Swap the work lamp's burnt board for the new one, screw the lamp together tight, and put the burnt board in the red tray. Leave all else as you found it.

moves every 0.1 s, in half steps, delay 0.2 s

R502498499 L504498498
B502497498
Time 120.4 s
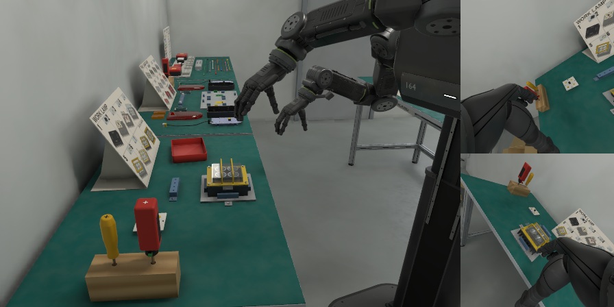C525 R555608529500600500406500466081t513490603i518589604m503590605r489590602l476588586e643587562 L516564445500600500594500534081t513510603i518411604m503410605r489410602l476412586e588504396

B507489491
B513477482
B519466474
B524457467
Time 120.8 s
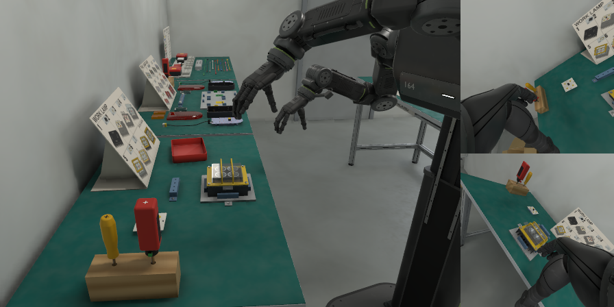C525 R553607534500600500405500468081t513490603i518589604m503590605r489590602l476588586e641587565 L513564450500600500595500532081t513510603i518411604m503410605r489410602l476412586e582504401

B528450461
B531444457
B532442455
B531443456
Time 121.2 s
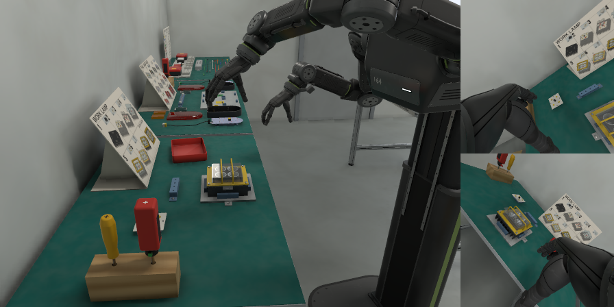C525 R542608561500600500402500479081t513490603i518589604m503590605r489590602l476588586e634587582 L493565482500600500598500521081t513510603i518411604m503410605r489410602l476412586e557504425

B529447458
B526452463
B522460469
B517470477
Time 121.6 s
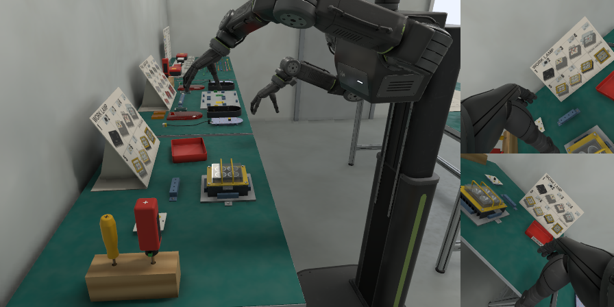C525 R535608592500600500400500491081t513490603i518589604m503590605r489590602l476588586e629587601 L477565520500600500600500509081t513510603i518411604m503410605r489410602l476412586e534504454

R505496493 B511481485
hold
hold
hold
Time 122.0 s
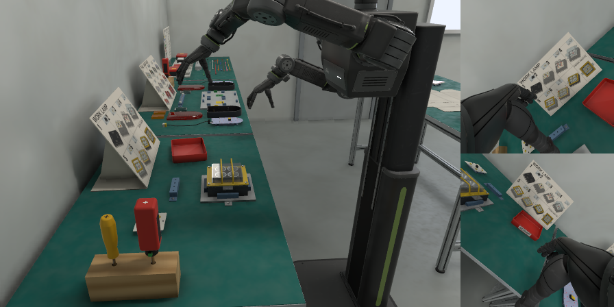C525 R534608605500600500400500495081t513490603i518589604m503590605r489590602l476588586e628587608 L471565535500600499600500504081t513510603i518411604m503410605r489410602l476412586e526503466

hold
hold
hold
hold
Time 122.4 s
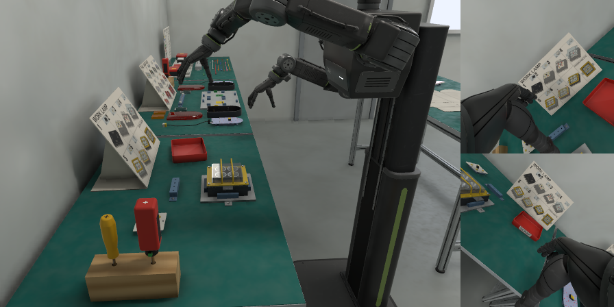C525 R534608604500600500400500495081t513490603i518589604m503590605r489590602l476588586e628587608 L472564534500600500600500504081t513510603i518411604m503410605r489410602l476412586e526504467

hold
hold
hold
hold
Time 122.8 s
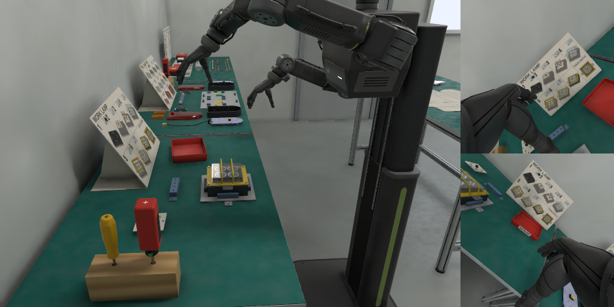C525 R534608604500600500400500495081t513490603i518589604m503590605r489590602l476588586e628587608 L472564534500600500600500505081t513510603i518411604m503410605r489410602l476412586e526504467

hold
R502504499 L502502499
R503514496e498516501 L503514496e500516500
R503530496e498534501 L503530496e500534500
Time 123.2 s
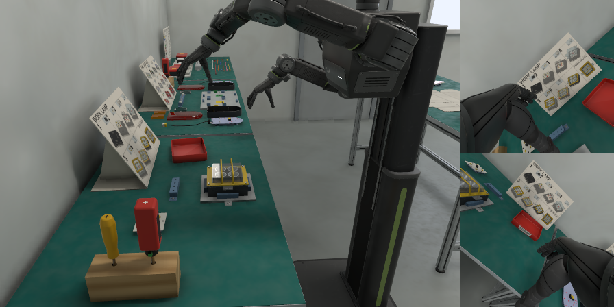C525 R534608604500600500400500495081t513490603i518589604m503590605r489590602l476588586e628587608 L472565534500600500600500505081t513510603i518411604m503410605r489410602l476412586e526504467

R504548498e498550501 L503548496e500550500
R502562499e501556497 L502562499e498560501
R502564499e503556496 L502564499e498560501
R502558499e501554497 L504558498e498558501
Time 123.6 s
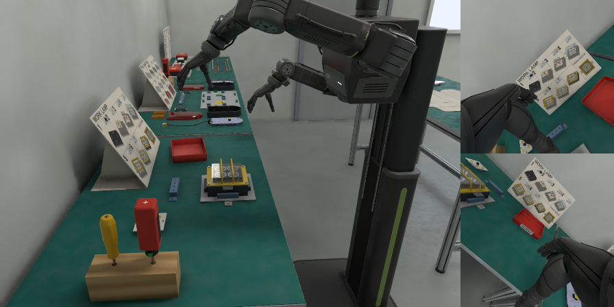C525 R534615604500600500400500495081t513490603i518589604m503590605r489590602l476588586e628594608 L472572534500600500600500505081t513510603i518411604m503410605r489410602l476412586e526511467

R504550498e498552501 L504552498e500554500
R504550498e498554501 L503550496e500554500
R503552496e498556501 L504552498e501556502
R501554497e498556501 L502554499e501556502
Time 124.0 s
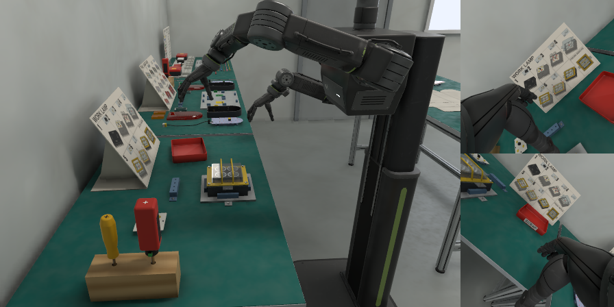C525 R534625604500600500400500495081t513490603i518589604m503590605r489590602l476588586e628603608 L472582534500600500600500505081t513510603i518411604m503410605r489410602l476412586e525520467

R501552497e496556502 L502552499e501554502
R502542499e494554506 L501542497e502550499
R502526499e494540506 L503524496e502536499
hold
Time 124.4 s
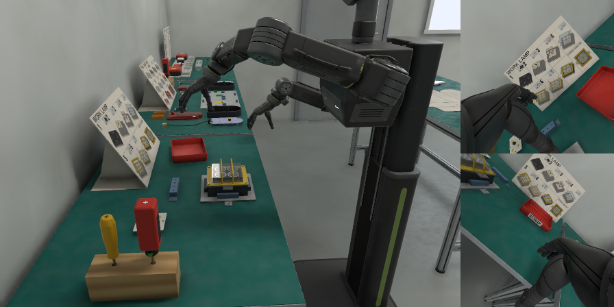C525 R534634604500600500400500495081t513490603i518589604m503590605r489590602l476588586e628612608 L472591534500600500600500505081t513510603i518411604m503410605r489410602l476412586e525529467

hold
hold
hold
L502502499502500499500
L504504498507498496500
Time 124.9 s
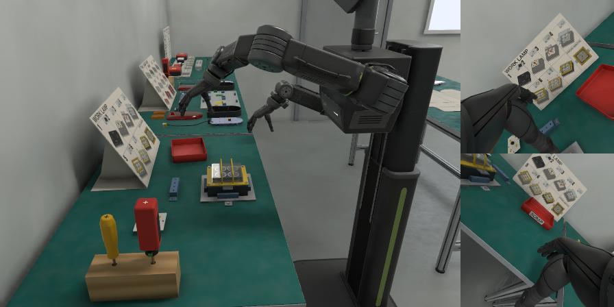C525 R534635604500600500400500495081t513490603i518589604m503590605r489590602l476588586e628615608 L472592534500600500600500505081t513510603i518411604m503410605r489410602l476412586e526531466

L506506499517492489500e500500491
L511508499528486480500e500500482
L513508502539480472500e500500475
L514504504554474465500e501502463
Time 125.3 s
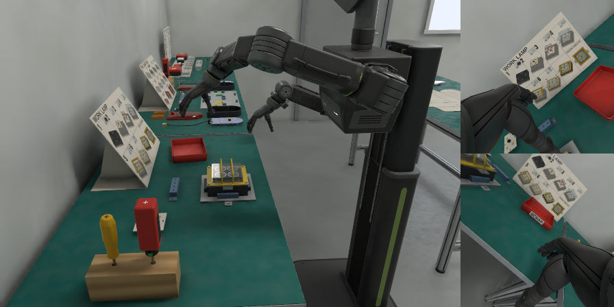C525 R534636604500600500400500495081t513490603i518589604m503590605r489590602l476588586e628615608 L473593534506600507599494508081t513510603i518411604m503410605r489410602l476412586e526532465

L511496508567464460500e501506454
L505484509579454453500e503506446
L495464507593444448500e505506438
L476442502604432444500e507508433
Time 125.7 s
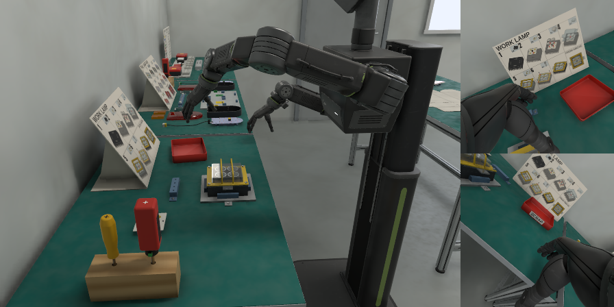C525 R534636604500600500400500495081t513490603i518589604m503590605r489590602l476588586e628615608 L475593537522587543592467519081t513510603i518411604m503410605r489410602l476412586e526532458

L452418487614420441500e511510424
L422398460622408439500e516512419
L393384423630394437500e520514414
L365380375635382435500e525518412
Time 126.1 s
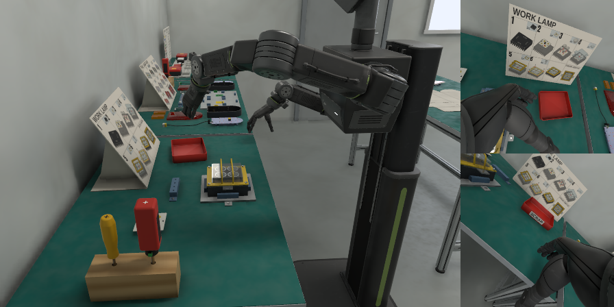C525 R534636604500600500400500495081t513490603i518589604m503590605r489590602l476588586e628615608 L468580538513536592565426520081t513510603i518411604m503410605r489410602l476412586e527533446

L348392318640372434500e530520411
L344416259640364434500
L358452204640356434500
L387490166640352434500e545524415
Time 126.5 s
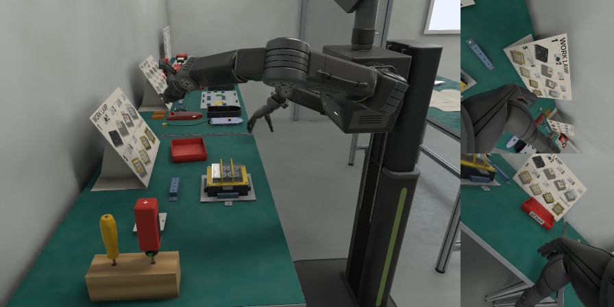C525 R534636604500600500400500495081t513490603i518589604m503590605r489590602l476588586e628615608 L442559513446470579528406482081t513510603i518411604m503410605r489410602l476412586e532536432

L424512155649354436500e544522425
L465528167658360438500e540522435
L502540199666366445500e537518446
L538554239665372453500e536514453
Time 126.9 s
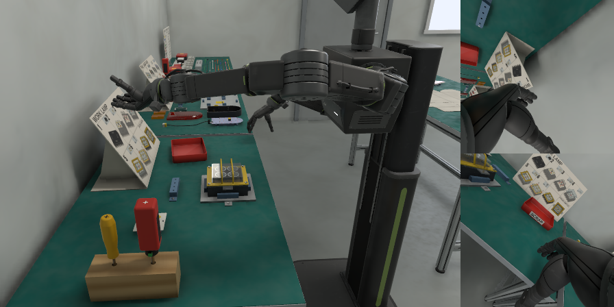C525 R534635603500600500400500495081t513490603i518589604m503590605r489590602l476588586e628615608 L423559447407481469536440428081t513510603i518411604m503410605r489410602l476412586e539539418

L563568283661378457500e535514459
L582574327652386462500e535510463
L590572370642396465500e532512467
L590562409629408470500e531510470
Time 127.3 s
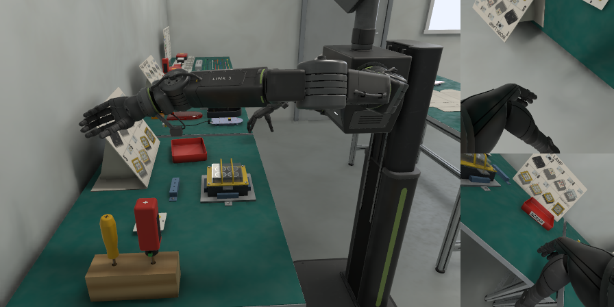C525 R534635604500600500400500495081t513490603i518589604m503590605r489590602l476588586e628615608 L432571413444545430574489433081t513510603i518411604m503410605r489410602l476412586e545542411

L583548440616418472500e525510475
L576536464602430475500e524508478
L565524481588442478500e522508482
L553514492572454482500e519506485
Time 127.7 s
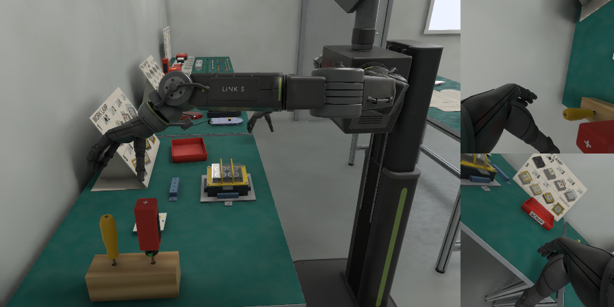C525 R534635603500600500400500495081t513490603i518589604m503590605r489590602l476588586e628615608 L447582401485592463597507477081t513510603i518411604m503410605r489410602l476412586e551543405

L539506497554466487500
L527502499537476489500
L516500500521486493500
L507498501510494497500
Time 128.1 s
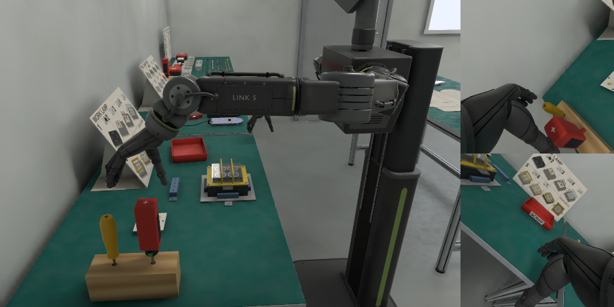C525 R534635603500600500400500495081t513490603i518589604m503590605r489590602l476588586e628615608 L455585400499600496600501501081t513510603i518411604m503410605r489410602l476412586e554544403

hold
hold
hold
hold
L504498503
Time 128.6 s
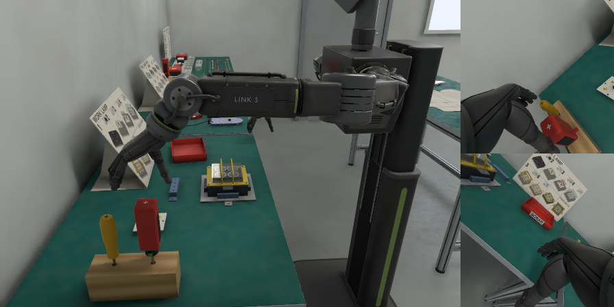C525 R534635603500600500400500495081t513490603i518589604m503590605r489590602l476588586e628615608 L456585401500600500600500504081t513510603i518411604m503410605r489410602l476412586e554545403

L505496502
L505496502
hold
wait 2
L501522502t500496501i500505501m500505500r500505500l500503502
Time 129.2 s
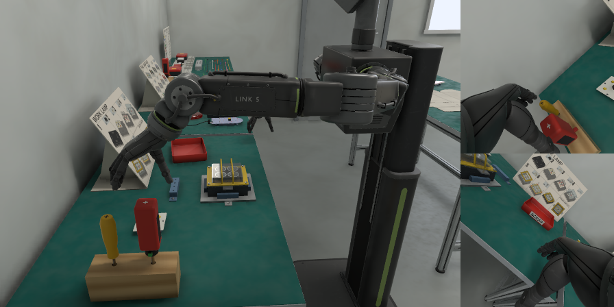C525 R534635603500600500400500495081t513490603i518589604m503590605r489590602l476588586e628615608 L456585401500600500600500504081t513510603i518411604m503410605r489410602l476412586e554545403

L500548500
L500574500i500505501m500505500r500505500l500503502
L500584500t500493500i500505500m500505500r500505500l500504502
L502584499m500505500r500505500
L503572501t500488502i500505501m500503500l500503502
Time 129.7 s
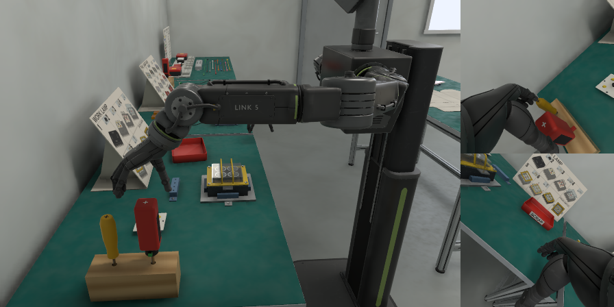C525 R534635603500600500400500495081t513490603i518589604m503590605r489590602l476588586e628615608 L456593401500600500600500504078t513506604i518416605m503416605r490415602l476415588e554549402

L503548501t500499500i500501500m500502500l501500500
Ll500501501e495500503
Ll500501500
hold
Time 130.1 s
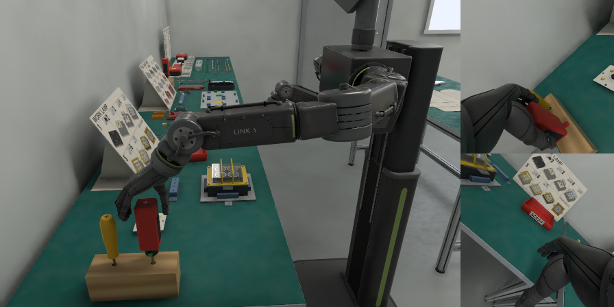C525 R534635603500600500400500495081t513490603i518589604m503590605r489590602l476588586e628615608 L456604401500600500600500504065t513498605i518421606m503420605r490420602l477418589e553552402

hold
L503498501
Lt500495500i500504500m500505500r500505500l500512502
hold
Lt500495500i500504500m500505500r500505500l500511502
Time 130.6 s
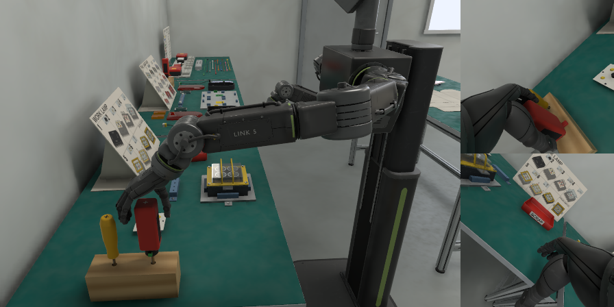C525 R534635603500600500400500495081t513490603i518589604m503590605r489590602l476588586e628615608 L456605401500600500600500504068t513501605i518421605m503420605r490420602l476420589e553551402

Lt500495500i500504500m500505500r500505500l500508501
Lt500495500i500504500m500505500r500505500l500507500
Lt500495500i500504500m500505500r500505500
Lt500496500i500504500m500505500r500505500l501505500
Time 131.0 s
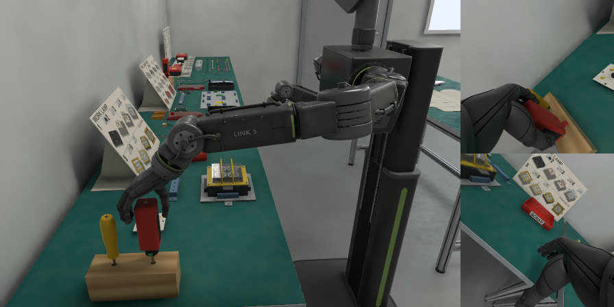C525 R534635603500600500400500495081t513490603i518589604m503590605r489590602l476588586e628615608 L456605401500600500600500504056t513495605i518426605m504427605r490427602l476434592e553551402

Lt500496500i500505500m500505500r500505500l500506500
Lt500496500i500505500m500505500r500505500
Lt500496500i500505500m500505500r500505500l500505500
Lt500496500i500505500m500505500r500505500l500505500
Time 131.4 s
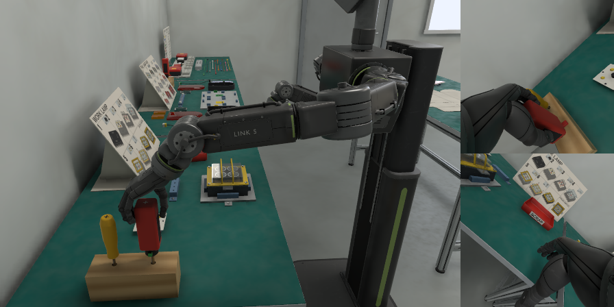C525 R534635603500600500400500495081t513490603i518589604m503590605r489590602l476588586e628615608 L456605401500600500600500504045t513490605i517432605m504433605r490433602l477442592e553551402

Lt500499500i500505500m500505500r500505500l501505500
Lt499500500i500505500m500499500r499500500l500505500
Lt500491499i500504499m500502499r500501500l500497500
Lt502471493i500512497m500506498r500503499l500492500
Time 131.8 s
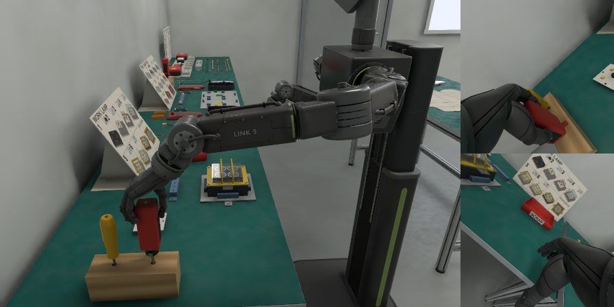C525 R534635603500600500400500495081t513490603i518589604m503590605r489590602l476588586e628615608 L456605401500600500600500504040t513489605i517437606m504437606r490437602l477447592e553551402

Lt504456483i500521494m500512497r501506499
L503488501t505454479i499525492m500514496r501507498
L503472501t505454478i499527491m500516495l500499500
L501448502l500502500
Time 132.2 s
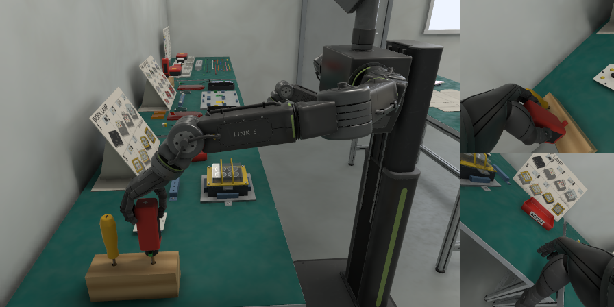C525 R534635603500600500400500495081t513490603i518589604m503590605r489590602l476588586e628615608 L456605400500600500600500504036t514485604i518437605m503437605r490437602l477441592e553551402

L502424504i500528491m501516495
L504406503t502455478r500506499
L504400503
L503408501
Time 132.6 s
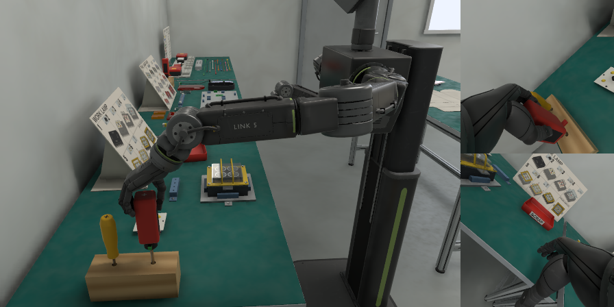C525 R534635603500600500400500495081t513490603i518589604m503590605r489590602l476588586e628615608 L456595401500600500600500504035t516485604i516437605m503437605r490438602l476442592e554548402

L501424502
L501444502
hold
hold
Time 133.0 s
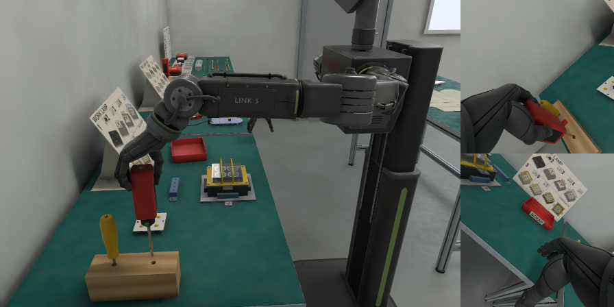C525 R534635603500600500400500495081t513490603i518589604m503590605r489590602l476588586e628615608 L456583400500600500600500504035t516485604i516436605m503437605r489438602l476442592e553544403

Lt500455478i501529490r501507499
hold
hold
Rm500499500
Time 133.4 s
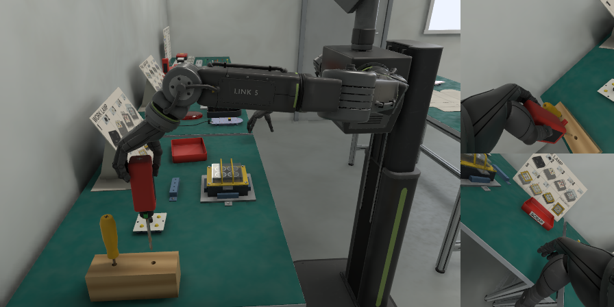C525 R534635603500600500400500495081t513490603i518589604m503590605r489590602l476588586e628615608 L456580400500600500600500504035t515485604i516437605m503437605r489438602l476442592e553543403

Ri498500500m500487500r500493501l500499501
Ri497500500m500460488r500468497l501483506
Ri496500500m501453471r501447476l505456499
Ri497500500m502463460r502453458l506447476
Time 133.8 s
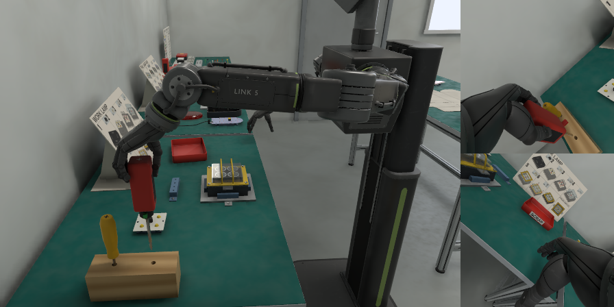C525 R534635603500600500400500495081t513490603i517589604m503582605r489586603l476587586e628615608 L456580400500600500600500504036t514485604i517437605m503437605r489438602l476442592e553543403

Rm502483468r502475461l504463460
Ri499500500r500496477
Rr500500493l500501485
Rr500500495l501501495
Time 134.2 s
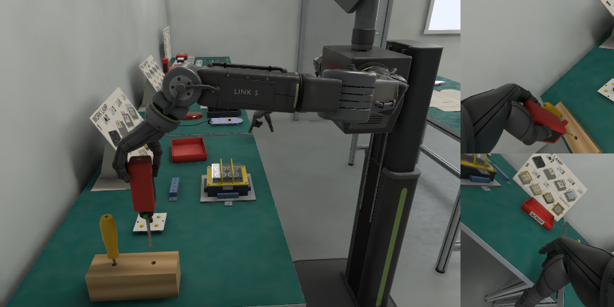C525 R534635603500600500400500495061t513489603i513589604m505537564r491534561l482532555e628615608 L456580400500600500600500504036t514485604i517437605m503437605r489438602l476442592e553543403

R498494492497498499500t500505501i500495501m500500499e493494513 L511496512500504500500
R490486478490494498500e482486534 L523496531500510500500
R480476454483488498500t500505501l500500499e466470564 L539496556500518500500t501455478i500528490m501517494
R469466430473482496500t500504501i500496501r500500499e445454588 L555496582500526500500
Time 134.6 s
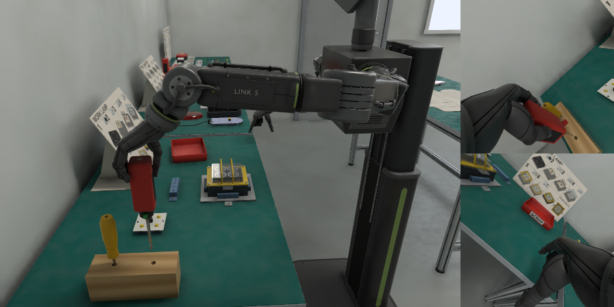C525 R534635603501600499400501495057t513492604i513586605m505536563r491534557l482533551e627614610 L456580401500600500600500503036t514485604i517437605m503437605r489438602l476442592e555543402

R465460410467478497500t500511502i500489502m500500499r500500498l500500499e428438602 L567496600500534500500
R466456398463478495500t500503501i500496501m500501500r500500499e415428604 L576496612500538500500r501508498l501503500
R472454388461478496500t500508501i500492501m500500499r500500499l500500499e408436586 L579498614502538499500
R477454385460478494500t500511500i500489500m500500497r500500497l500500498 L579496614502538499500
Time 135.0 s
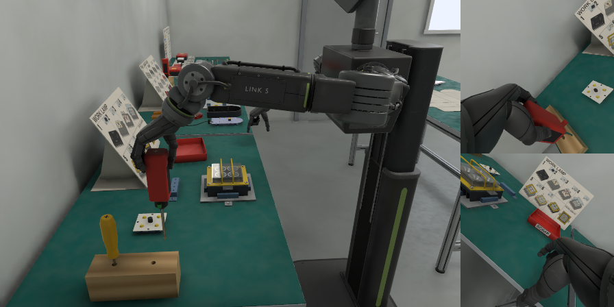C525 R528629588504598483401501483043t513501606i513576607m505536562r492534555l482533550e617605626 L467580417500600499599500485035t513485604i515437605m503437605r489438602l476442592e563544398

R476454383461476496500t500515500i500485500 L581498613501538497500l500501500e529500487
R473454385461476496500t500493498i500509498m500500501r500500501l500500501 L581498613501540497500e520498491
R469452387461476496500m500500503r500500502 L579498614501540497500e515496494
R467452388459476495500 L579498614502540499500t501455478l501499500e508496498
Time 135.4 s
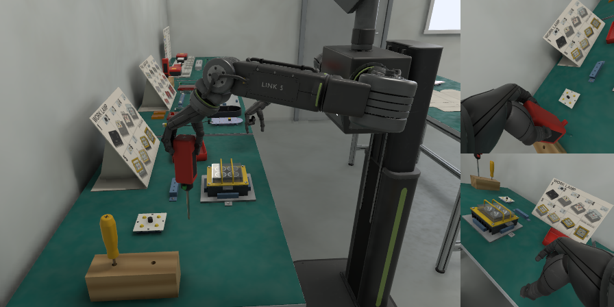C525 R524622570510593466404500472027t513511606i513565607m505537559r492533553l482533548e600601633 L478580433499600499594500467035t513485604i515437605m503437605r489438602l476443592e568544395

R466452389459476495500r500500501 L579498614502540499500
R465452387460474497500t500498500e402558439 L579498614502540499500
R466452385460474497500e403560425 L579498614501540497500l501502500
R466452385461476496500e406558414 L579498614501540497500
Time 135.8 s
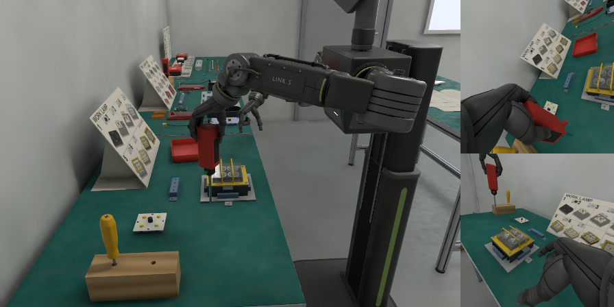C525 R517613549520582446409494458049t513497604i513581605m505537562r492533555l482533550e583607628 L492581454500600500583500444036t512485604i515437605m503437605r489438602l476442592e570544394

R466452385461476496500 L578498612501538497500
R466452385461476496500 L577498611502538499500
R466452385460476497500 L570498601502534499500l500500499
R467452384460476497500 L559500584502530499500
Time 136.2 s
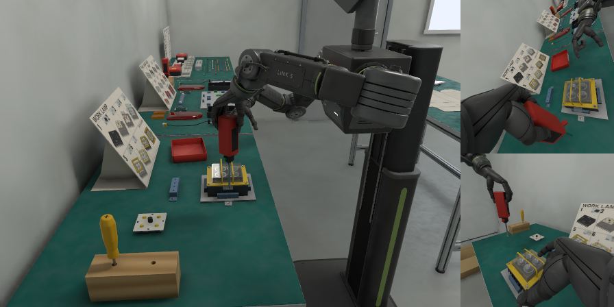C525 R512607532530570435415488448049t513497604i513582605m505537562r492533555l482533550e567615614 L504581471500600500570499429036t512485604i515437605m503437605r489438602l476443592e566541396

R466454385461478496500 L542498557502520499500
R466456386461478496500 L526498532r500508498l501502500
R469458396467480497500
R476464413471484497500 L505498504500502500500
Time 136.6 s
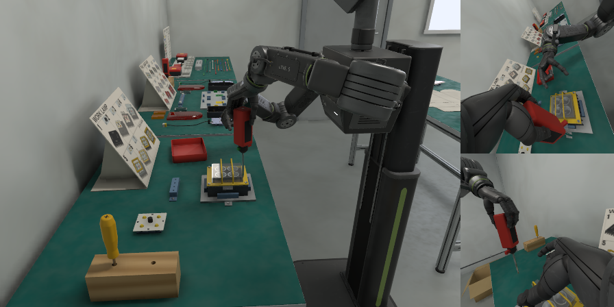C525 R506599512541553426422478441049t513497604i513582605m505537562r492533555l482533550e555619597 L512581484500600500558500419036t512485604i515437605m503437605r489438602l475442591e562540399

R486474440481490499500
R494486467488494499500 Ll501500500
hold
hold
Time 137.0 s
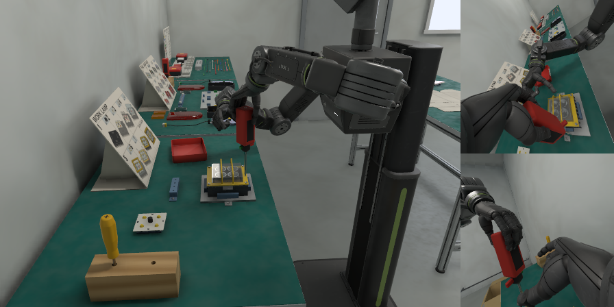C525 R502593498549541423428470438049t513497604i513582605m505537562r492533555l482533550e549619585 L513581484501600500557500418036t512485604i514437605m503437605r488438602l475443592e561540399

L504496503
hold
hold
hold
R504498503
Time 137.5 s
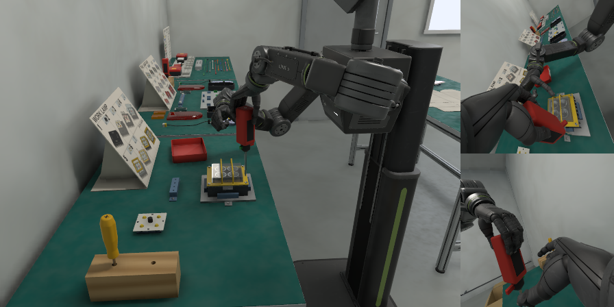C525 R502593498550540423428469437049t513497604i513582605m505537562r492533555l482533550e549620585 L513581484501600500557500418036t512485604i514437605m503437605r488438602l475443592e561540399

R505496504
hold
Ll500501500
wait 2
R515508485500506500500
R528516467500510500500 Ll500499500
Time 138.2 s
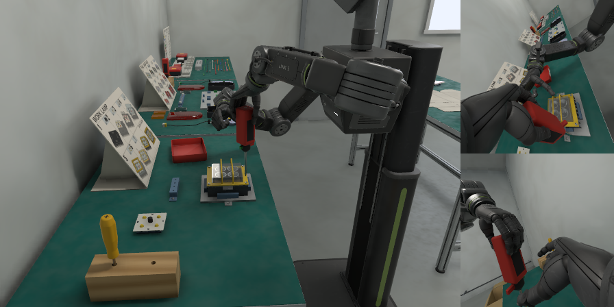C525 R502593498550540423428469438049t513497604i513582605m505537562r492533555l482533550e549620585 L513581484501600500557500418036t512485604i514437605m503437605r488438602l475443592e561540399

R539522450498510501500
R542524443498508501500
R539526445 Lt502455479l502501500
R534524453
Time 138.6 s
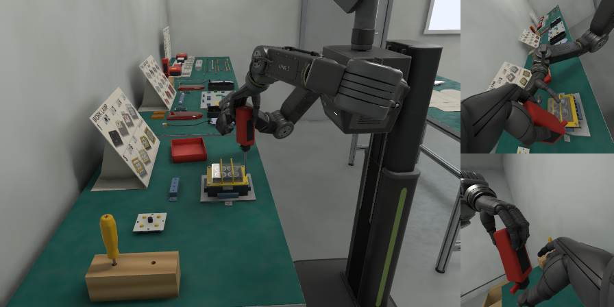C525 R508596489545540420425469442049t513497604i513582605m505537562r492533555l482533550e553623583 L513581484501600500557500418036t511485604i514437605m503437605r488437602l475442592e561540399

R522516470e506506490
Le499494503
hold
hold
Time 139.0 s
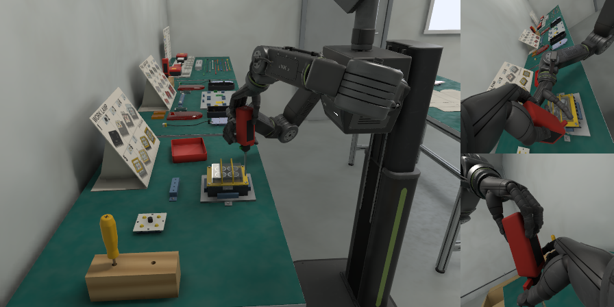C525 R511599484545540420425469442049t513497604i513582605m505537562r492533555l482533550e555625580 L513581484501600500557500418036t511485604i514437605m503437605r488437602l476443592e561540399

Ll500502500
hold
Rt500506500i500492500 Lt503455479l499501500
Rt500511500i500487500 Ll500499500
Rt500512500i500486500
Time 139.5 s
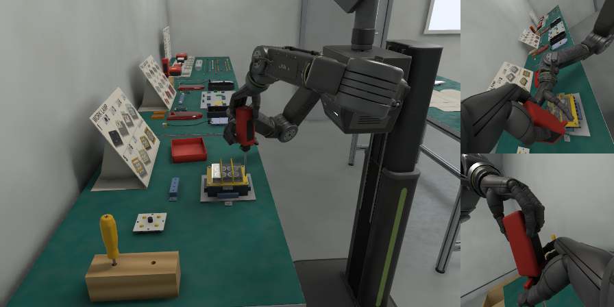C525 R511599484545540420425469442047t513498605i513580605m505537562r492533555l482533550e555624580 L513581484501600500557500418036t511485604i514437605m503437605r488438602l475444592e561539399

Rt500511500i500494500 Ll503499500
Rt499500500
Rt500507500i500490500m500500499r500501499l501500499
Rt501515499i501481498m500500497r500500498l501500498 Ll500503499
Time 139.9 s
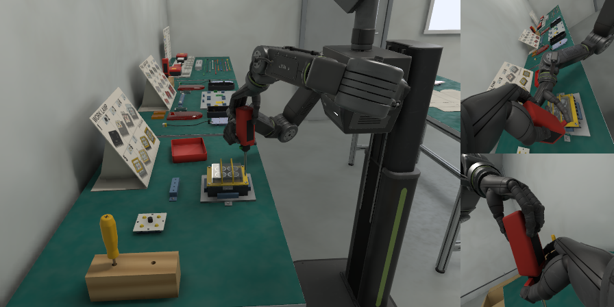C525 R511599484545540420425469442035t513507605i513571605m505537562r492533555l482533550e555624580 L513581484501600500557500418036t512485604i514437605m503437605r488438602l476442592e561539399

Rt501522498i502477497r500500497
R503498501m500500497l500500498
Rt501520496i503478495m500500497r500500498l500500498 Ll501500500
Rt500516497i502481496r500500498 Ll500498501
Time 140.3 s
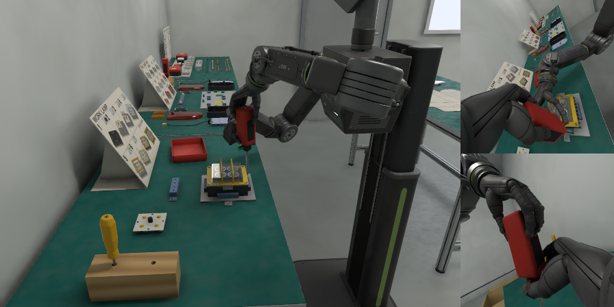C525 R511599484545540420425469442026t513512605i513565605m505537559r492533553l482533548e555624580 L513581484501600500557500418036t512485604i514437605m503437605r488438602l475444591e561539399

Rt500512498i502484497m500500497r500500498l501500498
Rt499508499i501488498r500500498
Rt499505499i501491499m500500497r500500498l500501498 Ll503501500
Rt499504499i501493499r500501498
Rt499503500i501494500m500501499r500501499
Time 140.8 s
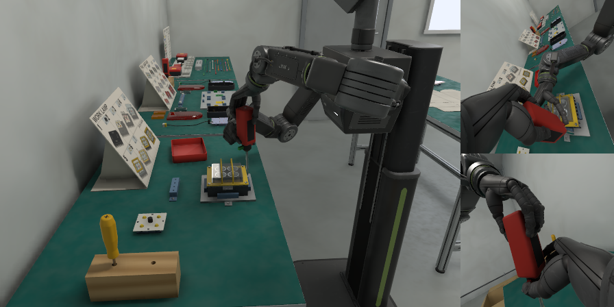C525 R511599484545540420425469442027t513511604i512565605m505537555r492533550l482534545e555624580 L513581484501600500557500418036t512485604i514437605m503437605r488438602l475442592e561539399

Rt499502500i500496500m500500501r500501500 Ll500502499
Rt500501500i500499500m500500501r500500501
Rt501500500i500500499r500499501
Rt500499500i500501500
Rt500498500i500501500 Ll500500501
Rt500497500i500502500
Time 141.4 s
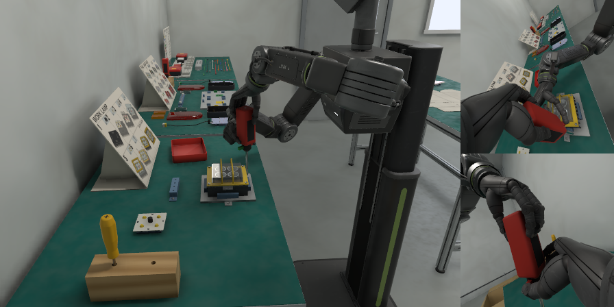C525 R511599484545540420425469442029t513511604i512567605m505537555r492534550l482534544e555624580 L513581484501600500557500418036t512485604i514437605m503437605r488438602l475443591e561539399

Rt500494500i501505500m500500501r500500501l500500501
Rt500490500i501512500m500500504r500500502l500499503 Ll502500499
Rt500492500m500500505
Ri500506500m500500505r500500502l500500503
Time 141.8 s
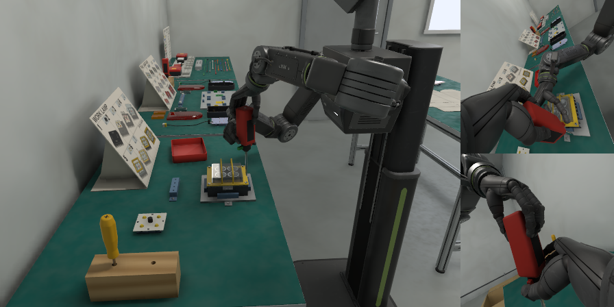C525 R511599484545540420425469442035t513507605i512571605m505537556r492533550l482534545e555624580 L513581484501600500557500418036t512485604i514437605m503437605r488438602l475443592e561539399

Rr500500502l500500502 Ll501502500
Ri500499500m500500502
R500498504r500500502l500500501
R492490520m500500501l500500501 Ll499500500
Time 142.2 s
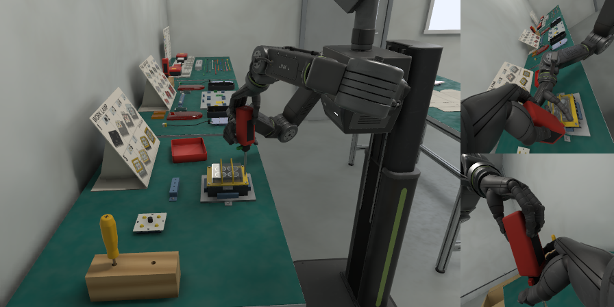C525 R511599484545540420425469442045t513500604i513579605m505537561r492533553l482533548e555624580 L513581484501600500557500418036t512485604i514437605m503437605r488438602l475443592e561539399

R482480539r500501502l500499501
R468468563
R459462581 Ll502499500
R462468595504504498500
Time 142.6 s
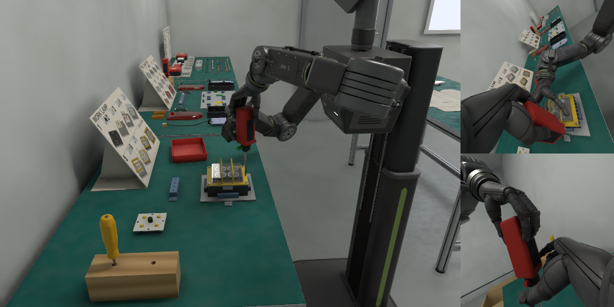C525 R508597489545540420425469442045t513500604i513579605m505537562r492534555l482533550e554623583 L513581484501600500557500418036t512485604i514437605m503437605r488438602l474443592e561539399

R473482603510510497500 L502496504500498500500
R489502610516518496500 L503496514500492500500l501502500
R501518617521524493500 L505494527498484501500
R509528622523528492500 L506496540498472501500
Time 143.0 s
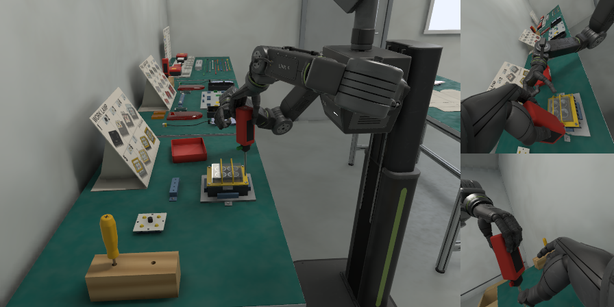C525 R503594508540544420420474446045t513500604i513579605m505537562r492534556l482532550e553619594 L513581485501600500559500419036t512485604i514437605m503437605r488438602l476443592e561539400

R511534626525530491500 L506498549499466503500l500501500
R511536626528530492500 L506508549499466503500
R510536624528528492500e570470588 L504518541501472502500m500517494l499499500
R511534623527528490500 L505534527e472492524
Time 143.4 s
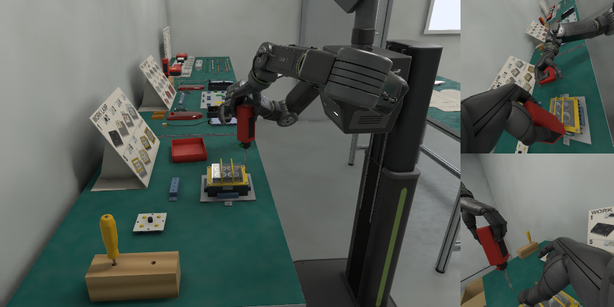C525 R503599526530552420412483456045t513500604i513579605m505537562r492534556l482532550e564616611 L514581492500600500571500430036t512485604i514437605m503437605r488438602l475443592e556534405

R510534621527528490500 L503542514500492500500
R511534619527530490500 L505534504m502516494l503500500
R511534614526528493500
R509528597521524493500 L503502501
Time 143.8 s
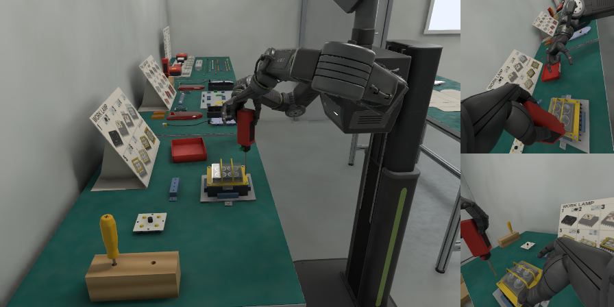C525 R505606549518564425404495472045t513500604i513579605m505537562r492534556l482532550e576610624 L514588495500600500577499436036t512485604i514437605m501437605r488438602l475442592e552534408

R508522575518518495500 Ll500503500
R504514546512510496500
hold
Ll500499500
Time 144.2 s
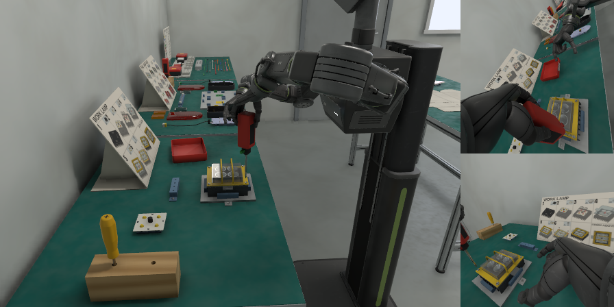C525 R505609561513570430402499481045t513500604i513579605m505537562r492534556l482532550e585604631 L514588496500600500576500436036t512485604i514437605m501437605r488438602l475443592e551534408

R503500501
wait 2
Ll502500500
hold
R504500498 L503498496
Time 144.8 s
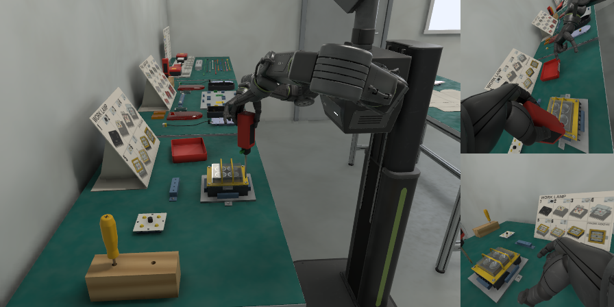C525 R505610562513571430402500481045t513500604i513579605m505537562r492534556l482532550e585603632 L514589496500600500576499436036t512485604i514437605m501437605r488438602l476442592e551534408

Ll501502499
hold
R504498498 Ll500502500
hold
hold
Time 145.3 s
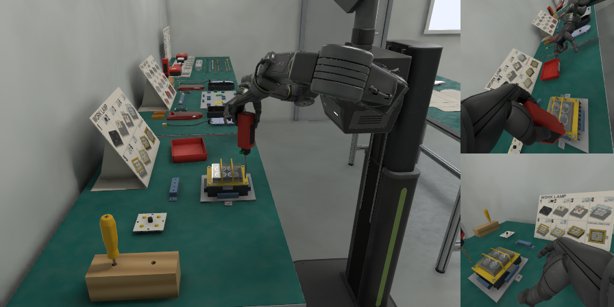C525 R505610562513571430402500481045t513500604i513579605m505537562r492534556l482532550e585603631 L514589495500600500576500436036t512485604i514437605m501438605r488438602l475443592e551534408

L503500501l499499500
L504504503502498499500
L504508503
L503512501t502455479r501507498l503500500
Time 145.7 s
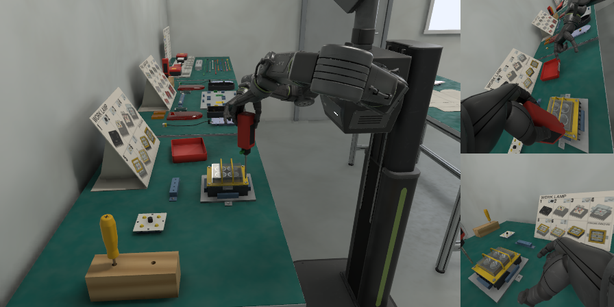C525 R506610562513571430402500481045t513500604i513579605m505537562r492534556l482532550e585603631 L514589496501600500577500436036t512485604i514437605m501437605r488438602l474442592e551535408

L503514501
L502514499
L502516499l500503499
L504516498
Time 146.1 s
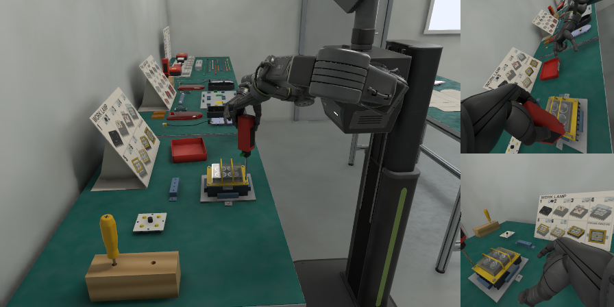C525 R506610562513571430402500481045t513500604i513579605m505537562r492534556l482532550e585603631 L514592496501600500577500436036t512485604i514437605m501437605r488438602l476442592e550536408

L504514498
L504516498m502516494l500501500
Ll500499500
L501514497499500498500
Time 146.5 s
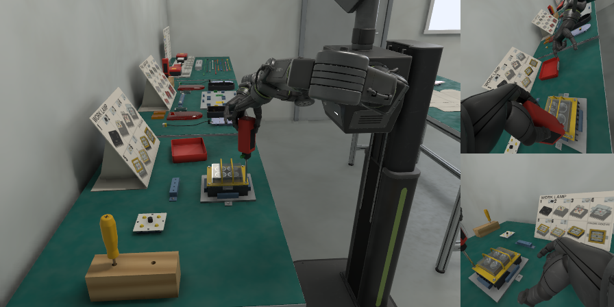C525 R506610562513571430402500481045t513500604i513579605m505537562r492534556l482532550e585603631 L514593496500600500577500436035t511486604i514438605m502438605r488438602l475444591e550537408

Lt507454478i503526492m502514496r502506499l502500500
hold
hold
Lm501515496l501502500
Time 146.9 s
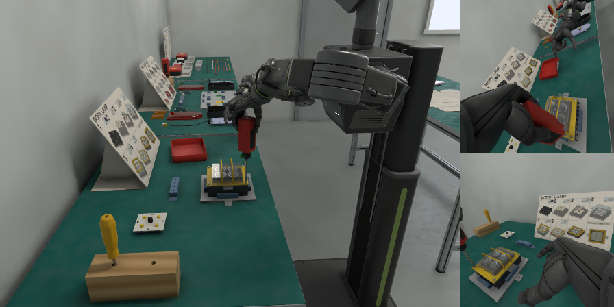C525 R506610562513571430402500481045t513500604i513579605m505537562r492534556l482532550e585603631 L514593496501600500577500436036t514485604i518437605m503438605r489438602l476443591e550537408

hold
hold
Ll500499500
hold
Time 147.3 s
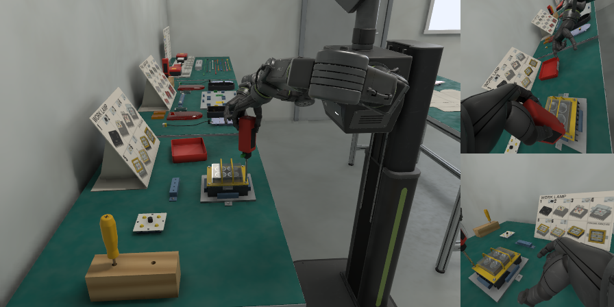C525 R506610562513571430402500481045t513500604i513579605m505537562r492534556l482532550e585603631 L514593496500600500577500436035t515485604i518437605m503438605r490438602l477445591e550537408

hold
hold
hold
L500516496
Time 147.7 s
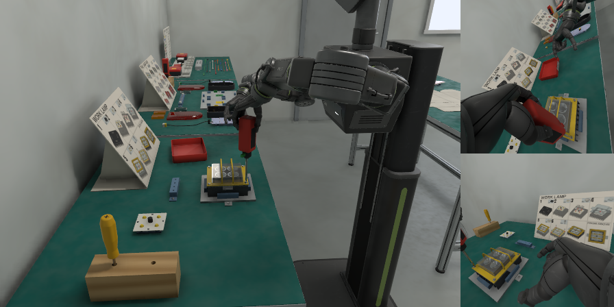C525 R506610562513571430402500481045t513500604i513579605m505537562r492534556l482532550e585603631 L514593496500600500577500436035t515485604i518437605m503438605r490438601l477444591e550537408

hold
L500516496
L502516495
hold
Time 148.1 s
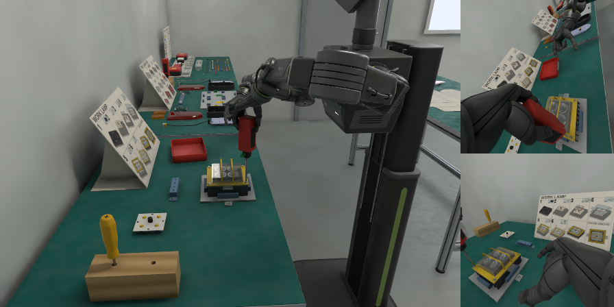C525 R506610562513571430402500481045t513500604i513579605m505537562r492534556l482532550e585603631 L514592496500600500577500436035t515485604i518437605m503438605r490438601l477444591e550537408

L502516495
hold
L502516495
hold
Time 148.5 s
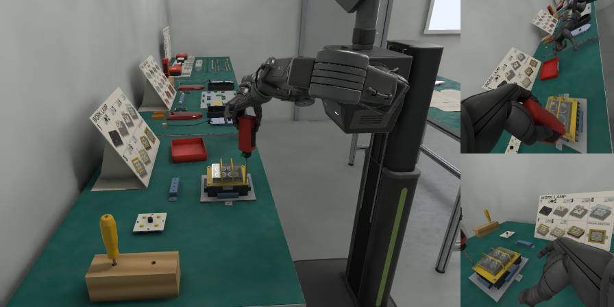C525 R506610562513571430402500481045t513500604i513579605m505537562r492534556l482532550e585603631 L514592496500600500577500436035t515485604i518437605m503438605r490438601l477444591e550536408

L502516495
hold
hold
hold
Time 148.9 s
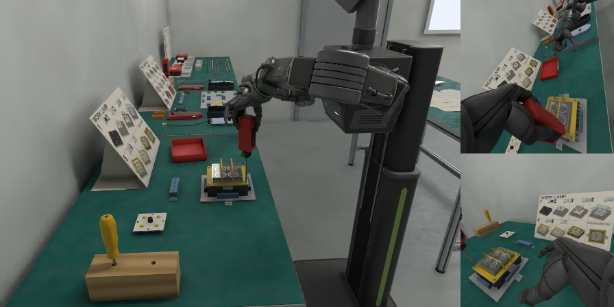C525 R506610562513571430402500481045t513500604i513579605m505537562r492534556l482532550e585603631 L514592496500600500577500436035t515485604i518437605m503438605r490438601l477444591e550537408

hold
L500514496
hold
hold
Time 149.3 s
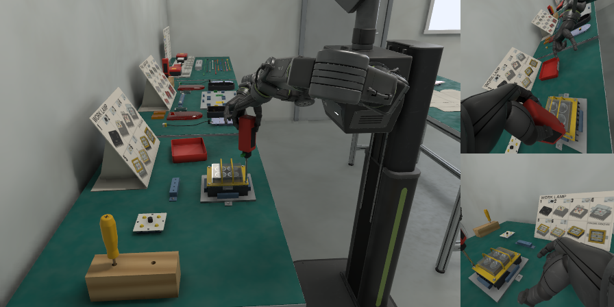C525 R506610562513571430402500481045t513500604i513579605m505537562r492534556l482532550e585603631 L514592496500600500577500436035t515485604i518437605m503438605r490438602l477444591e550537408

L503512496
L503510496
L503490496
L503470501
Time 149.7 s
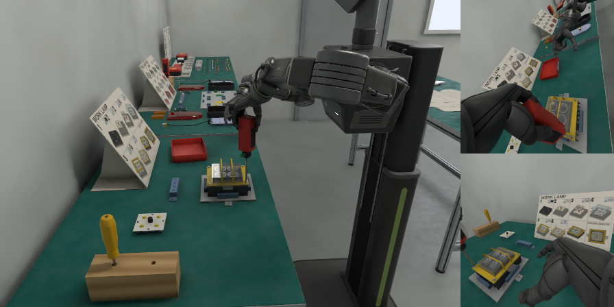C525 R506610562513571430402500481045t513500604i513579605m505537562r492534556l482532550e585603631 L514592496501600500577500436035t515485604i518437605m503438605r490438602l477444591e550536408

L501456522e492468520
L502448551e473456544
L501462586e447454576
R503500501 L496480611e431460600
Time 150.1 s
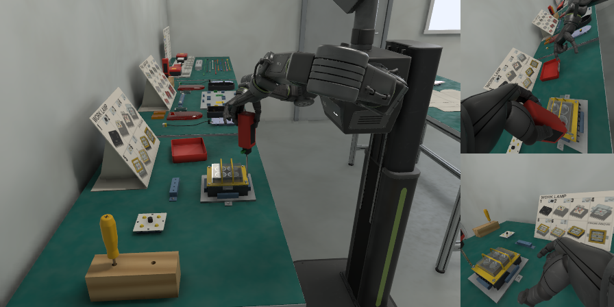C525 R506610562513571430402500481045t513500604i513579605m505537562r492534556l482532550e585603632 L514586500501600500577499436036t515485604i518437605m503438605r490438602l477444591e549532411

L494494621e427470614
L496500616e436480609
L500512589e451494587
L502522558e466506559
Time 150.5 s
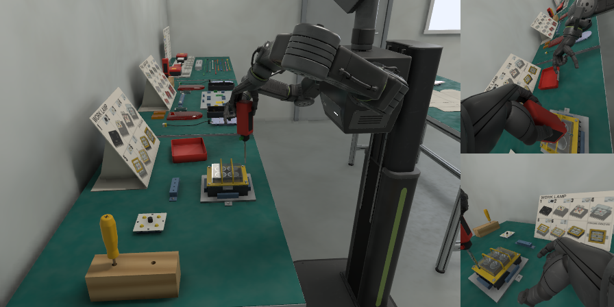C525 R505610562513571430402500481045t513500604i513579605m505537562r492534556l482532550e585603631 L513585518502600499577498436036t515485604i518437605m503437605r490438602l477444591e538527428

L503522528e480510531
Le490508512
hold
hold
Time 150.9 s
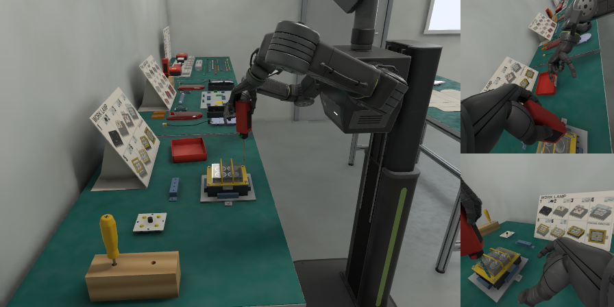C525 R505610562513571430402500481045t513500604i513579605m505537562r492534556l482532550e585603631 L513588525501600500577499436036t515485604i518437605m503438605r490438602l477444591e533527436

hold
L501504497499502503500
L500508496
L502512495
L502512495
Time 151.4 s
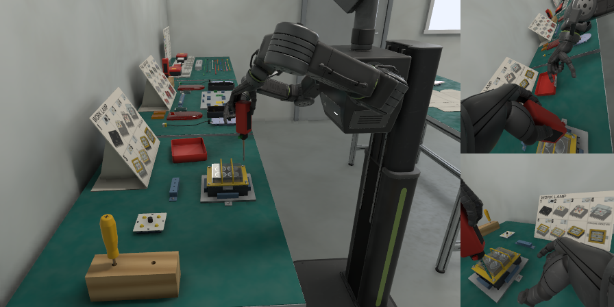C525 R505610562513571430402500481045t513500604i513579605m505537562r492534556l482532550e585603631 L512589525501600500576499436036t515485604i518437605m503438605r490438602l477444591e533528436

L503514496498500501500
L504514498
L502516499
L502516499
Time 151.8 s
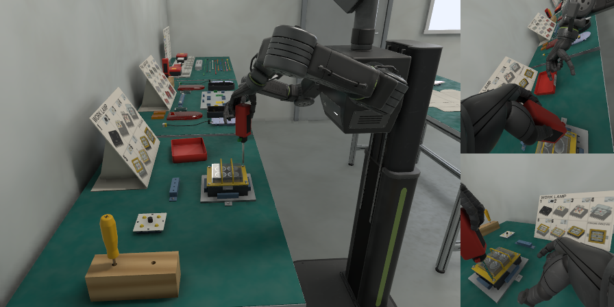C525 R505610562513571430402500481045t513500604i513579605m505537562r492534556l482532550e585603631 L512592525500600499576499435036t515485604i518437605m503438605r490438602l477444591e532529436

L504514498
L503516496
hold
hold
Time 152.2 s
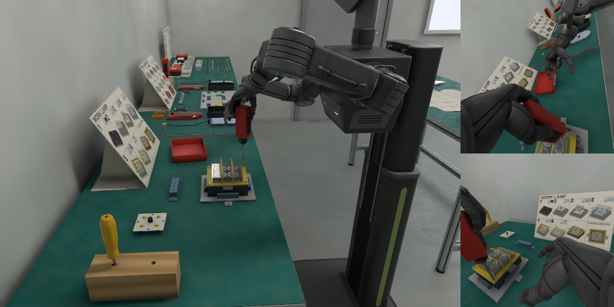C525 R506610562513571430402500481045t513500604i513579605m505537562r492534556l482532550e585603631 L513593525499600499576500435036t515485604i518437605m503438605r490438602l477444591e532530437

hold
hold
hold
hold
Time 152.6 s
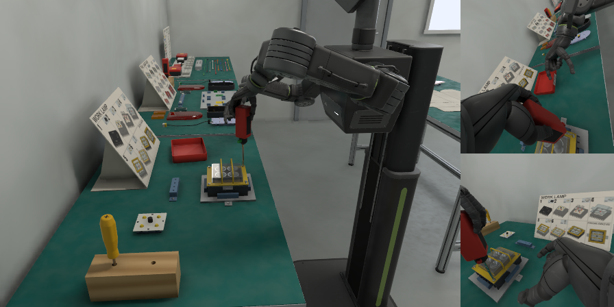C525 R506610562513571430402500481045t513500604i513579605m505537562r492534556l482532550e585603631 L512593525499600499576500435035t516485604i518437605m503438605r490438602l477444591e532530437

hold
hold
hold
hold
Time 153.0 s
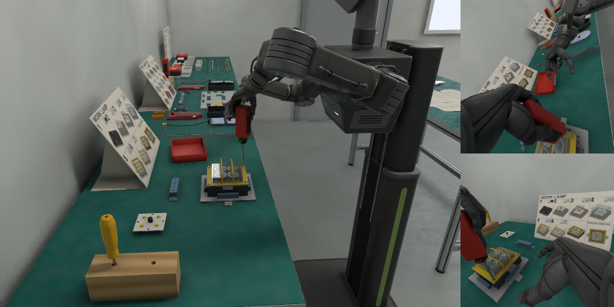C525 R506610562513571430402500481045t513500604i513579605m505537562r492534556l482532550e585603631 L512593525499600499576500435035t516485604i518437605m503438605r490438602l477444591e532530437

hold
hold
hold
L503516496
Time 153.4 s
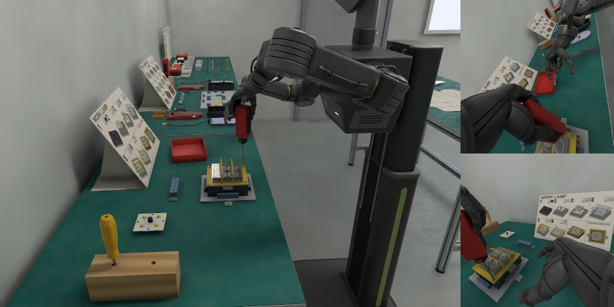C525 R506610562513571430402500481045t513500604i513579605m505537562r492534556l482532550e585603631 L512592525499600499576500435035t516485604i518437605m503438605r490438602l477444591e532530437

hold
hold
L502516495
hold
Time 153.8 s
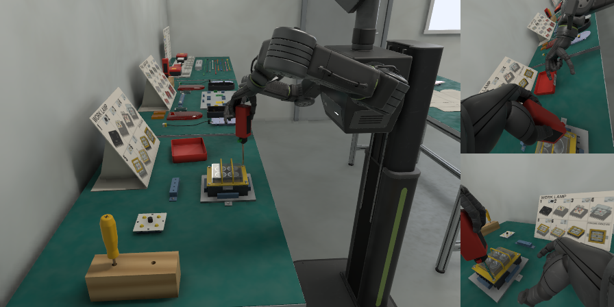C525 R506610562513571430402500481045t513500604i513579605m505537562r492534556l482532550e585603631 L513592526499600499576500435035t516485604i518437605m503438605r490438602l477444591e532530437

hold
hold
hold
hold
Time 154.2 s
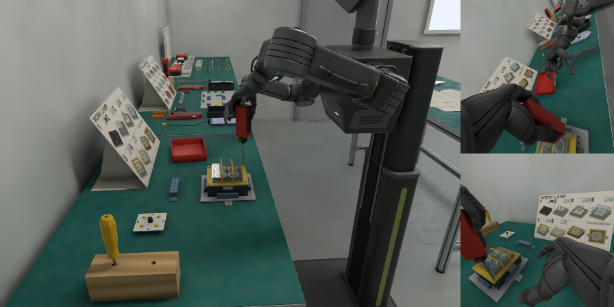C525 R506610562513571430402500481045t513500604i513579605m505537562r492534556l482532550e585603631 L513592525499600499576500435035t516485604i518437605m503438605r490438602l477444591e532530437

L500516496
hold
hold
hold
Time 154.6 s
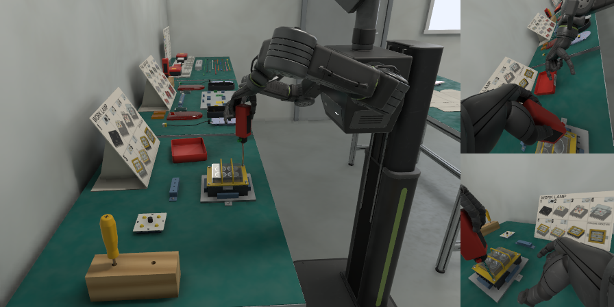C525 R506610562513571430402500481045t513500604i513579605m505537562r492534556l482532550e585603631 L512592525499600499576500435035t516485604i518437605m503438605r490438602l477444591e532530437

L503516496
hold
hold
hold
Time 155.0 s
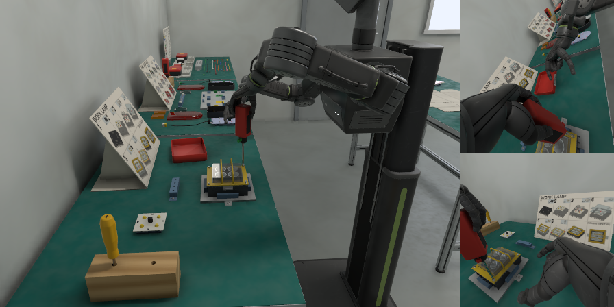C525 R506610562513571430402500481045t513500604i513579605m505537562r492534556l482532550e585603631 L512592525499600499576500435035t516485604i518437605m503438605r490438602l477444591e532530437

L502514495
L502510495
L503490496e504490500
L503466496e512476496
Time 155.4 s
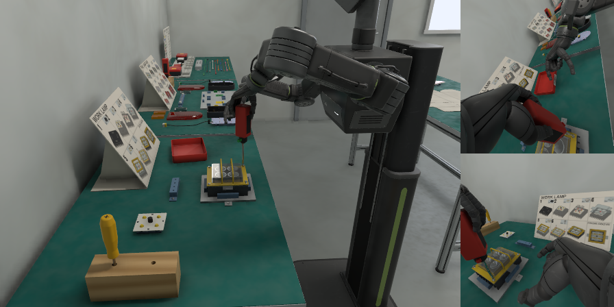C525 R506610562513571430402500481045t513500604i513579605m505537562r492534556l482532550e585603631 L512592525500600499576500435035t516485604i518437605m503438605r490438602l477444591e532530437

L496438497e518466495
L485418497e520464491
L450434495e511482494
L412462493e495506503
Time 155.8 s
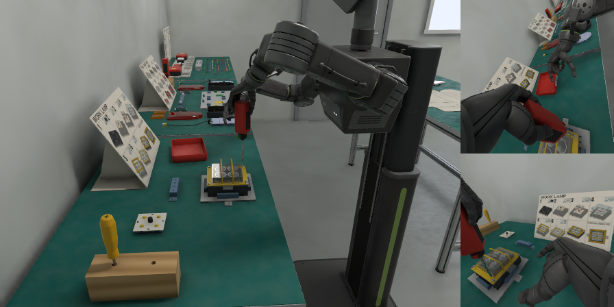C525 R505610562513571430402500481045t513500604i513579605m505537562r492534556l482532550e585603631 L511584525500600499576499435036t516485604i518437605m503437606r490438602l477444591e534525436

L380486492e483524511
L370498490e476532519
L386510491e476534522
L414522492e478532518
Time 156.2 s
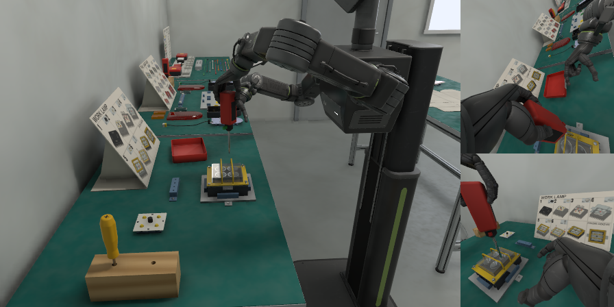C525 R505610562513571430402500481045t513500604i513579605m505537562r492534556l482532550e585603631 L494580524501600499576498435036t516485604i518437605m503437606r490438602l477444591e533527437

L452538494e482530514
L479546495e488526507
L496538497
hold
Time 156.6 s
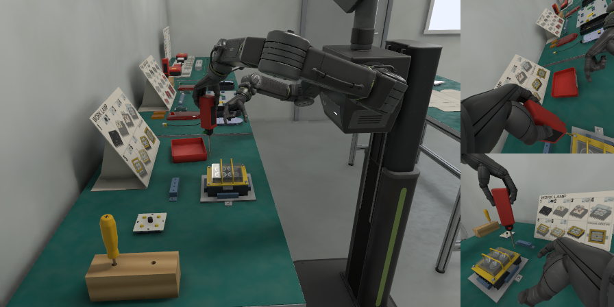C525 R505610562513571430402500481045t513500604i513579605m505537562r492534556l482532550e585603631 L482586524500600499576499435036t516485604i518437605m503437606r490438602l477444591e530532440

hold
hold
hold
L502502499501498502500
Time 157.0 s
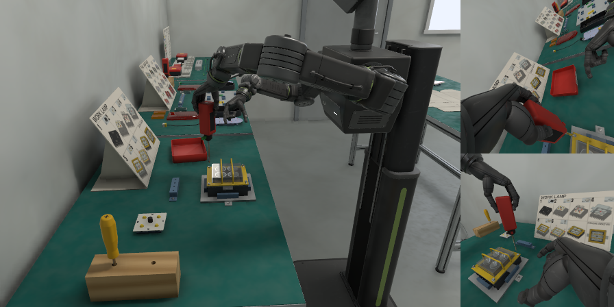C525 R505610562513571430402500481045t513500604i513579605m505537562r492534556l482532550e585603631 L482588524500600499576499435036t516485604i518437605m503437606r490438602l477444591e529534440

L502508499
L504512498
L504512498
L504512498
L504514498
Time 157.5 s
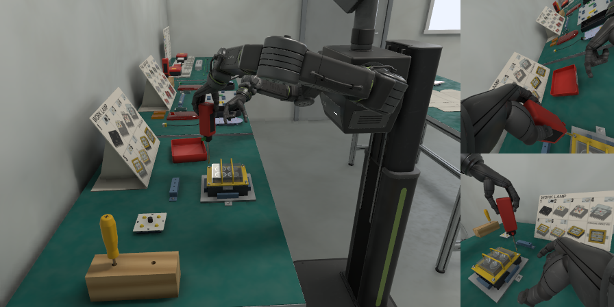C525 R505610562513571430402500481045t513500604i513579605m505537562r492534556l482532550e585603631 L482590524500600499577500436036t516485604i518437605m503437606r490438602l477444591e529535440

L504516498
L504516498
L501514497
L503516496
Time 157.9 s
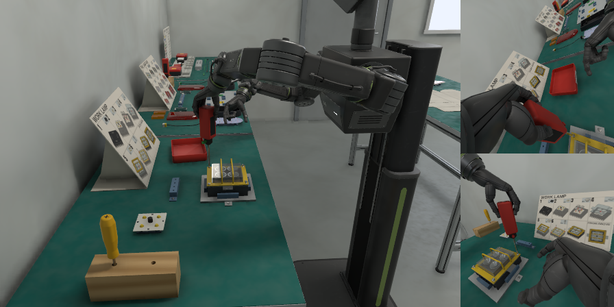C525 R505610562513571430402500481045t513500604i513579605m505537562r492534556l482532550e585603631 L482593524499600499577500436035t516485604i518437605m503437605r490438602l477444591e528536440

hold
L500516496
hold
hold
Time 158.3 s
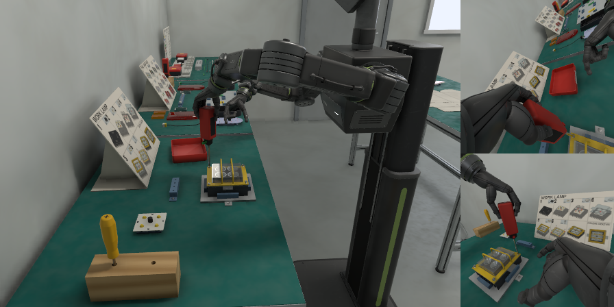C525 R506610562513571430402500481045t513500604i513579605m505537562r492534556l482532550e585603631 L483593524499600499577501436035t516485604i518437605m503438605r490438602l477444591e528536440

hold
hold
hold
hold
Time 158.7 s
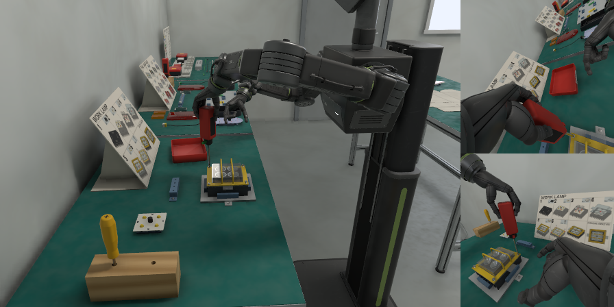C525 R506610562513571430402500481045t513500604i513579605m505537562r492534556l482532550e585603631 L482593524499600499577501436035t516485604i518437605m503438605r490438602l477444591e528536440

hold
L503516496
hold
hold
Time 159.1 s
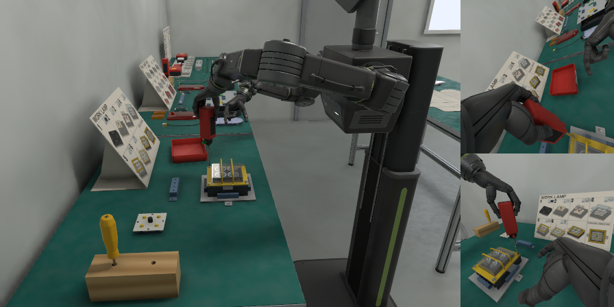C525 R506610562513571430402500481045t513500604i513579605m505537562r492534556l482532550e585603631 L482593524499600499577501436035t516485604i518437605m503438605r490438602l477444591e528536440

L500516496
hold
hold
hold
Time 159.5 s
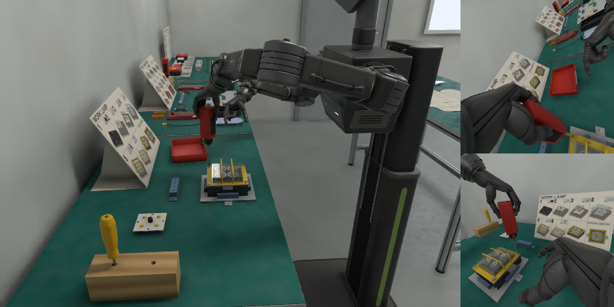C525 R506610562513571430402500481045t513500604i513579605m505537562r492534556l482532550e585603631 L482592524499600499577501436035t516485604i518437605m503438605r490438602l477444591e528536440

L502516495
hold
hold
hold
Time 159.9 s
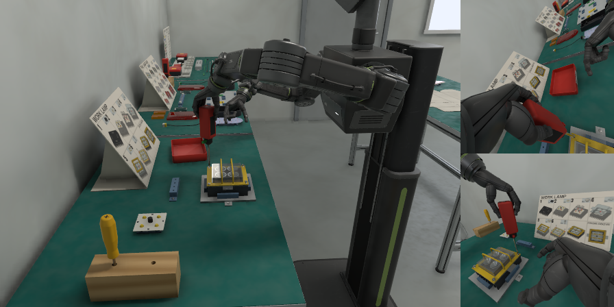C525 R506610562513571430402500481045t513500604i513579605m505537562r492534556l482532550e585603631 L482592524499600499577500436035t516485604i518437605m503438605r490438602l477444591e528536440

hold
hold
hold
L502516495
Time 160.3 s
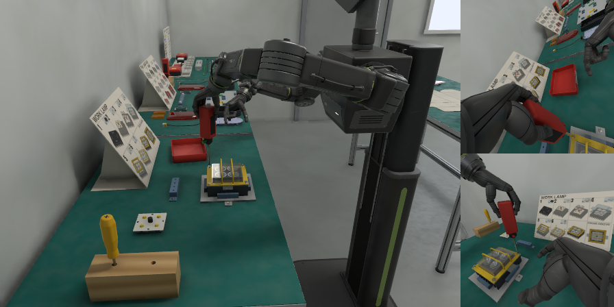C525 R506610562513571430402500481045t513500604i513579605m505537562r492534556l482532550e585603631 L482592524499600499577501436035t516485604i518437605m503438605r490438602l477444591e528536440

hold
hold
L501516497
hold
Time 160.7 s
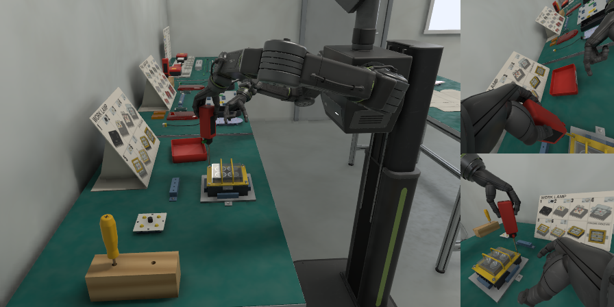C525 R506610562513571430402500481045t513500604i513579605m505537562r492534556l482532550e585603631 L482592524499600499577500436035t516485604i518437605m503438605r490438602l477444591e528536440

hold
hold
hold
L502510495
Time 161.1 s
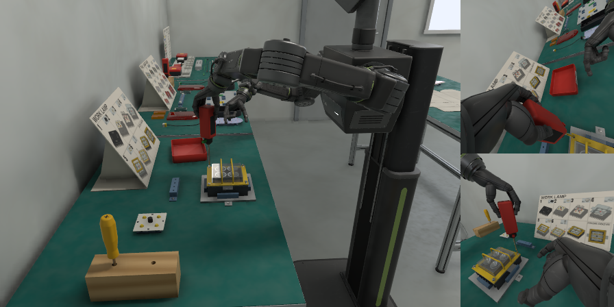C525 R506610562513571430402500481045t513500604i513579605m505537562r492534556l482532550e585603631 L482592524499600499577500436035t516485604i518437605m503438605r490438602l477444591e528536440

L502492495
L502470490
L503456471e516480478
L506446447e526478455
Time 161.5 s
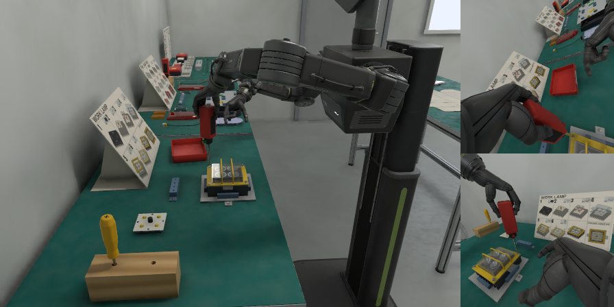C525 R505610562513571430402500481045t513500604i513579605m505537562r492534556l482532550e585603631 L482592524500600499577500436035t516485604i518437605m503437605r490438602l477444591e529536440

L510460413e537490428
L509478386e545504410
L507492374e551516405
L506500379e553518413
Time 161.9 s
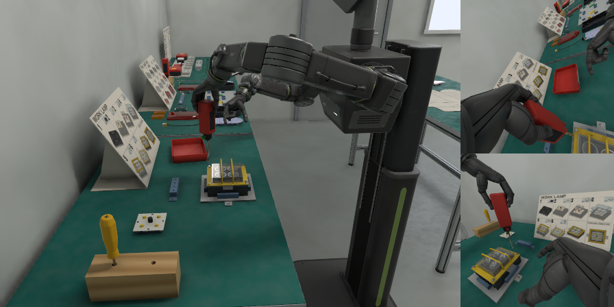C525 R506610562513570430402500481045t513500604i513579605m505537562r492534556l482532550e585603631 L483584512499600499577500436035t516485604i518437605m503437606r490438602l477444591e534533429

L507514408499502498500e540520435
L506526440e526520459
L505522468
hold
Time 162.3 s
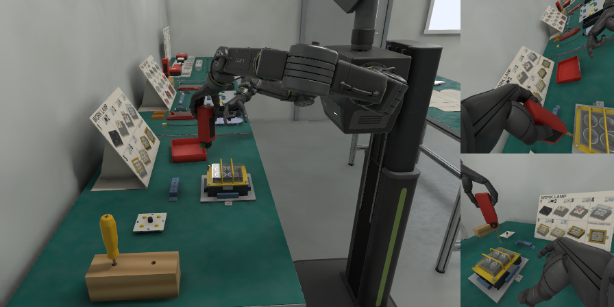C525 R505610562513571430402500481045t513500604i513579605m505537562r492534556l482532550e585603631 L483585496499600500577500436035t516485604i518437605m503437606r490438602l477444591e541536417

L503502496
hold
hold
hold
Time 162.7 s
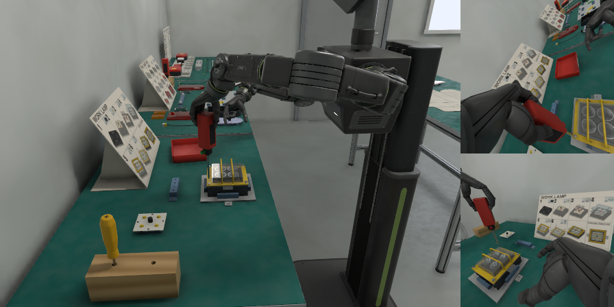C525 R505610562513571430402500481045t513500604i513579605m505537562r492534556l482532550e585603632 L483588494500600499576500435035t516485604i518437605m503437606r490438602l477444591e542537416

L504504498500498500500
L504510498
L504514498
L502514499
L502514499
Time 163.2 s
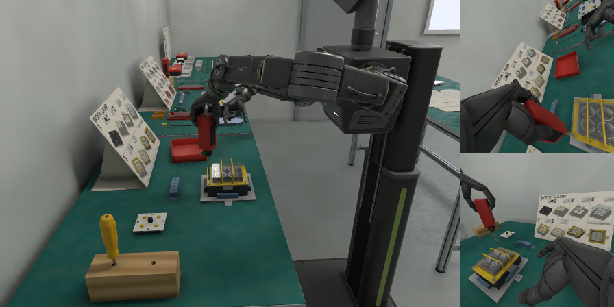C525 R505610562513571430402500481045t513500604i513579605m505537562r492534556l482532550e585603632 L484590494500600499577499436035t516485604i518437605m503437606r490438602l477444591e542538416

L503514501501500502500
L504514500
L504516498
L504514498
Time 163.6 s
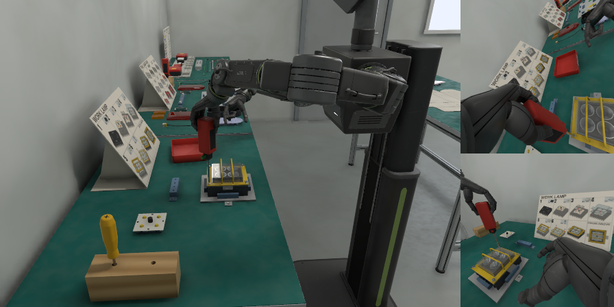C525 R505610562513571430402500481045t513500604i513579605m505537562r492534556l482532550e585603631 L483593494500600499577500436035t516485604i518437605m503437606r490438602l477444591e542539415

L501518497
hold
hold
hold
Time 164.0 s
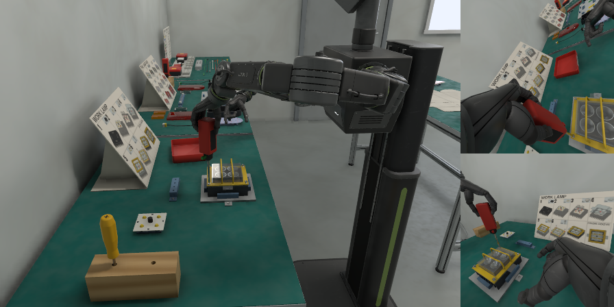C525 R506610562513571430402500481045t513500604i513579605m505537562r492534556l482532550e585603631 L484593494499600500577501436035t516485604i518437605m503437605r490438602l477444591e541540415

hold
hold
hold
hold
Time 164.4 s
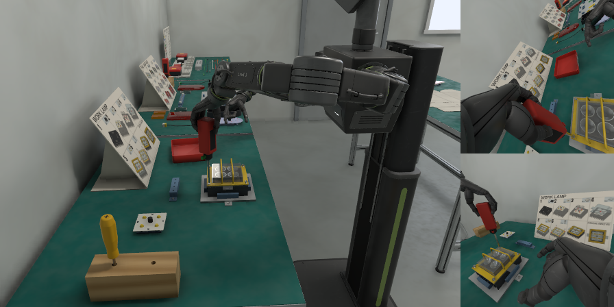C525 R506610562513571430402500481045t513500604i513579605m505537562r492534556l482532550e585603631 L484593494499600500577501436035t516485604i518437605m503437605r490438602l477444591e541540416

hold
hold
hold
hold
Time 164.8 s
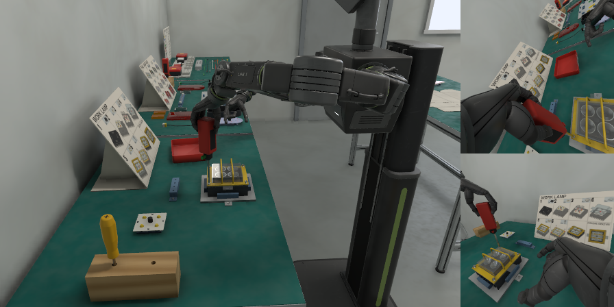C525 R506610562513571430402500481045t513500604i513579605m505537562r492534556l482532550e585603631 L484593494499600500577501436035t516485604i518437605m503438605r490438602l477444591e541540416

L502518495
hold
L502518495
hold
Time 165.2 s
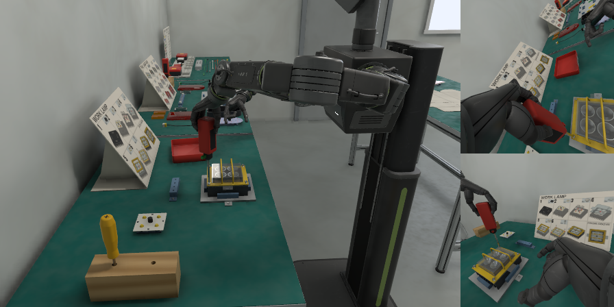C525 R506610562513571430402500481045t513500604i513579605m505537562r492534556l482532550e585603631 L484592494499600500577501436035t516485604i518437605m503438605r490438602l477444591e541540416

L500518496
hold
L500518496
hold
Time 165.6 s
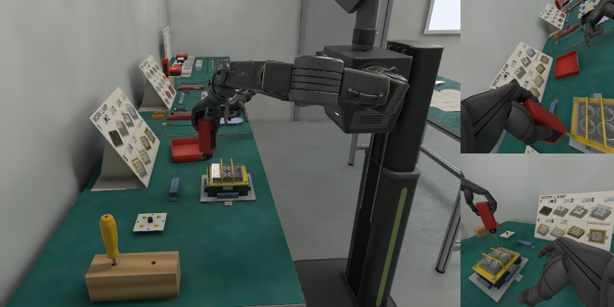C525 R506610562513571430402500481045t513500604i513579605m505537562r492534556l482532550e585603631 L484592494499600500577501436035t516485604i518437605m503438605r490438602l477444591e541540416

L502518495
hold
hold
hold
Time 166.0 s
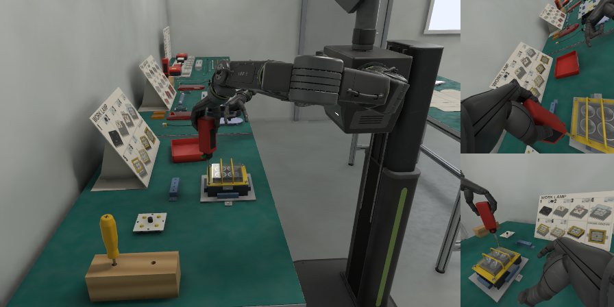C525 R506610562513571430402500481045t513500604i513579605m505537562r492534556l482532550e585603631 L484592494499600500577501436035t516485604i518437605m503438605r490438602l477444591e541540416

L500518496
hold
hold
hold
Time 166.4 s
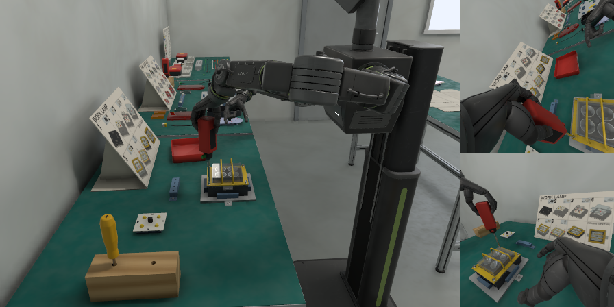C525 R506610562513571430402500481045t513500604i513579605m505537562r492534556l482532550e585603631 L484592494499600500577501436035t516485604i518437605m503438605r490438602l477444591e541540416

hold
hold
L502516495
hold
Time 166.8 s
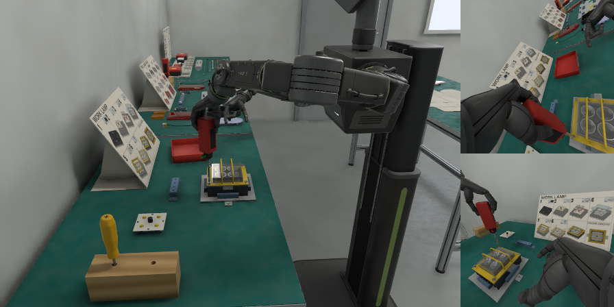C525 R506610562513571430402500481045t513500604i513579605m505537562r492534556l482532550e585603631 L484592494499600500577501436035t516485604i518437605m503438605r490438602l477444591e541540416

L502512495
L503494496
L501470497
L499442494e509472500
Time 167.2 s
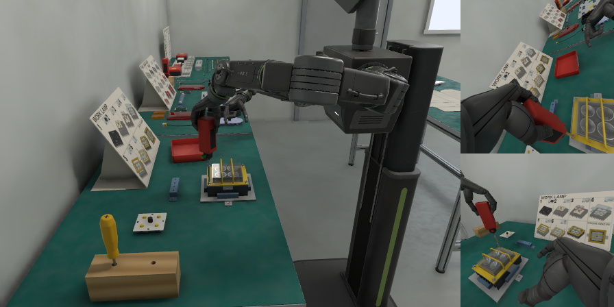C525 R506610562513571430402500481045t513500604i513579605m505537562r492534556l482532550e585603631 L484592494499600500577500436035t516485604i518437605m503438605r490438602l477444591e542540415

L499420485e514466497
L495430457500492500500e522476486
L485456426500484500500e529494473
L474480396500478500500e537508462
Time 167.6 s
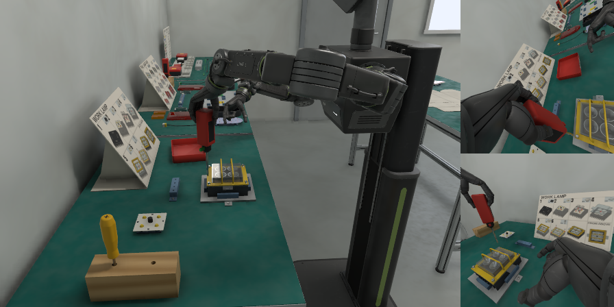C525 R505610562513571430402500481045t513500604i513579605m505537562r492534556l482532550e585603631 L483582491500600500578500437035t516485604i518437605m503437606r490438602l477444591e544535414

L466492377500476500500e541514458
L465496371500476500500e539520459
L465496371498474501500e536516465
L467496370498474501500e533516469
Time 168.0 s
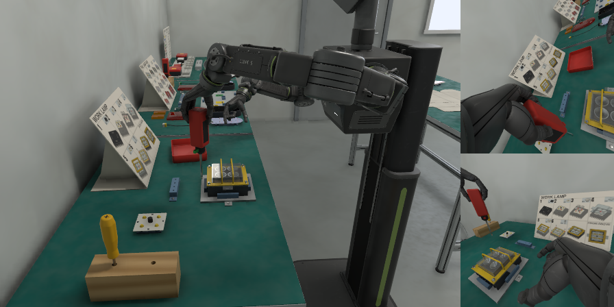C525 R505610562513571430402500481045t513500604i513579605m505537562r492534556l482532550e585603632 L477580473500600500585500447035t516485604i518437605m503437606r490438602l477444591e551537407

L467496370498474501500e530512475
L467498370500474500500
L465498371500474500500
L465498371498474501500
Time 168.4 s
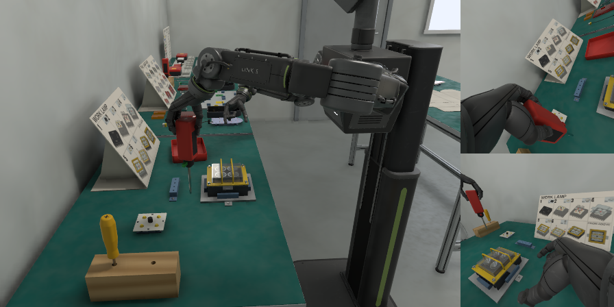C525 R505610562513571430402500481045t513500604i513579605m505537562r492534556l482532550e585603631 L471580451500600500592500461035t516485604i518437605m503437606r489438602l477444591e556540402

L465496371498474501500
L465496371498474501500e499506498
L465496371498474501500e493502504
L465496371498474501500e484502508
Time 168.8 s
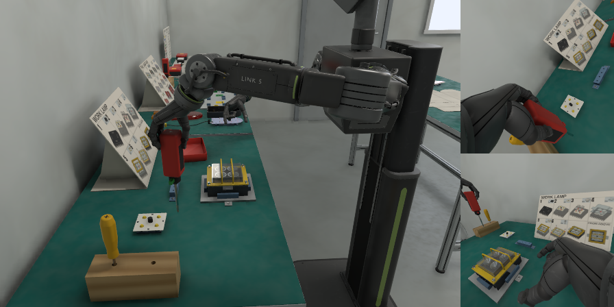C525 R505610562513571430402500481045t513500604i513579605m505537562r492534556l482532550e585603631 L465580429500600500597500475035t516485604i518437605m503437606r489438602l477444591e558543400

L465498376498474501500e478504514
L469500392498476501500
L477506415498480501500
L485518442496486502500
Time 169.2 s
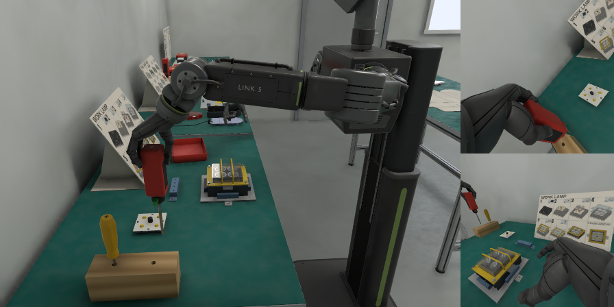C525 R505610562513571430402500481045t513500604i513579605m505537562r492534556l482532550e585603631 L458580408501600501599500489035t516485604i518437605m503437606r489438602l477444591e555543402

L493532465
L496528484
hold
hold
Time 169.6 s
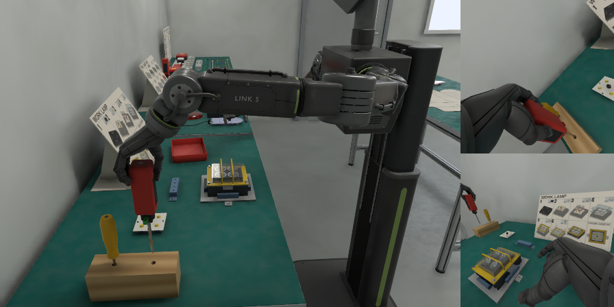C525 R505610562513571430402500481045t513500604i513579605m505537562r492534556l482532550e585603632 L456584400500600500600500496035t516485604i518437605m503437606r489438602l477444591e554546403

hold
hold
L504496503
L504498503
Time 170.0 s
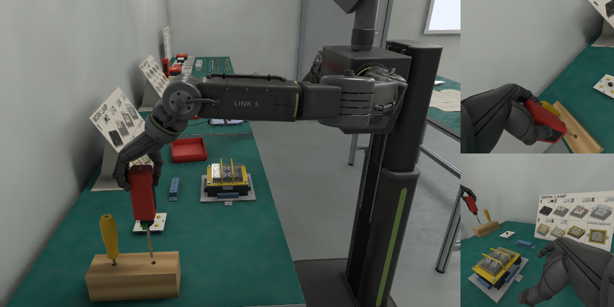C525 R505610562513571430402500481045t513500604i513579605m505537562r492534556l482532550e585603632 L456585400500600499600500496035t516485604i518437605m503437606r489438602l477444591e553546403

L504510503
L505526504
L505546504
L505562502
L504568500
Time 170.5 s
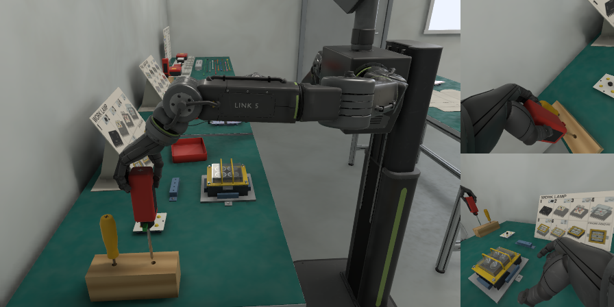C525 R505610562513571430402500481045t513500604i513579605m505537562r492534556l482532550e585603632 L456588400500600499600500495035t516485604i518437605m503437606r489438602l477444591e554547402

L504566500e493522499
L504554503e494518501
L504540503e492512502
L504524503
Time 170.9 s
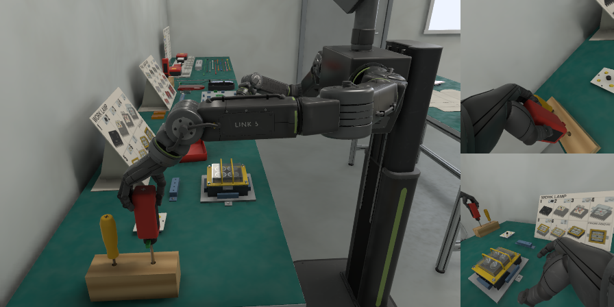C525 R505610562513571430402500481045t513500604i513579605m505537562r492534556l482532550e585603631 L456600400500600499600500496035t516485604i518437605m503437606r489438602l477444591e554551402

hold
hold
hold
hold
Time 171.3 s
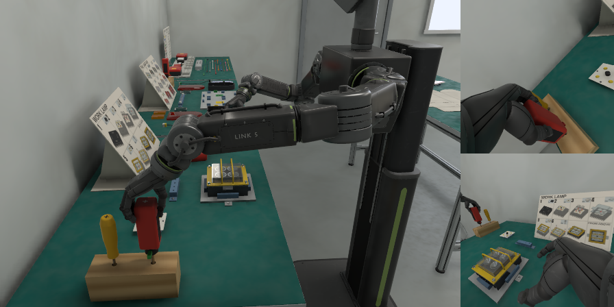C525 R505610562513571430402500481045t513500604i513579605m505537562r492534556l482532550e585603631 L456604400500600499600500496035t516485604i518437605m503437606r489438602l477444591e554553402

hold
hold
L502494504
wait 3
R501504488506502503500t499503500i500497500 L504496503t502463486i499521494m500512496r500505499l500501500
R498508474513506507500t499508500i500492500 Lt500487498i500507499m500504499r500502500
R493516454524508510500t500502500i500498500 Lt500501500i500499500m500499500r500499500l500499500
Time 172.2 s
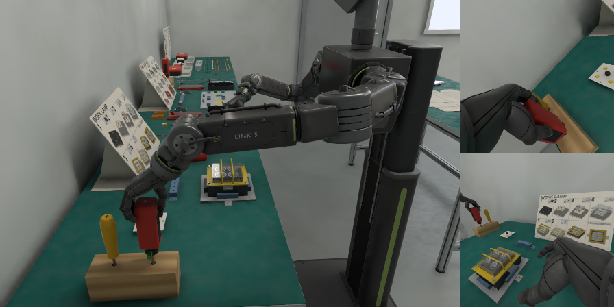C525 R505610561513571431402500482045t513500604i513578605m505537562r492534556l482532550e585603631 L456604400500600499600500496036t516485604i518437605m503437606r489438602l477444591e554552402

R491522441529510512500t500509500i500492500m500500499r500500499l501501500 Lt500501500r500498500l500498500
R488524431533512514500t500502500i500497500m500500501r499500500e441542450 Lt500501499i500498500m500498500r500497500l500497500
R487526425534512518500t500503500i500496500e437550436 L503494501t500501499i500498500m500498500r500497500l500496500
R486526423536514517500t500502500i500497500m500500501e429540436 L503476501t499505499i500494500m500494500r500494500l500492500
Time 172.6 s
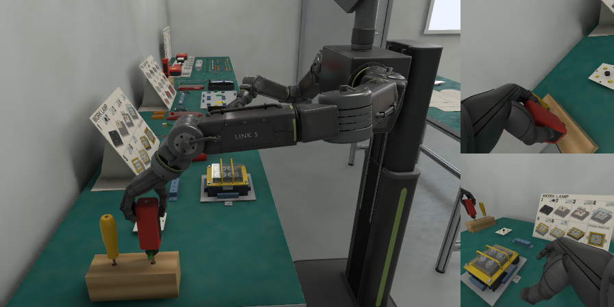C525 R504613554507580440401497486035t513507605i513572606m505537562r492534555l482533550e578607627 L456604400500600499600500496040t516488605i518435606m503436606r489437602l477443591e554552402

R486526423537514519500t500503500e421522442 L504452503t498509500i500490500m500490500r500490500l500485500
R486526423537514519500t500505500i500494500m500500499e416508445 L507424510t498512501i500486500m500486500r500485500l500482499
R487526425536512517500t501514499i501486498m500500497r500500498l500500498e406492451 L515412524t498509501l500486498
R491528432531510515500t500502500i500498500m500500499r501500500l500499500e393452473 L526426549504500503500i499495499m500495499r500494500
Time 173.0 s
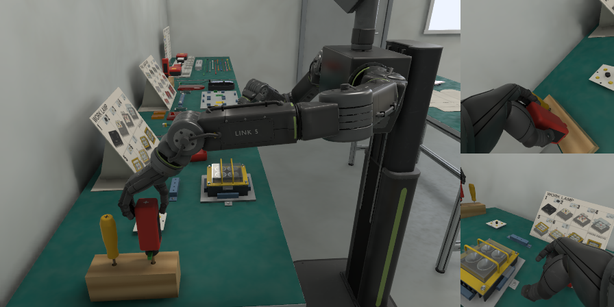C525 R501619542495591458401490492030t512510605i513568605m505537563r491534556l482533550e566612617 L456599400500600499600500496054t515494604i518427606m503428606r489429602l476431592e554550401

R492534447527508513500t500498500i500505500m500500501e380408496 L541454576506498503500t499501500i499501500r500499500
R496544471518506508500r500500501l500500501e407410509 L551494595508498507500r500501500l500498499
R496548488509504504500t500496500m500500501e451446506 L558522608508498507500
R501536497e486482503 L558542612510498506500
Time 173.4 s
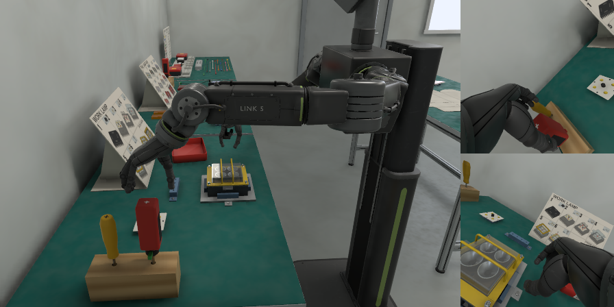C525 R498625530484596477402482496026t513513605i513566605m505537562r492534555l482532550e548602614 L462589411498600501600502497067t513501605i517421606m503421605r489420602l477423591e560546398

R503520501 L560548616510498506500
L560552616510498506500
L560554613510498506500
L560554613510498506500
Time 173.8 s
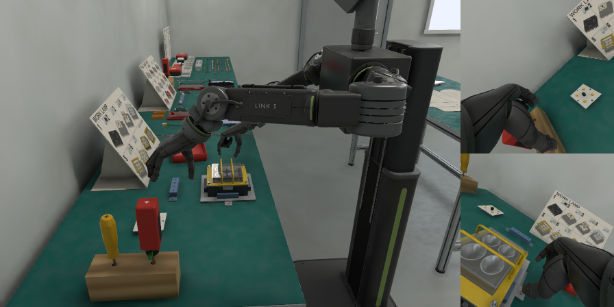C525 R498630530483596479402482496028t513511604i513568605m505537563r491534555l482533550e546599614 L470595427494600505600506498067t513501605i517421606m503421605r489421602l477423591e566548395

L560552613510498506500
L560550613510500506500e483514507
L560550613510500506500e473514512
L559552611510500506500
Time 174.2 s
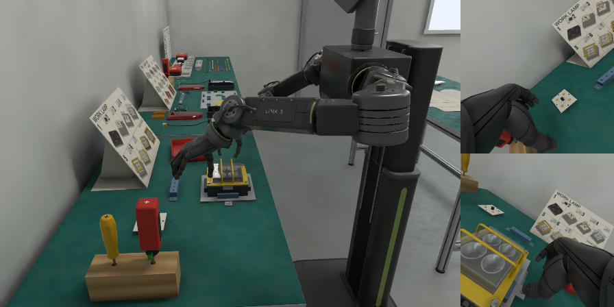C525 R498630530483596479402482496028t513511604i513568605m505537563r491534555l482533550e546600614 L481605448489599510599511500067t513501605i517421606m503421605r489421602l477423591e566552395

L559552611510498506500
L559552611510498506500
L557550610510498506500
L554554605508498507500e435544544
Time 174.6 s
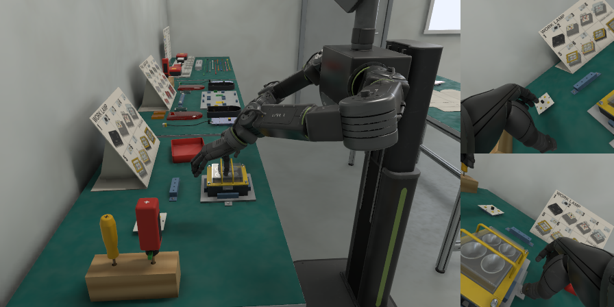C525 R498630530483596479402482496028t513511604i513568605m505537563r491534555l482533550e546599614 L489613464486598515599514502067t513501605i517421606m503421605r489421602l477423591e559556398

L550558593508498507500e437544547
L537560569
L524558541
L512540518
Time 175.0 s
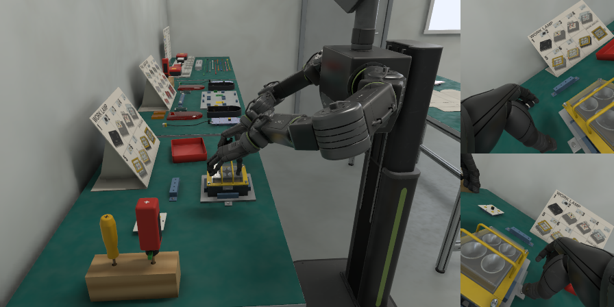C525 R498630530483596478402482496028t513511604i513568605m505537563r491534555l482533550e546599614 L498624483482596519598518504067t513501605i517421606m503421605r489421602l477423591e549563405

R502498499
hold
L502500499
hold
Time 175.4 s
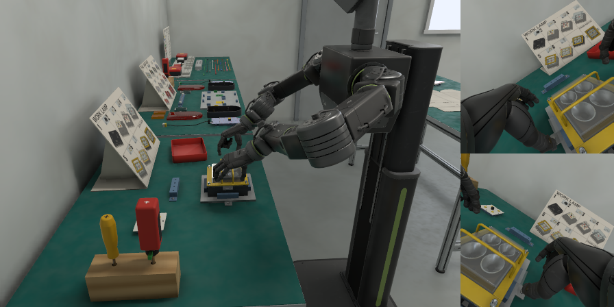C525 R498630530483596478402482496028t513511604i513568605m505537563r491534555l482533550e546599614 L500629485482596520598518504067t513501605i517421606m503421605r489421602l477423591e547567407

hold
hold
hold
L500500500
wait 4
Li500498500m500505500r500501500
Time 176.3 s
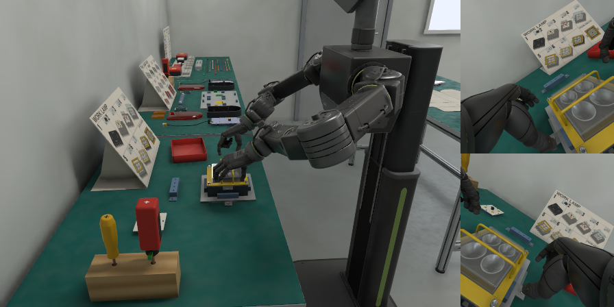C525 R498630530483596478402482496028t513511604i513568605m505537563r491534555l482533550e546599614 L499629485482596520598518504067t513501605i517421606m503421605r489421602l477423591e548567407

Lt499504500i498495500m500522493r500514498l500502501
Lt500508500i497492499m501535478r501538483l503526499
Lt500509499i496492498m502535466r502543463l505544482
Lm502521466r502529458l505540462
Lt500503499r501511472l502518461
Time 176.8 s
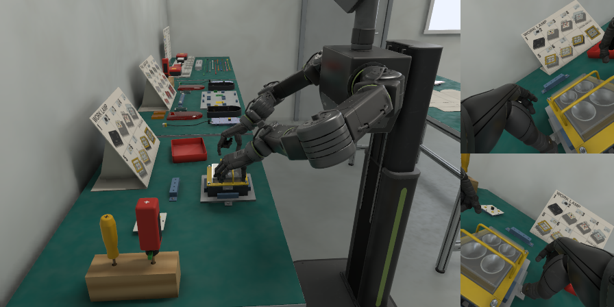C525 R498630530483596478402482496028t513511604i513568605m505537563r491534555l482533550e546599614 L499629485482596520598518504060t513508604i514412604m504459578r491462577l482459584e548567407

Lr501501490l500501475
Lm500501496r500500498l500498493
Lr500500498l500499498
Lr500500496l500500499
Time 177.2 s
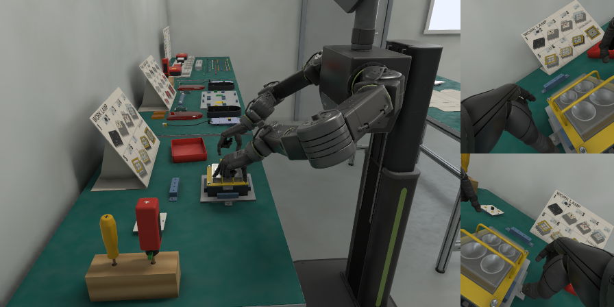C525 R498630530483596478402482496028t513511604i513568605m505537563r491534555l482533550e546599614 L499629485482596520598518504060t513510603i513412604m505463563r492466559l482467551e548567407

Lr500500498
Lr500500498
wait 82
R498516496 L500518504t500491501i500504501
R494534494 L498538508t500486501i500510501
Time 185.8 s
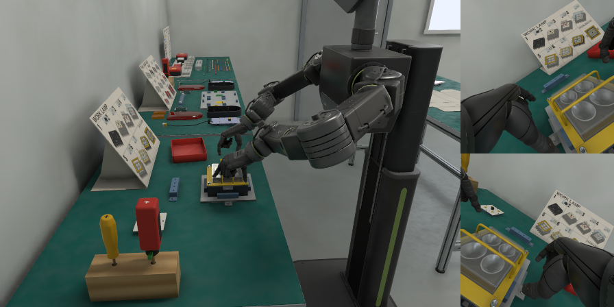C525 R498630530483596478402482496028t513511604i513568605m505537563r491534555l482533550e546599614 L499629485482596520598518504060t513511603i513412604m505464562r492467556l482467550e548567407

R491548491 L495550512t500485501i500512501
R492548489 L493550513501500502500t500487500i500509499
R494544489 L494544510t500494500i500508499
R496536493 L495536507i500499500e488516516
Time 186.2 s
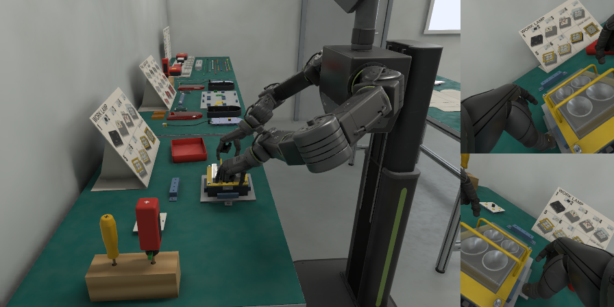C525 R496637528484596479402482496029t513511604i513568605m505537563r491534555l482533550e547602613 L498637487481596520598518504036t513493604i513426605m505464562r492467556l482467550e546571409

R497526495 L498526505t500485499i500512500m500500499r500500499l501500499e490510512
R498518496 L498518505t500498500i500503500m500499500r500499500l501500500
R501510497 L500510504t500499500m500500501
R502506499 L500506500i500499500m500500501
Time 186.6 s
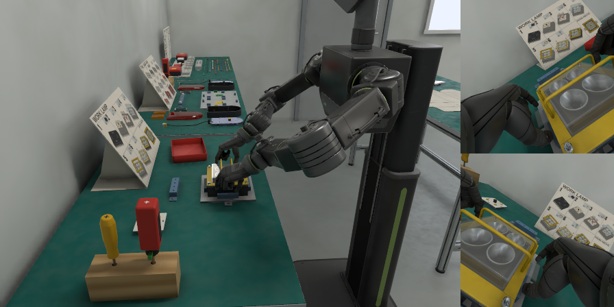C525 R495642527483596479402482496029t513511604i513568605m505537563r491534555l482533550e548604611 L497642487481596520598519504024t513485604i513434606m505463562r492466555l482467550e544574411

R502502499
hold
hold
hold
Rt500504500i500497500 Lt500497500i500503500
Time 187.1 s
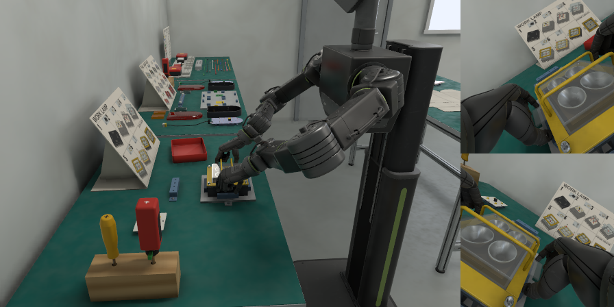C525 R495643527483596478402482496029t513511604i513568605m505537563r491534555l482533550e548605611 L497642487481596520598519504028t513489604i513433606m505463563r492466556l483467550e544574412

Rt500510500i500492500 Lt500491500i500508500
Rt500513500i500488500 Lt500488500i500512500
Rt500508500i500491500 Lt500494500i500507500
Rt500504499i500495499m500500499r500500499 Lt500495499i500506499m500500499r500500499l500500499
Rt500501500i500498500m499500500r501500500 Lt499500500i500503500r500501500l499500500
Rm499500500r500499500 Lt500497500l499500500
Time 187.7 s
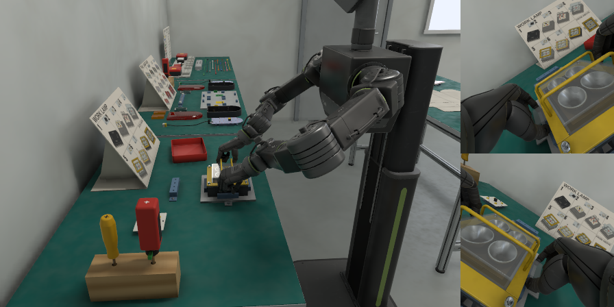C525 R495643527483596478402482496012t513522605i513557605m505537562r491534555l482533550e548605611 L497643487481596520598519504014t513479605i513443606m505463563r492466556l483467550e544574412

Rt500505499i500495499m500500499r500500499
Rt501509497i501490497m501500497r500500497l500500498 Li500503499l501500500
Rt501511497i501489497l501500498 Lt501494498i501508497m500500499r500499498l501500499
Rm500500497 Lt501490497i502512496m500500497r500500497l501500498
Rm500500497r500500498l501501498 Li501510497
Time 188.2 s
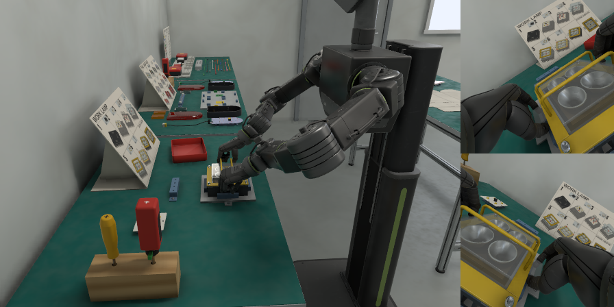C525 R495643527483596478402482496005t513526603i513552604m506536559r492534553l482533548e548605611 L497643487481596520598519504009t513476604i513447605m505464561r492466555l482467550e544574412

Ri501492498r500500498 Lt500491498i501509498m500500497r500500498l501500498
Rm500500497r500500498l500500498 Lm500500497r500500498l501500498
R503496501r500500498l500500498 L503496501r500500498
R503488501 L503488501m500500497r500500498l500500498
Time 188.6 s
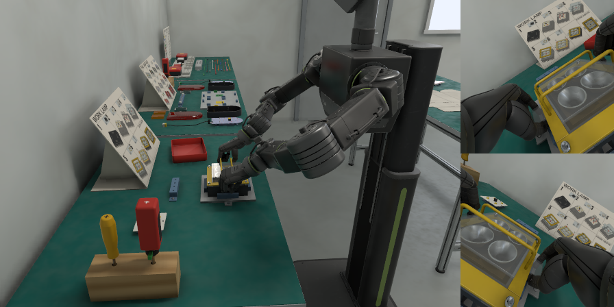C525 R495643527483596478402482496005t513527603i513552604m506537557r492534551l483534546e548605611 L497643487481596520598519504006t513474603i513448605m505463558r492466552l483467547e544574412

R503476501t500508498i501491497m500500498r500500498l500500498 L503476501
R502460499e484482504 L503458501i501509497m500500498r500500498l500500498
R502446499 L503444501
R503436501t501508498i501494499m500501499r499501499l500501499 L503434501i501506498m500499498r500499498l500499498
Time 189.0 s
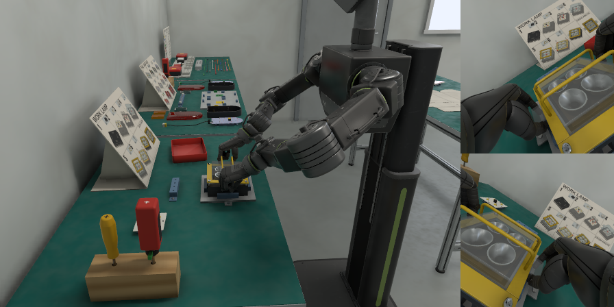C525 R495639527483596478402482496002t513527603i514548603m506537554r492534549l482534544e547604611 L497639488481596520598519504005t513475604i514452604m506463555r492467550l482467545e545573411

R501436502 L500434500t501492498i500503499
R503450501 L502450499t501490497
L504468500t502490497i501506499r500499499l500499499
Ri501494498r500501499 Lt501491498
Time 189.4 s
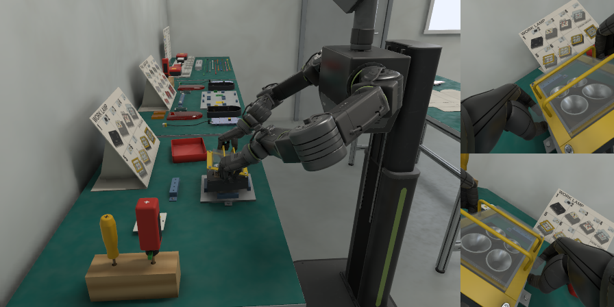C525 R495630527483596478402482496003t513528603i514549604m506538553r491534548l482535543e544600612 L497630488481596520598519504004t513473603i513451604m506462553r492466548l482466544e545568409

Rt501506499
Rt500505499i500495499 Lt501493499r499499499
Rt500506499r500501499 Lt500495499i500505499
Lt501497499i500503499
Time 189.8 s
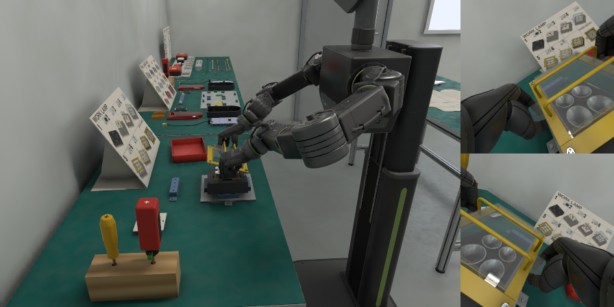C525 R495629527483596478402482496003t513527603i514549604m506538553r491535547l482535543e544600612 L497629487481596520598519504004t513473603i514450604m506462553r492465548l482465543e545568409

R502506499t500504499i500497499r500501500 L503506501t500499500i499500500m500500501r500500501l500500501e496500505
R502522499t500502500i500499500r500500501 L502522499t501500500i500499500m500501503r500500502l500501502e494508510
R502538499t500501500i500499500m500500502r500500502l500500501 L500538500m500501504r500501503l501501503e494518510
R503548501t501500500i500501500m500499503r500499503l500499502 L502548499t501500500m500501504r500501503l501501503e496524509
R503548501m500499504r500499503l500499503 L503548501m500500503r500501503
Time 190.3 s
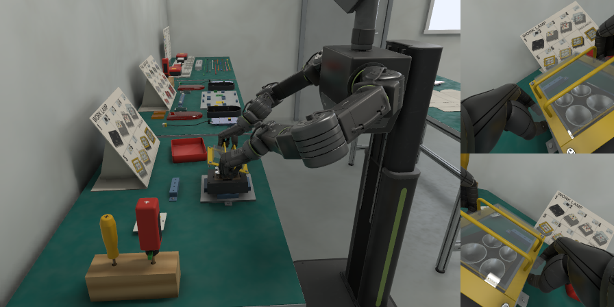C525 R495631527483596478402482496005t512526604i513551605m506538553r492536547l482535543e545601611 L497631488481596520598519504007t513475604i513448605m506463555r491465549l482466544e545569410

R503542501t501500500m500500504r500499503 L503546501t500498500i500502500l500500502
R503534501t500501500l501500502 L503536501t500497499i500503499l500500501
R503528501t500505499i501495499 L503530501t500496499i501504499m500500499r500500499l500500499
R503518501t500509498i501491498m500500498r500500499l500500499 L503520501i500504499
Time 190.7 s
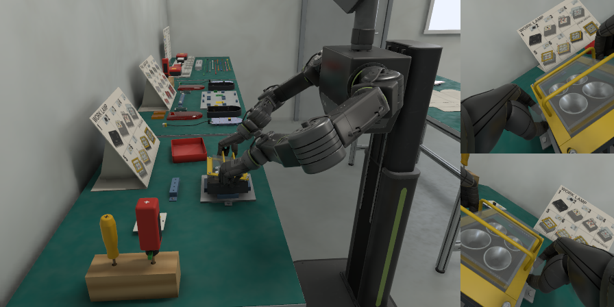C525 R495640527483596479402482496007t513525604i513553605m506537558r492535551l482534546e547604611 L497640488481596520598519504006t513474604i513448605m506463558r491466552l482466547e544573411

R503510501r500500498 Li500501500
Rl500500498 Li500501500r500499499
Rt500505499i501494498m500500498r500500498l501501498 Li500499500
Rt500503499i501496499r500501498 Lt500501501i500498500
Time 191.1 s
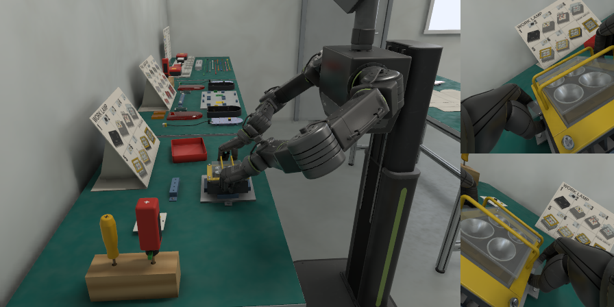C525 R495643527483596479402482496005t513527604i513552605m506537556r492535550l482534545e548605611 L497642487481596520598519504002t513471603i513451604m506464557r491466551l482466546e545575411

Rt500502500i500497500r500501499 Lt500502501m500500501r500500501l500500501
Rt500501500i500498500m500500501r500500501l500500501 Li499498501r500501502
Rt500502500i500496499 Lt500502501i499498501m500500502l501500502
Rt500502500i500497499m500500502r500499502l500499502 Lr500500502
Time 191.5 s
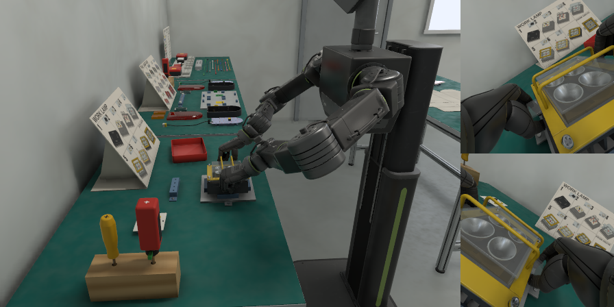C525 R495643527483596478402482496007t513526604i513553605m506537555r492535549l482535544e548605611 L497642487481596520598519504003t512472604i513450604m506464558r492465551l482466546e545575411

R501498502 Li500499500m500500502
Rt500501500i500499500m499500502r500500502l500499502 Lr500500501l500500501
Rm499500502 Li500499500
Rm500500503r500500502l500500502 Lr500501501
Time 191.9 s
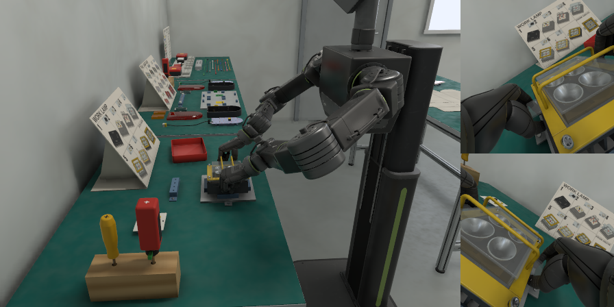C525 R495643527483596478402482496007t512525605i513553605m506537557r492534551l482534546e548605611 L497642487481596520598519504005t512473604i513448605m506464559r492465553l482467548e545575412

Rt500501500 Lm499500501
Rm500500502r500499502 Lr500500501
Rt500501500i500499500r500500501 Lt501501500i500499500l500500501
Rt500501500m500500499r500500499 Lt501504500i500496500m500500501
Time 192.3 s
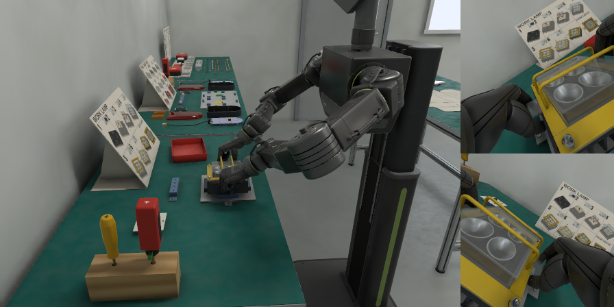C525 R495643527483596478402482496008t512524605i513554605m506537559r492534553l482533548e548605611 L497642487481596520598519504005t512474604i513448605m505464560r492466554l482467548e545575412

Rt500500499i500501500 Lt501511500i500489500r500500501
Rt500499500i500501500 Lt501514500i500486500m500500501
Rt500498500i500502500 Lt501513500i499487500m500500501l500500501
Rt500497500i500503500 Lt501510500i499490500
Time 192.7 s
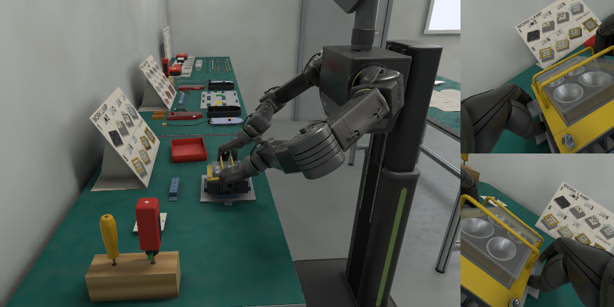C525 R495643527483596478402482496009t512524604i513554606m506537559r492534552l482534548e548605611 L497642487481596520598519504014t512479604i513442605m505464561r492466555l482467549e545575412

Rt500494500i500506500m500500501r500500501 Lt502508500
Rt500488499i500512499m500500502r500500502l500500501 Li500499501
Rt501486500i500514499 Li500502500
Rt501492500i500508500m500500502r500500502
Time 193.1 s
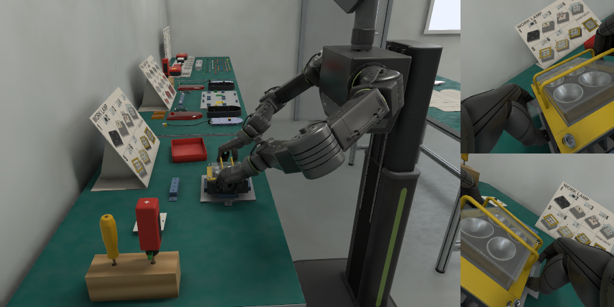C525 R495643527483596478402482496019t512517605i513561606m506537560r492534553l482534548e548605611 L497642488481596520598519504032t512491604i512430605m505464562r492466555l482467550e545575412

Rt500498500i500502500l500500501 Lt502499500i501500500
Ri500498500m500500502 Lt502492500i501505500m500500499l501500499
Rr500500501l501499501 Lt502487499i501509499m500500497r500500498l500500498
Rt500501500 Lt502485499i501512499l501500498
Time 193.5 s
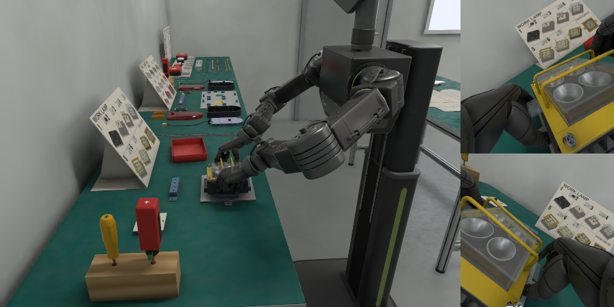C525 R495642527483596478402482496031t513510604i513569605m506537561r492534555l482533549e548605611 L497642487481596520598519504032t512492604i513432605m505464562r492466555l482467550e545575411

Lt501491499i500507499m500500497r500500497l501500498
Lt501501500i500498500m500500497l501500498
Lt501505501r500500498l500500498
Li500495501r500499498
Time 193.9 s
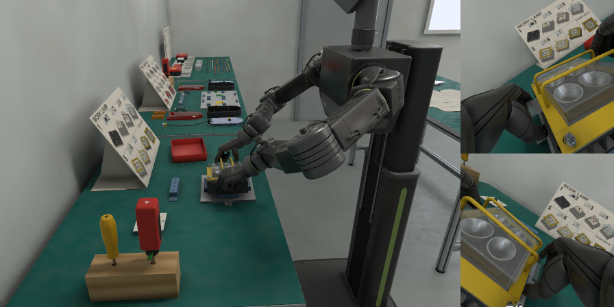C525 R495642527483596478402482496029t513511604i513568605m506537563r492534555l483533550e548605611 L497642487481596520598519504014t512479603i513442604m505464559r492466553l483467548e545575411

Lt501504501i500497501
R503496501 L503496501t501504500i500497500m500500501r500499500
R503492501 L502492499i500498500r500500501l500500501
R504486503 L504486498t501503500i500498500m500500502r500500502
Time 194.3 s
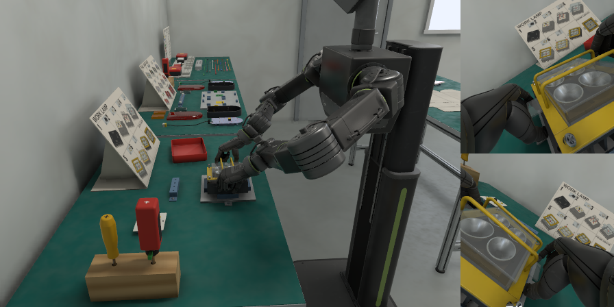C525 R495642527483596478402482496029t513511604i513568605m506537563r492534555l483533550e548605611 L497642487481596520598519504021t512484604i513437605m505464557r492465551l482467546e545575411

R506480506 L505480497t501502500m500500502l500500502
R506472508 L507474496t500503500i499498500m500500504r500500502
R506466508e492482511 L509468495t500503500i499498500
R506460506 L506460494i500498500r500500502l500500501
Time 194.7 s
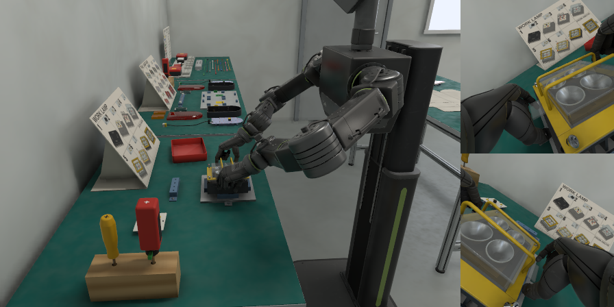C525 R496640528483596478402482496029t513511604i513568605m506537563r492534555l483533550e548604612 L498639487481596520598519504025t513487604i513435605m505464560r492466553l482467548e545573410

R505456504 L504454495l500500501e502470492
R508456507 L507452492l500500501e507468487
R512462510 L510458490r500501501
R510474510 L510472490
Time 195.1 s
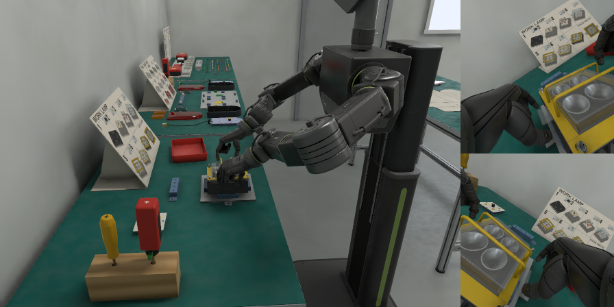C525 R496633529483596478402482496029t513511604i513568605m506537563r492534555l483533550e546601613 L498632486481596520598519504028t512489604i513433605m505464562r492466555l482467549e546569408

hold
Ll501501501
hold
hold
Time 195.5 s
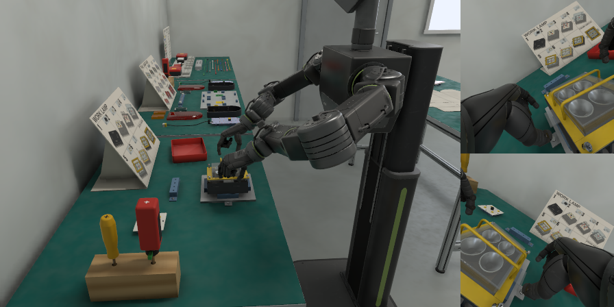C525 R497630530483596478402482496029t513511604i513568605m506537563r492534555l483533550e546599615 L499629485481596520598519504029t512489604i513433605m505464562r492467555l482467549e548567407

R500510504491498500500 L504492507490498498500
R500522509480496501500 L506482515479496500500
R498530513472494503500 L505476522470494500500
R496534514471496502500 L503478523470494500500
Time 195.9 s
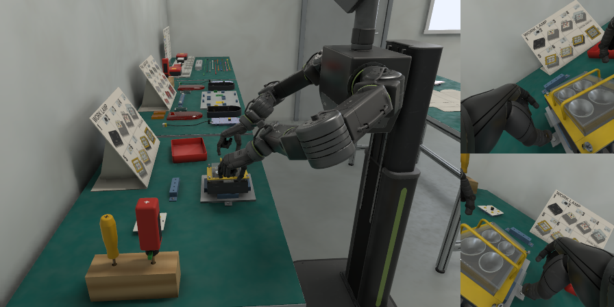C525 R497631530483595474402482496029t513511604i513568605m506537563r492534555l483533550e548600616 L500628485481597516598518504029t512489604i513433605m505464562r492467555l483468550e546566409

R496532505480496501500 L500494518479496500500
R495532496 L498514508e477500526
R495536487496500500500 L496532502496500500500
R495540482 L493540499
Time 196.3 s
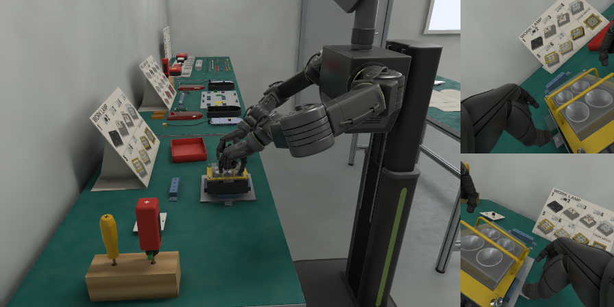C525 R496637531483591462402480496029t513511604i513568605m506537563r492534555l483533550e553601620 L500627488481598503598519504029t512489604i513433605m505464562r492467555l483468550e539565415

R495538482 L494540501
R494532485 L496536500
R497524490 L497526499
R500520491 L498520501
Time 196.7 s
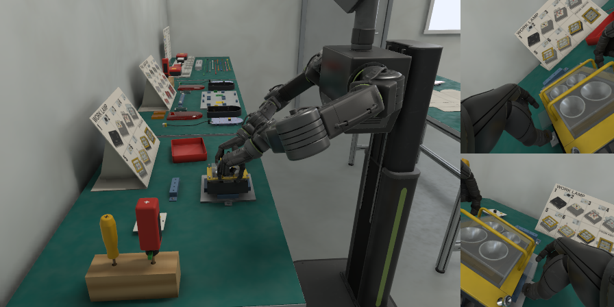C525 R495643528483591461402480497029t513511604i513568605m506537563r492534555l483533550e554604617 L498633488481598502598519504029t512489604i513433605m505464562r492467555l483468550e538568417

L497512499
R498520492e496506493 L497508499
hold
Rt501499501
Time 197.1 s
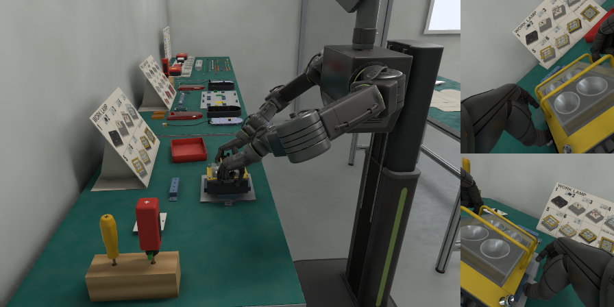C525 R495643528484591461402481496028t512512603i513568605m506537563r492534555l483533550e553604616 L498636489481598502598519504029t512489604i513433605m505464562r492467555l483468550e538570418

R498520492t501498502 L498502496
Lt502500500
Lt502500501
hold
hold
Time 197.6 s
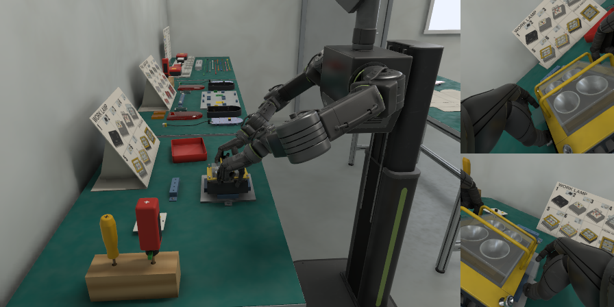C525 R495643528485591461402482496028t512512604i513568605m506537563r492534555l483533550e552604617 L498636488481598502598519504029t512489605i513433605m505464562r492467555l483468550e538570418

R498522492
Rt502497501 L495502496
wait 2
Lt502499499
hold
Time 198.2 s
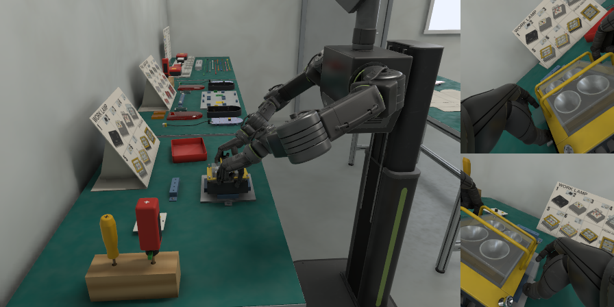C525 R495643528485591461402482495028t512512604i513568605m506537563r492534555l483533550e552604617 L498636488481598502598519504029t513489605i513433605m505464562r492467555l483468550e538570417

Rt502497501
hold
R498526492 Lt501500500
R500536491t502496501
R500542491
R500544491 L498502496
hold
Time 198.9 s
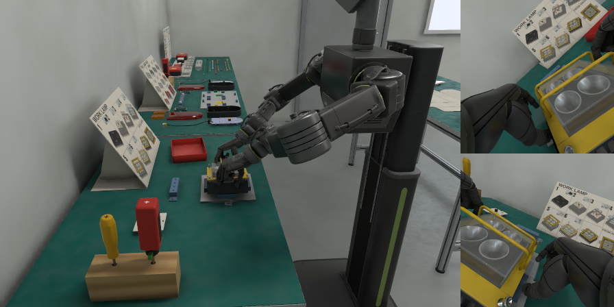C525 R495643529485591461402482495028t513512604i513568605m506537563r492534555l483533550e553603617 L498636488481598502598519504028t513489604i513433605m505464562r492467555l483468550e538570417

R495502496500500500500t499494501
Rt498493501
Rt497491501
Rt497494501 Lt500501500
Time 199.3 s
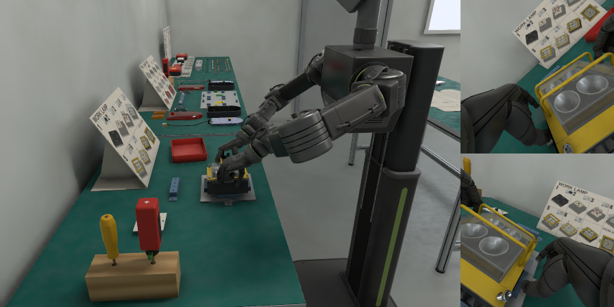C525 R495643529487591460401484495026t515514604i513568605m506537563r492534555l483533550e552603617 L498637488481598502598519504028t513488604i513433605m505464562r492467555l483468550e538570417

hold
R505504497t498497500 Lt499500500
R503500496t498497500 L501500497502500499500
R502498495
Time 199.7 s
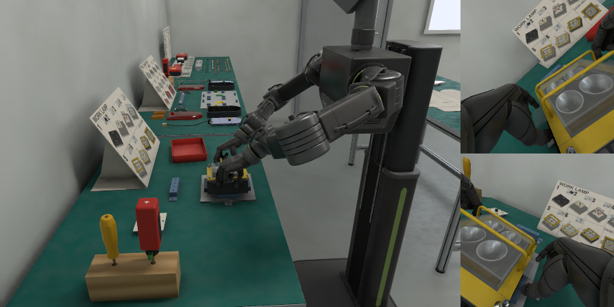C525 R494643529486591460402483495029t513510606i513568605m506537563r492534555l483533550e553603617 L497636488481598502598519504029t513489604i513433605m505464562r492467555l483468550e538570417

R504498491503502501500
R506498490504502503500t499497499
R507500492t500498499
hold
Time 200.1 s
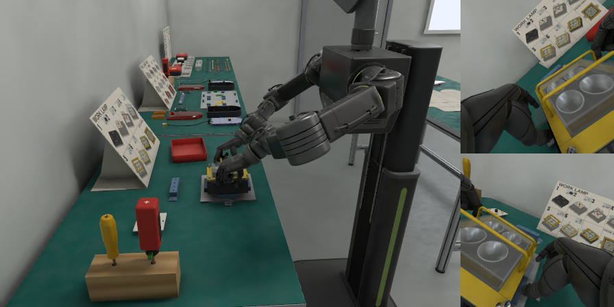C525 R494642528486591461402483495031t511509605i513568605m506537563r492534555l483533550e552604616 L497637488482598503598518504028t513489604i513433605m505464562r492467555l483468550e539570417

Rt501500499
R502502499t502500500
hold
R502502499t503500500
Rt503501500
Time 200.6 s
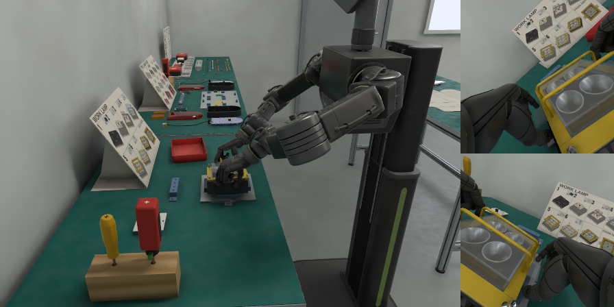C525 R495643527485591462402482495030t512510604i513568605m506537563r492534555l483533550e552604616 L497637488481598503598518504028t513489604i513433605m505464562r492467555l483468550e539570417

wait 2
Rt503501501 L503498501
L505498502
Rt503502501
hold
R501502497
hold
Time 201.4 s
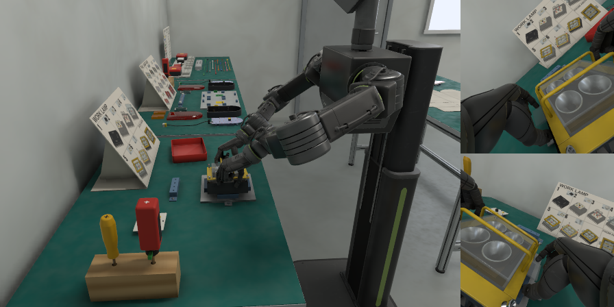C525 R495643527485591462402482495029t512510605i513568605m506537563r492534555l483533550e552604616 L498636488481598503598518504028t513489604i513433605m505464562r492467555l483468550e538570417

hold
hold
R501500497 L502502499
hold
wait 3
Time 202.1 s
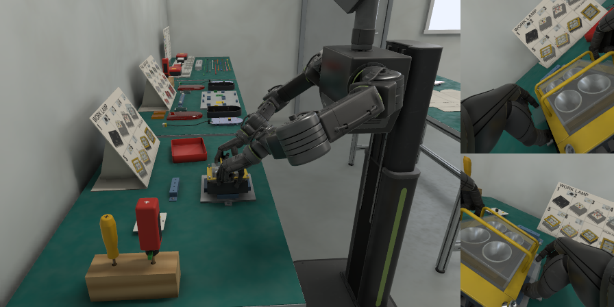C525 R495642527485591462402482495028t513511605i513568605m506537563r492534555l483533550e552604616 L498637488481598503598518504028t513489604i513433605m505464562r492467555l483468550e538570417

Rt500505499i500494500 Lt500495500i500505500
Rt500510499i500489500 Lt500489500i500511500
Rt500512500i500488500 Lt500488500i500512500
Rt499502500i500497500 Lt500499500i500501500
Rt500505499i501495499m500500499r500500499l500500499 Lt500495499i500505499m500500499r500499499l500500499
Rt500508498i501492498m500500497r500500497l500500498 Lt500499500i500503500m500500501r500499500l500499500
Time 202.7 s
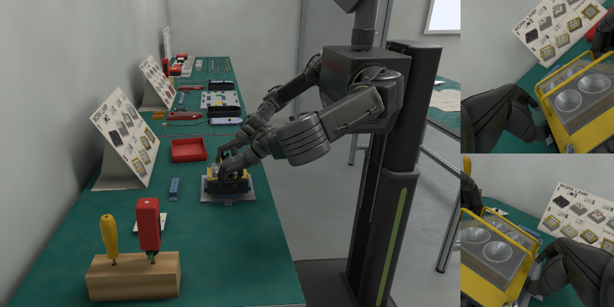C525 R495643527485591462402482496014t513520604i513557605m506537563r492534555l483533550e552604616 L498637488482598503598518504013t513479604i513443605m505464562r492467555l483468550e539570417

Rt501512497i502488497
Rm500500497l501500498 Lt500498501m500500501r500500501
Rt501509498m500500497r500500498l501500498 Lt500499500
Rr500500498 Lt500494499i500506498m500500498r500500499l500500499
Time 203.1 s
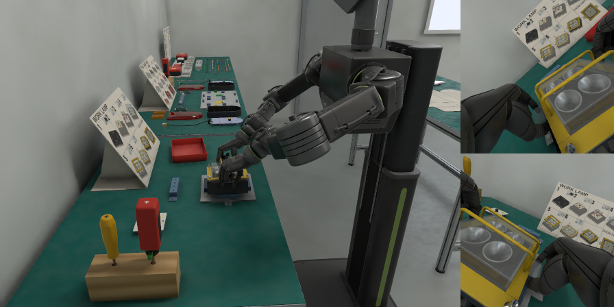C525 R495643527485591462402482496009t513524603i513554605m506537560r492534553l482533548e552604616 L498637488481598503598518504012t513478604i513445605m505464563r492466555l482467550e539570417

Rt500506499m500500497r500500498l500500498 Lt500490497i501511497m500500497r500500497l500500498
Ri500493498r499500498l500500498 Lt501490497
Rm500500497r499500498 Lt501490497i502510497m500500497l500500498
Rt500507498r500500498l500500498 Lm500500497r500500498l501500498
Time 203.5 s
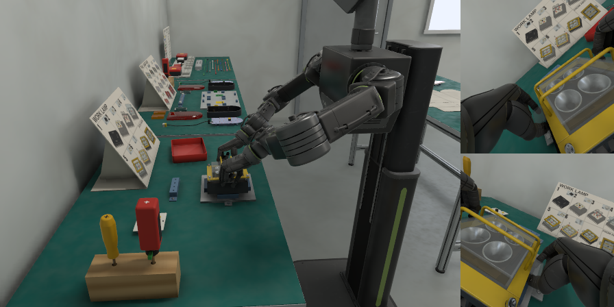C525 R495643527485591462402482496005t513527603i514552604m506537556r492534551l483533546e552604616 L498637488481598503598518504007t513475603i513448605m505464560r492466553l482467548e539570417

R501494502 L503494501r500500498
R501488502m500501498r500501498l500501499 L501488502i501509497m500500497r500500498l500500498
R502480504 L501480502r500500498l500500498
R502476504 L501476502
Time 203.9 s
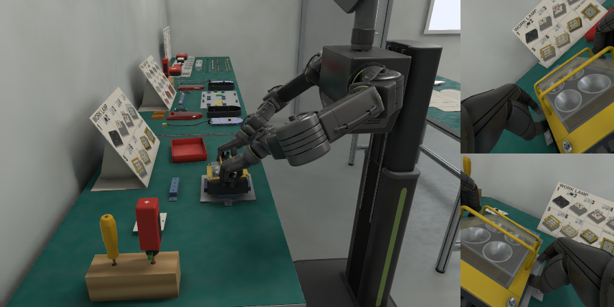C525 R495642527485591462402482496004t513527603i513552604m506537554r492534548l482533544e552604616 L498636488481598503598518504005t513473603i514448604m505464557r492466551l483467546e538570417

R504480503 L503478501m500500498r499500498l500500498
R503486501 L503486501
hold
Lm500499499r500499498l500499499
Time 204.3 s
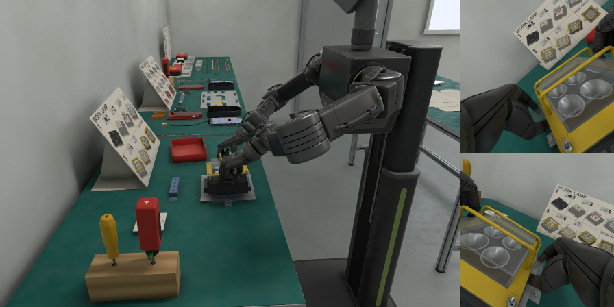C525 R495639528485591462402482496005t513528603i513552604m506538553r492535548l482534544e552603616 L498633488481598503598518504005t514473603i513449604m505464554r492466549l482466544e538569417

hold
hold
R503476501505500502500 L502486499507500501500
R501454502513500502500e475480495 L502472499513500502500
R499434503518500504500e464470492 L502462499520498503500
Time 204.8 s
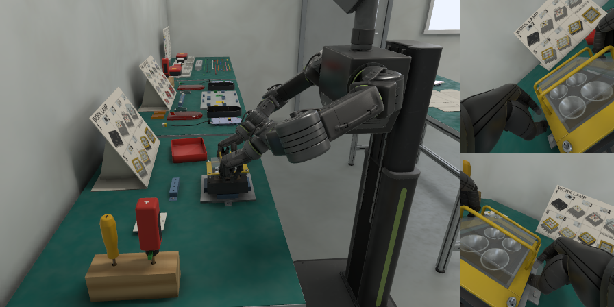C525 R495638528485591463402482496005t513528603i513552604m506538553r492535548l482534544e551603616 L498633488481598503598518504005t514473603i513449604m505463553r492465547l482466543e539569416

R497432506521500505500 L498460505521500505500
R486446528516500505500 L485468526516500505500
R469464553511500503500t501506499i501492498r500501499l500501499 L469478553511500503500e469494535
R454482579 L454488579e445498568
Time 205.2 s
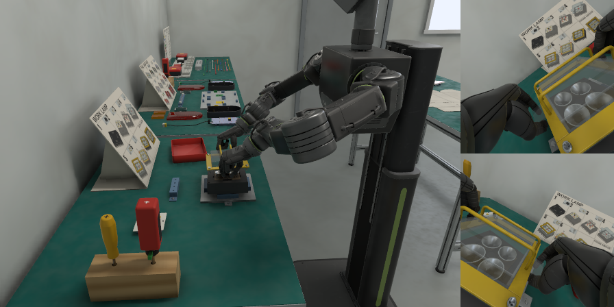C525 R494629528483594471402480494004t513528603i513552604m506538553r492535548l482534544e546598616 L497627489480597513598520506005t514473603i513449604m505463553r492465547l482466543e541567413

R446492595 L445494593e439502585
R444498603 L443496601e440506596
R444496603 L443496601e446508599
R443496601 L443496601501502502500e453506602
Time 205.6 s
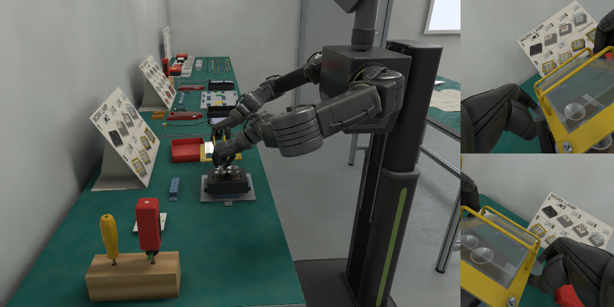C525 R486626541482595474402480493005t513527603i513552604m506538553r492535547l482535543e550591625 L489626502479597516598520507005t513473603i513449604m505463553r492465547l482466543e532567426

R443496601 L441496602e460508603
R441498602500502500500 L441498602e466510607
R441496602 L441498602e473512607
R441496602 L443498601e479508609
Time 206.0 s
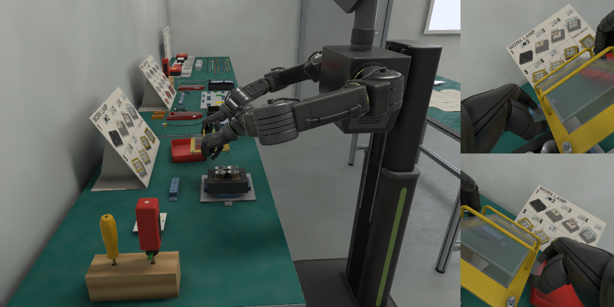C525 R475626561482595474402480493005t513527603i513552604m506538553r492535547l482535543e555583631 L478626521479597516598520506005t513473603i513449604m505463553r492465547l482466543e525568443

R443498601 L444498598
R446504595 L445502593
R454512584 L453510582
R468526555 L467528556
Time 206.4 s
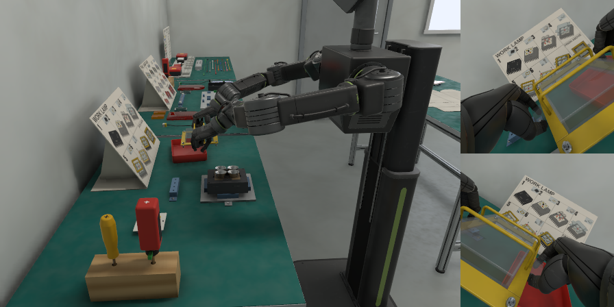C525 R466626576483595474402480494005t513527603i513552604m506538553r492535547l482535543e557579634 L469626536480597516598520506005t513473603i513449604m505463553r492465547l482466543e522570461

R484538529 L484540529e512546544
R496532509 L496534509e510538522
Le508530507
hold
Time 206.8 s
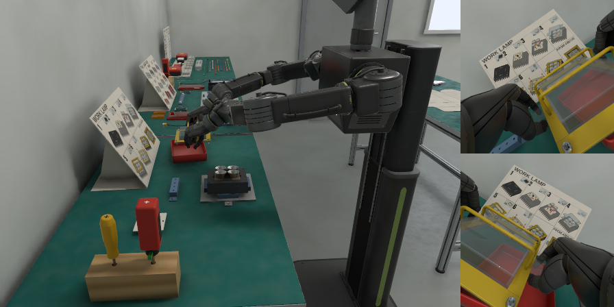C525 R461631585482595474402480494005t513527603i513552604m506538553r492535547l482535543e556580634 L463631546480597516598520506005t513473603i513449604m505463553r492465547l482466543e523576471

hold
R502498499
hold
hold
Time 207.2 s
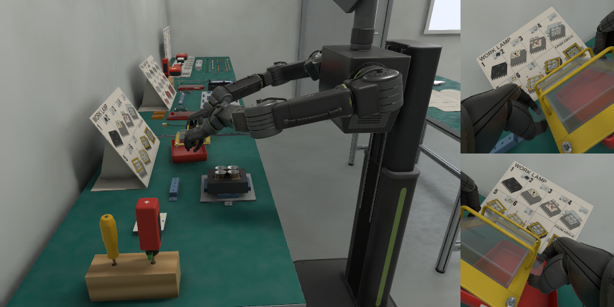C525 R461633586482595474402480494005t513527603i513552604m506538553r492535547l482535543e556580634 L463632546479596516598520506005t513473603i513449604m505463553r492465547l482466543e524577471

hold
R503496496 L503496496t499493499m500499499r500499499l500499499
hold
hold
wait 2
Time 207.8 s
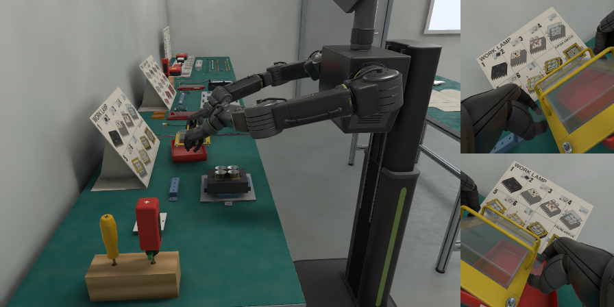C525 R461633585482595474402480494005t513527603i513551604m506538553r492535547l482535543e556580633 L463632546479596516598520506006t513474604i513449604m505462553r492465547l482465542e524577471

R504518498 L504518498500502500500
R504538498502502499500 L503540496501502497500e511540508
R505556497 L503558496e519560510
R504560498 L501562497e524566512
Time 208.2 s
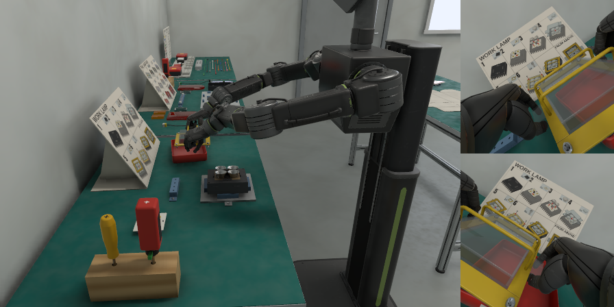C525 R461635585482595474402480494005t513527603i513551604m506538553r492535547l482535543e556581633 L464635546479596516598520506007t513474604i513449604m505462552r492464547l482465542e524579471

R504552498 L503554496e521554514
R504540498 L504542498e519540510
R504522498 L504524498
Lt501492498i501508498r500499500
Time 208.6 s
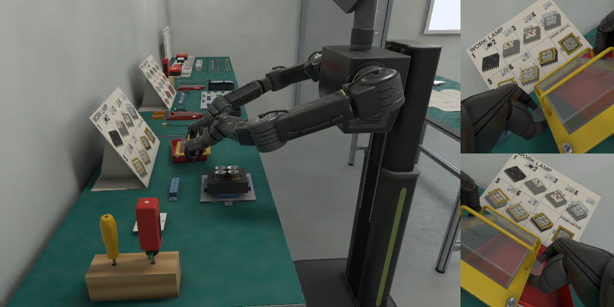C525 R461645585482595475402480495005t513527603i513551604m506538553r492535547l482535543e555585631 L463644546481597516598519506007t512474604i513449604m505462552r492464547l482465542e528589472

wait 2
Rt500505499i501494498r500501500 Lt500494498i501507498
Rt500502500i500498500r500501500 Lt500498500i500502500
Rt500499500i500501500r500499500 Lt500501500i500499500
Rt500499500i500501500r500499500 Lt500502500i500499500
Rt500498500i500501500 Lt500502500i500499500
Rt500498500i500502500 Lt500502500i500498500
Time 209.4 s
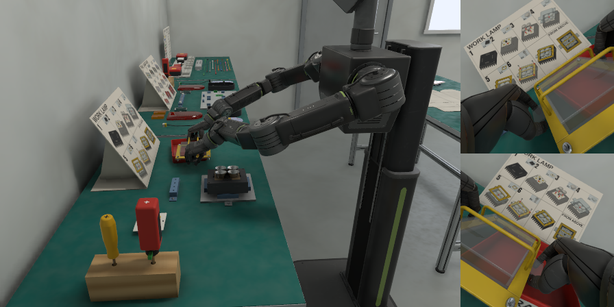C525 R461646585482595475402480495008t513525604i513554604m506538553r492535547l482535543e555586631 L463646546480597517598519506010t513476604i513446605m505462552r492464547l482465542e528590473

Rt500494500i500506500m500500501r500500501l500500501 Lt500506500i500494500m500500501r500501501l500501501
Rt500487501i500513501m500499505r500498502l501498502 Lt500512500i500487500m500501505r500502503l501503502
Ri500512501m500498506r500499505l500499504 Lt500512501m500502506r500503504l500501503
Rm500499506r500499503l500499503 Lm500501506r500501505l501501505
Rt500496500i500504500m499500505r500500503 Li500497500m500500505
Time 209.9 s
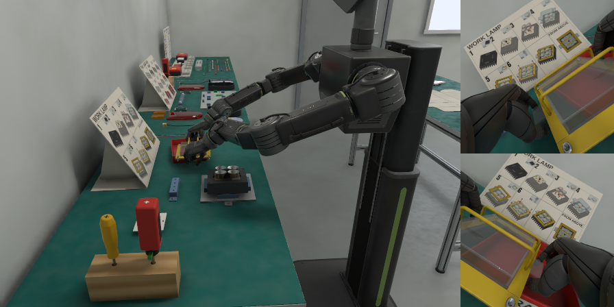C525 R461646585482595475402480495024t513514604i513565605m506537557r492534549l482533545e555586631 L463646546480597517598519506024t512486604i513435605m505463556r492466549l482467544e528590473

Rr500501503l500500503 Li500498500m500500504r500501503
Rt500497500 Lr500500502
Rm500500501r500501503 Lr500500502l500500501
Rt500497500l500500501 Ll500500501
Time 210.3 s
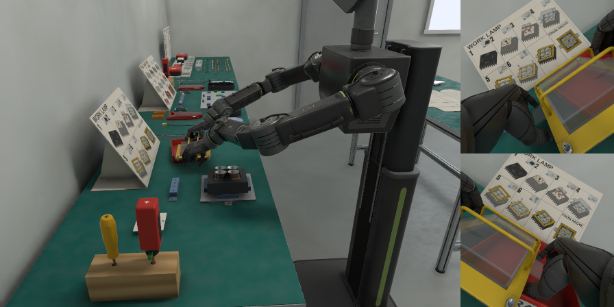C525 R461646585482595475402480495028t513512604i513568605m505537561r492534553l482533548e555586631 L463646546480597517598519506030t512490605i513432605m505463561r492467553l482467548e528590473

Rt500497500r500499502l501500501 Lr500500502l500500502
Rt500497500
hold
Rt500496500
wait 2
R504496498 L503494496
R504492500 L504492495
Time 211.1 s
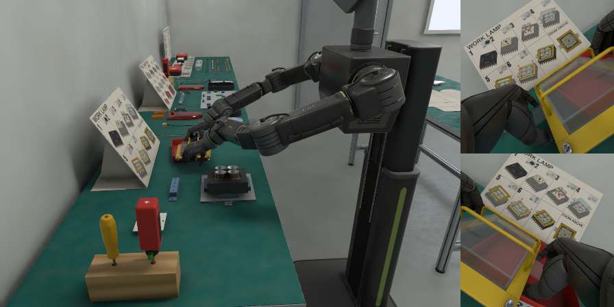C525 R461646585482595475402480495030t513510605i513568605m505536562r492534556l483533550e555586631 L463646546480597517598519506030t512490605i513431605m505463562r492466556l482467550e528590473

R505484502 L506484494
R506478503 L506480494
R507472505 L508472494
R507466505 L508466494
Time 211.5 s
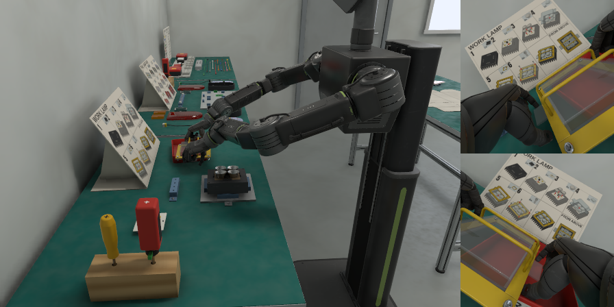C525 R461644586482595475402480495031t513508605i513568605m505536562r492534556l483533550e556585631 L464644545480597517598519506030t512490605i513431605m505463562r492466556l482467550e528589472

R506452503t500501500 L506452494
R506438499t500502500 L504438495
R510420485 L508418489
R521414466499500498500t500502500 L514408479e484458466
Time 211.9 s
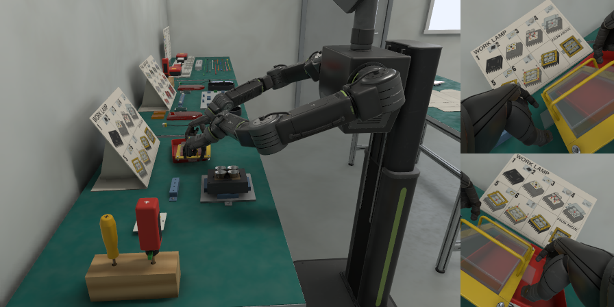C525 R462637587482595475402480495032t513508605i513568605m505536562r492534556l483533550e557582633 L465637545480597517598519506030t512490605i513431605m505463562r492466556l482467550e527587469

R539430436494500494500e499476507 L530422450503502496500e487462434
R556458409489498488500 L545446419502502492500
R566482390486498487500 L558472392503502489500e509484382
R571494383486498487500 L566488381502500487500e516472373
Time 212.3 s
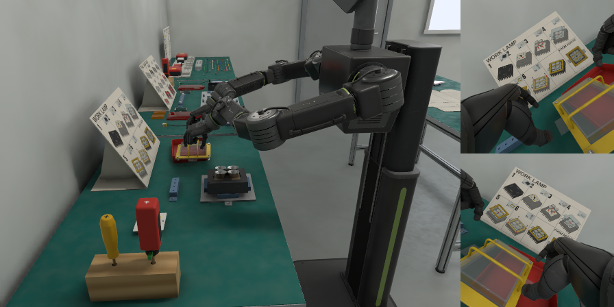C525 R467626578485595473402483495030t513510605i513568605m505536562r492534556l483533550e558578635 L468624538481597517598518505030t512490605i513431605m505463562r492466556l482467550e525581459

R574498379486500487500 L568496377502500487500e526468370
R574500379486500487500 L568498377504500486500
R572500380486500487500 L570500376504502486500
R573500382486498487500 L570500376504502486500
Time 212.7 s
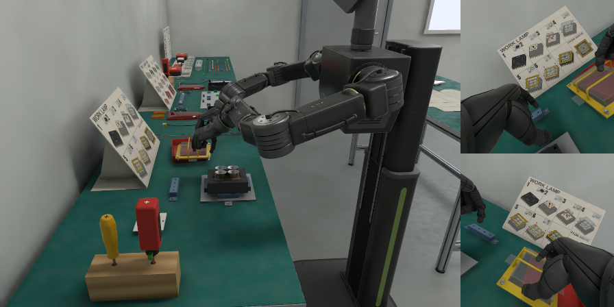C525 R479625558492593465401490496030t513510605i513568605m505536562r492534556l483533550e555582632 L479623518487597519599512505030t512490605i513431605m505463562r492466556l482467550e528577437

R569498384486498487500 L570500376502502487500e571482383
R568502389486498487500 L569502379502502487500
R556514409490498490500 L562506392502500487500
R543528432492500493500 L553514408502500487500
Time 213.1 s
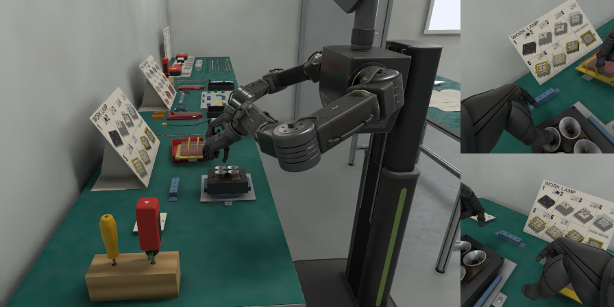C525 R490625538499591458400497496030t513510605i513568605m505536562r492534556l483533550e550589625 L490622498494597522600506504030t512490605i513431605m505463562r492466556l482467550e540575417

R527544461495500496500e494528476 L536530435
R515550481 L522540461
R506540494 L513534482
hold
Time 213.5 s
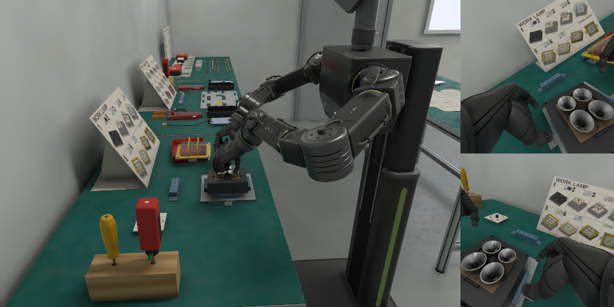C525 R496633529502589455400500496030t513510605i513568605m505536562r492534556l483533550e548595620 L497627485499597523600500504030t512490605i513431605m505463562r492466556l482467550e550574406

L504506498
hold
hold
hold
hold
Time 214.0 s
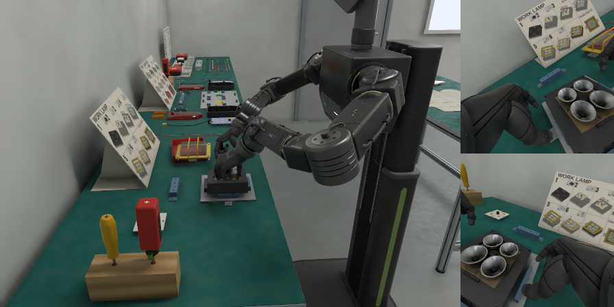C525 R496634529502589455400500496030t513510605i513568605m505536562r492534556l483533550e549596620 L498629484499597523600500504030t512490605i513431605m505463562r492466556l482467550e551575406

R501500502 L502500504
hold
hold
L501498502
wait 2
R502520490 L501520506
R503538480 L501540511498502501500
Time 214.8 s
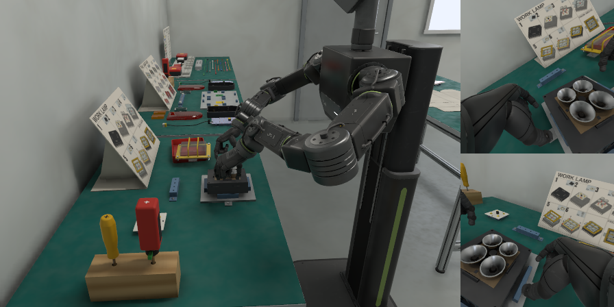C525 R496634529502589455400500496030t513510605i513568605m505536562r492534556l483533550e549596620 L498629485499597523600500504030t512490605i513431605m505463562r492466556l482467550e551575406

R504544478 L501546511
R503536480 L500538509e490514515
R503522485 L503524510500500500500e490508512
R502512487 L501514511
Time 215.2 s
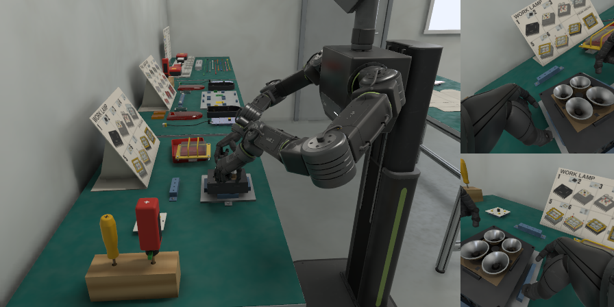C525 R496640526502589455400500496030t513510605i513568605m505536562r492534556l483533550e549600617 L497635486499598522600500503030t512490605i513431605m505463562r492466556l482467550e550579408

R502502490
L501502506
R503498496
L502498504
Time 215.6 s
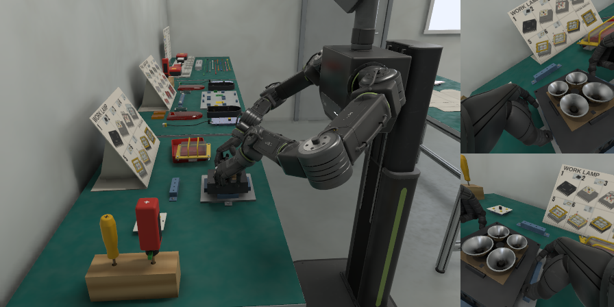C525 R496642524502589455400500496030t513510605i513568605m505536562r492534556l483533550e548601615 L497637488499598522600500504030t512490605i513431605m505463562r492466556l482467550e549580409

R502498499498500501500 L503498505
R501498502 L501496506498500501500
R501498506 L502498508i500500501
R500498509 L501498511
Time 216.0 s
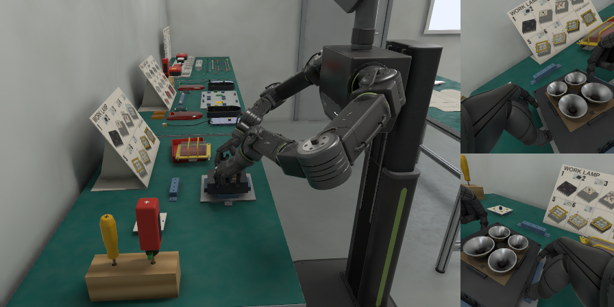C525 R496642524502589454400500496030t512510605i513569605m505536562r492534556l483533550e549601615 L497637488499598522600500504030t512490605i512431605m505463562r492466556l482467550e548580410

R501500511t501500500 L502498512500500500500t502501500
R501500511 L502498512
R502500508503500501500 L501502511504500500500t503501500
R502498504506500499500 L500508504507500501500i501501500
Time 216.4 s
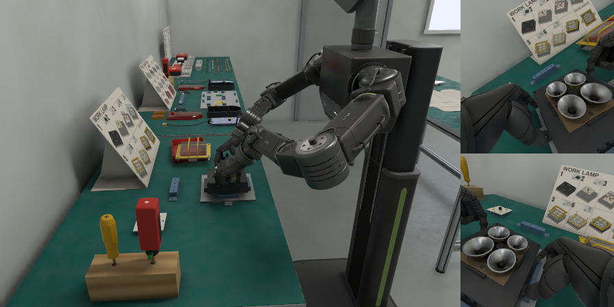C525 R496642525502589454400500496030t512510605i513569605m505536562r492534556l483533550e549601616 L497637489499598521600500504030t511490605i512431606m505463562r492466556l482467550e547580411

R502496499509500500500 L502512499512500501500t503500500
R503496496512500501500 L502514495512500501500t501496500i501502500r500500499
R503496496514498501500 L503514494513500500500t499500500i500500499
R503498496514498501500 L503520494513500500500t499500500
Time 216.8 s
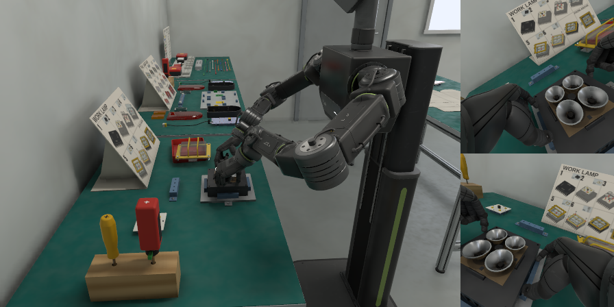C525 R496642526502591458400500496030t513510605i513569605m505536562r492534556l483533550e548600616 L497638490499596526600500504030t514490605i513432606m505463562r492466556l482467550e549581410

R500498496512500501500 L502522495511500499500t498500500
R500500496509500500500 L503524496509500500500t497500500
L503524496r500500501
R499500498504500500500 Lt495499500i499500501
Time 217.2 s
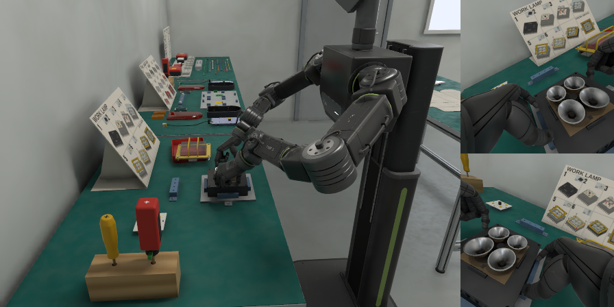C525 R496642526501593464400500496030t513510604i513569605m505536562r492534556l483533550e546600613 L497639490499594533600500503031t516490604i513432605m505463562r492466555l482467550e551582408

R498500501 L503524496500498500500t494499500
R498498505 L503522494
R498494510 L503518489t493499500i498499501
R499488514 L503510485t492499500
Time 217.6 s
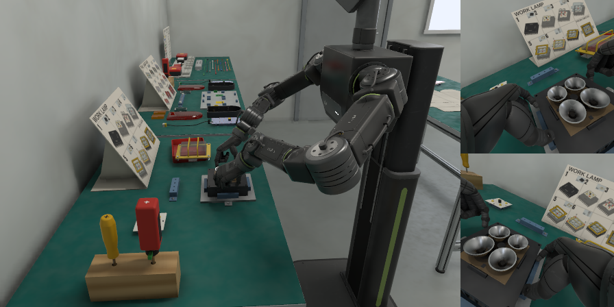C525 R496642526501594466400500496030t513510604i513569605m505536562r492534556l483533550e546600613 L497639489498594535600501504031t516491604i514432605m505463562r492466556l482467550e552582407

R500476516 L503496480i497499500
R500466518 L504470482t501500500i500500499
R505470513 L507468487t504500500
R505480509 Li501500500
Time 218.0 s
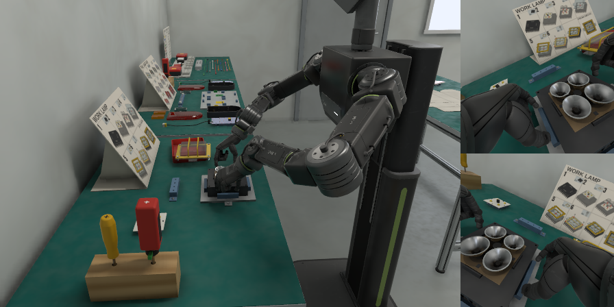C525 R495639528502594466400500496030t513510604i513569605m505536562r492534556l483533550e546598616 L497639486499594535600500504030t508490604i512431606m505463562r492466556l482467550e554581405

hold
hold
hold
hold
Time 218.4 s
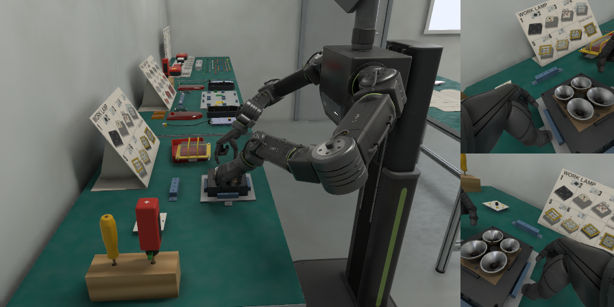C525 R496636529501594466400500496030t513510604i513569605m505536562r492534556l483533550e546597617 L498636486499594534600500504030t512490604i513431605m505463562r492466556l482467550e555580405

R503480501 L503474501
R503460505e490478507 L500454504498502501500e492474498
R500440521e493464522 L496440514496508502500
R500434543 L492444523492514502500
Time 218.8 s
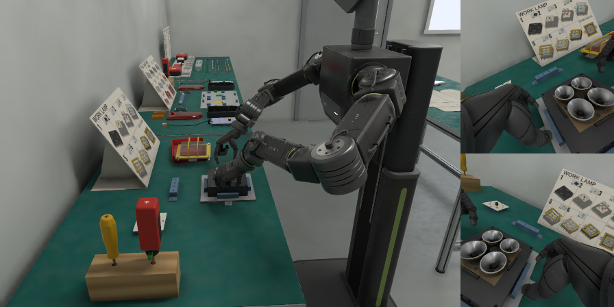C525 R496635529501594466400500496030t513510604i513569605m505536562r492534556l483533550e546596617 L498635486499594534600500504030t512490604i513431605m505463562r492466556l482467550e554578404

R497446572 L492458527488524504500
R498464590 L493472524485534506500
R499482587 L494484523485540506500
R499490571 L493488524483542507500
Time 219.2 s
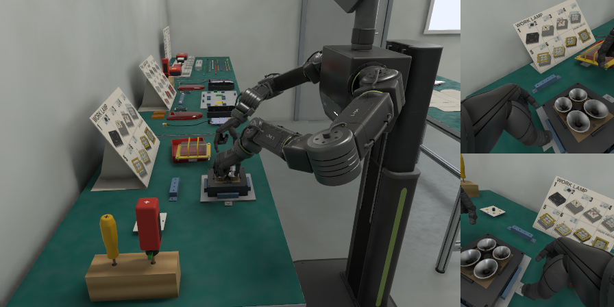C525 R495625537501594466400500496030t513510604i513569605m505536562r492534556l483533550e549588625 L496626489500595530600501495030t512490604i513431605m505463562r492466556l482467550e550573406

R499496541 L492492527483542507500
R500498521 L490494528483540507500
L491496530483540507500e467478527
L491494530483540507500
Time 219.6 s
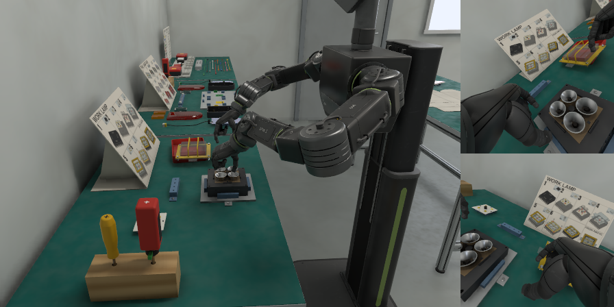C525 R495624548501594466400500496030t513510604i513569605m505536562r492534556l483533550e555584631 L495625493503598519595503468030t512490604i513431605m505463562r492466556l482467550e546571409

L491496530481542508500
L493496529481542508500
L494498523483540507500
L496500518485534506500
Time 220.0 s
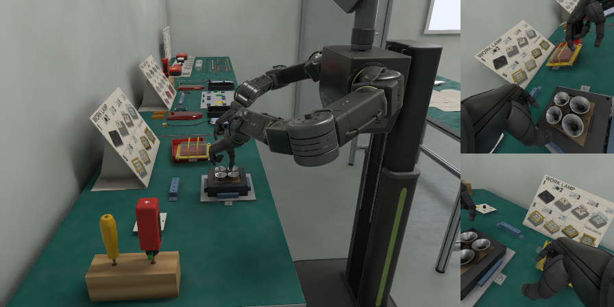C525 R495624549502594466400500496030t513510604i513569605m505536562r492534556l483533550e555584631 L493624498502600508584502446030t512490604i513431605m505463562r492466556l482467550e541567414

L498514517490524503500
L497524515495514503500
L499522512
L500512504
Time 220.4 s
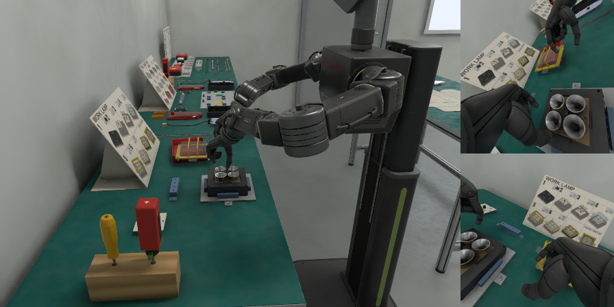C525 R495624549502594466400500496030t513510604i513569605m505536562r492534556l483533550e555584631 L492625501500600501575500433030t512490604i513431605m505463562r492466556l482467550e538566417

L501504502500500500500
hold
hold
hold
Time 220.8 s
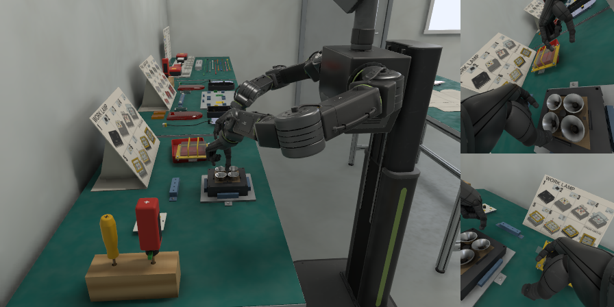C525 R495624549502594466400500496030t513510604i513569605m505536562r492534556l483533550e555584631 L492628502500600500573500432030t512490604i513431605m505463562r492466556l482467550e537567418

L504516498
L506532499
L506540499
L504534498e498514505
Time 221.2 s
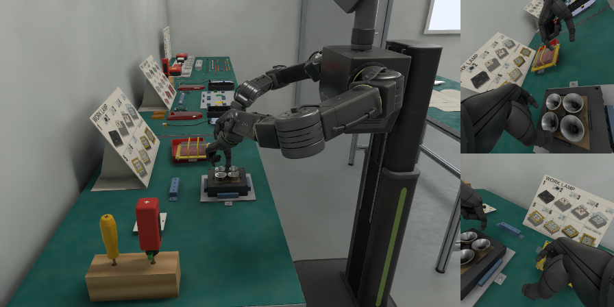C525 R495624549502594466400500496030t513510604i513569605m505536562r492534556l483533550e555584631 L492631502500600500573500432030t512490604i513431605m505463562r492466556l482467550e537568418

L502522499
L502512499
hold
hold
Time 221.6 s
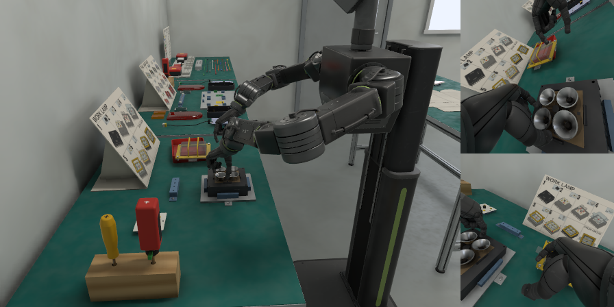C525 R495624549502594466400500496030t513510604i513569605m505536562r492534556l483533550e555584631 L492635502500600500573500432030t512490604i513431605m505463562r492466556l482467550e537570419

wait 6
Lt500495500i500505500
hold
Lt500495500i500505500
Lt500496500i500504500
Lt500496500i500505500m500500499r500500499l500500499
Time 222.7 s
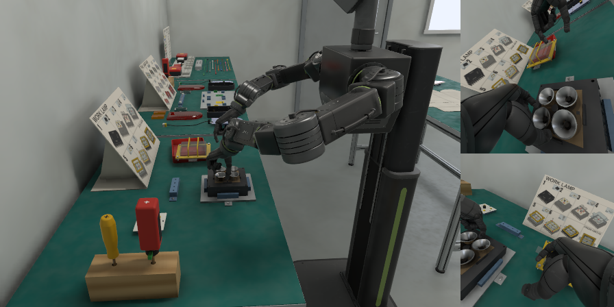C525 R495624549502594466400500496030t513510604i513569605m505536562r492534556l483533550e555584631 L492635502500600500573500432024t512485604i513436606m505463562r492466556l482467550e537570419

Lt500499500i500502500m500500501
Lt500499500i500503500m499500500
Lt500496499i500505499m500500499r500499498l500500499
R501498493501496502500 L503486496t501495499i501506499m500500497r500500498l500500498
R499498480504490503500 L504464495r500500498
R499498464507480505500 L516448478m500500497r500500498l500500498
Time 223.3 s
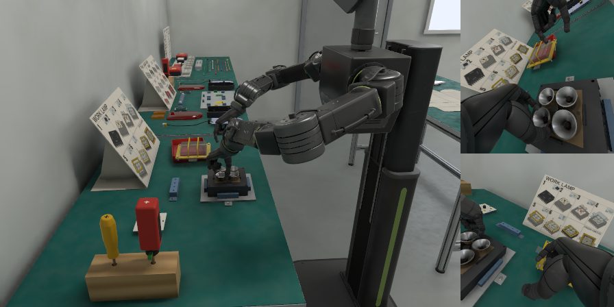C525 R495624548502594467400500495030t513510604i513569605m505536562r492534556l483533550e555584631 L492634502500600500573500432020t513484604i513439605m505463560r492466553l482467548e537570419

R497498447512470505500 L533448451i500505499
R496498437515464508500e451508458 L553462422498498501500
R495498430518460508500e445504452 L567482401
R496498429518458508500 L571506396
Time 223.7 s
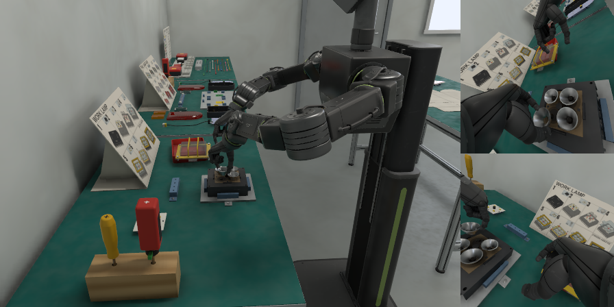C525 R494624542504596472402498481030t513510604i513569605m505536562r492534556l483533550e549586627 L496627495500600500574500432020t513484604i513439605m505463558r492466552l482467547e542566412

R496498429518458508500 L565526402
R496498429516458509500 L556542418
R496496429516458509500 L542552439
R496498429516458509500 L530560459
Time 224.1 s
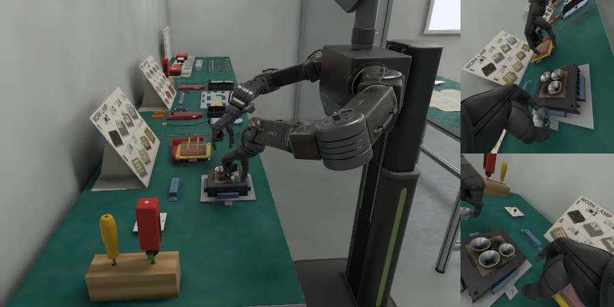C525 R493624530504599484410497457030t513510604i513569605m505536562r492534556l483533550e540586618 L507630479499600500574500433020t513484604i512439605m505464558r492466552l482467547e558565399

R496498429518458508500 L520566474499500498500t499495500m500500499r500499499
R496498437515460508500 L514568484
R498498449515462508500 L509566491e494520506
R500508462512470505500 L505552497e490518507
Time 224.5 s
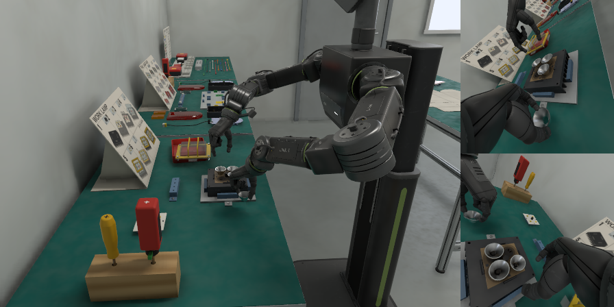C525 R492624518502600495423498436030t513510604i513569605m505536562r492534556l483533550e532585608 L510640473500600499574500433021t512484605i512439605m505463557r492465551l482467547e563569397

R500520470
R501526481 L504510503
R502520490e496504488 Li501504499
Lt501496499m500500501
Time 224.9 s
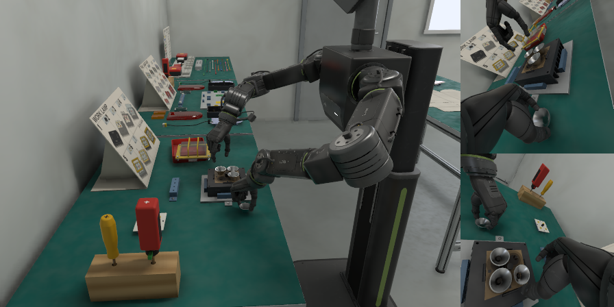C525 R491627512501600500432501427030t513510604i513569605m505536562r492534556l483533550e529586602 L511647472500600499574500433021t512484605i512439605m505464557r492465551l482467547e562572398

Li501503500
Lt501495499i500504500
Li500505500
hold
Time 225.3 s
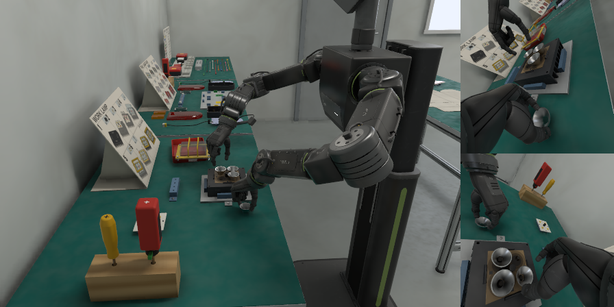C525 R491628512501600500432500427030t513510604i513569605m505536562r492534556l483533550e529585602 L511647472500600499574500433020t512484604i513438605m505464558r492465551l482467547e562572398

Lm500500499
L501500502
Lt500496500i501504499
Lt500497500m500500501
L501498502t500497500i500503500r500500501
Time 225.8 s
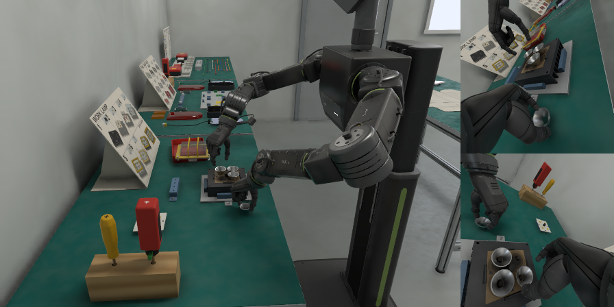C525 R491628512501600500432500427030t513510604i513569605m505536562r492534556l483533550e529585602 L511647473500600499574500433020t512484604i513439606m505464557r492465551l482467547e562572398

Lt500495499i500504499
Lt500494499
Lt500495499
R501502502 Lt500497500i500503500
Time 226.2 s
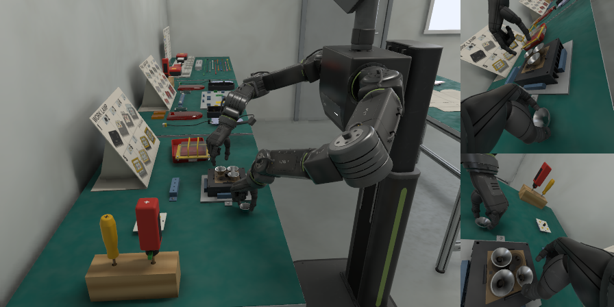C525 R491628512501600500432500427030t513510604i513569605m505536562r492534556l483533550e529585602 L511647473500600499574500433020t512484604i512439605m505464558r492465552l482467547e562572398

R503516501501498502500 Lt500499500i500501500
R503534501 Lt500501500i500500501
R503540501 Lt500502500i500499500
R503536501498500501500 L501496502t500502500i500498500
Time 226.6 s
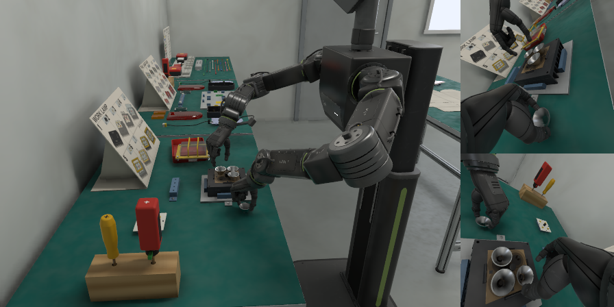C525 R491631512500600500433500426030t513510604i513569605m505536562r492534556l483533550e529586602 L511647473500600499574500433022t512485604i512437606m505464558r492465552l482467547e562572398

R503524501 L501482502t500503500i500498500
R503514501 L501464502t500505500i500494500m500500501l500500501
L503442501m500500502r500500502
L503426501m500500503r500501502l500501502
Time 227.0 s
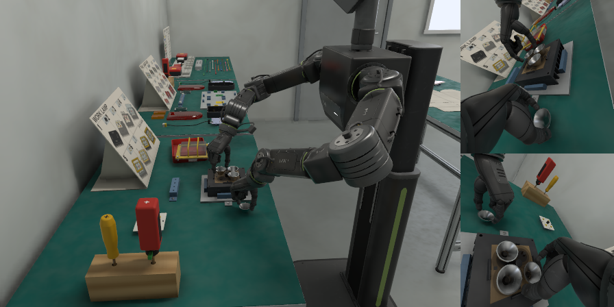C525 R491635512500600500433500426030t513510604i513569605m505536562r492534556l483533550e530589601 L511644473500600499574500433028t512488605i512433606m505464559r492465552l482467547e562571397

L503418501m500500503r500501503
L502416504l500500502
L501426502
L501442502
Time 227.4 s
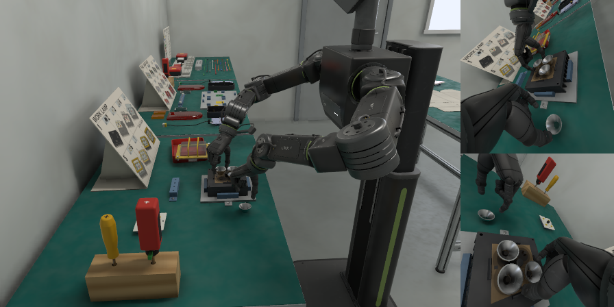C525 R491635512500600500433500426030t513510604i513569605m505536562r492534556l483533550e530589601 L511630473500600499574500433031t512490604i512431606m505464562r492466555l482467549e564565395

L503464501
hold
hold
hold
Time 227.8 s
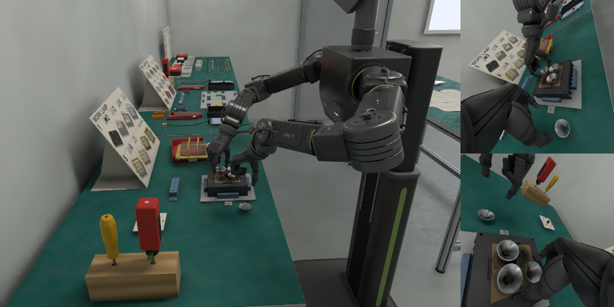C525 R491635512500600500433500426030t513510604i513569605m505536562r492534556l483533550e530589601 L511624473500600499574500433031t512490604i512431606m505464562r492466555l482467550e566562395

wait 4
Rt500505500i500495500
hold
Ri500495500
Rt500504500i500496500
Ri500496500r500500499
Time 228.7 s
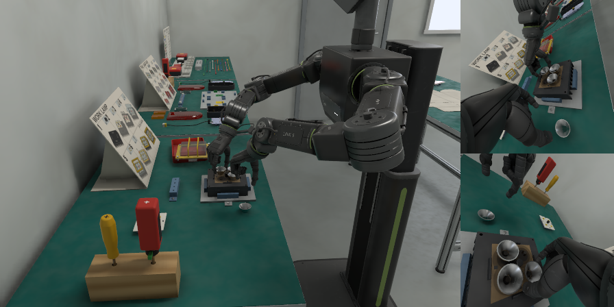C525 R491635512500600500433500426024t513514605i513564605m505536562r492534556l483533550e530589601 L511624473500600499574500433031t512490604i512431606m505464562r492466555l482467550e566562395

Rt500504499i500495499m500500498r500500498l500500499
R501486502t500505499i500495499m500500497r500500497l500500498 L499498514
R499462503 L493498538
R482446512m500500498r500500498l500500498 L487498568e431500537
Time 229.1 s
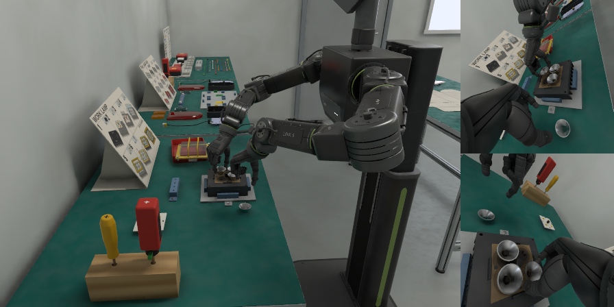C525 R491635512500600500433500426022t513515604i513562605m505536560r492534554l482533549e530589601 L511624473500600499574500433031t512490604i512431606m505464562r492466555l482467550e565562395

R452446528m500500498r499501498 L479498600
R420462545 L474496621
R397484557 L471496633
R391504558 L471496633503502501500
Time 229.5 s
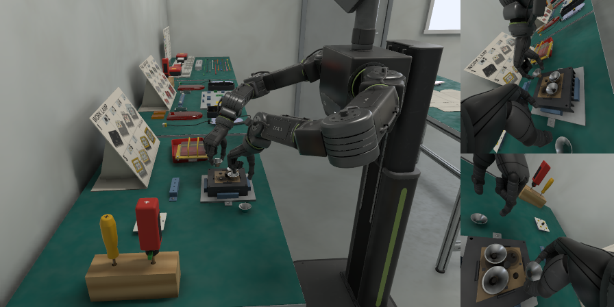C525 R482627517500600500433500426021t513515604i512562605m505537558r491534552l482533547e529584603 L507624489500600499574499433031t512490604i512431606m505464562r492466555l482467550e552563403

R399522554 L474498625e411512597
R417536544 L480506602e433514586
R438548533 L488520570
R458558523 L495524541
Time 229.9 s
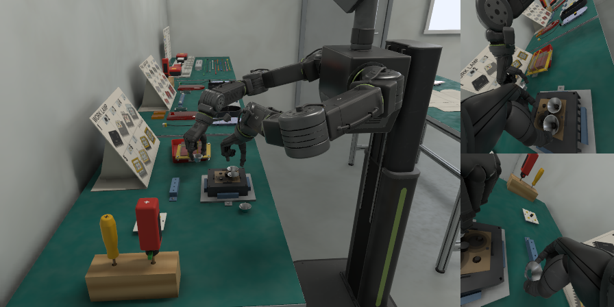C525 R467630525500600500433500426021t513515604i512562605m505536558r491534552l482533547e528583602 L503624508501600500573499432031t512490604i512431606m505464562r492466555l482467550e536566419

R475566513 L499518519
R486568508
R495566503
R499552503
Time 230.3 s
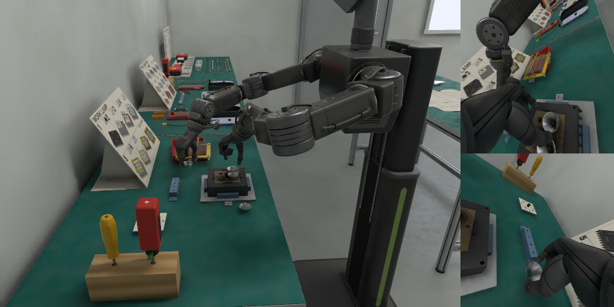C525 R461640528500600499433500426021t513515604i512562605m505536558r491534552l482533547e528587599 L502628513500600500573500432031t512490604i512431606m505464562r492466555l482467550e533568424

R503532501501500502500
hold
hold
hold
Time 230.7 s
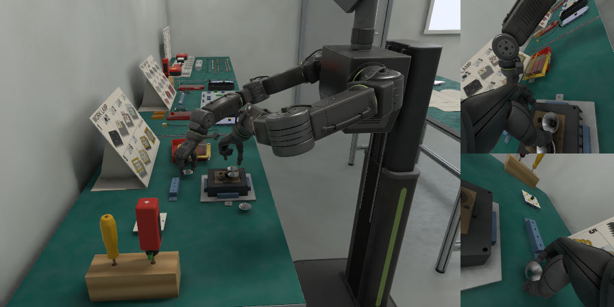C525 R461647528500600500433500426021t513515604i512562605m505536558r491534552l482533547e529590597 L502628513500600500573500432031t512490604i512431606m505464562r492466555l482467550e533569424

hold
hold
L502500499
hold
L504500498
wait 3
Rt500503500i501497500 L503516501
Rt500501500i500499500 L503532501
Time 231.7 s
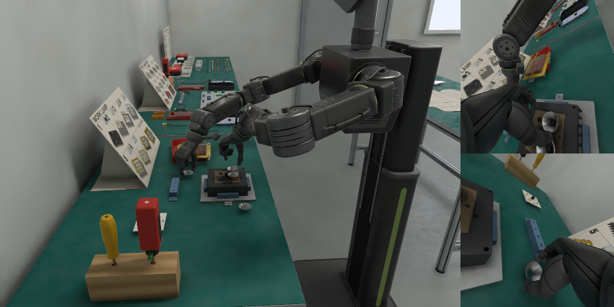C525 R461647528499600500433500426021t513515604i512562605m505536558r491534552l482533547e529590597 L502628513500600500573500432031t512490604i512431606m505464562r492466555l482467550e533569424

Rt500499500i500501500 L503540501
R503494501t500499500i500501500e496492500 L503534501
R503474501t500498500i500502500 L503522501
R503448501t500497500i500503500 L503512501
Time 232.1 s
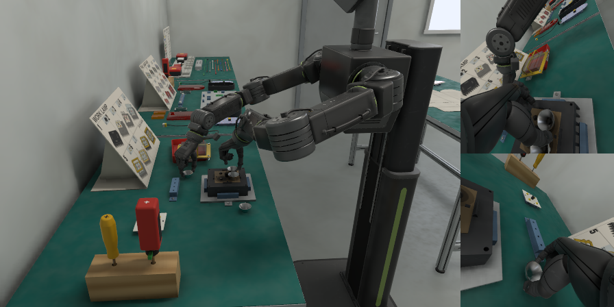C525 R461647528499600500433500426023t513514604i512563605m505536558r491534552l482533547e529590597 L502633513500600500573500432031t512490604i512431606m505464562r492466555l482467550e534572425

R512422505t500496500i500504500
R523406513t500497500i500504500m500500502r500500502l500500501
R546408527m500500503 L502500499
R570422542m500500504r500499502l500499502
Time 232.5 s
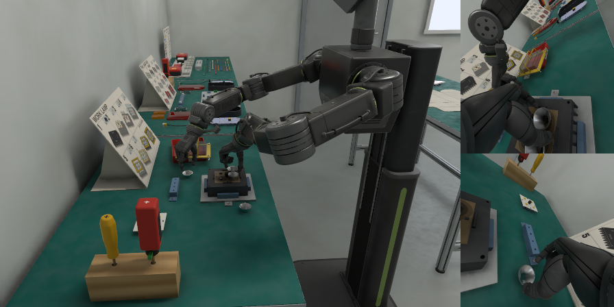C525 R463634529499600500433499426029t513511604i513568605m505536558r491534552l482533547e528585601 L502635513500600500573500432031t512490604i512431606m505464562r492466555l482467550e534573425

R595446556r500500502l500499502
R609466564l500500501e560478595
R616482569m500500501l501500501e572480596
R615488566r500500501e574478587
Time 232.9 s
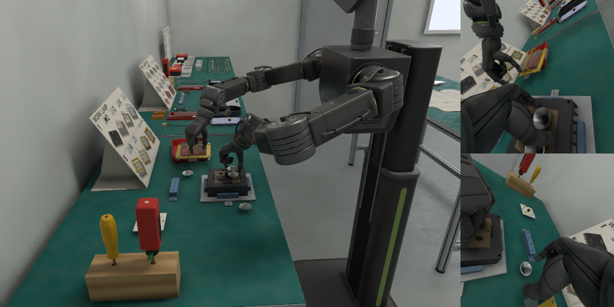C525 R475626537498600500432499426030t513510604i513568605m505536562r491534554l482533549e535580615 L502635513500600500573500432031t512490604i512431606m505464562r492466555l482467550e534574425

R600490555
R578492544
R548496526
R524498512 L502500499
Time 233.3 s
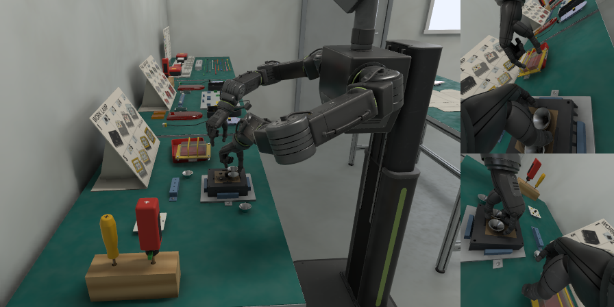C525 R493624548498600500433499426030t513510604i513568605m505536562r491534555l482533550e547577628 L502635513500600500573500432031t512490604i512431606m505464562r492466555l482467550e534573425

hold
hold
hold
hold
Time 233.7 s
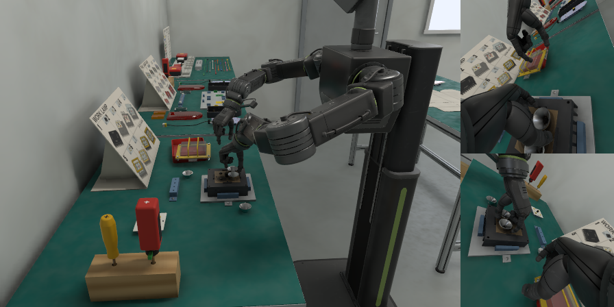C525 R495624548499600500433500426030t513510604i513568605m505536562r491534555l482533550e549576630 L502635513500600500573500432031t512490604i512431606m505464562r492466555l482467550e534574425

Lt500495500i500505500
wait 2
Lt500496500i500505500
Lt501498500
Lt501496499i501506499m500500499r500500499l501500499
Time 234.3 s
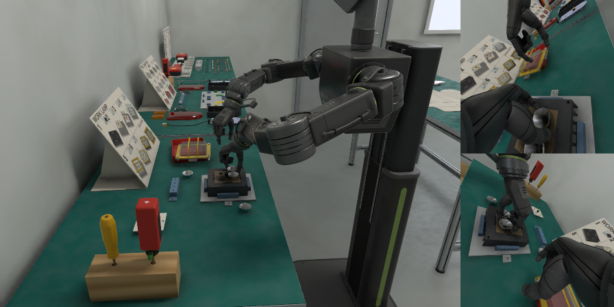C525 R495624548499600500433500426030t513510604i513568605m505536562r491534555l482533550e549576630 L502635513500600500573500432022t512485605i512437606m505464562r492466555l482467550e534574425

Lt500499500i500503500m500500501r499500500l501500500
Lt500496499i501506499m500500499r500500499l500500499
R503498489 L502486499m500500498r500500498l500500498
R506498469 L501464497t500494499
R511498440 L495448478m500500497r500500498
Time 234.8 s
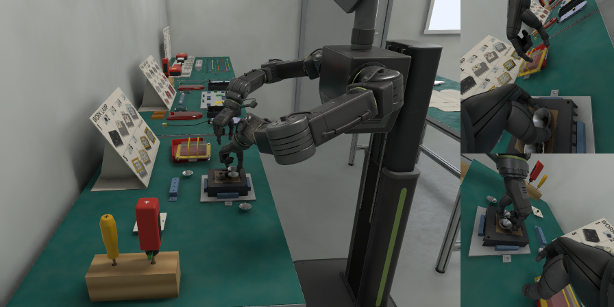C525 R495624548500600500433500426030t513510604i513568605m505536562r491534555l482533550e549576630 L502635513500600500573500432021t512485604i513439605m505464561r492466554l482467549e534573425

R516498412 L483446448r500499498l500499499e518450461
R520498389 L471460416t501495500e536454440
R523498377 L460478392500498500500
R522498372 L456494379
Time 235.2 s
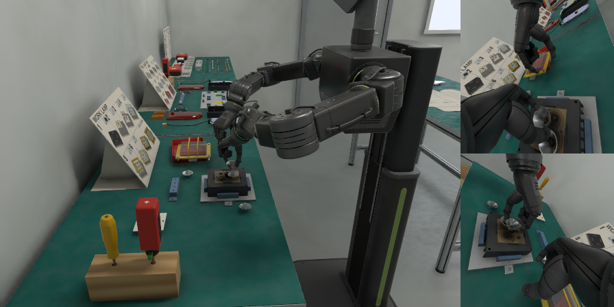C525 R497624536500600500433500426030t513510604i513568605m505536562r491534555l482533550e542580622 L499627506500600500573500432021t512485604i513439605m505464558r492466552l482466547e536567419

R522498372 L453506373
R522498380500502500500e445524398 L457516382498500501500
R521500391e454516402 L463526397
R517508414 L470538419
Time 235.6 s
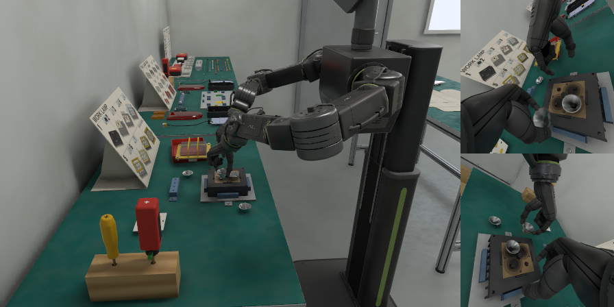C525 R500624515500600500432500426030t513510604i513568605m505536562r491534555l482533550e531586606 L491627486500600500574500433021t513485605i513439605m505464558r492465551l482466547e546564408

R513522443 L479548439
R508526468 L485556458
R505518488 L492562472
L495566482
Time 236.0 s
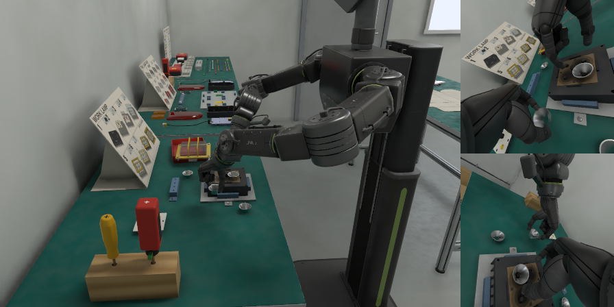C525 R502627503500600501432501427030t513510604i513568605m505536562r491534555l482533550e527588595 L487635474500600500574500433021t513485605i513439605m505464558r492465551l482466547e550566405

L498564492e489524513
R501500502 L501552497
hold
hold
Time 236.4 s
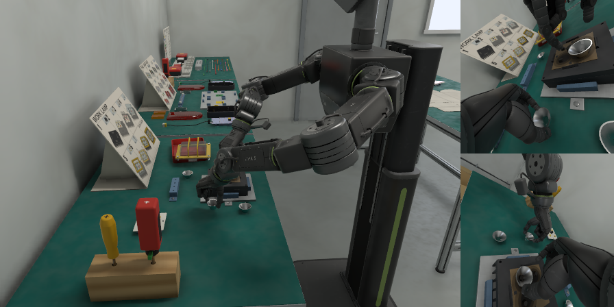C525 R502628502500600500432500427030t513510604i513568605m505536562r491534555l482533550e527589594 L486645472500600500574500433021t513485605i513439605m505464558r492465551l482466547e549570406

hold
hold
hold
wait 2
L502498504
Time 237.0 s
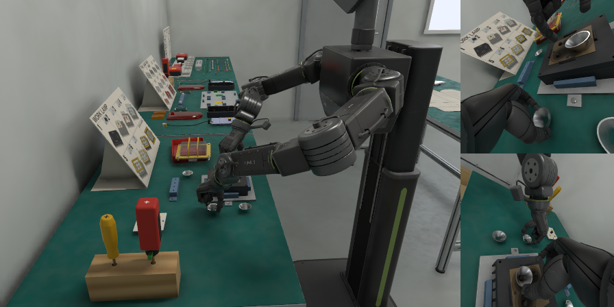C525 R502628502500600500432500427030t513510604i513568605m505536562r491534555l482533550e527589594 L486647472500600499574500433021t513485605i513439605m505464558r492465551l482466547e549570407

hold
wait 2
R504518503 Lt500496499i500503499m500500499
R505534502497498499500 Lt500499500i500501500m500500499
R506542503 Lt500501500i500499500m500500501
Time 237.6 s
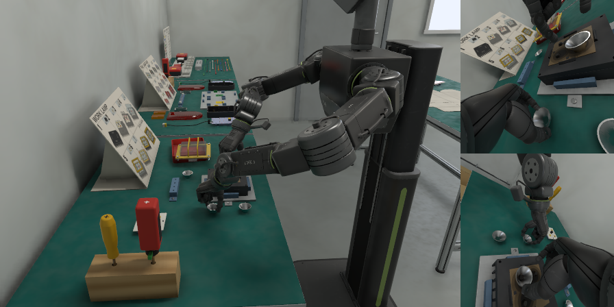C525 R502629502500600500432500427030t513510604i513568605m505536562r491534555l482533550e527589594 L486647472500600499574500433021t513485604i513439605m505464558r492465551l482466547e548570407

R504536503 L501496502t500502500i500499500m500500501
R504524503500500500500 L501482502t500502500i500498500
R501512502 L501464502t500503500i500498500
R503504501 L503442501t500505500i500494500r500500501
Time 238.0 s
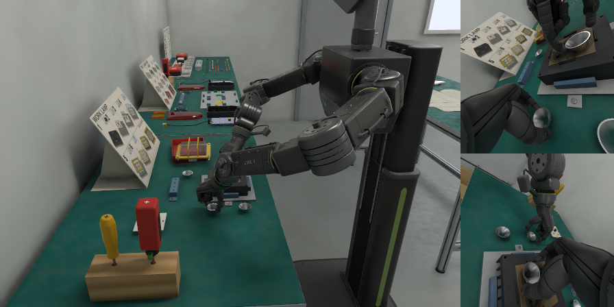C525 R502635502500600499433500426030t513510604i513568605m505536562r491534555l482533550e529593595 L486646472500600499574500433024t513487605i513438605m505464558r492465551l482466547e548570407

L503426501t500503500m500500502r500500502l500500501
R503500501 L504416503m500500503r500501502l500501502
L501414502i500498500m500500503r500501502l500501502
L501426502m500500502r500500502l500501502
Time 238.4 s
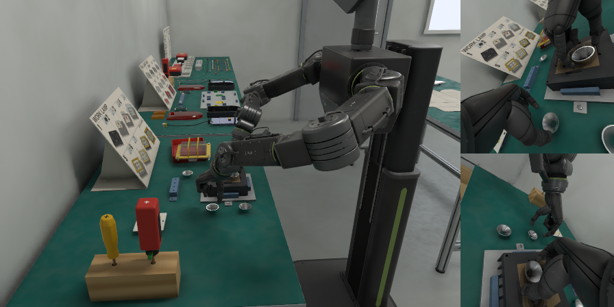C525 R503635502500600500433500426030t513510604i513568605m505536562r491534555l482533550e529593595 L486634472499600499574500433030t512490605i513432605m505464561r492466553l482467548e550565404

L503442501r500500502
L503464501
hold
hold
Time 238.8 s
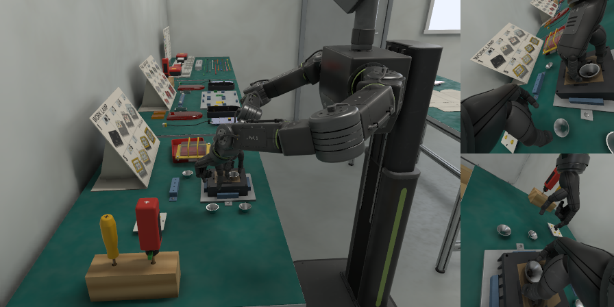C525 R503635502500600500433500426030t513510604i513568605m505536562r491534555l482533550e529593595 L486625472499600499574500433030t512490605i513431605m505464562r492466555l482467550e552561403

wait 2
Li500499500m500500501
Lt500505501i501494501m499499510
Lt500512501i504487501m499489529
Lt500517499i505485500m499465540
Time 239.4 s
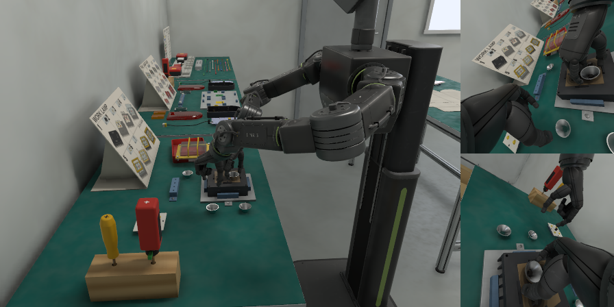C525 R503635502500600500433500426030t513510604i513568605m505536562r491534555l482533550e529593595 L486624472500600499574500433031t512490605i513431605m505464562r492466555l482467550e552561403

Lt500515498i505486498m501453533
Li504492498m501457515
Lm501474503
Lm500489499
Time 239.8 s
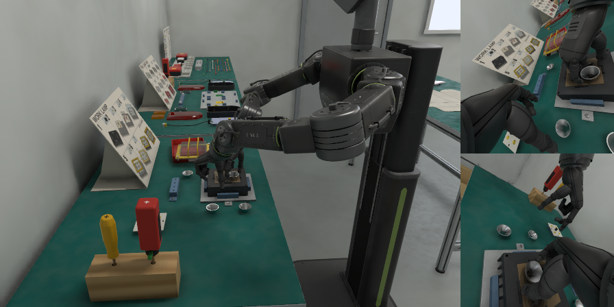C525 R503635502500600500433500426030t513510604i513568605m505536562r491534555l482533550e529593595 L486624472500600499574500433075t512508604i518414605m505427605r492466555l482467550e552561403

hold
L496500500500496500500t500496501i500505501m500507500
R501498502 L484502495500488500500t500490501i500511501m500512500
L467506488500478500500t500487501i500512501m500512500e481496515
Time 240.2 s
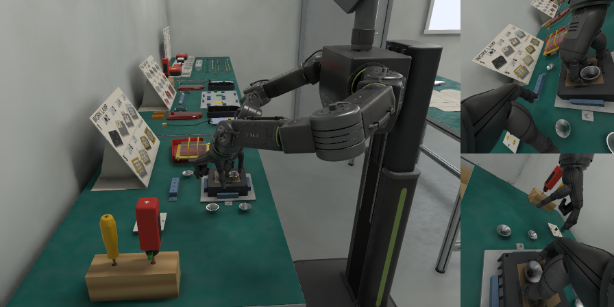C525 R503635502500600500433500426030t513510604i513568605m505536562r491534555l482533550e529593595 L486624472500600499574500433081t512510603i520411604m505410605r492466555l482467550e552561403

L451510481500470500500t500487500i500511500m500511500e476502519
L438512477500462500500t500489500i500510500m500512500e470506525
R503498501 L432512475500458500500t500489500i500510500m500512500e472508524
L430514474498456501500t500487500i500510500m500512500
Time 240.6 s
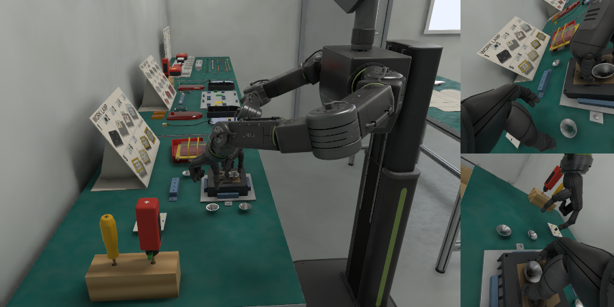C525 R502635502500600500432500426030t513510604i513568605m505536562r491534555l482533550e529593595 L478626469500600500583499445055t512494605i520427606m505427605r492466555l482467550e549561405

L429512472499456503500t500489500i500511500
L429512472499456503500t500497500i500505500m500505500
L429514472499456503500t500497500i500505500m500504500
L429514472499456503500t500498499i500503499m500502499
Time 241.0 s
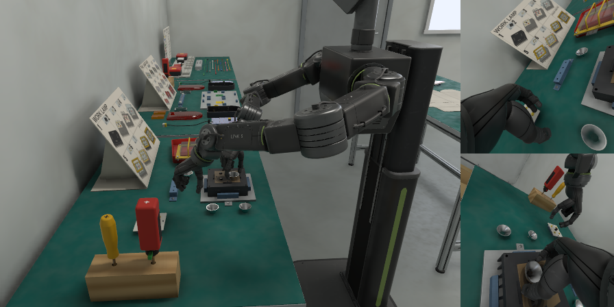C525 R502635502500600500433500426030t513510604i513568605m505536562r491534555l482533550e529593595 L467628465501600500593499465032t512482605i520438606m505438605r492466555l482467550e543563410

L429514472499456503500t500495499i500504499m500503499r500500498l501500499
L429512472499456503500t500499500i500501500m500501500r499500500l501500500
L429514472500456500500t500497500i500502500m500502500r500500499
L435514476501458502500t500501500i500499500m500500501r500500501l500500501e460512560
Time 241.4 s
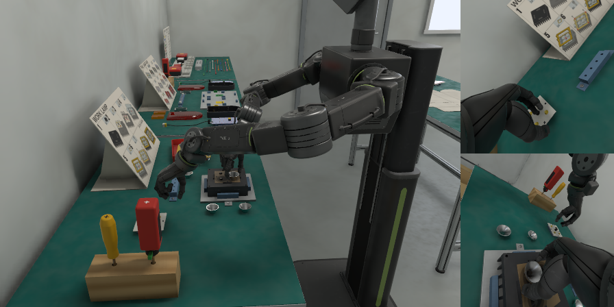C525 R502635502500600500433500426030t513510604i513568605m505536562r491534555l482533550e529593595 L455631460501600500599499489025t512480604i520442605m505442605r492466555l482467549e537566417

L448512480499462503500
L465516485499472503500t500501500m500499500
L476526490498482501500
L485530492498492501500
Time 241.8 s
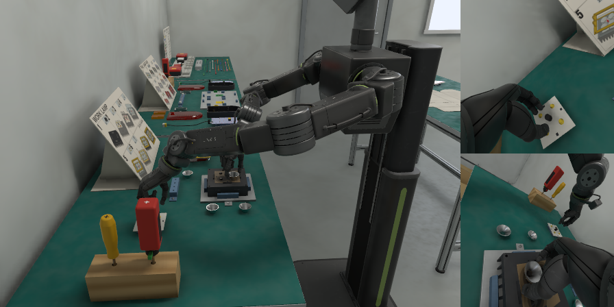C525 R502635502500600500433500426030t513510604i513568605m505536562r491534555l482533550e529593595 L444634456501600501599499514026t512480604i520442605m505442606r492466555l482467550e532568426

hold
hold
hold
L503498501
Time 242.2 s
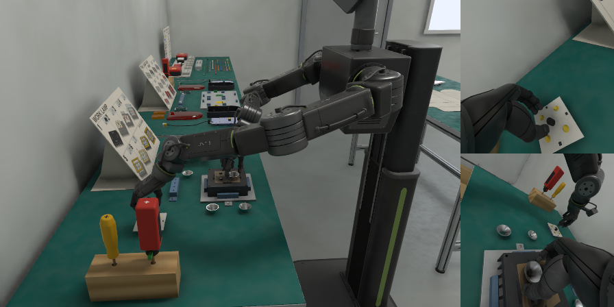C525 R502635502500600500433500426030t513510604i513568605m505536562r491534555l482533550e529593595 L441638455501600500598499517026t512480604i520442605m505441605r492466555l482467550e531571429

hold
Rt500503500i500497500
Rt500505500i500495500
Rt500505500i500495500
Rt500505500i500495500
Rt500501500i500498500
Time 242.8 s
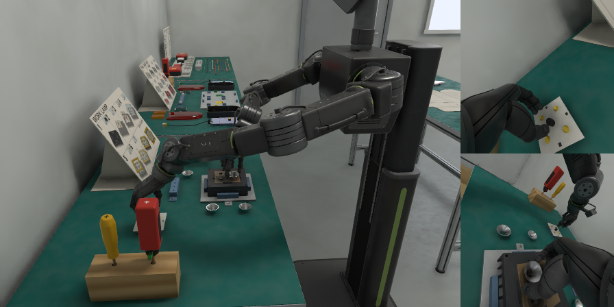C525 R502635502500600500433500426024t513514604i513564605m505536562r491534555l482533550e529593595 L441638455500600500598500518026t512480604i520442605m505441605r492466555l482467550e531571429

Rt500504500i500495500m500500498r500500499l500500499
R501496502r500500497l500500498 L503500501
R502478504t500505499m500500497 L503516501
R502456508t500506499i500495499l500500498 L504530503
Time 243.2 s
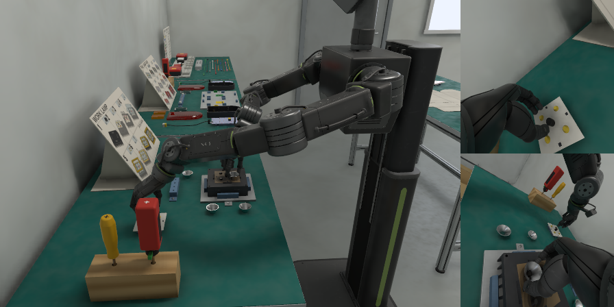C525 R502635502500600500433500426021t513515605i512562606m505536561r491534554l482533549e529593595 L441638455500600500598500518026t512480604i520442605m505441605r492466555l482467550e531571429

R500444534i501494499m500500498r500501498l500501499e496464531 L504538503
R498448564m500500498l500501499e509462559 L502532504
R496466598l500501499e527462588 L503522501
R497484617 L504512503
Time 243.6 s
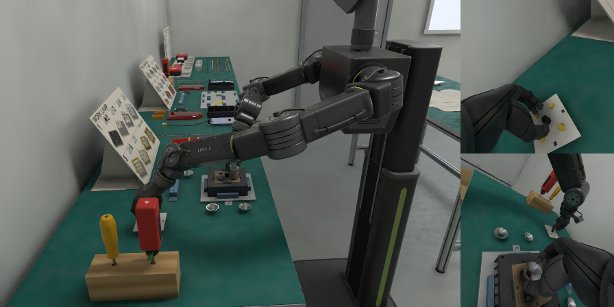C525 R502628507500600500432500426020t512516604i513562605m505536558r492535552l482533547e529589599 L441644455500600500598500518026t512480604i520442605m505441605r492466555l482467550e530574431

R496496629 L503504501
R496502632
R494504633
R494504633
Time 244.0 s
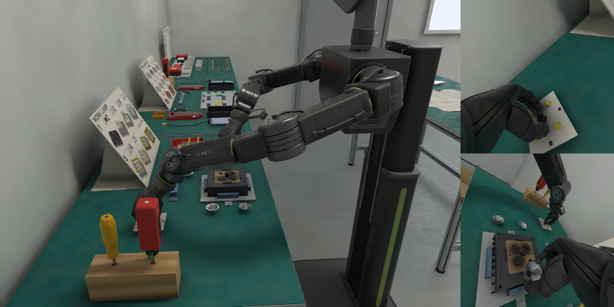C525 R501626527500600499433499426020t512516604i513562605m505536557r492535551l482534546e538584617 L441645455500600500598500517026t512480604i520442605m505441605r492466555l482467550e530575432

R496502632
R496502632
R495506627
R494512621
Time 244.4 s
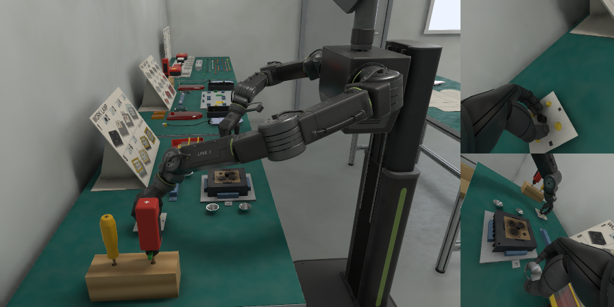C525 R500626549500600499433500426020t512516604i513562605m505536557r492535551l482534546e552577632 L441645455500600500598500518026t512480604i520442605m505441605r492466555l482467550e530575432

R497522604
R497532583
R499542562
R499550546
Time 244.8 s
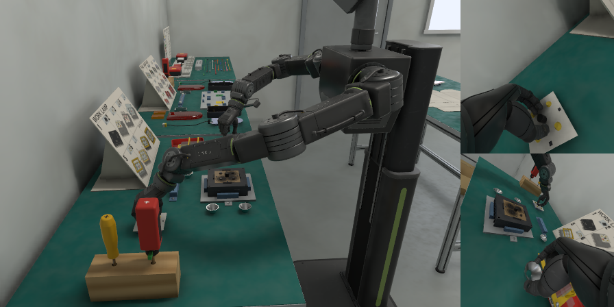C525 R499631569500600499433500426020t512516604i513562605m505536557r492535551l482534546e564572639 L441645455500600500598500518026t512480604i520442605m505441605r492466555l482467550e530575432

R501558531
R501564522e499510498
R502564512
R501556506t502505499
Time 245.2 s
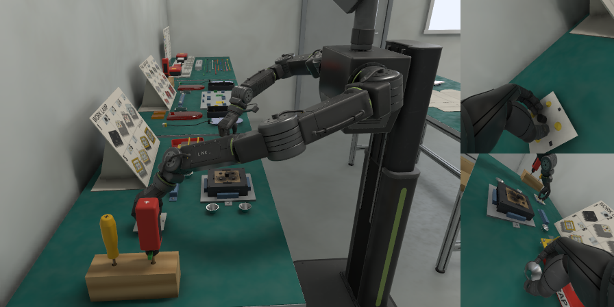C525 R499639574501600499433500426020t512516604i513562605m505536557r492535551l482534546e566573640 L441645455500600500598500518026t512480604i520442605m505441605r492466555l482467550e530575432

R503538501
hold
hold
hold
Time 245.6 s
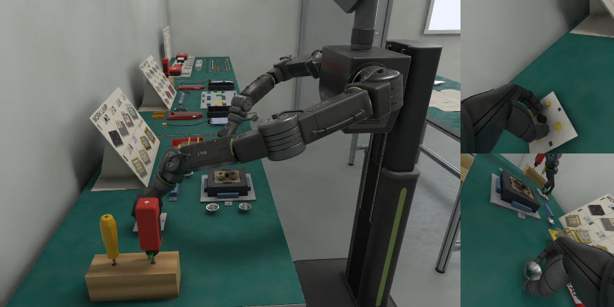C525 R499647575501600499433500426020t514516604i513562605m505536557r492535551l482534546e565575639 L441645455500600500598500518026t512480604i520442605m505441605r492466555l482467550e530575432

hold
hold
hold
R501498497t499505500 L504500498
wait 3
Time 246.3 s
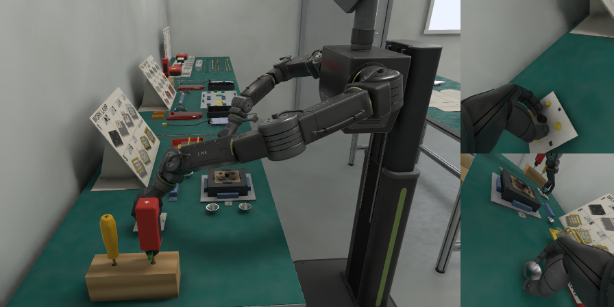C525 R499647575500600499433500426021t513516605i513562605m505536557r492535551l482534546e565575639 L441646455500600500598500518026t512480604i520442605m505441605r492466555l482467550e530575432

Rt500504499i500496499 L504498498t500498500i500502500m500502500
Rt500501500i500499500 Lt500496500i500504500m500505500
Rt500499500i500501500
Rt500499500i500502500 Lt500496500i500504500m500505500
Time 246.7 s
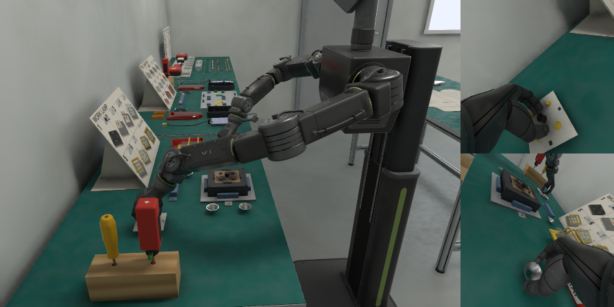C525 R499647575500600499433500426021t513515605i513562605m505536557r492535551l482534546e565575639 L441646455500600500598500518023t512478604i520443605m505443605r492466555l482467550e530575432

Rt500498500i500502500 Lt500497500i500504500m500505500
Rt500497500i500503500 Lt500497500i500504500m500505500
Rt500495500i500505500m500500501r500500501l500500501 Lt500497500i500504500m500505500
Rt500496500m500500503r500500502 Lt500497500i500504500m500505500
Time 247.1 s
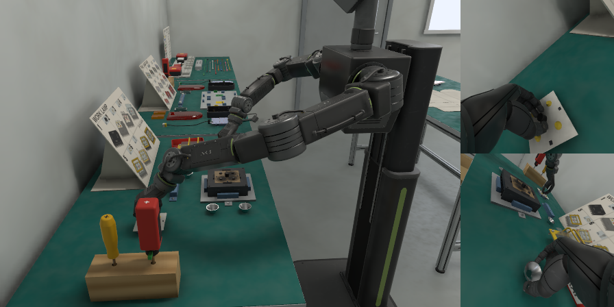C525 R499647575500600499433500426024t512513605i513564605m505536557r492535551l482534546e565575639 L441646455500600500598500518013t513474604i520448605m505449605r492466555l482467550e530575432

Rm500500504 Lt500496500i500504500m500505500
Rr500500502l500500501 Lt500501500i500505500m501500500
Rm500500502l500500501 Lt500498500i500501500m500501499
Rl500500501 Lt501493498i499502499m500503498r500500499l500500499
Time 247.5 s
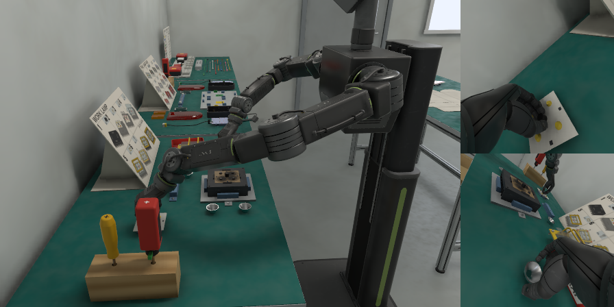C525 R499647575500600499433500426030t512510605i513568605m505536561r492535553l481534547e565575639 L441645455500600500598500518009t513473605i520452606m505453606r492466555l482467550e530575432

Rr500500501 Lt501488496i499503498m499505497r500500497l500500498
Rl501500501 Lt501491497i499502498m500504498l501500498
L502496499t500491497i499504498m500505498l501500498
Rr500499501 L502476499t500492498r500500498l501500498
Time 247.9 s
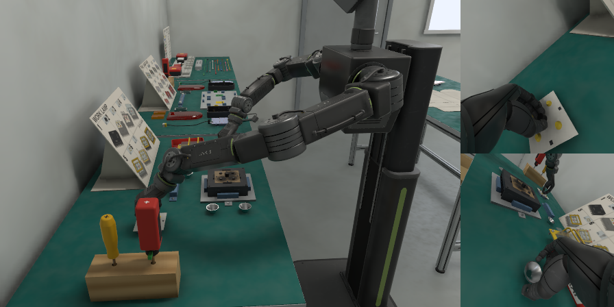C525 R499647575500600499433500426030t512509605i513568605m505536562r492535554l482534549e565575639 L441646455500600500598500518007t513471604i520451605m505453605r492466553l482467548e530575432

Rl500499501 L502450499r500500498
L504420498r500500498l500500498
R504494498 L504402498
R504480498 L504404500t500490497i499505499r500500498l500500498e503450480
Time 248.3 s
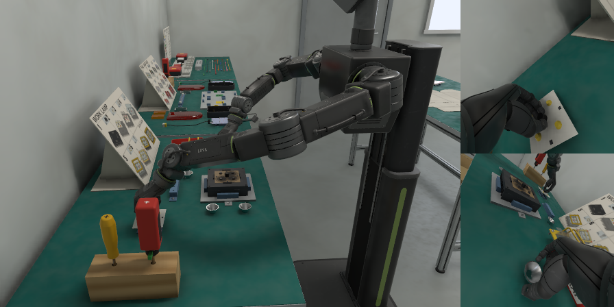C525 R499647575500600499433500426030t512509605i513568605m505536562r492534555l482533550e565575639 L441639455500600500598500518007t513472604i520451605m505453605r492466551l483467546e531572429

R502464499 L503418501t500489497i499506499m499506498r500500498
R502442499 L503448501t500488496l500499498
R502426499 L502474499r499499498
R502416499 L502490499m500506497
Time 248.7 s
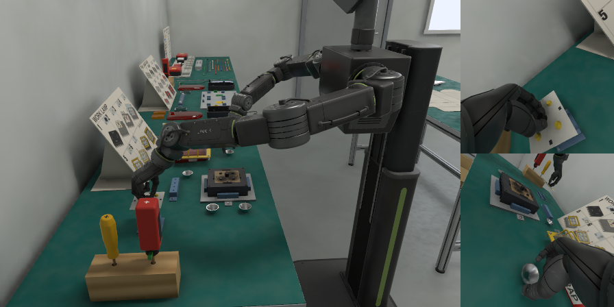C525 R499642575500600500432500426030t512509605i513568605m505536562r492534555l482533550e566573640 L441625455500600500598500518006t513471604i520451606m505454606r492466549l482467544e531564426

R502416499
R504428498
R504442498
R502464499
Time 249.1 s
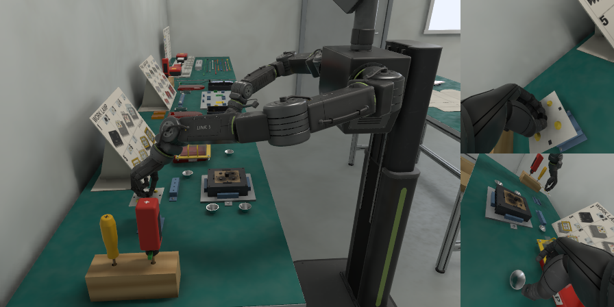C525 R499629575500600500432500426030t512509605i513568605m505536562r492534555l482533550e568569642 L441624455500600500598500518006t513471604i520451606m505454606r491466548l482466543e531564426

hold
Li499507497r500499499l500499499
hold
hold
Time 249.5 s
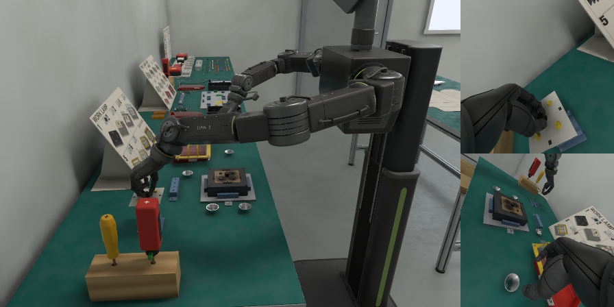C525 R499624575500600500433500426030t512509605i513568605m505536562r492534555l482533550e568568642 L441624455500600500598500518006t513471604i520451606m505454606r491465548l482466543e531564426

Ri500501500m500500501
Rt500496500i502506501m499501510
Rt500488501i504513501m499510528
Rt500483499i505515500m499535540
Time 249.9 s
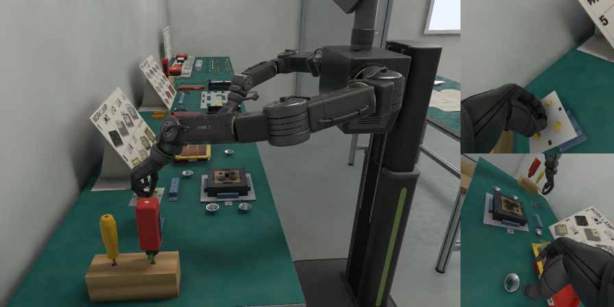C525 R499624575500600499433500426031t512509605i513570606m505536564r492534555l482533550e568568642 L441624455500600500598500517006t513471604i520452605m505454605r491465547l482465543e531564426

Rt500484498i506514498m501547533
Rm501543516
Rm501526503
hold
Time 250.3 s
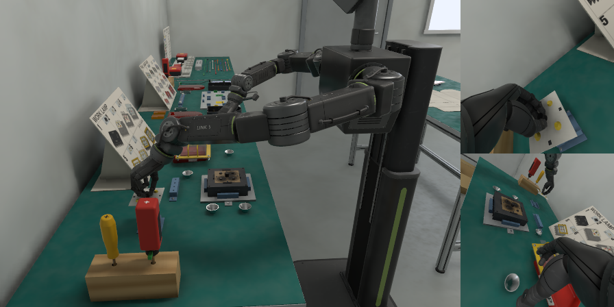C525 R499624575500600499433500426081t512490603i520588605m505583606r492534555l482533550e568568642 L441624455500600500598500518006t513471604i520452605m505454605r491465547l482465543e531564426

hold
R502498478t500505501i500494501m500494499
R501498454t500511501i500489501m500488499
R500500420t500513501i500488500
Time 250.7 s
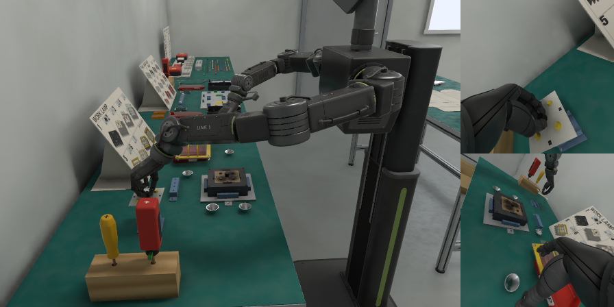C525 R499624574500600499432500426081t512490603i520587605m505588606r492534555l482533550e568568642 L441624455500600500598500518006t513471604i520452605m505454605r491465547l482465543e531564426

R498500399501498502500t500513500i500493499m500488500e430530463
R498502381t500512500i500493499m500488500e417534451
R498500374t500512500i500489500m500488500
R499500371500498500500t500513500i500488500m500488500
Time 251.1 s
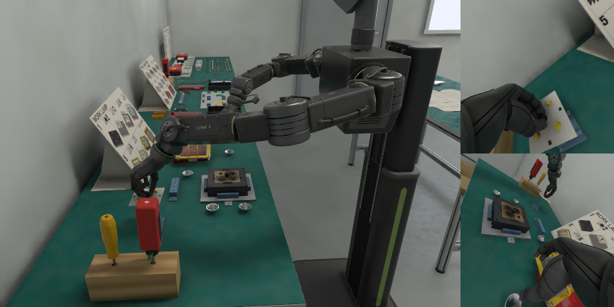C525 R498625557500600500433500426051t512508604i520573605m505571605r492534555l482533550e558573637 L441624455500600500598500518006t513471604i520452605m505454605r491465547l482465543e531564426

R500500373t500510500i500488500m500490500
R500502373498496501500t500503500i500499500m500499500
R500502373t501507498i500497499m500497499r500500498l501500499
R499502371t500502500i500497500m500498500r500500501l501500500e427532401
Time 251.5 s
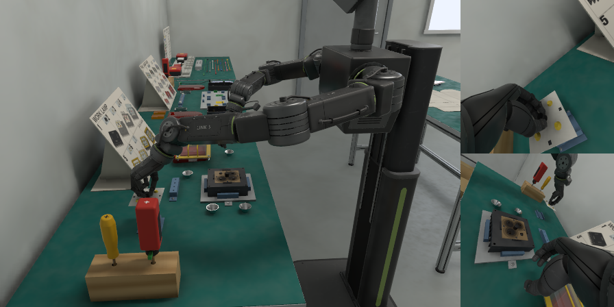C525 R498625538501600500434501425030t512518605i520561605m505561605r492534555l482533550e543579624 L441624455500600500598500518006t513471604i520452605m505454605r491465547l482465543e531564426

R498500374501498502500i500497500m500498500r500501500e431524396
R500500385501498502500t500504500i500496500m500497500r500500499l500500499e442520400 Lt502489497r500499500
R501504400t500499500i500499500m500500501r500500501l500500501e456516413
R501518429498498501500t500499500m500499500r500500501
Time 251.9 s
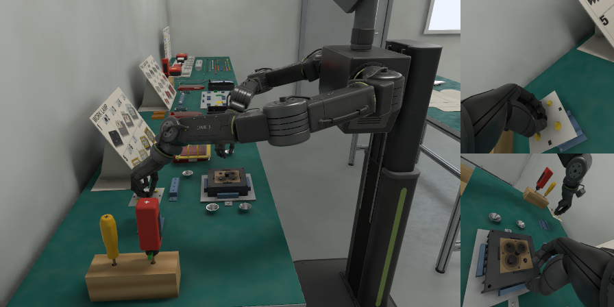C525 R497626515500600501435501424024t513522604i520559605m505559605r492534555l482533549e531584607 L441624455500600500598500518006t513471604i520452605m505454605r491464547l482465543e531564426

R501526456r500500501l500500501
R502524478
Lt500492497i499505498m500503498
hold
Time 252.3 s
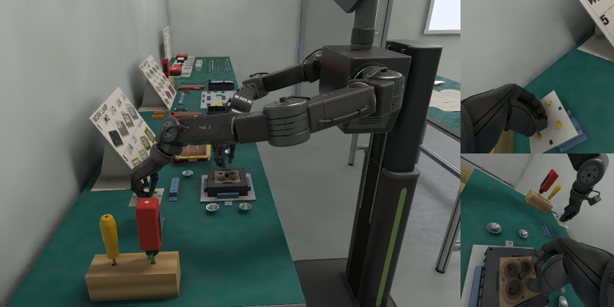C525 R497629507501600500436500423026t512520604i520559605m505558605r492534556l482533550e528587599 L441624455500600500598500518006t513471605i520452605m505454605r492464547l482465542e531564426

hold
hold
hold
hold
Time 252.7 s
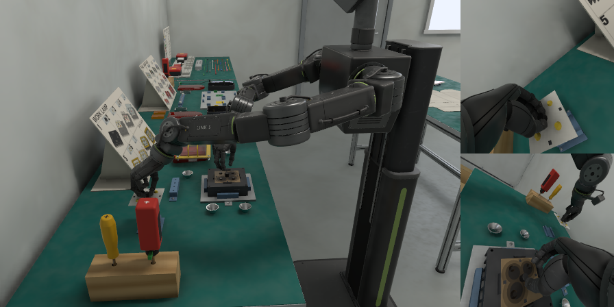C525 R497630507500600500436500423026t512520604i520559605m505558605r492534556l482533550e528587598 L441624455500600500598500518006t513472604i521452605m505454605r492464547l482465542e531564426

hold
R502500504
hold
R502500504
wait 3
R504516503
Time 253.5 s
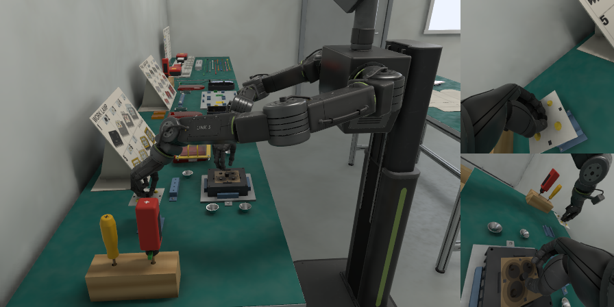C525 R497630507500600500436500423026t512520604i520559605m505558605r492534556l482533550e528587599 L441624455500600500598500518006t513472604i521452605m505454605r492464547l482465542e531564426

R504532503
R504542503
R504536503
R503524501
R503512501
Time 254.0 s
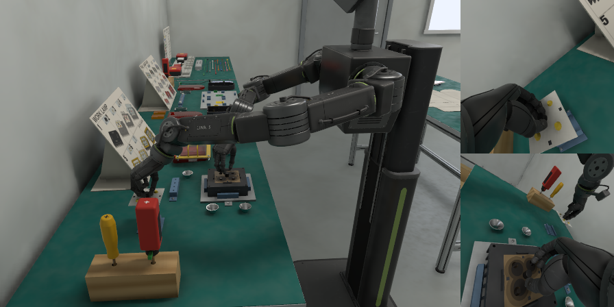C525 R497635507500600500436500423026t512520604i520559605m505558605r492534556l482533550e530590599 L441624455500600500598500518006t513472604i521452605m505454605r492464547l482465542e531564426

hold
hold
R503500501
hold
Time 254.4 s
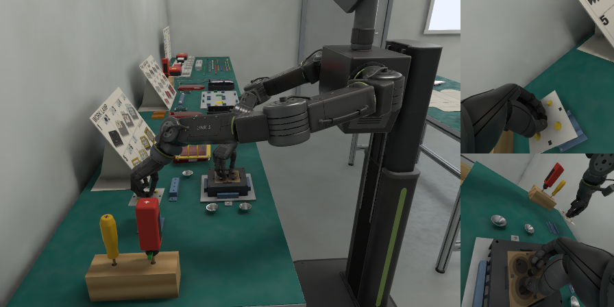C525 R497638507500600500436500423026t512520604i520559605m505558605r492534556l482533550e530591599 L441624455500600500598500518006t513472604i521452605m505454605r492464547l482465542e531564426

hold
Rt500505500i500495500m500496500
hold
Ri500495500m500496500
Rt500504500i500495500m500496500
Rt500503500i500495500m500496500
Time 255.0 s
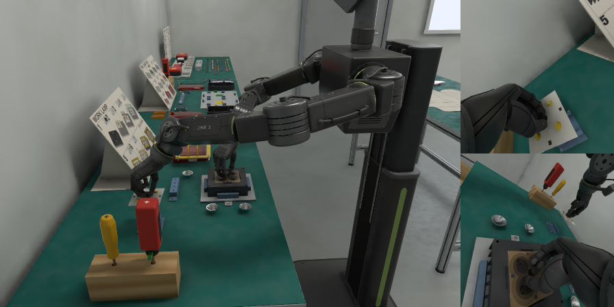C525 R497638507500600500436500423017t513524604i520554605m505555605r492534556l482533550e530591599 L441624455500600500598500518006t513472604i521452605m505454605r492464547l482465542e531564426

Rt500504500i500495500m500496500
Rt500504500i500495500m500496500
Rt500504500i500495500m500496500 Lt502492498m500503500l500500501
Rt500499500i500499500m500495500
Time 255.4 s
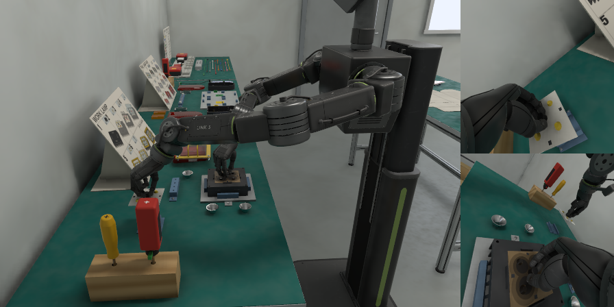C525 R497638507500600500436500423009t513528605i520549606m505550605r492534556l482533550e530591599 L441624455500600500598500518006t513472604i521452605m505454605r492464547l482465542e531564426

Rt500504499i499498499m500499499
Rt501509497i499496498m500498498r500500498l500500498
Rt501510497l501500498
R502486504r500500497 L512498510
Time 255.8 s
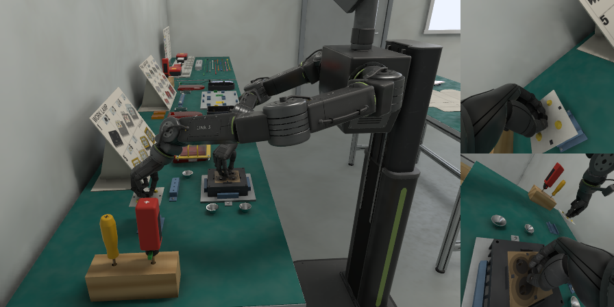C525 R497638507500600500436500423007t513529604i520547605m505549605r492534555l482533549e530591599 L441624455500600500598500518007t514472604i521452605m505454606r492464547l481465543e531564426

R503462505i499495499m500496499l501500498 L527500524
R508446519501506502500r500500498 L550504546
R515446542501514502500i498495498m500495498r500500498l500500498 L572506566
R524464575500524500500t501509498r500500498l500500498 L587508583t500490497i498506498m500504498
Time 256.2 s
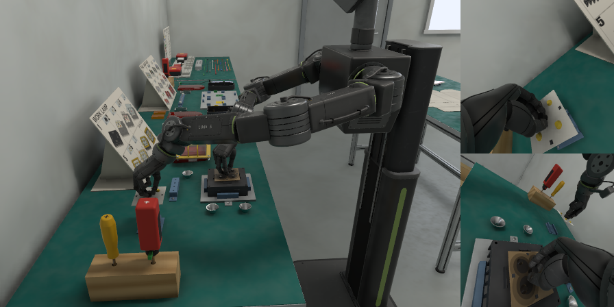C525 R497633508500600500435500424006t513529604i521547606m505549605r492534553l483533547e530589600 L445625458500600500598500517007t514472604i521452605m505454606r492464547l481465543e532563425

R533486605500534500500t501510497i499495498r500500498e545488585 L596510591t500489497i498507498
R539504624500540500500t501512497i499494498m500495498r500500498l500500498 L598510595t500488496m500505497l500500499e500500500
R542514634502542499500t501512496r500500498 L599510597t501488496e494502510
R540518626502544499500r500500498l500501498 L598510595i498507497e489502517
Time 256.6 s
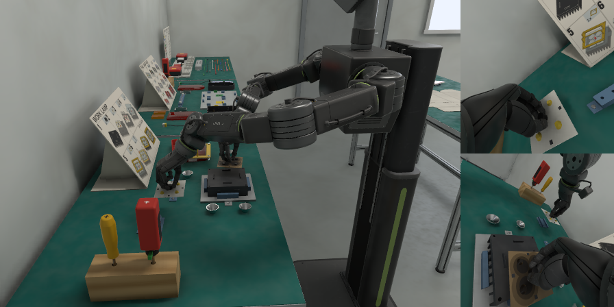C525 R502629523499600500423499436006t513529604i520547605m505549605r492534550l482533545e536587612 L460627472500600500598501518006t513471604i520452605m506454606r492464547l481465543e534564422

R534522611501544497500m499494497r500501498 L600512594e485506524
R528530587502538499500 L600512594e477492537
R522538567502526499500 L600512594e467466554
R517550550 L597510593e461450571
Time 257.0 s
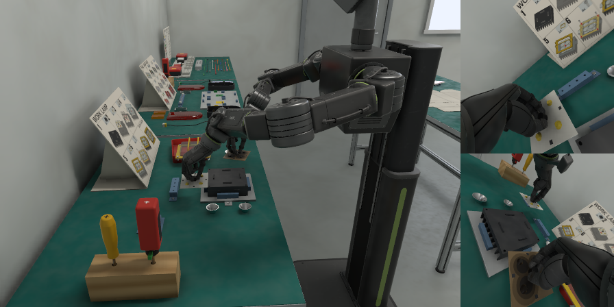C525 R508633544500600500409500459006t513530604i520547606m505549605r492534548l482534543e549586626 L478629490499600500598501518006t514471604i520452605m506454606r492464547l481465542e532564425

R514560538 L596510590e460440587
R510564527500502500500r499501499l500501499 L583512578e466446589
R508566514 L564518556e474456575
R506552506 L541518535e484472559
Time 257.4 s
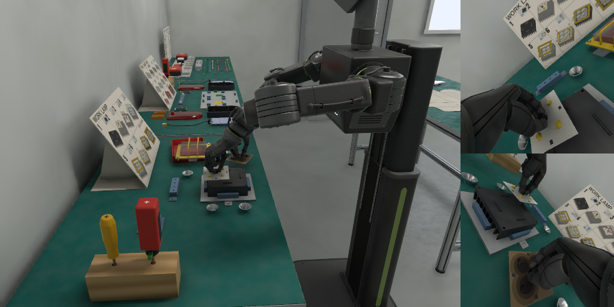C525 R510643550500600500407500462005t513530604i520547606m504549605r492535547l482534543e555587630 L493631504500600500598500518006t514471604i520452605m506454606r492464547l481465542e526555438

R504530500 L523512517
R502512499
L504500500
hold
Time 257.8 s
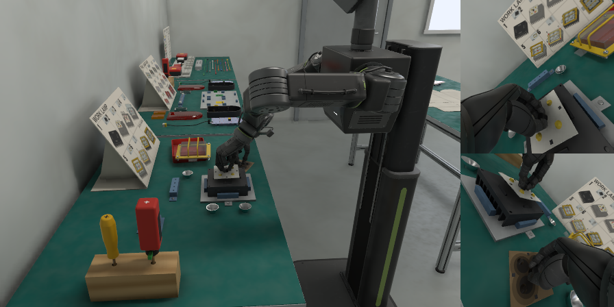C525 R510649551500600500407500462005t513530604i520547606m504549605r491535547l482535542e556589630 L497633507500600500598500518006t514471604i520452605m506454606r492464547l481465542e524552446

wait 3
R502498495
hold
Lt500489497
hold
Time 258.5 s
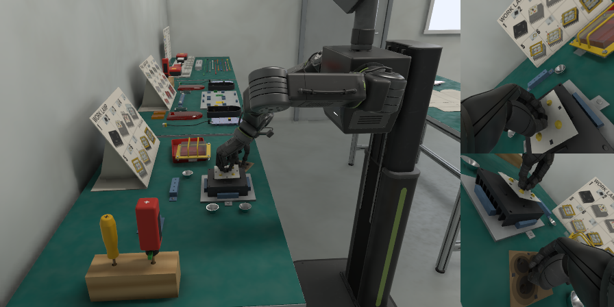C525 R510649550500600500407500462005t513530604i520547606m504549605r491535547l482535542e556590629 L497633507500600500598500518006t514471604i520452605m506454606r492464547l481465542e524552446

hold
Rt501505498i499497499m500497499 L504502498496500502500e498496513
Rt500499500i500499500m500499500 L504506498492500502500e495490525
Ri500501500m500501500 L504510498488500504500e493488538
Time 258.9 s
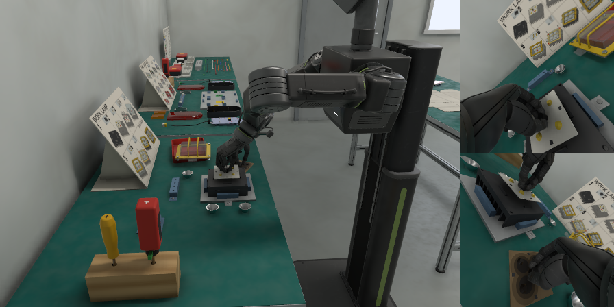C525 R510649550500600500407500462006t513530604i520547606m504549605r491535547l482535542e556590629 L497633507500600499598500518006t513472605i520452605m506454606r492464547l481465542e523551446

R502496499t500499500i500502500m500502500 L504512498488500504500e494488535
R502480499t500499500i500503500m500503500 L504516498t500488496i499506498e495498528
R502462499t500498500i500503500m500503500 L504518498496500502500
R502436499t500492500i500510500m500508500r500500502l500499503
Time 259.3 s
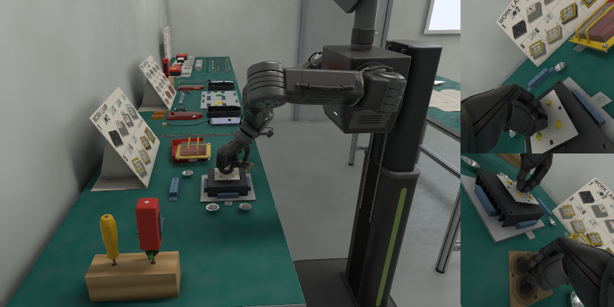C525 R510648550500600500407500462010t512527605i520549606m504551605r491535547l482535542e556589629 L497636507498600493598503517006t513472605i520452605m506454606r492464547l481465542e522550451

R502420499t500493500m500506500r500499503
R504410498m501505500r500499506l500498505 L502500499
R502410499l500499503
R504420498
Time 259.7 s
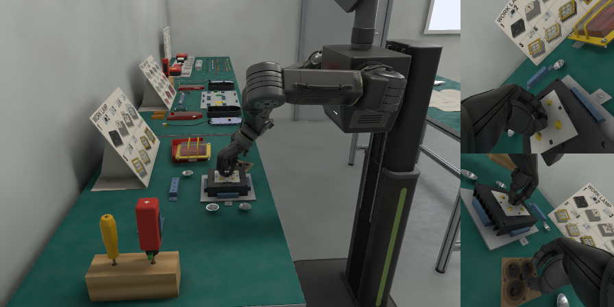C525 R510636550500600500407500462025t512521605i520558606m505558605r491534550l481534546e555585631 L497637507498600493598503517006t513471604i520451605m506454606r492464547l481465542e522551452

R502436499r500500502l501500501
R502460499r500500502l501500501
Rl501500501
Rl500500501
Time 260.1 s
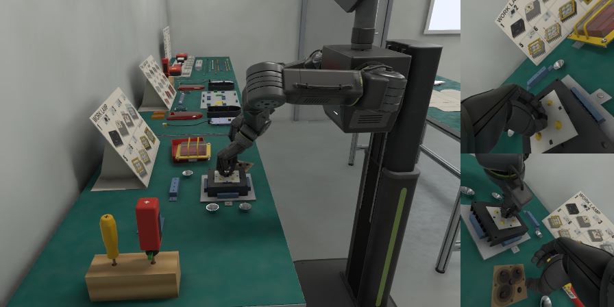C525 R510625550500600500407500462026t512520604i520559606m505559605r491534554l482533548e554580632 L497637507498600493598503517006t513471604i520452605m506454606r492464547l481465542e522551452

Rr500500501l500500502
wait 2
Rt500499500i499501500m500499500
Rt500493501i498509501m499494497
Rt500482501i496520501m499484482
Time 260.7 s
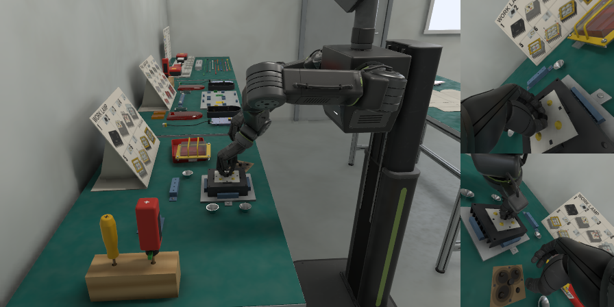C525 R510624550500600500407500462026t512520604i520559606m505559605r491534555l482533550e554580632 L497637507498600493598503517006t513471604i520451605m506454606r492464547l481465542e522551452

Rt500474500i496526499m500479466
Rt501476498i495521497m500485464
Ri496511497m501495478
Ri497504498m501498491
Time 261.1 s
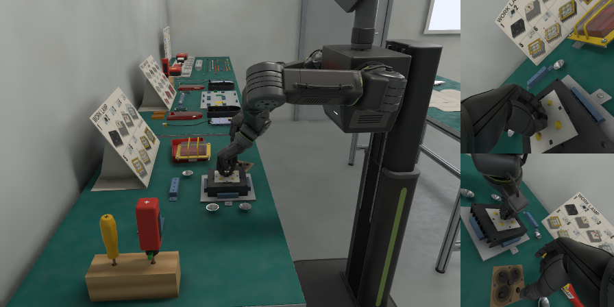C525 R510624550500600500407500462056t513493604i515587605m505537569r491534555l482533550e554580632 L497637507498600493598503517006t513471604i520451605m506454606r492464547l481465542e522551452

Rm500500495
hold
Rt500505501i500491501 Lt500494498i499503499m499503499
Rt500511501i500485502 Lt500501500i500501500m500501500
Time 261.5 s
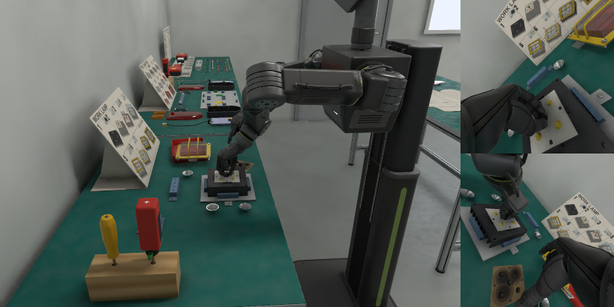C525 R510624550500600500407500462060t513490603i513588604m505537563r491534555l482533550e554580632 L497637507498600493598503517006t513471604i520451605m506454606r492464547l481465542e522551452

Rt500513501i500483501 Li500499500m500499500
Rt500512500i500488500 Lt500501500i500498500m501498500
Rt500511500i500495500 Lt500502500i500497500m500497500
Rt500503500i500497500 Lt500502500i500497500m500497500
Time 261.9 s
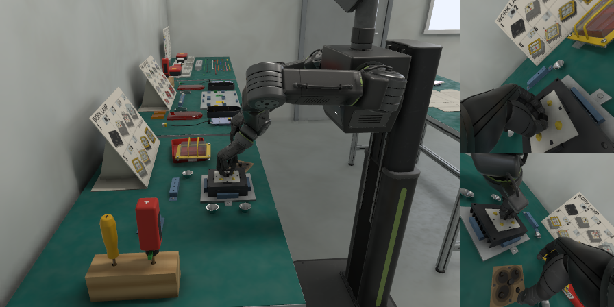C525 R510624550500600500407500462039t513503605i513571605m505537562r491534555l482533550e554580632 L497637507498600493598503517010t513473605i520450605m506452606r492464547l481465542e522551452

Rt500507500i501492500m500500499r500500499l501500499 Lt500508500i500492500m500488499r500502502l501501503
Rt500499500i500499500m501500500r500499500l501500500 Lt500506500m500490499r500503503
Rt500505500i500496500r500500499 Lr500502505l501502505
Rt499500500i499504500m500500501r500500501 Lm499498500l500501503
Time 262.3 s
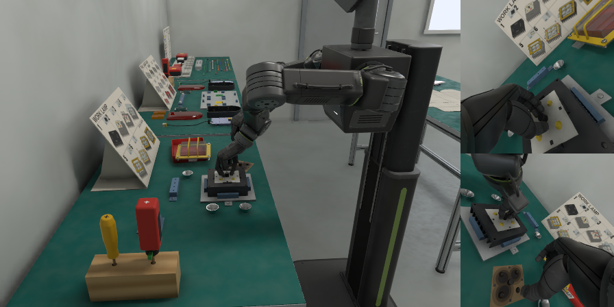C525 R510624550500600500407500462029t513510605i513565605m505537562r491534555l482533550e554580632 L497637507498600493598503517023t513479605i520443605m506443605r492466549l482466544e522551452

hold
Lr500500502l500500501
Ll501500501
Lr500500502l501500501
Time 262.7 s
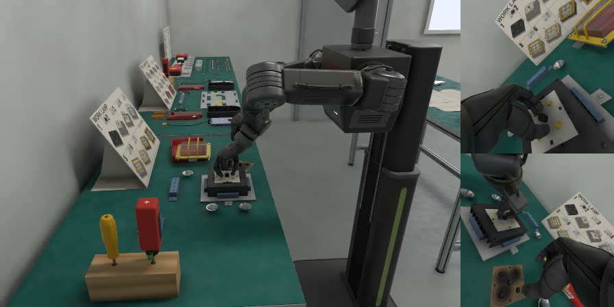C525 R510624550500600500407500462030t512510605i512569605m505537563r491534556l482533550e554580632 L497637507498600493598503517027t513480605i520441605m505441605r492466553l482467548e522551452

R492500493500498500500 L503488496r500500502l500500501
R474504485500492500500 L503470496l500500502
R449510473500486500500 L502452483e509458484
R423516462500480500500e452510462 L503442462r500500501e518430474
R406520455500476500500e442510451 L504446432e527428449
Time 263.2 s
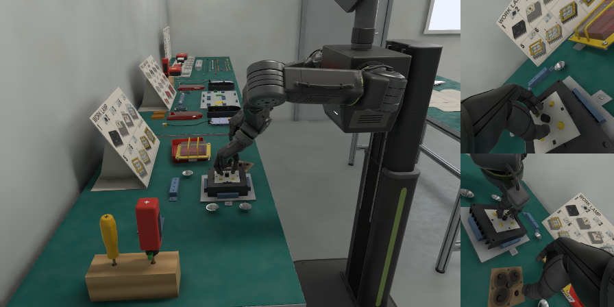C525 R505626548500600500409500458030t512510605i512569605m505537563r491534556l482533550e552581630 L497632506498600493598504517027t513480605i520441605m505441605r492466555l482467550e523548451

R394522450501472502500e439508444 L506460406e534444423
R390522448499472503500e438510435 L508476387e542476396
R389522446499472503500e438508431 L507486378
R389522446499472503500 L507488378
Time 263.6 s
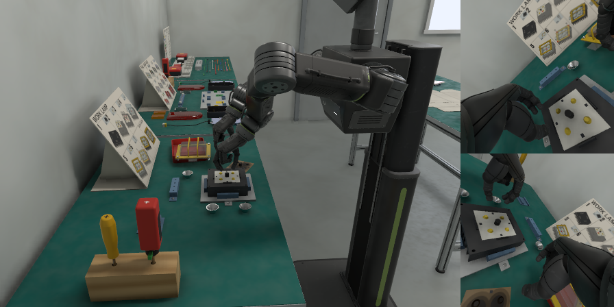C525 R489629541501600501416501446030t512510605i512569605m505537563r491534556l482533550e542582621 L497626493498600493598504517027t513480605i520441605m505441605r492466556l482467550e528538439

R389522448499472503500 L508490383e566508385
R397522451499472503500 L508490396e569524391
R410520460499474503500 L507492415e564534404
R433524468499480503500 L506496443e546532437
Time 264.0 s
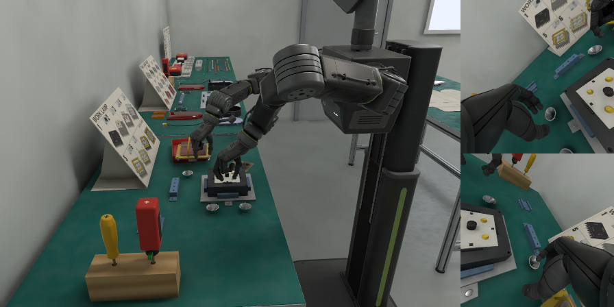C525 R468634532501600500428501431030t512510605i512569605m505537563r491534556l482533550e531583608 L498624472498600493598503517027t513480605i520441605m505441605r492466556l482467550e538539420

R456532481 L504496469
R476532490
R489522497 L502498499
hold
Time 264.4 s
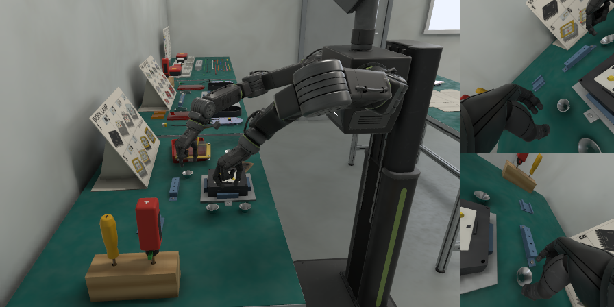C525 R461638528501600500432501426030t512510605i512569605m505537563r491534556l482533550e527585599 L498624466498600493598503517027t513480605i520441605m505441605r492466556l482467550e545542411

hold
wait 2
Lt499503501i499496501m500504498
Lt499512502i497486502m499514489
Lt500522500i497476500m499521474
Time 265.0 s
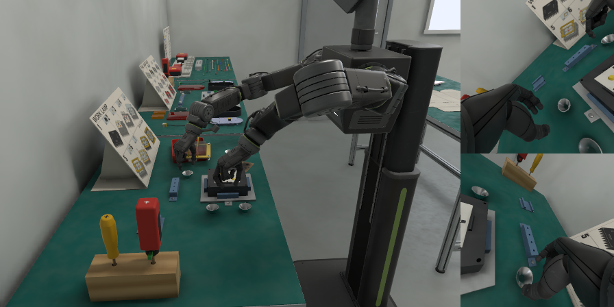C525 R460640528500600500432500426030t512510605i512569605m505537563r491534556l482533550e527585598 L498624466498600493598503517027t513480605i520441605m505441605r492466556l482467550e545542411

Lt500526498i495475498m500519466
R503498501 Li495483497m501509472
Lt500511498m501502483
Lm501500492
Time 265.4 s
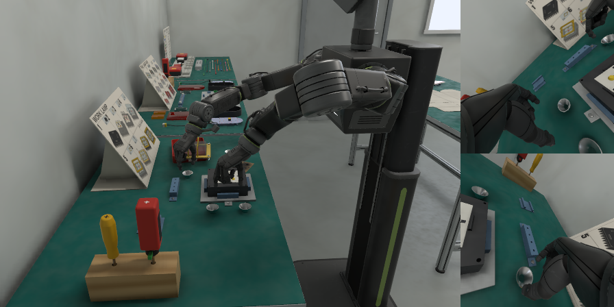C525 R460640528500600500432500426030t512510605i512569605m505537563r491534556l482533550e527585598 L498624466498600493598503517055t513506604i515413605m505464571r492466556l482467550e545542411

Lm500500496
hold
hold
hold
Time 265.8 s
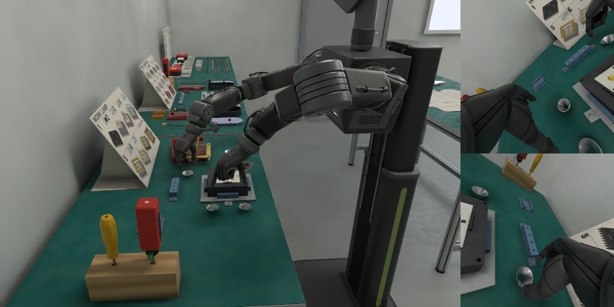C525 R460640528500600500432500426030t512510605i512569605m505537563r491534556l482533550e527585599 L498624466498600493598503517059t513510603i513413605m505464563r492466556l482467550e545542411

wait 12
R504516503 L505502502500506500500t500494501i500502501
R505532504 L509506504500516500500t500488501i499508501e510518485
R505540504 L515510508502526499500t500485501i499512501e520530474
R504536503 L520514508504534498500t500488500i500512500e529538466
R503522501 L521516509504540498500t500490500i500510500e533538464
R502512499 L523518508504544498500t500494500i500503500e537540464
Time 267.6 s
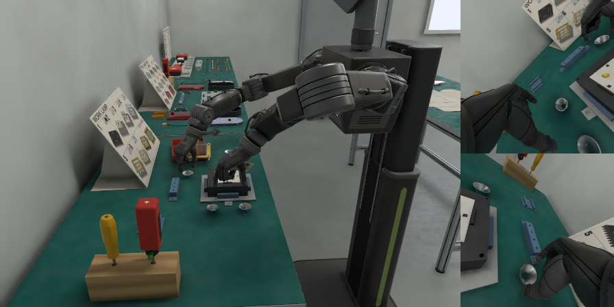C525 R461645529500600500432500426030t512510605i512569605m505537563r491534556l482533550e528588598 L500625467498600493600503508042t513497605i512423606m505464563r492466556l482467550e547546408

L522518511504544498500i500504500e535536468
R503502501 L524518510504544498500t500496500m500500499e535538472
L522518511504544498500t500499500i500501500e532536476
L524518510504544498500t500499500i500502500e532532479
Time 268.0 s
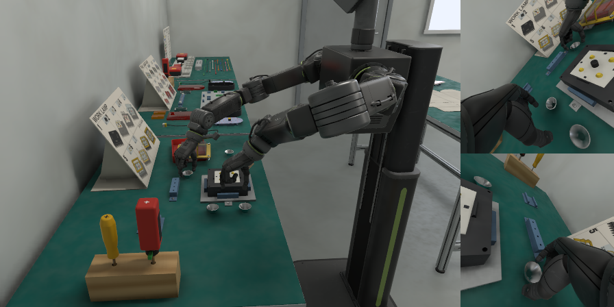C525 R461647528500600500432500426030t512510605i512569605m505537563r491534556l482533550e528588597 L503628468498600496599501483031t513490605i513430606m505464563r492466556l482467550e553552402

L522518511504544498500t500501500i500501500e528526480
L521518509504544498500e522514486
L519518510504544498500t500501500m500500501e514512492
L518516508503542496500e512510493
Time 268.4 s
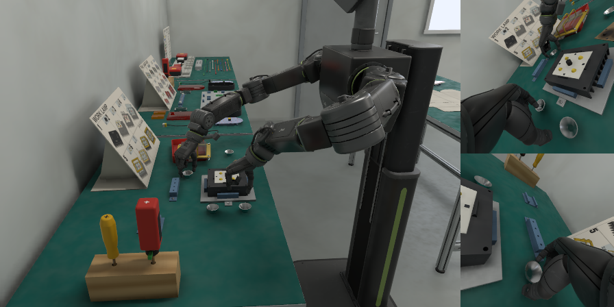C525 R461647528500600500432500426030t512510605i512569605m505537563r491534556l482533550e528589597 L507631470498600498591501458029t513489605i513432606m505464562r492466556l482467550e558557398

L515514508503538496500e509512495
L513514507504534498500e507512496
L512524505502522499500
L512534505
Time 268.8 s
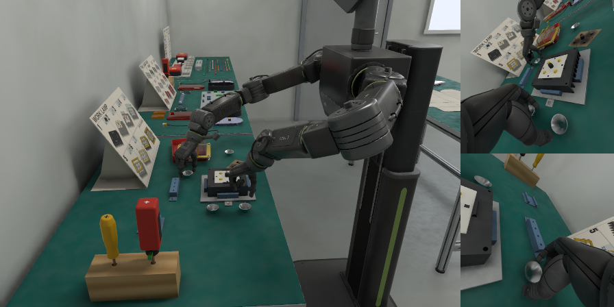C525 R461647528500600500432500426030t512510605i512569605m505537563r491534556l482533550e528589597 L509634471500600499578500438030t513490605i513432606m505464563r492466556l482467550e560559397

L509530504
hold
L504504503
hold
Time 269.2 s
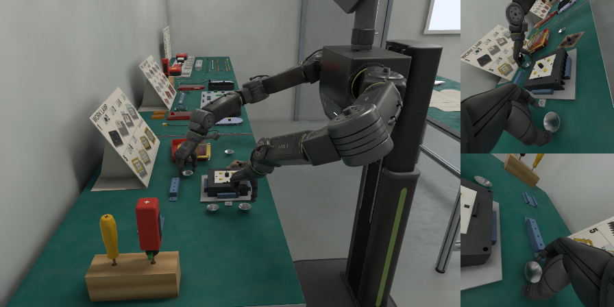C525 R461647528500600500432500426030t512510605i512569605m505537563r491534556l482533550e528589597 L511639472500600500574500432030t513490605i513432606m505464563r492466556l482467550e560561398

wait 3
R502500504
L502498504
hold
R503498501
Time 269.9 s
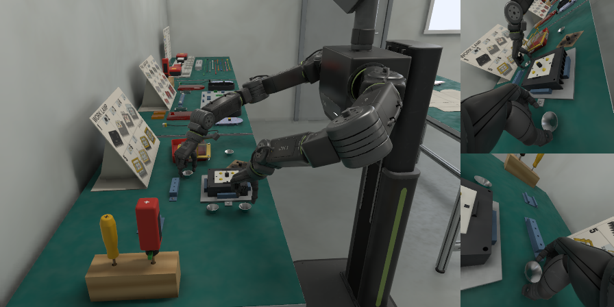C525 R461647529500600500432500426030t512510605i512569605m505537563r491534556l482533550e528589597 L511640472500600500574500433030t513490605i513432606m505464563r492466556l482467550e560562398

hold
hold
L502516499
R503496501 L500532500500502500500
L500540500
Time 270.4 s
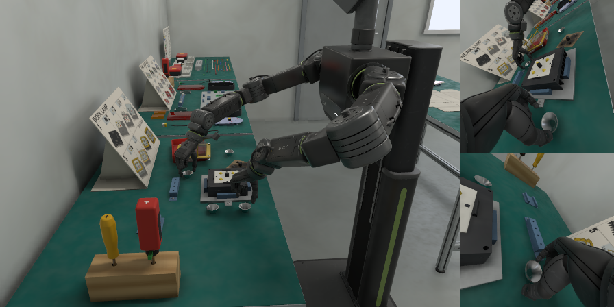C525 R461647529500600500432500426030t512510605i512569605m505537563r491534556l482533550e528589597 L511640472500600500574500433030t513490605i513432606m505464563r492466556l482467550e560562398

L500534500
L503522501
L503512501
hold
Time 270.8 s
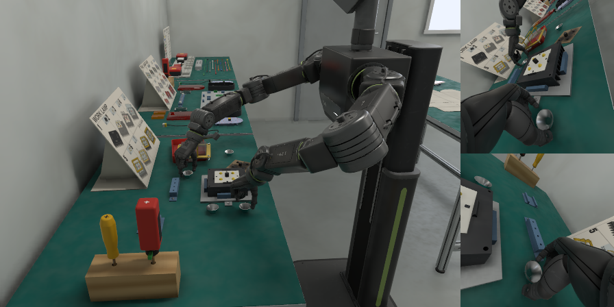C525 R461647529500600500432500426030t512510605i512569605m505537563r491534556l482533550e528589598 L511646472500600500573500432030t513490605i513432606m505464563r492466556l482467550e558565399

hold
L501500502
hold
hold
hold
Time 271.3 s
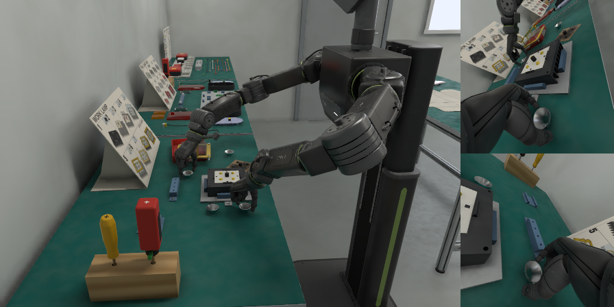C525 R461647529500600500432500426030t512510605i512569605m505537563r491534556l482533550e528589598 L511647472500600500573500432030t513490605i513432606m505464563r492466556l482467550e558566399

Rt500505500i500495500 Lt500495500i500505500
hold
Ri500495500 Li500505500
Rt500505500i500496500 Lt500499500i500502500
Rt500503500r500500499 Lt500496499i500506499m500500498r500500499l500500499
Rt501504499i501495499m500500498r500500498l500500498 Lt500499500i500502500m500499500r500499500l501500500
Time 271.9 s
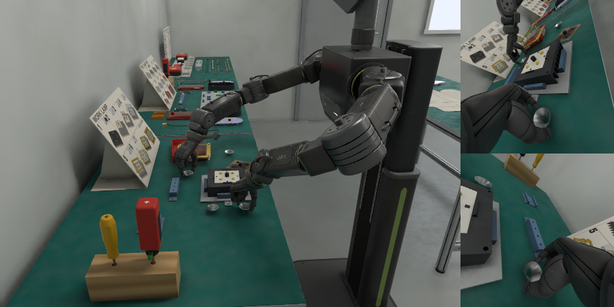C525 R461647529500600500432500426023t512515605i512564605m505537563r491534556l482533550e528589598 L511647472500600500573500432023t513485605i513437606m505464563r492466556l482467550e558566399

Rt501505499i501494499m500500497 Lt500498500i500503500
Rr500500497l500500498 Lt500496499i500504499m500500499r500500499l500500499
R501486502m500500497l500500498 L503488501t500495499i500506499m500500497r500500497l500500498
R503462501r500500498 L503466501t500495499
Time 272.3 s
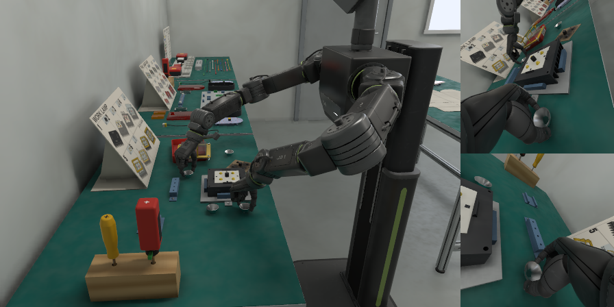C525 R461647529500600500432500426021t513516604i513562605m505537560r492534554l482533548e528589598 L511647472500600500573500432021t513485604i513438606m505463562r492466555l483467550e558566399

R506434503m500500498r500501498 L500440504m500500497l500500498
R515410508l500501499 L495416512r500499498
R534406521 L484410529m500500498
R556412533 L470416550e458452527
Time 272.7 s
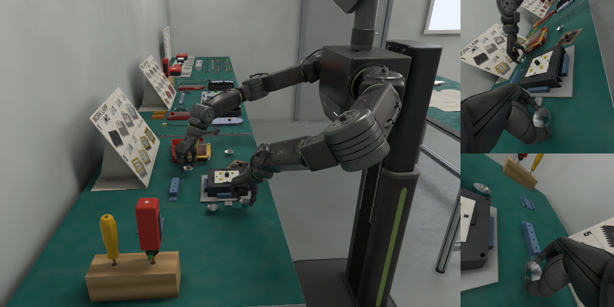C525 R461638529500600500432500427021t513516604i513562605m505537558r492534551l482533547e528585600 L510639473500600500573500432021t513484604i512439605m505463558r492466552l482467547e559562398

R583434549 L455436574e430462547
R601456562 L441460593e408476570
R613476567e565478597 L436482605e399490583
R618486568499500498500 L435492607
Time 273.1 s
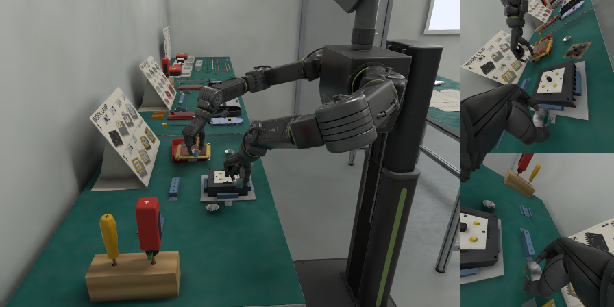C525 R473626536499600500432500427021t513516604i513562605m505537557r492535551l482534546e533580613 L504627483500600500573500432021t513484604i512439605m505463557r492465551l482467547e550555404

R610490561 L444502594
R593494550 L456510571
R565496533 L473514546
R536498517
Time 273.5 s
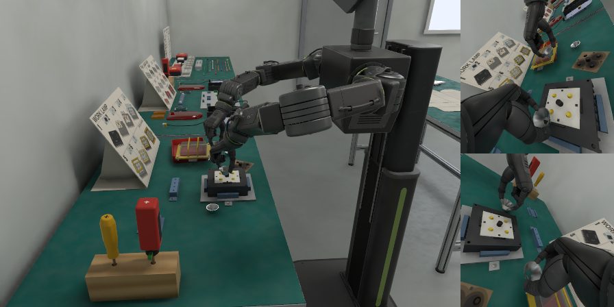C525 R492624547499600500432499427021t513516604i513562605m505537557r492535551l482534546e546577627 L493628500501600499573499432021t513484604i512439605m505463557r492465551l482467547e536555418

hold
hold
hold
hold
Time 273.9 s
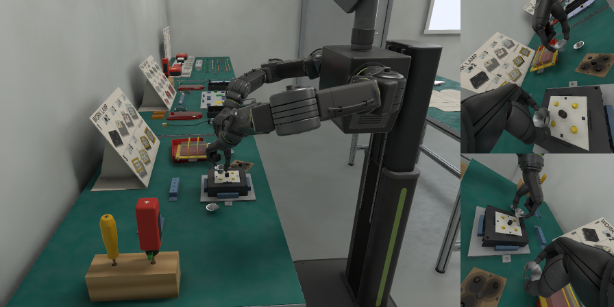C525 R495624548500600500432500427021t513516604i513562605m505537557r492535551l482534546e549576630 L492629502500600500573500432021t513484604i512439605m505463557r492465551l482467547e534557421

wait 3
L503500496
hold
hold
L502498499
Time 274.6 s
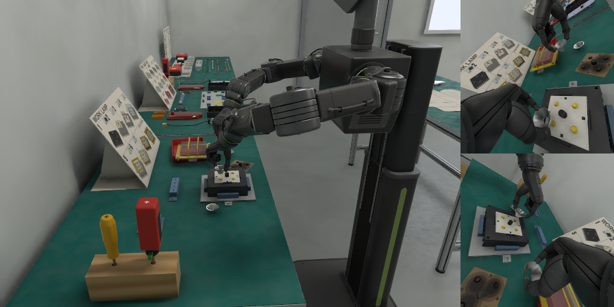C525 R495624548500600500432500427021t513516604i513562605m505537557r492535551l482534546e549576630 L492629502500600500573500432021t513484604i512439605m505463557r492465551l482467547e535557421

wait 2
L503510501
L503520501500498500500
L503526501
L501524502
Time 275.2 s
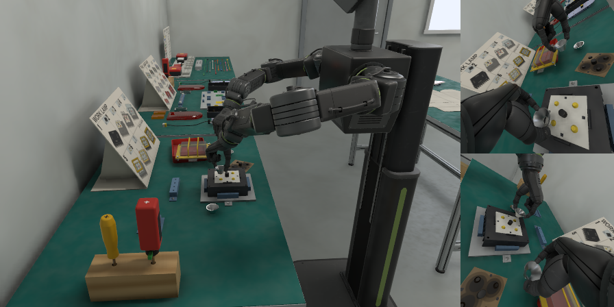C525 R495624548500600500432500427021t513516604i513562605m505537557r492535551l482534546e549576630 L492629502500600500573500432021t513484604i512439605m505463557r492465551l482467547e534558421

L500522500
L502518499
L502512499
hold
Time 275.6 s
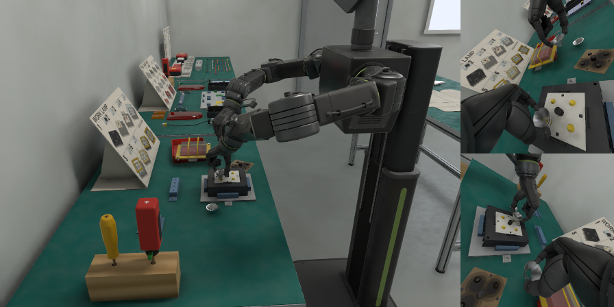C525 R495624548500600500432500427021t513516604i513562605m505537557r492535551l482534546e549576630 L491634502500600500574500433021t513484604i512439605m505463557r492465551l482467547e534561422

hold
hold
Lt500496500i501504500l500499499
Lt500499500i500501500l500500499
Lt500501500i500499500l500500501
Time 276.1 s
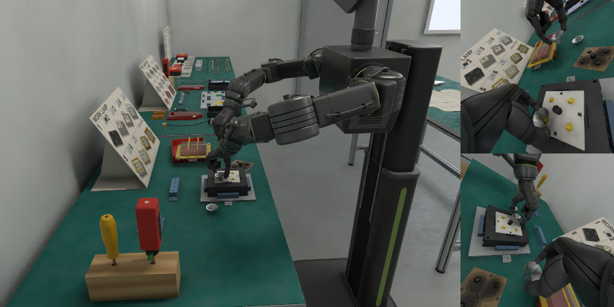C525 R495624548500600500432500427021t513516604i513562605m505537557r492535551l482534546e549576630 L491635502500600500574500433021t513484604i512439605m505463557r492465551l482467547e534561422

Lt500501500i500499500l500501501
Rt499504500 Lt500502500i500498500
Lt500503500i500497500
Lt500505500i500494500m500500501r500500501
Lt500503500m500500503r500500502l501500501
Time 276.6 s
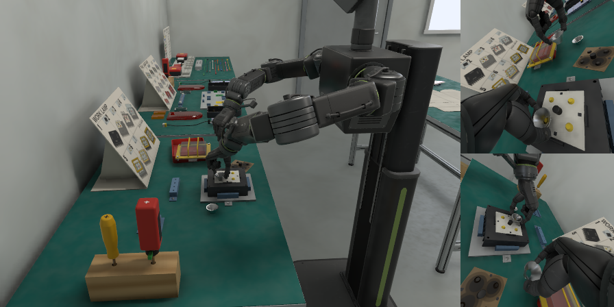C525 R495624548500600500432500427021t513516605i513562605m505537557r492535551l482534546e549576630 L491635502500600500574500433023t512486604i512437606m505463557r492465551l482467547e534561422

Lt500502500m500500504
Lr500500502l501500501
R503498496 Lm500500502l500500501
R501500481 Ll500500501
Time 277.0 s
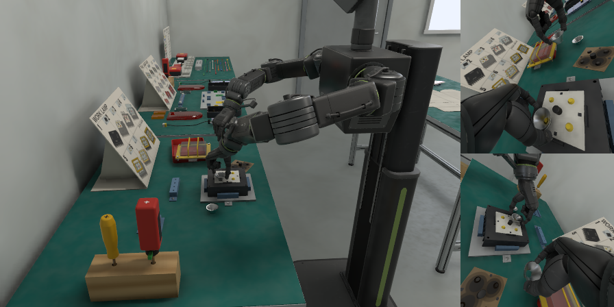C525 R495624548500600500432500427021t512515605i513562605m505537557r492535551l482534546e549576630 L491635502500600500574500433030t512489604i512432606m505463560r492465553l482468548e534561422

R499502460 L504496498m500500501r500500501l500500501
R496504429 L502478495e501480497
R494506408 L500462487r500501501l500500501e505470488
R492506391t501505499i500496500 L494466455e520466474
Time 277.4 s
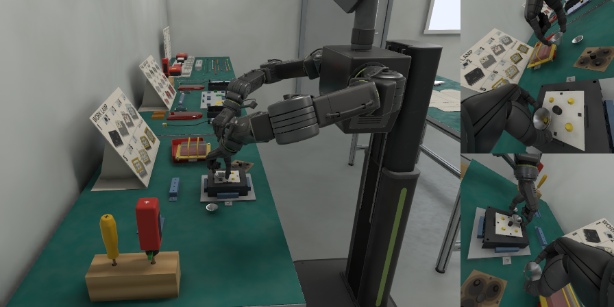C525 R495624545500600500432500427021t512515605i513562605m505537557r492535551l482534546e545578627 L492635502500600500574500433030t512490604i512431606m505463562r492465554l482468549e534561422

R493506386 L489484420e534474457
R493508386 L484508390r500500501
R494508392 L482520381
R495512414 L483528387
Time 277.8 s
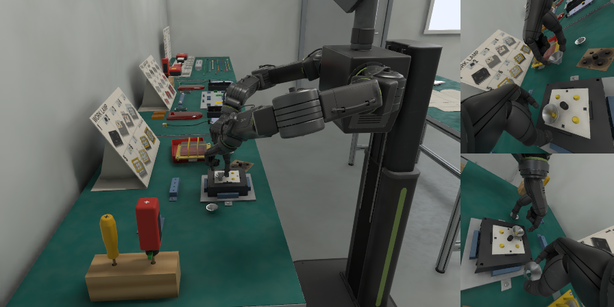C525 R493626525500600500432500427021t513516604i513562605m505537557r492535551l482534546e534583613 L490631492500600500574500432030t512490604i512431606m505463562r492466555l482468550e539556415

R498516442 L486530401
R500514470 L489534429e517502484
Re495500487 L494536455
L499528480
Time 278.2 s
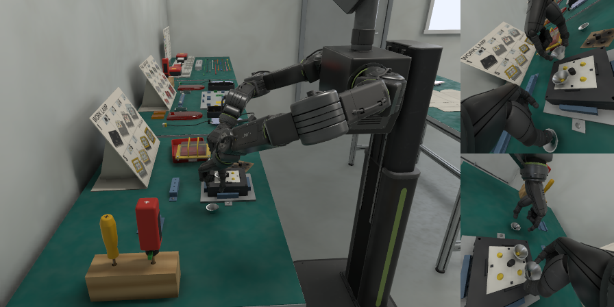C525 R492628513500600500432500427021t513516604i513562606m505537557r492535551l482534546e529586602 L487635475500600500574500432030t512490604i512431606m505463562r492466556l482468550e546556408

L501516493
hold
hold
hold
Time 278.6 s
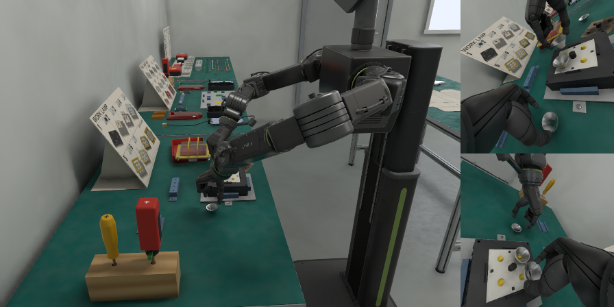C525 R492629512500600500432500427021t513516604i513562606m505537557r492535551l482534546e529586602 L486640471500600500574500432030t512490604i512431606m505463562r492466556l482468550e546557408

hold
hold
L502498504
hold
L502498504
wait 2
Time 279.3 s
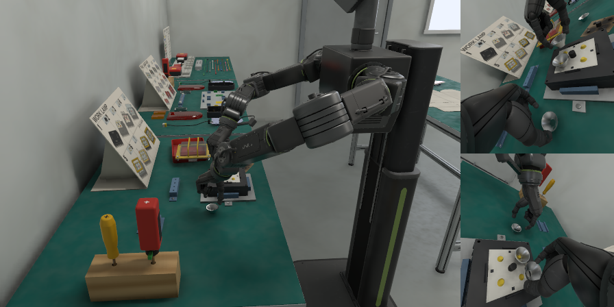C525 R492629512500600500432500427021t513516604i513562606m505537557r492535551l482534546e529586602 L486640472500600500574500433030t512490604i512431606m505463562r492466556l482468550e545557408

R501510502 L502516504
R501520502 L502532504
R501526502 L502538504
R500524500 L501534502
R502522499 L501522502
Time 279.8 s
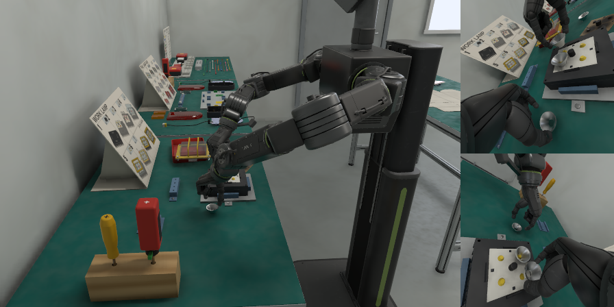C525 R492631513500600500432500427021t513516604i513562606m505537557r492535551l482534546e530587602 L486643472500600500574500432030t512490604i512431606m505463562r492466556l482468550e544559409

R503520501 L503512501
R503514501 L503504501
hold
hold
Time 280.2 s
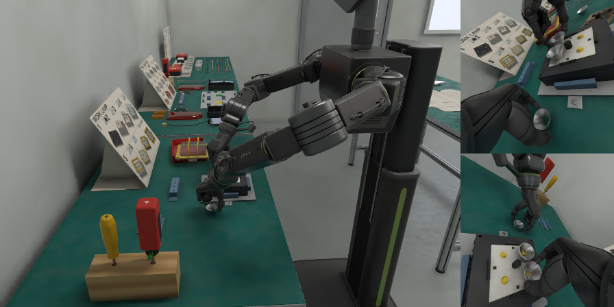C525 R491635512500600500432500427021t513516604i513562606m505537557r492535551l482534546e530589602 L486647472500600500574500433030t512490604i512431606m505463562r492466556l482468550e544561410

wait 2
Rt500503500 Lt500497500i500503500
Rt500501500i500499500 Lt500495500i500505500
Rt500499500i500501500
Rt500499500i500502500 Lt500496500i500505500
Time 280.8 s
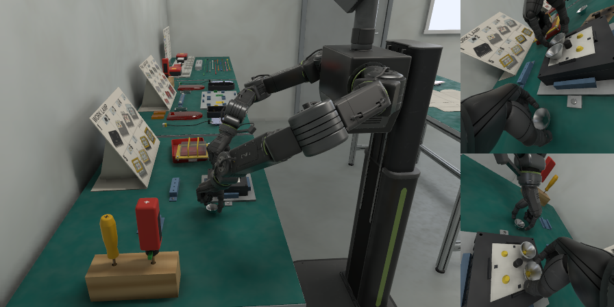C525 R491635512500600500432500427021t513516605i513562606m505537557r492535551l482534546e530589602 L486647472500600500574500433027t512488604i512434606m505463562r492466556l482468550e544561410

Rt500498500i500502500 Lt500499500
Rt500497500i500503500 Lt501496499i501506499m500500498r500500498l500499498
Rt500495500i500505500m500500501r500500501l500500501 Lt500501500i500502500m500500501r500501500l500499500
Rt500496500m500500503r500500502 Lt500496500i500505499m500500499r500500499l500500499
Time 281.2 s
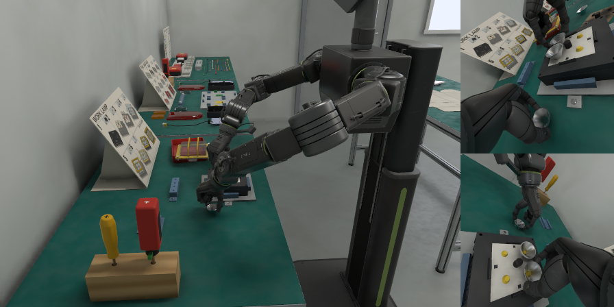C525 R491635512500600500432500427024t513514605i513565606m505537557r492535551l482534546e530589602 L486647472500600500574500433022t512485604i513438606m505463562r492466555l482467550e544561410

Rm500500504r500499503 Lm500500498r500500498l500500499
Rl500500501 Lt500494499l500500498
Rm500500502r500499502l500500501 L503496501i501505499m500500497r500500498
Rr500500502l500500501 L503478501r500500498l501499498
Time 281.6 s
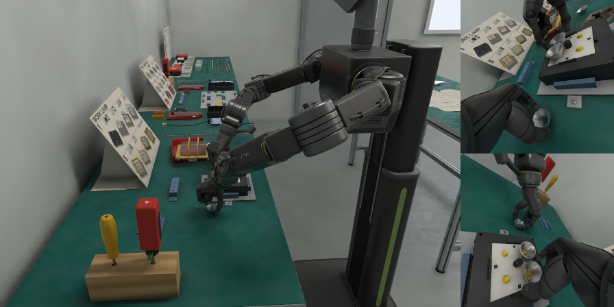C525 R491635512500600500432500427030t512510605i513569606m505537561r492534554l482534548e530589602 L486647472500600500574500433021t512484604i512439605m505463559r492466553l482467548e544561410

R503498501m500500501l500500501 L504454503
L505428509
R503494501l501499502 L508412519
R503478505 L517412541500502500500
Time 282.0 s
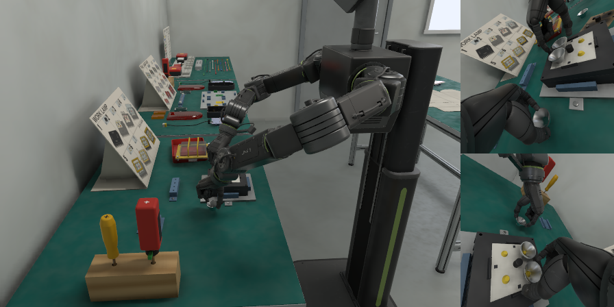C525 R491635512500600500432500427030t512510605i513569606m505537562r492534555l481534549e530589602 L486641472500600500574500433021t512485604i513439605m505463558r492466552l482466546e545558408

R502460512l501500501 L525424564e489466513
R507456542l500500501 L536446589e474480528
R510464574 L541470607e459496542
R513480604 L547486618e453512548
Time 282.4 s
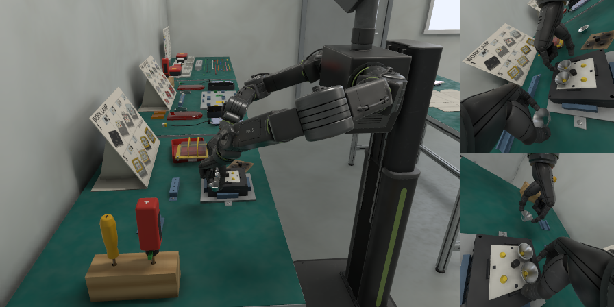C525 R492630516500600500432500427030t512510605i513569606m505537562r492534556l482533550e530586604 L490627483500600500573500432021t512485604i513439605m505463558r492466551l482466546e545552409

R516490619 L547494622e447518558
R518500627l500500499 L547498618e446522565
R517502629 L545502610e448526569
R517504629 L536508588e459526558
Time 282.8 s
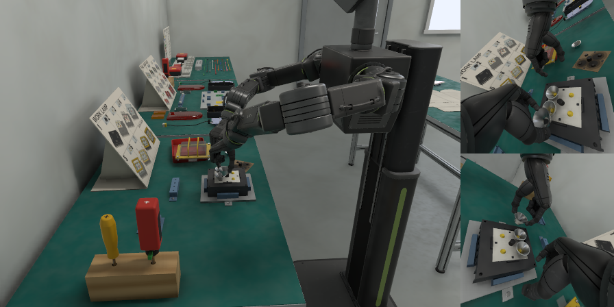C525 R494628533499600500432499427030t512510605i513569606m505537562r492534556l482533551e539582619 L497626500500600499573499432021t512485604i513439605m505463558r492466551l482466546e536555418

R516504628 L527512563e470520546
R517504625 L516512534
R515502621 L508506514t501495500m500500499r500499499
R515506608 L504502503
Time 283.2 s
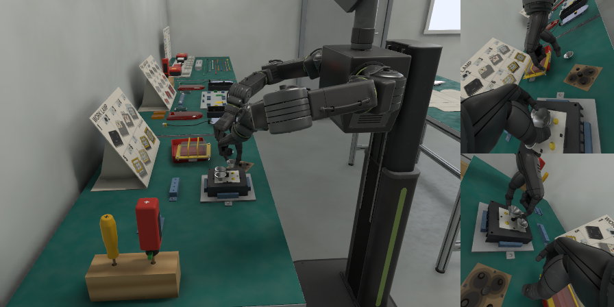C525 R496629554500600499432499427030t512510605i513569606m505537562r492534556l482533550e554576633 L502628513500600499573499432021t512485604i513439605m505463558r492466551l482466546e531558427

R512514591
R509528568
R508540548
R506548528
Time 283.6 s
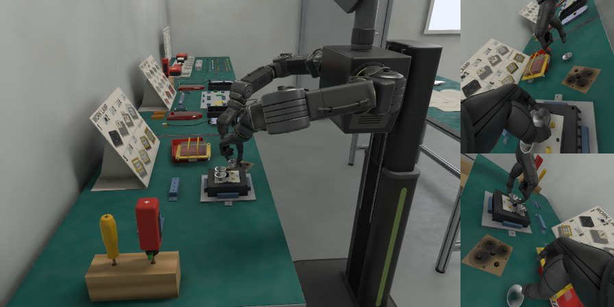C525 R498632572500600499432499427030t512510605i513569606m505537562r492534556l482533550e565571640 L502629514500600500573500432021t513485605i513439605m505463557r492465551l482466546e530558427

R504548516
R503534505
hold
hold
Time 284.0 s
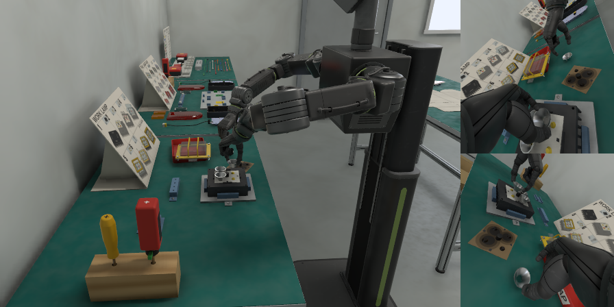C525 R499639575500600499432500427030t512510605i513569606m505537562r492534556l482533550e566572640 L502629514500600500573500432021t513485605i513439605m505463557r492465551l482466546e530558427

hold
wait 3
R503498496 L502500495
hold
hold
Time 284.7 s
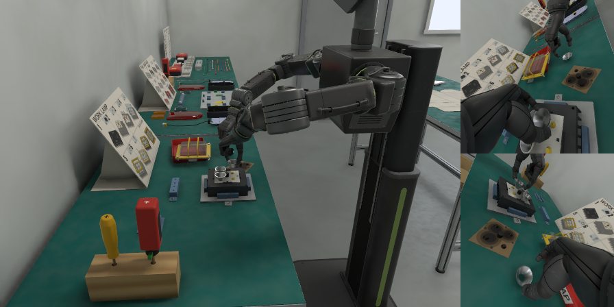C525 R499639575500600500432500427030t512510605i513569606m505537562r492534556l482533550e566573640 L502629513500600500573500432021t513485605i513439605m505463557r492465551l482466546e530558427

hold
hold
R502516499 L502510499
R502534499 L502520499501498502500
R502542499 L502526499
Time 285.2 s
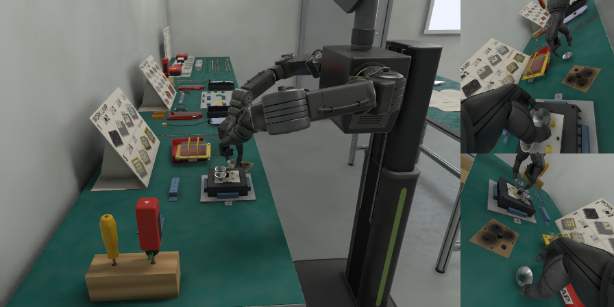C525 R499640575500600500432500427030t512510605i513569606m505537562r492534556l482533550e566573640 L502629513500600500573500432021t513485605i513439605m505463557r492465551l482466546e531559427

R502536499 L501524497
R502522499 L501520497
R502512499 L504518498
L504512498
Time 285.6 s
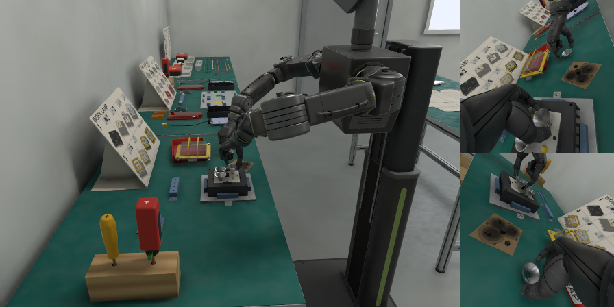C525 R499646575500600500432500427030t512510605i513569606m505537562r492534556l482533550e565575639 L502633513500600500574500432021t513485605i513439605m505463557r492465551l482466546e531562427

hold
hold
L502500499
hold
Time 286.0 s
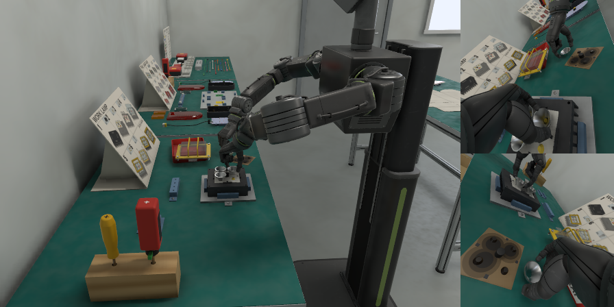C525 R499647575500600500432500427030t512510605i513569606m505537562r492534556l482533550e565576639 L502635513500600500574500432021t513485605i513439605m505463557r492465551l482466546e531564427

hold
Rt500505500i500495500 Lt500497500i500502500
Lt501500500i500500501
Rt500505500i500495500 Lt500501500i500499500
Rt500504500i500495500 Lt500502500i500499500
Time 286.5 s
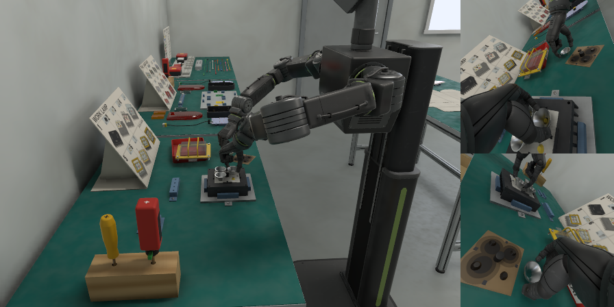C525 R499647575500600500432500427025t513513605i513565606m505537562r492534556l482533550e565576639 L502635513500600500574500433022t513485605i513438606m505463557r492465551l482466546e531564427

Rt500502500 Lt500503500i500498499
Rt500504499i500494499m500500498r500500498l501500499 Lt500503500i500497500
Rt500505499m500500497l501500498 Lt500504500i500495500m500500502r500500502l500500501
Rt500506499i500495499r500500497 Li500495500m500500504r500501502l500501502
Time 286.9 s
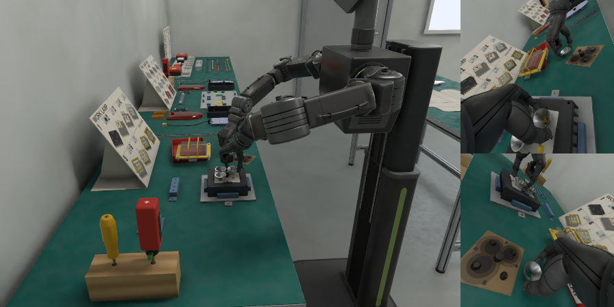C525 R499647575500600500432500427022t513515605i513562606m505537562r492534555l482533550e565576639 L502635513499600500574500433025t513488605i513437605m505463557r492465551l482466546e531564427

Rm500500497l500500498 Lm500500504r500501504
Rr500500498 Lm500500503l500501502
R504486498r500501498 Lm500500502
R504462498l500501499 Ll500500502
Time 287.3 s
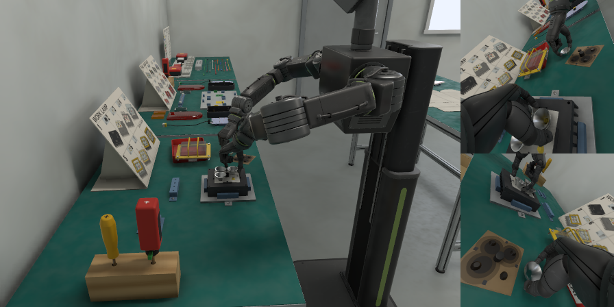C525 R499647575500600500432500427021t512516604i512561605m505537558r492534552l482533547e565576639 L502635513500600500574500433030t513490605i513432605m505464561r492466554l482467548e531564427

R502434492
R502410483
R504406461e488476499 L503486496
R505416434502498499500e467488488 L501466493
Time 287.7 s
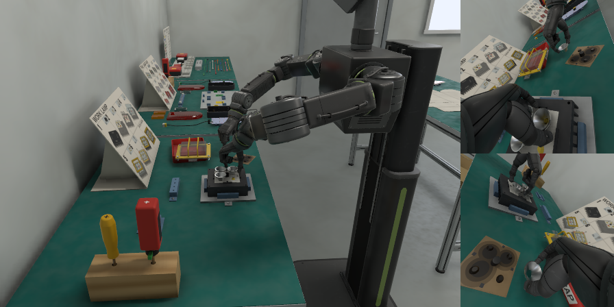C525 R499636574500600500432500427021t512516604i512561605m505537558r492535551l482534546e566573640 L502635513500600500574500433031t513491605i513432605m505464562r492466555l482467550e531564427

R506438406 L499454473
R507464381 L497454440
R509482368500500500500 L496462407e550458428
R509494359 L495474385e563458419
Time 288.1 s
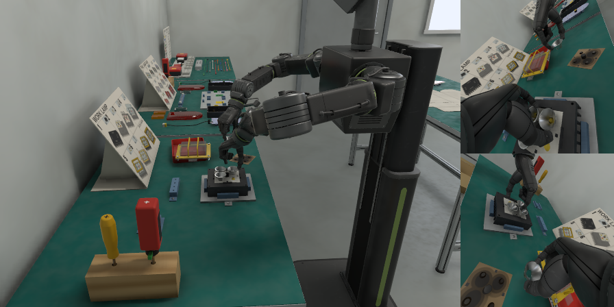C525 R499627561500600501433501426021t512516604i512561605m505537558r492535551l482534546e559572637 L501629510499600500574501433031t513491605i513432605m505464562r492466555l482467550e533559424

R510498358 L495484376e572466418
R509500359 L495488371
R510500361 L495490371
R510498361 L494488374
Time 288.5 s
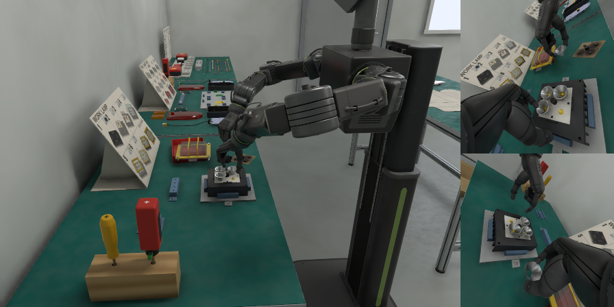C525 R500627535501600501432501426021t512516604i512561605m505537558r492535551l482534546e544580624 L500625487499600500574501432031t513491605i513432605m505464562r492466555l482467550e544553409

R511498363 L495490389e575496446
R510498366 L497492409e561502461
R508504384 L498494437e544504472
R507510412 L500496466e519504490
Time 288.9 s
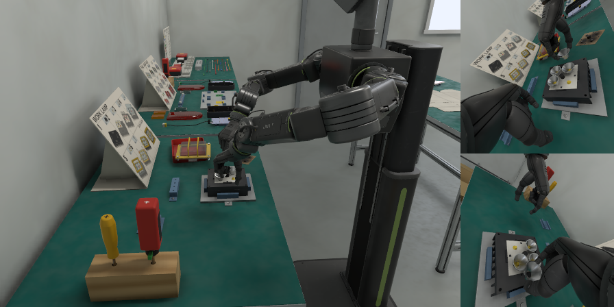C525 R501627514501600501433501426021t512516604i512561605m505537558r492535551l482534546e531586606 L499624470499600501574501433031t513491605i513432605m505464562r492466555l482467550e558552399

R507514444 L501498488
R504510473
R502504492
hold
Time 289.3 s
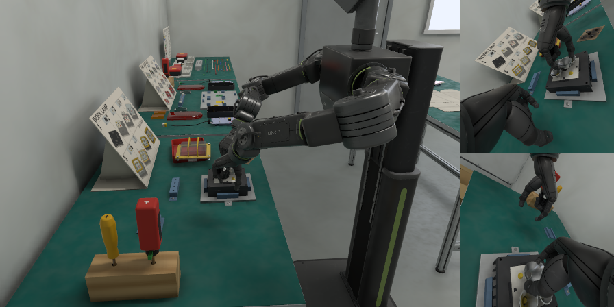C525 R502629502500600501432501426021t512516604i512561605m505537558r492535551l482534546e527589594 L498624466499600500574501433031t513491605i513432605m505464562r492466555l482467550e561552397

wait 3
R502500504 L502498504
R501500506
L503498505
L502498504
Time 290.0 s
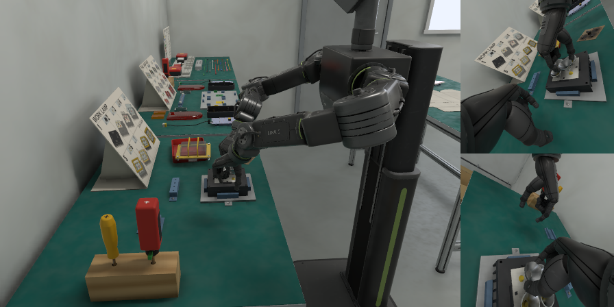C525 R502629502500600500433500426021t512516604i512561605m505537558r492535551l482534546e527590594 L498624466499600500574501433031t513491605i513432605m505464562r492466555l482467550e561552397

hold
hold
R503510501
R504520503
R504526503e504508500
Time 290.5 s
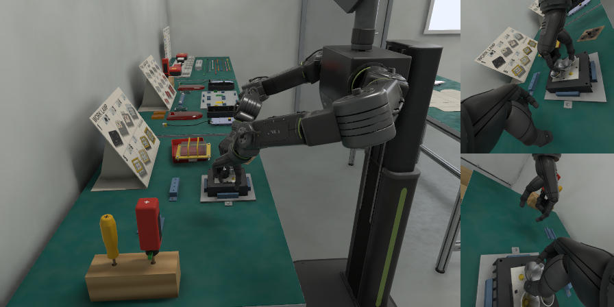C525 R502629502500600500433500426021t512516604i512561605m505537558r492535551l482534546e527590594 L498624466499600500574501433031t513491605i513432605m505464562r492466555l482467550e561552397

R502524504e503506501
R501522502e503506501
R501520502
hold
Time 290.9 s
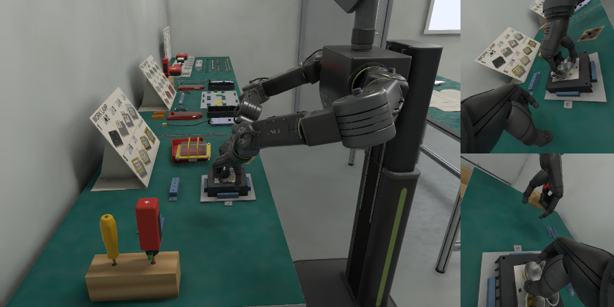C525 R502633502500600500433500426021t512516604i512561605m505537558r492535551l482534546e528591595 L498624466499600500574501433031t513491605i513432605m505464562r492466555l482467550e561552397

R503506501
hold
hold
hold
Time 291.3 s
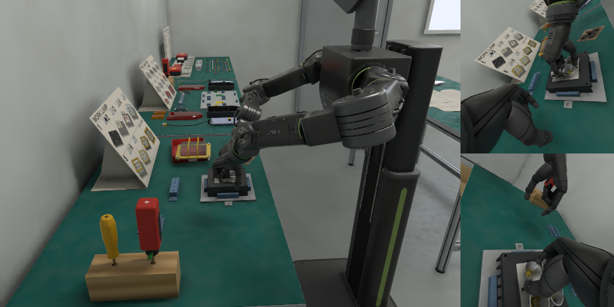C525 R502635502500600500433500426021t512516604i512561605m505537558r492535551l482534546e528592594 L498624466499600500574501433031t513491605i513432605m505464562r492466555l482467550e561552397

Rt500502500i500498500 Lt500497500i500503500
Rt501500500i500499500 Lt500495500i500505500m500500498r500500499l500500498
Rt500499500i500501500 Lt500499500i500501500m500499500r500500501l501500500
Rt500498500i500502500 Lm500500501l501500500
Rt500498500i500503500 Li500497500m500500501l500500501
Rt500497500i500503500
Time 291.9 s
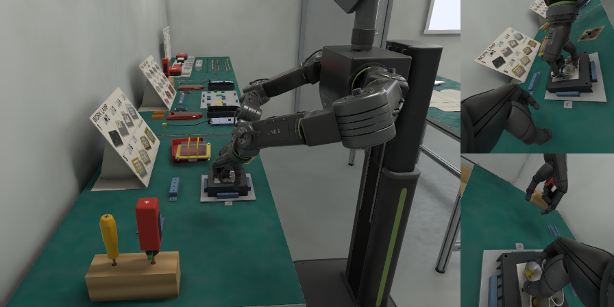C525 R502635502500600500433500426023t512514604i512563605m505537558r492535551l482534546e528592594 L498624466499600500574501433028t513489605i513434605m505463562r492466556l483467550e561552397

Rt500496500i500505500m500500502r500500502l500500501 Li500499500
Rm500500503
Rm500500504
Rr500500502l500500501
Rl500500501
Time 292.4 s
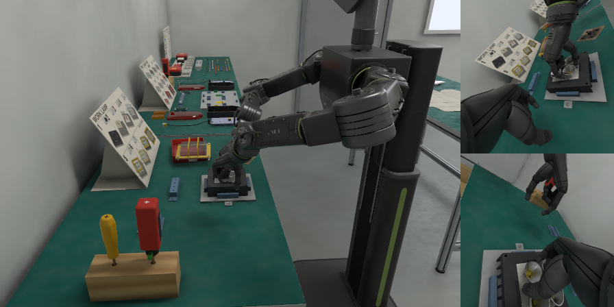C525 R502635502500600500433500426029t512511604i512568605m505537560r492535553l482534547e528592594 L498624466499600500574501433029t513489605i513432605m505463562r492466556l482467550e561552397

Rl500500501
R502488504r500500501l500500501
R501466506
R493454522498504501500r500499501 L496500514500498500500
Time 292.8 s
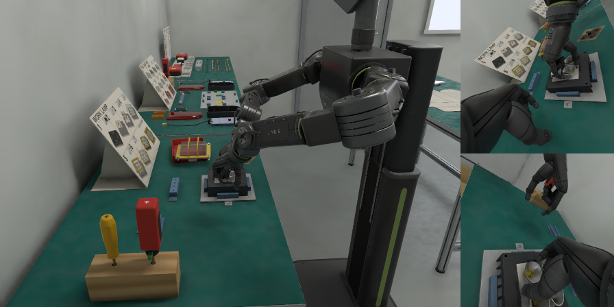C525 R502635502500600500433500426030t512510604i512569605m505537562r492535554l482534548e528592594 L498624466499600500574501433029t513489605i513432605m505463562r492466556l482467550e561552397

R481454544496512502500l501499502 L488500533503492501500
R469466573492520502500 L477500562505482502500
R457480598490524503500 L465502591509474504500
R452490614490528503500e544482590 L456502612512468505500
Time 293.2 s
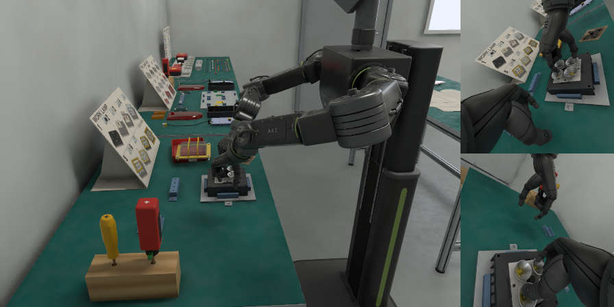C525 R499628508499600499429499430030t512510604i512569605m505537562r492534555l482533550e529589600 L496624470499600501576501436029t513489605i513432605m505463562r492466556l482467550e557553399

R449496620490528503500 L451502624513464507500
R450498622490530503500 L450502627514464506500
R450498622490530503500 L450500627514462506500e416544593
R447496621490530503500 L452500626515462508500e422544601
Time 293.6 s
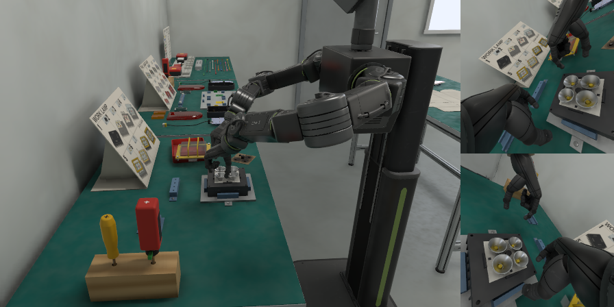C525 R491627527497600493418493443030t512510604i512569605m505537562r492534555l482533550e537586615 L488625490497600507587506452029t513489605i513432605m505463562r492466556l482467550e543559411

R447496621488530504500 L452502626514462509500e426538612
R449496620489530506500 L452502626514464509500
R449496620491530505500 L449502625513464507500
R449496620491530505500 L449502625513464507500
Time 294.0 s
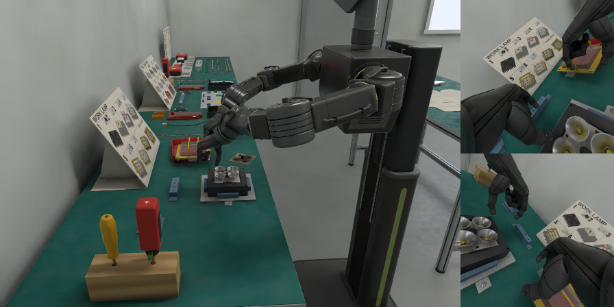C525 R481626550493599486409488460030t512510604i512569605m505537562r492534555l482533550e547582626 L478625514491599514596513474029t513489605i513432605m505463562r492466556l482467550e530565429

R449496620490530503500 L451502624513462507500e462536641
R450496618488530504500 L454506618513464507500
R450496618488530504500 L461510605513466507500
R451500612491528505500e524482519 L471522581510474506500
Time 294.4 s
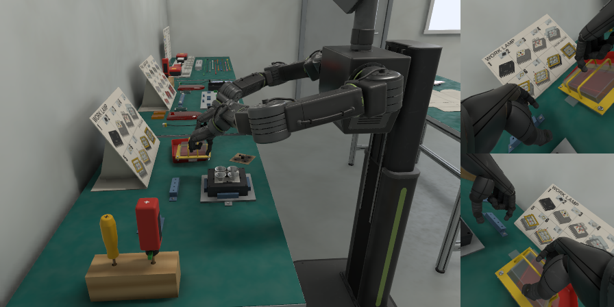C525 R473626568489598482404485475030t512510604i512569605m505537562r492534555l482533550e555579633 L471626532485597518598516493029t513489605i513432605m505463562r492466556l482467550e523571451

R457506602493528504500 L480536552
R467516579495522503500 L491540525502492504500
R479534550496514502500 L498528508
R490536524 L500512500
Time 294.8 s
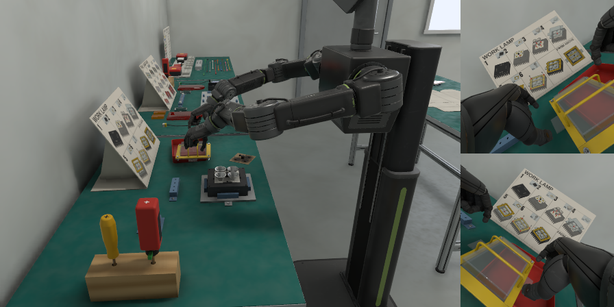C525 R464628587484596479402482493030t512510604i512569605m505537562r492534555l482533550e558577636 L466632544481596520598518506029t513489605i513432605m505463562r492466556l482467550e523577465

R498526508
hold
hold
hold
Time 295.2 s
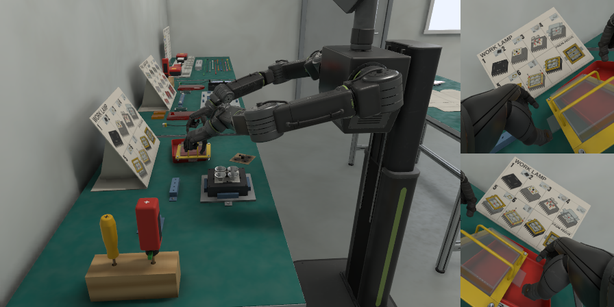C525 R463632589483596479402482494030t512510604i512569605m505537562r492534555l482533550e558578635 L466632544481596520598519506029t513489605i513432605m505463562r492466556l482467550e524578466

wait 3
R502496495 L502498495
hold
R502496495
hold
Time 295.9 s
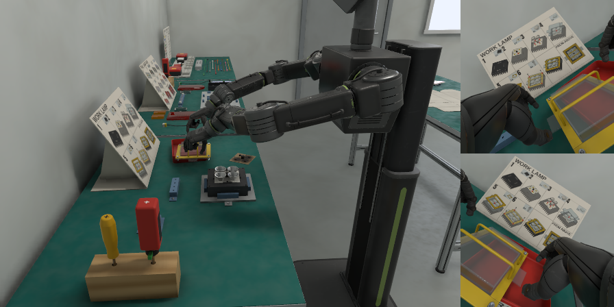C525 R463632589483596479402482494030t512510604i512569605m505537562r492534555l482533550e558578635 L466633543481596520598519506029t513489605i513432605m505463562r492466556l482467550e524578466

hold
R502518495t500501500i500499500 L501516502
R499538494498502501500 L499532507500502500500
R497550490 L496546509e507520526
R494550489 L494546510
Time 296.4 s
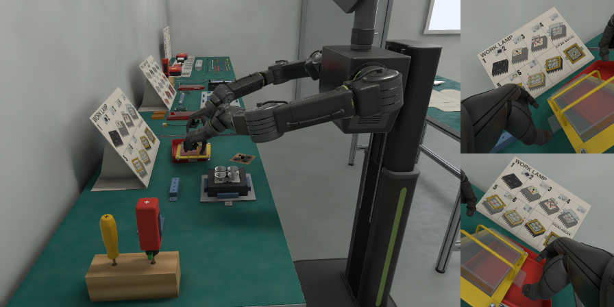C525 R463633588483596479402482494030t512510604i512568605m505537562r492534555l482533550e558580634 L466634544481596520598519506029t513489605i513432605m505463562r492466556l482467550e524579467

R496542488500500500500 L495542507
R496536488 L496534505500500500500e511528521
R498524492 L497524504e511530517
R499516494 L499518503e511528512
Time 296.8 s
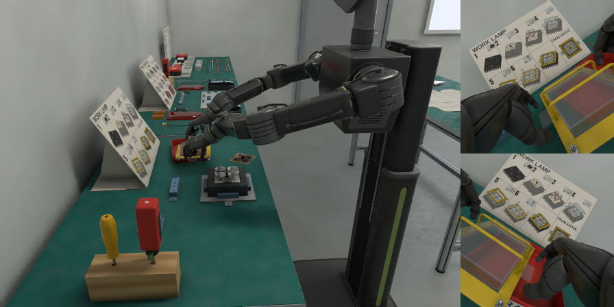C525 R462642587483596478402482495029t512511604i512568605m505537562r492534555l482533550e556584632 L464642545481596520598518505029t513489605i513432605m505463562r492466556l482467550e525583471

R500510496 L500512500e509524509
Le507518505
hold
R504500498
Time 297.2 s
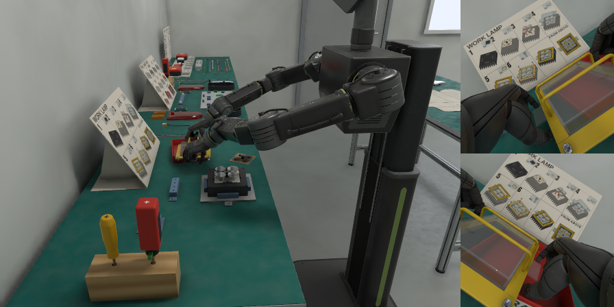C525 R461645586483596478402482495028t512511604i512568605m505537562r492534555l482533550e555585631 L464645546481596520598518505029t513489605i513432605m505463562r492466556l482467550e527587472

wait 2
Rt500499500
Rt500502500i500497500 Lt500497500i500503500
Rt500508500i501491500 Lt500491500i500509500
Rt500512500i501488500 L502498499t500488500i500512500
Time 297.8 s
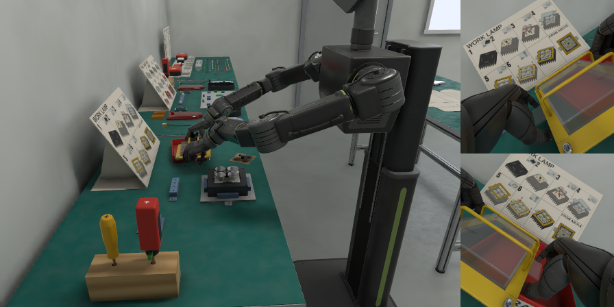C525 R461645586483596478402482495027t513512604i512567605m505537562r492534555l482533550e555585631 L464645546481596520598518505028t513489605i513433605m505463562r492466556l482467550e527588472

Rt500506500i500493500 Lt500489500i500511500
Rt500505499i500494499r500500499l500500499 Lt500495499i500504499r500500499
Rt500501500i500498500r499500500 Lt501492498i501508498m500500498r500500498l500500498
Rt500503500i500497500 Lt501490497i502510497m500500497r500500497l501500498
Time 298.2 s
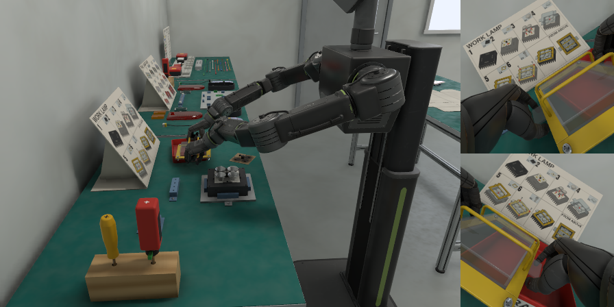C525 R461645586483596478402482495012t513522604i513557605m505537562r492534555l482533550e555585631 L464645546481596520598518505011t513477604i513444605m505463562r492466555l482467550e527588472

Rr500500501
Ri500497499 Lt500492498i501509498m500500497r500500498l501500498
Rt501506498i501492497m500500498r500501498l500500499 Lm500500497r500500498
Rt501510497i502489496m500500497r500500497l500500498 Lr499500498l500500498
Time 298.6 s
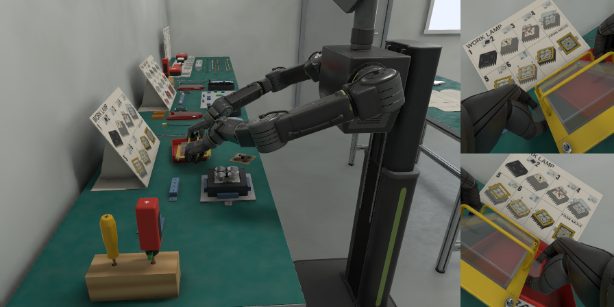C525 R461645586483596478402482495011t512522605i513556606m505537562r492533556l482533550e555585631 L464645546481596520598518505006t513473603i514447604m505463559r492466553l483467548e527588472

Rt501510497l501500498 Lt500492498i501508498m500500497r499500498l500500498
R503496496t500509498i501491498m500500497r500500498l501500498 Lt501492498i501509498r500500498
R503488496r500500498l501501498 L504490498
R503480496m500500497r500500498l500500498 L503480496m500500498r500499498l500500498e499502498
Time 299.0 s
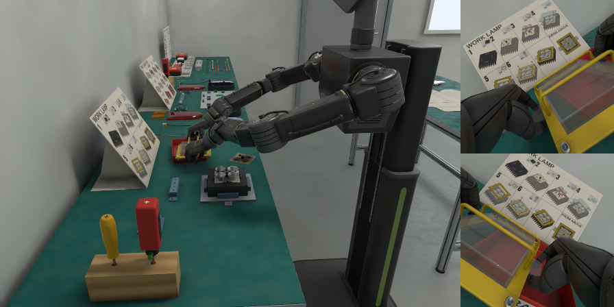C525 R461645586483596478402482495006t513526603i513552604m505537558r492534552l483533547e555585631 L464645546481596520598518505005t513473603i513447605m505463555r492466550l482467546e527588472

R502468499t501507498r500500498l500500498 L503468496e499498494
R502458499 L502458499
R504444498m500500498r500500498l500500498 L502444499m500499499r500499498l500499499
R504434498 L502434499
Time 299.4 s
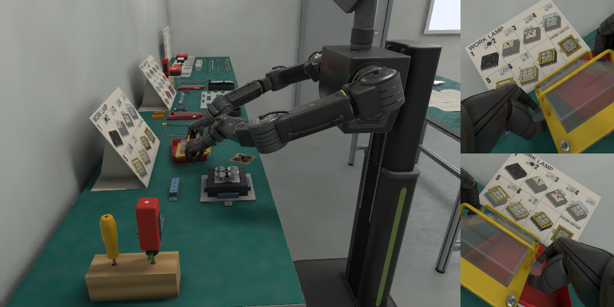C525 R461641586483596478402482495005t513527603i513553604m505537556r492534550l482533545e556584632 L464641546481596520598518505005t513473603i513447605m506463554r492466549l482467544e527587470

R504434498 L504434498
R502440499m500501498r500501498l500501499 L504442498
R503460496 L504460498
hold
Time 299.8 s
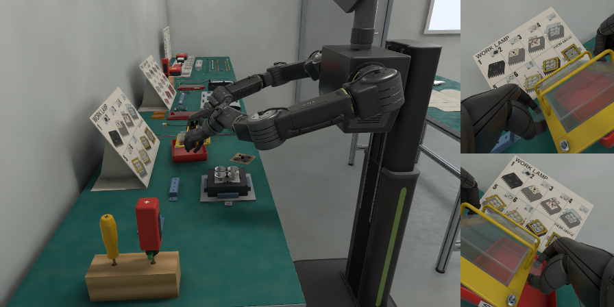C525 R461631586483596478402481495005t513527603i513553604m505537554r492534549l482534544e556580634 L464631546481596520598518505006t513473603i513447605m506462553r492465547l482466543e525583468

hold
hold
hold
R514496479t500506499r500501499l500501499 L514498479e498496479
R527496456 L527498456501500502500e499498451
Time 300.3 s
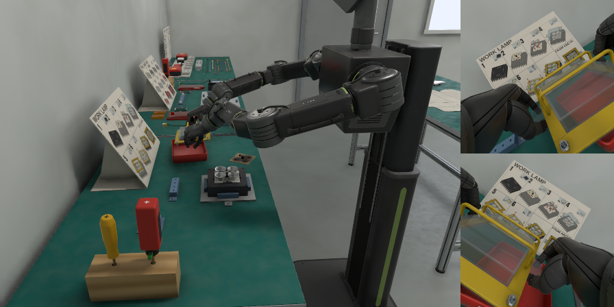C525 R461629586483596478402482495006t513527603i513553604m505538553r492534548l482534543e556579634 L464629546481596520598518505006t513473603i513447605m506462553r492465547l482466543e525582468

R544498429499500503500 L541498428e503500417
R555496407500500504500 L553498408502502504500e510504400
R561498397 L560500395499502503500e518504389
R563496394500500504500e485528481 L563500394499502503500e526504387
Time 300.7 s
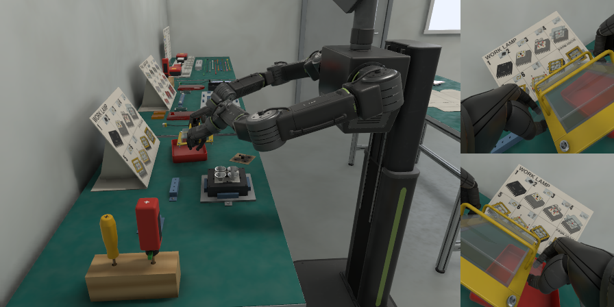C525 R468629574482596478402480495006t513526603i513552604m505538553r492535547l482535542e557581634 L470628535479596521598520505006t513473603i513447605m506462553r492465547l482466543e525582457

R563498394e481532474 L562500392499500503500e533504387
R563498394500502504500e477536469 L563500394499500503500t500493499i502510497r499499499l500499500e539498391
R565498393500502504500 L562500392499500503500e546494391
R565498393 L564500391499502503500e554492394
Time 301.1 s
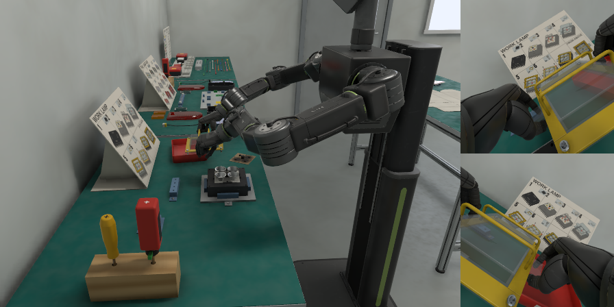C525 R477628559480596479403478496006t513526603i513552604m505538553r492535547l482535542e554586630 L479628519477595521597522505006t513473603i513447605m506462553r492465547l482466543e530583437

R565498393500500504500 L564500391499502503500e563492394
R563498394 L565500393499502503500e571490399
R562500399500500504500 L561502397500500504500e573486407
R555504407 L555506407t501494498i501508497
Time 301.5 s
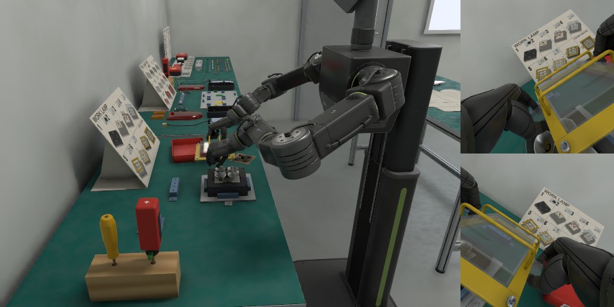C525 R487629541477595479403476496006t513526603i513552604m505538553r492535547l482535542e549594622 L489628501476595521597524504006t513474604i513447605m506462553r491464547l481465543e540581419

R543522432499500503500 L542524430
R528542455 L528542455
R514554479 L516554478t501493498i501509497
R507556492 L507554492t501492498
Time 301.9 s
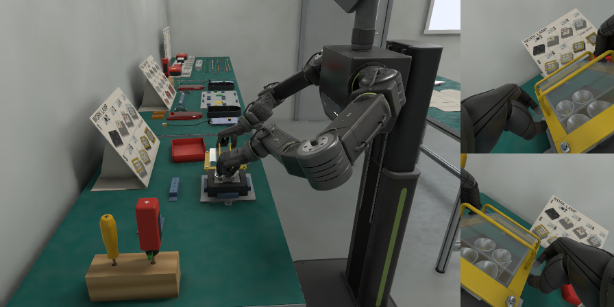C525 R495631528475595479404474496006t513526603i513552604m505538553r492535547l482535542e546602612 L496632488474594521597526504006t513474603i513448604m506462553r491464547l481465543e550581408

R504538498 L504538500
L504520500
R503504501
hold
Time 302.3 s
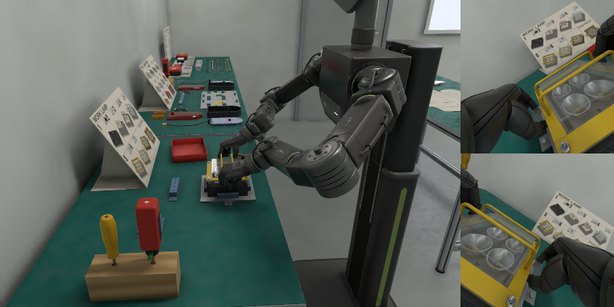C525 R495639527475595479403474496006t512526603i513552604m505538553r492535547l482535542e549605611 L497639487474594521597525504006t513473603i513448604m506462553r491464547l481465543e552584408

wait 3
L501498502
R502498504
L499498503
L501498502
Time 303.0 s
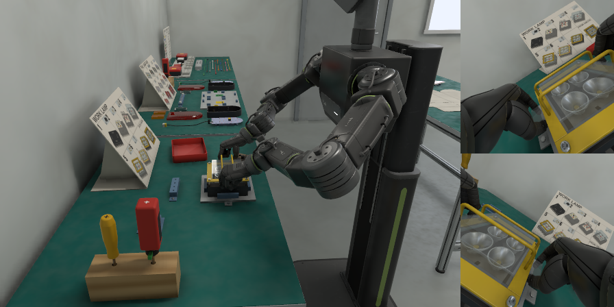C525 R495639527475595479403474496006t512526603i513552604m505538553r492535547l482535542e549605611 L497639487474594521597525504006t513473603i513448604m506462553r491464547l481465543e552584409

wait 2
R500502500
R500504500 L500500500
R500504500499498498500 L500502500
R500502500
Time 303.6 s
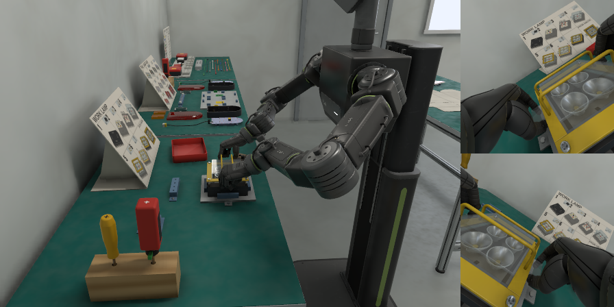C525 R495640527475595479403474496006t513526603i513552604m505538553r492535547l482535542e549605611 L497639487474594521597525504006t513473603i513448604m506462553r491464547l481465543e552585409

R500502500 L503502501
R502502499 L503504501
R503504501 L503504501
R503506501 L502506499
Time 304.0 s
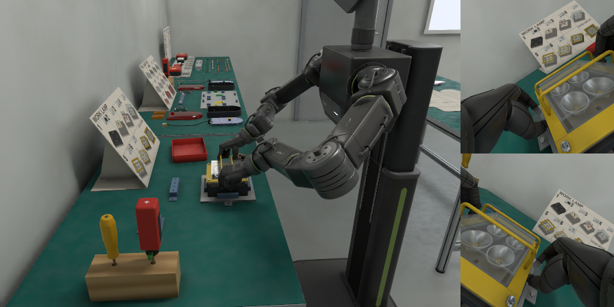C525 R495640527476595478403475496006t513526603i513552604m505538553r492535547l482535542e549605611 L497640487474594521597525504006t513473603i513448604m506462553r491464547l481465543e552585409

R503508501 L503506501
R503508501 L503508501
R503508501 L503508501
R502508499 L502508499
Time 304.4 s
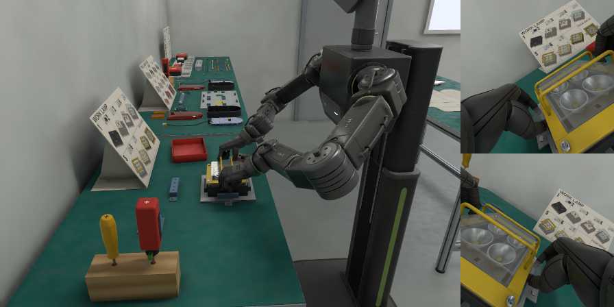C525 R495642527476595478403475496006t513526603i513552604m505538553r492535547l482535542e549606611 L497641487474594521597525504006t513473603i513448604m506462553r491464547l481465543e552586409

R502506499 L502506499
Rt501507498r499501500 L502504499t500493499
hold
hold
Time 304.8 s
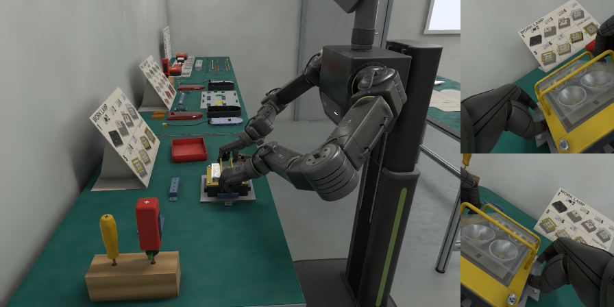C525 R495643527476595478403475496006t513526603i513552604m505538553r492535547l482535542e550606611 L497643487474594521597525504005t514473603i513448604m506462553r491464547l481465543e552586409

hold
R500500500t501505499i501494498 Lt500494498i501507498
Rt500502500i500498500 Lt500498500i500502500
Rt500499500i500501500 L500500500499500498500t500501500i500499500
Rt500499500i500501500 Lt500502500i500499500
Rt500498500i500502500 Lt500502500i500499500
Rt500498500i500502500 Lt500503500i500498500
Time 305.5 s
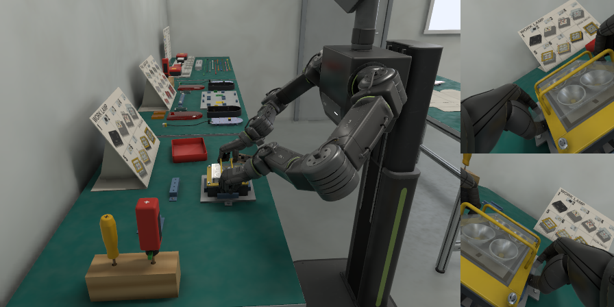C525 R495643527476595478403475496008t513525603i513553605m505538553r491536547l481535542e550606611 L497643487475595521597525504008t513474604i513447604m506462553r491464547l481465543e552586409

Rt500494500i500506500m500500501r500499501l500500501 Lt500507500i500493500m500500501r500501501l500500501
Rt500486501i500512501m500499505l501498502 L503500501t499515501i500488501m500501505l500500502
Rt500483501m500498506r500498505l500499503 Lt499517501m500500505r500502505l501502504
Rt500482501i500508500m500499506r500499504l501498505 Lt499518501i500493501m500500505l501503504
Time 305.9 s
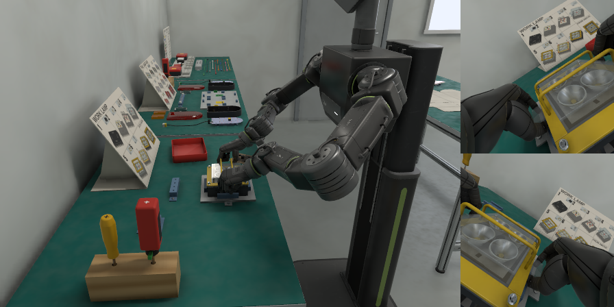C525 R495643527476595478403475496014t513522603i513559605m505538554r491535548l481535543e550606611 L496643487475595520597525504014t514478603i513440605m506463554r491465548l481465544e552586409

Rt500483501i500503500m500500505 L503502501t499517500i500497500m500500505l501501504
Rt500484501r500500502l500500503 Lt499516500r500499503l500500503
Rt500485500l500500502 Lt499515500i500499500r500499503
R504506500t500485500r500500502 Lt499514500
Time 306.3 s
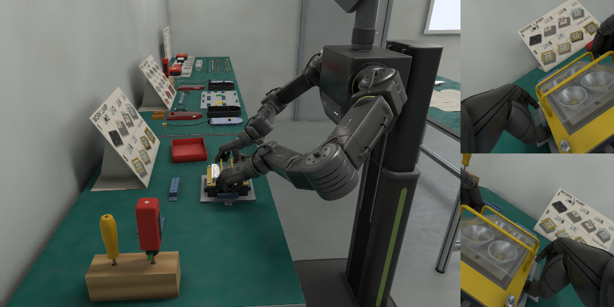C525 R494642527476595478403475496026t513514604i513567605m505536561r491534552l482533548e549606611 L496642487475595520597525504027t513487604i513433605m506463561r491466552l482467548e552586409

Rt499485500 Lm500500501
Rt499486500r500500502l501500501 Lt498513500l501500501
Lr500501501
Rr500500502
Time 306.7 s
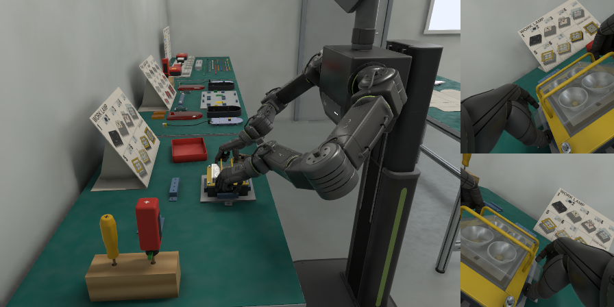C525 R495642527477595478403475496029t513511604i513567605m505537562r491534554l482533550e549606611 L496642487475595520597525504030t513490604i513433605m506463562r491465555l482467550e552586409

Rt499487499 Lt498511500
L504506500
hold
R504504500 L504504500t499510500
R505502502t499488500 L506502499t499509500e498498501
R506494503 L508496498t499508500e499494498
R507488505t499491500 L510488497t499506499e500490496
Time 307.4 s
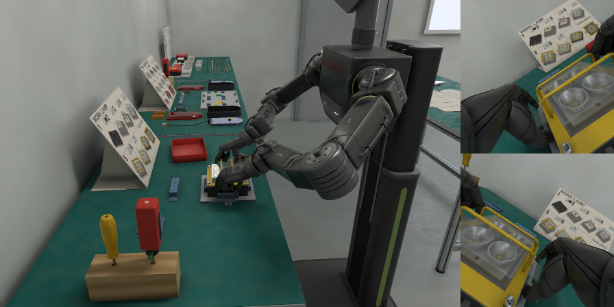C525 R495642527477595478403475496032t513507604i513567605m505537562r491534556l482533550e549606611 L496642487475595520597524504033t512493605i513433605m506463562r491466555l482467550e552585409

R508478507t499495500e495488507 L509478495t499503499
R511468508t500505500e494484510 L511468494t500496500
R512460510t501510500e492482511 L511460492t501492500
R515456510t501511500e495482512 L514454492t501492500
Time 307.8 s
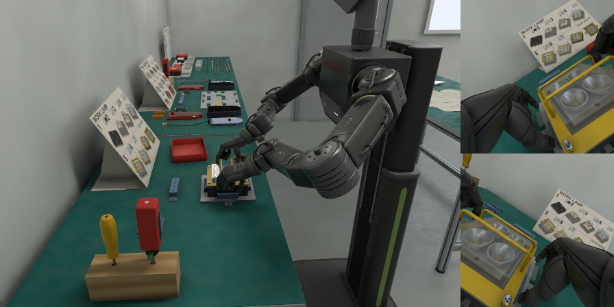C525 R496639528476595478403475496039t512500604i513567605m505537562r491534556l482533550e549605612 L498639486475595520597525504037t512497604i513433605m506463562r491466555l482467550e552583408

R513454511 L513452491
R513454511 L513454491
R509462509 L512464493
R507474505 L509474495
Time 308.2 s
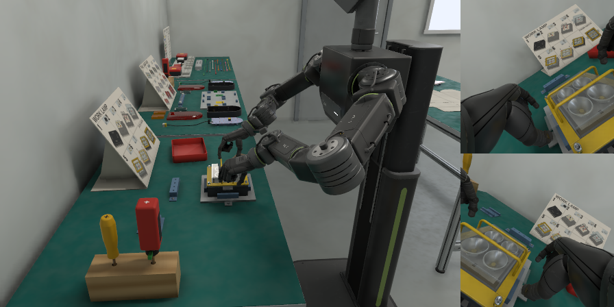C525 R498632530476595478403475496029t513510604i513567605m505537562r491534556l482533550e548602615 L500631485475595520597525504030t513490604i513433605m506463562r491466555l482467550e554580405

R505486502 L505486497
hold
R503496501
L503498501
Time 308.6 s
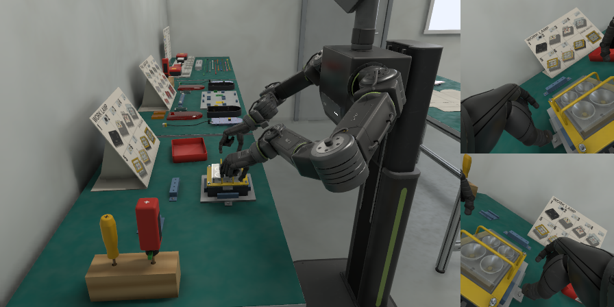C525 R499628530476595478403475496029t513511604i513567605m505537562r491534556l482533550e548601615 L501628484475595520597525504029t513490604i513433605m506463562r491466555l482467550e555578404

hold
hold
R501496502 L503494501
R503484501e498482501 L502482499e498482501
R503466501e497466499 L502466499e498464501
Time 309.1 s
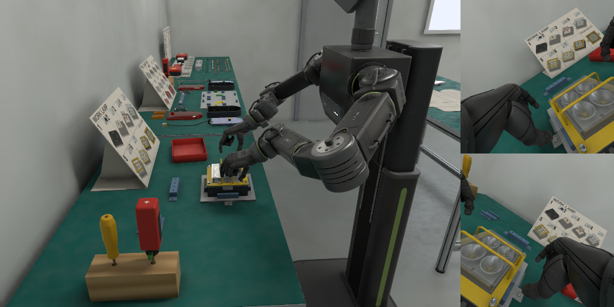C525 R499628530476595478403475496029t513511604i513567605m505537562r491534556l482533550e548600615 L501628484475595520597525504029t513490604i513433605m506463562r491466555l482467550e555578404

R503446501e497452499 L502448499e498450501
R503440501e497448499 L503440501e498446501
R503440501e497448499 L503440501e498446501
R500446500e499450498 L501446502e498450501
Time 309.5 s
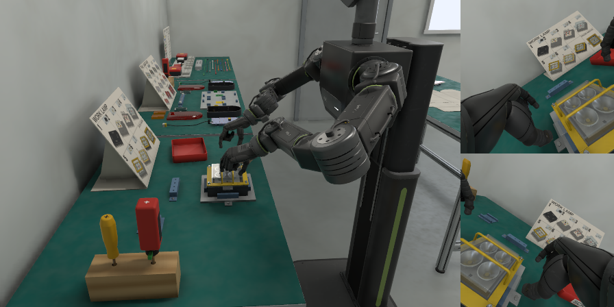C525 R499621531476595478403475496029t513511604i513567605m505537562r491534556l482533550e548594615 L501621484475595520597525504029t513490604i513433605m506463562r491466555l482467550e554571404

R500448500e499450498 L500448500e500450500
R502450499e499450498 L500450500e500452500
R503456501e502450499 L502456499e501454502
R503470501e504460500 L503470501e499462503
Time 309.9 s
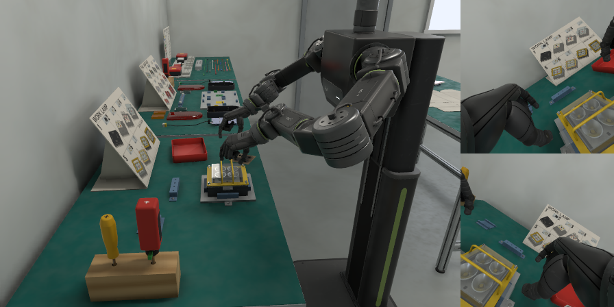C525 R499612530476595478403475496029t513511604i513567605m505537562r491534556l482533550e547585615 L500612484475595520597525504029t513490604i513433605m506463562r491466555l482467550e554562404

Re503474501
hold
hold
hold
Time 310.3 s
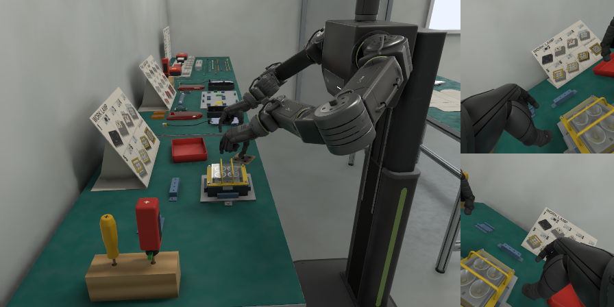C525 R499608531476595478403475496029t513511604i513567605m505537562r491534556l482533550e548580616 L501608484475595520597525504029t513490604i513433605m506463562r491466555l482467550e554558404

hold
hold
B500504500
B499512500
B498521500
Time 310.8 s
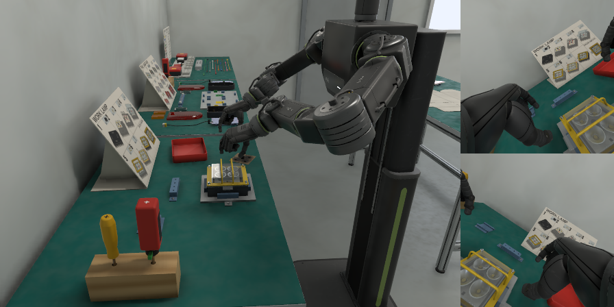C525 R499608530476595478403475496029t513511604i513567605m505537562r491534556l482533550e548580615 L501608484475595520597525504029t513490604i513433605m506463562r491466555l482467550e554558404

L502498492501500502500 B497529500
L504498491 B497536500
B496543499
B496549499
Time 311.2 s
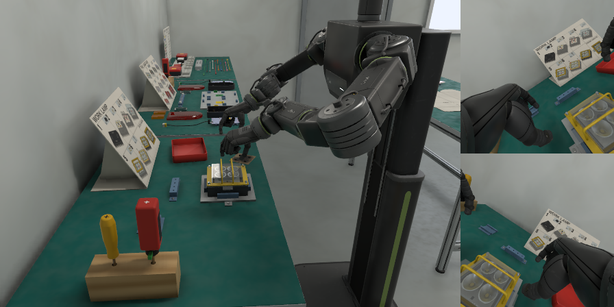C525 R500608521476595478403475496029t513511604i513567605m505537562r491534556l482533550e549580604 L502608475475595520597525504029t513490604i513433605m506463562r491466555l482467550e556558392

B495555500
B495560500
B494564500
B494567499
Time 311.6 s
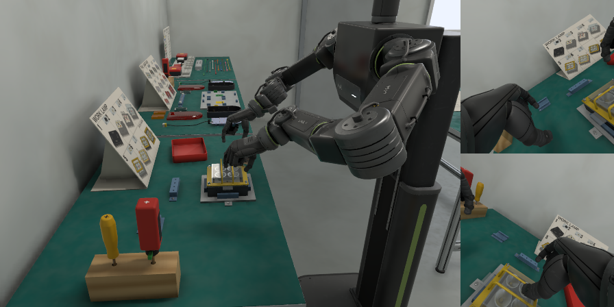C525 R503608501476595478403475496029t513511604i513567605m505537562r491534556l482533550e553580582 L505608454475595520597525504029t513490604i513433605m506463562r491466555l482467550e559558370

B494569500
B494571500
B494571500
R502498499 B494570499
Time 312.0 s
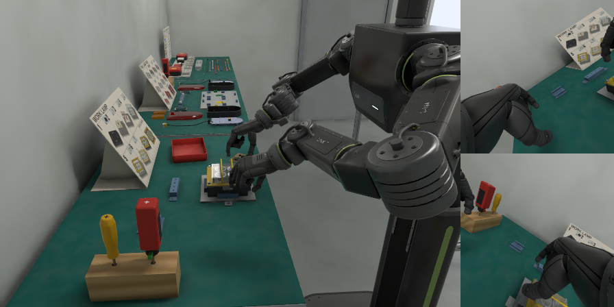C525 R507608472476595478403475496029t513511604i513567605m505537562r491534556l482533550e556580553 L508608426475595520597525504029t513490604i513433605m506463562r491466555l482467550e563558342

B494569499
B494566500
B494562500
B495557500
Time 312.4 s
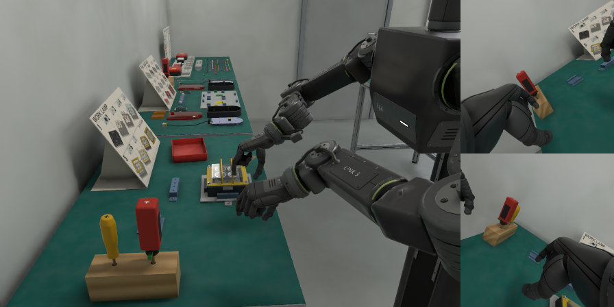C525 R510608443476595478403475496029t513511604i513567605m505537562r491534556l482533550e560580525 L512608397475595520597525503029t513490604i513433605m506463562r491466555l482467550e566558313

B496553499
B496546500
B496539500
B497532500
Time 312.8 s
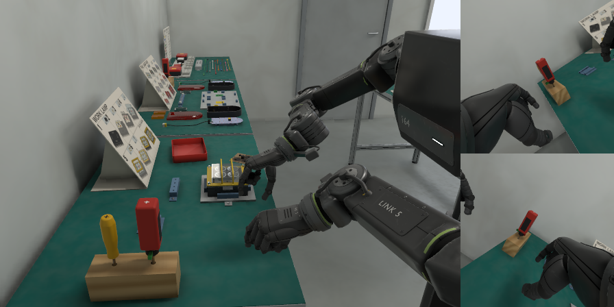C525 R513608420476595478403475496029t513511604i513567605m505537562r491534556l482533550e563580503 L515608373475594521597525503029t513490604i513433605m506463562r491466555l482467550e569558291

B498525500
B499517500
B499508500
hold
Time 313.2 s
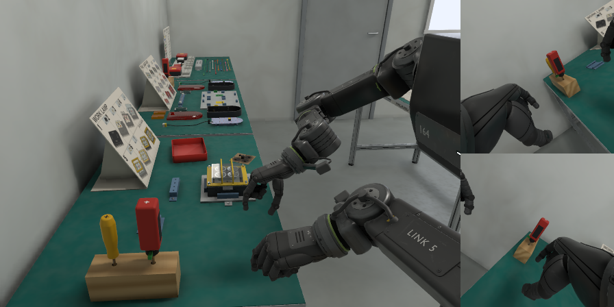C525 R515608406476595478403475496029t513511604i513567605m505537562r491534556l482533550e565580492 L517608360475594521597525503029t513490604i513433605m506463562r491466555l482467550e570558280

hold
hold
hold
hold
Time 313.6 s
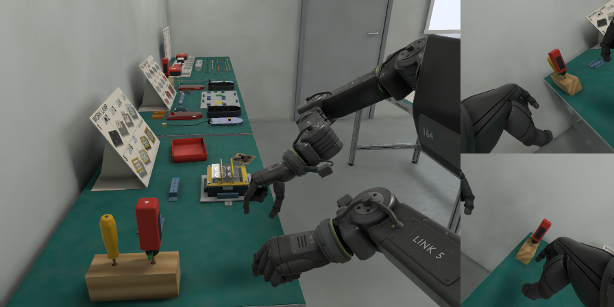C525 R515608407476595478403475496029t513511604i513567605m505537562r491534556l482533550e565580491 L517608360475595520597525503029t513490604i513433605m506463562r491466555l482467550e571558280

R481490494504500498500
R460482492504500495500
R427468487507502492500
R405460483510502488500e434464453
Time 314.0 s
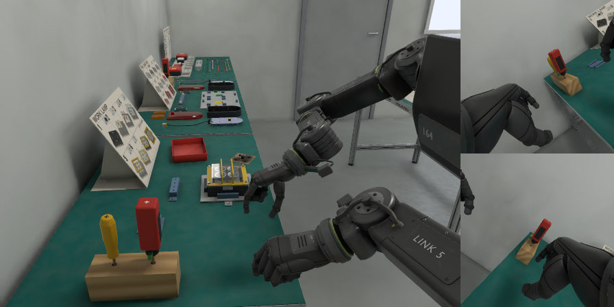C525 R514607406477595479403475496029t513511604i513567605m505537562r491534556l482533550e563579490 L517608360475595520597525503029t513490604i513433605m506463562r491466555l482467550e571558280

R391454479511502487500e418436449
R385450475511500487500e414410449
R383448476511500487500e414390446
R381446477513502486500e422386435
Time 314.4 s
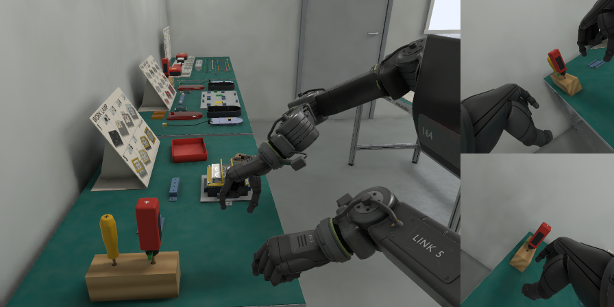C525 R496601403484598485401484495029t513511604i513567605m505537562r491534556l482533550e551571482 L517608360475595520597525503029t513490604i513433605m506463562r491466555l482467550e571558280

R380446480514502488500e434404424
R380446480512502489500e448424415
R384448478512502489500
R389450480512502489500
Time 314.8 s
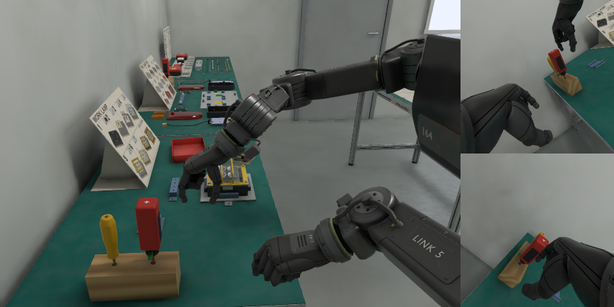C525 R478594400492599492400491495029t513511604i513567605m505537562r491534556l482533550e539554470 L517608360475595520597525503029t513490604i513433605m506463562r491466555l482467550e571558280

R406458482509502491500
R428468489508502494500
R458480493
hold
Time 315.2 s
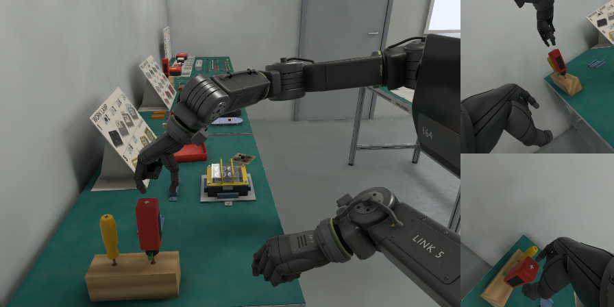C525 R460586396500600498400499496029t513511604i513567605m505537562r491534556l482533550e534547454 L517608360475595520597525503029t513490604i513433605m506463562r491466555l482467550e571558280

R496496502501500502500
hold
hold
hold
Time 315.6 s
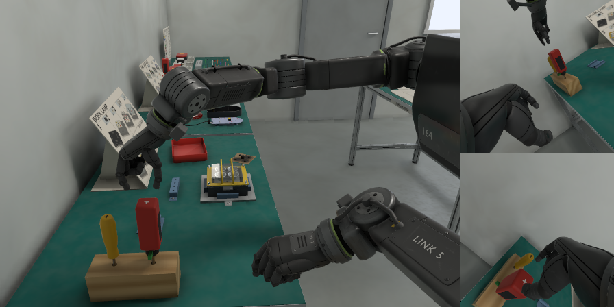C525 R456584396500600500400500496029t513511604i513567605m505537562r491534556l482533550e533545451 L517608360475595520597525503029t513490604i513433605m506463562r491466555l482467550e571557280

hold
hold
R504500503
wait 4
Rt500498500i500504500m500500504
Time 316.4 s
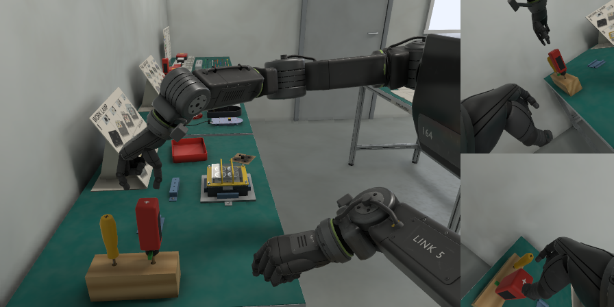C525 R456585396500600500400500496029t513511604i513567605m505537562r491534556l482533550e533546451 L517608360475595520597525503029t513490604i513433605m506463562r491466555l482467550e571557280

Rt500492501i502511501m499501518r500497509l501498505
Rt500484500i503516500m498519536r499510534l500500522
Rt500482499i504515499m498546538r498533546l497519538
Rt500486498i503512498m499546525r498555536l492548534
Rm500536508r499543516l493554515
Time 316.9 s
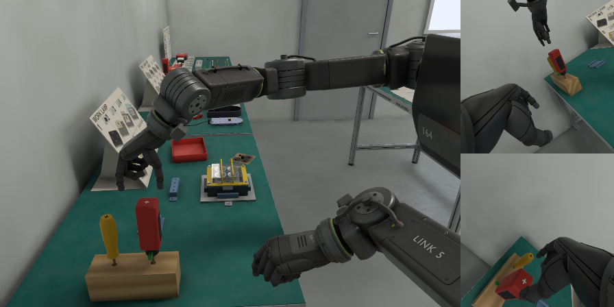C525 R456585396500600500400500496058t513497605i515582606m504552597r491540588l483533572e533546451 L517608360475595520597525503029t513490604i513433605m506463562r491466555l482467550e571557280

Ri501503499m500517500r500524501l496537498
Rr500512498l501514495
R505502502t500502501i500495501m500496500r500502498l501499500
R507522501t500504501i500492501m500495500r500498499l501500500
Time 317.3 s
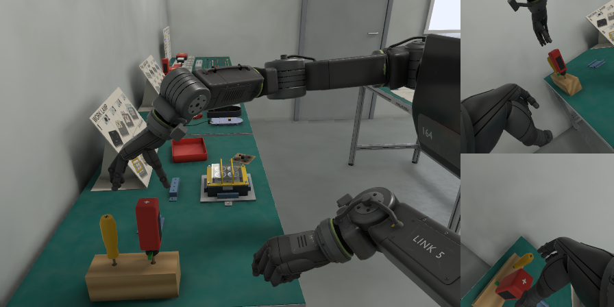C525 R456585396500600500400500496081t513490603i517589604m503589605r489587603l476585587e533546451 L517608360475595520597525503029t513490604i513433605m506463562r491466555l482467550e571557280

R510546497i500492501m500495500r500496499l500499501
R508570498t500505501m500495500r500495500l500499501
R506582499l500499501
R504582500l500497502
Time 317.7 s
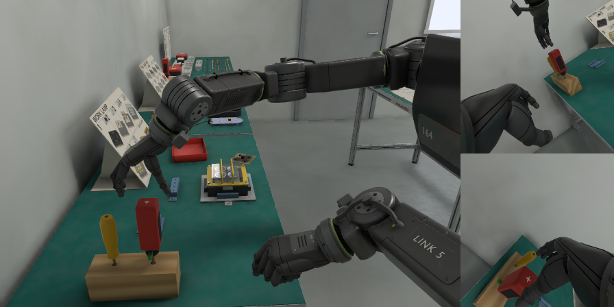C525 R457593395500600500400500496074t513494604i517580605m503582605r489582602l477583588e534549451 L517608360475595520597525503029t513490604i513433605m506463562r491466555l482467550e571557280

R504572503e503528489
R504548500t500502500e505520493
R504522503t500502499e503510496
Rt500502500i500498500m500499500e501502497
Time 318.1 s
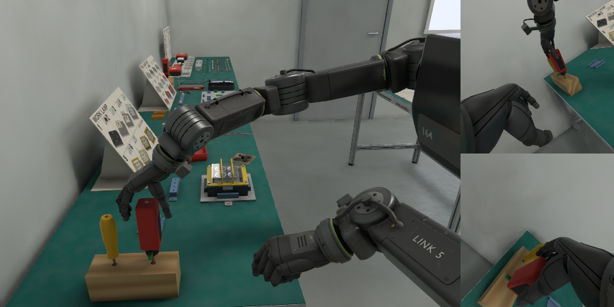C525 R457604395500600500400500496070t513497605i517580605m503580605r489580602l477581589e535555450 L517608360475595520597525503029t513490604i513433605m506463562r491466555l482467550e571558280

Rt500506501i500495500m500497500
Rt500501500i500499500m500499500
Ri500502500m500501500
Rt500501499i500496500m500495500r500495500l500498501
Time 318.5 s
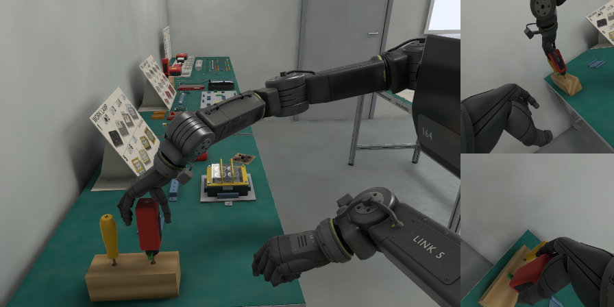C525 R457604395500600500400500496065t513501605i517578605m503578605r489580602l477581589e535555450 L517608360475595520597525503029t513490604i513433605m506463562r491466555l482467550e571558280

Rt500502499i500496500m500495500
Rt500503500r500495500l500498501
Rt500505500i500496500m500495500r500495500l500496501
Rt500505500i500496500m500495500r500495500l500496501
Ri500496500m500495500r500495500l500496501
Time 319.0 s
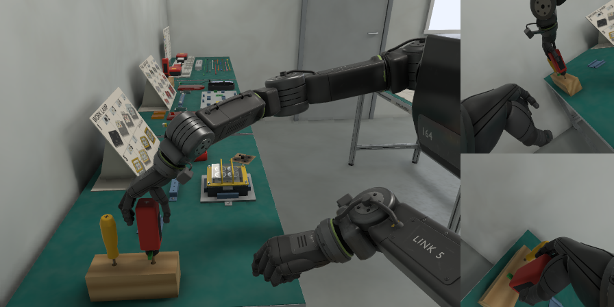C525 R457604395500600500400500496057t513503605i517574605m503573605r490574602l477578591e535555450 L517608360475595520597525503029t513490604i513433605m506463562r491466555l482467550e571558280

Rt500504500i500496500m500495500r500495500l500493501
Rt500505500i500495500m500495500r500495500
Rm500495500r500495500l500495500
Rt500505500i500495500m500495500r500495500l500496500
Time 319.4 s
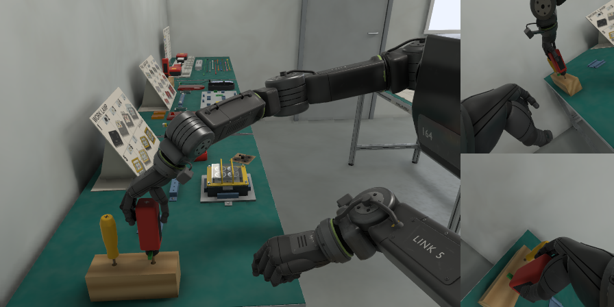C525 R457604395500600500400500496048t513508604i517569605m504568605r490569602l477572592e535555450 L517608360475595520597525503029t513490604i513433605m506463562r491466555l482467550e571558280

Rt500504500i500495500m500500499r500495500l500496500
Rt500504500i500495500m500501500r500495500l500496500
Rt500507499i500496499m500497499r500499500l500494500
Rt502526494i500487497m500491498r500496499
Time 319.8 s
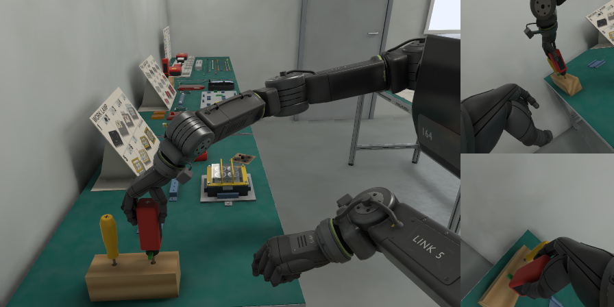C525 R457604395500600500400500496040t513512605i517564606m504565605r490564602l477565592e535555450 L517608360475595520597525503029t513490604i513433605m506463562r491466555l482467550e571558280

Rt504541484i500478493m500487496r500494499
Rt505545480i500475492m500486496r500492498
R503490501t505545479i500473491m500485496l500499500
R503472501i499473491l500497500
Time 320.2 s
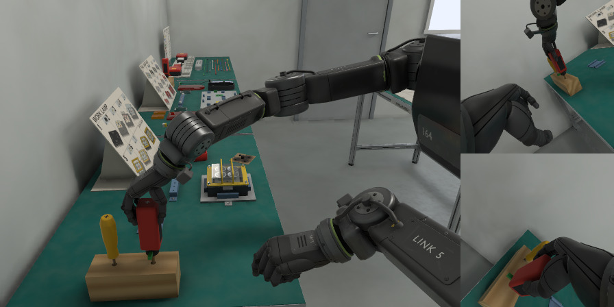C525 R457604395500600500400500496036t514515604i518563605m503564605r489563602l477561592e535555450 L517608360475595520597525503029t513490604i513433605m506463562r491466555l482467550e571558280

R503448501
R503422501t503545478m501485495r501493499
R504408503
R504400503
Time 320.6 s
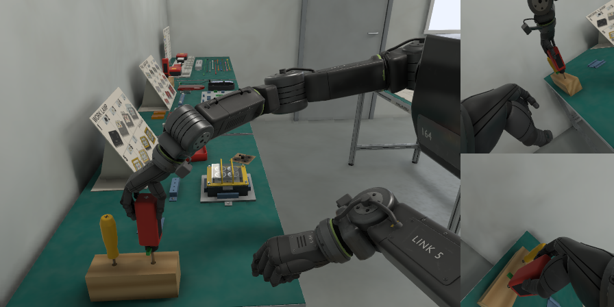C525 R457598395500600500400500496035t516515604i516563605m502563605r489562602l476558592e534552451 L517608360475595520597525503029t513490604i513433605m506463562r491466555l482467550e571558280

R503408501
R503424501t501544478r501493498e496456497
R503446501e498466496
Re499474498
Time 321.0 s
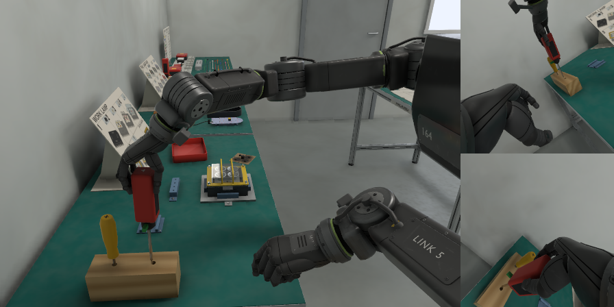C525 R457582395500600500400500496035t516515604i516563605m503563605r489562602l476558592e533545451 L517608360475595520597525503029t513490604i513433605m506463562r491466555l482467550e571558280

Rt500544479i501472491
hold
hold
hold
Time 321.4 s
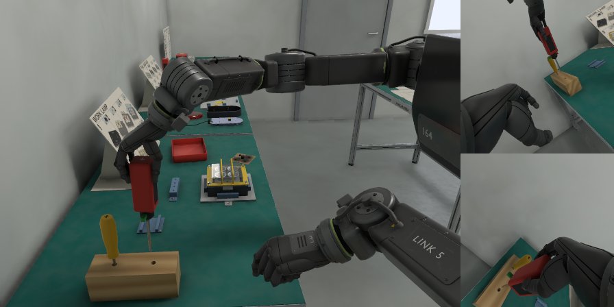C525 R457580395500600500400500496035t515515604i516563605m503563605r489562602l476558592e533542451 L517608360475595520597525503029t513490604i513433605m506463562r491466555l482467550e571558280

R511496508500492500500 Lt500503500i500496500
R518496513500482500500 Lt500508500i500491500
R530496522500470500500t499544479 Lt500513500i500486500
R536496529500462500500 L503498505
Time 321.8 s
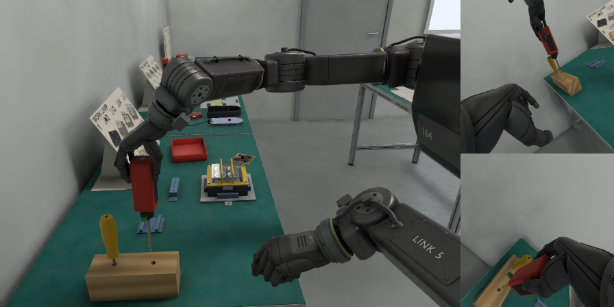C525 R458580396500600500400500492035t515515604i516563605m503563605r489562602l476558592e533542454 L517608360475595521597525503034t513492604i513429606m506463562r491466555l482467550e571558280

R540496533500458500500 L498494517507502501500
R541498535500456500500i501473491l501498499 L490488532516506500500
R541498535502454499500 L482482551527508504500
R541498535502452499500 L476478565534512504500
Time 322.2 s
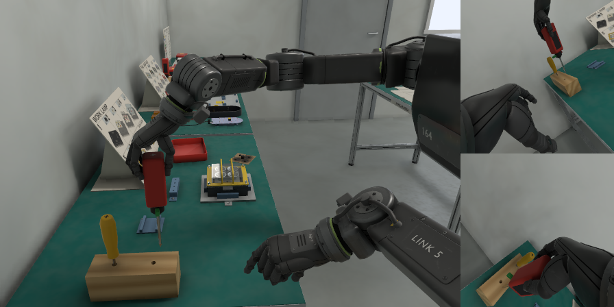C525 R464580401500600500406500467035t513515604i518563605m503563605r490563602l476558592e536544465 L516607363475593526597525503050t513503604i513418606m506463562r491466555l482467550e570558280

R543498534502452499500 L470476575540512503500
R543498534500454500500 L468476581543514504500e477520526
R543496534500454500500 L466474581543514504500e475522529
R543498534502454499500 L469476582544514506500e477528533
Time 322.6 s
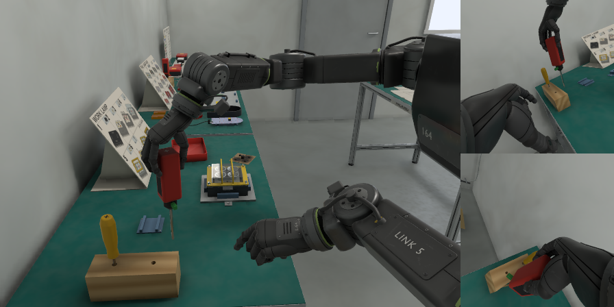C525 R470580406499600501416500445035t512515604i519562605m504563605r490563602l476558591e539546475 L511603374476586545597526502050t513503604i513418606m506463562r491466555l482467550e567561283

R543498534502454499500i498475491r500493499l501498500 L468476581546514505500
R543498534502452499500 L468476581546514505500
R542498532502452499500 L468476581546514505500
R542496532502452499500 L467474583544514506500
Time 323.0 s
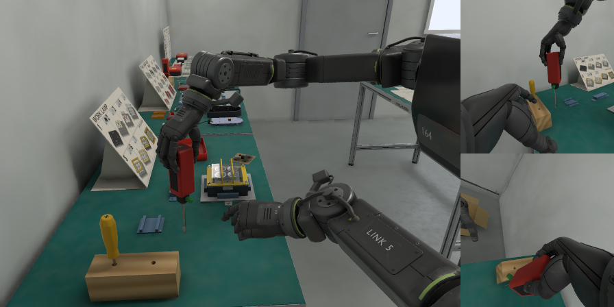C525 R477580411499600502434501425035t511515604i517562605m504563605r490563602l476558591e543547482 L506599389479571567596528501050t513503604i513418606m506463562r491466555l482467550e563566289

R542498532502454499500t504545478i501474491r501492498e517500527 L469476582543514504500
R543498534500454500500 L470478580543514504500
R542496532500454500500 L474482566536512503500
R542496532502454499500 L480486552529508503500
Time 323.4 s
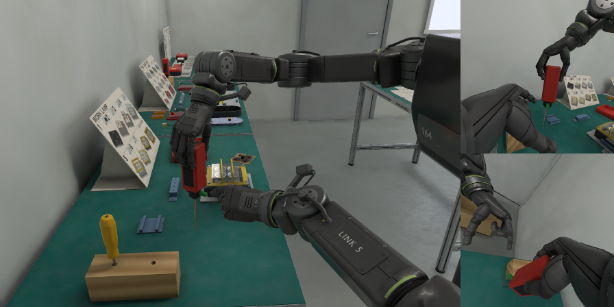C525 R485581418498600502459501409035t511514604i519562605m504563605r490564602l476557591e547548488 L499594405485550586595530500050t513503604i513418606m506463562r491466555l482467550e561575299

R542496532502452499500 L489490531517504502500
R544498531502452499500t505545479i497475492r500492498l501500500e510496515
R543498529502454499500e511488517
R540498528502456499500e508478514
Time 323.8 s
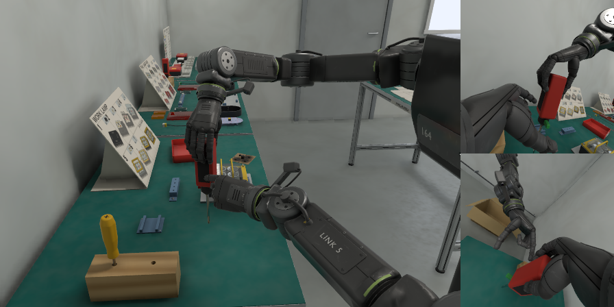C525 R490580422498600502482502402035t511514604i519562605m504563605r490564602l476557591e549549491 L497593410487541590595530500050t513503604i513418606m506463562r491466555l482467550e561581305

R536498524502462499500e506482511
R526496520500470500500e505482509
R518498513500482500500
hold
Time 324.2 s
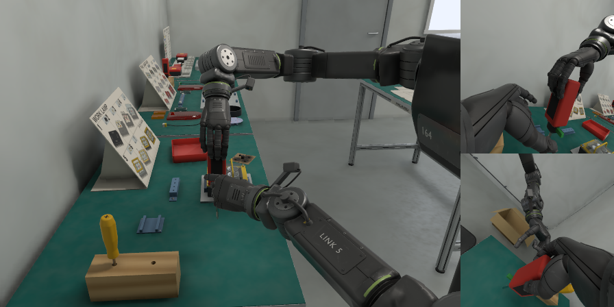C525 R496581427497600502505503400036t512515604i517563605m504563605r490563602l476557592e551546494 L497592411487541590595531500050t513503604i513418606m506463562r491466555l482467550e561582305

hold
R504496498
hold
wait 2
Rt505545478i500474491l503500500
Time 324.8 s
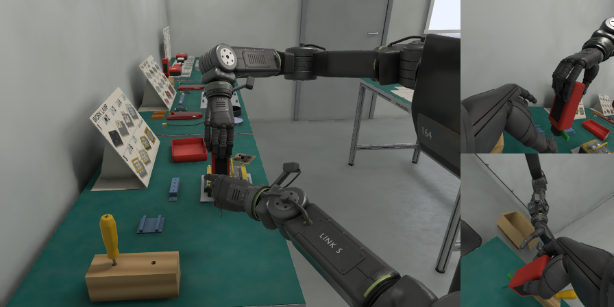C525 R497581428497600502508502400036t512515604i517563605m503563605r490563602l476557592e552545495 L497592411487541590595531500050t513503604i513418606m506463562r491466555l482467550e561582305

R503496496 L504498498
hold
hold
L504498498
R504496498
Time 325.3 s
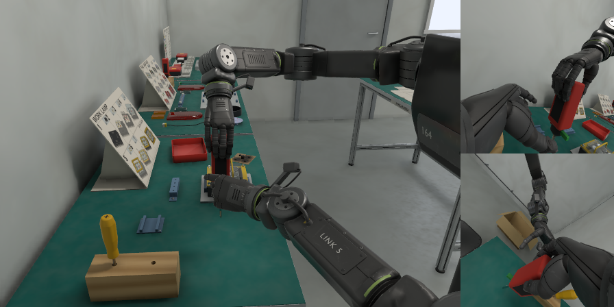C525 R497581427497600502508502400035t513515604i516563605m503563605r490563602l476557592e551545495 L497592410487541590595531500050t513503604i513418606m506463562r491466555l482467550e561582305

hold
L504498498
R504496498 L500502509501498502500
L497510529503494501500e493518533
L493518551503492501500e491530555
L492524566500492500500
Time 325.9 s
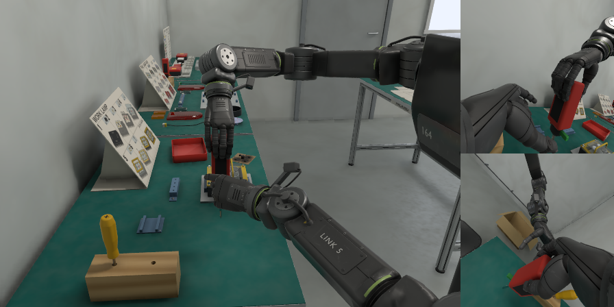C525 R497581427497600502508503400035t513515604i516563605m503563605r490563602l476557592e551545495 L497593413485540590595531502050t513503604i513418606m506463562r491466555l482467550e561583307

L490524566500494500500
L490524562
L493518547
L498510526
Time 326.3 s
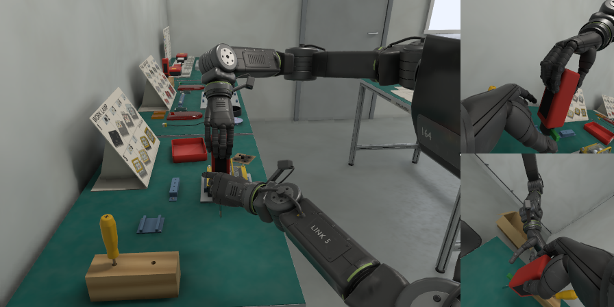C525 R497581428497600502508502400035t513515604i516563605m503563605r490563602l476557592e551545495 L495597423483540590595531505050t513503604i513418606m506463562r491466555l482467550e560588318

hold
hold
hold
hold
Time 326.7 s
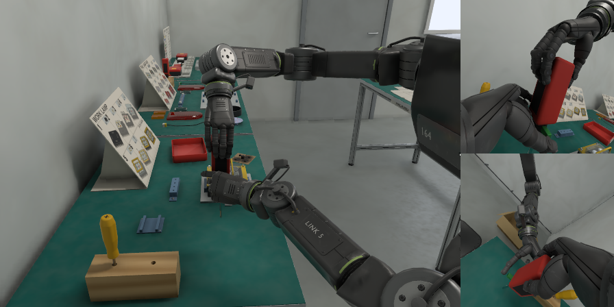C525 R497581427497600502508502400035t513515604i516563605m503563605r490563602l476557592e551545495 L494599426482540590595531505050t513503604i513418606m506463562r491466555l482467550e560589322

Lt500497500i500502500
Lt500491500i500508500
Lt500488500i500511500
Lt500488500i500511500
Lt500499500i500501500
Lt500496500i500501500m500500499l500500499
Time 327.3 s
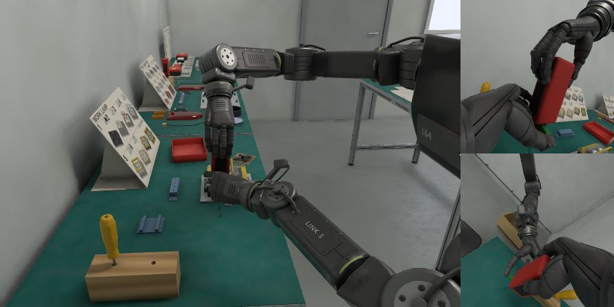C525 R497581427497600502508502400035t513515604i516563605m503563605r490563602l476557592e551545495 L494599427482540590595531505036t513494604i513429606m506463562r491466555l482467550e560589322

Lt501488500i501509500m500500497r500500498l500500498
Lt501479498i501518498
Li501517498m500500497r500500497l501500498
Rm500484495r500494499l502500500 Lt501478495i502521495m500500497l501500498
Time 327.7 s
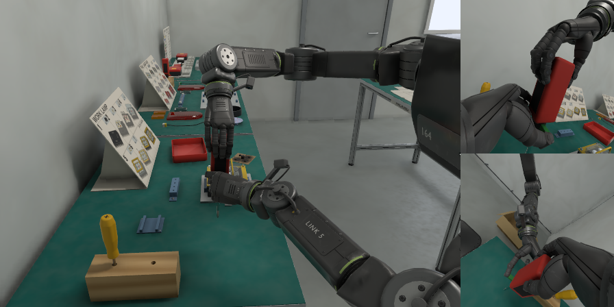C525 R497581427497600502508502400035t513515604i516563605m503563605r490563602l476557592e551545495 L494599426482540590595531505025t513486605i513434606m506463560r491466554l482467549e560589322

Lt500483497i501517497r500500498
Lt500490498i501511498m500500497r500500498l500500498
Lt499492499i501509499r500500498l500500498
Lt499496499i501504499m500500497r500500498
Lm500500499r500499499l500499499
Lt500496500m500500501
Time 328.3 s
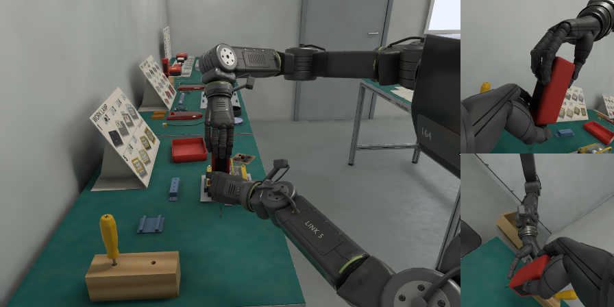C525 R497581427497600502508502400035t513515604i516563605m502563605r489563602l476557592e551545495 L494599427482540590595531505026t513486604i513433605m506463555r492466550l482467545e560589322

Lt500497500i501504500m500500502r500499501l500500501
Lm500500502
Lm500500502
Lt500498500i500502500m500500501
Lt500499500i500500499m500500499r500500499l500499499
Lt500501500i500499500
Lt500502500i500498500
Rt503545479 Lt500503500i500498500
Lt500503500i500497500
Lt500509500i500492500m500500502r500500502l500500501
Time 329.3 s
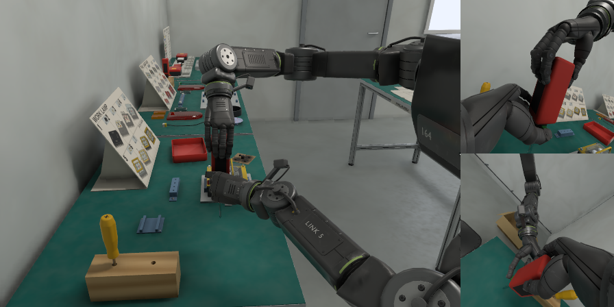C525 R497581427497600502508502400035t513515604i516563605m502563605r489563602l476557592e551545495 L494599427482540590595531505029t513488605i513431605m506463556r492465550l482466545e560589322

Lt500511500i500491500m500500504r500501503
Lm500500505r500502503l501502503
Lr500501503
Lm500500502l501501502
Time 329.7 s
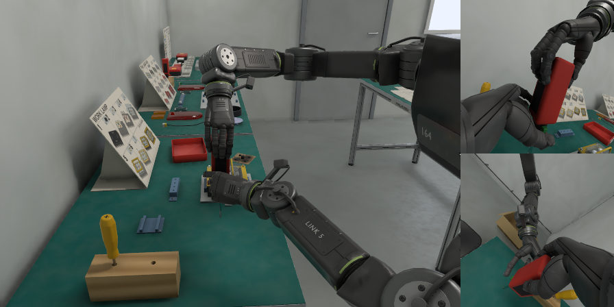C525 R497581427497600502508502400035t513515604i516563605m502563605r489563602l476557592e551545495 L494599426482540590595531505043t513499605i513422605m506463560r492467552l482466547e560589322

Lm500500501l500500501
Lr500499501l500500501
Ll500500501
L505494488m500500501l500500501
L508486468r500500501
L513474443
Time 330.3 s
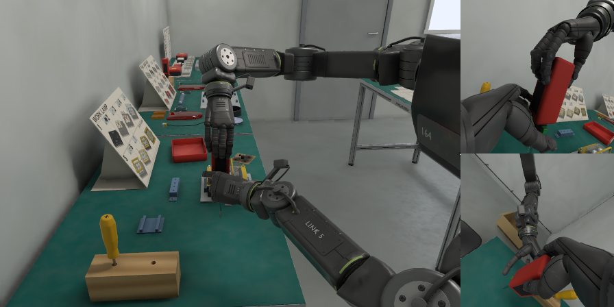C525 R497581428497600502508502400035t513515604i516563605m502563605r489563602l476557592e551545495 L494598426482540590595531505046t513501605i513421605m506463562r492466555l482467549e560589322

Rt502545479m502484494r500494499l502500500 L518464423e509470423
L520460414e510464417
L519464424e512466425
R504496503500504500500 L515474444e511476449
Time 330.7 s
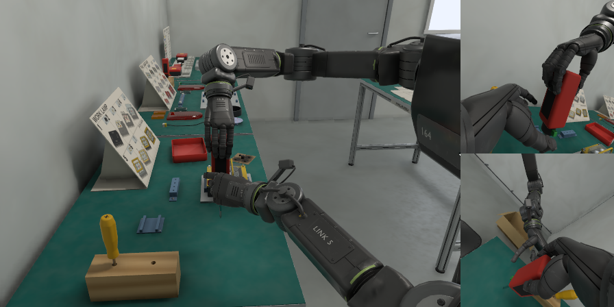C525 R497581427497600502508502400035t512515604i516563605m504563605r489563602l476557592e551545495 L496594415482540590595531506046t513500605i513421605m506463563r492466556l482467550e561585311

R507496512500510500500e508490511 Le507486471
R510496527500522500500e520484525
R512496539500532500500 L504496498
R512496548500540500500
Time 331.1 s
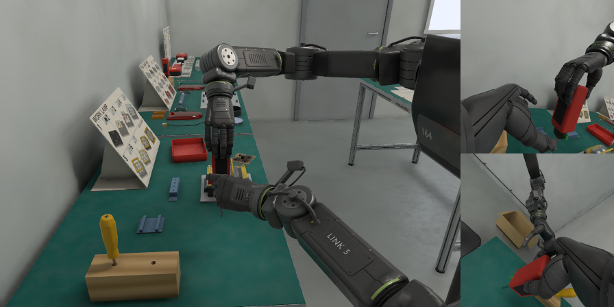C525 R498581429498600502503503400035t512515604i516563605m504563605r489563602l476557592e553544497 L498591408482540590595531505046t513500605i513421605m506463563r492466556l482467550e563582304

R514496552500544500500
R515496553500544500500 L505502509497500499500
R515496553500544500500 L509510525494502497500
R515496553500544500500 L516520551488502490500
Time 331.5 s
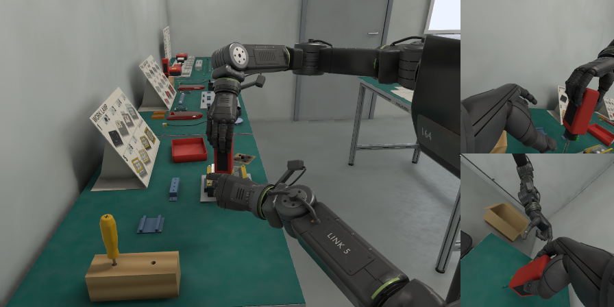C525 R500581439498600503476502403035t512515604i516563605m504563605r489563602l476557592e561543505 L498591409482541590595531505046t513500605i513421605m506463563r492466556l482467550e562582304

R515496553500546500500 L521528577483504484500
R515496553500546500500 L527534597479506482500e443472576
R515496553500544500500 L530538607475506479500e439468589
R515496553500544500500 L532540610475506479500e443466601
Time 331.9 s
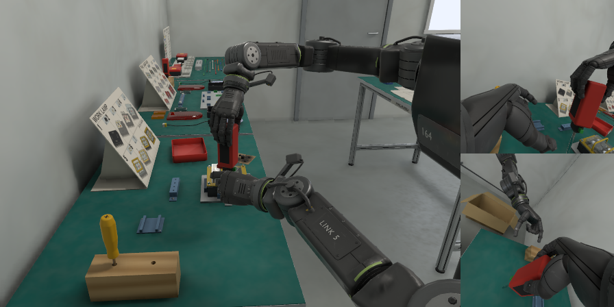C525 R502581447499600503454502411035t512515604i516563605m504563605r489563602l476557592e570542511 L501596420487548587597524501046t513500605i513421605m506463563r492466556l482467550e556580312

R515496553500544500500 L530540611474506477500
R514494552500546500500 L530540611473506478500
R514496552500546500500 L530538607475506479500
R514496552500546500500 L529534596477506483500e479470609
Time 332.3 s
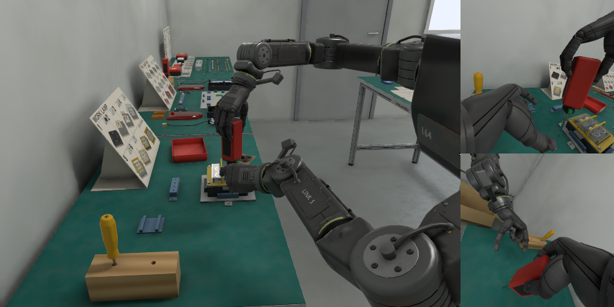C525 R504580456500600503433502426035t512515604i516563605m504563605r489563602l476557592e579540516 L506603439497561579599511495046t513500605i513421605m506463563r492466556l482467550e548575330

R514496552500544500500 L523526576481504485500
R516494551500544500500 L517516552485504490500
R516494551500544500500 L511508526
R516494551500546500500
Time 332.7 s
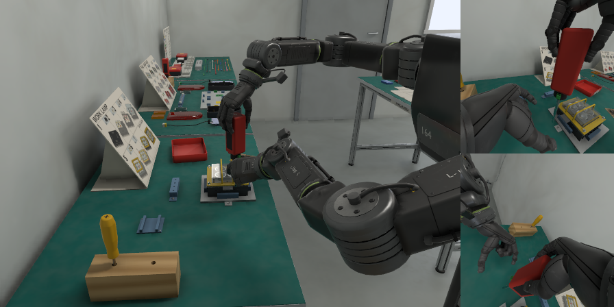C525 R506580467501600502414502449035t512515604i516563605m504563605r489563602l476557592e587539518 L510609454506571571600500491046t513500605i513421605m506463563r492466556l482467550e545571346

R514496552500546500500 L504498500500500500500
R514496552500546500500
R515496553500544500500
R515496553502544499500
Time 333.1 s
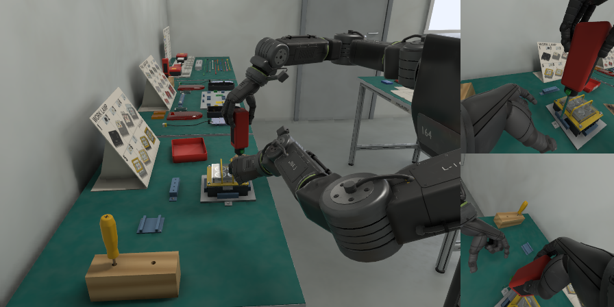C525 R508580476502600501403502474035t512515604i516563605m504563605r489563602l476557592e593538520 L510609455507571570600500490046t513500605i513421605m506463563r492466556l482467550e545571347

R515496553502544499500
R514496547502546499500
R511496537501544502500
R509502529501538502500
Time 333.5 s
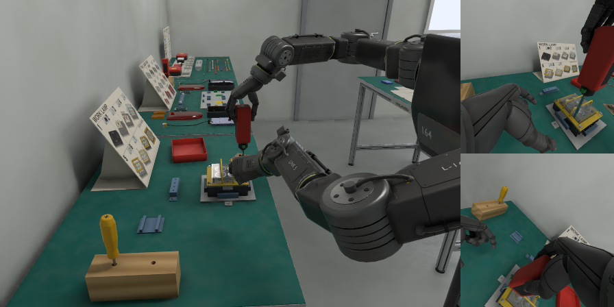C525 R510580484503600501400503497035t512515604i516563605m504563605r489563602l476557592e598538521 L510609455507571570600500490046t513500605i513421605m506463563r492466556l482467550e545571347

R508510528500528500500
R509522525502518499500
R509536520
R507536512
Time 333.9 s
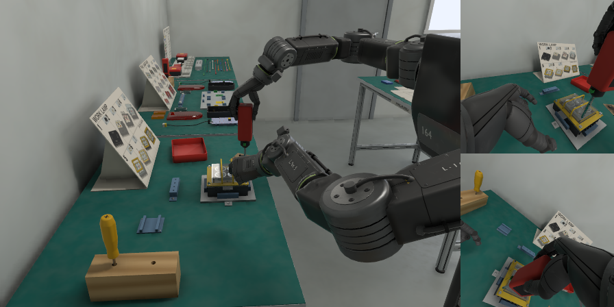C525 R511582489502600500401502515035t512515604i516563605m504563605r489563602l476557592e600537521 L510609455507571570600500490046t513500605i513421605m506463563r492466556l482467550e545571347

R505524504
R504508500500500500500
hold
hold
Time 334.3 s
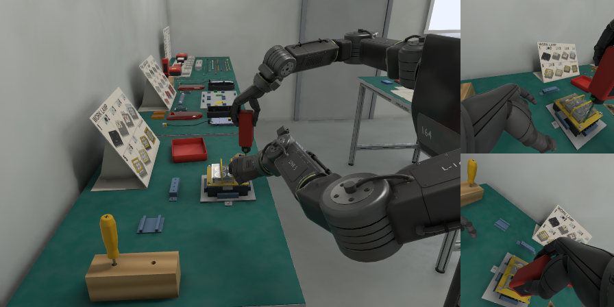C525 R511588491503600501401502517035t512515604i516563605m504563605r489563602l476557592e601538522 L510609455507571570600500490046t513500605i513421605m506463563r492466556l482467550e545571347

hold
hold
hold
R501494497
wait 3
R504498491501502502500
R507502487
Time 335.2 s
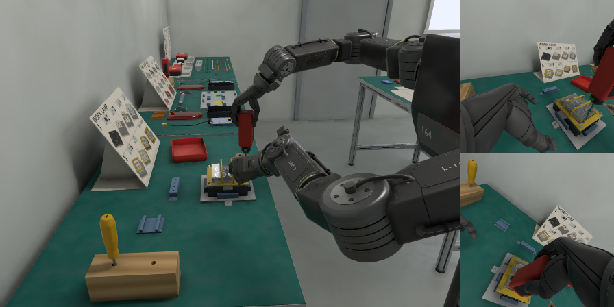C525 R511587491503600500401502517035t512515604i516563605m504563605r489563602l476557592e601538522 L510609455507571570600500490046t513500605i513421605m506463563r492466556l482467550e545571347

R507506487503502501500
R505508493
R503512496
R503514496
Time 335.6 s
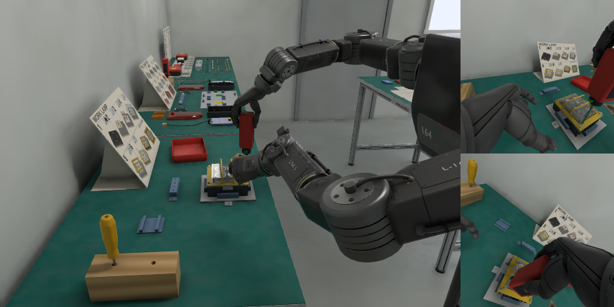C525 R512589490502600501402502518035t512515604i516563605m504563605r489563602l476557592e600538521 L510609455507571570600500490046t513500605i513421605m506463563r492466556l482467550e545571347

R503514496
R504512498
R504510498
R504510498t504545479i501474491m499484494r501493499l503500500
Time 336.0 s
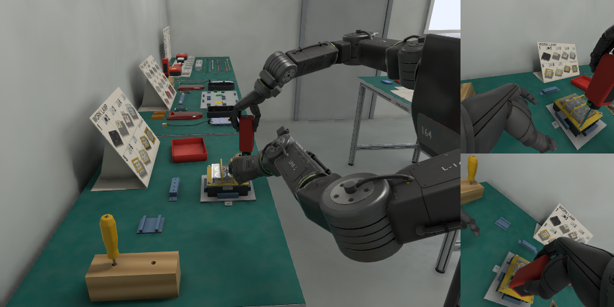C525 R512591489502600501402502518035t512515604i516563605m504563605r489563602l476557592e600538521 L510609455507571570600500490046t513500605i513421605m506463563r492466556l482467550e545571347

R502510499
hold
hold
hold
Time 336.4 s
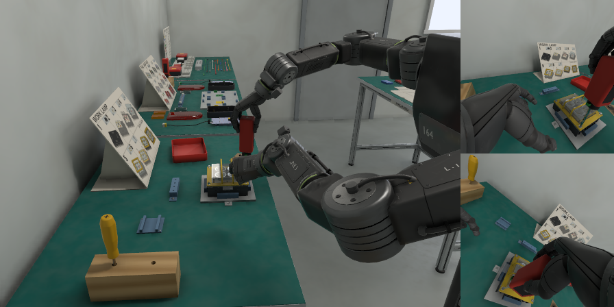C525 R512592489502600502402501518035t512515604i517562605m502563605r489563602l476557592e600538521 L511609454507571570600500490046t513500605i513421605m506463563r492466556l482467550e545571347

R502510499
hold
R504510498
hold
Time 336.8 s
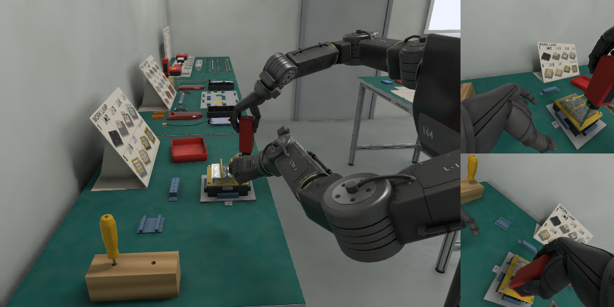C525 R512592489502600502402501518035t512515604i517562605m502563605r489563602l476557592e600539521 L511609455507571570600500490046t513500605i513421605m506463563r492466556l482467550e545571348

hold
hold
R503510501
hold
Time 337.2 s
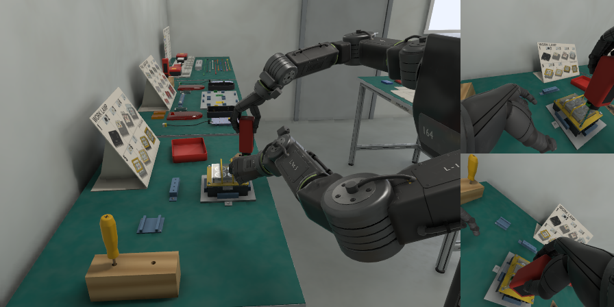C525 R512592489502600502402501518035t512515604i517562605m502563605r489563602l476557592e600539521 L510609455507571570600500490046t513500605i513421605m506463563r492466556l482467550e545571348

hold
hold
R504510498
hold
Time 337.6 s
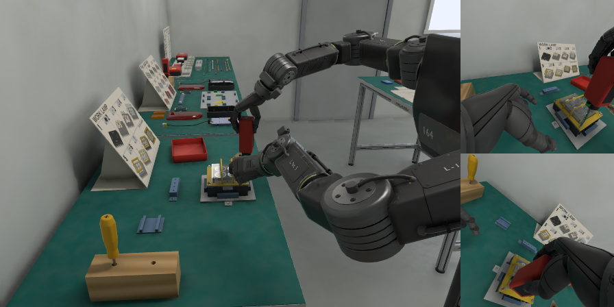C525 R512592489502600502402501518035t512515604i517562605m502563605r489563602l476557592e600539521 L511609455507571570600500490046t513500605i513421605m506463563r492466556l482467550e545571348

R504510498
hold
hold
Rt505545479i500475492m501485495l501499500
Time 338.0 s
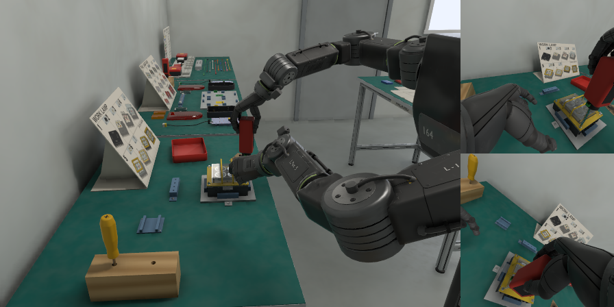C525 R512592489502600502402501518035t512515604i517562605m502563605r489563602l476557592e600539521 L511609455507571570600500490046t513500605i513421605m506463563r492466556l482467550e545571348

hold
hold
Rl502502500
hold
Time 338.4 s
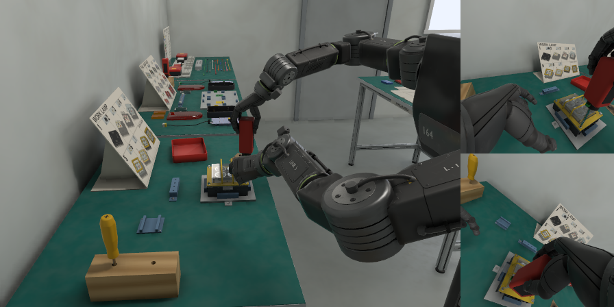C525 R512592489502600502402501518035t513515604i518563605m502563605r489563602l476556592e600539521 L510609455507571570600500490046t513500605i513421605m506463563r492466556l482467550e545571348

hold
Rl501498500
hold
hold
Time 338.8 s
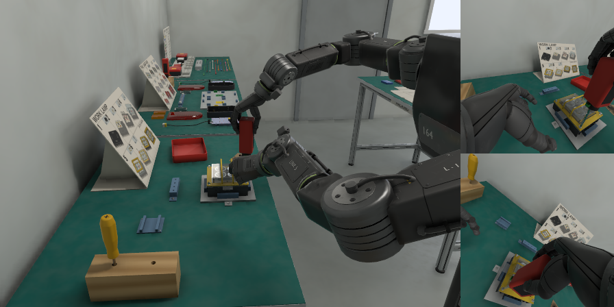C525 R512592489502600502402501518035t513515604i518562605m502563605r489563602l476557592e600539521 L510609455507571570600500490046t513500605i513421605m506463563r492466556l482467550e545571348

Rl501501500
hold
hold
hold
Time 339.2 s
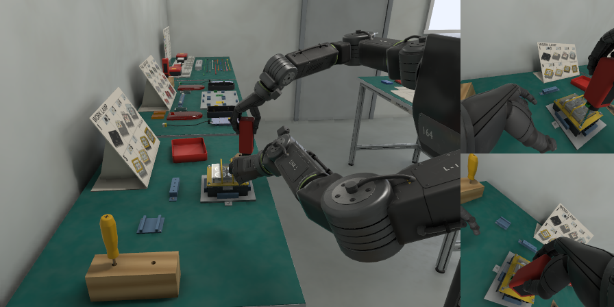C525 R512592489502600502402501518035t513515604i518563605m502563605r489563602l476558592e600539521 L510609455507571570600500490046t513500605i513421605m506463563r492466556l482467550e545571347

hold
hold
Rt503545479m501485495l501499500
hold
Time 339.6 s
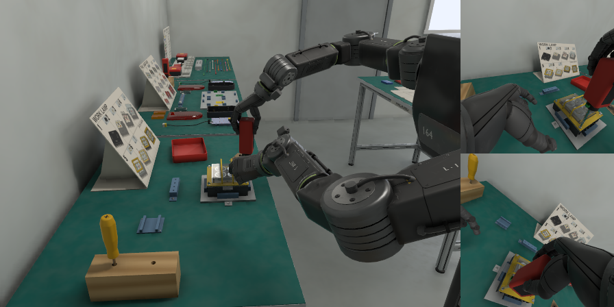C525 R512593489502600502402501518035t513515604i519562605m502563605r489563602l476558592e600539521 L510609455507571570600500491046t513500605i513421605m506463563r492466556l482467550e545571347

hold
R502506499
R502508499
hold
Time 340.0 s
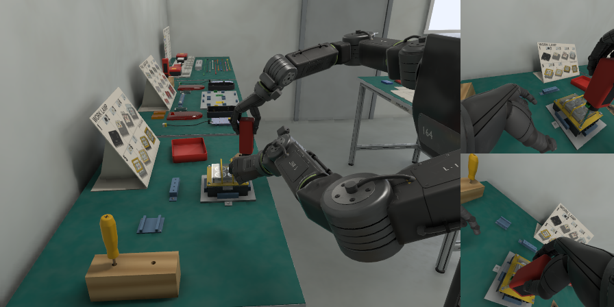C525 R512593489502600502402501518035t512515604i519562605m503563605r490564602l476558592e600539521 L510609455507571570600500491046t513500605i513421605m506463563r492466556l482467550e545571347

hold
Rt512546479i498478493r499491498
hold
Rt520547479i498482494r498490498
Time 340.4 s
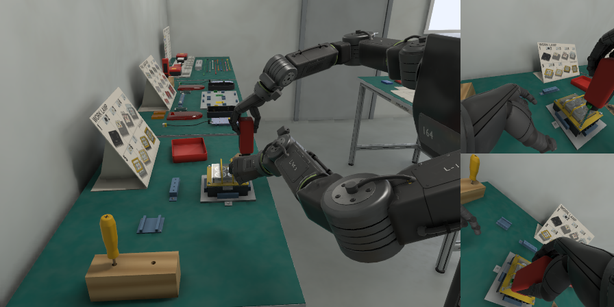C525 R511593489502600502401501516034t501514603i519558605m504563605r491568603l476558592e600539521 L510609454507571570600500491046t513500605i513421605m506463563r492466556l482467550e545571348

Rt523547479r498490498l501497499
Rt524547478
hold
Rt525548477l501499500
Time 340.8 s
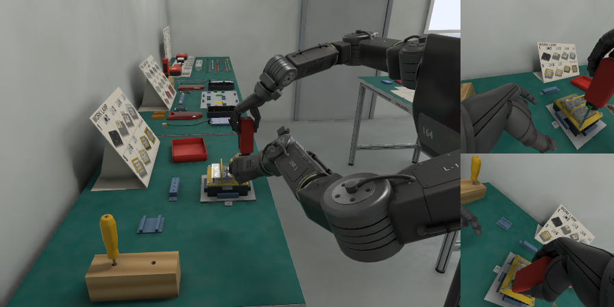C525 R511593489501600501401501515034t501514603i519558605m504563605r491568602l476557592e600539521 L510609455507571570600500490046t513500605i513421605m506463563r492466556l482467550e545571348

hold
hold
hold
Rl500501500
hold
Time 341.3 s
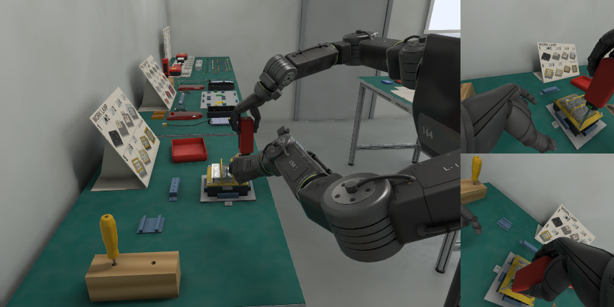C525 R512593489502600502401501515035t502514603i519558605m504564605r490568602l476558592e600539521 L510609455507571570600500490046t513500605i513421605m506463563r492466556l482467550e545571348

hold
R504504500500494500500i497481493r497490499l502499500
R507500501500482500500
R509496500500472500500
R509492500500468500500
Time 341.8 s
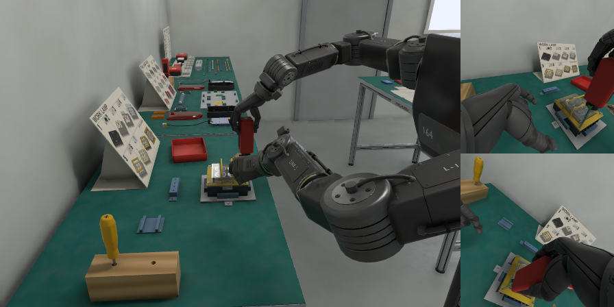C525 R512593489501600502400501507035t505514604i517560605m504563605r489567602l476557592e601538522 L510609455507571570600500490046t513500605i513421605m506463563r492466556l482467550e545571347

R509490500500466500500
R508486498500466500500t518547476i500477492l501501500
R508486498501468502500
R507486496501472502500t513546476i500474491r500493499l500501500
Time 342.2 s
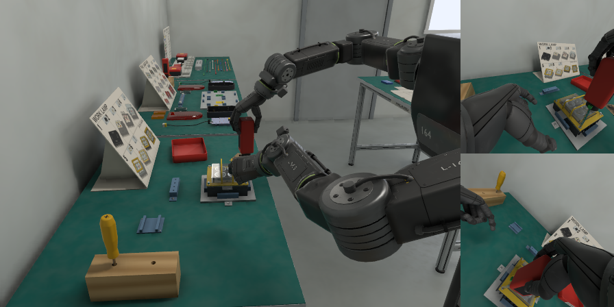C525 R513592490502600502401502488036t513515604i517563605m503564605r488565602l476557592e604538522 L510610455507571570600500491046t513500605i513421605m506463563r492466556l482467550e545571347

R507486496501482502500
Rt509545477i500473491r501494499l501500500
R504486495t507544477
R504486495500502500500
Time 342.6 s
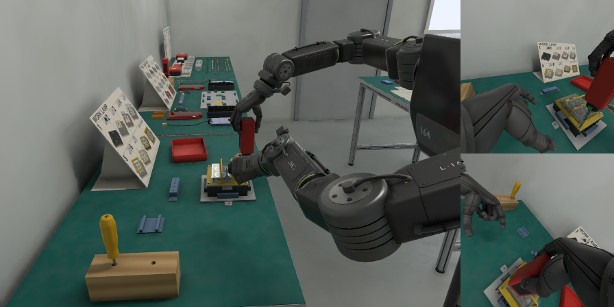C525 R513592490501600502404502474035t519516604i516564605m503563605r487562602l476558592e605537522 L510609455507571570600500491046t513500605i513421605m506463563r492466556l482467550e545571347

R504486495500498500500t505544478r501494499
R504486495500494500500
R504486495500494500500t503544478i500472491
R504486495500496500500
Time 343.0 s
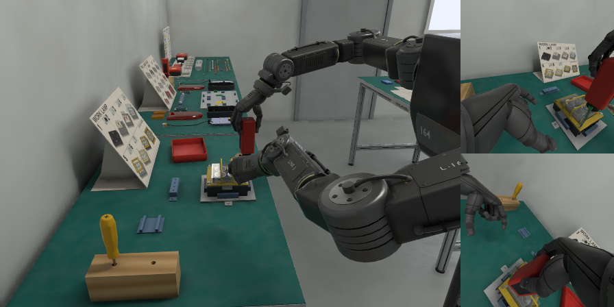C525 R513592490501600502404502471035t520516604i517564605m503562605r488561602l477557592e605537522 L510609455507571570600500491046t513500605i513421605m506463563r492466556l482467550e545571347

R504488495500494500500
R505490497500492500500t501544479r501494499 L503498496
R504490498500492500500
R505492497500494500500t498544479
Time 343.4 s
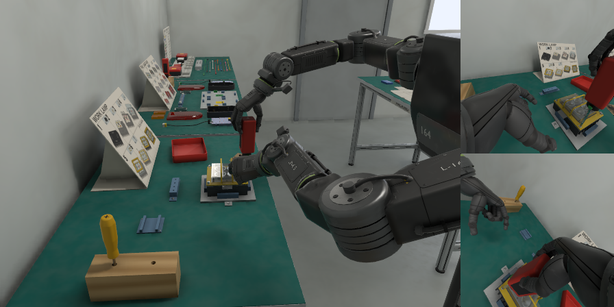C525 R513591490500600502406501467034t522516604i518564605m503561605r488559602l477557592e605537522 L510609455507571570600500491046t513500605i513421605m506463563r492466556l482467550e545571347

R504496498500494500500
R502496499500492500500
R502492499t496544479r501494498
R504488498502496499500
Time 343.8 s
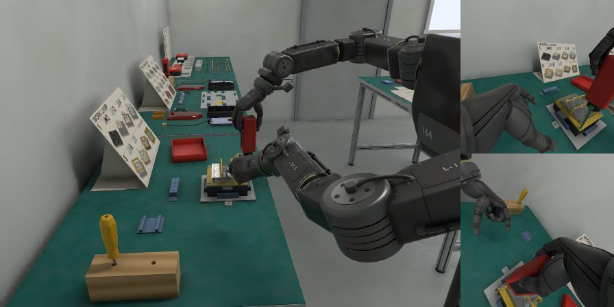C525 R513591490500600502407501463034t522516604i518564605m503561605r488559602l477557592e605537522 L510609455507571570600500490046t513500605i513421605m506463563r492466556l482467550e545571347

R505488497t495544479
hold
R504494498t495544479
hold
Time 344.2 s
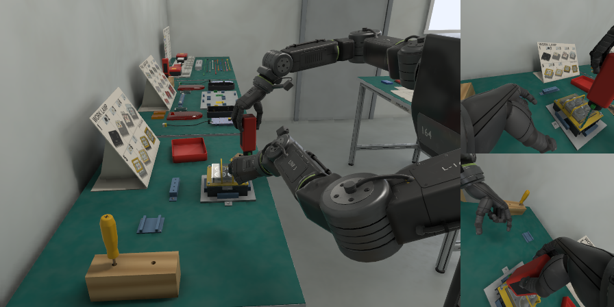C525 R514590490501600503408502462035t519515604i518564605m503562605r489560602l477557592e605537522 L510609455507571570600500490046t513500605i513421605m506463563r492466556l482467550e545571347

hold
R502476504t497545479r502493498
R500460513500502500500
R499458532500516500500
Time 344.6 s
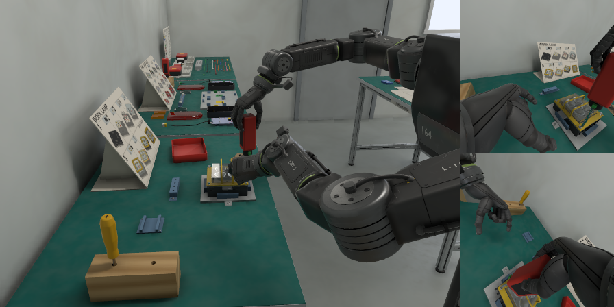C525 R514589490501600503408502462035t516515604i518563605m503562605r489561602l477557592e605537522 L510609455507571570600500490046t513500605i513421605m506463563r492466556l482467550e545571347

R497472549500530500500t499545478i498474491m501485494r501493498l501499500e508502502
R495488566502540499500e511504503
R494494578503544501500l501497499e508504502
R492496583504546500500
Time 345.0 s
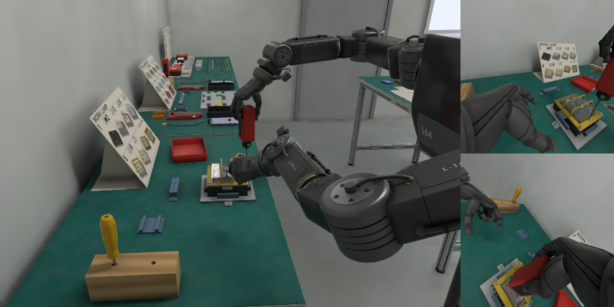C525 R513584499502600502403502477035t512514604i516562605m503562605r489562602l477559592e607537522 L510609455507571570600500491046t513500605i513421605m506463563r492466556l482467550e545571347

R493496585504548500500
R494496582504548500500
R494498578503544501500
R495506559503534501500
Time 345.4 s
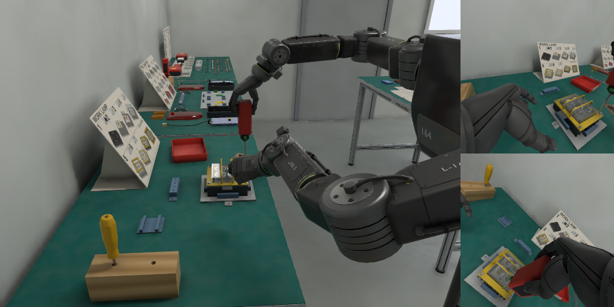C525 R511584514503600503400503505035t512514604i515562605m503562605r489562602l476558591e608537522 L510609455507571570600500491046t513500605i513421605m506463563r492466556l482467550e545571347

R497514540503522501500
R501514520
R501506506
hold
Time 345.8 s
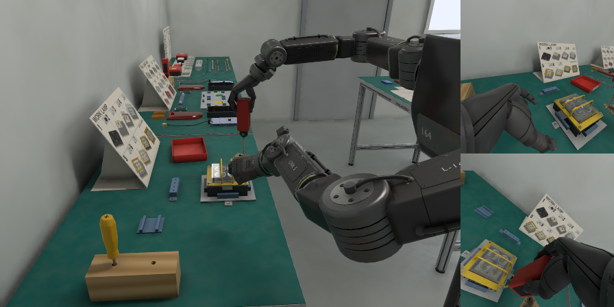C525 R510587521503600503401503517035t512514604i515562605m503562605r489562602l476558591e607537522 L510609455507571570600500491046t513500605i513421605m506463563r492466556l482467550e545571347

hold
R504500491498500501500
R504504486
R504508486
R504510491499500503500
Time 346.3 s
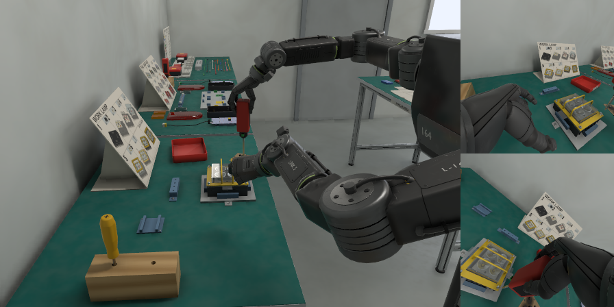C525 R510587521503600503402502517035t512514604i515562605m503562605r489562602l476558591e607537522 L510609455507571570600500491046t513500605i513421605m506463563r492466556l482467550e545571347

R503512494
R504514498
R504514498
R504512498
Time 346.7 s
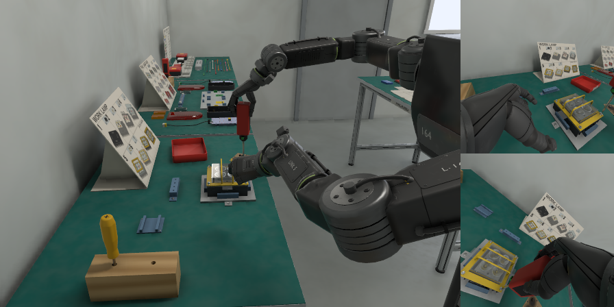C525 R511590519502600502401501517035t512514604i515562605m503562605r489562602l476558591e607537522 L510609455507571570600500490046t513500605i513421605m506463563r492466556l482467550e545571347

R503510496
R503510496
R502510499
Ri502475492r501494499l501498500
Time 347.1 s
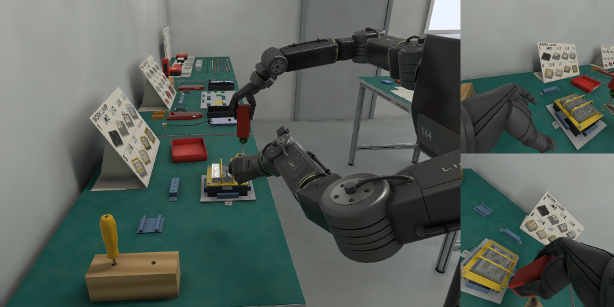C525 R511591519501600503401501517035t512514604i515562605m503562605r489562602l476558591e607537522 L510609454507571570600500490046t513500605i513421605m506463563r492466556l482467550e545571347

hold
R502510499
hold
R504510498t506546479i499477492l501500500
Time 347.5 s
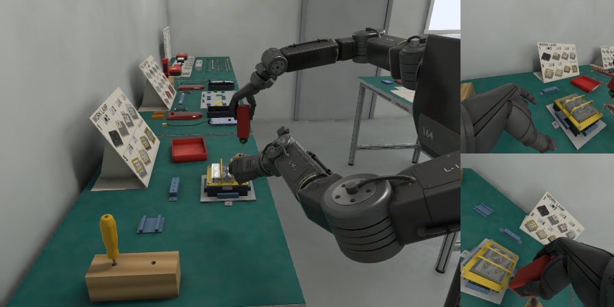C525 R510592519501600503401501517035t509513604i518561605m503562605r490563602l476557592e607537522 L510609454507571570600500490046t513500605i513421605m506463563r492466556l482467550e545571347

hold
hold
Rt508546479m500485495r500492499
hold
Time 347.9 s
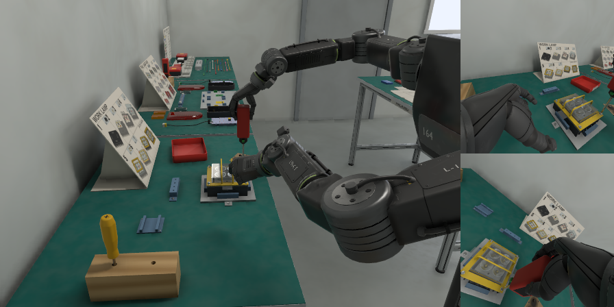C525 R510592519501600503401501517035t508513604i519560605m504562605r490564602l476557592e607537522 L510609454507571570600500490046t513500605i513421605m506463563r492466556l482467550e545571347

R504510498
Rt509547478l501499500
hold
hold
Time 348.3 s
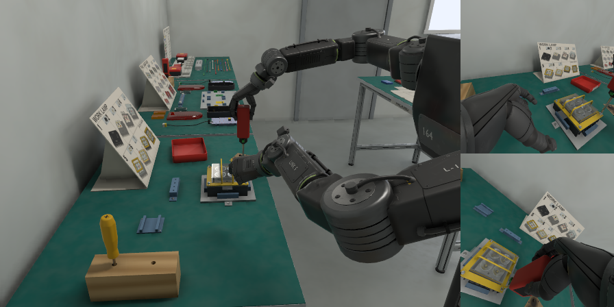C525 R510592519501600503401501517035t509513604i519560605m503562605r490564602l476557592e607537522 L510609454507571570600500490046t513500605i513421605m506463563r492466556l482467550e545571347

R503510501
Rt507547478i497477492l501501500
hold
R504510498
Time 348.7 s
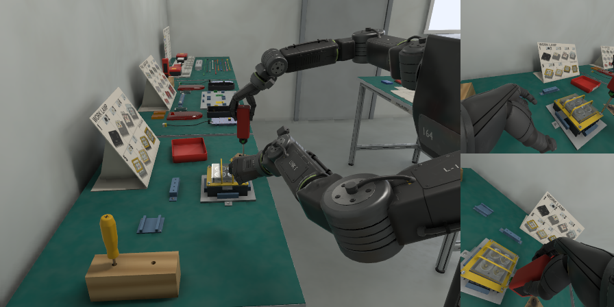C525 R510592519501600503401501517036t511513604i519561605m503562605r490563602l476557592e607537522 L510609454507571570600500491046t513500605i513421605m506463563r492466556l482467550e545571347

hold
R504510498
Ri501475492r500494499l502499500
hold
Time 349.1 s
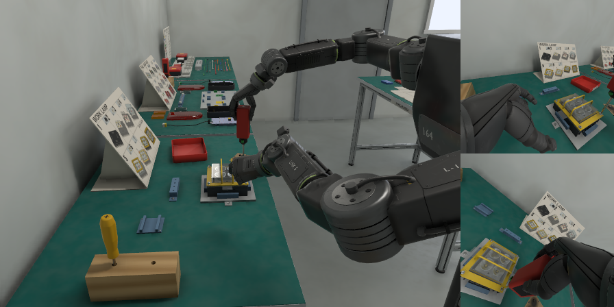C525 R510592519501600503401501517035t514514604i516562605m503562604r489562602l476557592e607537522 L510609454507571570600500490046t513500605i513421605m506463563r492466556l482467550e545571347

hold
hold
hold
hold
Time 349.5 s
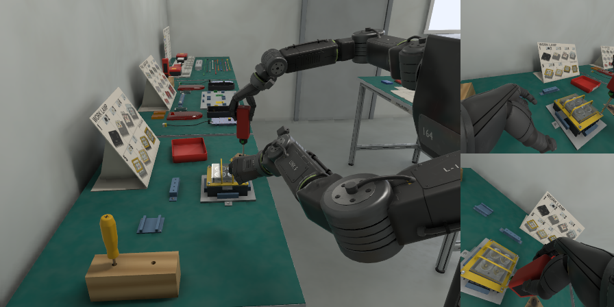C525 R510592519501600503401501517035t514514604i518562605m503562604r489562602l477557592e607537522 L510609454507571570600500490046t513500605i513421605m506463563r492466556l482467550e545571347

hold
hold
hold
hold
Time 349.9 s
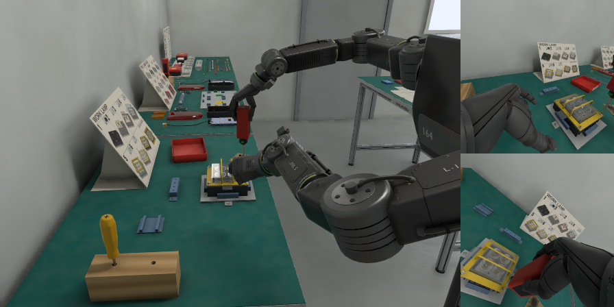C525 R510592519501600503401501517035t514514604i518562605m503562604r489562602l477557592e607537522 L510609454507571570600500490046t513500605i513421605m506463563r492466556l482467550e545571347

hold
hold
Rt502546478r501494499
hold
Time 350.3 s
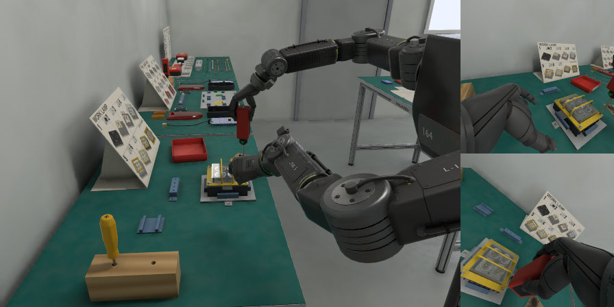C525 R510593519501600503401501517035t514514604i518562605m503562604r489562602l477557592e607537522 L510609454507571570600500490046t513500605i513421605m506463563r492466556l482467550e545571347

hold
hold
hold
hold
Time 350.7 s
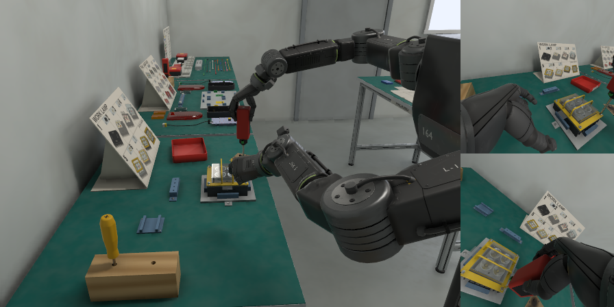C525 R510593519501600503401501517035t513514604i518562605m503562604r490562602l477557592e607537522 L510609455507571570600500490046t513500605i513421605m506463563r492466556l482467550e545571347

hold
hold
hold
hold
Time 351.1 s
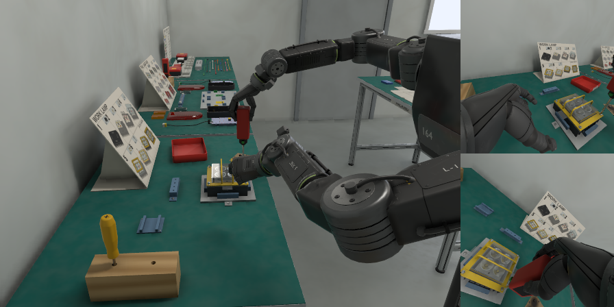C525 R510593519501600503401501517035t509514604i519561605m503563605r490565602l477558592e607537522 L510609454507571570600500491046t513500605i513421605m506463563r492466556l482467550e545571347

R504506500t512546479i498478492r499491498
R504508500t516547479i498479493r499491498
hold
Rt519547478
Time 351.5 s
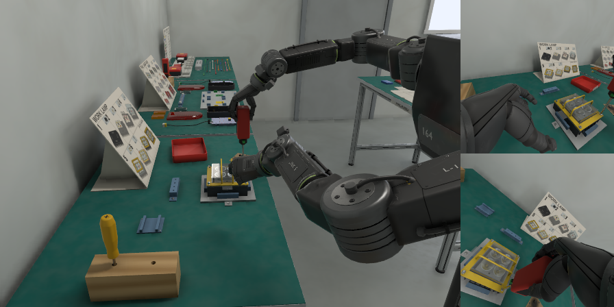C525 R510593519501600503401501516035t502513603i518559605m504563605r490567602l476558592e607537522 L510609454507571570600500491046t513500605i513421605m506463563r492466556l482467550e545571347

hold
Rt521548478r499491499l501498500
hold
Rt522548477i498480493
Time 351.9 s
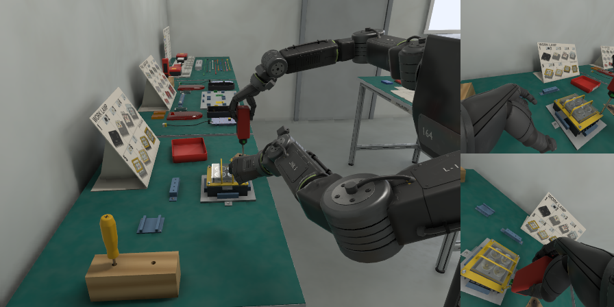C525 R510593519501600503401500515035t502513603i518559605m504563605r490567602l476558592e607537522 L510609455507571570600500490046t513500605i513421605m506463563r492466556l482467550e545571347

hold
hold
hold
hold
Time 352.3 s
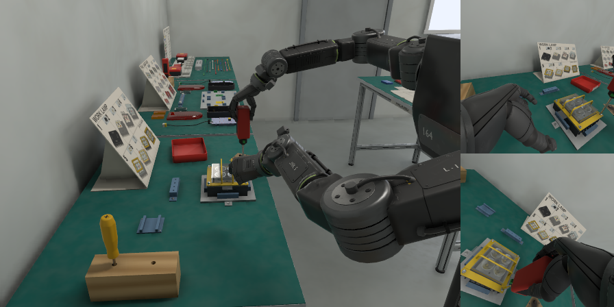C525 R510593519501600503401501515035t503513603i517559605m504563605r490567602l476558592e607537522 L510609454507571570600500490046t513500605i513421605m506463563r492466556l482467550e545571347

hold
hold
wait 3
R504502500499496498500
R505498502499484498500
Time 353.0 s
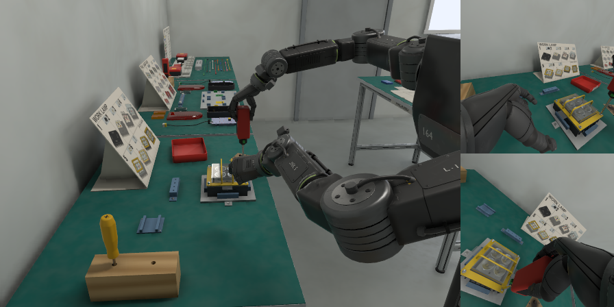C525 R510593519501600503401501515035t504513603i517559605m504563605r490567602l476558592e607537522 L510609454507571570600500491046t513500605i513421605m506463563r492466556l482467550e545571347

R507496501499476498500
R507492501500472500500t520548476r498492499l501500500
R508488498502470499500
R508486498500470500500i500477492r499492499l501502500
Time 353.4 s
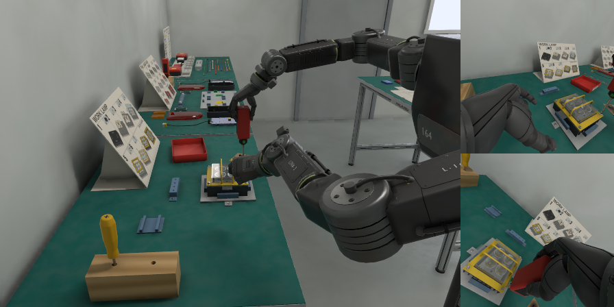C525 R511593519501600502400501501036t510514604i516561605m503563605r489565602l476556592e608537522 L510609455507571570600500491046t513500605i513421605m506463563r492466556l482467550e545571347

R507486496500472500500
R507484496501474502500t513546477i501475492
R506484494501482502500i501474492l502500500
Ri501473491r501494499l501498500
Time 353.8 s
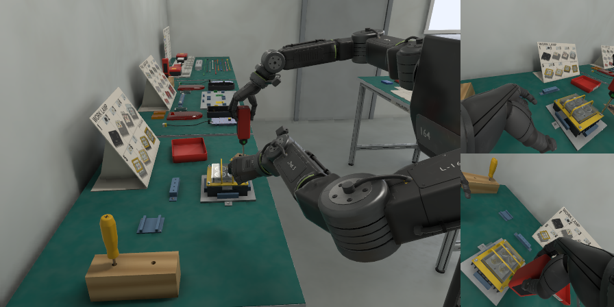C525 R511592520501600503402502480035t519515604i517563605m503563605r488562602l477558592e608537522 L510610455507571570600500491046t513500605i513421605m506463563r492466556l482467550e545571347

hold
R504488495500502500500t505544478i499472490r501494499l500499500
R504488495500498500500l500501500
R505488497500494500500
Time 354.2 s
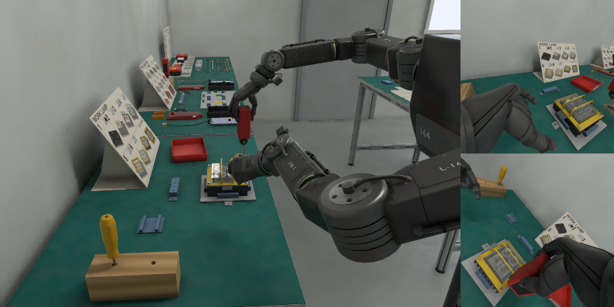C525 R512592519500600503403501477035t521516604i517564606m503562605r489561602l477556592e608537522 L510609455507571570600500491046t513500605i513421605m506463563r492466556l482467550e545571347

R505488497500494500500t504544478i502473491
R506488499500496500500
R505488497500494500500t502544478r501494499
R505488497500492500500
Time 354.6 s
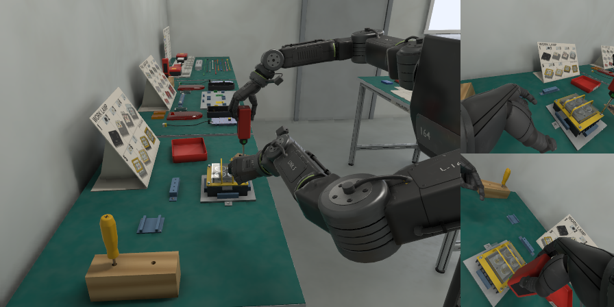C525 R512592520500600503404501472034t521516604i516564605m503562605r488560602l477557592e607537522 L510610455507571570600500491046t513500605i513421605m506463563r492466556l482467550e545571347

Rt500544479i501472491
R505488497500496500500
R504490495500494500500t498544479r501495499
R505492497502492499500
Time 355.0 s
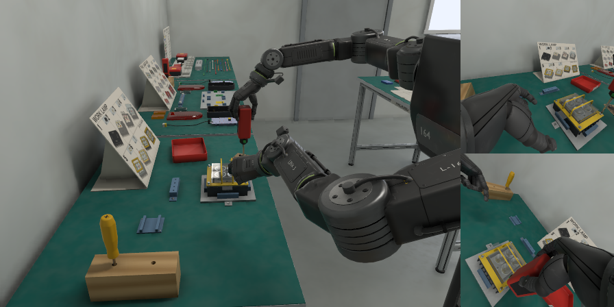C525 R512591520500600503405501468034t523516604i517564606m503561605r489559602l477557592e607537522 L510609455507571570600500490046t513500605i513421605m506463563r492466556l482467550e545571347

R504492498t495544479i499471490r501495499
R502488499499496498500
Rt494544479i500472490r501494498
hold
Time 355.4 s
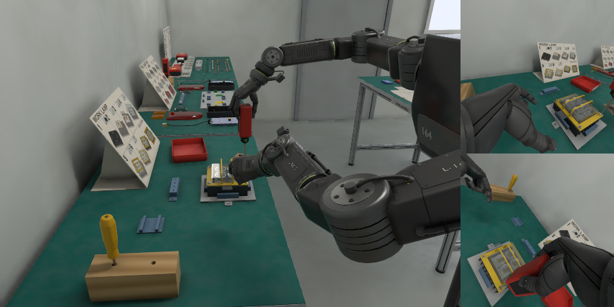C525 R512590520500600503406501465034t522516604i514563605m502561605r489558602l477557592e607537522 L510609455507571570600500490046t513500605i513421605m506463563r492466556l482467550e545571347

Rt493544479
hold
hold
R504472498t495545478i503473491r501494498l502499499
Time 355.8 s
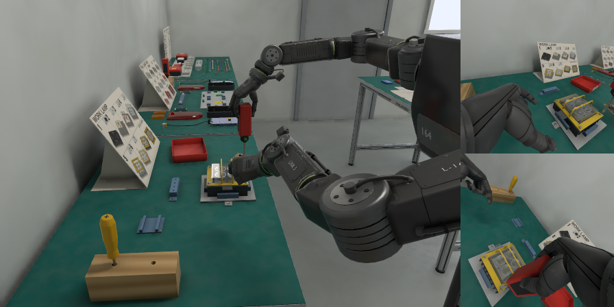C525 R512590519501600502406501465034t518515604i514563605m502562605r489559602l477557592e607537522 L510609455507571570600500491046t513500605i513421605m506463563r492466556l482467550e545571347

R501450497
R487438498503508501500
R470446495503516501500
R444464496502528499500t499546479i499475492r501493498l501498500
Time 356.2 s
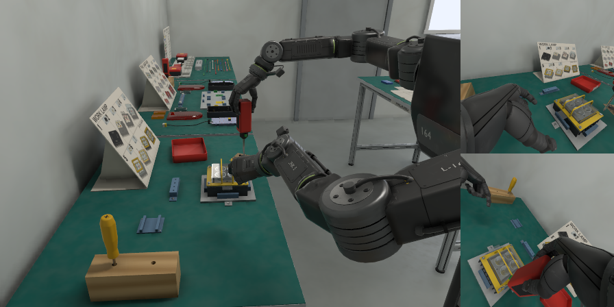C525 R511583520501600503406502467035t512514604i518562605m503562605r489562602l478559591e607537522 L510609455507571570600500490046t513500605i513421605m506463563r492466556l482467550e545571347

R424480498502538499500
R410492498502544499500
R406496498503546501500t502546479i500476492m501486495r500493499l500498500e411508482
R405496496503546501500e406504478
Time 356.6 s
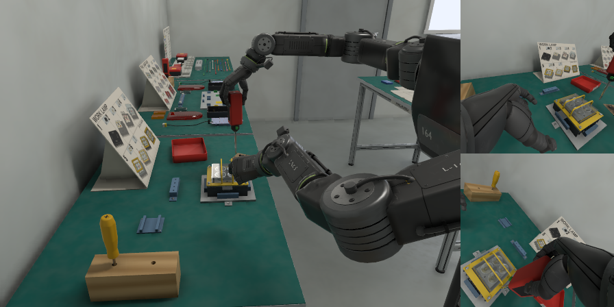C525 R498580520503600503401503487036t509513604i517561605m503562605r490563602l478561592e596538521 L510609455507571570600500491046t513500605i513421605m506463563r492466556l482467550e545571347

R410496496504546503500e405502471
R426502497504538503500t505546478i500477492l500497500e421504472
R444512496503530501500
R467530497503518501500
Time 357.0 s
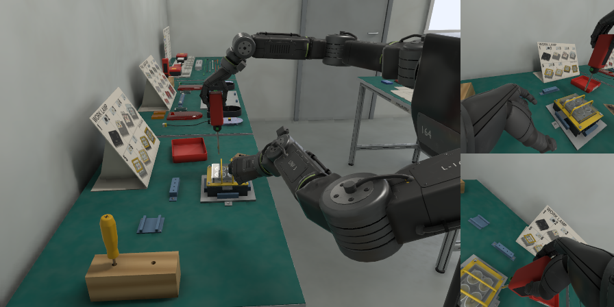C525 R485580520503600503401503510036t509513604i517561605m503562605r489563602l478561592e582539517 L510610455507571570600500491046t513500605i513421605m506463563r492466556l482467550e545571347

R487540498
R499534498
Rt506546478l499497500
hold
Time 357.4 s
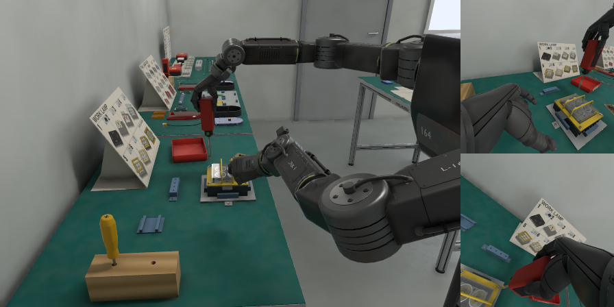C525 R480586520504600503402503518036t509514604i517561605m503562605r489563602l477561592e577541515 L510609455507571570600500491046t513500605i513421605m506463563r492466556l482467550e545571347

hold
R503496496t506546478l500496500
hold
R503498494503500501500
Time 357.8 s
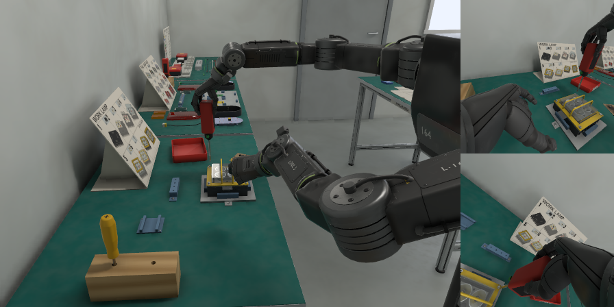C525 R480587520503600504402503517036t510514604i517561605m503562605r489563602l476560592e577541515 L510609455507571570600500490046t513500605i513421605m506463563r492466556l482467550e545571347

R505502488505500504500
R506506486i500476492l501499500
R505508488
R503510494503500501500
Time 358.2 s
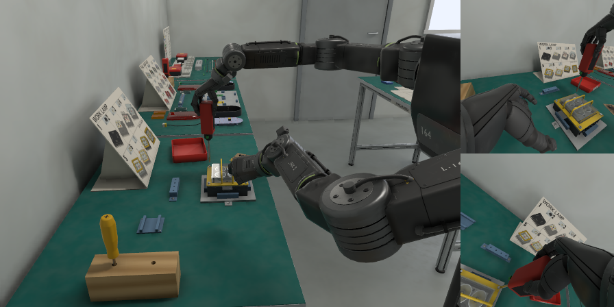C525 R480588519502600505402501518036t512514604i517561605m503562605r489563602l476558592e578541515 L510609455507571570600500490046t513500605i513421605m506463563r492466556l482467550e545571347

R503512496
R503514496t505546478r500492498l502498499
R503512496
R505510497
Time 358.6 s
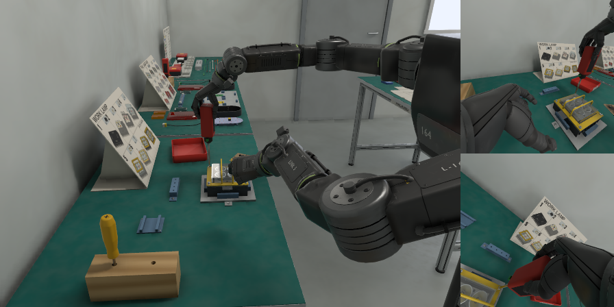C525 R480591518502600506402501518036t512514604i518561605m503562605r489563602l476558592e578542515 L510609455507571570600500491046t513500605i513421605m506463563r492466556l482467550e545571347

R505510497
R504512498
hold
R501514502
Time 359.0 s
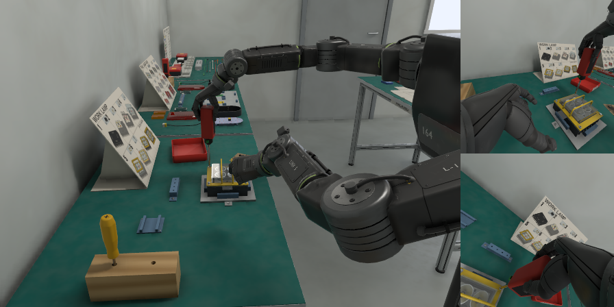C525 R481592518501600506402500518035t512514604i518561605m503562605r489562602l477558591e578542515 L510609454507571570600500490046t513500605i513421605m506463563r492466556l482467550e545571347

hold
hold
hold
hold
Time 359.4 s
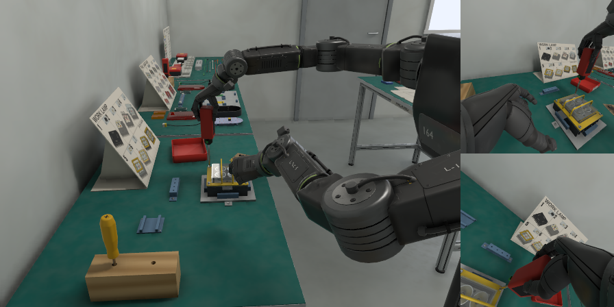C525 R480592518501600506402500517035t512514604i518561605m503562605r489562602l477558591e578542515 L510609454507571570600500490046t513500605i513421605m506463563r492466556l482467550e545571348

R504514500
hold
hold
R504514503
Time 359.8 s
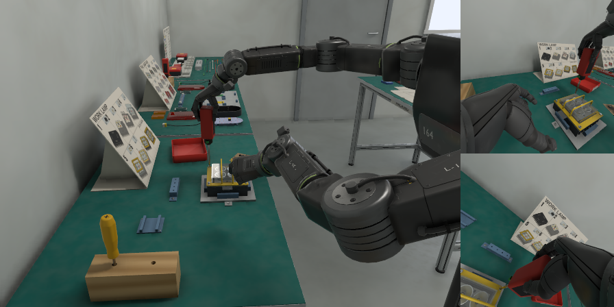C525 R480592518501600506402500517035t512514604i518561605m503562605r489562602l477558591e578542515 L510609454507571570600500490046t513500605i513421605m506463563r492466556l482467550e545571348

R504514503
hold
hold
R503514501
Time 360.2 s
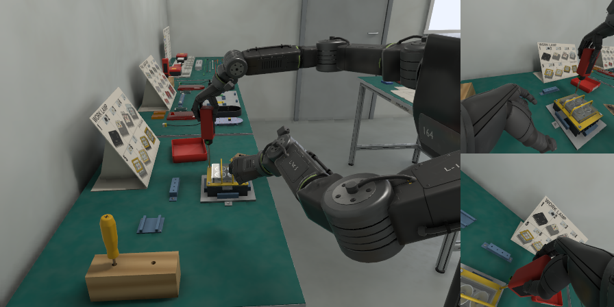C525 R480592518501600506402500517035t512514604i518561605m503562605r489562602l477558591e578542515 L510609454507571570600500490046t513500605i513421605m506463563r492466556l482467550e545571348

hold
R503516501t505546478l502498500
hold
hold
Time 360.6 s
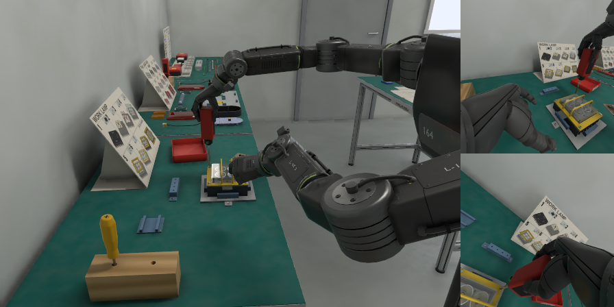C525 R480592518501600506402500517035t513514604i518561605m503562605r489562602l477558591e578543515 L510609454507571570600500490046t513500605i513421605m506463563r492466556l482467550e545571348

hold
hold
hold
R505514502i499475491r501494499
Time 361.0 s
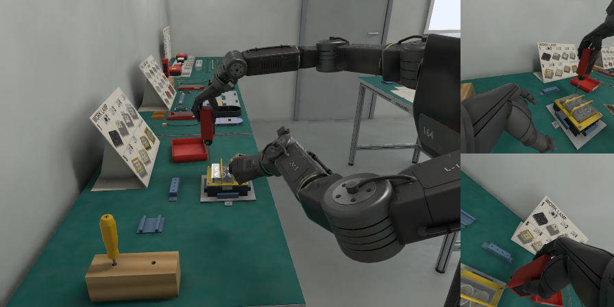C525 R480593518501600506402500517035t514514604i518562605m503562605r489562602l477558592e577543515 L510609454507571570600500490046t513500605i513421605m506463563r492466556l482467550e545571348

hold
hold
hold
hold
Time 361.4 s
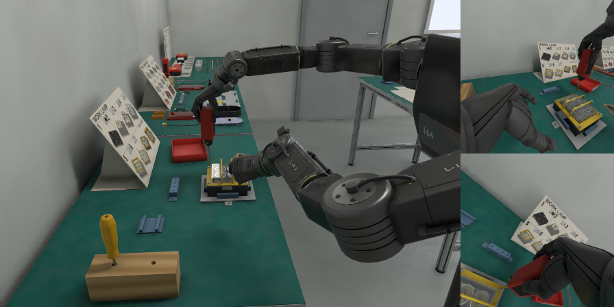C525 R480593518501600506402500517035t514514604i518562605m503562605r490562602l477557592e578543515 L510609454507571570600500490046t513500605i513421605m506463563r492466556l482467550e545571348

hold
hold
hold
hold
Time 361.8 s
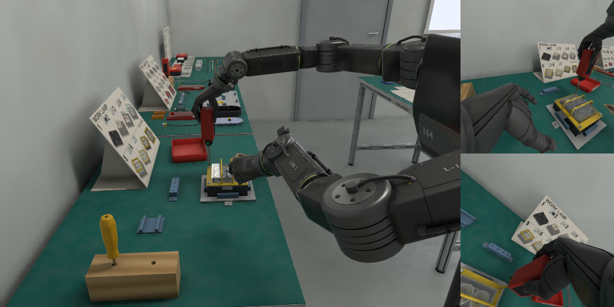C525 R480593518501600506401500517036t511513604i519561605m504562605r490563602l477558592e578543515 L510609454507571570600500491046t513500605i513421605m506463563r492466556l482467550e545571348

hold
Rt512547479i498478493r499492498l502499500
Rt516547479
Rt520548479i497481494r498491498l501498500
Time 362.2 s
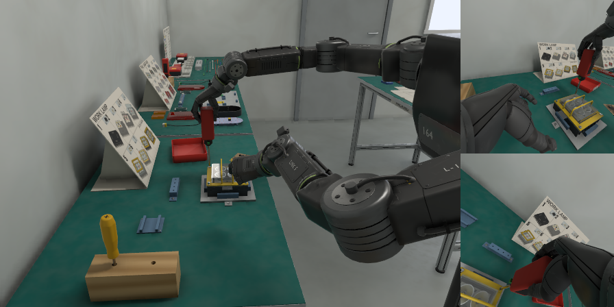C525 R480593518501600506401500516034t501513603i519558604m505563605r491567602l477559592e578543515 L510609454507571570600500491046t513500605i513421605m506463563r492466556l482467550e545571348

R504508503t523548478l501498500
R504506503
Rt524548477i499482494
hold
Rt525548477l501498499
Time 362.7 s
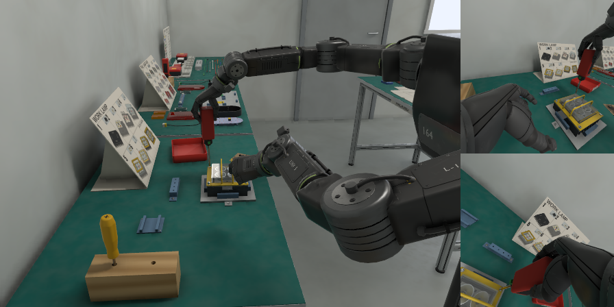C525 R480593518501600506401500515035t501513603i516558605m505563605r491568601l476560592e578543515 L510609454507571570600500490046t513500605i513421605m506463563r492466556l482467550e545571348

hold
hold
R505502502500492500500r498491499l500497500
R507500501500480500500
R507496501500468500500
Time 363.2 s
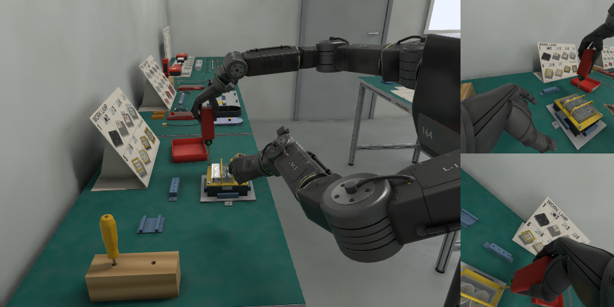C525 R480593518501600506401500513035t502513603i516559605m504563605r490568601l476559591e578543515 L510609455507571570600500490046t513500605i513421605m506463563r492466556l482467550e545571347

R509492500502466499500
R509490500502464499500i500479493r499492499l502500500
R508488498500464500500
R507486496500466500500t515547476i501476492r499493499l502502500
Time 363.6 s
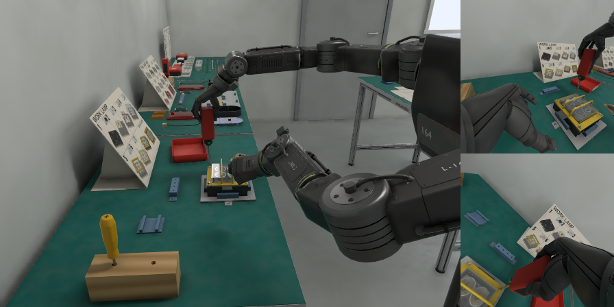C525 R481593518500600506400500494036t510514604i516561605m504563605r489566602l475557592e579543515 L510609455507571570600500490046t513500605i513421605m506463563r492466556l482467550e545571347

R507486496500470500500
R507486496501482502500t511545477i500473491m500484495r500494499l502500500
R507486496501492502500l500498500
hold
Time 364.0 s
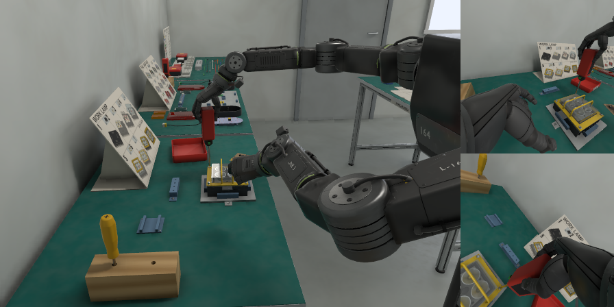C525 R482592519499600506404501472035t520516604i517564605m503563605r488562601l477558592e578543515 L510610455507571570600500491046t513500605i513421605m506463563r492466556l482467550e545571347

R504488495500500500500t506544478r501495499
R503488496500498500500
R503490496500494500500t505544478l500501500
hold
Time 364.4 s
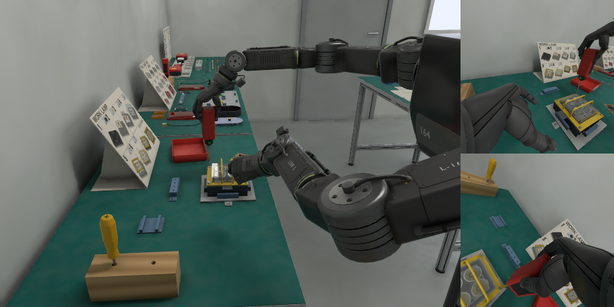C525 R482592519499600506405501469034t520516604i514563605m502562605r488561601l477556592e578543515 L510609455507571570600500491046t513500605i513421605m506463563r492466556l482467550e545571347

R505490497500496500500t503544478m501486495r501495499l500502500
R505490497500496500500
R505490497501492502500t501544478l500499500
hold
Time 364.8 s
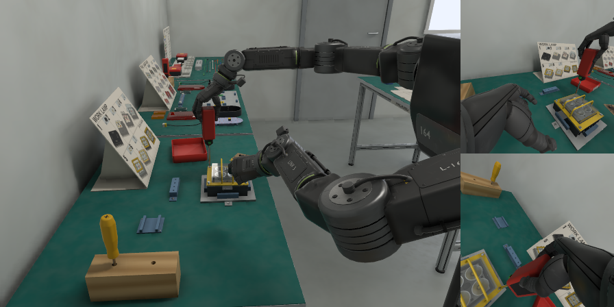C525 R482592519499600506406501465034t521516604i513563605m502562605r488560601l476558592e578544515 L510609455507571570600500491046t513500605i513421605m506463563r492466556l482467550e545571347

R505490497500496500500t499544479i504473491
R505488497500494500500
R507486496500492500500t498544479i503472491l501501500
R504488495
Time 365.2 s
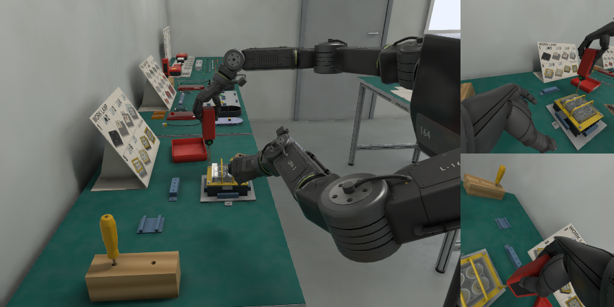C525 R482592519498600506408500461034t521516604i515564605m502562605r489559601l476556592e577544515 L510609455507571570600500491046t513500605i513421605m506463563r492466556l482467550e545571347

R504488498t496544479
hold
R504492498t495544479l500499500
hold
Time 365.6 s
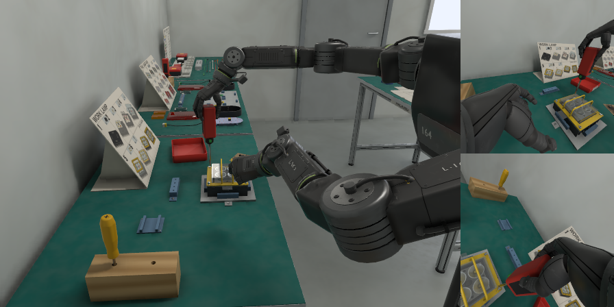C525 R482590519498600506409500458034t520516604i515564605m502562605r489560601l477557592e577544514 L510609455507571570600500490046t513500605i513421605m506463563r492466556l482467550e545571347

hold
Rt496544479r501495499l503499500
hold
R502486495t495544479m502485495
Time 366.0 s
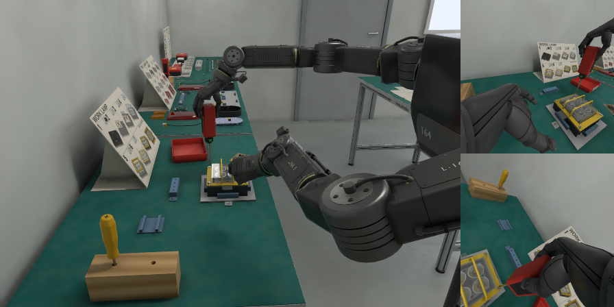C525 R483590519498600506409500458035t518515604i516563605m502562605r489561602l477557592e577543514 L510609455507571570600500490046t513500605i513421605m506463563r492466556l482467550e545571347

R503466489
R503458480500506500500i501473491l501500499
R503464467500516500500
R502478453502528499500e507488505
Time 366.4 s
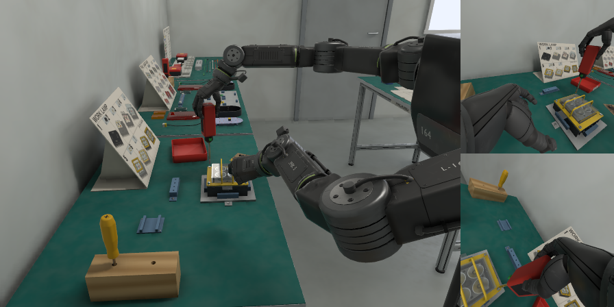C525 R482587518498600506409501459035t512514604i516562605m503562605r489562602l478560592e577543515 L510609455507571570600500490046t513500605i513421605m506463563r492466556l482467550e545571347

R500490441502536499500i501475492r501493499l501498500e509488504
R500494432500540500500e505492502
R500494428501542502500e497494499
R502494427501542502500e491498496
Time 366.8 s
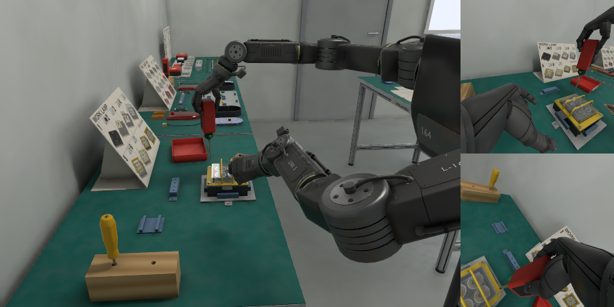C525 R482585511500600507404501474035t510514604i518562605m504563605r489563602l478561591e579541516 L510609455507571570600500490046t513500605i513421605m506463563r492466556l482467550e545571347

R502494427500542500500t504546479i498477492m500485495l500497500e482500492
R501496429500542500500e476502488
R499496435500540500500e469502485
R501502447501534502500e473498487
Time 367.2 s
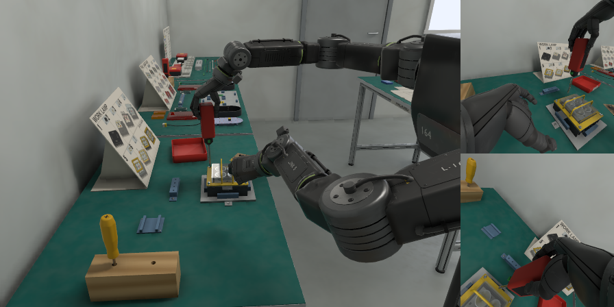C525 R482584499501600507400501498035t510514604i517561605m504563605r489564602l478562592e577540515 L510609455507571570600500490046t513500605i513421605m506463563r492466556l482467550e545571347

R501510459500522500500
R502514474500512500500t505546479l500497500
hold
hold
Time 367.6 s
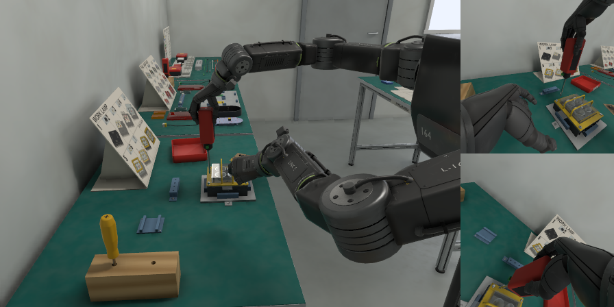C525 R481586491502600507401501516036t510514604i516561605m503563605r489564602l477561592e574540513 L510609455507571570600500491046t513500605i513421605m506463563r492466556l482467550e545571347

hold
Rt506546478i501476492l500496500
hold
R504498495501500502500
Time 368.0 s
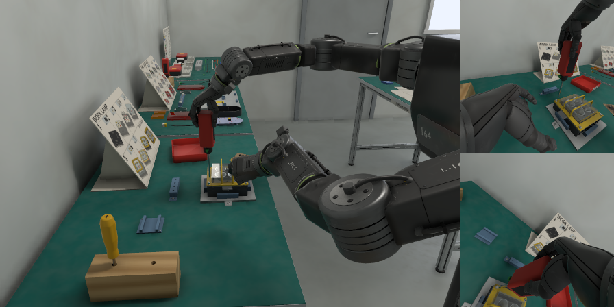C525 R481587490502600507401501517036t511514604i517561605m503562605r489563602l477560592e573541513 L510609455507571570600500490046t513500605i513421605m506463563r492466556l482467550e545571347

R505502493502500504500
R505506488503502505500m500485494l501496499
R503510489
R503512494
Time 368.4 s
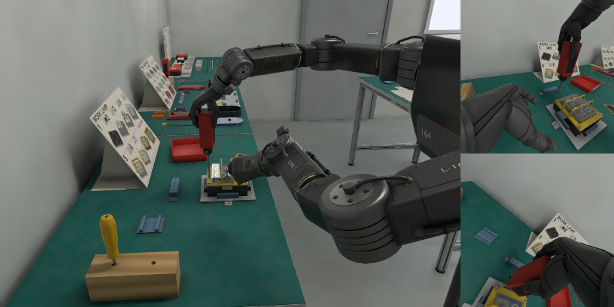C525 R482588489501600507401500517036t512514604i518561605m504562605r489563602l476559592e574541513 L510609455507571570600500491046t513500605i513421605m506463563r492466556l482467550e545571347

R503512496
R504512498
R504512498
R504512498
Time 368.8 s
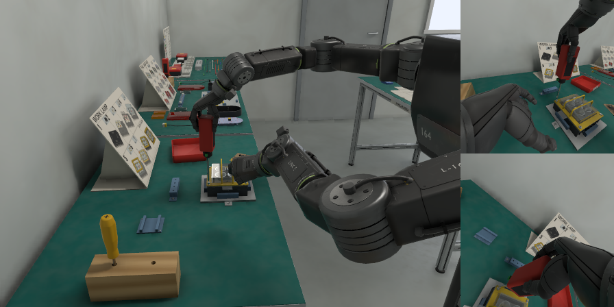C525 R482591488500600508402499518035t513514605i518561605m503562605r489562602l476558591e574542513 L510609455507571570600500491046t513500605i513421605m506463563r492466556l482467550e545571347

R504514498
R502516499502500499500
R502518499
hold
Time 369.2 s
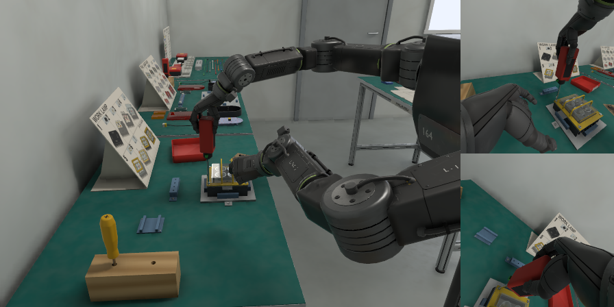C525 R482591488499600508402498518035t513513604i518561605m503562605r489562602l476557591e573542513 L511609454507571570600500490046t513500605i513421605m506463563r492466556l482467550e545571347

hold
R504518503
Rl502499500
Rt506547478i499475491m501486496l501499500
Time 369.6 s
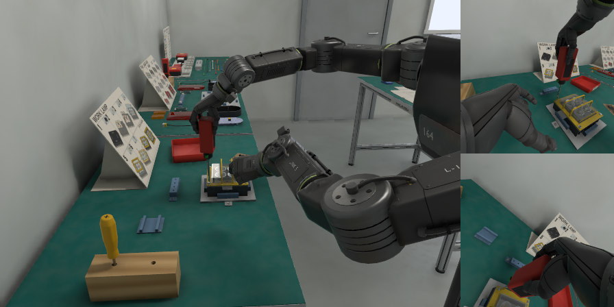C525 R482591488499600508402498518035t513514604i518561605m503562605r489562602l476557591e573542513 L511609454507571570600500490046t513500605i513421605m506463563r492466556l482467550e545571348

R502518504
hold
hold
hold
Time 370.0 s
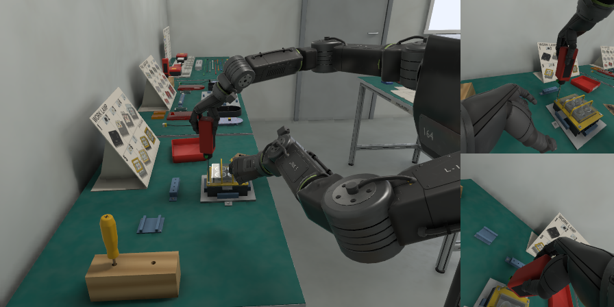C525 R482592488499600508402498518035t516514604i516562605m503562605r489561602l476557591e573542513 L510609454507571570600500490046t513500605i513421605m506463563r492466556l482467550e545571348

R504518503
hold
R503518501
hold
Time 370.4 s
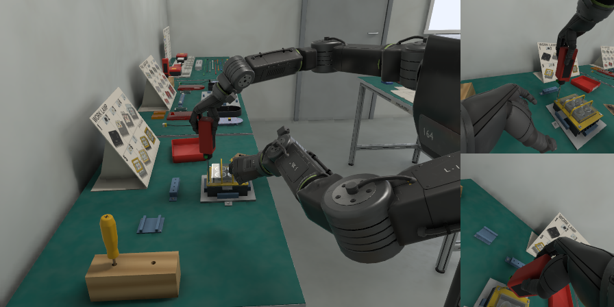C525 R482592488499600508402498518035t516514604i515562605m503562605r489561602l477556591e573542513 L510609454507571570600500490046t513500605i513421605m506463563r492466556l482467550e545571348

hold
R504518503
R504518503
hold
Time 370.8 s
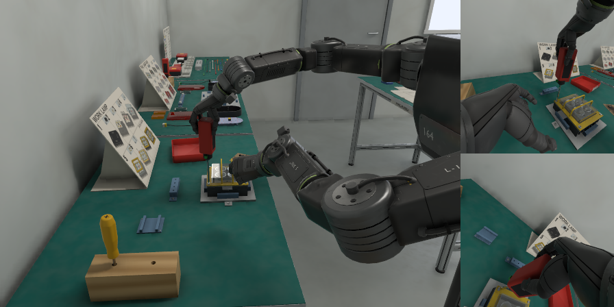C525 R481592488499600508402498518035t517514604i515562605m503562605r489561602l477556591e573543512 L510609454507571570600500491046t513500605i513421605m506463563r492466556l482467550e545571348

hold
hold
R504518503
hold
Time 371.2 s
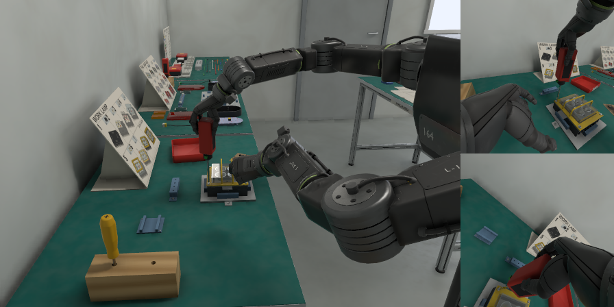C525 R482592488499600508402498518035t517514604i515562605m503562605r489561602l477556591e573543513 L510609454507571570600500490046t513500605i513421605m506463563r492466556l482467550e545571348

hold
hold
hold
hold
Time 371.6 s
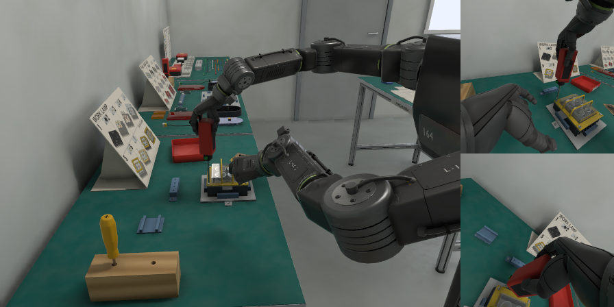C525 R481593488500600508402498517035t516514604i516562605m504562605r489561602l477557591e573543513 L510609454507571570600500490046t513500605i513421605m506463563r492466556l482467550e545571348

hold
Rt509546478i501476492r500491498
Rt516547478i500478493r500490498
Rt521547478i499481494r499490498
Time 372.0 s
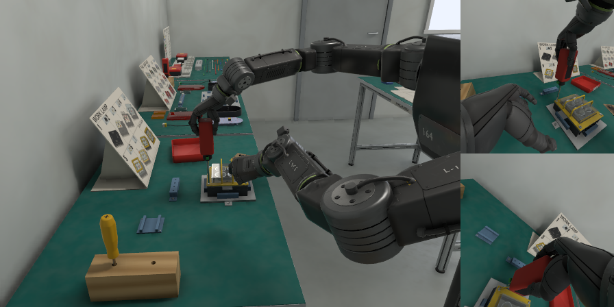C525 R481593488499600508401498516035t502514603i517559605m505563605r491568603l476558592e573543513 L510609454507571570600500491046t513500605i513421605m506463563r492466556l482467550e545571347

Rt523548477l501497500
hold
hold
Rt523548476i499480493m498484495r498490498l501500500
R504510503
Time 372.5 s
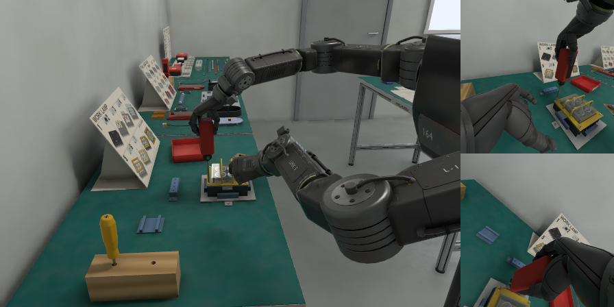C525 R481593488499600508401498515035t503514603i518559605m505563605r491568602l475557592e574543513 L510609454507571570600500490046t513500605i513421605m506463563r492466556l482467550e545571348

R504508503
hold
hold
R505504502500494500500
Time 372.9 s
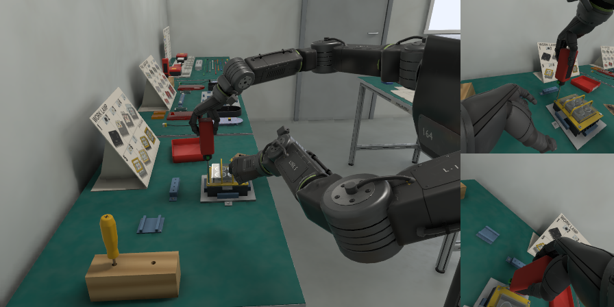C525 R481593488499600508401498515035t505513604i518559605m504563605r490568602l475557592e574543513 L510609455507571570600500490046t513500605i513421605m506463563r492466556l482467550e545571347

R507500501500484500500
R507498501500474500500
R506494499500472500500
R508492498500470500500
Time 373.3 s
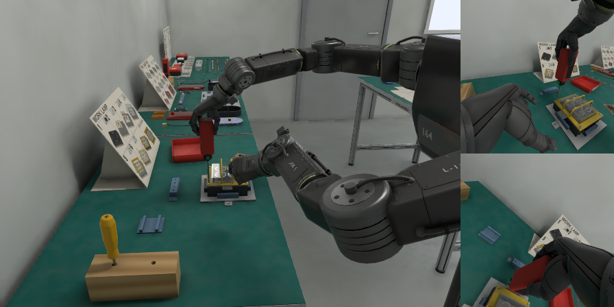C525 R482593488499600508400498508036t508514604i517560605m504563605r490567602l475557592e575543514 L510609455507571570600500490046t513500605i513421605m506463563r492466556l482467550e545571347

R508488498500470500500t516547476i499477492r499492499
R507488496500470500500
R507486496501474502500
R507486496501482502500
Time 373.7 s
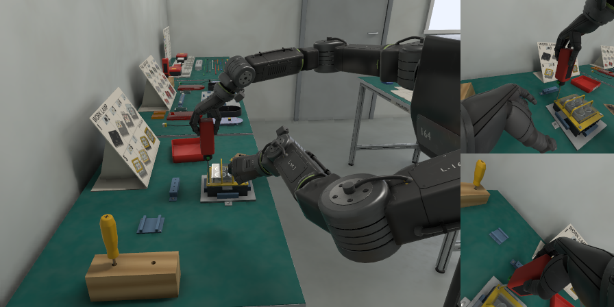C525 R482593489498600508401499488036t516515604i516563605m503563605r489564602l476557592e577542515 L510610455507571570600500491046t513500605i513421605m506463563r492466556l482467550e545571347

hold
R504488495t508545477i502474492r500495499l501500500
R503490496500500500500
R503490496500498500500
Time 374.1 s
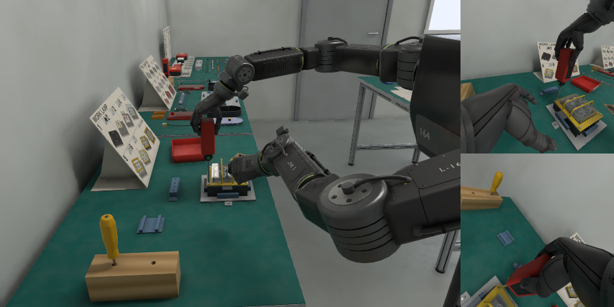C525 R483592489497600507403499476035t520515604i515563605m502562605r488561602l476557592e578542515 L510609455507571570600500491046t513500605i513421605m506463563r492466556l482467550e545571347

R504490495500494500500
R504490495501494502500t505545478i499473491r501495499
hold
R504490495500496500500t503544478
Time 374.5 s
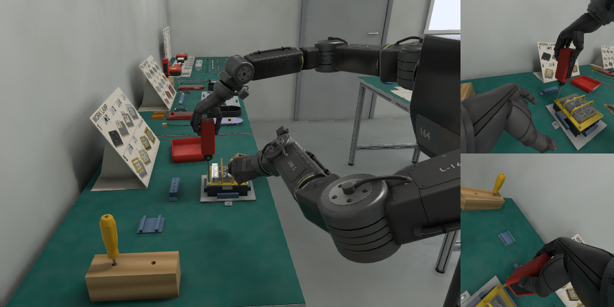C525 R483592489497600507404499473034t523516604i517563605m503562605r488560601l477557592e578542515 L510609455507571570600500491046t513500605i513421605m506463563r492466556l482467550e545571347

R504490495500492500500
Rt502544478
R505490497500496500500
R505488497500496500500t500543478r501496500
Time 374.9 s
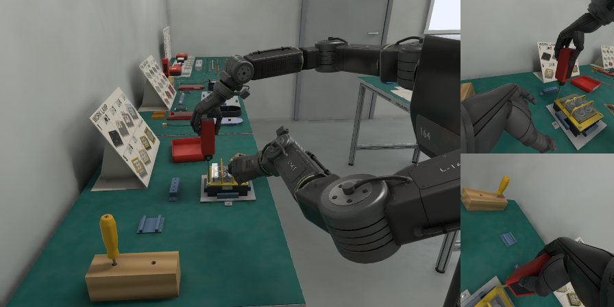C525 R483592489496600508405499467034t523516604i515563605m502561605r489559601l477557592e578542515 L510609455507571570600500491046t513500605i513421605m506463563r492466556l482467550e545571347

R505488497500494500500
R505484497t499543479
R505480497t498543479r501495499
hold
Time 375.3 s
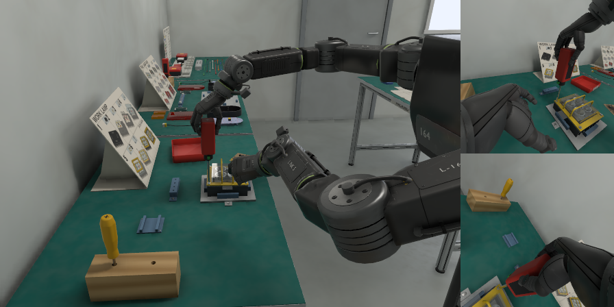C525 R483592489496600507407499464033t524516604i514563605m502561605r489558602l477557592e578542515 L510609455507571570600500491046t513500605i513421605m506463563r492466556l482467550e545571347

R504484495500500500500
Rt496543479r501495499
hold
hold
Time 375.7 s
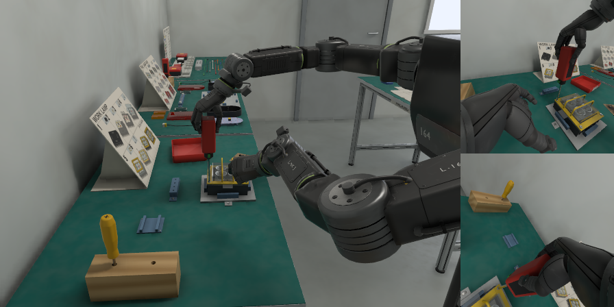C525 R483591489496600508407499463033t523516604i514563605m502561605r489558602l477557592e578542515 L510609455507571570600500490046t513500605i513421605m506463563r492466556l482467550e545571347

Rt495543479m502486494
hold
hold
R502500499t494543479r501494498
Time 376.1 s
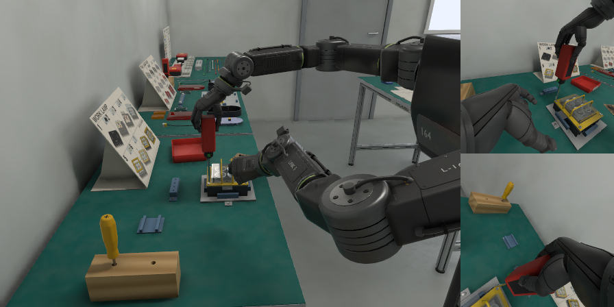C525 R483590488496600507407499464033t523516604i514563605m502561605r489558602l477557592e578542515 L510609454507571570600500491046t513500605i513421605m506463563r492466556l482467550e545571347

R504500498
hold
Rt493544479
hold
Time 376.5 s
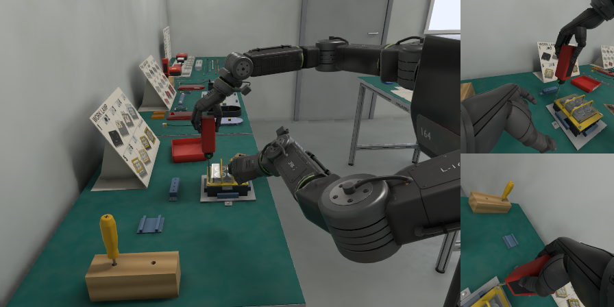C525 R483591489496600507407499464034t522516604i514563605m503561605r489558602l477557592e578542515 L510609455507571570600500490046t513500605i513421605m506463563r492466556l482467550e545571347

hold
R504472498
R502450495t495544478r501494498l500499500
R498436474
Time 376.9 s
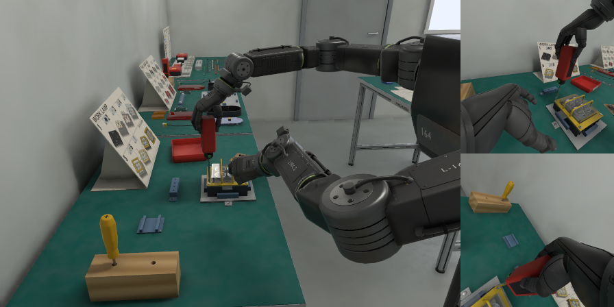C525 R483591489496600507407499464034t519516604i514563605m503562605r489559602l477557592e578542515 L510609455507571570600500491046t513500605i513421605m506463563r492466556l482467550e545571347

R490442447501502502500t495544478l502499500
R479460414e454488477
R470476389500504500500e435490464
R466490373502504499500e425496454
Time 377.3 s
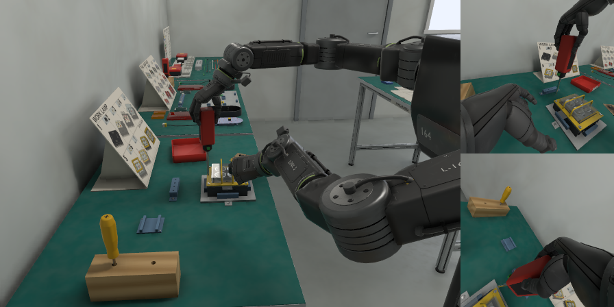C525 R482582484496600507407499464035t516515604i514563605m503562605r489561602l477558592e575540514 L510609455507571570600500491046t513500605i513421605m506463563r492466556l482467550e545571347

R467494366502504499500e419496446
R466496364
R466494364500504500500
R467494366500504500500t500545479i502475492r501493498l500498499
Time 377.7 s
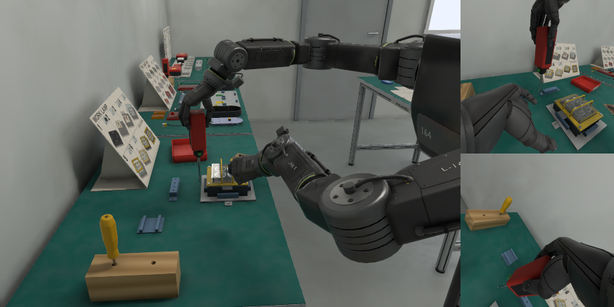C525 R475581461497600508406500467035t514514604i515562605m503562605r489561602l477559592e562539505 L510610455507571570600500491046t513500605i513421605m506463563r492466556l482467550e545571347

R467494366501504502500
R467494366501504502500
R466494364501504502500e427496398
R466496364500504500500e432494389
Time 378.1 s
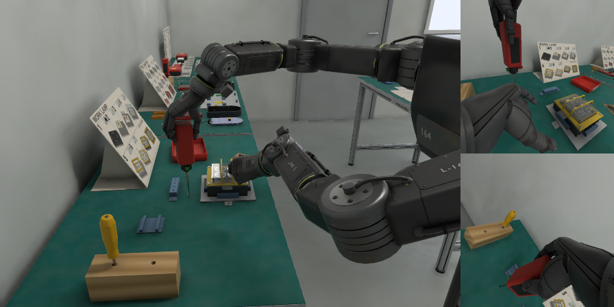C525 R470580441498600508405500468035t514514604i516563605m503562605r489562602l477558591e549539492 L510609455507571570600500491046t513500605i513421605m506463563r492466556l482467550e545571347

R467496366503504501500e440492384
R467496366503504501500e447496376
R469496369501504502500e454498372
R470498380501504502500t501545479r500493499l500498500e465498376
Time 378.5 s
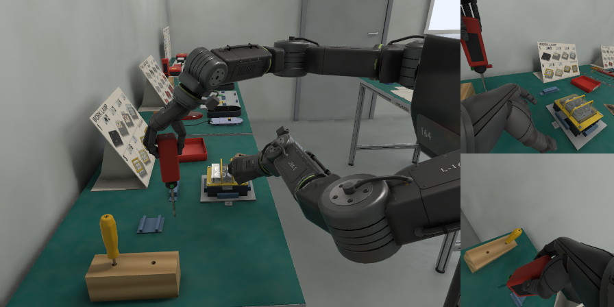C525 R463580419499600509404501471035t514514604i516563605m503562605r489562602l477558591e538538473 L510609455507571570600500490046t513500605i513421605m506463563r492466556l482467550e545571347

R475504398501504502500
R484518427
R492532455
R498528479
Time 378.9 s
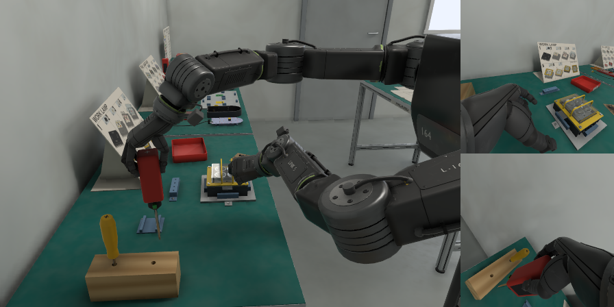C525 R458581400499600510404502473035t515515604i516563605m503562605r489562602l476558591e533538455 L510609454507571570600500490046t513500605i513421605m506463563r492466556l482467550e545571348

hold
hold
Rt502545479
hold
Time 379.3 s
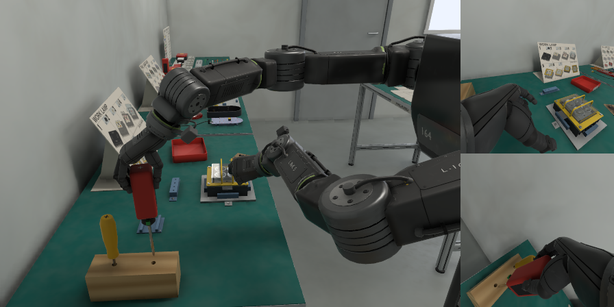C525 R456586396499600510404501473035t515515604i516563605m503562605r489562602l476558591e533540452 L510609455507571570600500490046t513500605i513421605m506463563r492466556l482467550e545571348

hold
hold
hold
R503494501
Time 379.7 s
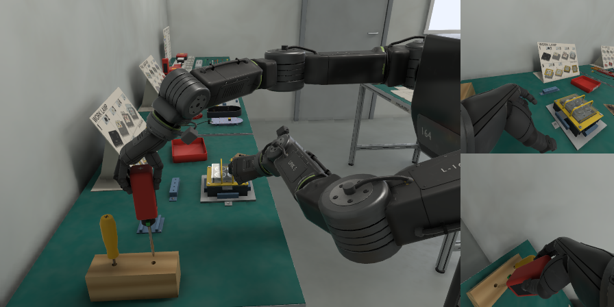C525 R456586396498600510404501473035t515515604i516563605m503562605r489561602l476558591e533540452 L510609455507571570600500491046t513500605i513421605m506463563r492466556l482467550e545571348

hold
R504494500
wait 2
Rt502545479r501493498
hold
R504498498500504500500
R503500496500508500500
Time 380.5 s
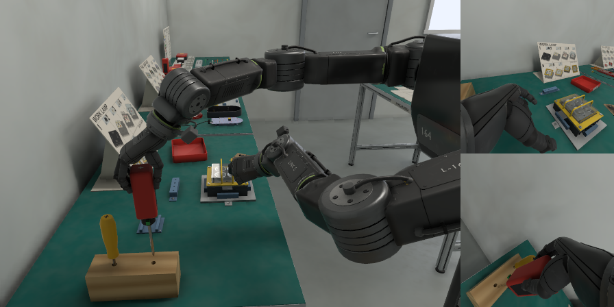C525 R456585396498600510404501473035t516515604i516563605m503562605r489561602l476558591e533540452 L510609455507571570600500490046t513500605i513421605m506463563r492466556l482467550e545571348

R504502495500512500500
R504502495501514502500
R504502495499516503500
R503504494499516503500
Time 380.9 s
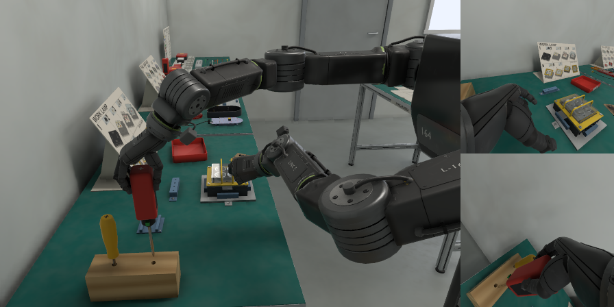C525 R456586395499600510402501478035t517515604i516563605m503562605r489561602l476557591e533541451 L510609455507571570600500491046t513500605i513421605m506463563r492466556l482467550e545571348

R504516495498514501500
R504536495500510500500
R504556498
R504570498
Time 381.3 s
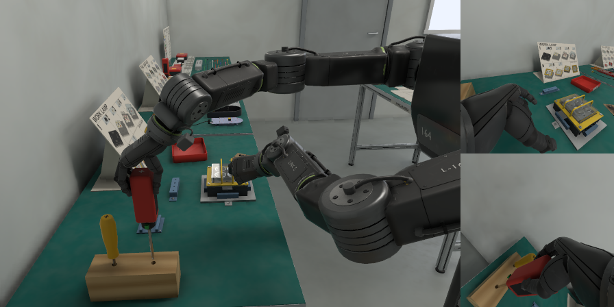C525 R456589395499600509401500487035t517515604i516563605m503562605r489561602l476557591e533542449 L510609455507571570600500491046t513500605i513421605m506463563r492466556l482467550e545571348

R504572500
R504584503t502545478i501474491m501487496r501495499e505540488
R497586506e503532489
R492538502e502512495
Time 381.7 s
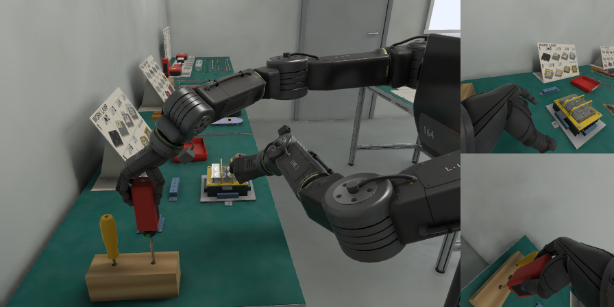C525 R458598394499600509401500488035t516514604i516562605m503562604r489561602l477557591e534548447 L512609454507571570600500490046t513500605i513421605m506463563r492466556l482467550e545571348

Re503502501
hold
hold
hold
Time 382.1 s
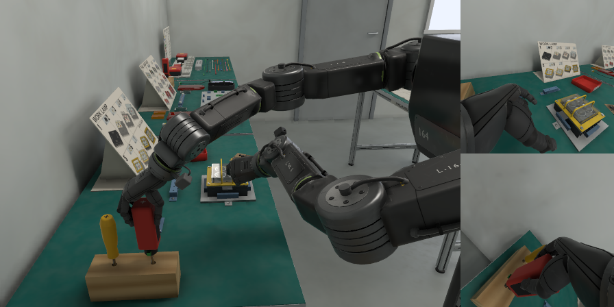C525 R456604395499600509401500488035t517515604i515562605m503562604r490561602l477557591e534549447 L510610455507571570600500491046t513500605i513421605m506463563r492466556l482467550e545571348

hold
hold
R504498498
hold
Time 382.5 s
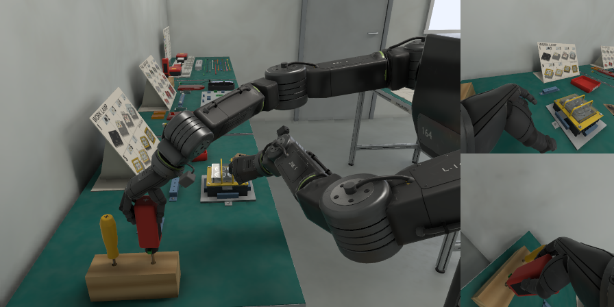C525 R456604395499600509401500488035t517515604i515562605m503562604r490561602l477557591e534549447 L510609454507571570600500490046t513500605i513421605m506463563r492466556l482467550e545571348

R504498498
Rt500545479m500486496
hold
hold
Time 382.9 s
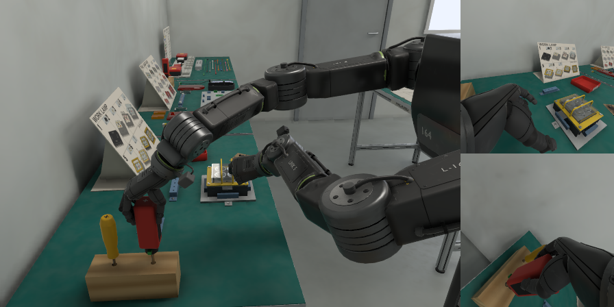C525 R456604395499600509401500488035t517515604i515562605m503562604r490561602l477557591e534549447 L510609455507571570600500491046t513500605i513421605m506463563r492466556l482467550e545571348

hold
R504498500t499537487i502480495m501489497r500496499
Rt499513498i501493499m500496499r500499500
Rt500499500i500501500m500501500r500501500l500501500
Rt500499500r500501500l500502500
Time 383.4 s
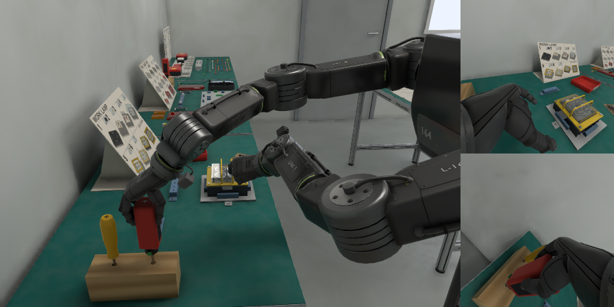C525 R456604395499600509401500488036t517514605i516563605m503562605r490561602l476557591e534550447 L510609455507571570600500490046t513500605i513421605m506463563r492466556l482467550e545571348

Rt500499499i499502500m500502500r500502500l500503500
Rt500499499i499502500m500502500r500503500l500503500
R504496498t499495499i500506500m500506500r500506500l500507500
Rt497491500i501511500m500511500r500511500l500515500
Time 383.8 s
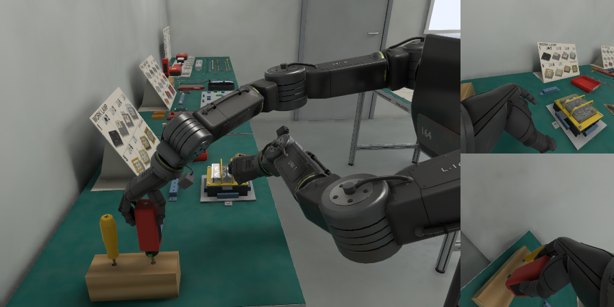C525 R456604395499600509401500488040t517511604i515565605m503564605r490562602l476559591e534549447 L510609455507571570600500490046t513500605i513421605m506463563r492466556l482467550e545571348

Rt497488500i502515500m501515500r500515500l500516500
Rt497491500l501512499
Rt498496500i502505500m501505500
Ri501499500l501503499
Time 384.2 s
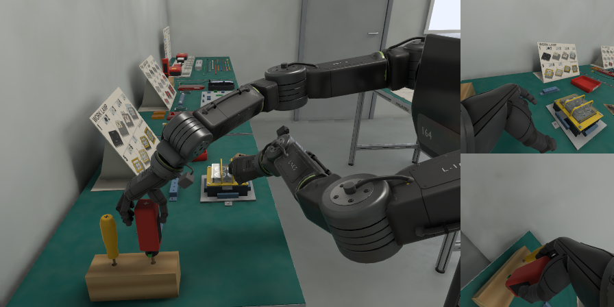C525 R456604394499600509401500488063t515502604i516578605m503576605r489575602l476575592e534549446 L510609454507571570600500490046t513500605i513421605m506463563r492466556l482467550e545571348

hold
hold
hold
hold
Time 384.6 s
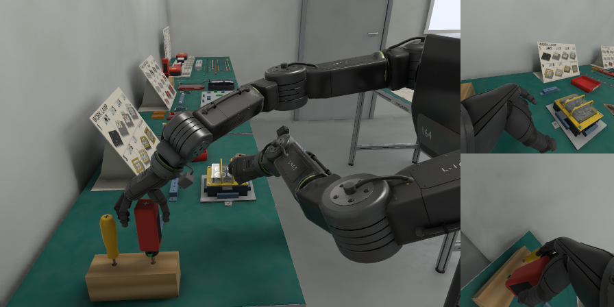C525 R456604394499600509401500488067t513500604i517579605m504579605r489579602l477579590e534549446 L510609454507571570600500490046t513500605i513421605m506463563r492466556l482467550e545571348

R504494500l500501500
R504474500
R504450500
R502422499
R502404499
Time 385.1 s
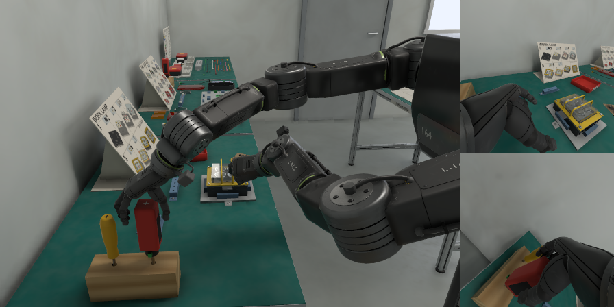C525 R456599394499600509401500488067t513500604i517579605m504579605r489579602l477579590e534548447 L510609455507571570600500490046t513500605i513421605m506463563r492466556l482467550e545571348

R502404499e499450503
R504418498
R504448500
R504474500
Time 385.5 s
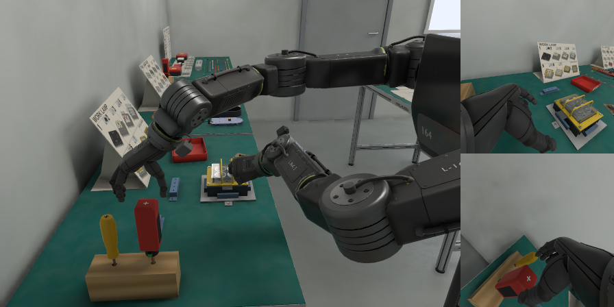C525 R456586394499600509401500488067t513500604i517579605m504579605r489579602l477579590e533540448 L510609455507571570600500490046t513500605i513421605m506463563r492466556l482467550e545571348

hold
hold
hold
hold
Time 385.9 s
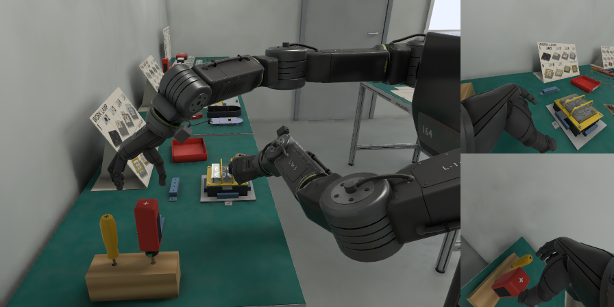C525 R456583395499600509401500488067t513500604i517579605m504579605r489579602l477579590e533539449 L510609455507571570600500490046t513500605i513421605m506463563r492466556l482467550e545571348

hold
R504498498
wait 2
B501497500
B503490500
R504498503 B507479500
B511467500
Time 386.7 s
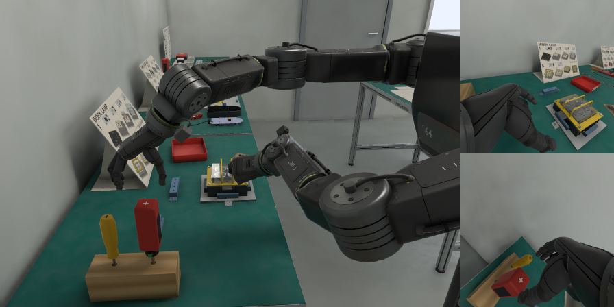C525 R456582395499600510401500488067t513500604i517579605m504579605r489579602l477579590e532539450 L510609455507571571600500490046t513500605i513421605m506463563r492466556l482467550e545571349

R499500512 B514457501
B516449501
B518442501
B520438500
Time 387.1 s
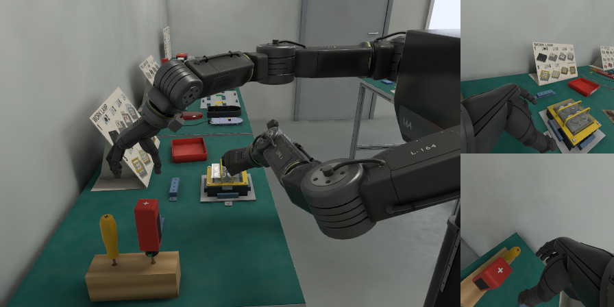C525 R450583412499600509401500488067t513500604i517579605m504579605r489579602l477579590e526539466 L503609472507571570600500491046t513500605i513421605m506463563r492466556l482467550e539571366

B520437500
B520438500
B519441501
B517446501
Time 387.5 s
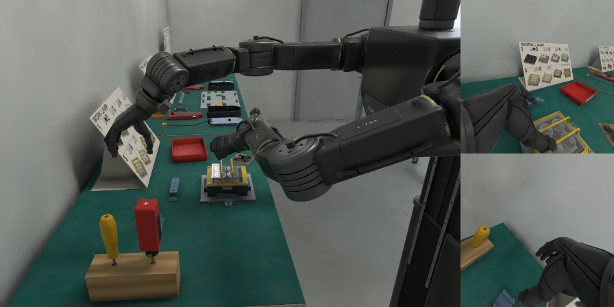C525 R439583441499600509401500488067t513500604i517579605m504579605r489579602l477579590e517539492 L493609501507571570600500491046t513500605i513421605m506463563r492466556l482467550e530571391

B515453501
B512463500
B509473500
B505485500
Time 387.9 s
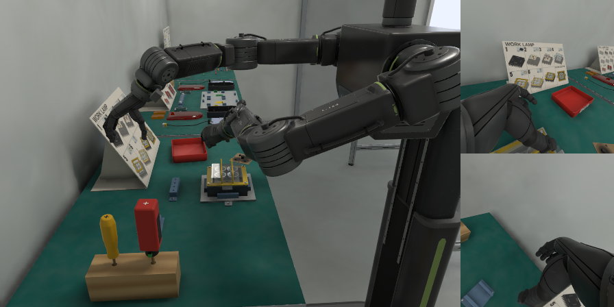C525 R432583459499600509401500488067t513500604i517579605m504579605r489579602l477579590e509538511 L486610519506571570600500491046t513500605i513421605m506463563r492466556l482467550e522571410

hold
hold
hold
hold
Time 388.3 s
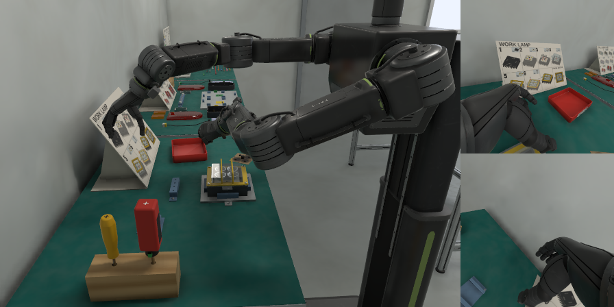C525 R432583460499600509401500487067t513500604i517579605m504579605r489579602l477579590e508538515 L485609521506571570600500491046t513500605i513421605m506463563r492466556l482467550e521571414

hold
hold
hold
hold
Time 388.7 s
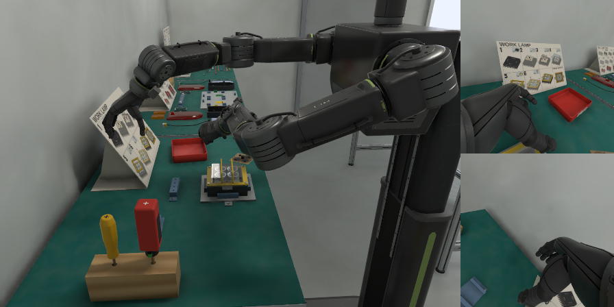C525 R432583461499600509401500488067t513500604i517579605m504579605r489579602l477579590e508539515 L485609521507571570600500491046t513500605i513421605m506463563r492466556l482467550e521571414

hold
Ri501501500r500499500
Rt499496500i501505500m500503500r500488499l500496501
Rt500493500i502508500m501507501r501465486l502475501
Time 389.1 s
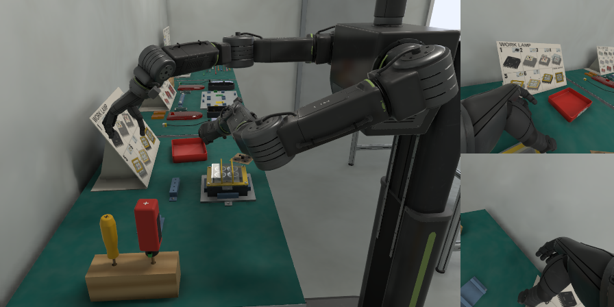C525 R432583461499600509401500487067t513500604i518579605m504579605r490579602l477579590e508539515 L485609521506571570600500491046t513500605i513421605m506463563r492466556l482467550e521571414

Rt500491499i502507499m502510500r502457466l505456485
Rt500493499i501505499r502469459l505459464
Rr501488468l501479461
Rm500502500l501496475
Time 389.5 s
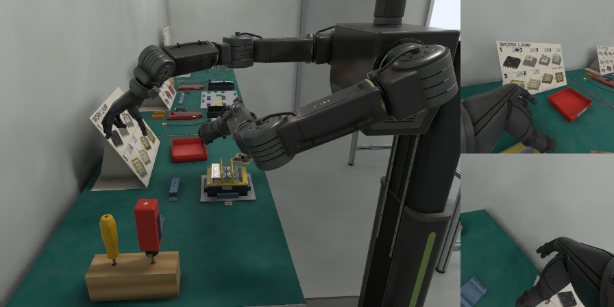C525 R432583461499600509401500487081t513491603i520586605m505588605r491536572l482536577e508539515 L485609521506571570600500491046t513500605i513421605m506463563r492466556l482467550e521571414

Rl500502491
Rr500500498l500501497
R505500502t500507502i500498501m500498500l500501497 L503498496
R516506514t500512501i500492501m500492500r500500499 L509498479494500501500
R530516531t500513501i500488501m500488500l501500499 L518498457485500501500
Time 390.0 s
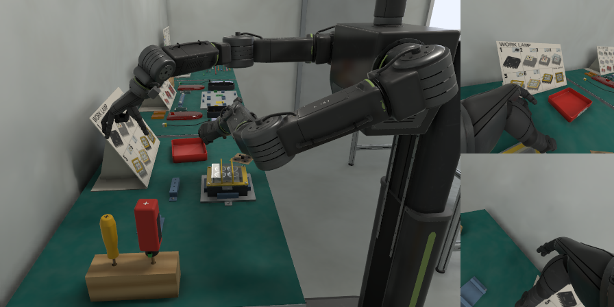C525 R432583461499600509401500487081t512489603i520589604m505590605r491534557l482533552e508539515 L485609521506571570600500491046t513500605i513421605m506463563r492466556l482467550e521571414

R549528553498500501500t500512500i500489500m500488500 L528496426474502502500
R564538573497498499500t500511500i500490500m500488500 L536496401463502504500e482460432
R575544585t500512500i500490500m500488500 L541498385459502504500e481448426
R581548593496498497500t500513500i500489500m500488500 L543496377454502504500
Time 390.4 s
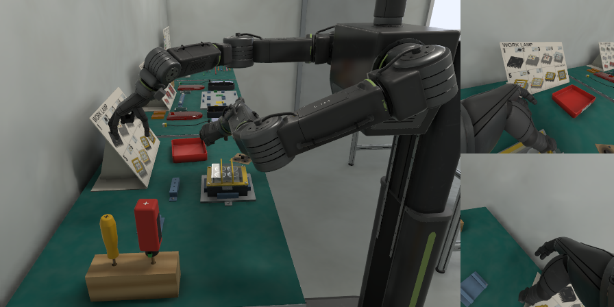C525 R437586466498600509401499487060t513504605i519576606m505577605r491534556l482533550e509541527 L488609513506577564600500491046t513500605i513421605m506463563r492466556l482467550e519568406

R584550593t500511500i501489500m500488500 L544498374454502504500
R584552593t500502500i500498500m500497500 L546498373454504502500e495450435
R583550592498498496500t501516496i500492498m500491498r500500498l500500499 L546498373454504502500e495438439
R583552592t500502500i500496500m500496500r500500499l500500499 L546498373452502503500e490410451
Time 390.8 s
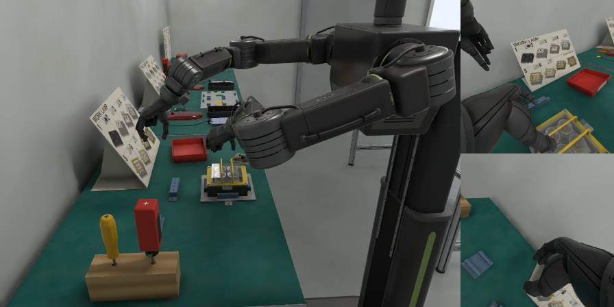C525 R451595483498600507401499486032t513518605i520563606m505562605r491534556l482533550e517545547 L495609489503592540599501490046t513500605i513421605m506463563r492466556l482467550e517560394

R584550593496498497500t501513497i499491498m500492498r500500499 L545498376452502503500e487386468
R584552593t500495502i500501501m500500501r500500501l500500501 L542500380454502502500e489370483
R582550594t500496501i500501501l500500501 L536500394460502501500e494380494
R582550594497498499500i501502501 L529500414467500502500e498408501
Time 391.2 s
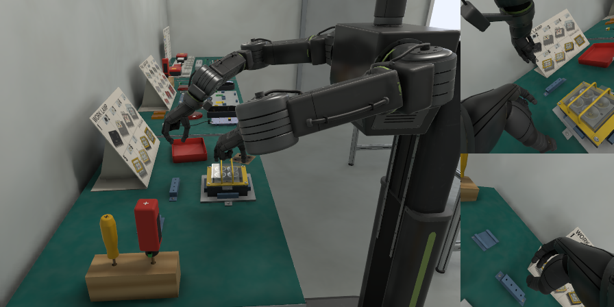C525 R465604499499600505401499485017t513527603i519556604m505556604r491534555l482533550e529548564 L502610468501599515599501488046t513500605i513421605m506463563r492466556l482467550e516543387

R584550593 L520498444e501442506
R583550592496498497500
R583550592t500499500 L505498488495500498500
R580550591
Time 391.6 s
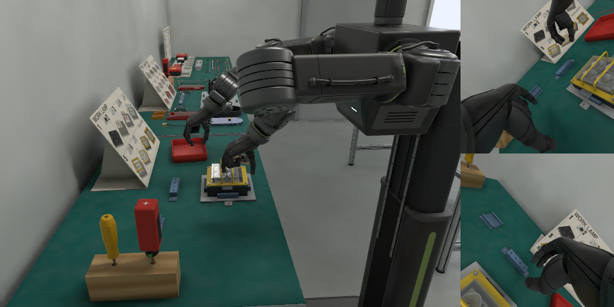C525 R477611513498600504401499484025t513521605i520558606m505558605r491534556l482533550e545549577 L506610457500600502599501488046t513500605i513421605m506463563r492466556l482467550e516531387

R580550591499500498500 L501500497
R582550590497498499500
R583550592
R582548590497498499500
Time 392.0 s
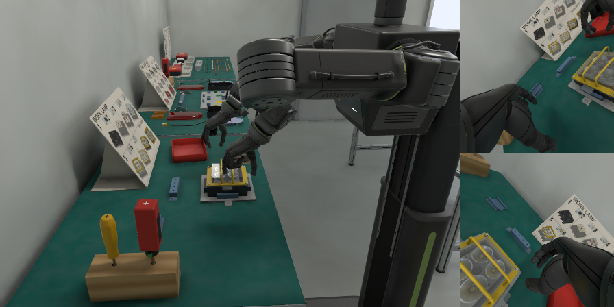C525 R492621530499600502401500484026t513520605i520558605m505558605r491534556l482533550e562547585 L506610456500600500599500488046t513500605i513421605m506463563r492466556l482467550e516531387

R577548584
R566546573497498499500
R551548557
R538552541
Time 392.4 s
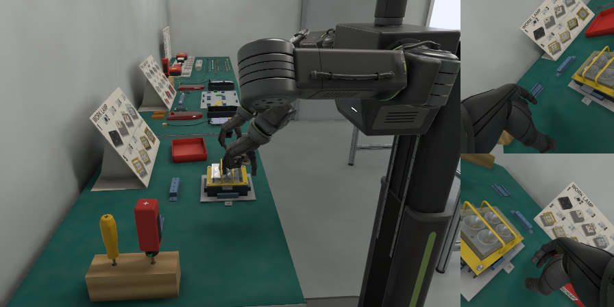C525 R505629545500600501402500483026t513520605i520558605m505558605r491534556l482533550e575542588 L506610456500600500599500488046t513500605i513421605m506463563r492466556l482467550e516531387

R524556524
R516554512
R509540504
hold
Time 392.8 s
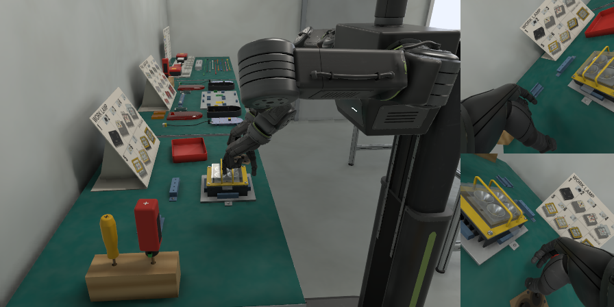C525 R509637550500600500402500482026t513520605i520558605m505558605r491534556l482533550e576543588 L506610456500600500599500488046t513500605i513421605m506463563r492466556l482467550e516531387

hold
hold
hold
hold
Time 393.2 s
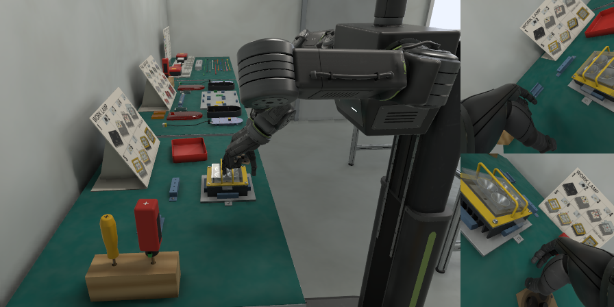C525 R510641551500600500402500482026t513520605i520558605m505558605r491534556l482533550e575544588 L506610456500600500599500488046t513500605i513421605m506463563r492466556l482467550e516531387

hold
R499498498 L501500497
hold
R499498498
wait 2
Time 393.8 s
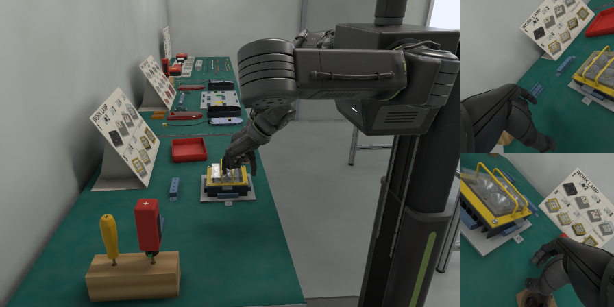C525 R510641550500600500402500482026t513520605i520558605m505558605r491534556l482533550e574544588 L505610456500600500599500488046t513500605i513421605m506463563r492466556l482467550e516531387

hold
R506492520
R509488543
R514482569
R517482582
R514496569
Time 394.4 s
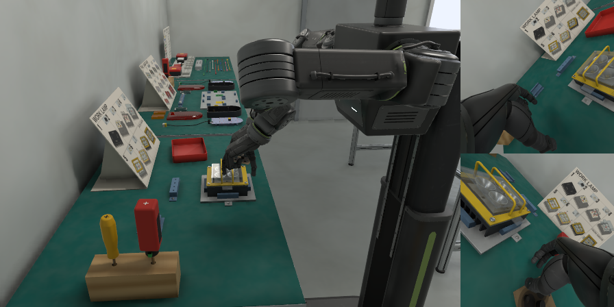C525 R510640555500600500402500482026t513520605i520558605m505558605r491534556l482533550e577542588 L505610456500600500599500488046t513500605i513421605m506463563r492466556l482467550e516531387

R510512549
R506518524
hold
hold
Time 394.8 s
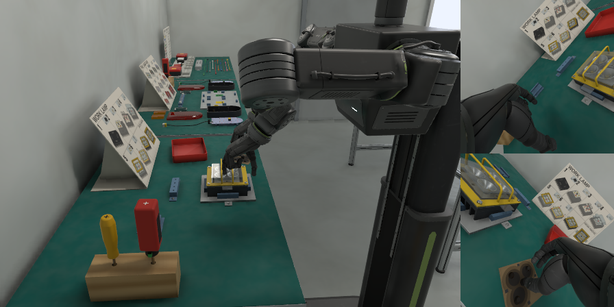C525 R512641566500600500402500482026t513520605i520558605m505558605r491534556l482533550e580540589 L506610456500600500599500488046t513500605i513421605m506463563r492466556l482467550e516531387

L504500498
hold
hold
R503516501
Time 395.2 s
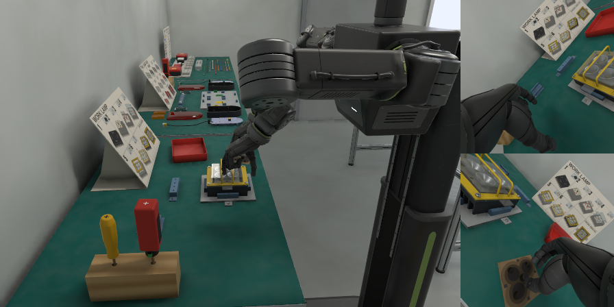C525 R512641567500600500402500482026t513520605i520558605m505558605r491534556l482533550e580540589 L505610456500600500599500488046t513500605i513421605m506463563r492466556l482467550e516531387

R504532503499502498500
R504538503
R503534501
R504522498
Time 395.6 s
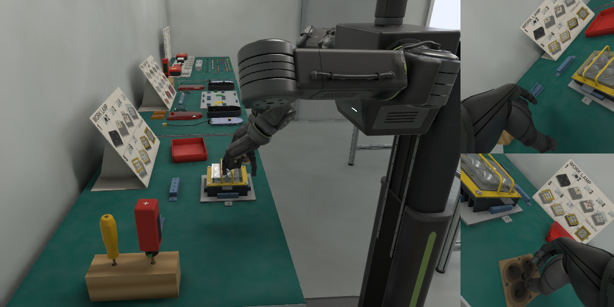C525 R513645567500600500401500483026t513520605i520558605m505558605r491534556l482533550e578543588 L506610456500600500599500488046t513500605i513421605m506463563r492466556l482467550e516531387

R503512496
R504504498
R502502499
hold
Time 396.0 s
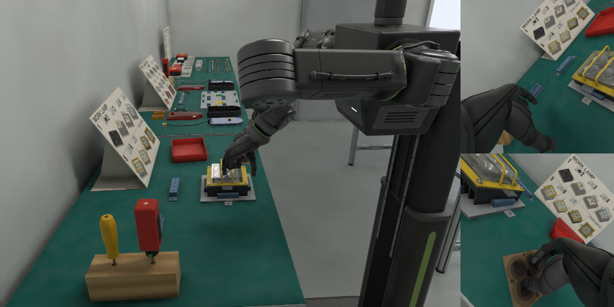C525 R513648567501600499401501483026t513520605i520558605m505558605r491534556l482533550e576544588 L506610456500600500599500488046t513500605i513421605m506463563r492466556l482467550e516531387

hold
hold
Rt500503500i500497500m500497500
Rt500506500i500494500m500495500
Rm500495500
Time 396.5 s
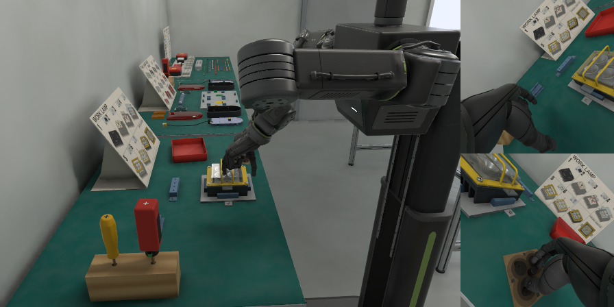C525 R513649567501600499401501483025t513520605i520558605m505558605r491534556l482533550e576544588 L506610456500600500599500488046t513500605i513421605m506463563r492466556l482467550e516531387

Rt500505500i500494500m500495500
Rt500505500i500494500m500495500
Rt500505500i500494500m500495500
Rt500505500i500494500m500495500
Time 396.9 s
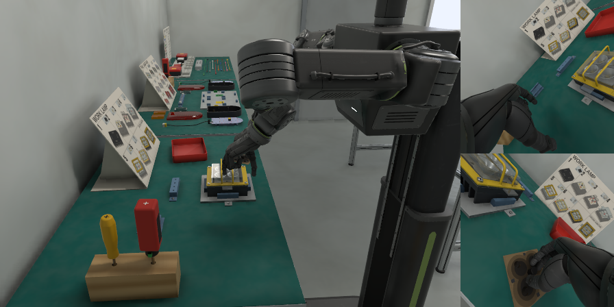C525 R513649567501600499401501483013t513526605i520552606m505552605r491534556l482533550e576544588 L506610456500600500599500488046t513500605i513421605m506463563r492466556l482467550e516531387

Rt500500499i499499500m500495500
Rt500504499i499497499m500499499
Rt501509497i498495498m500497498r500500499l501500499
Rt501512497i499494498r500500497l501500498
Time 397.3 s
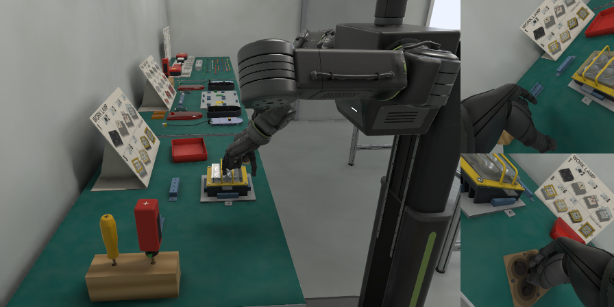C525 R513649567501600499401501483008t513527605i520548606m505548606r491534556l482533550e576544588 L506610456500600500599500488046t513500605i513421605m506463563r492466556l482467550e516531387

hold
R504494498t501510497m500496498l501500498
R502476499r500500498l501500498
R500454500r500500498
R492430502
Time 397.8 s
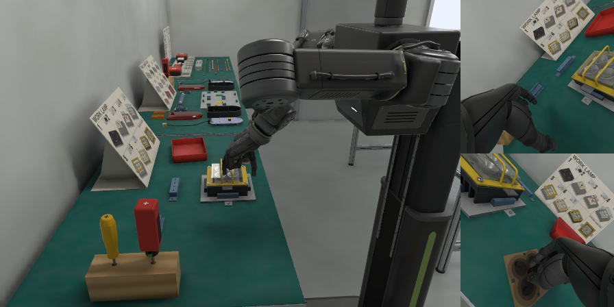C525 R513649567501600500401501483006t513529605i520548606m505549605r492534553l483533548e576544588 L506610456500600500599500488046t513500605i513421605m506463563r492466556l482467550e516531387

R480416504501502502500r500500498l500500498
R455422508501506502500
R429438515500512500500t501511497i498493498m499495498r500500498l500500498
R405466521499518498500t501512496i498493497r500500498l500500498
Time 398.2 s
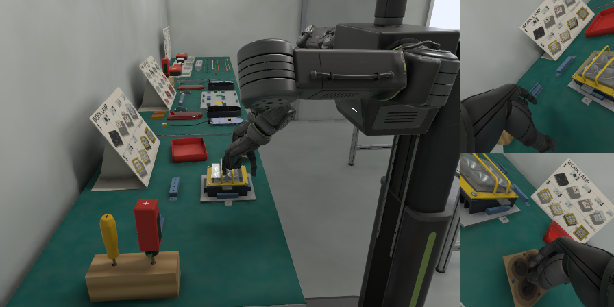C525 R510637568500600500401500484006t513529605i520548606m506548605r492534551l483533546e581538589 L506610456500600500599500488046t513500605i513421605m506463563r492466556l482467550e516531387

R390488527499522498500r500501498
R382502529500522500500l500501499
R380506530501522502500t502512496r500501499
R378508531501522502500
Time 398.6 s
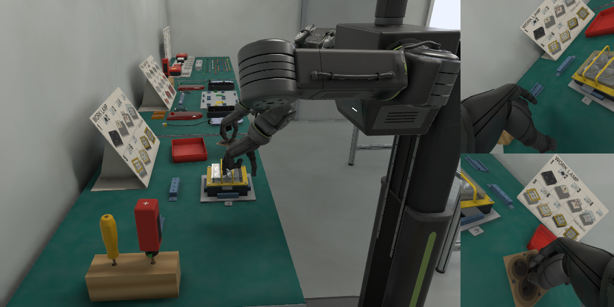C525 R495632572501600499400501494006t512529605i520548606m505548605r492534549l482533544e573543588 L505610456500600500599500488046t513500605i513421605m506463563r492466556l482467550e516531387

R378508531501524502500
R380508530501524502500m500494497r500501499l500501499
R386506529501522502500e404544452
R404506524501518502500
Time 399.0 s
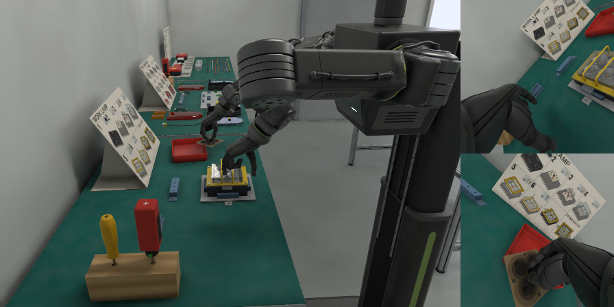C525 R474634578501600499400501507006t512530604i520548606m505548605r492535548l482534543e559553583 L506610456500600500599500488046t513500605i513421605m506463563r492466556l482467550e516531387

R426504519503514501500
R456500510
R480498504
hold
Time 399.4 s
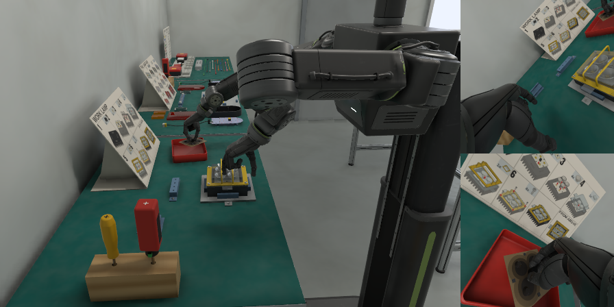C525 R458635582501600498401502517006t512530604i520548606m505548605r492536547l482535543e547558576 L505610456500600500599500488046t513500605i513421605m506463563r492466556l482467550e516531387

hold
R502498499
hold
R501506497501500502500
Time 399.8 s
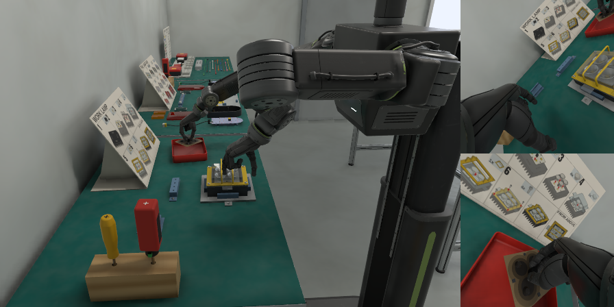C525 R457635582501600499402501517006t512530604i520548606m505548605r492536547l482535543e546558575 L506610456500600500599500488046t513500605i513421605m506463563r492466556l482467550e516531387

R503522496502500504500
R502538495
R502546495502502504500
R502542495502502504500
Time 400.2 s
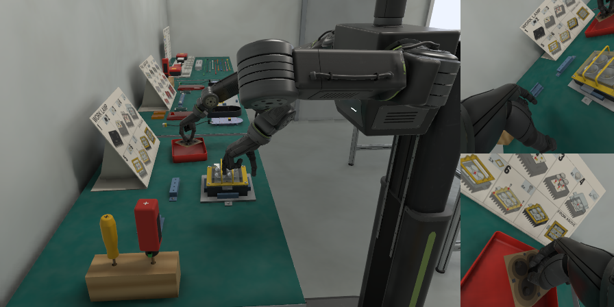C525 R456639582500600500402500517006t512530604i520548606m505548605r492536547l482535543e546560574 L506610456500600500599500488046t513500605i513421605m506463563r492466556l482467550e516531387

R503534496
R503524496
R504522498
R504516498
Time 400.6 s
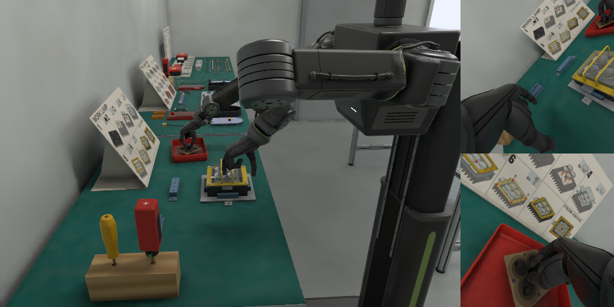C525 R456645582498600500402498518006t512530604i520548606m505548605r492536547l482535543e544564572 L505610456500600500599500488046t513500605i513421605m506463563r492466556l482467550e516531387

hold
hold
hold
hold
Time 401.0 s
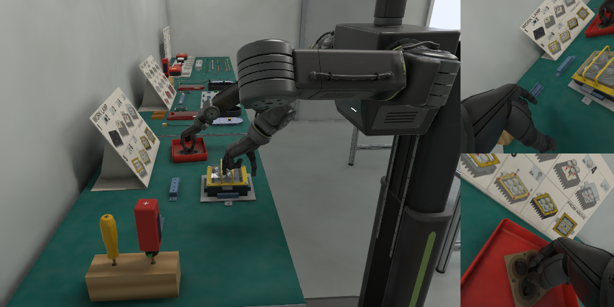C525 R456648582498600500402498518006t512530604i520548606m505548605r492536547l482535543e543565570 L506610456500600500599500488046t513500605i513421605m506463563r492466556l482467550e516531387

hold
hold
R504496495
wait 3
Rt501509497i499494498m500496498
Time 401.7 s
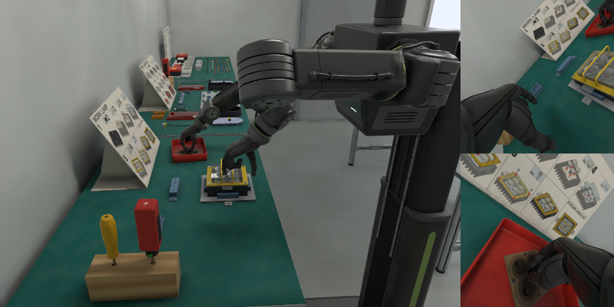C525 R456648582498600500402498518006t512530604i520548606m505548605r492536547l482535543e544565571 L506610456500600500599500488046t513500605i513421605m506463563r492466556l482467550e516531387

Rt500503499i500498499m500499499
Rt500499500i500501500m500501500
Rt500499500i500502500m500501500
Rt500498500i499502500m500502500
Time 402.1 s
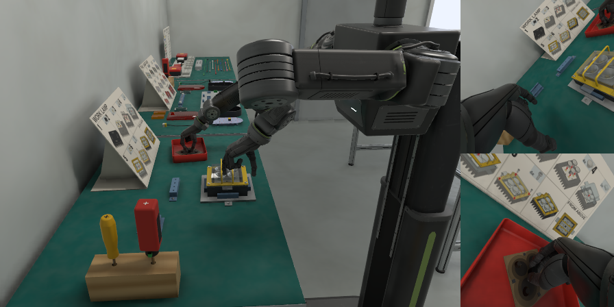C525 R456648582498600500402498518008t512528605i521548606m505549605r492536547l482535543e544565571 L506610456500600500599500488046t513500605i513421605m506463563r492466556l482467550e516531387

Rt500498500i500502500m500502500
Rt500495500i500506500m500506500r500500501l500500501
Rt500491500i500511500m500510500r500498503
Ri500509500r500499505l500499503
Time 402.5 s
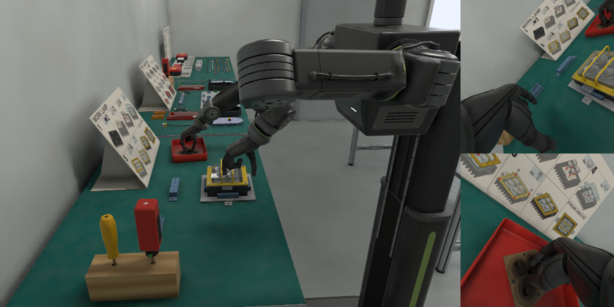C525 R456648582498600500402498518013t512526605i520552606m505552605r492536547l482535543e544565571 L506610456500600500599500488046t513500605i513421605m506463563r492466556l482467550e516531387

Rr500499503l501497504
Rm501502500r500500502l501498505
Rr500500502l500500503
Rl500500502
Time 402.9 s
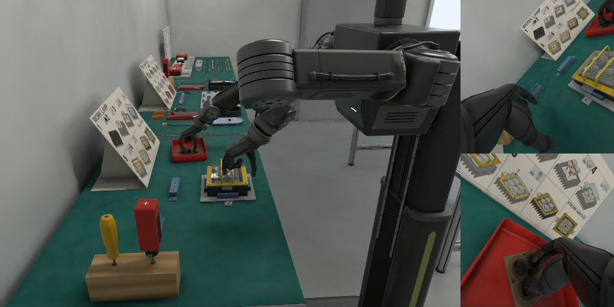C525 R456648582498600500402498518030t512518605i520560606m505560605r492534552l482532547e544565571 L506610456500600500599500488046t513500605i513421605m506463563r492466556l482467550e516531387

hold
Rr500500502l500500501
Rl500500501
hold
Rr500500501
R503494496
R504478498
R504458498
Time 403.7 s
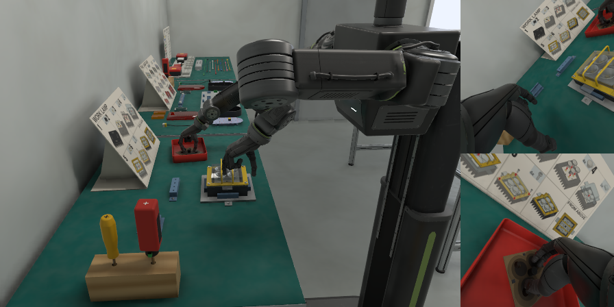C525 R456648582498600500402498518030t512518605i520560606m506561605r492534555l482533550e544565571 L506610456500600500599500488046t513500605i513421605m506463563r492466556l482467550e516531387

R504434498
R503418496
R503408496
R503402496
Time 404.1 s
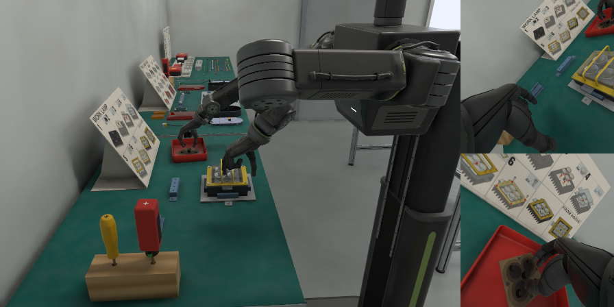C525 R456639582498600501402498518030t512518605i520560606m506561605r492534555l482533550e547560575 L506610456500600500599500488046t513500605i513421605m506463563r492466556l482467550e516531387

R502402499
R504406498e515460519
R503418496e512466514
R503434496e507472510
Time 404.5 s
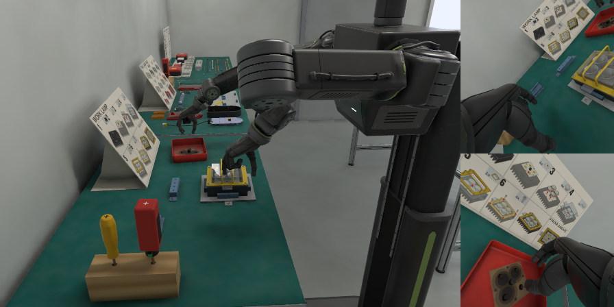C525 R456621582498600501402498518030t512518605i520560606m506561605r492534555l482533550e551553579 L506610456500600500599500488046t513500605i513421605m506463563r492466556l482467550e516531387

R502458499
hold
hold
hold
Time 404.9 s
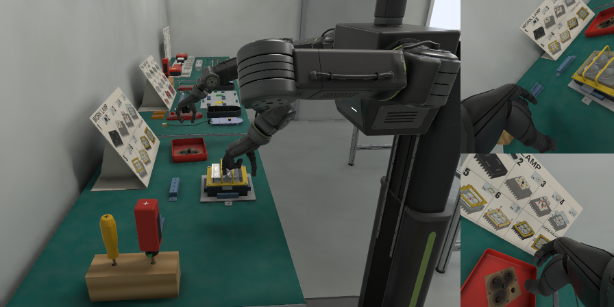C525 R456615582498600501402498518030t512518605i520560606m506561605r492534555l482533550e552549581 L506610456500600500599500488046t513500605i513421605m506463563r492466556l482467550e516531387

hold
hold
hold
hold
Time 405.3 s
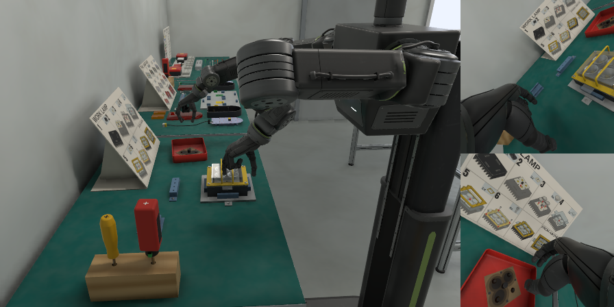C525 R456615582498600500402498518030t512518605i520560606m506561605r492534555l482533550e552549581 L506610456500600500599500488046t513500605i513421605m506463563r492466556l482467550e516531387

hold
hold
hold
hold
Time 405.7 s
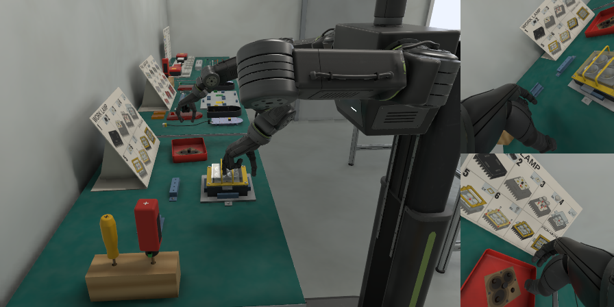C525 R456615582498600500402498518030t512518605i520560606m506561605r492534555l482533550e552549581 L506610456500600500599500488046t513500605i513421605m506463563r492466556l482467550e516531387

done
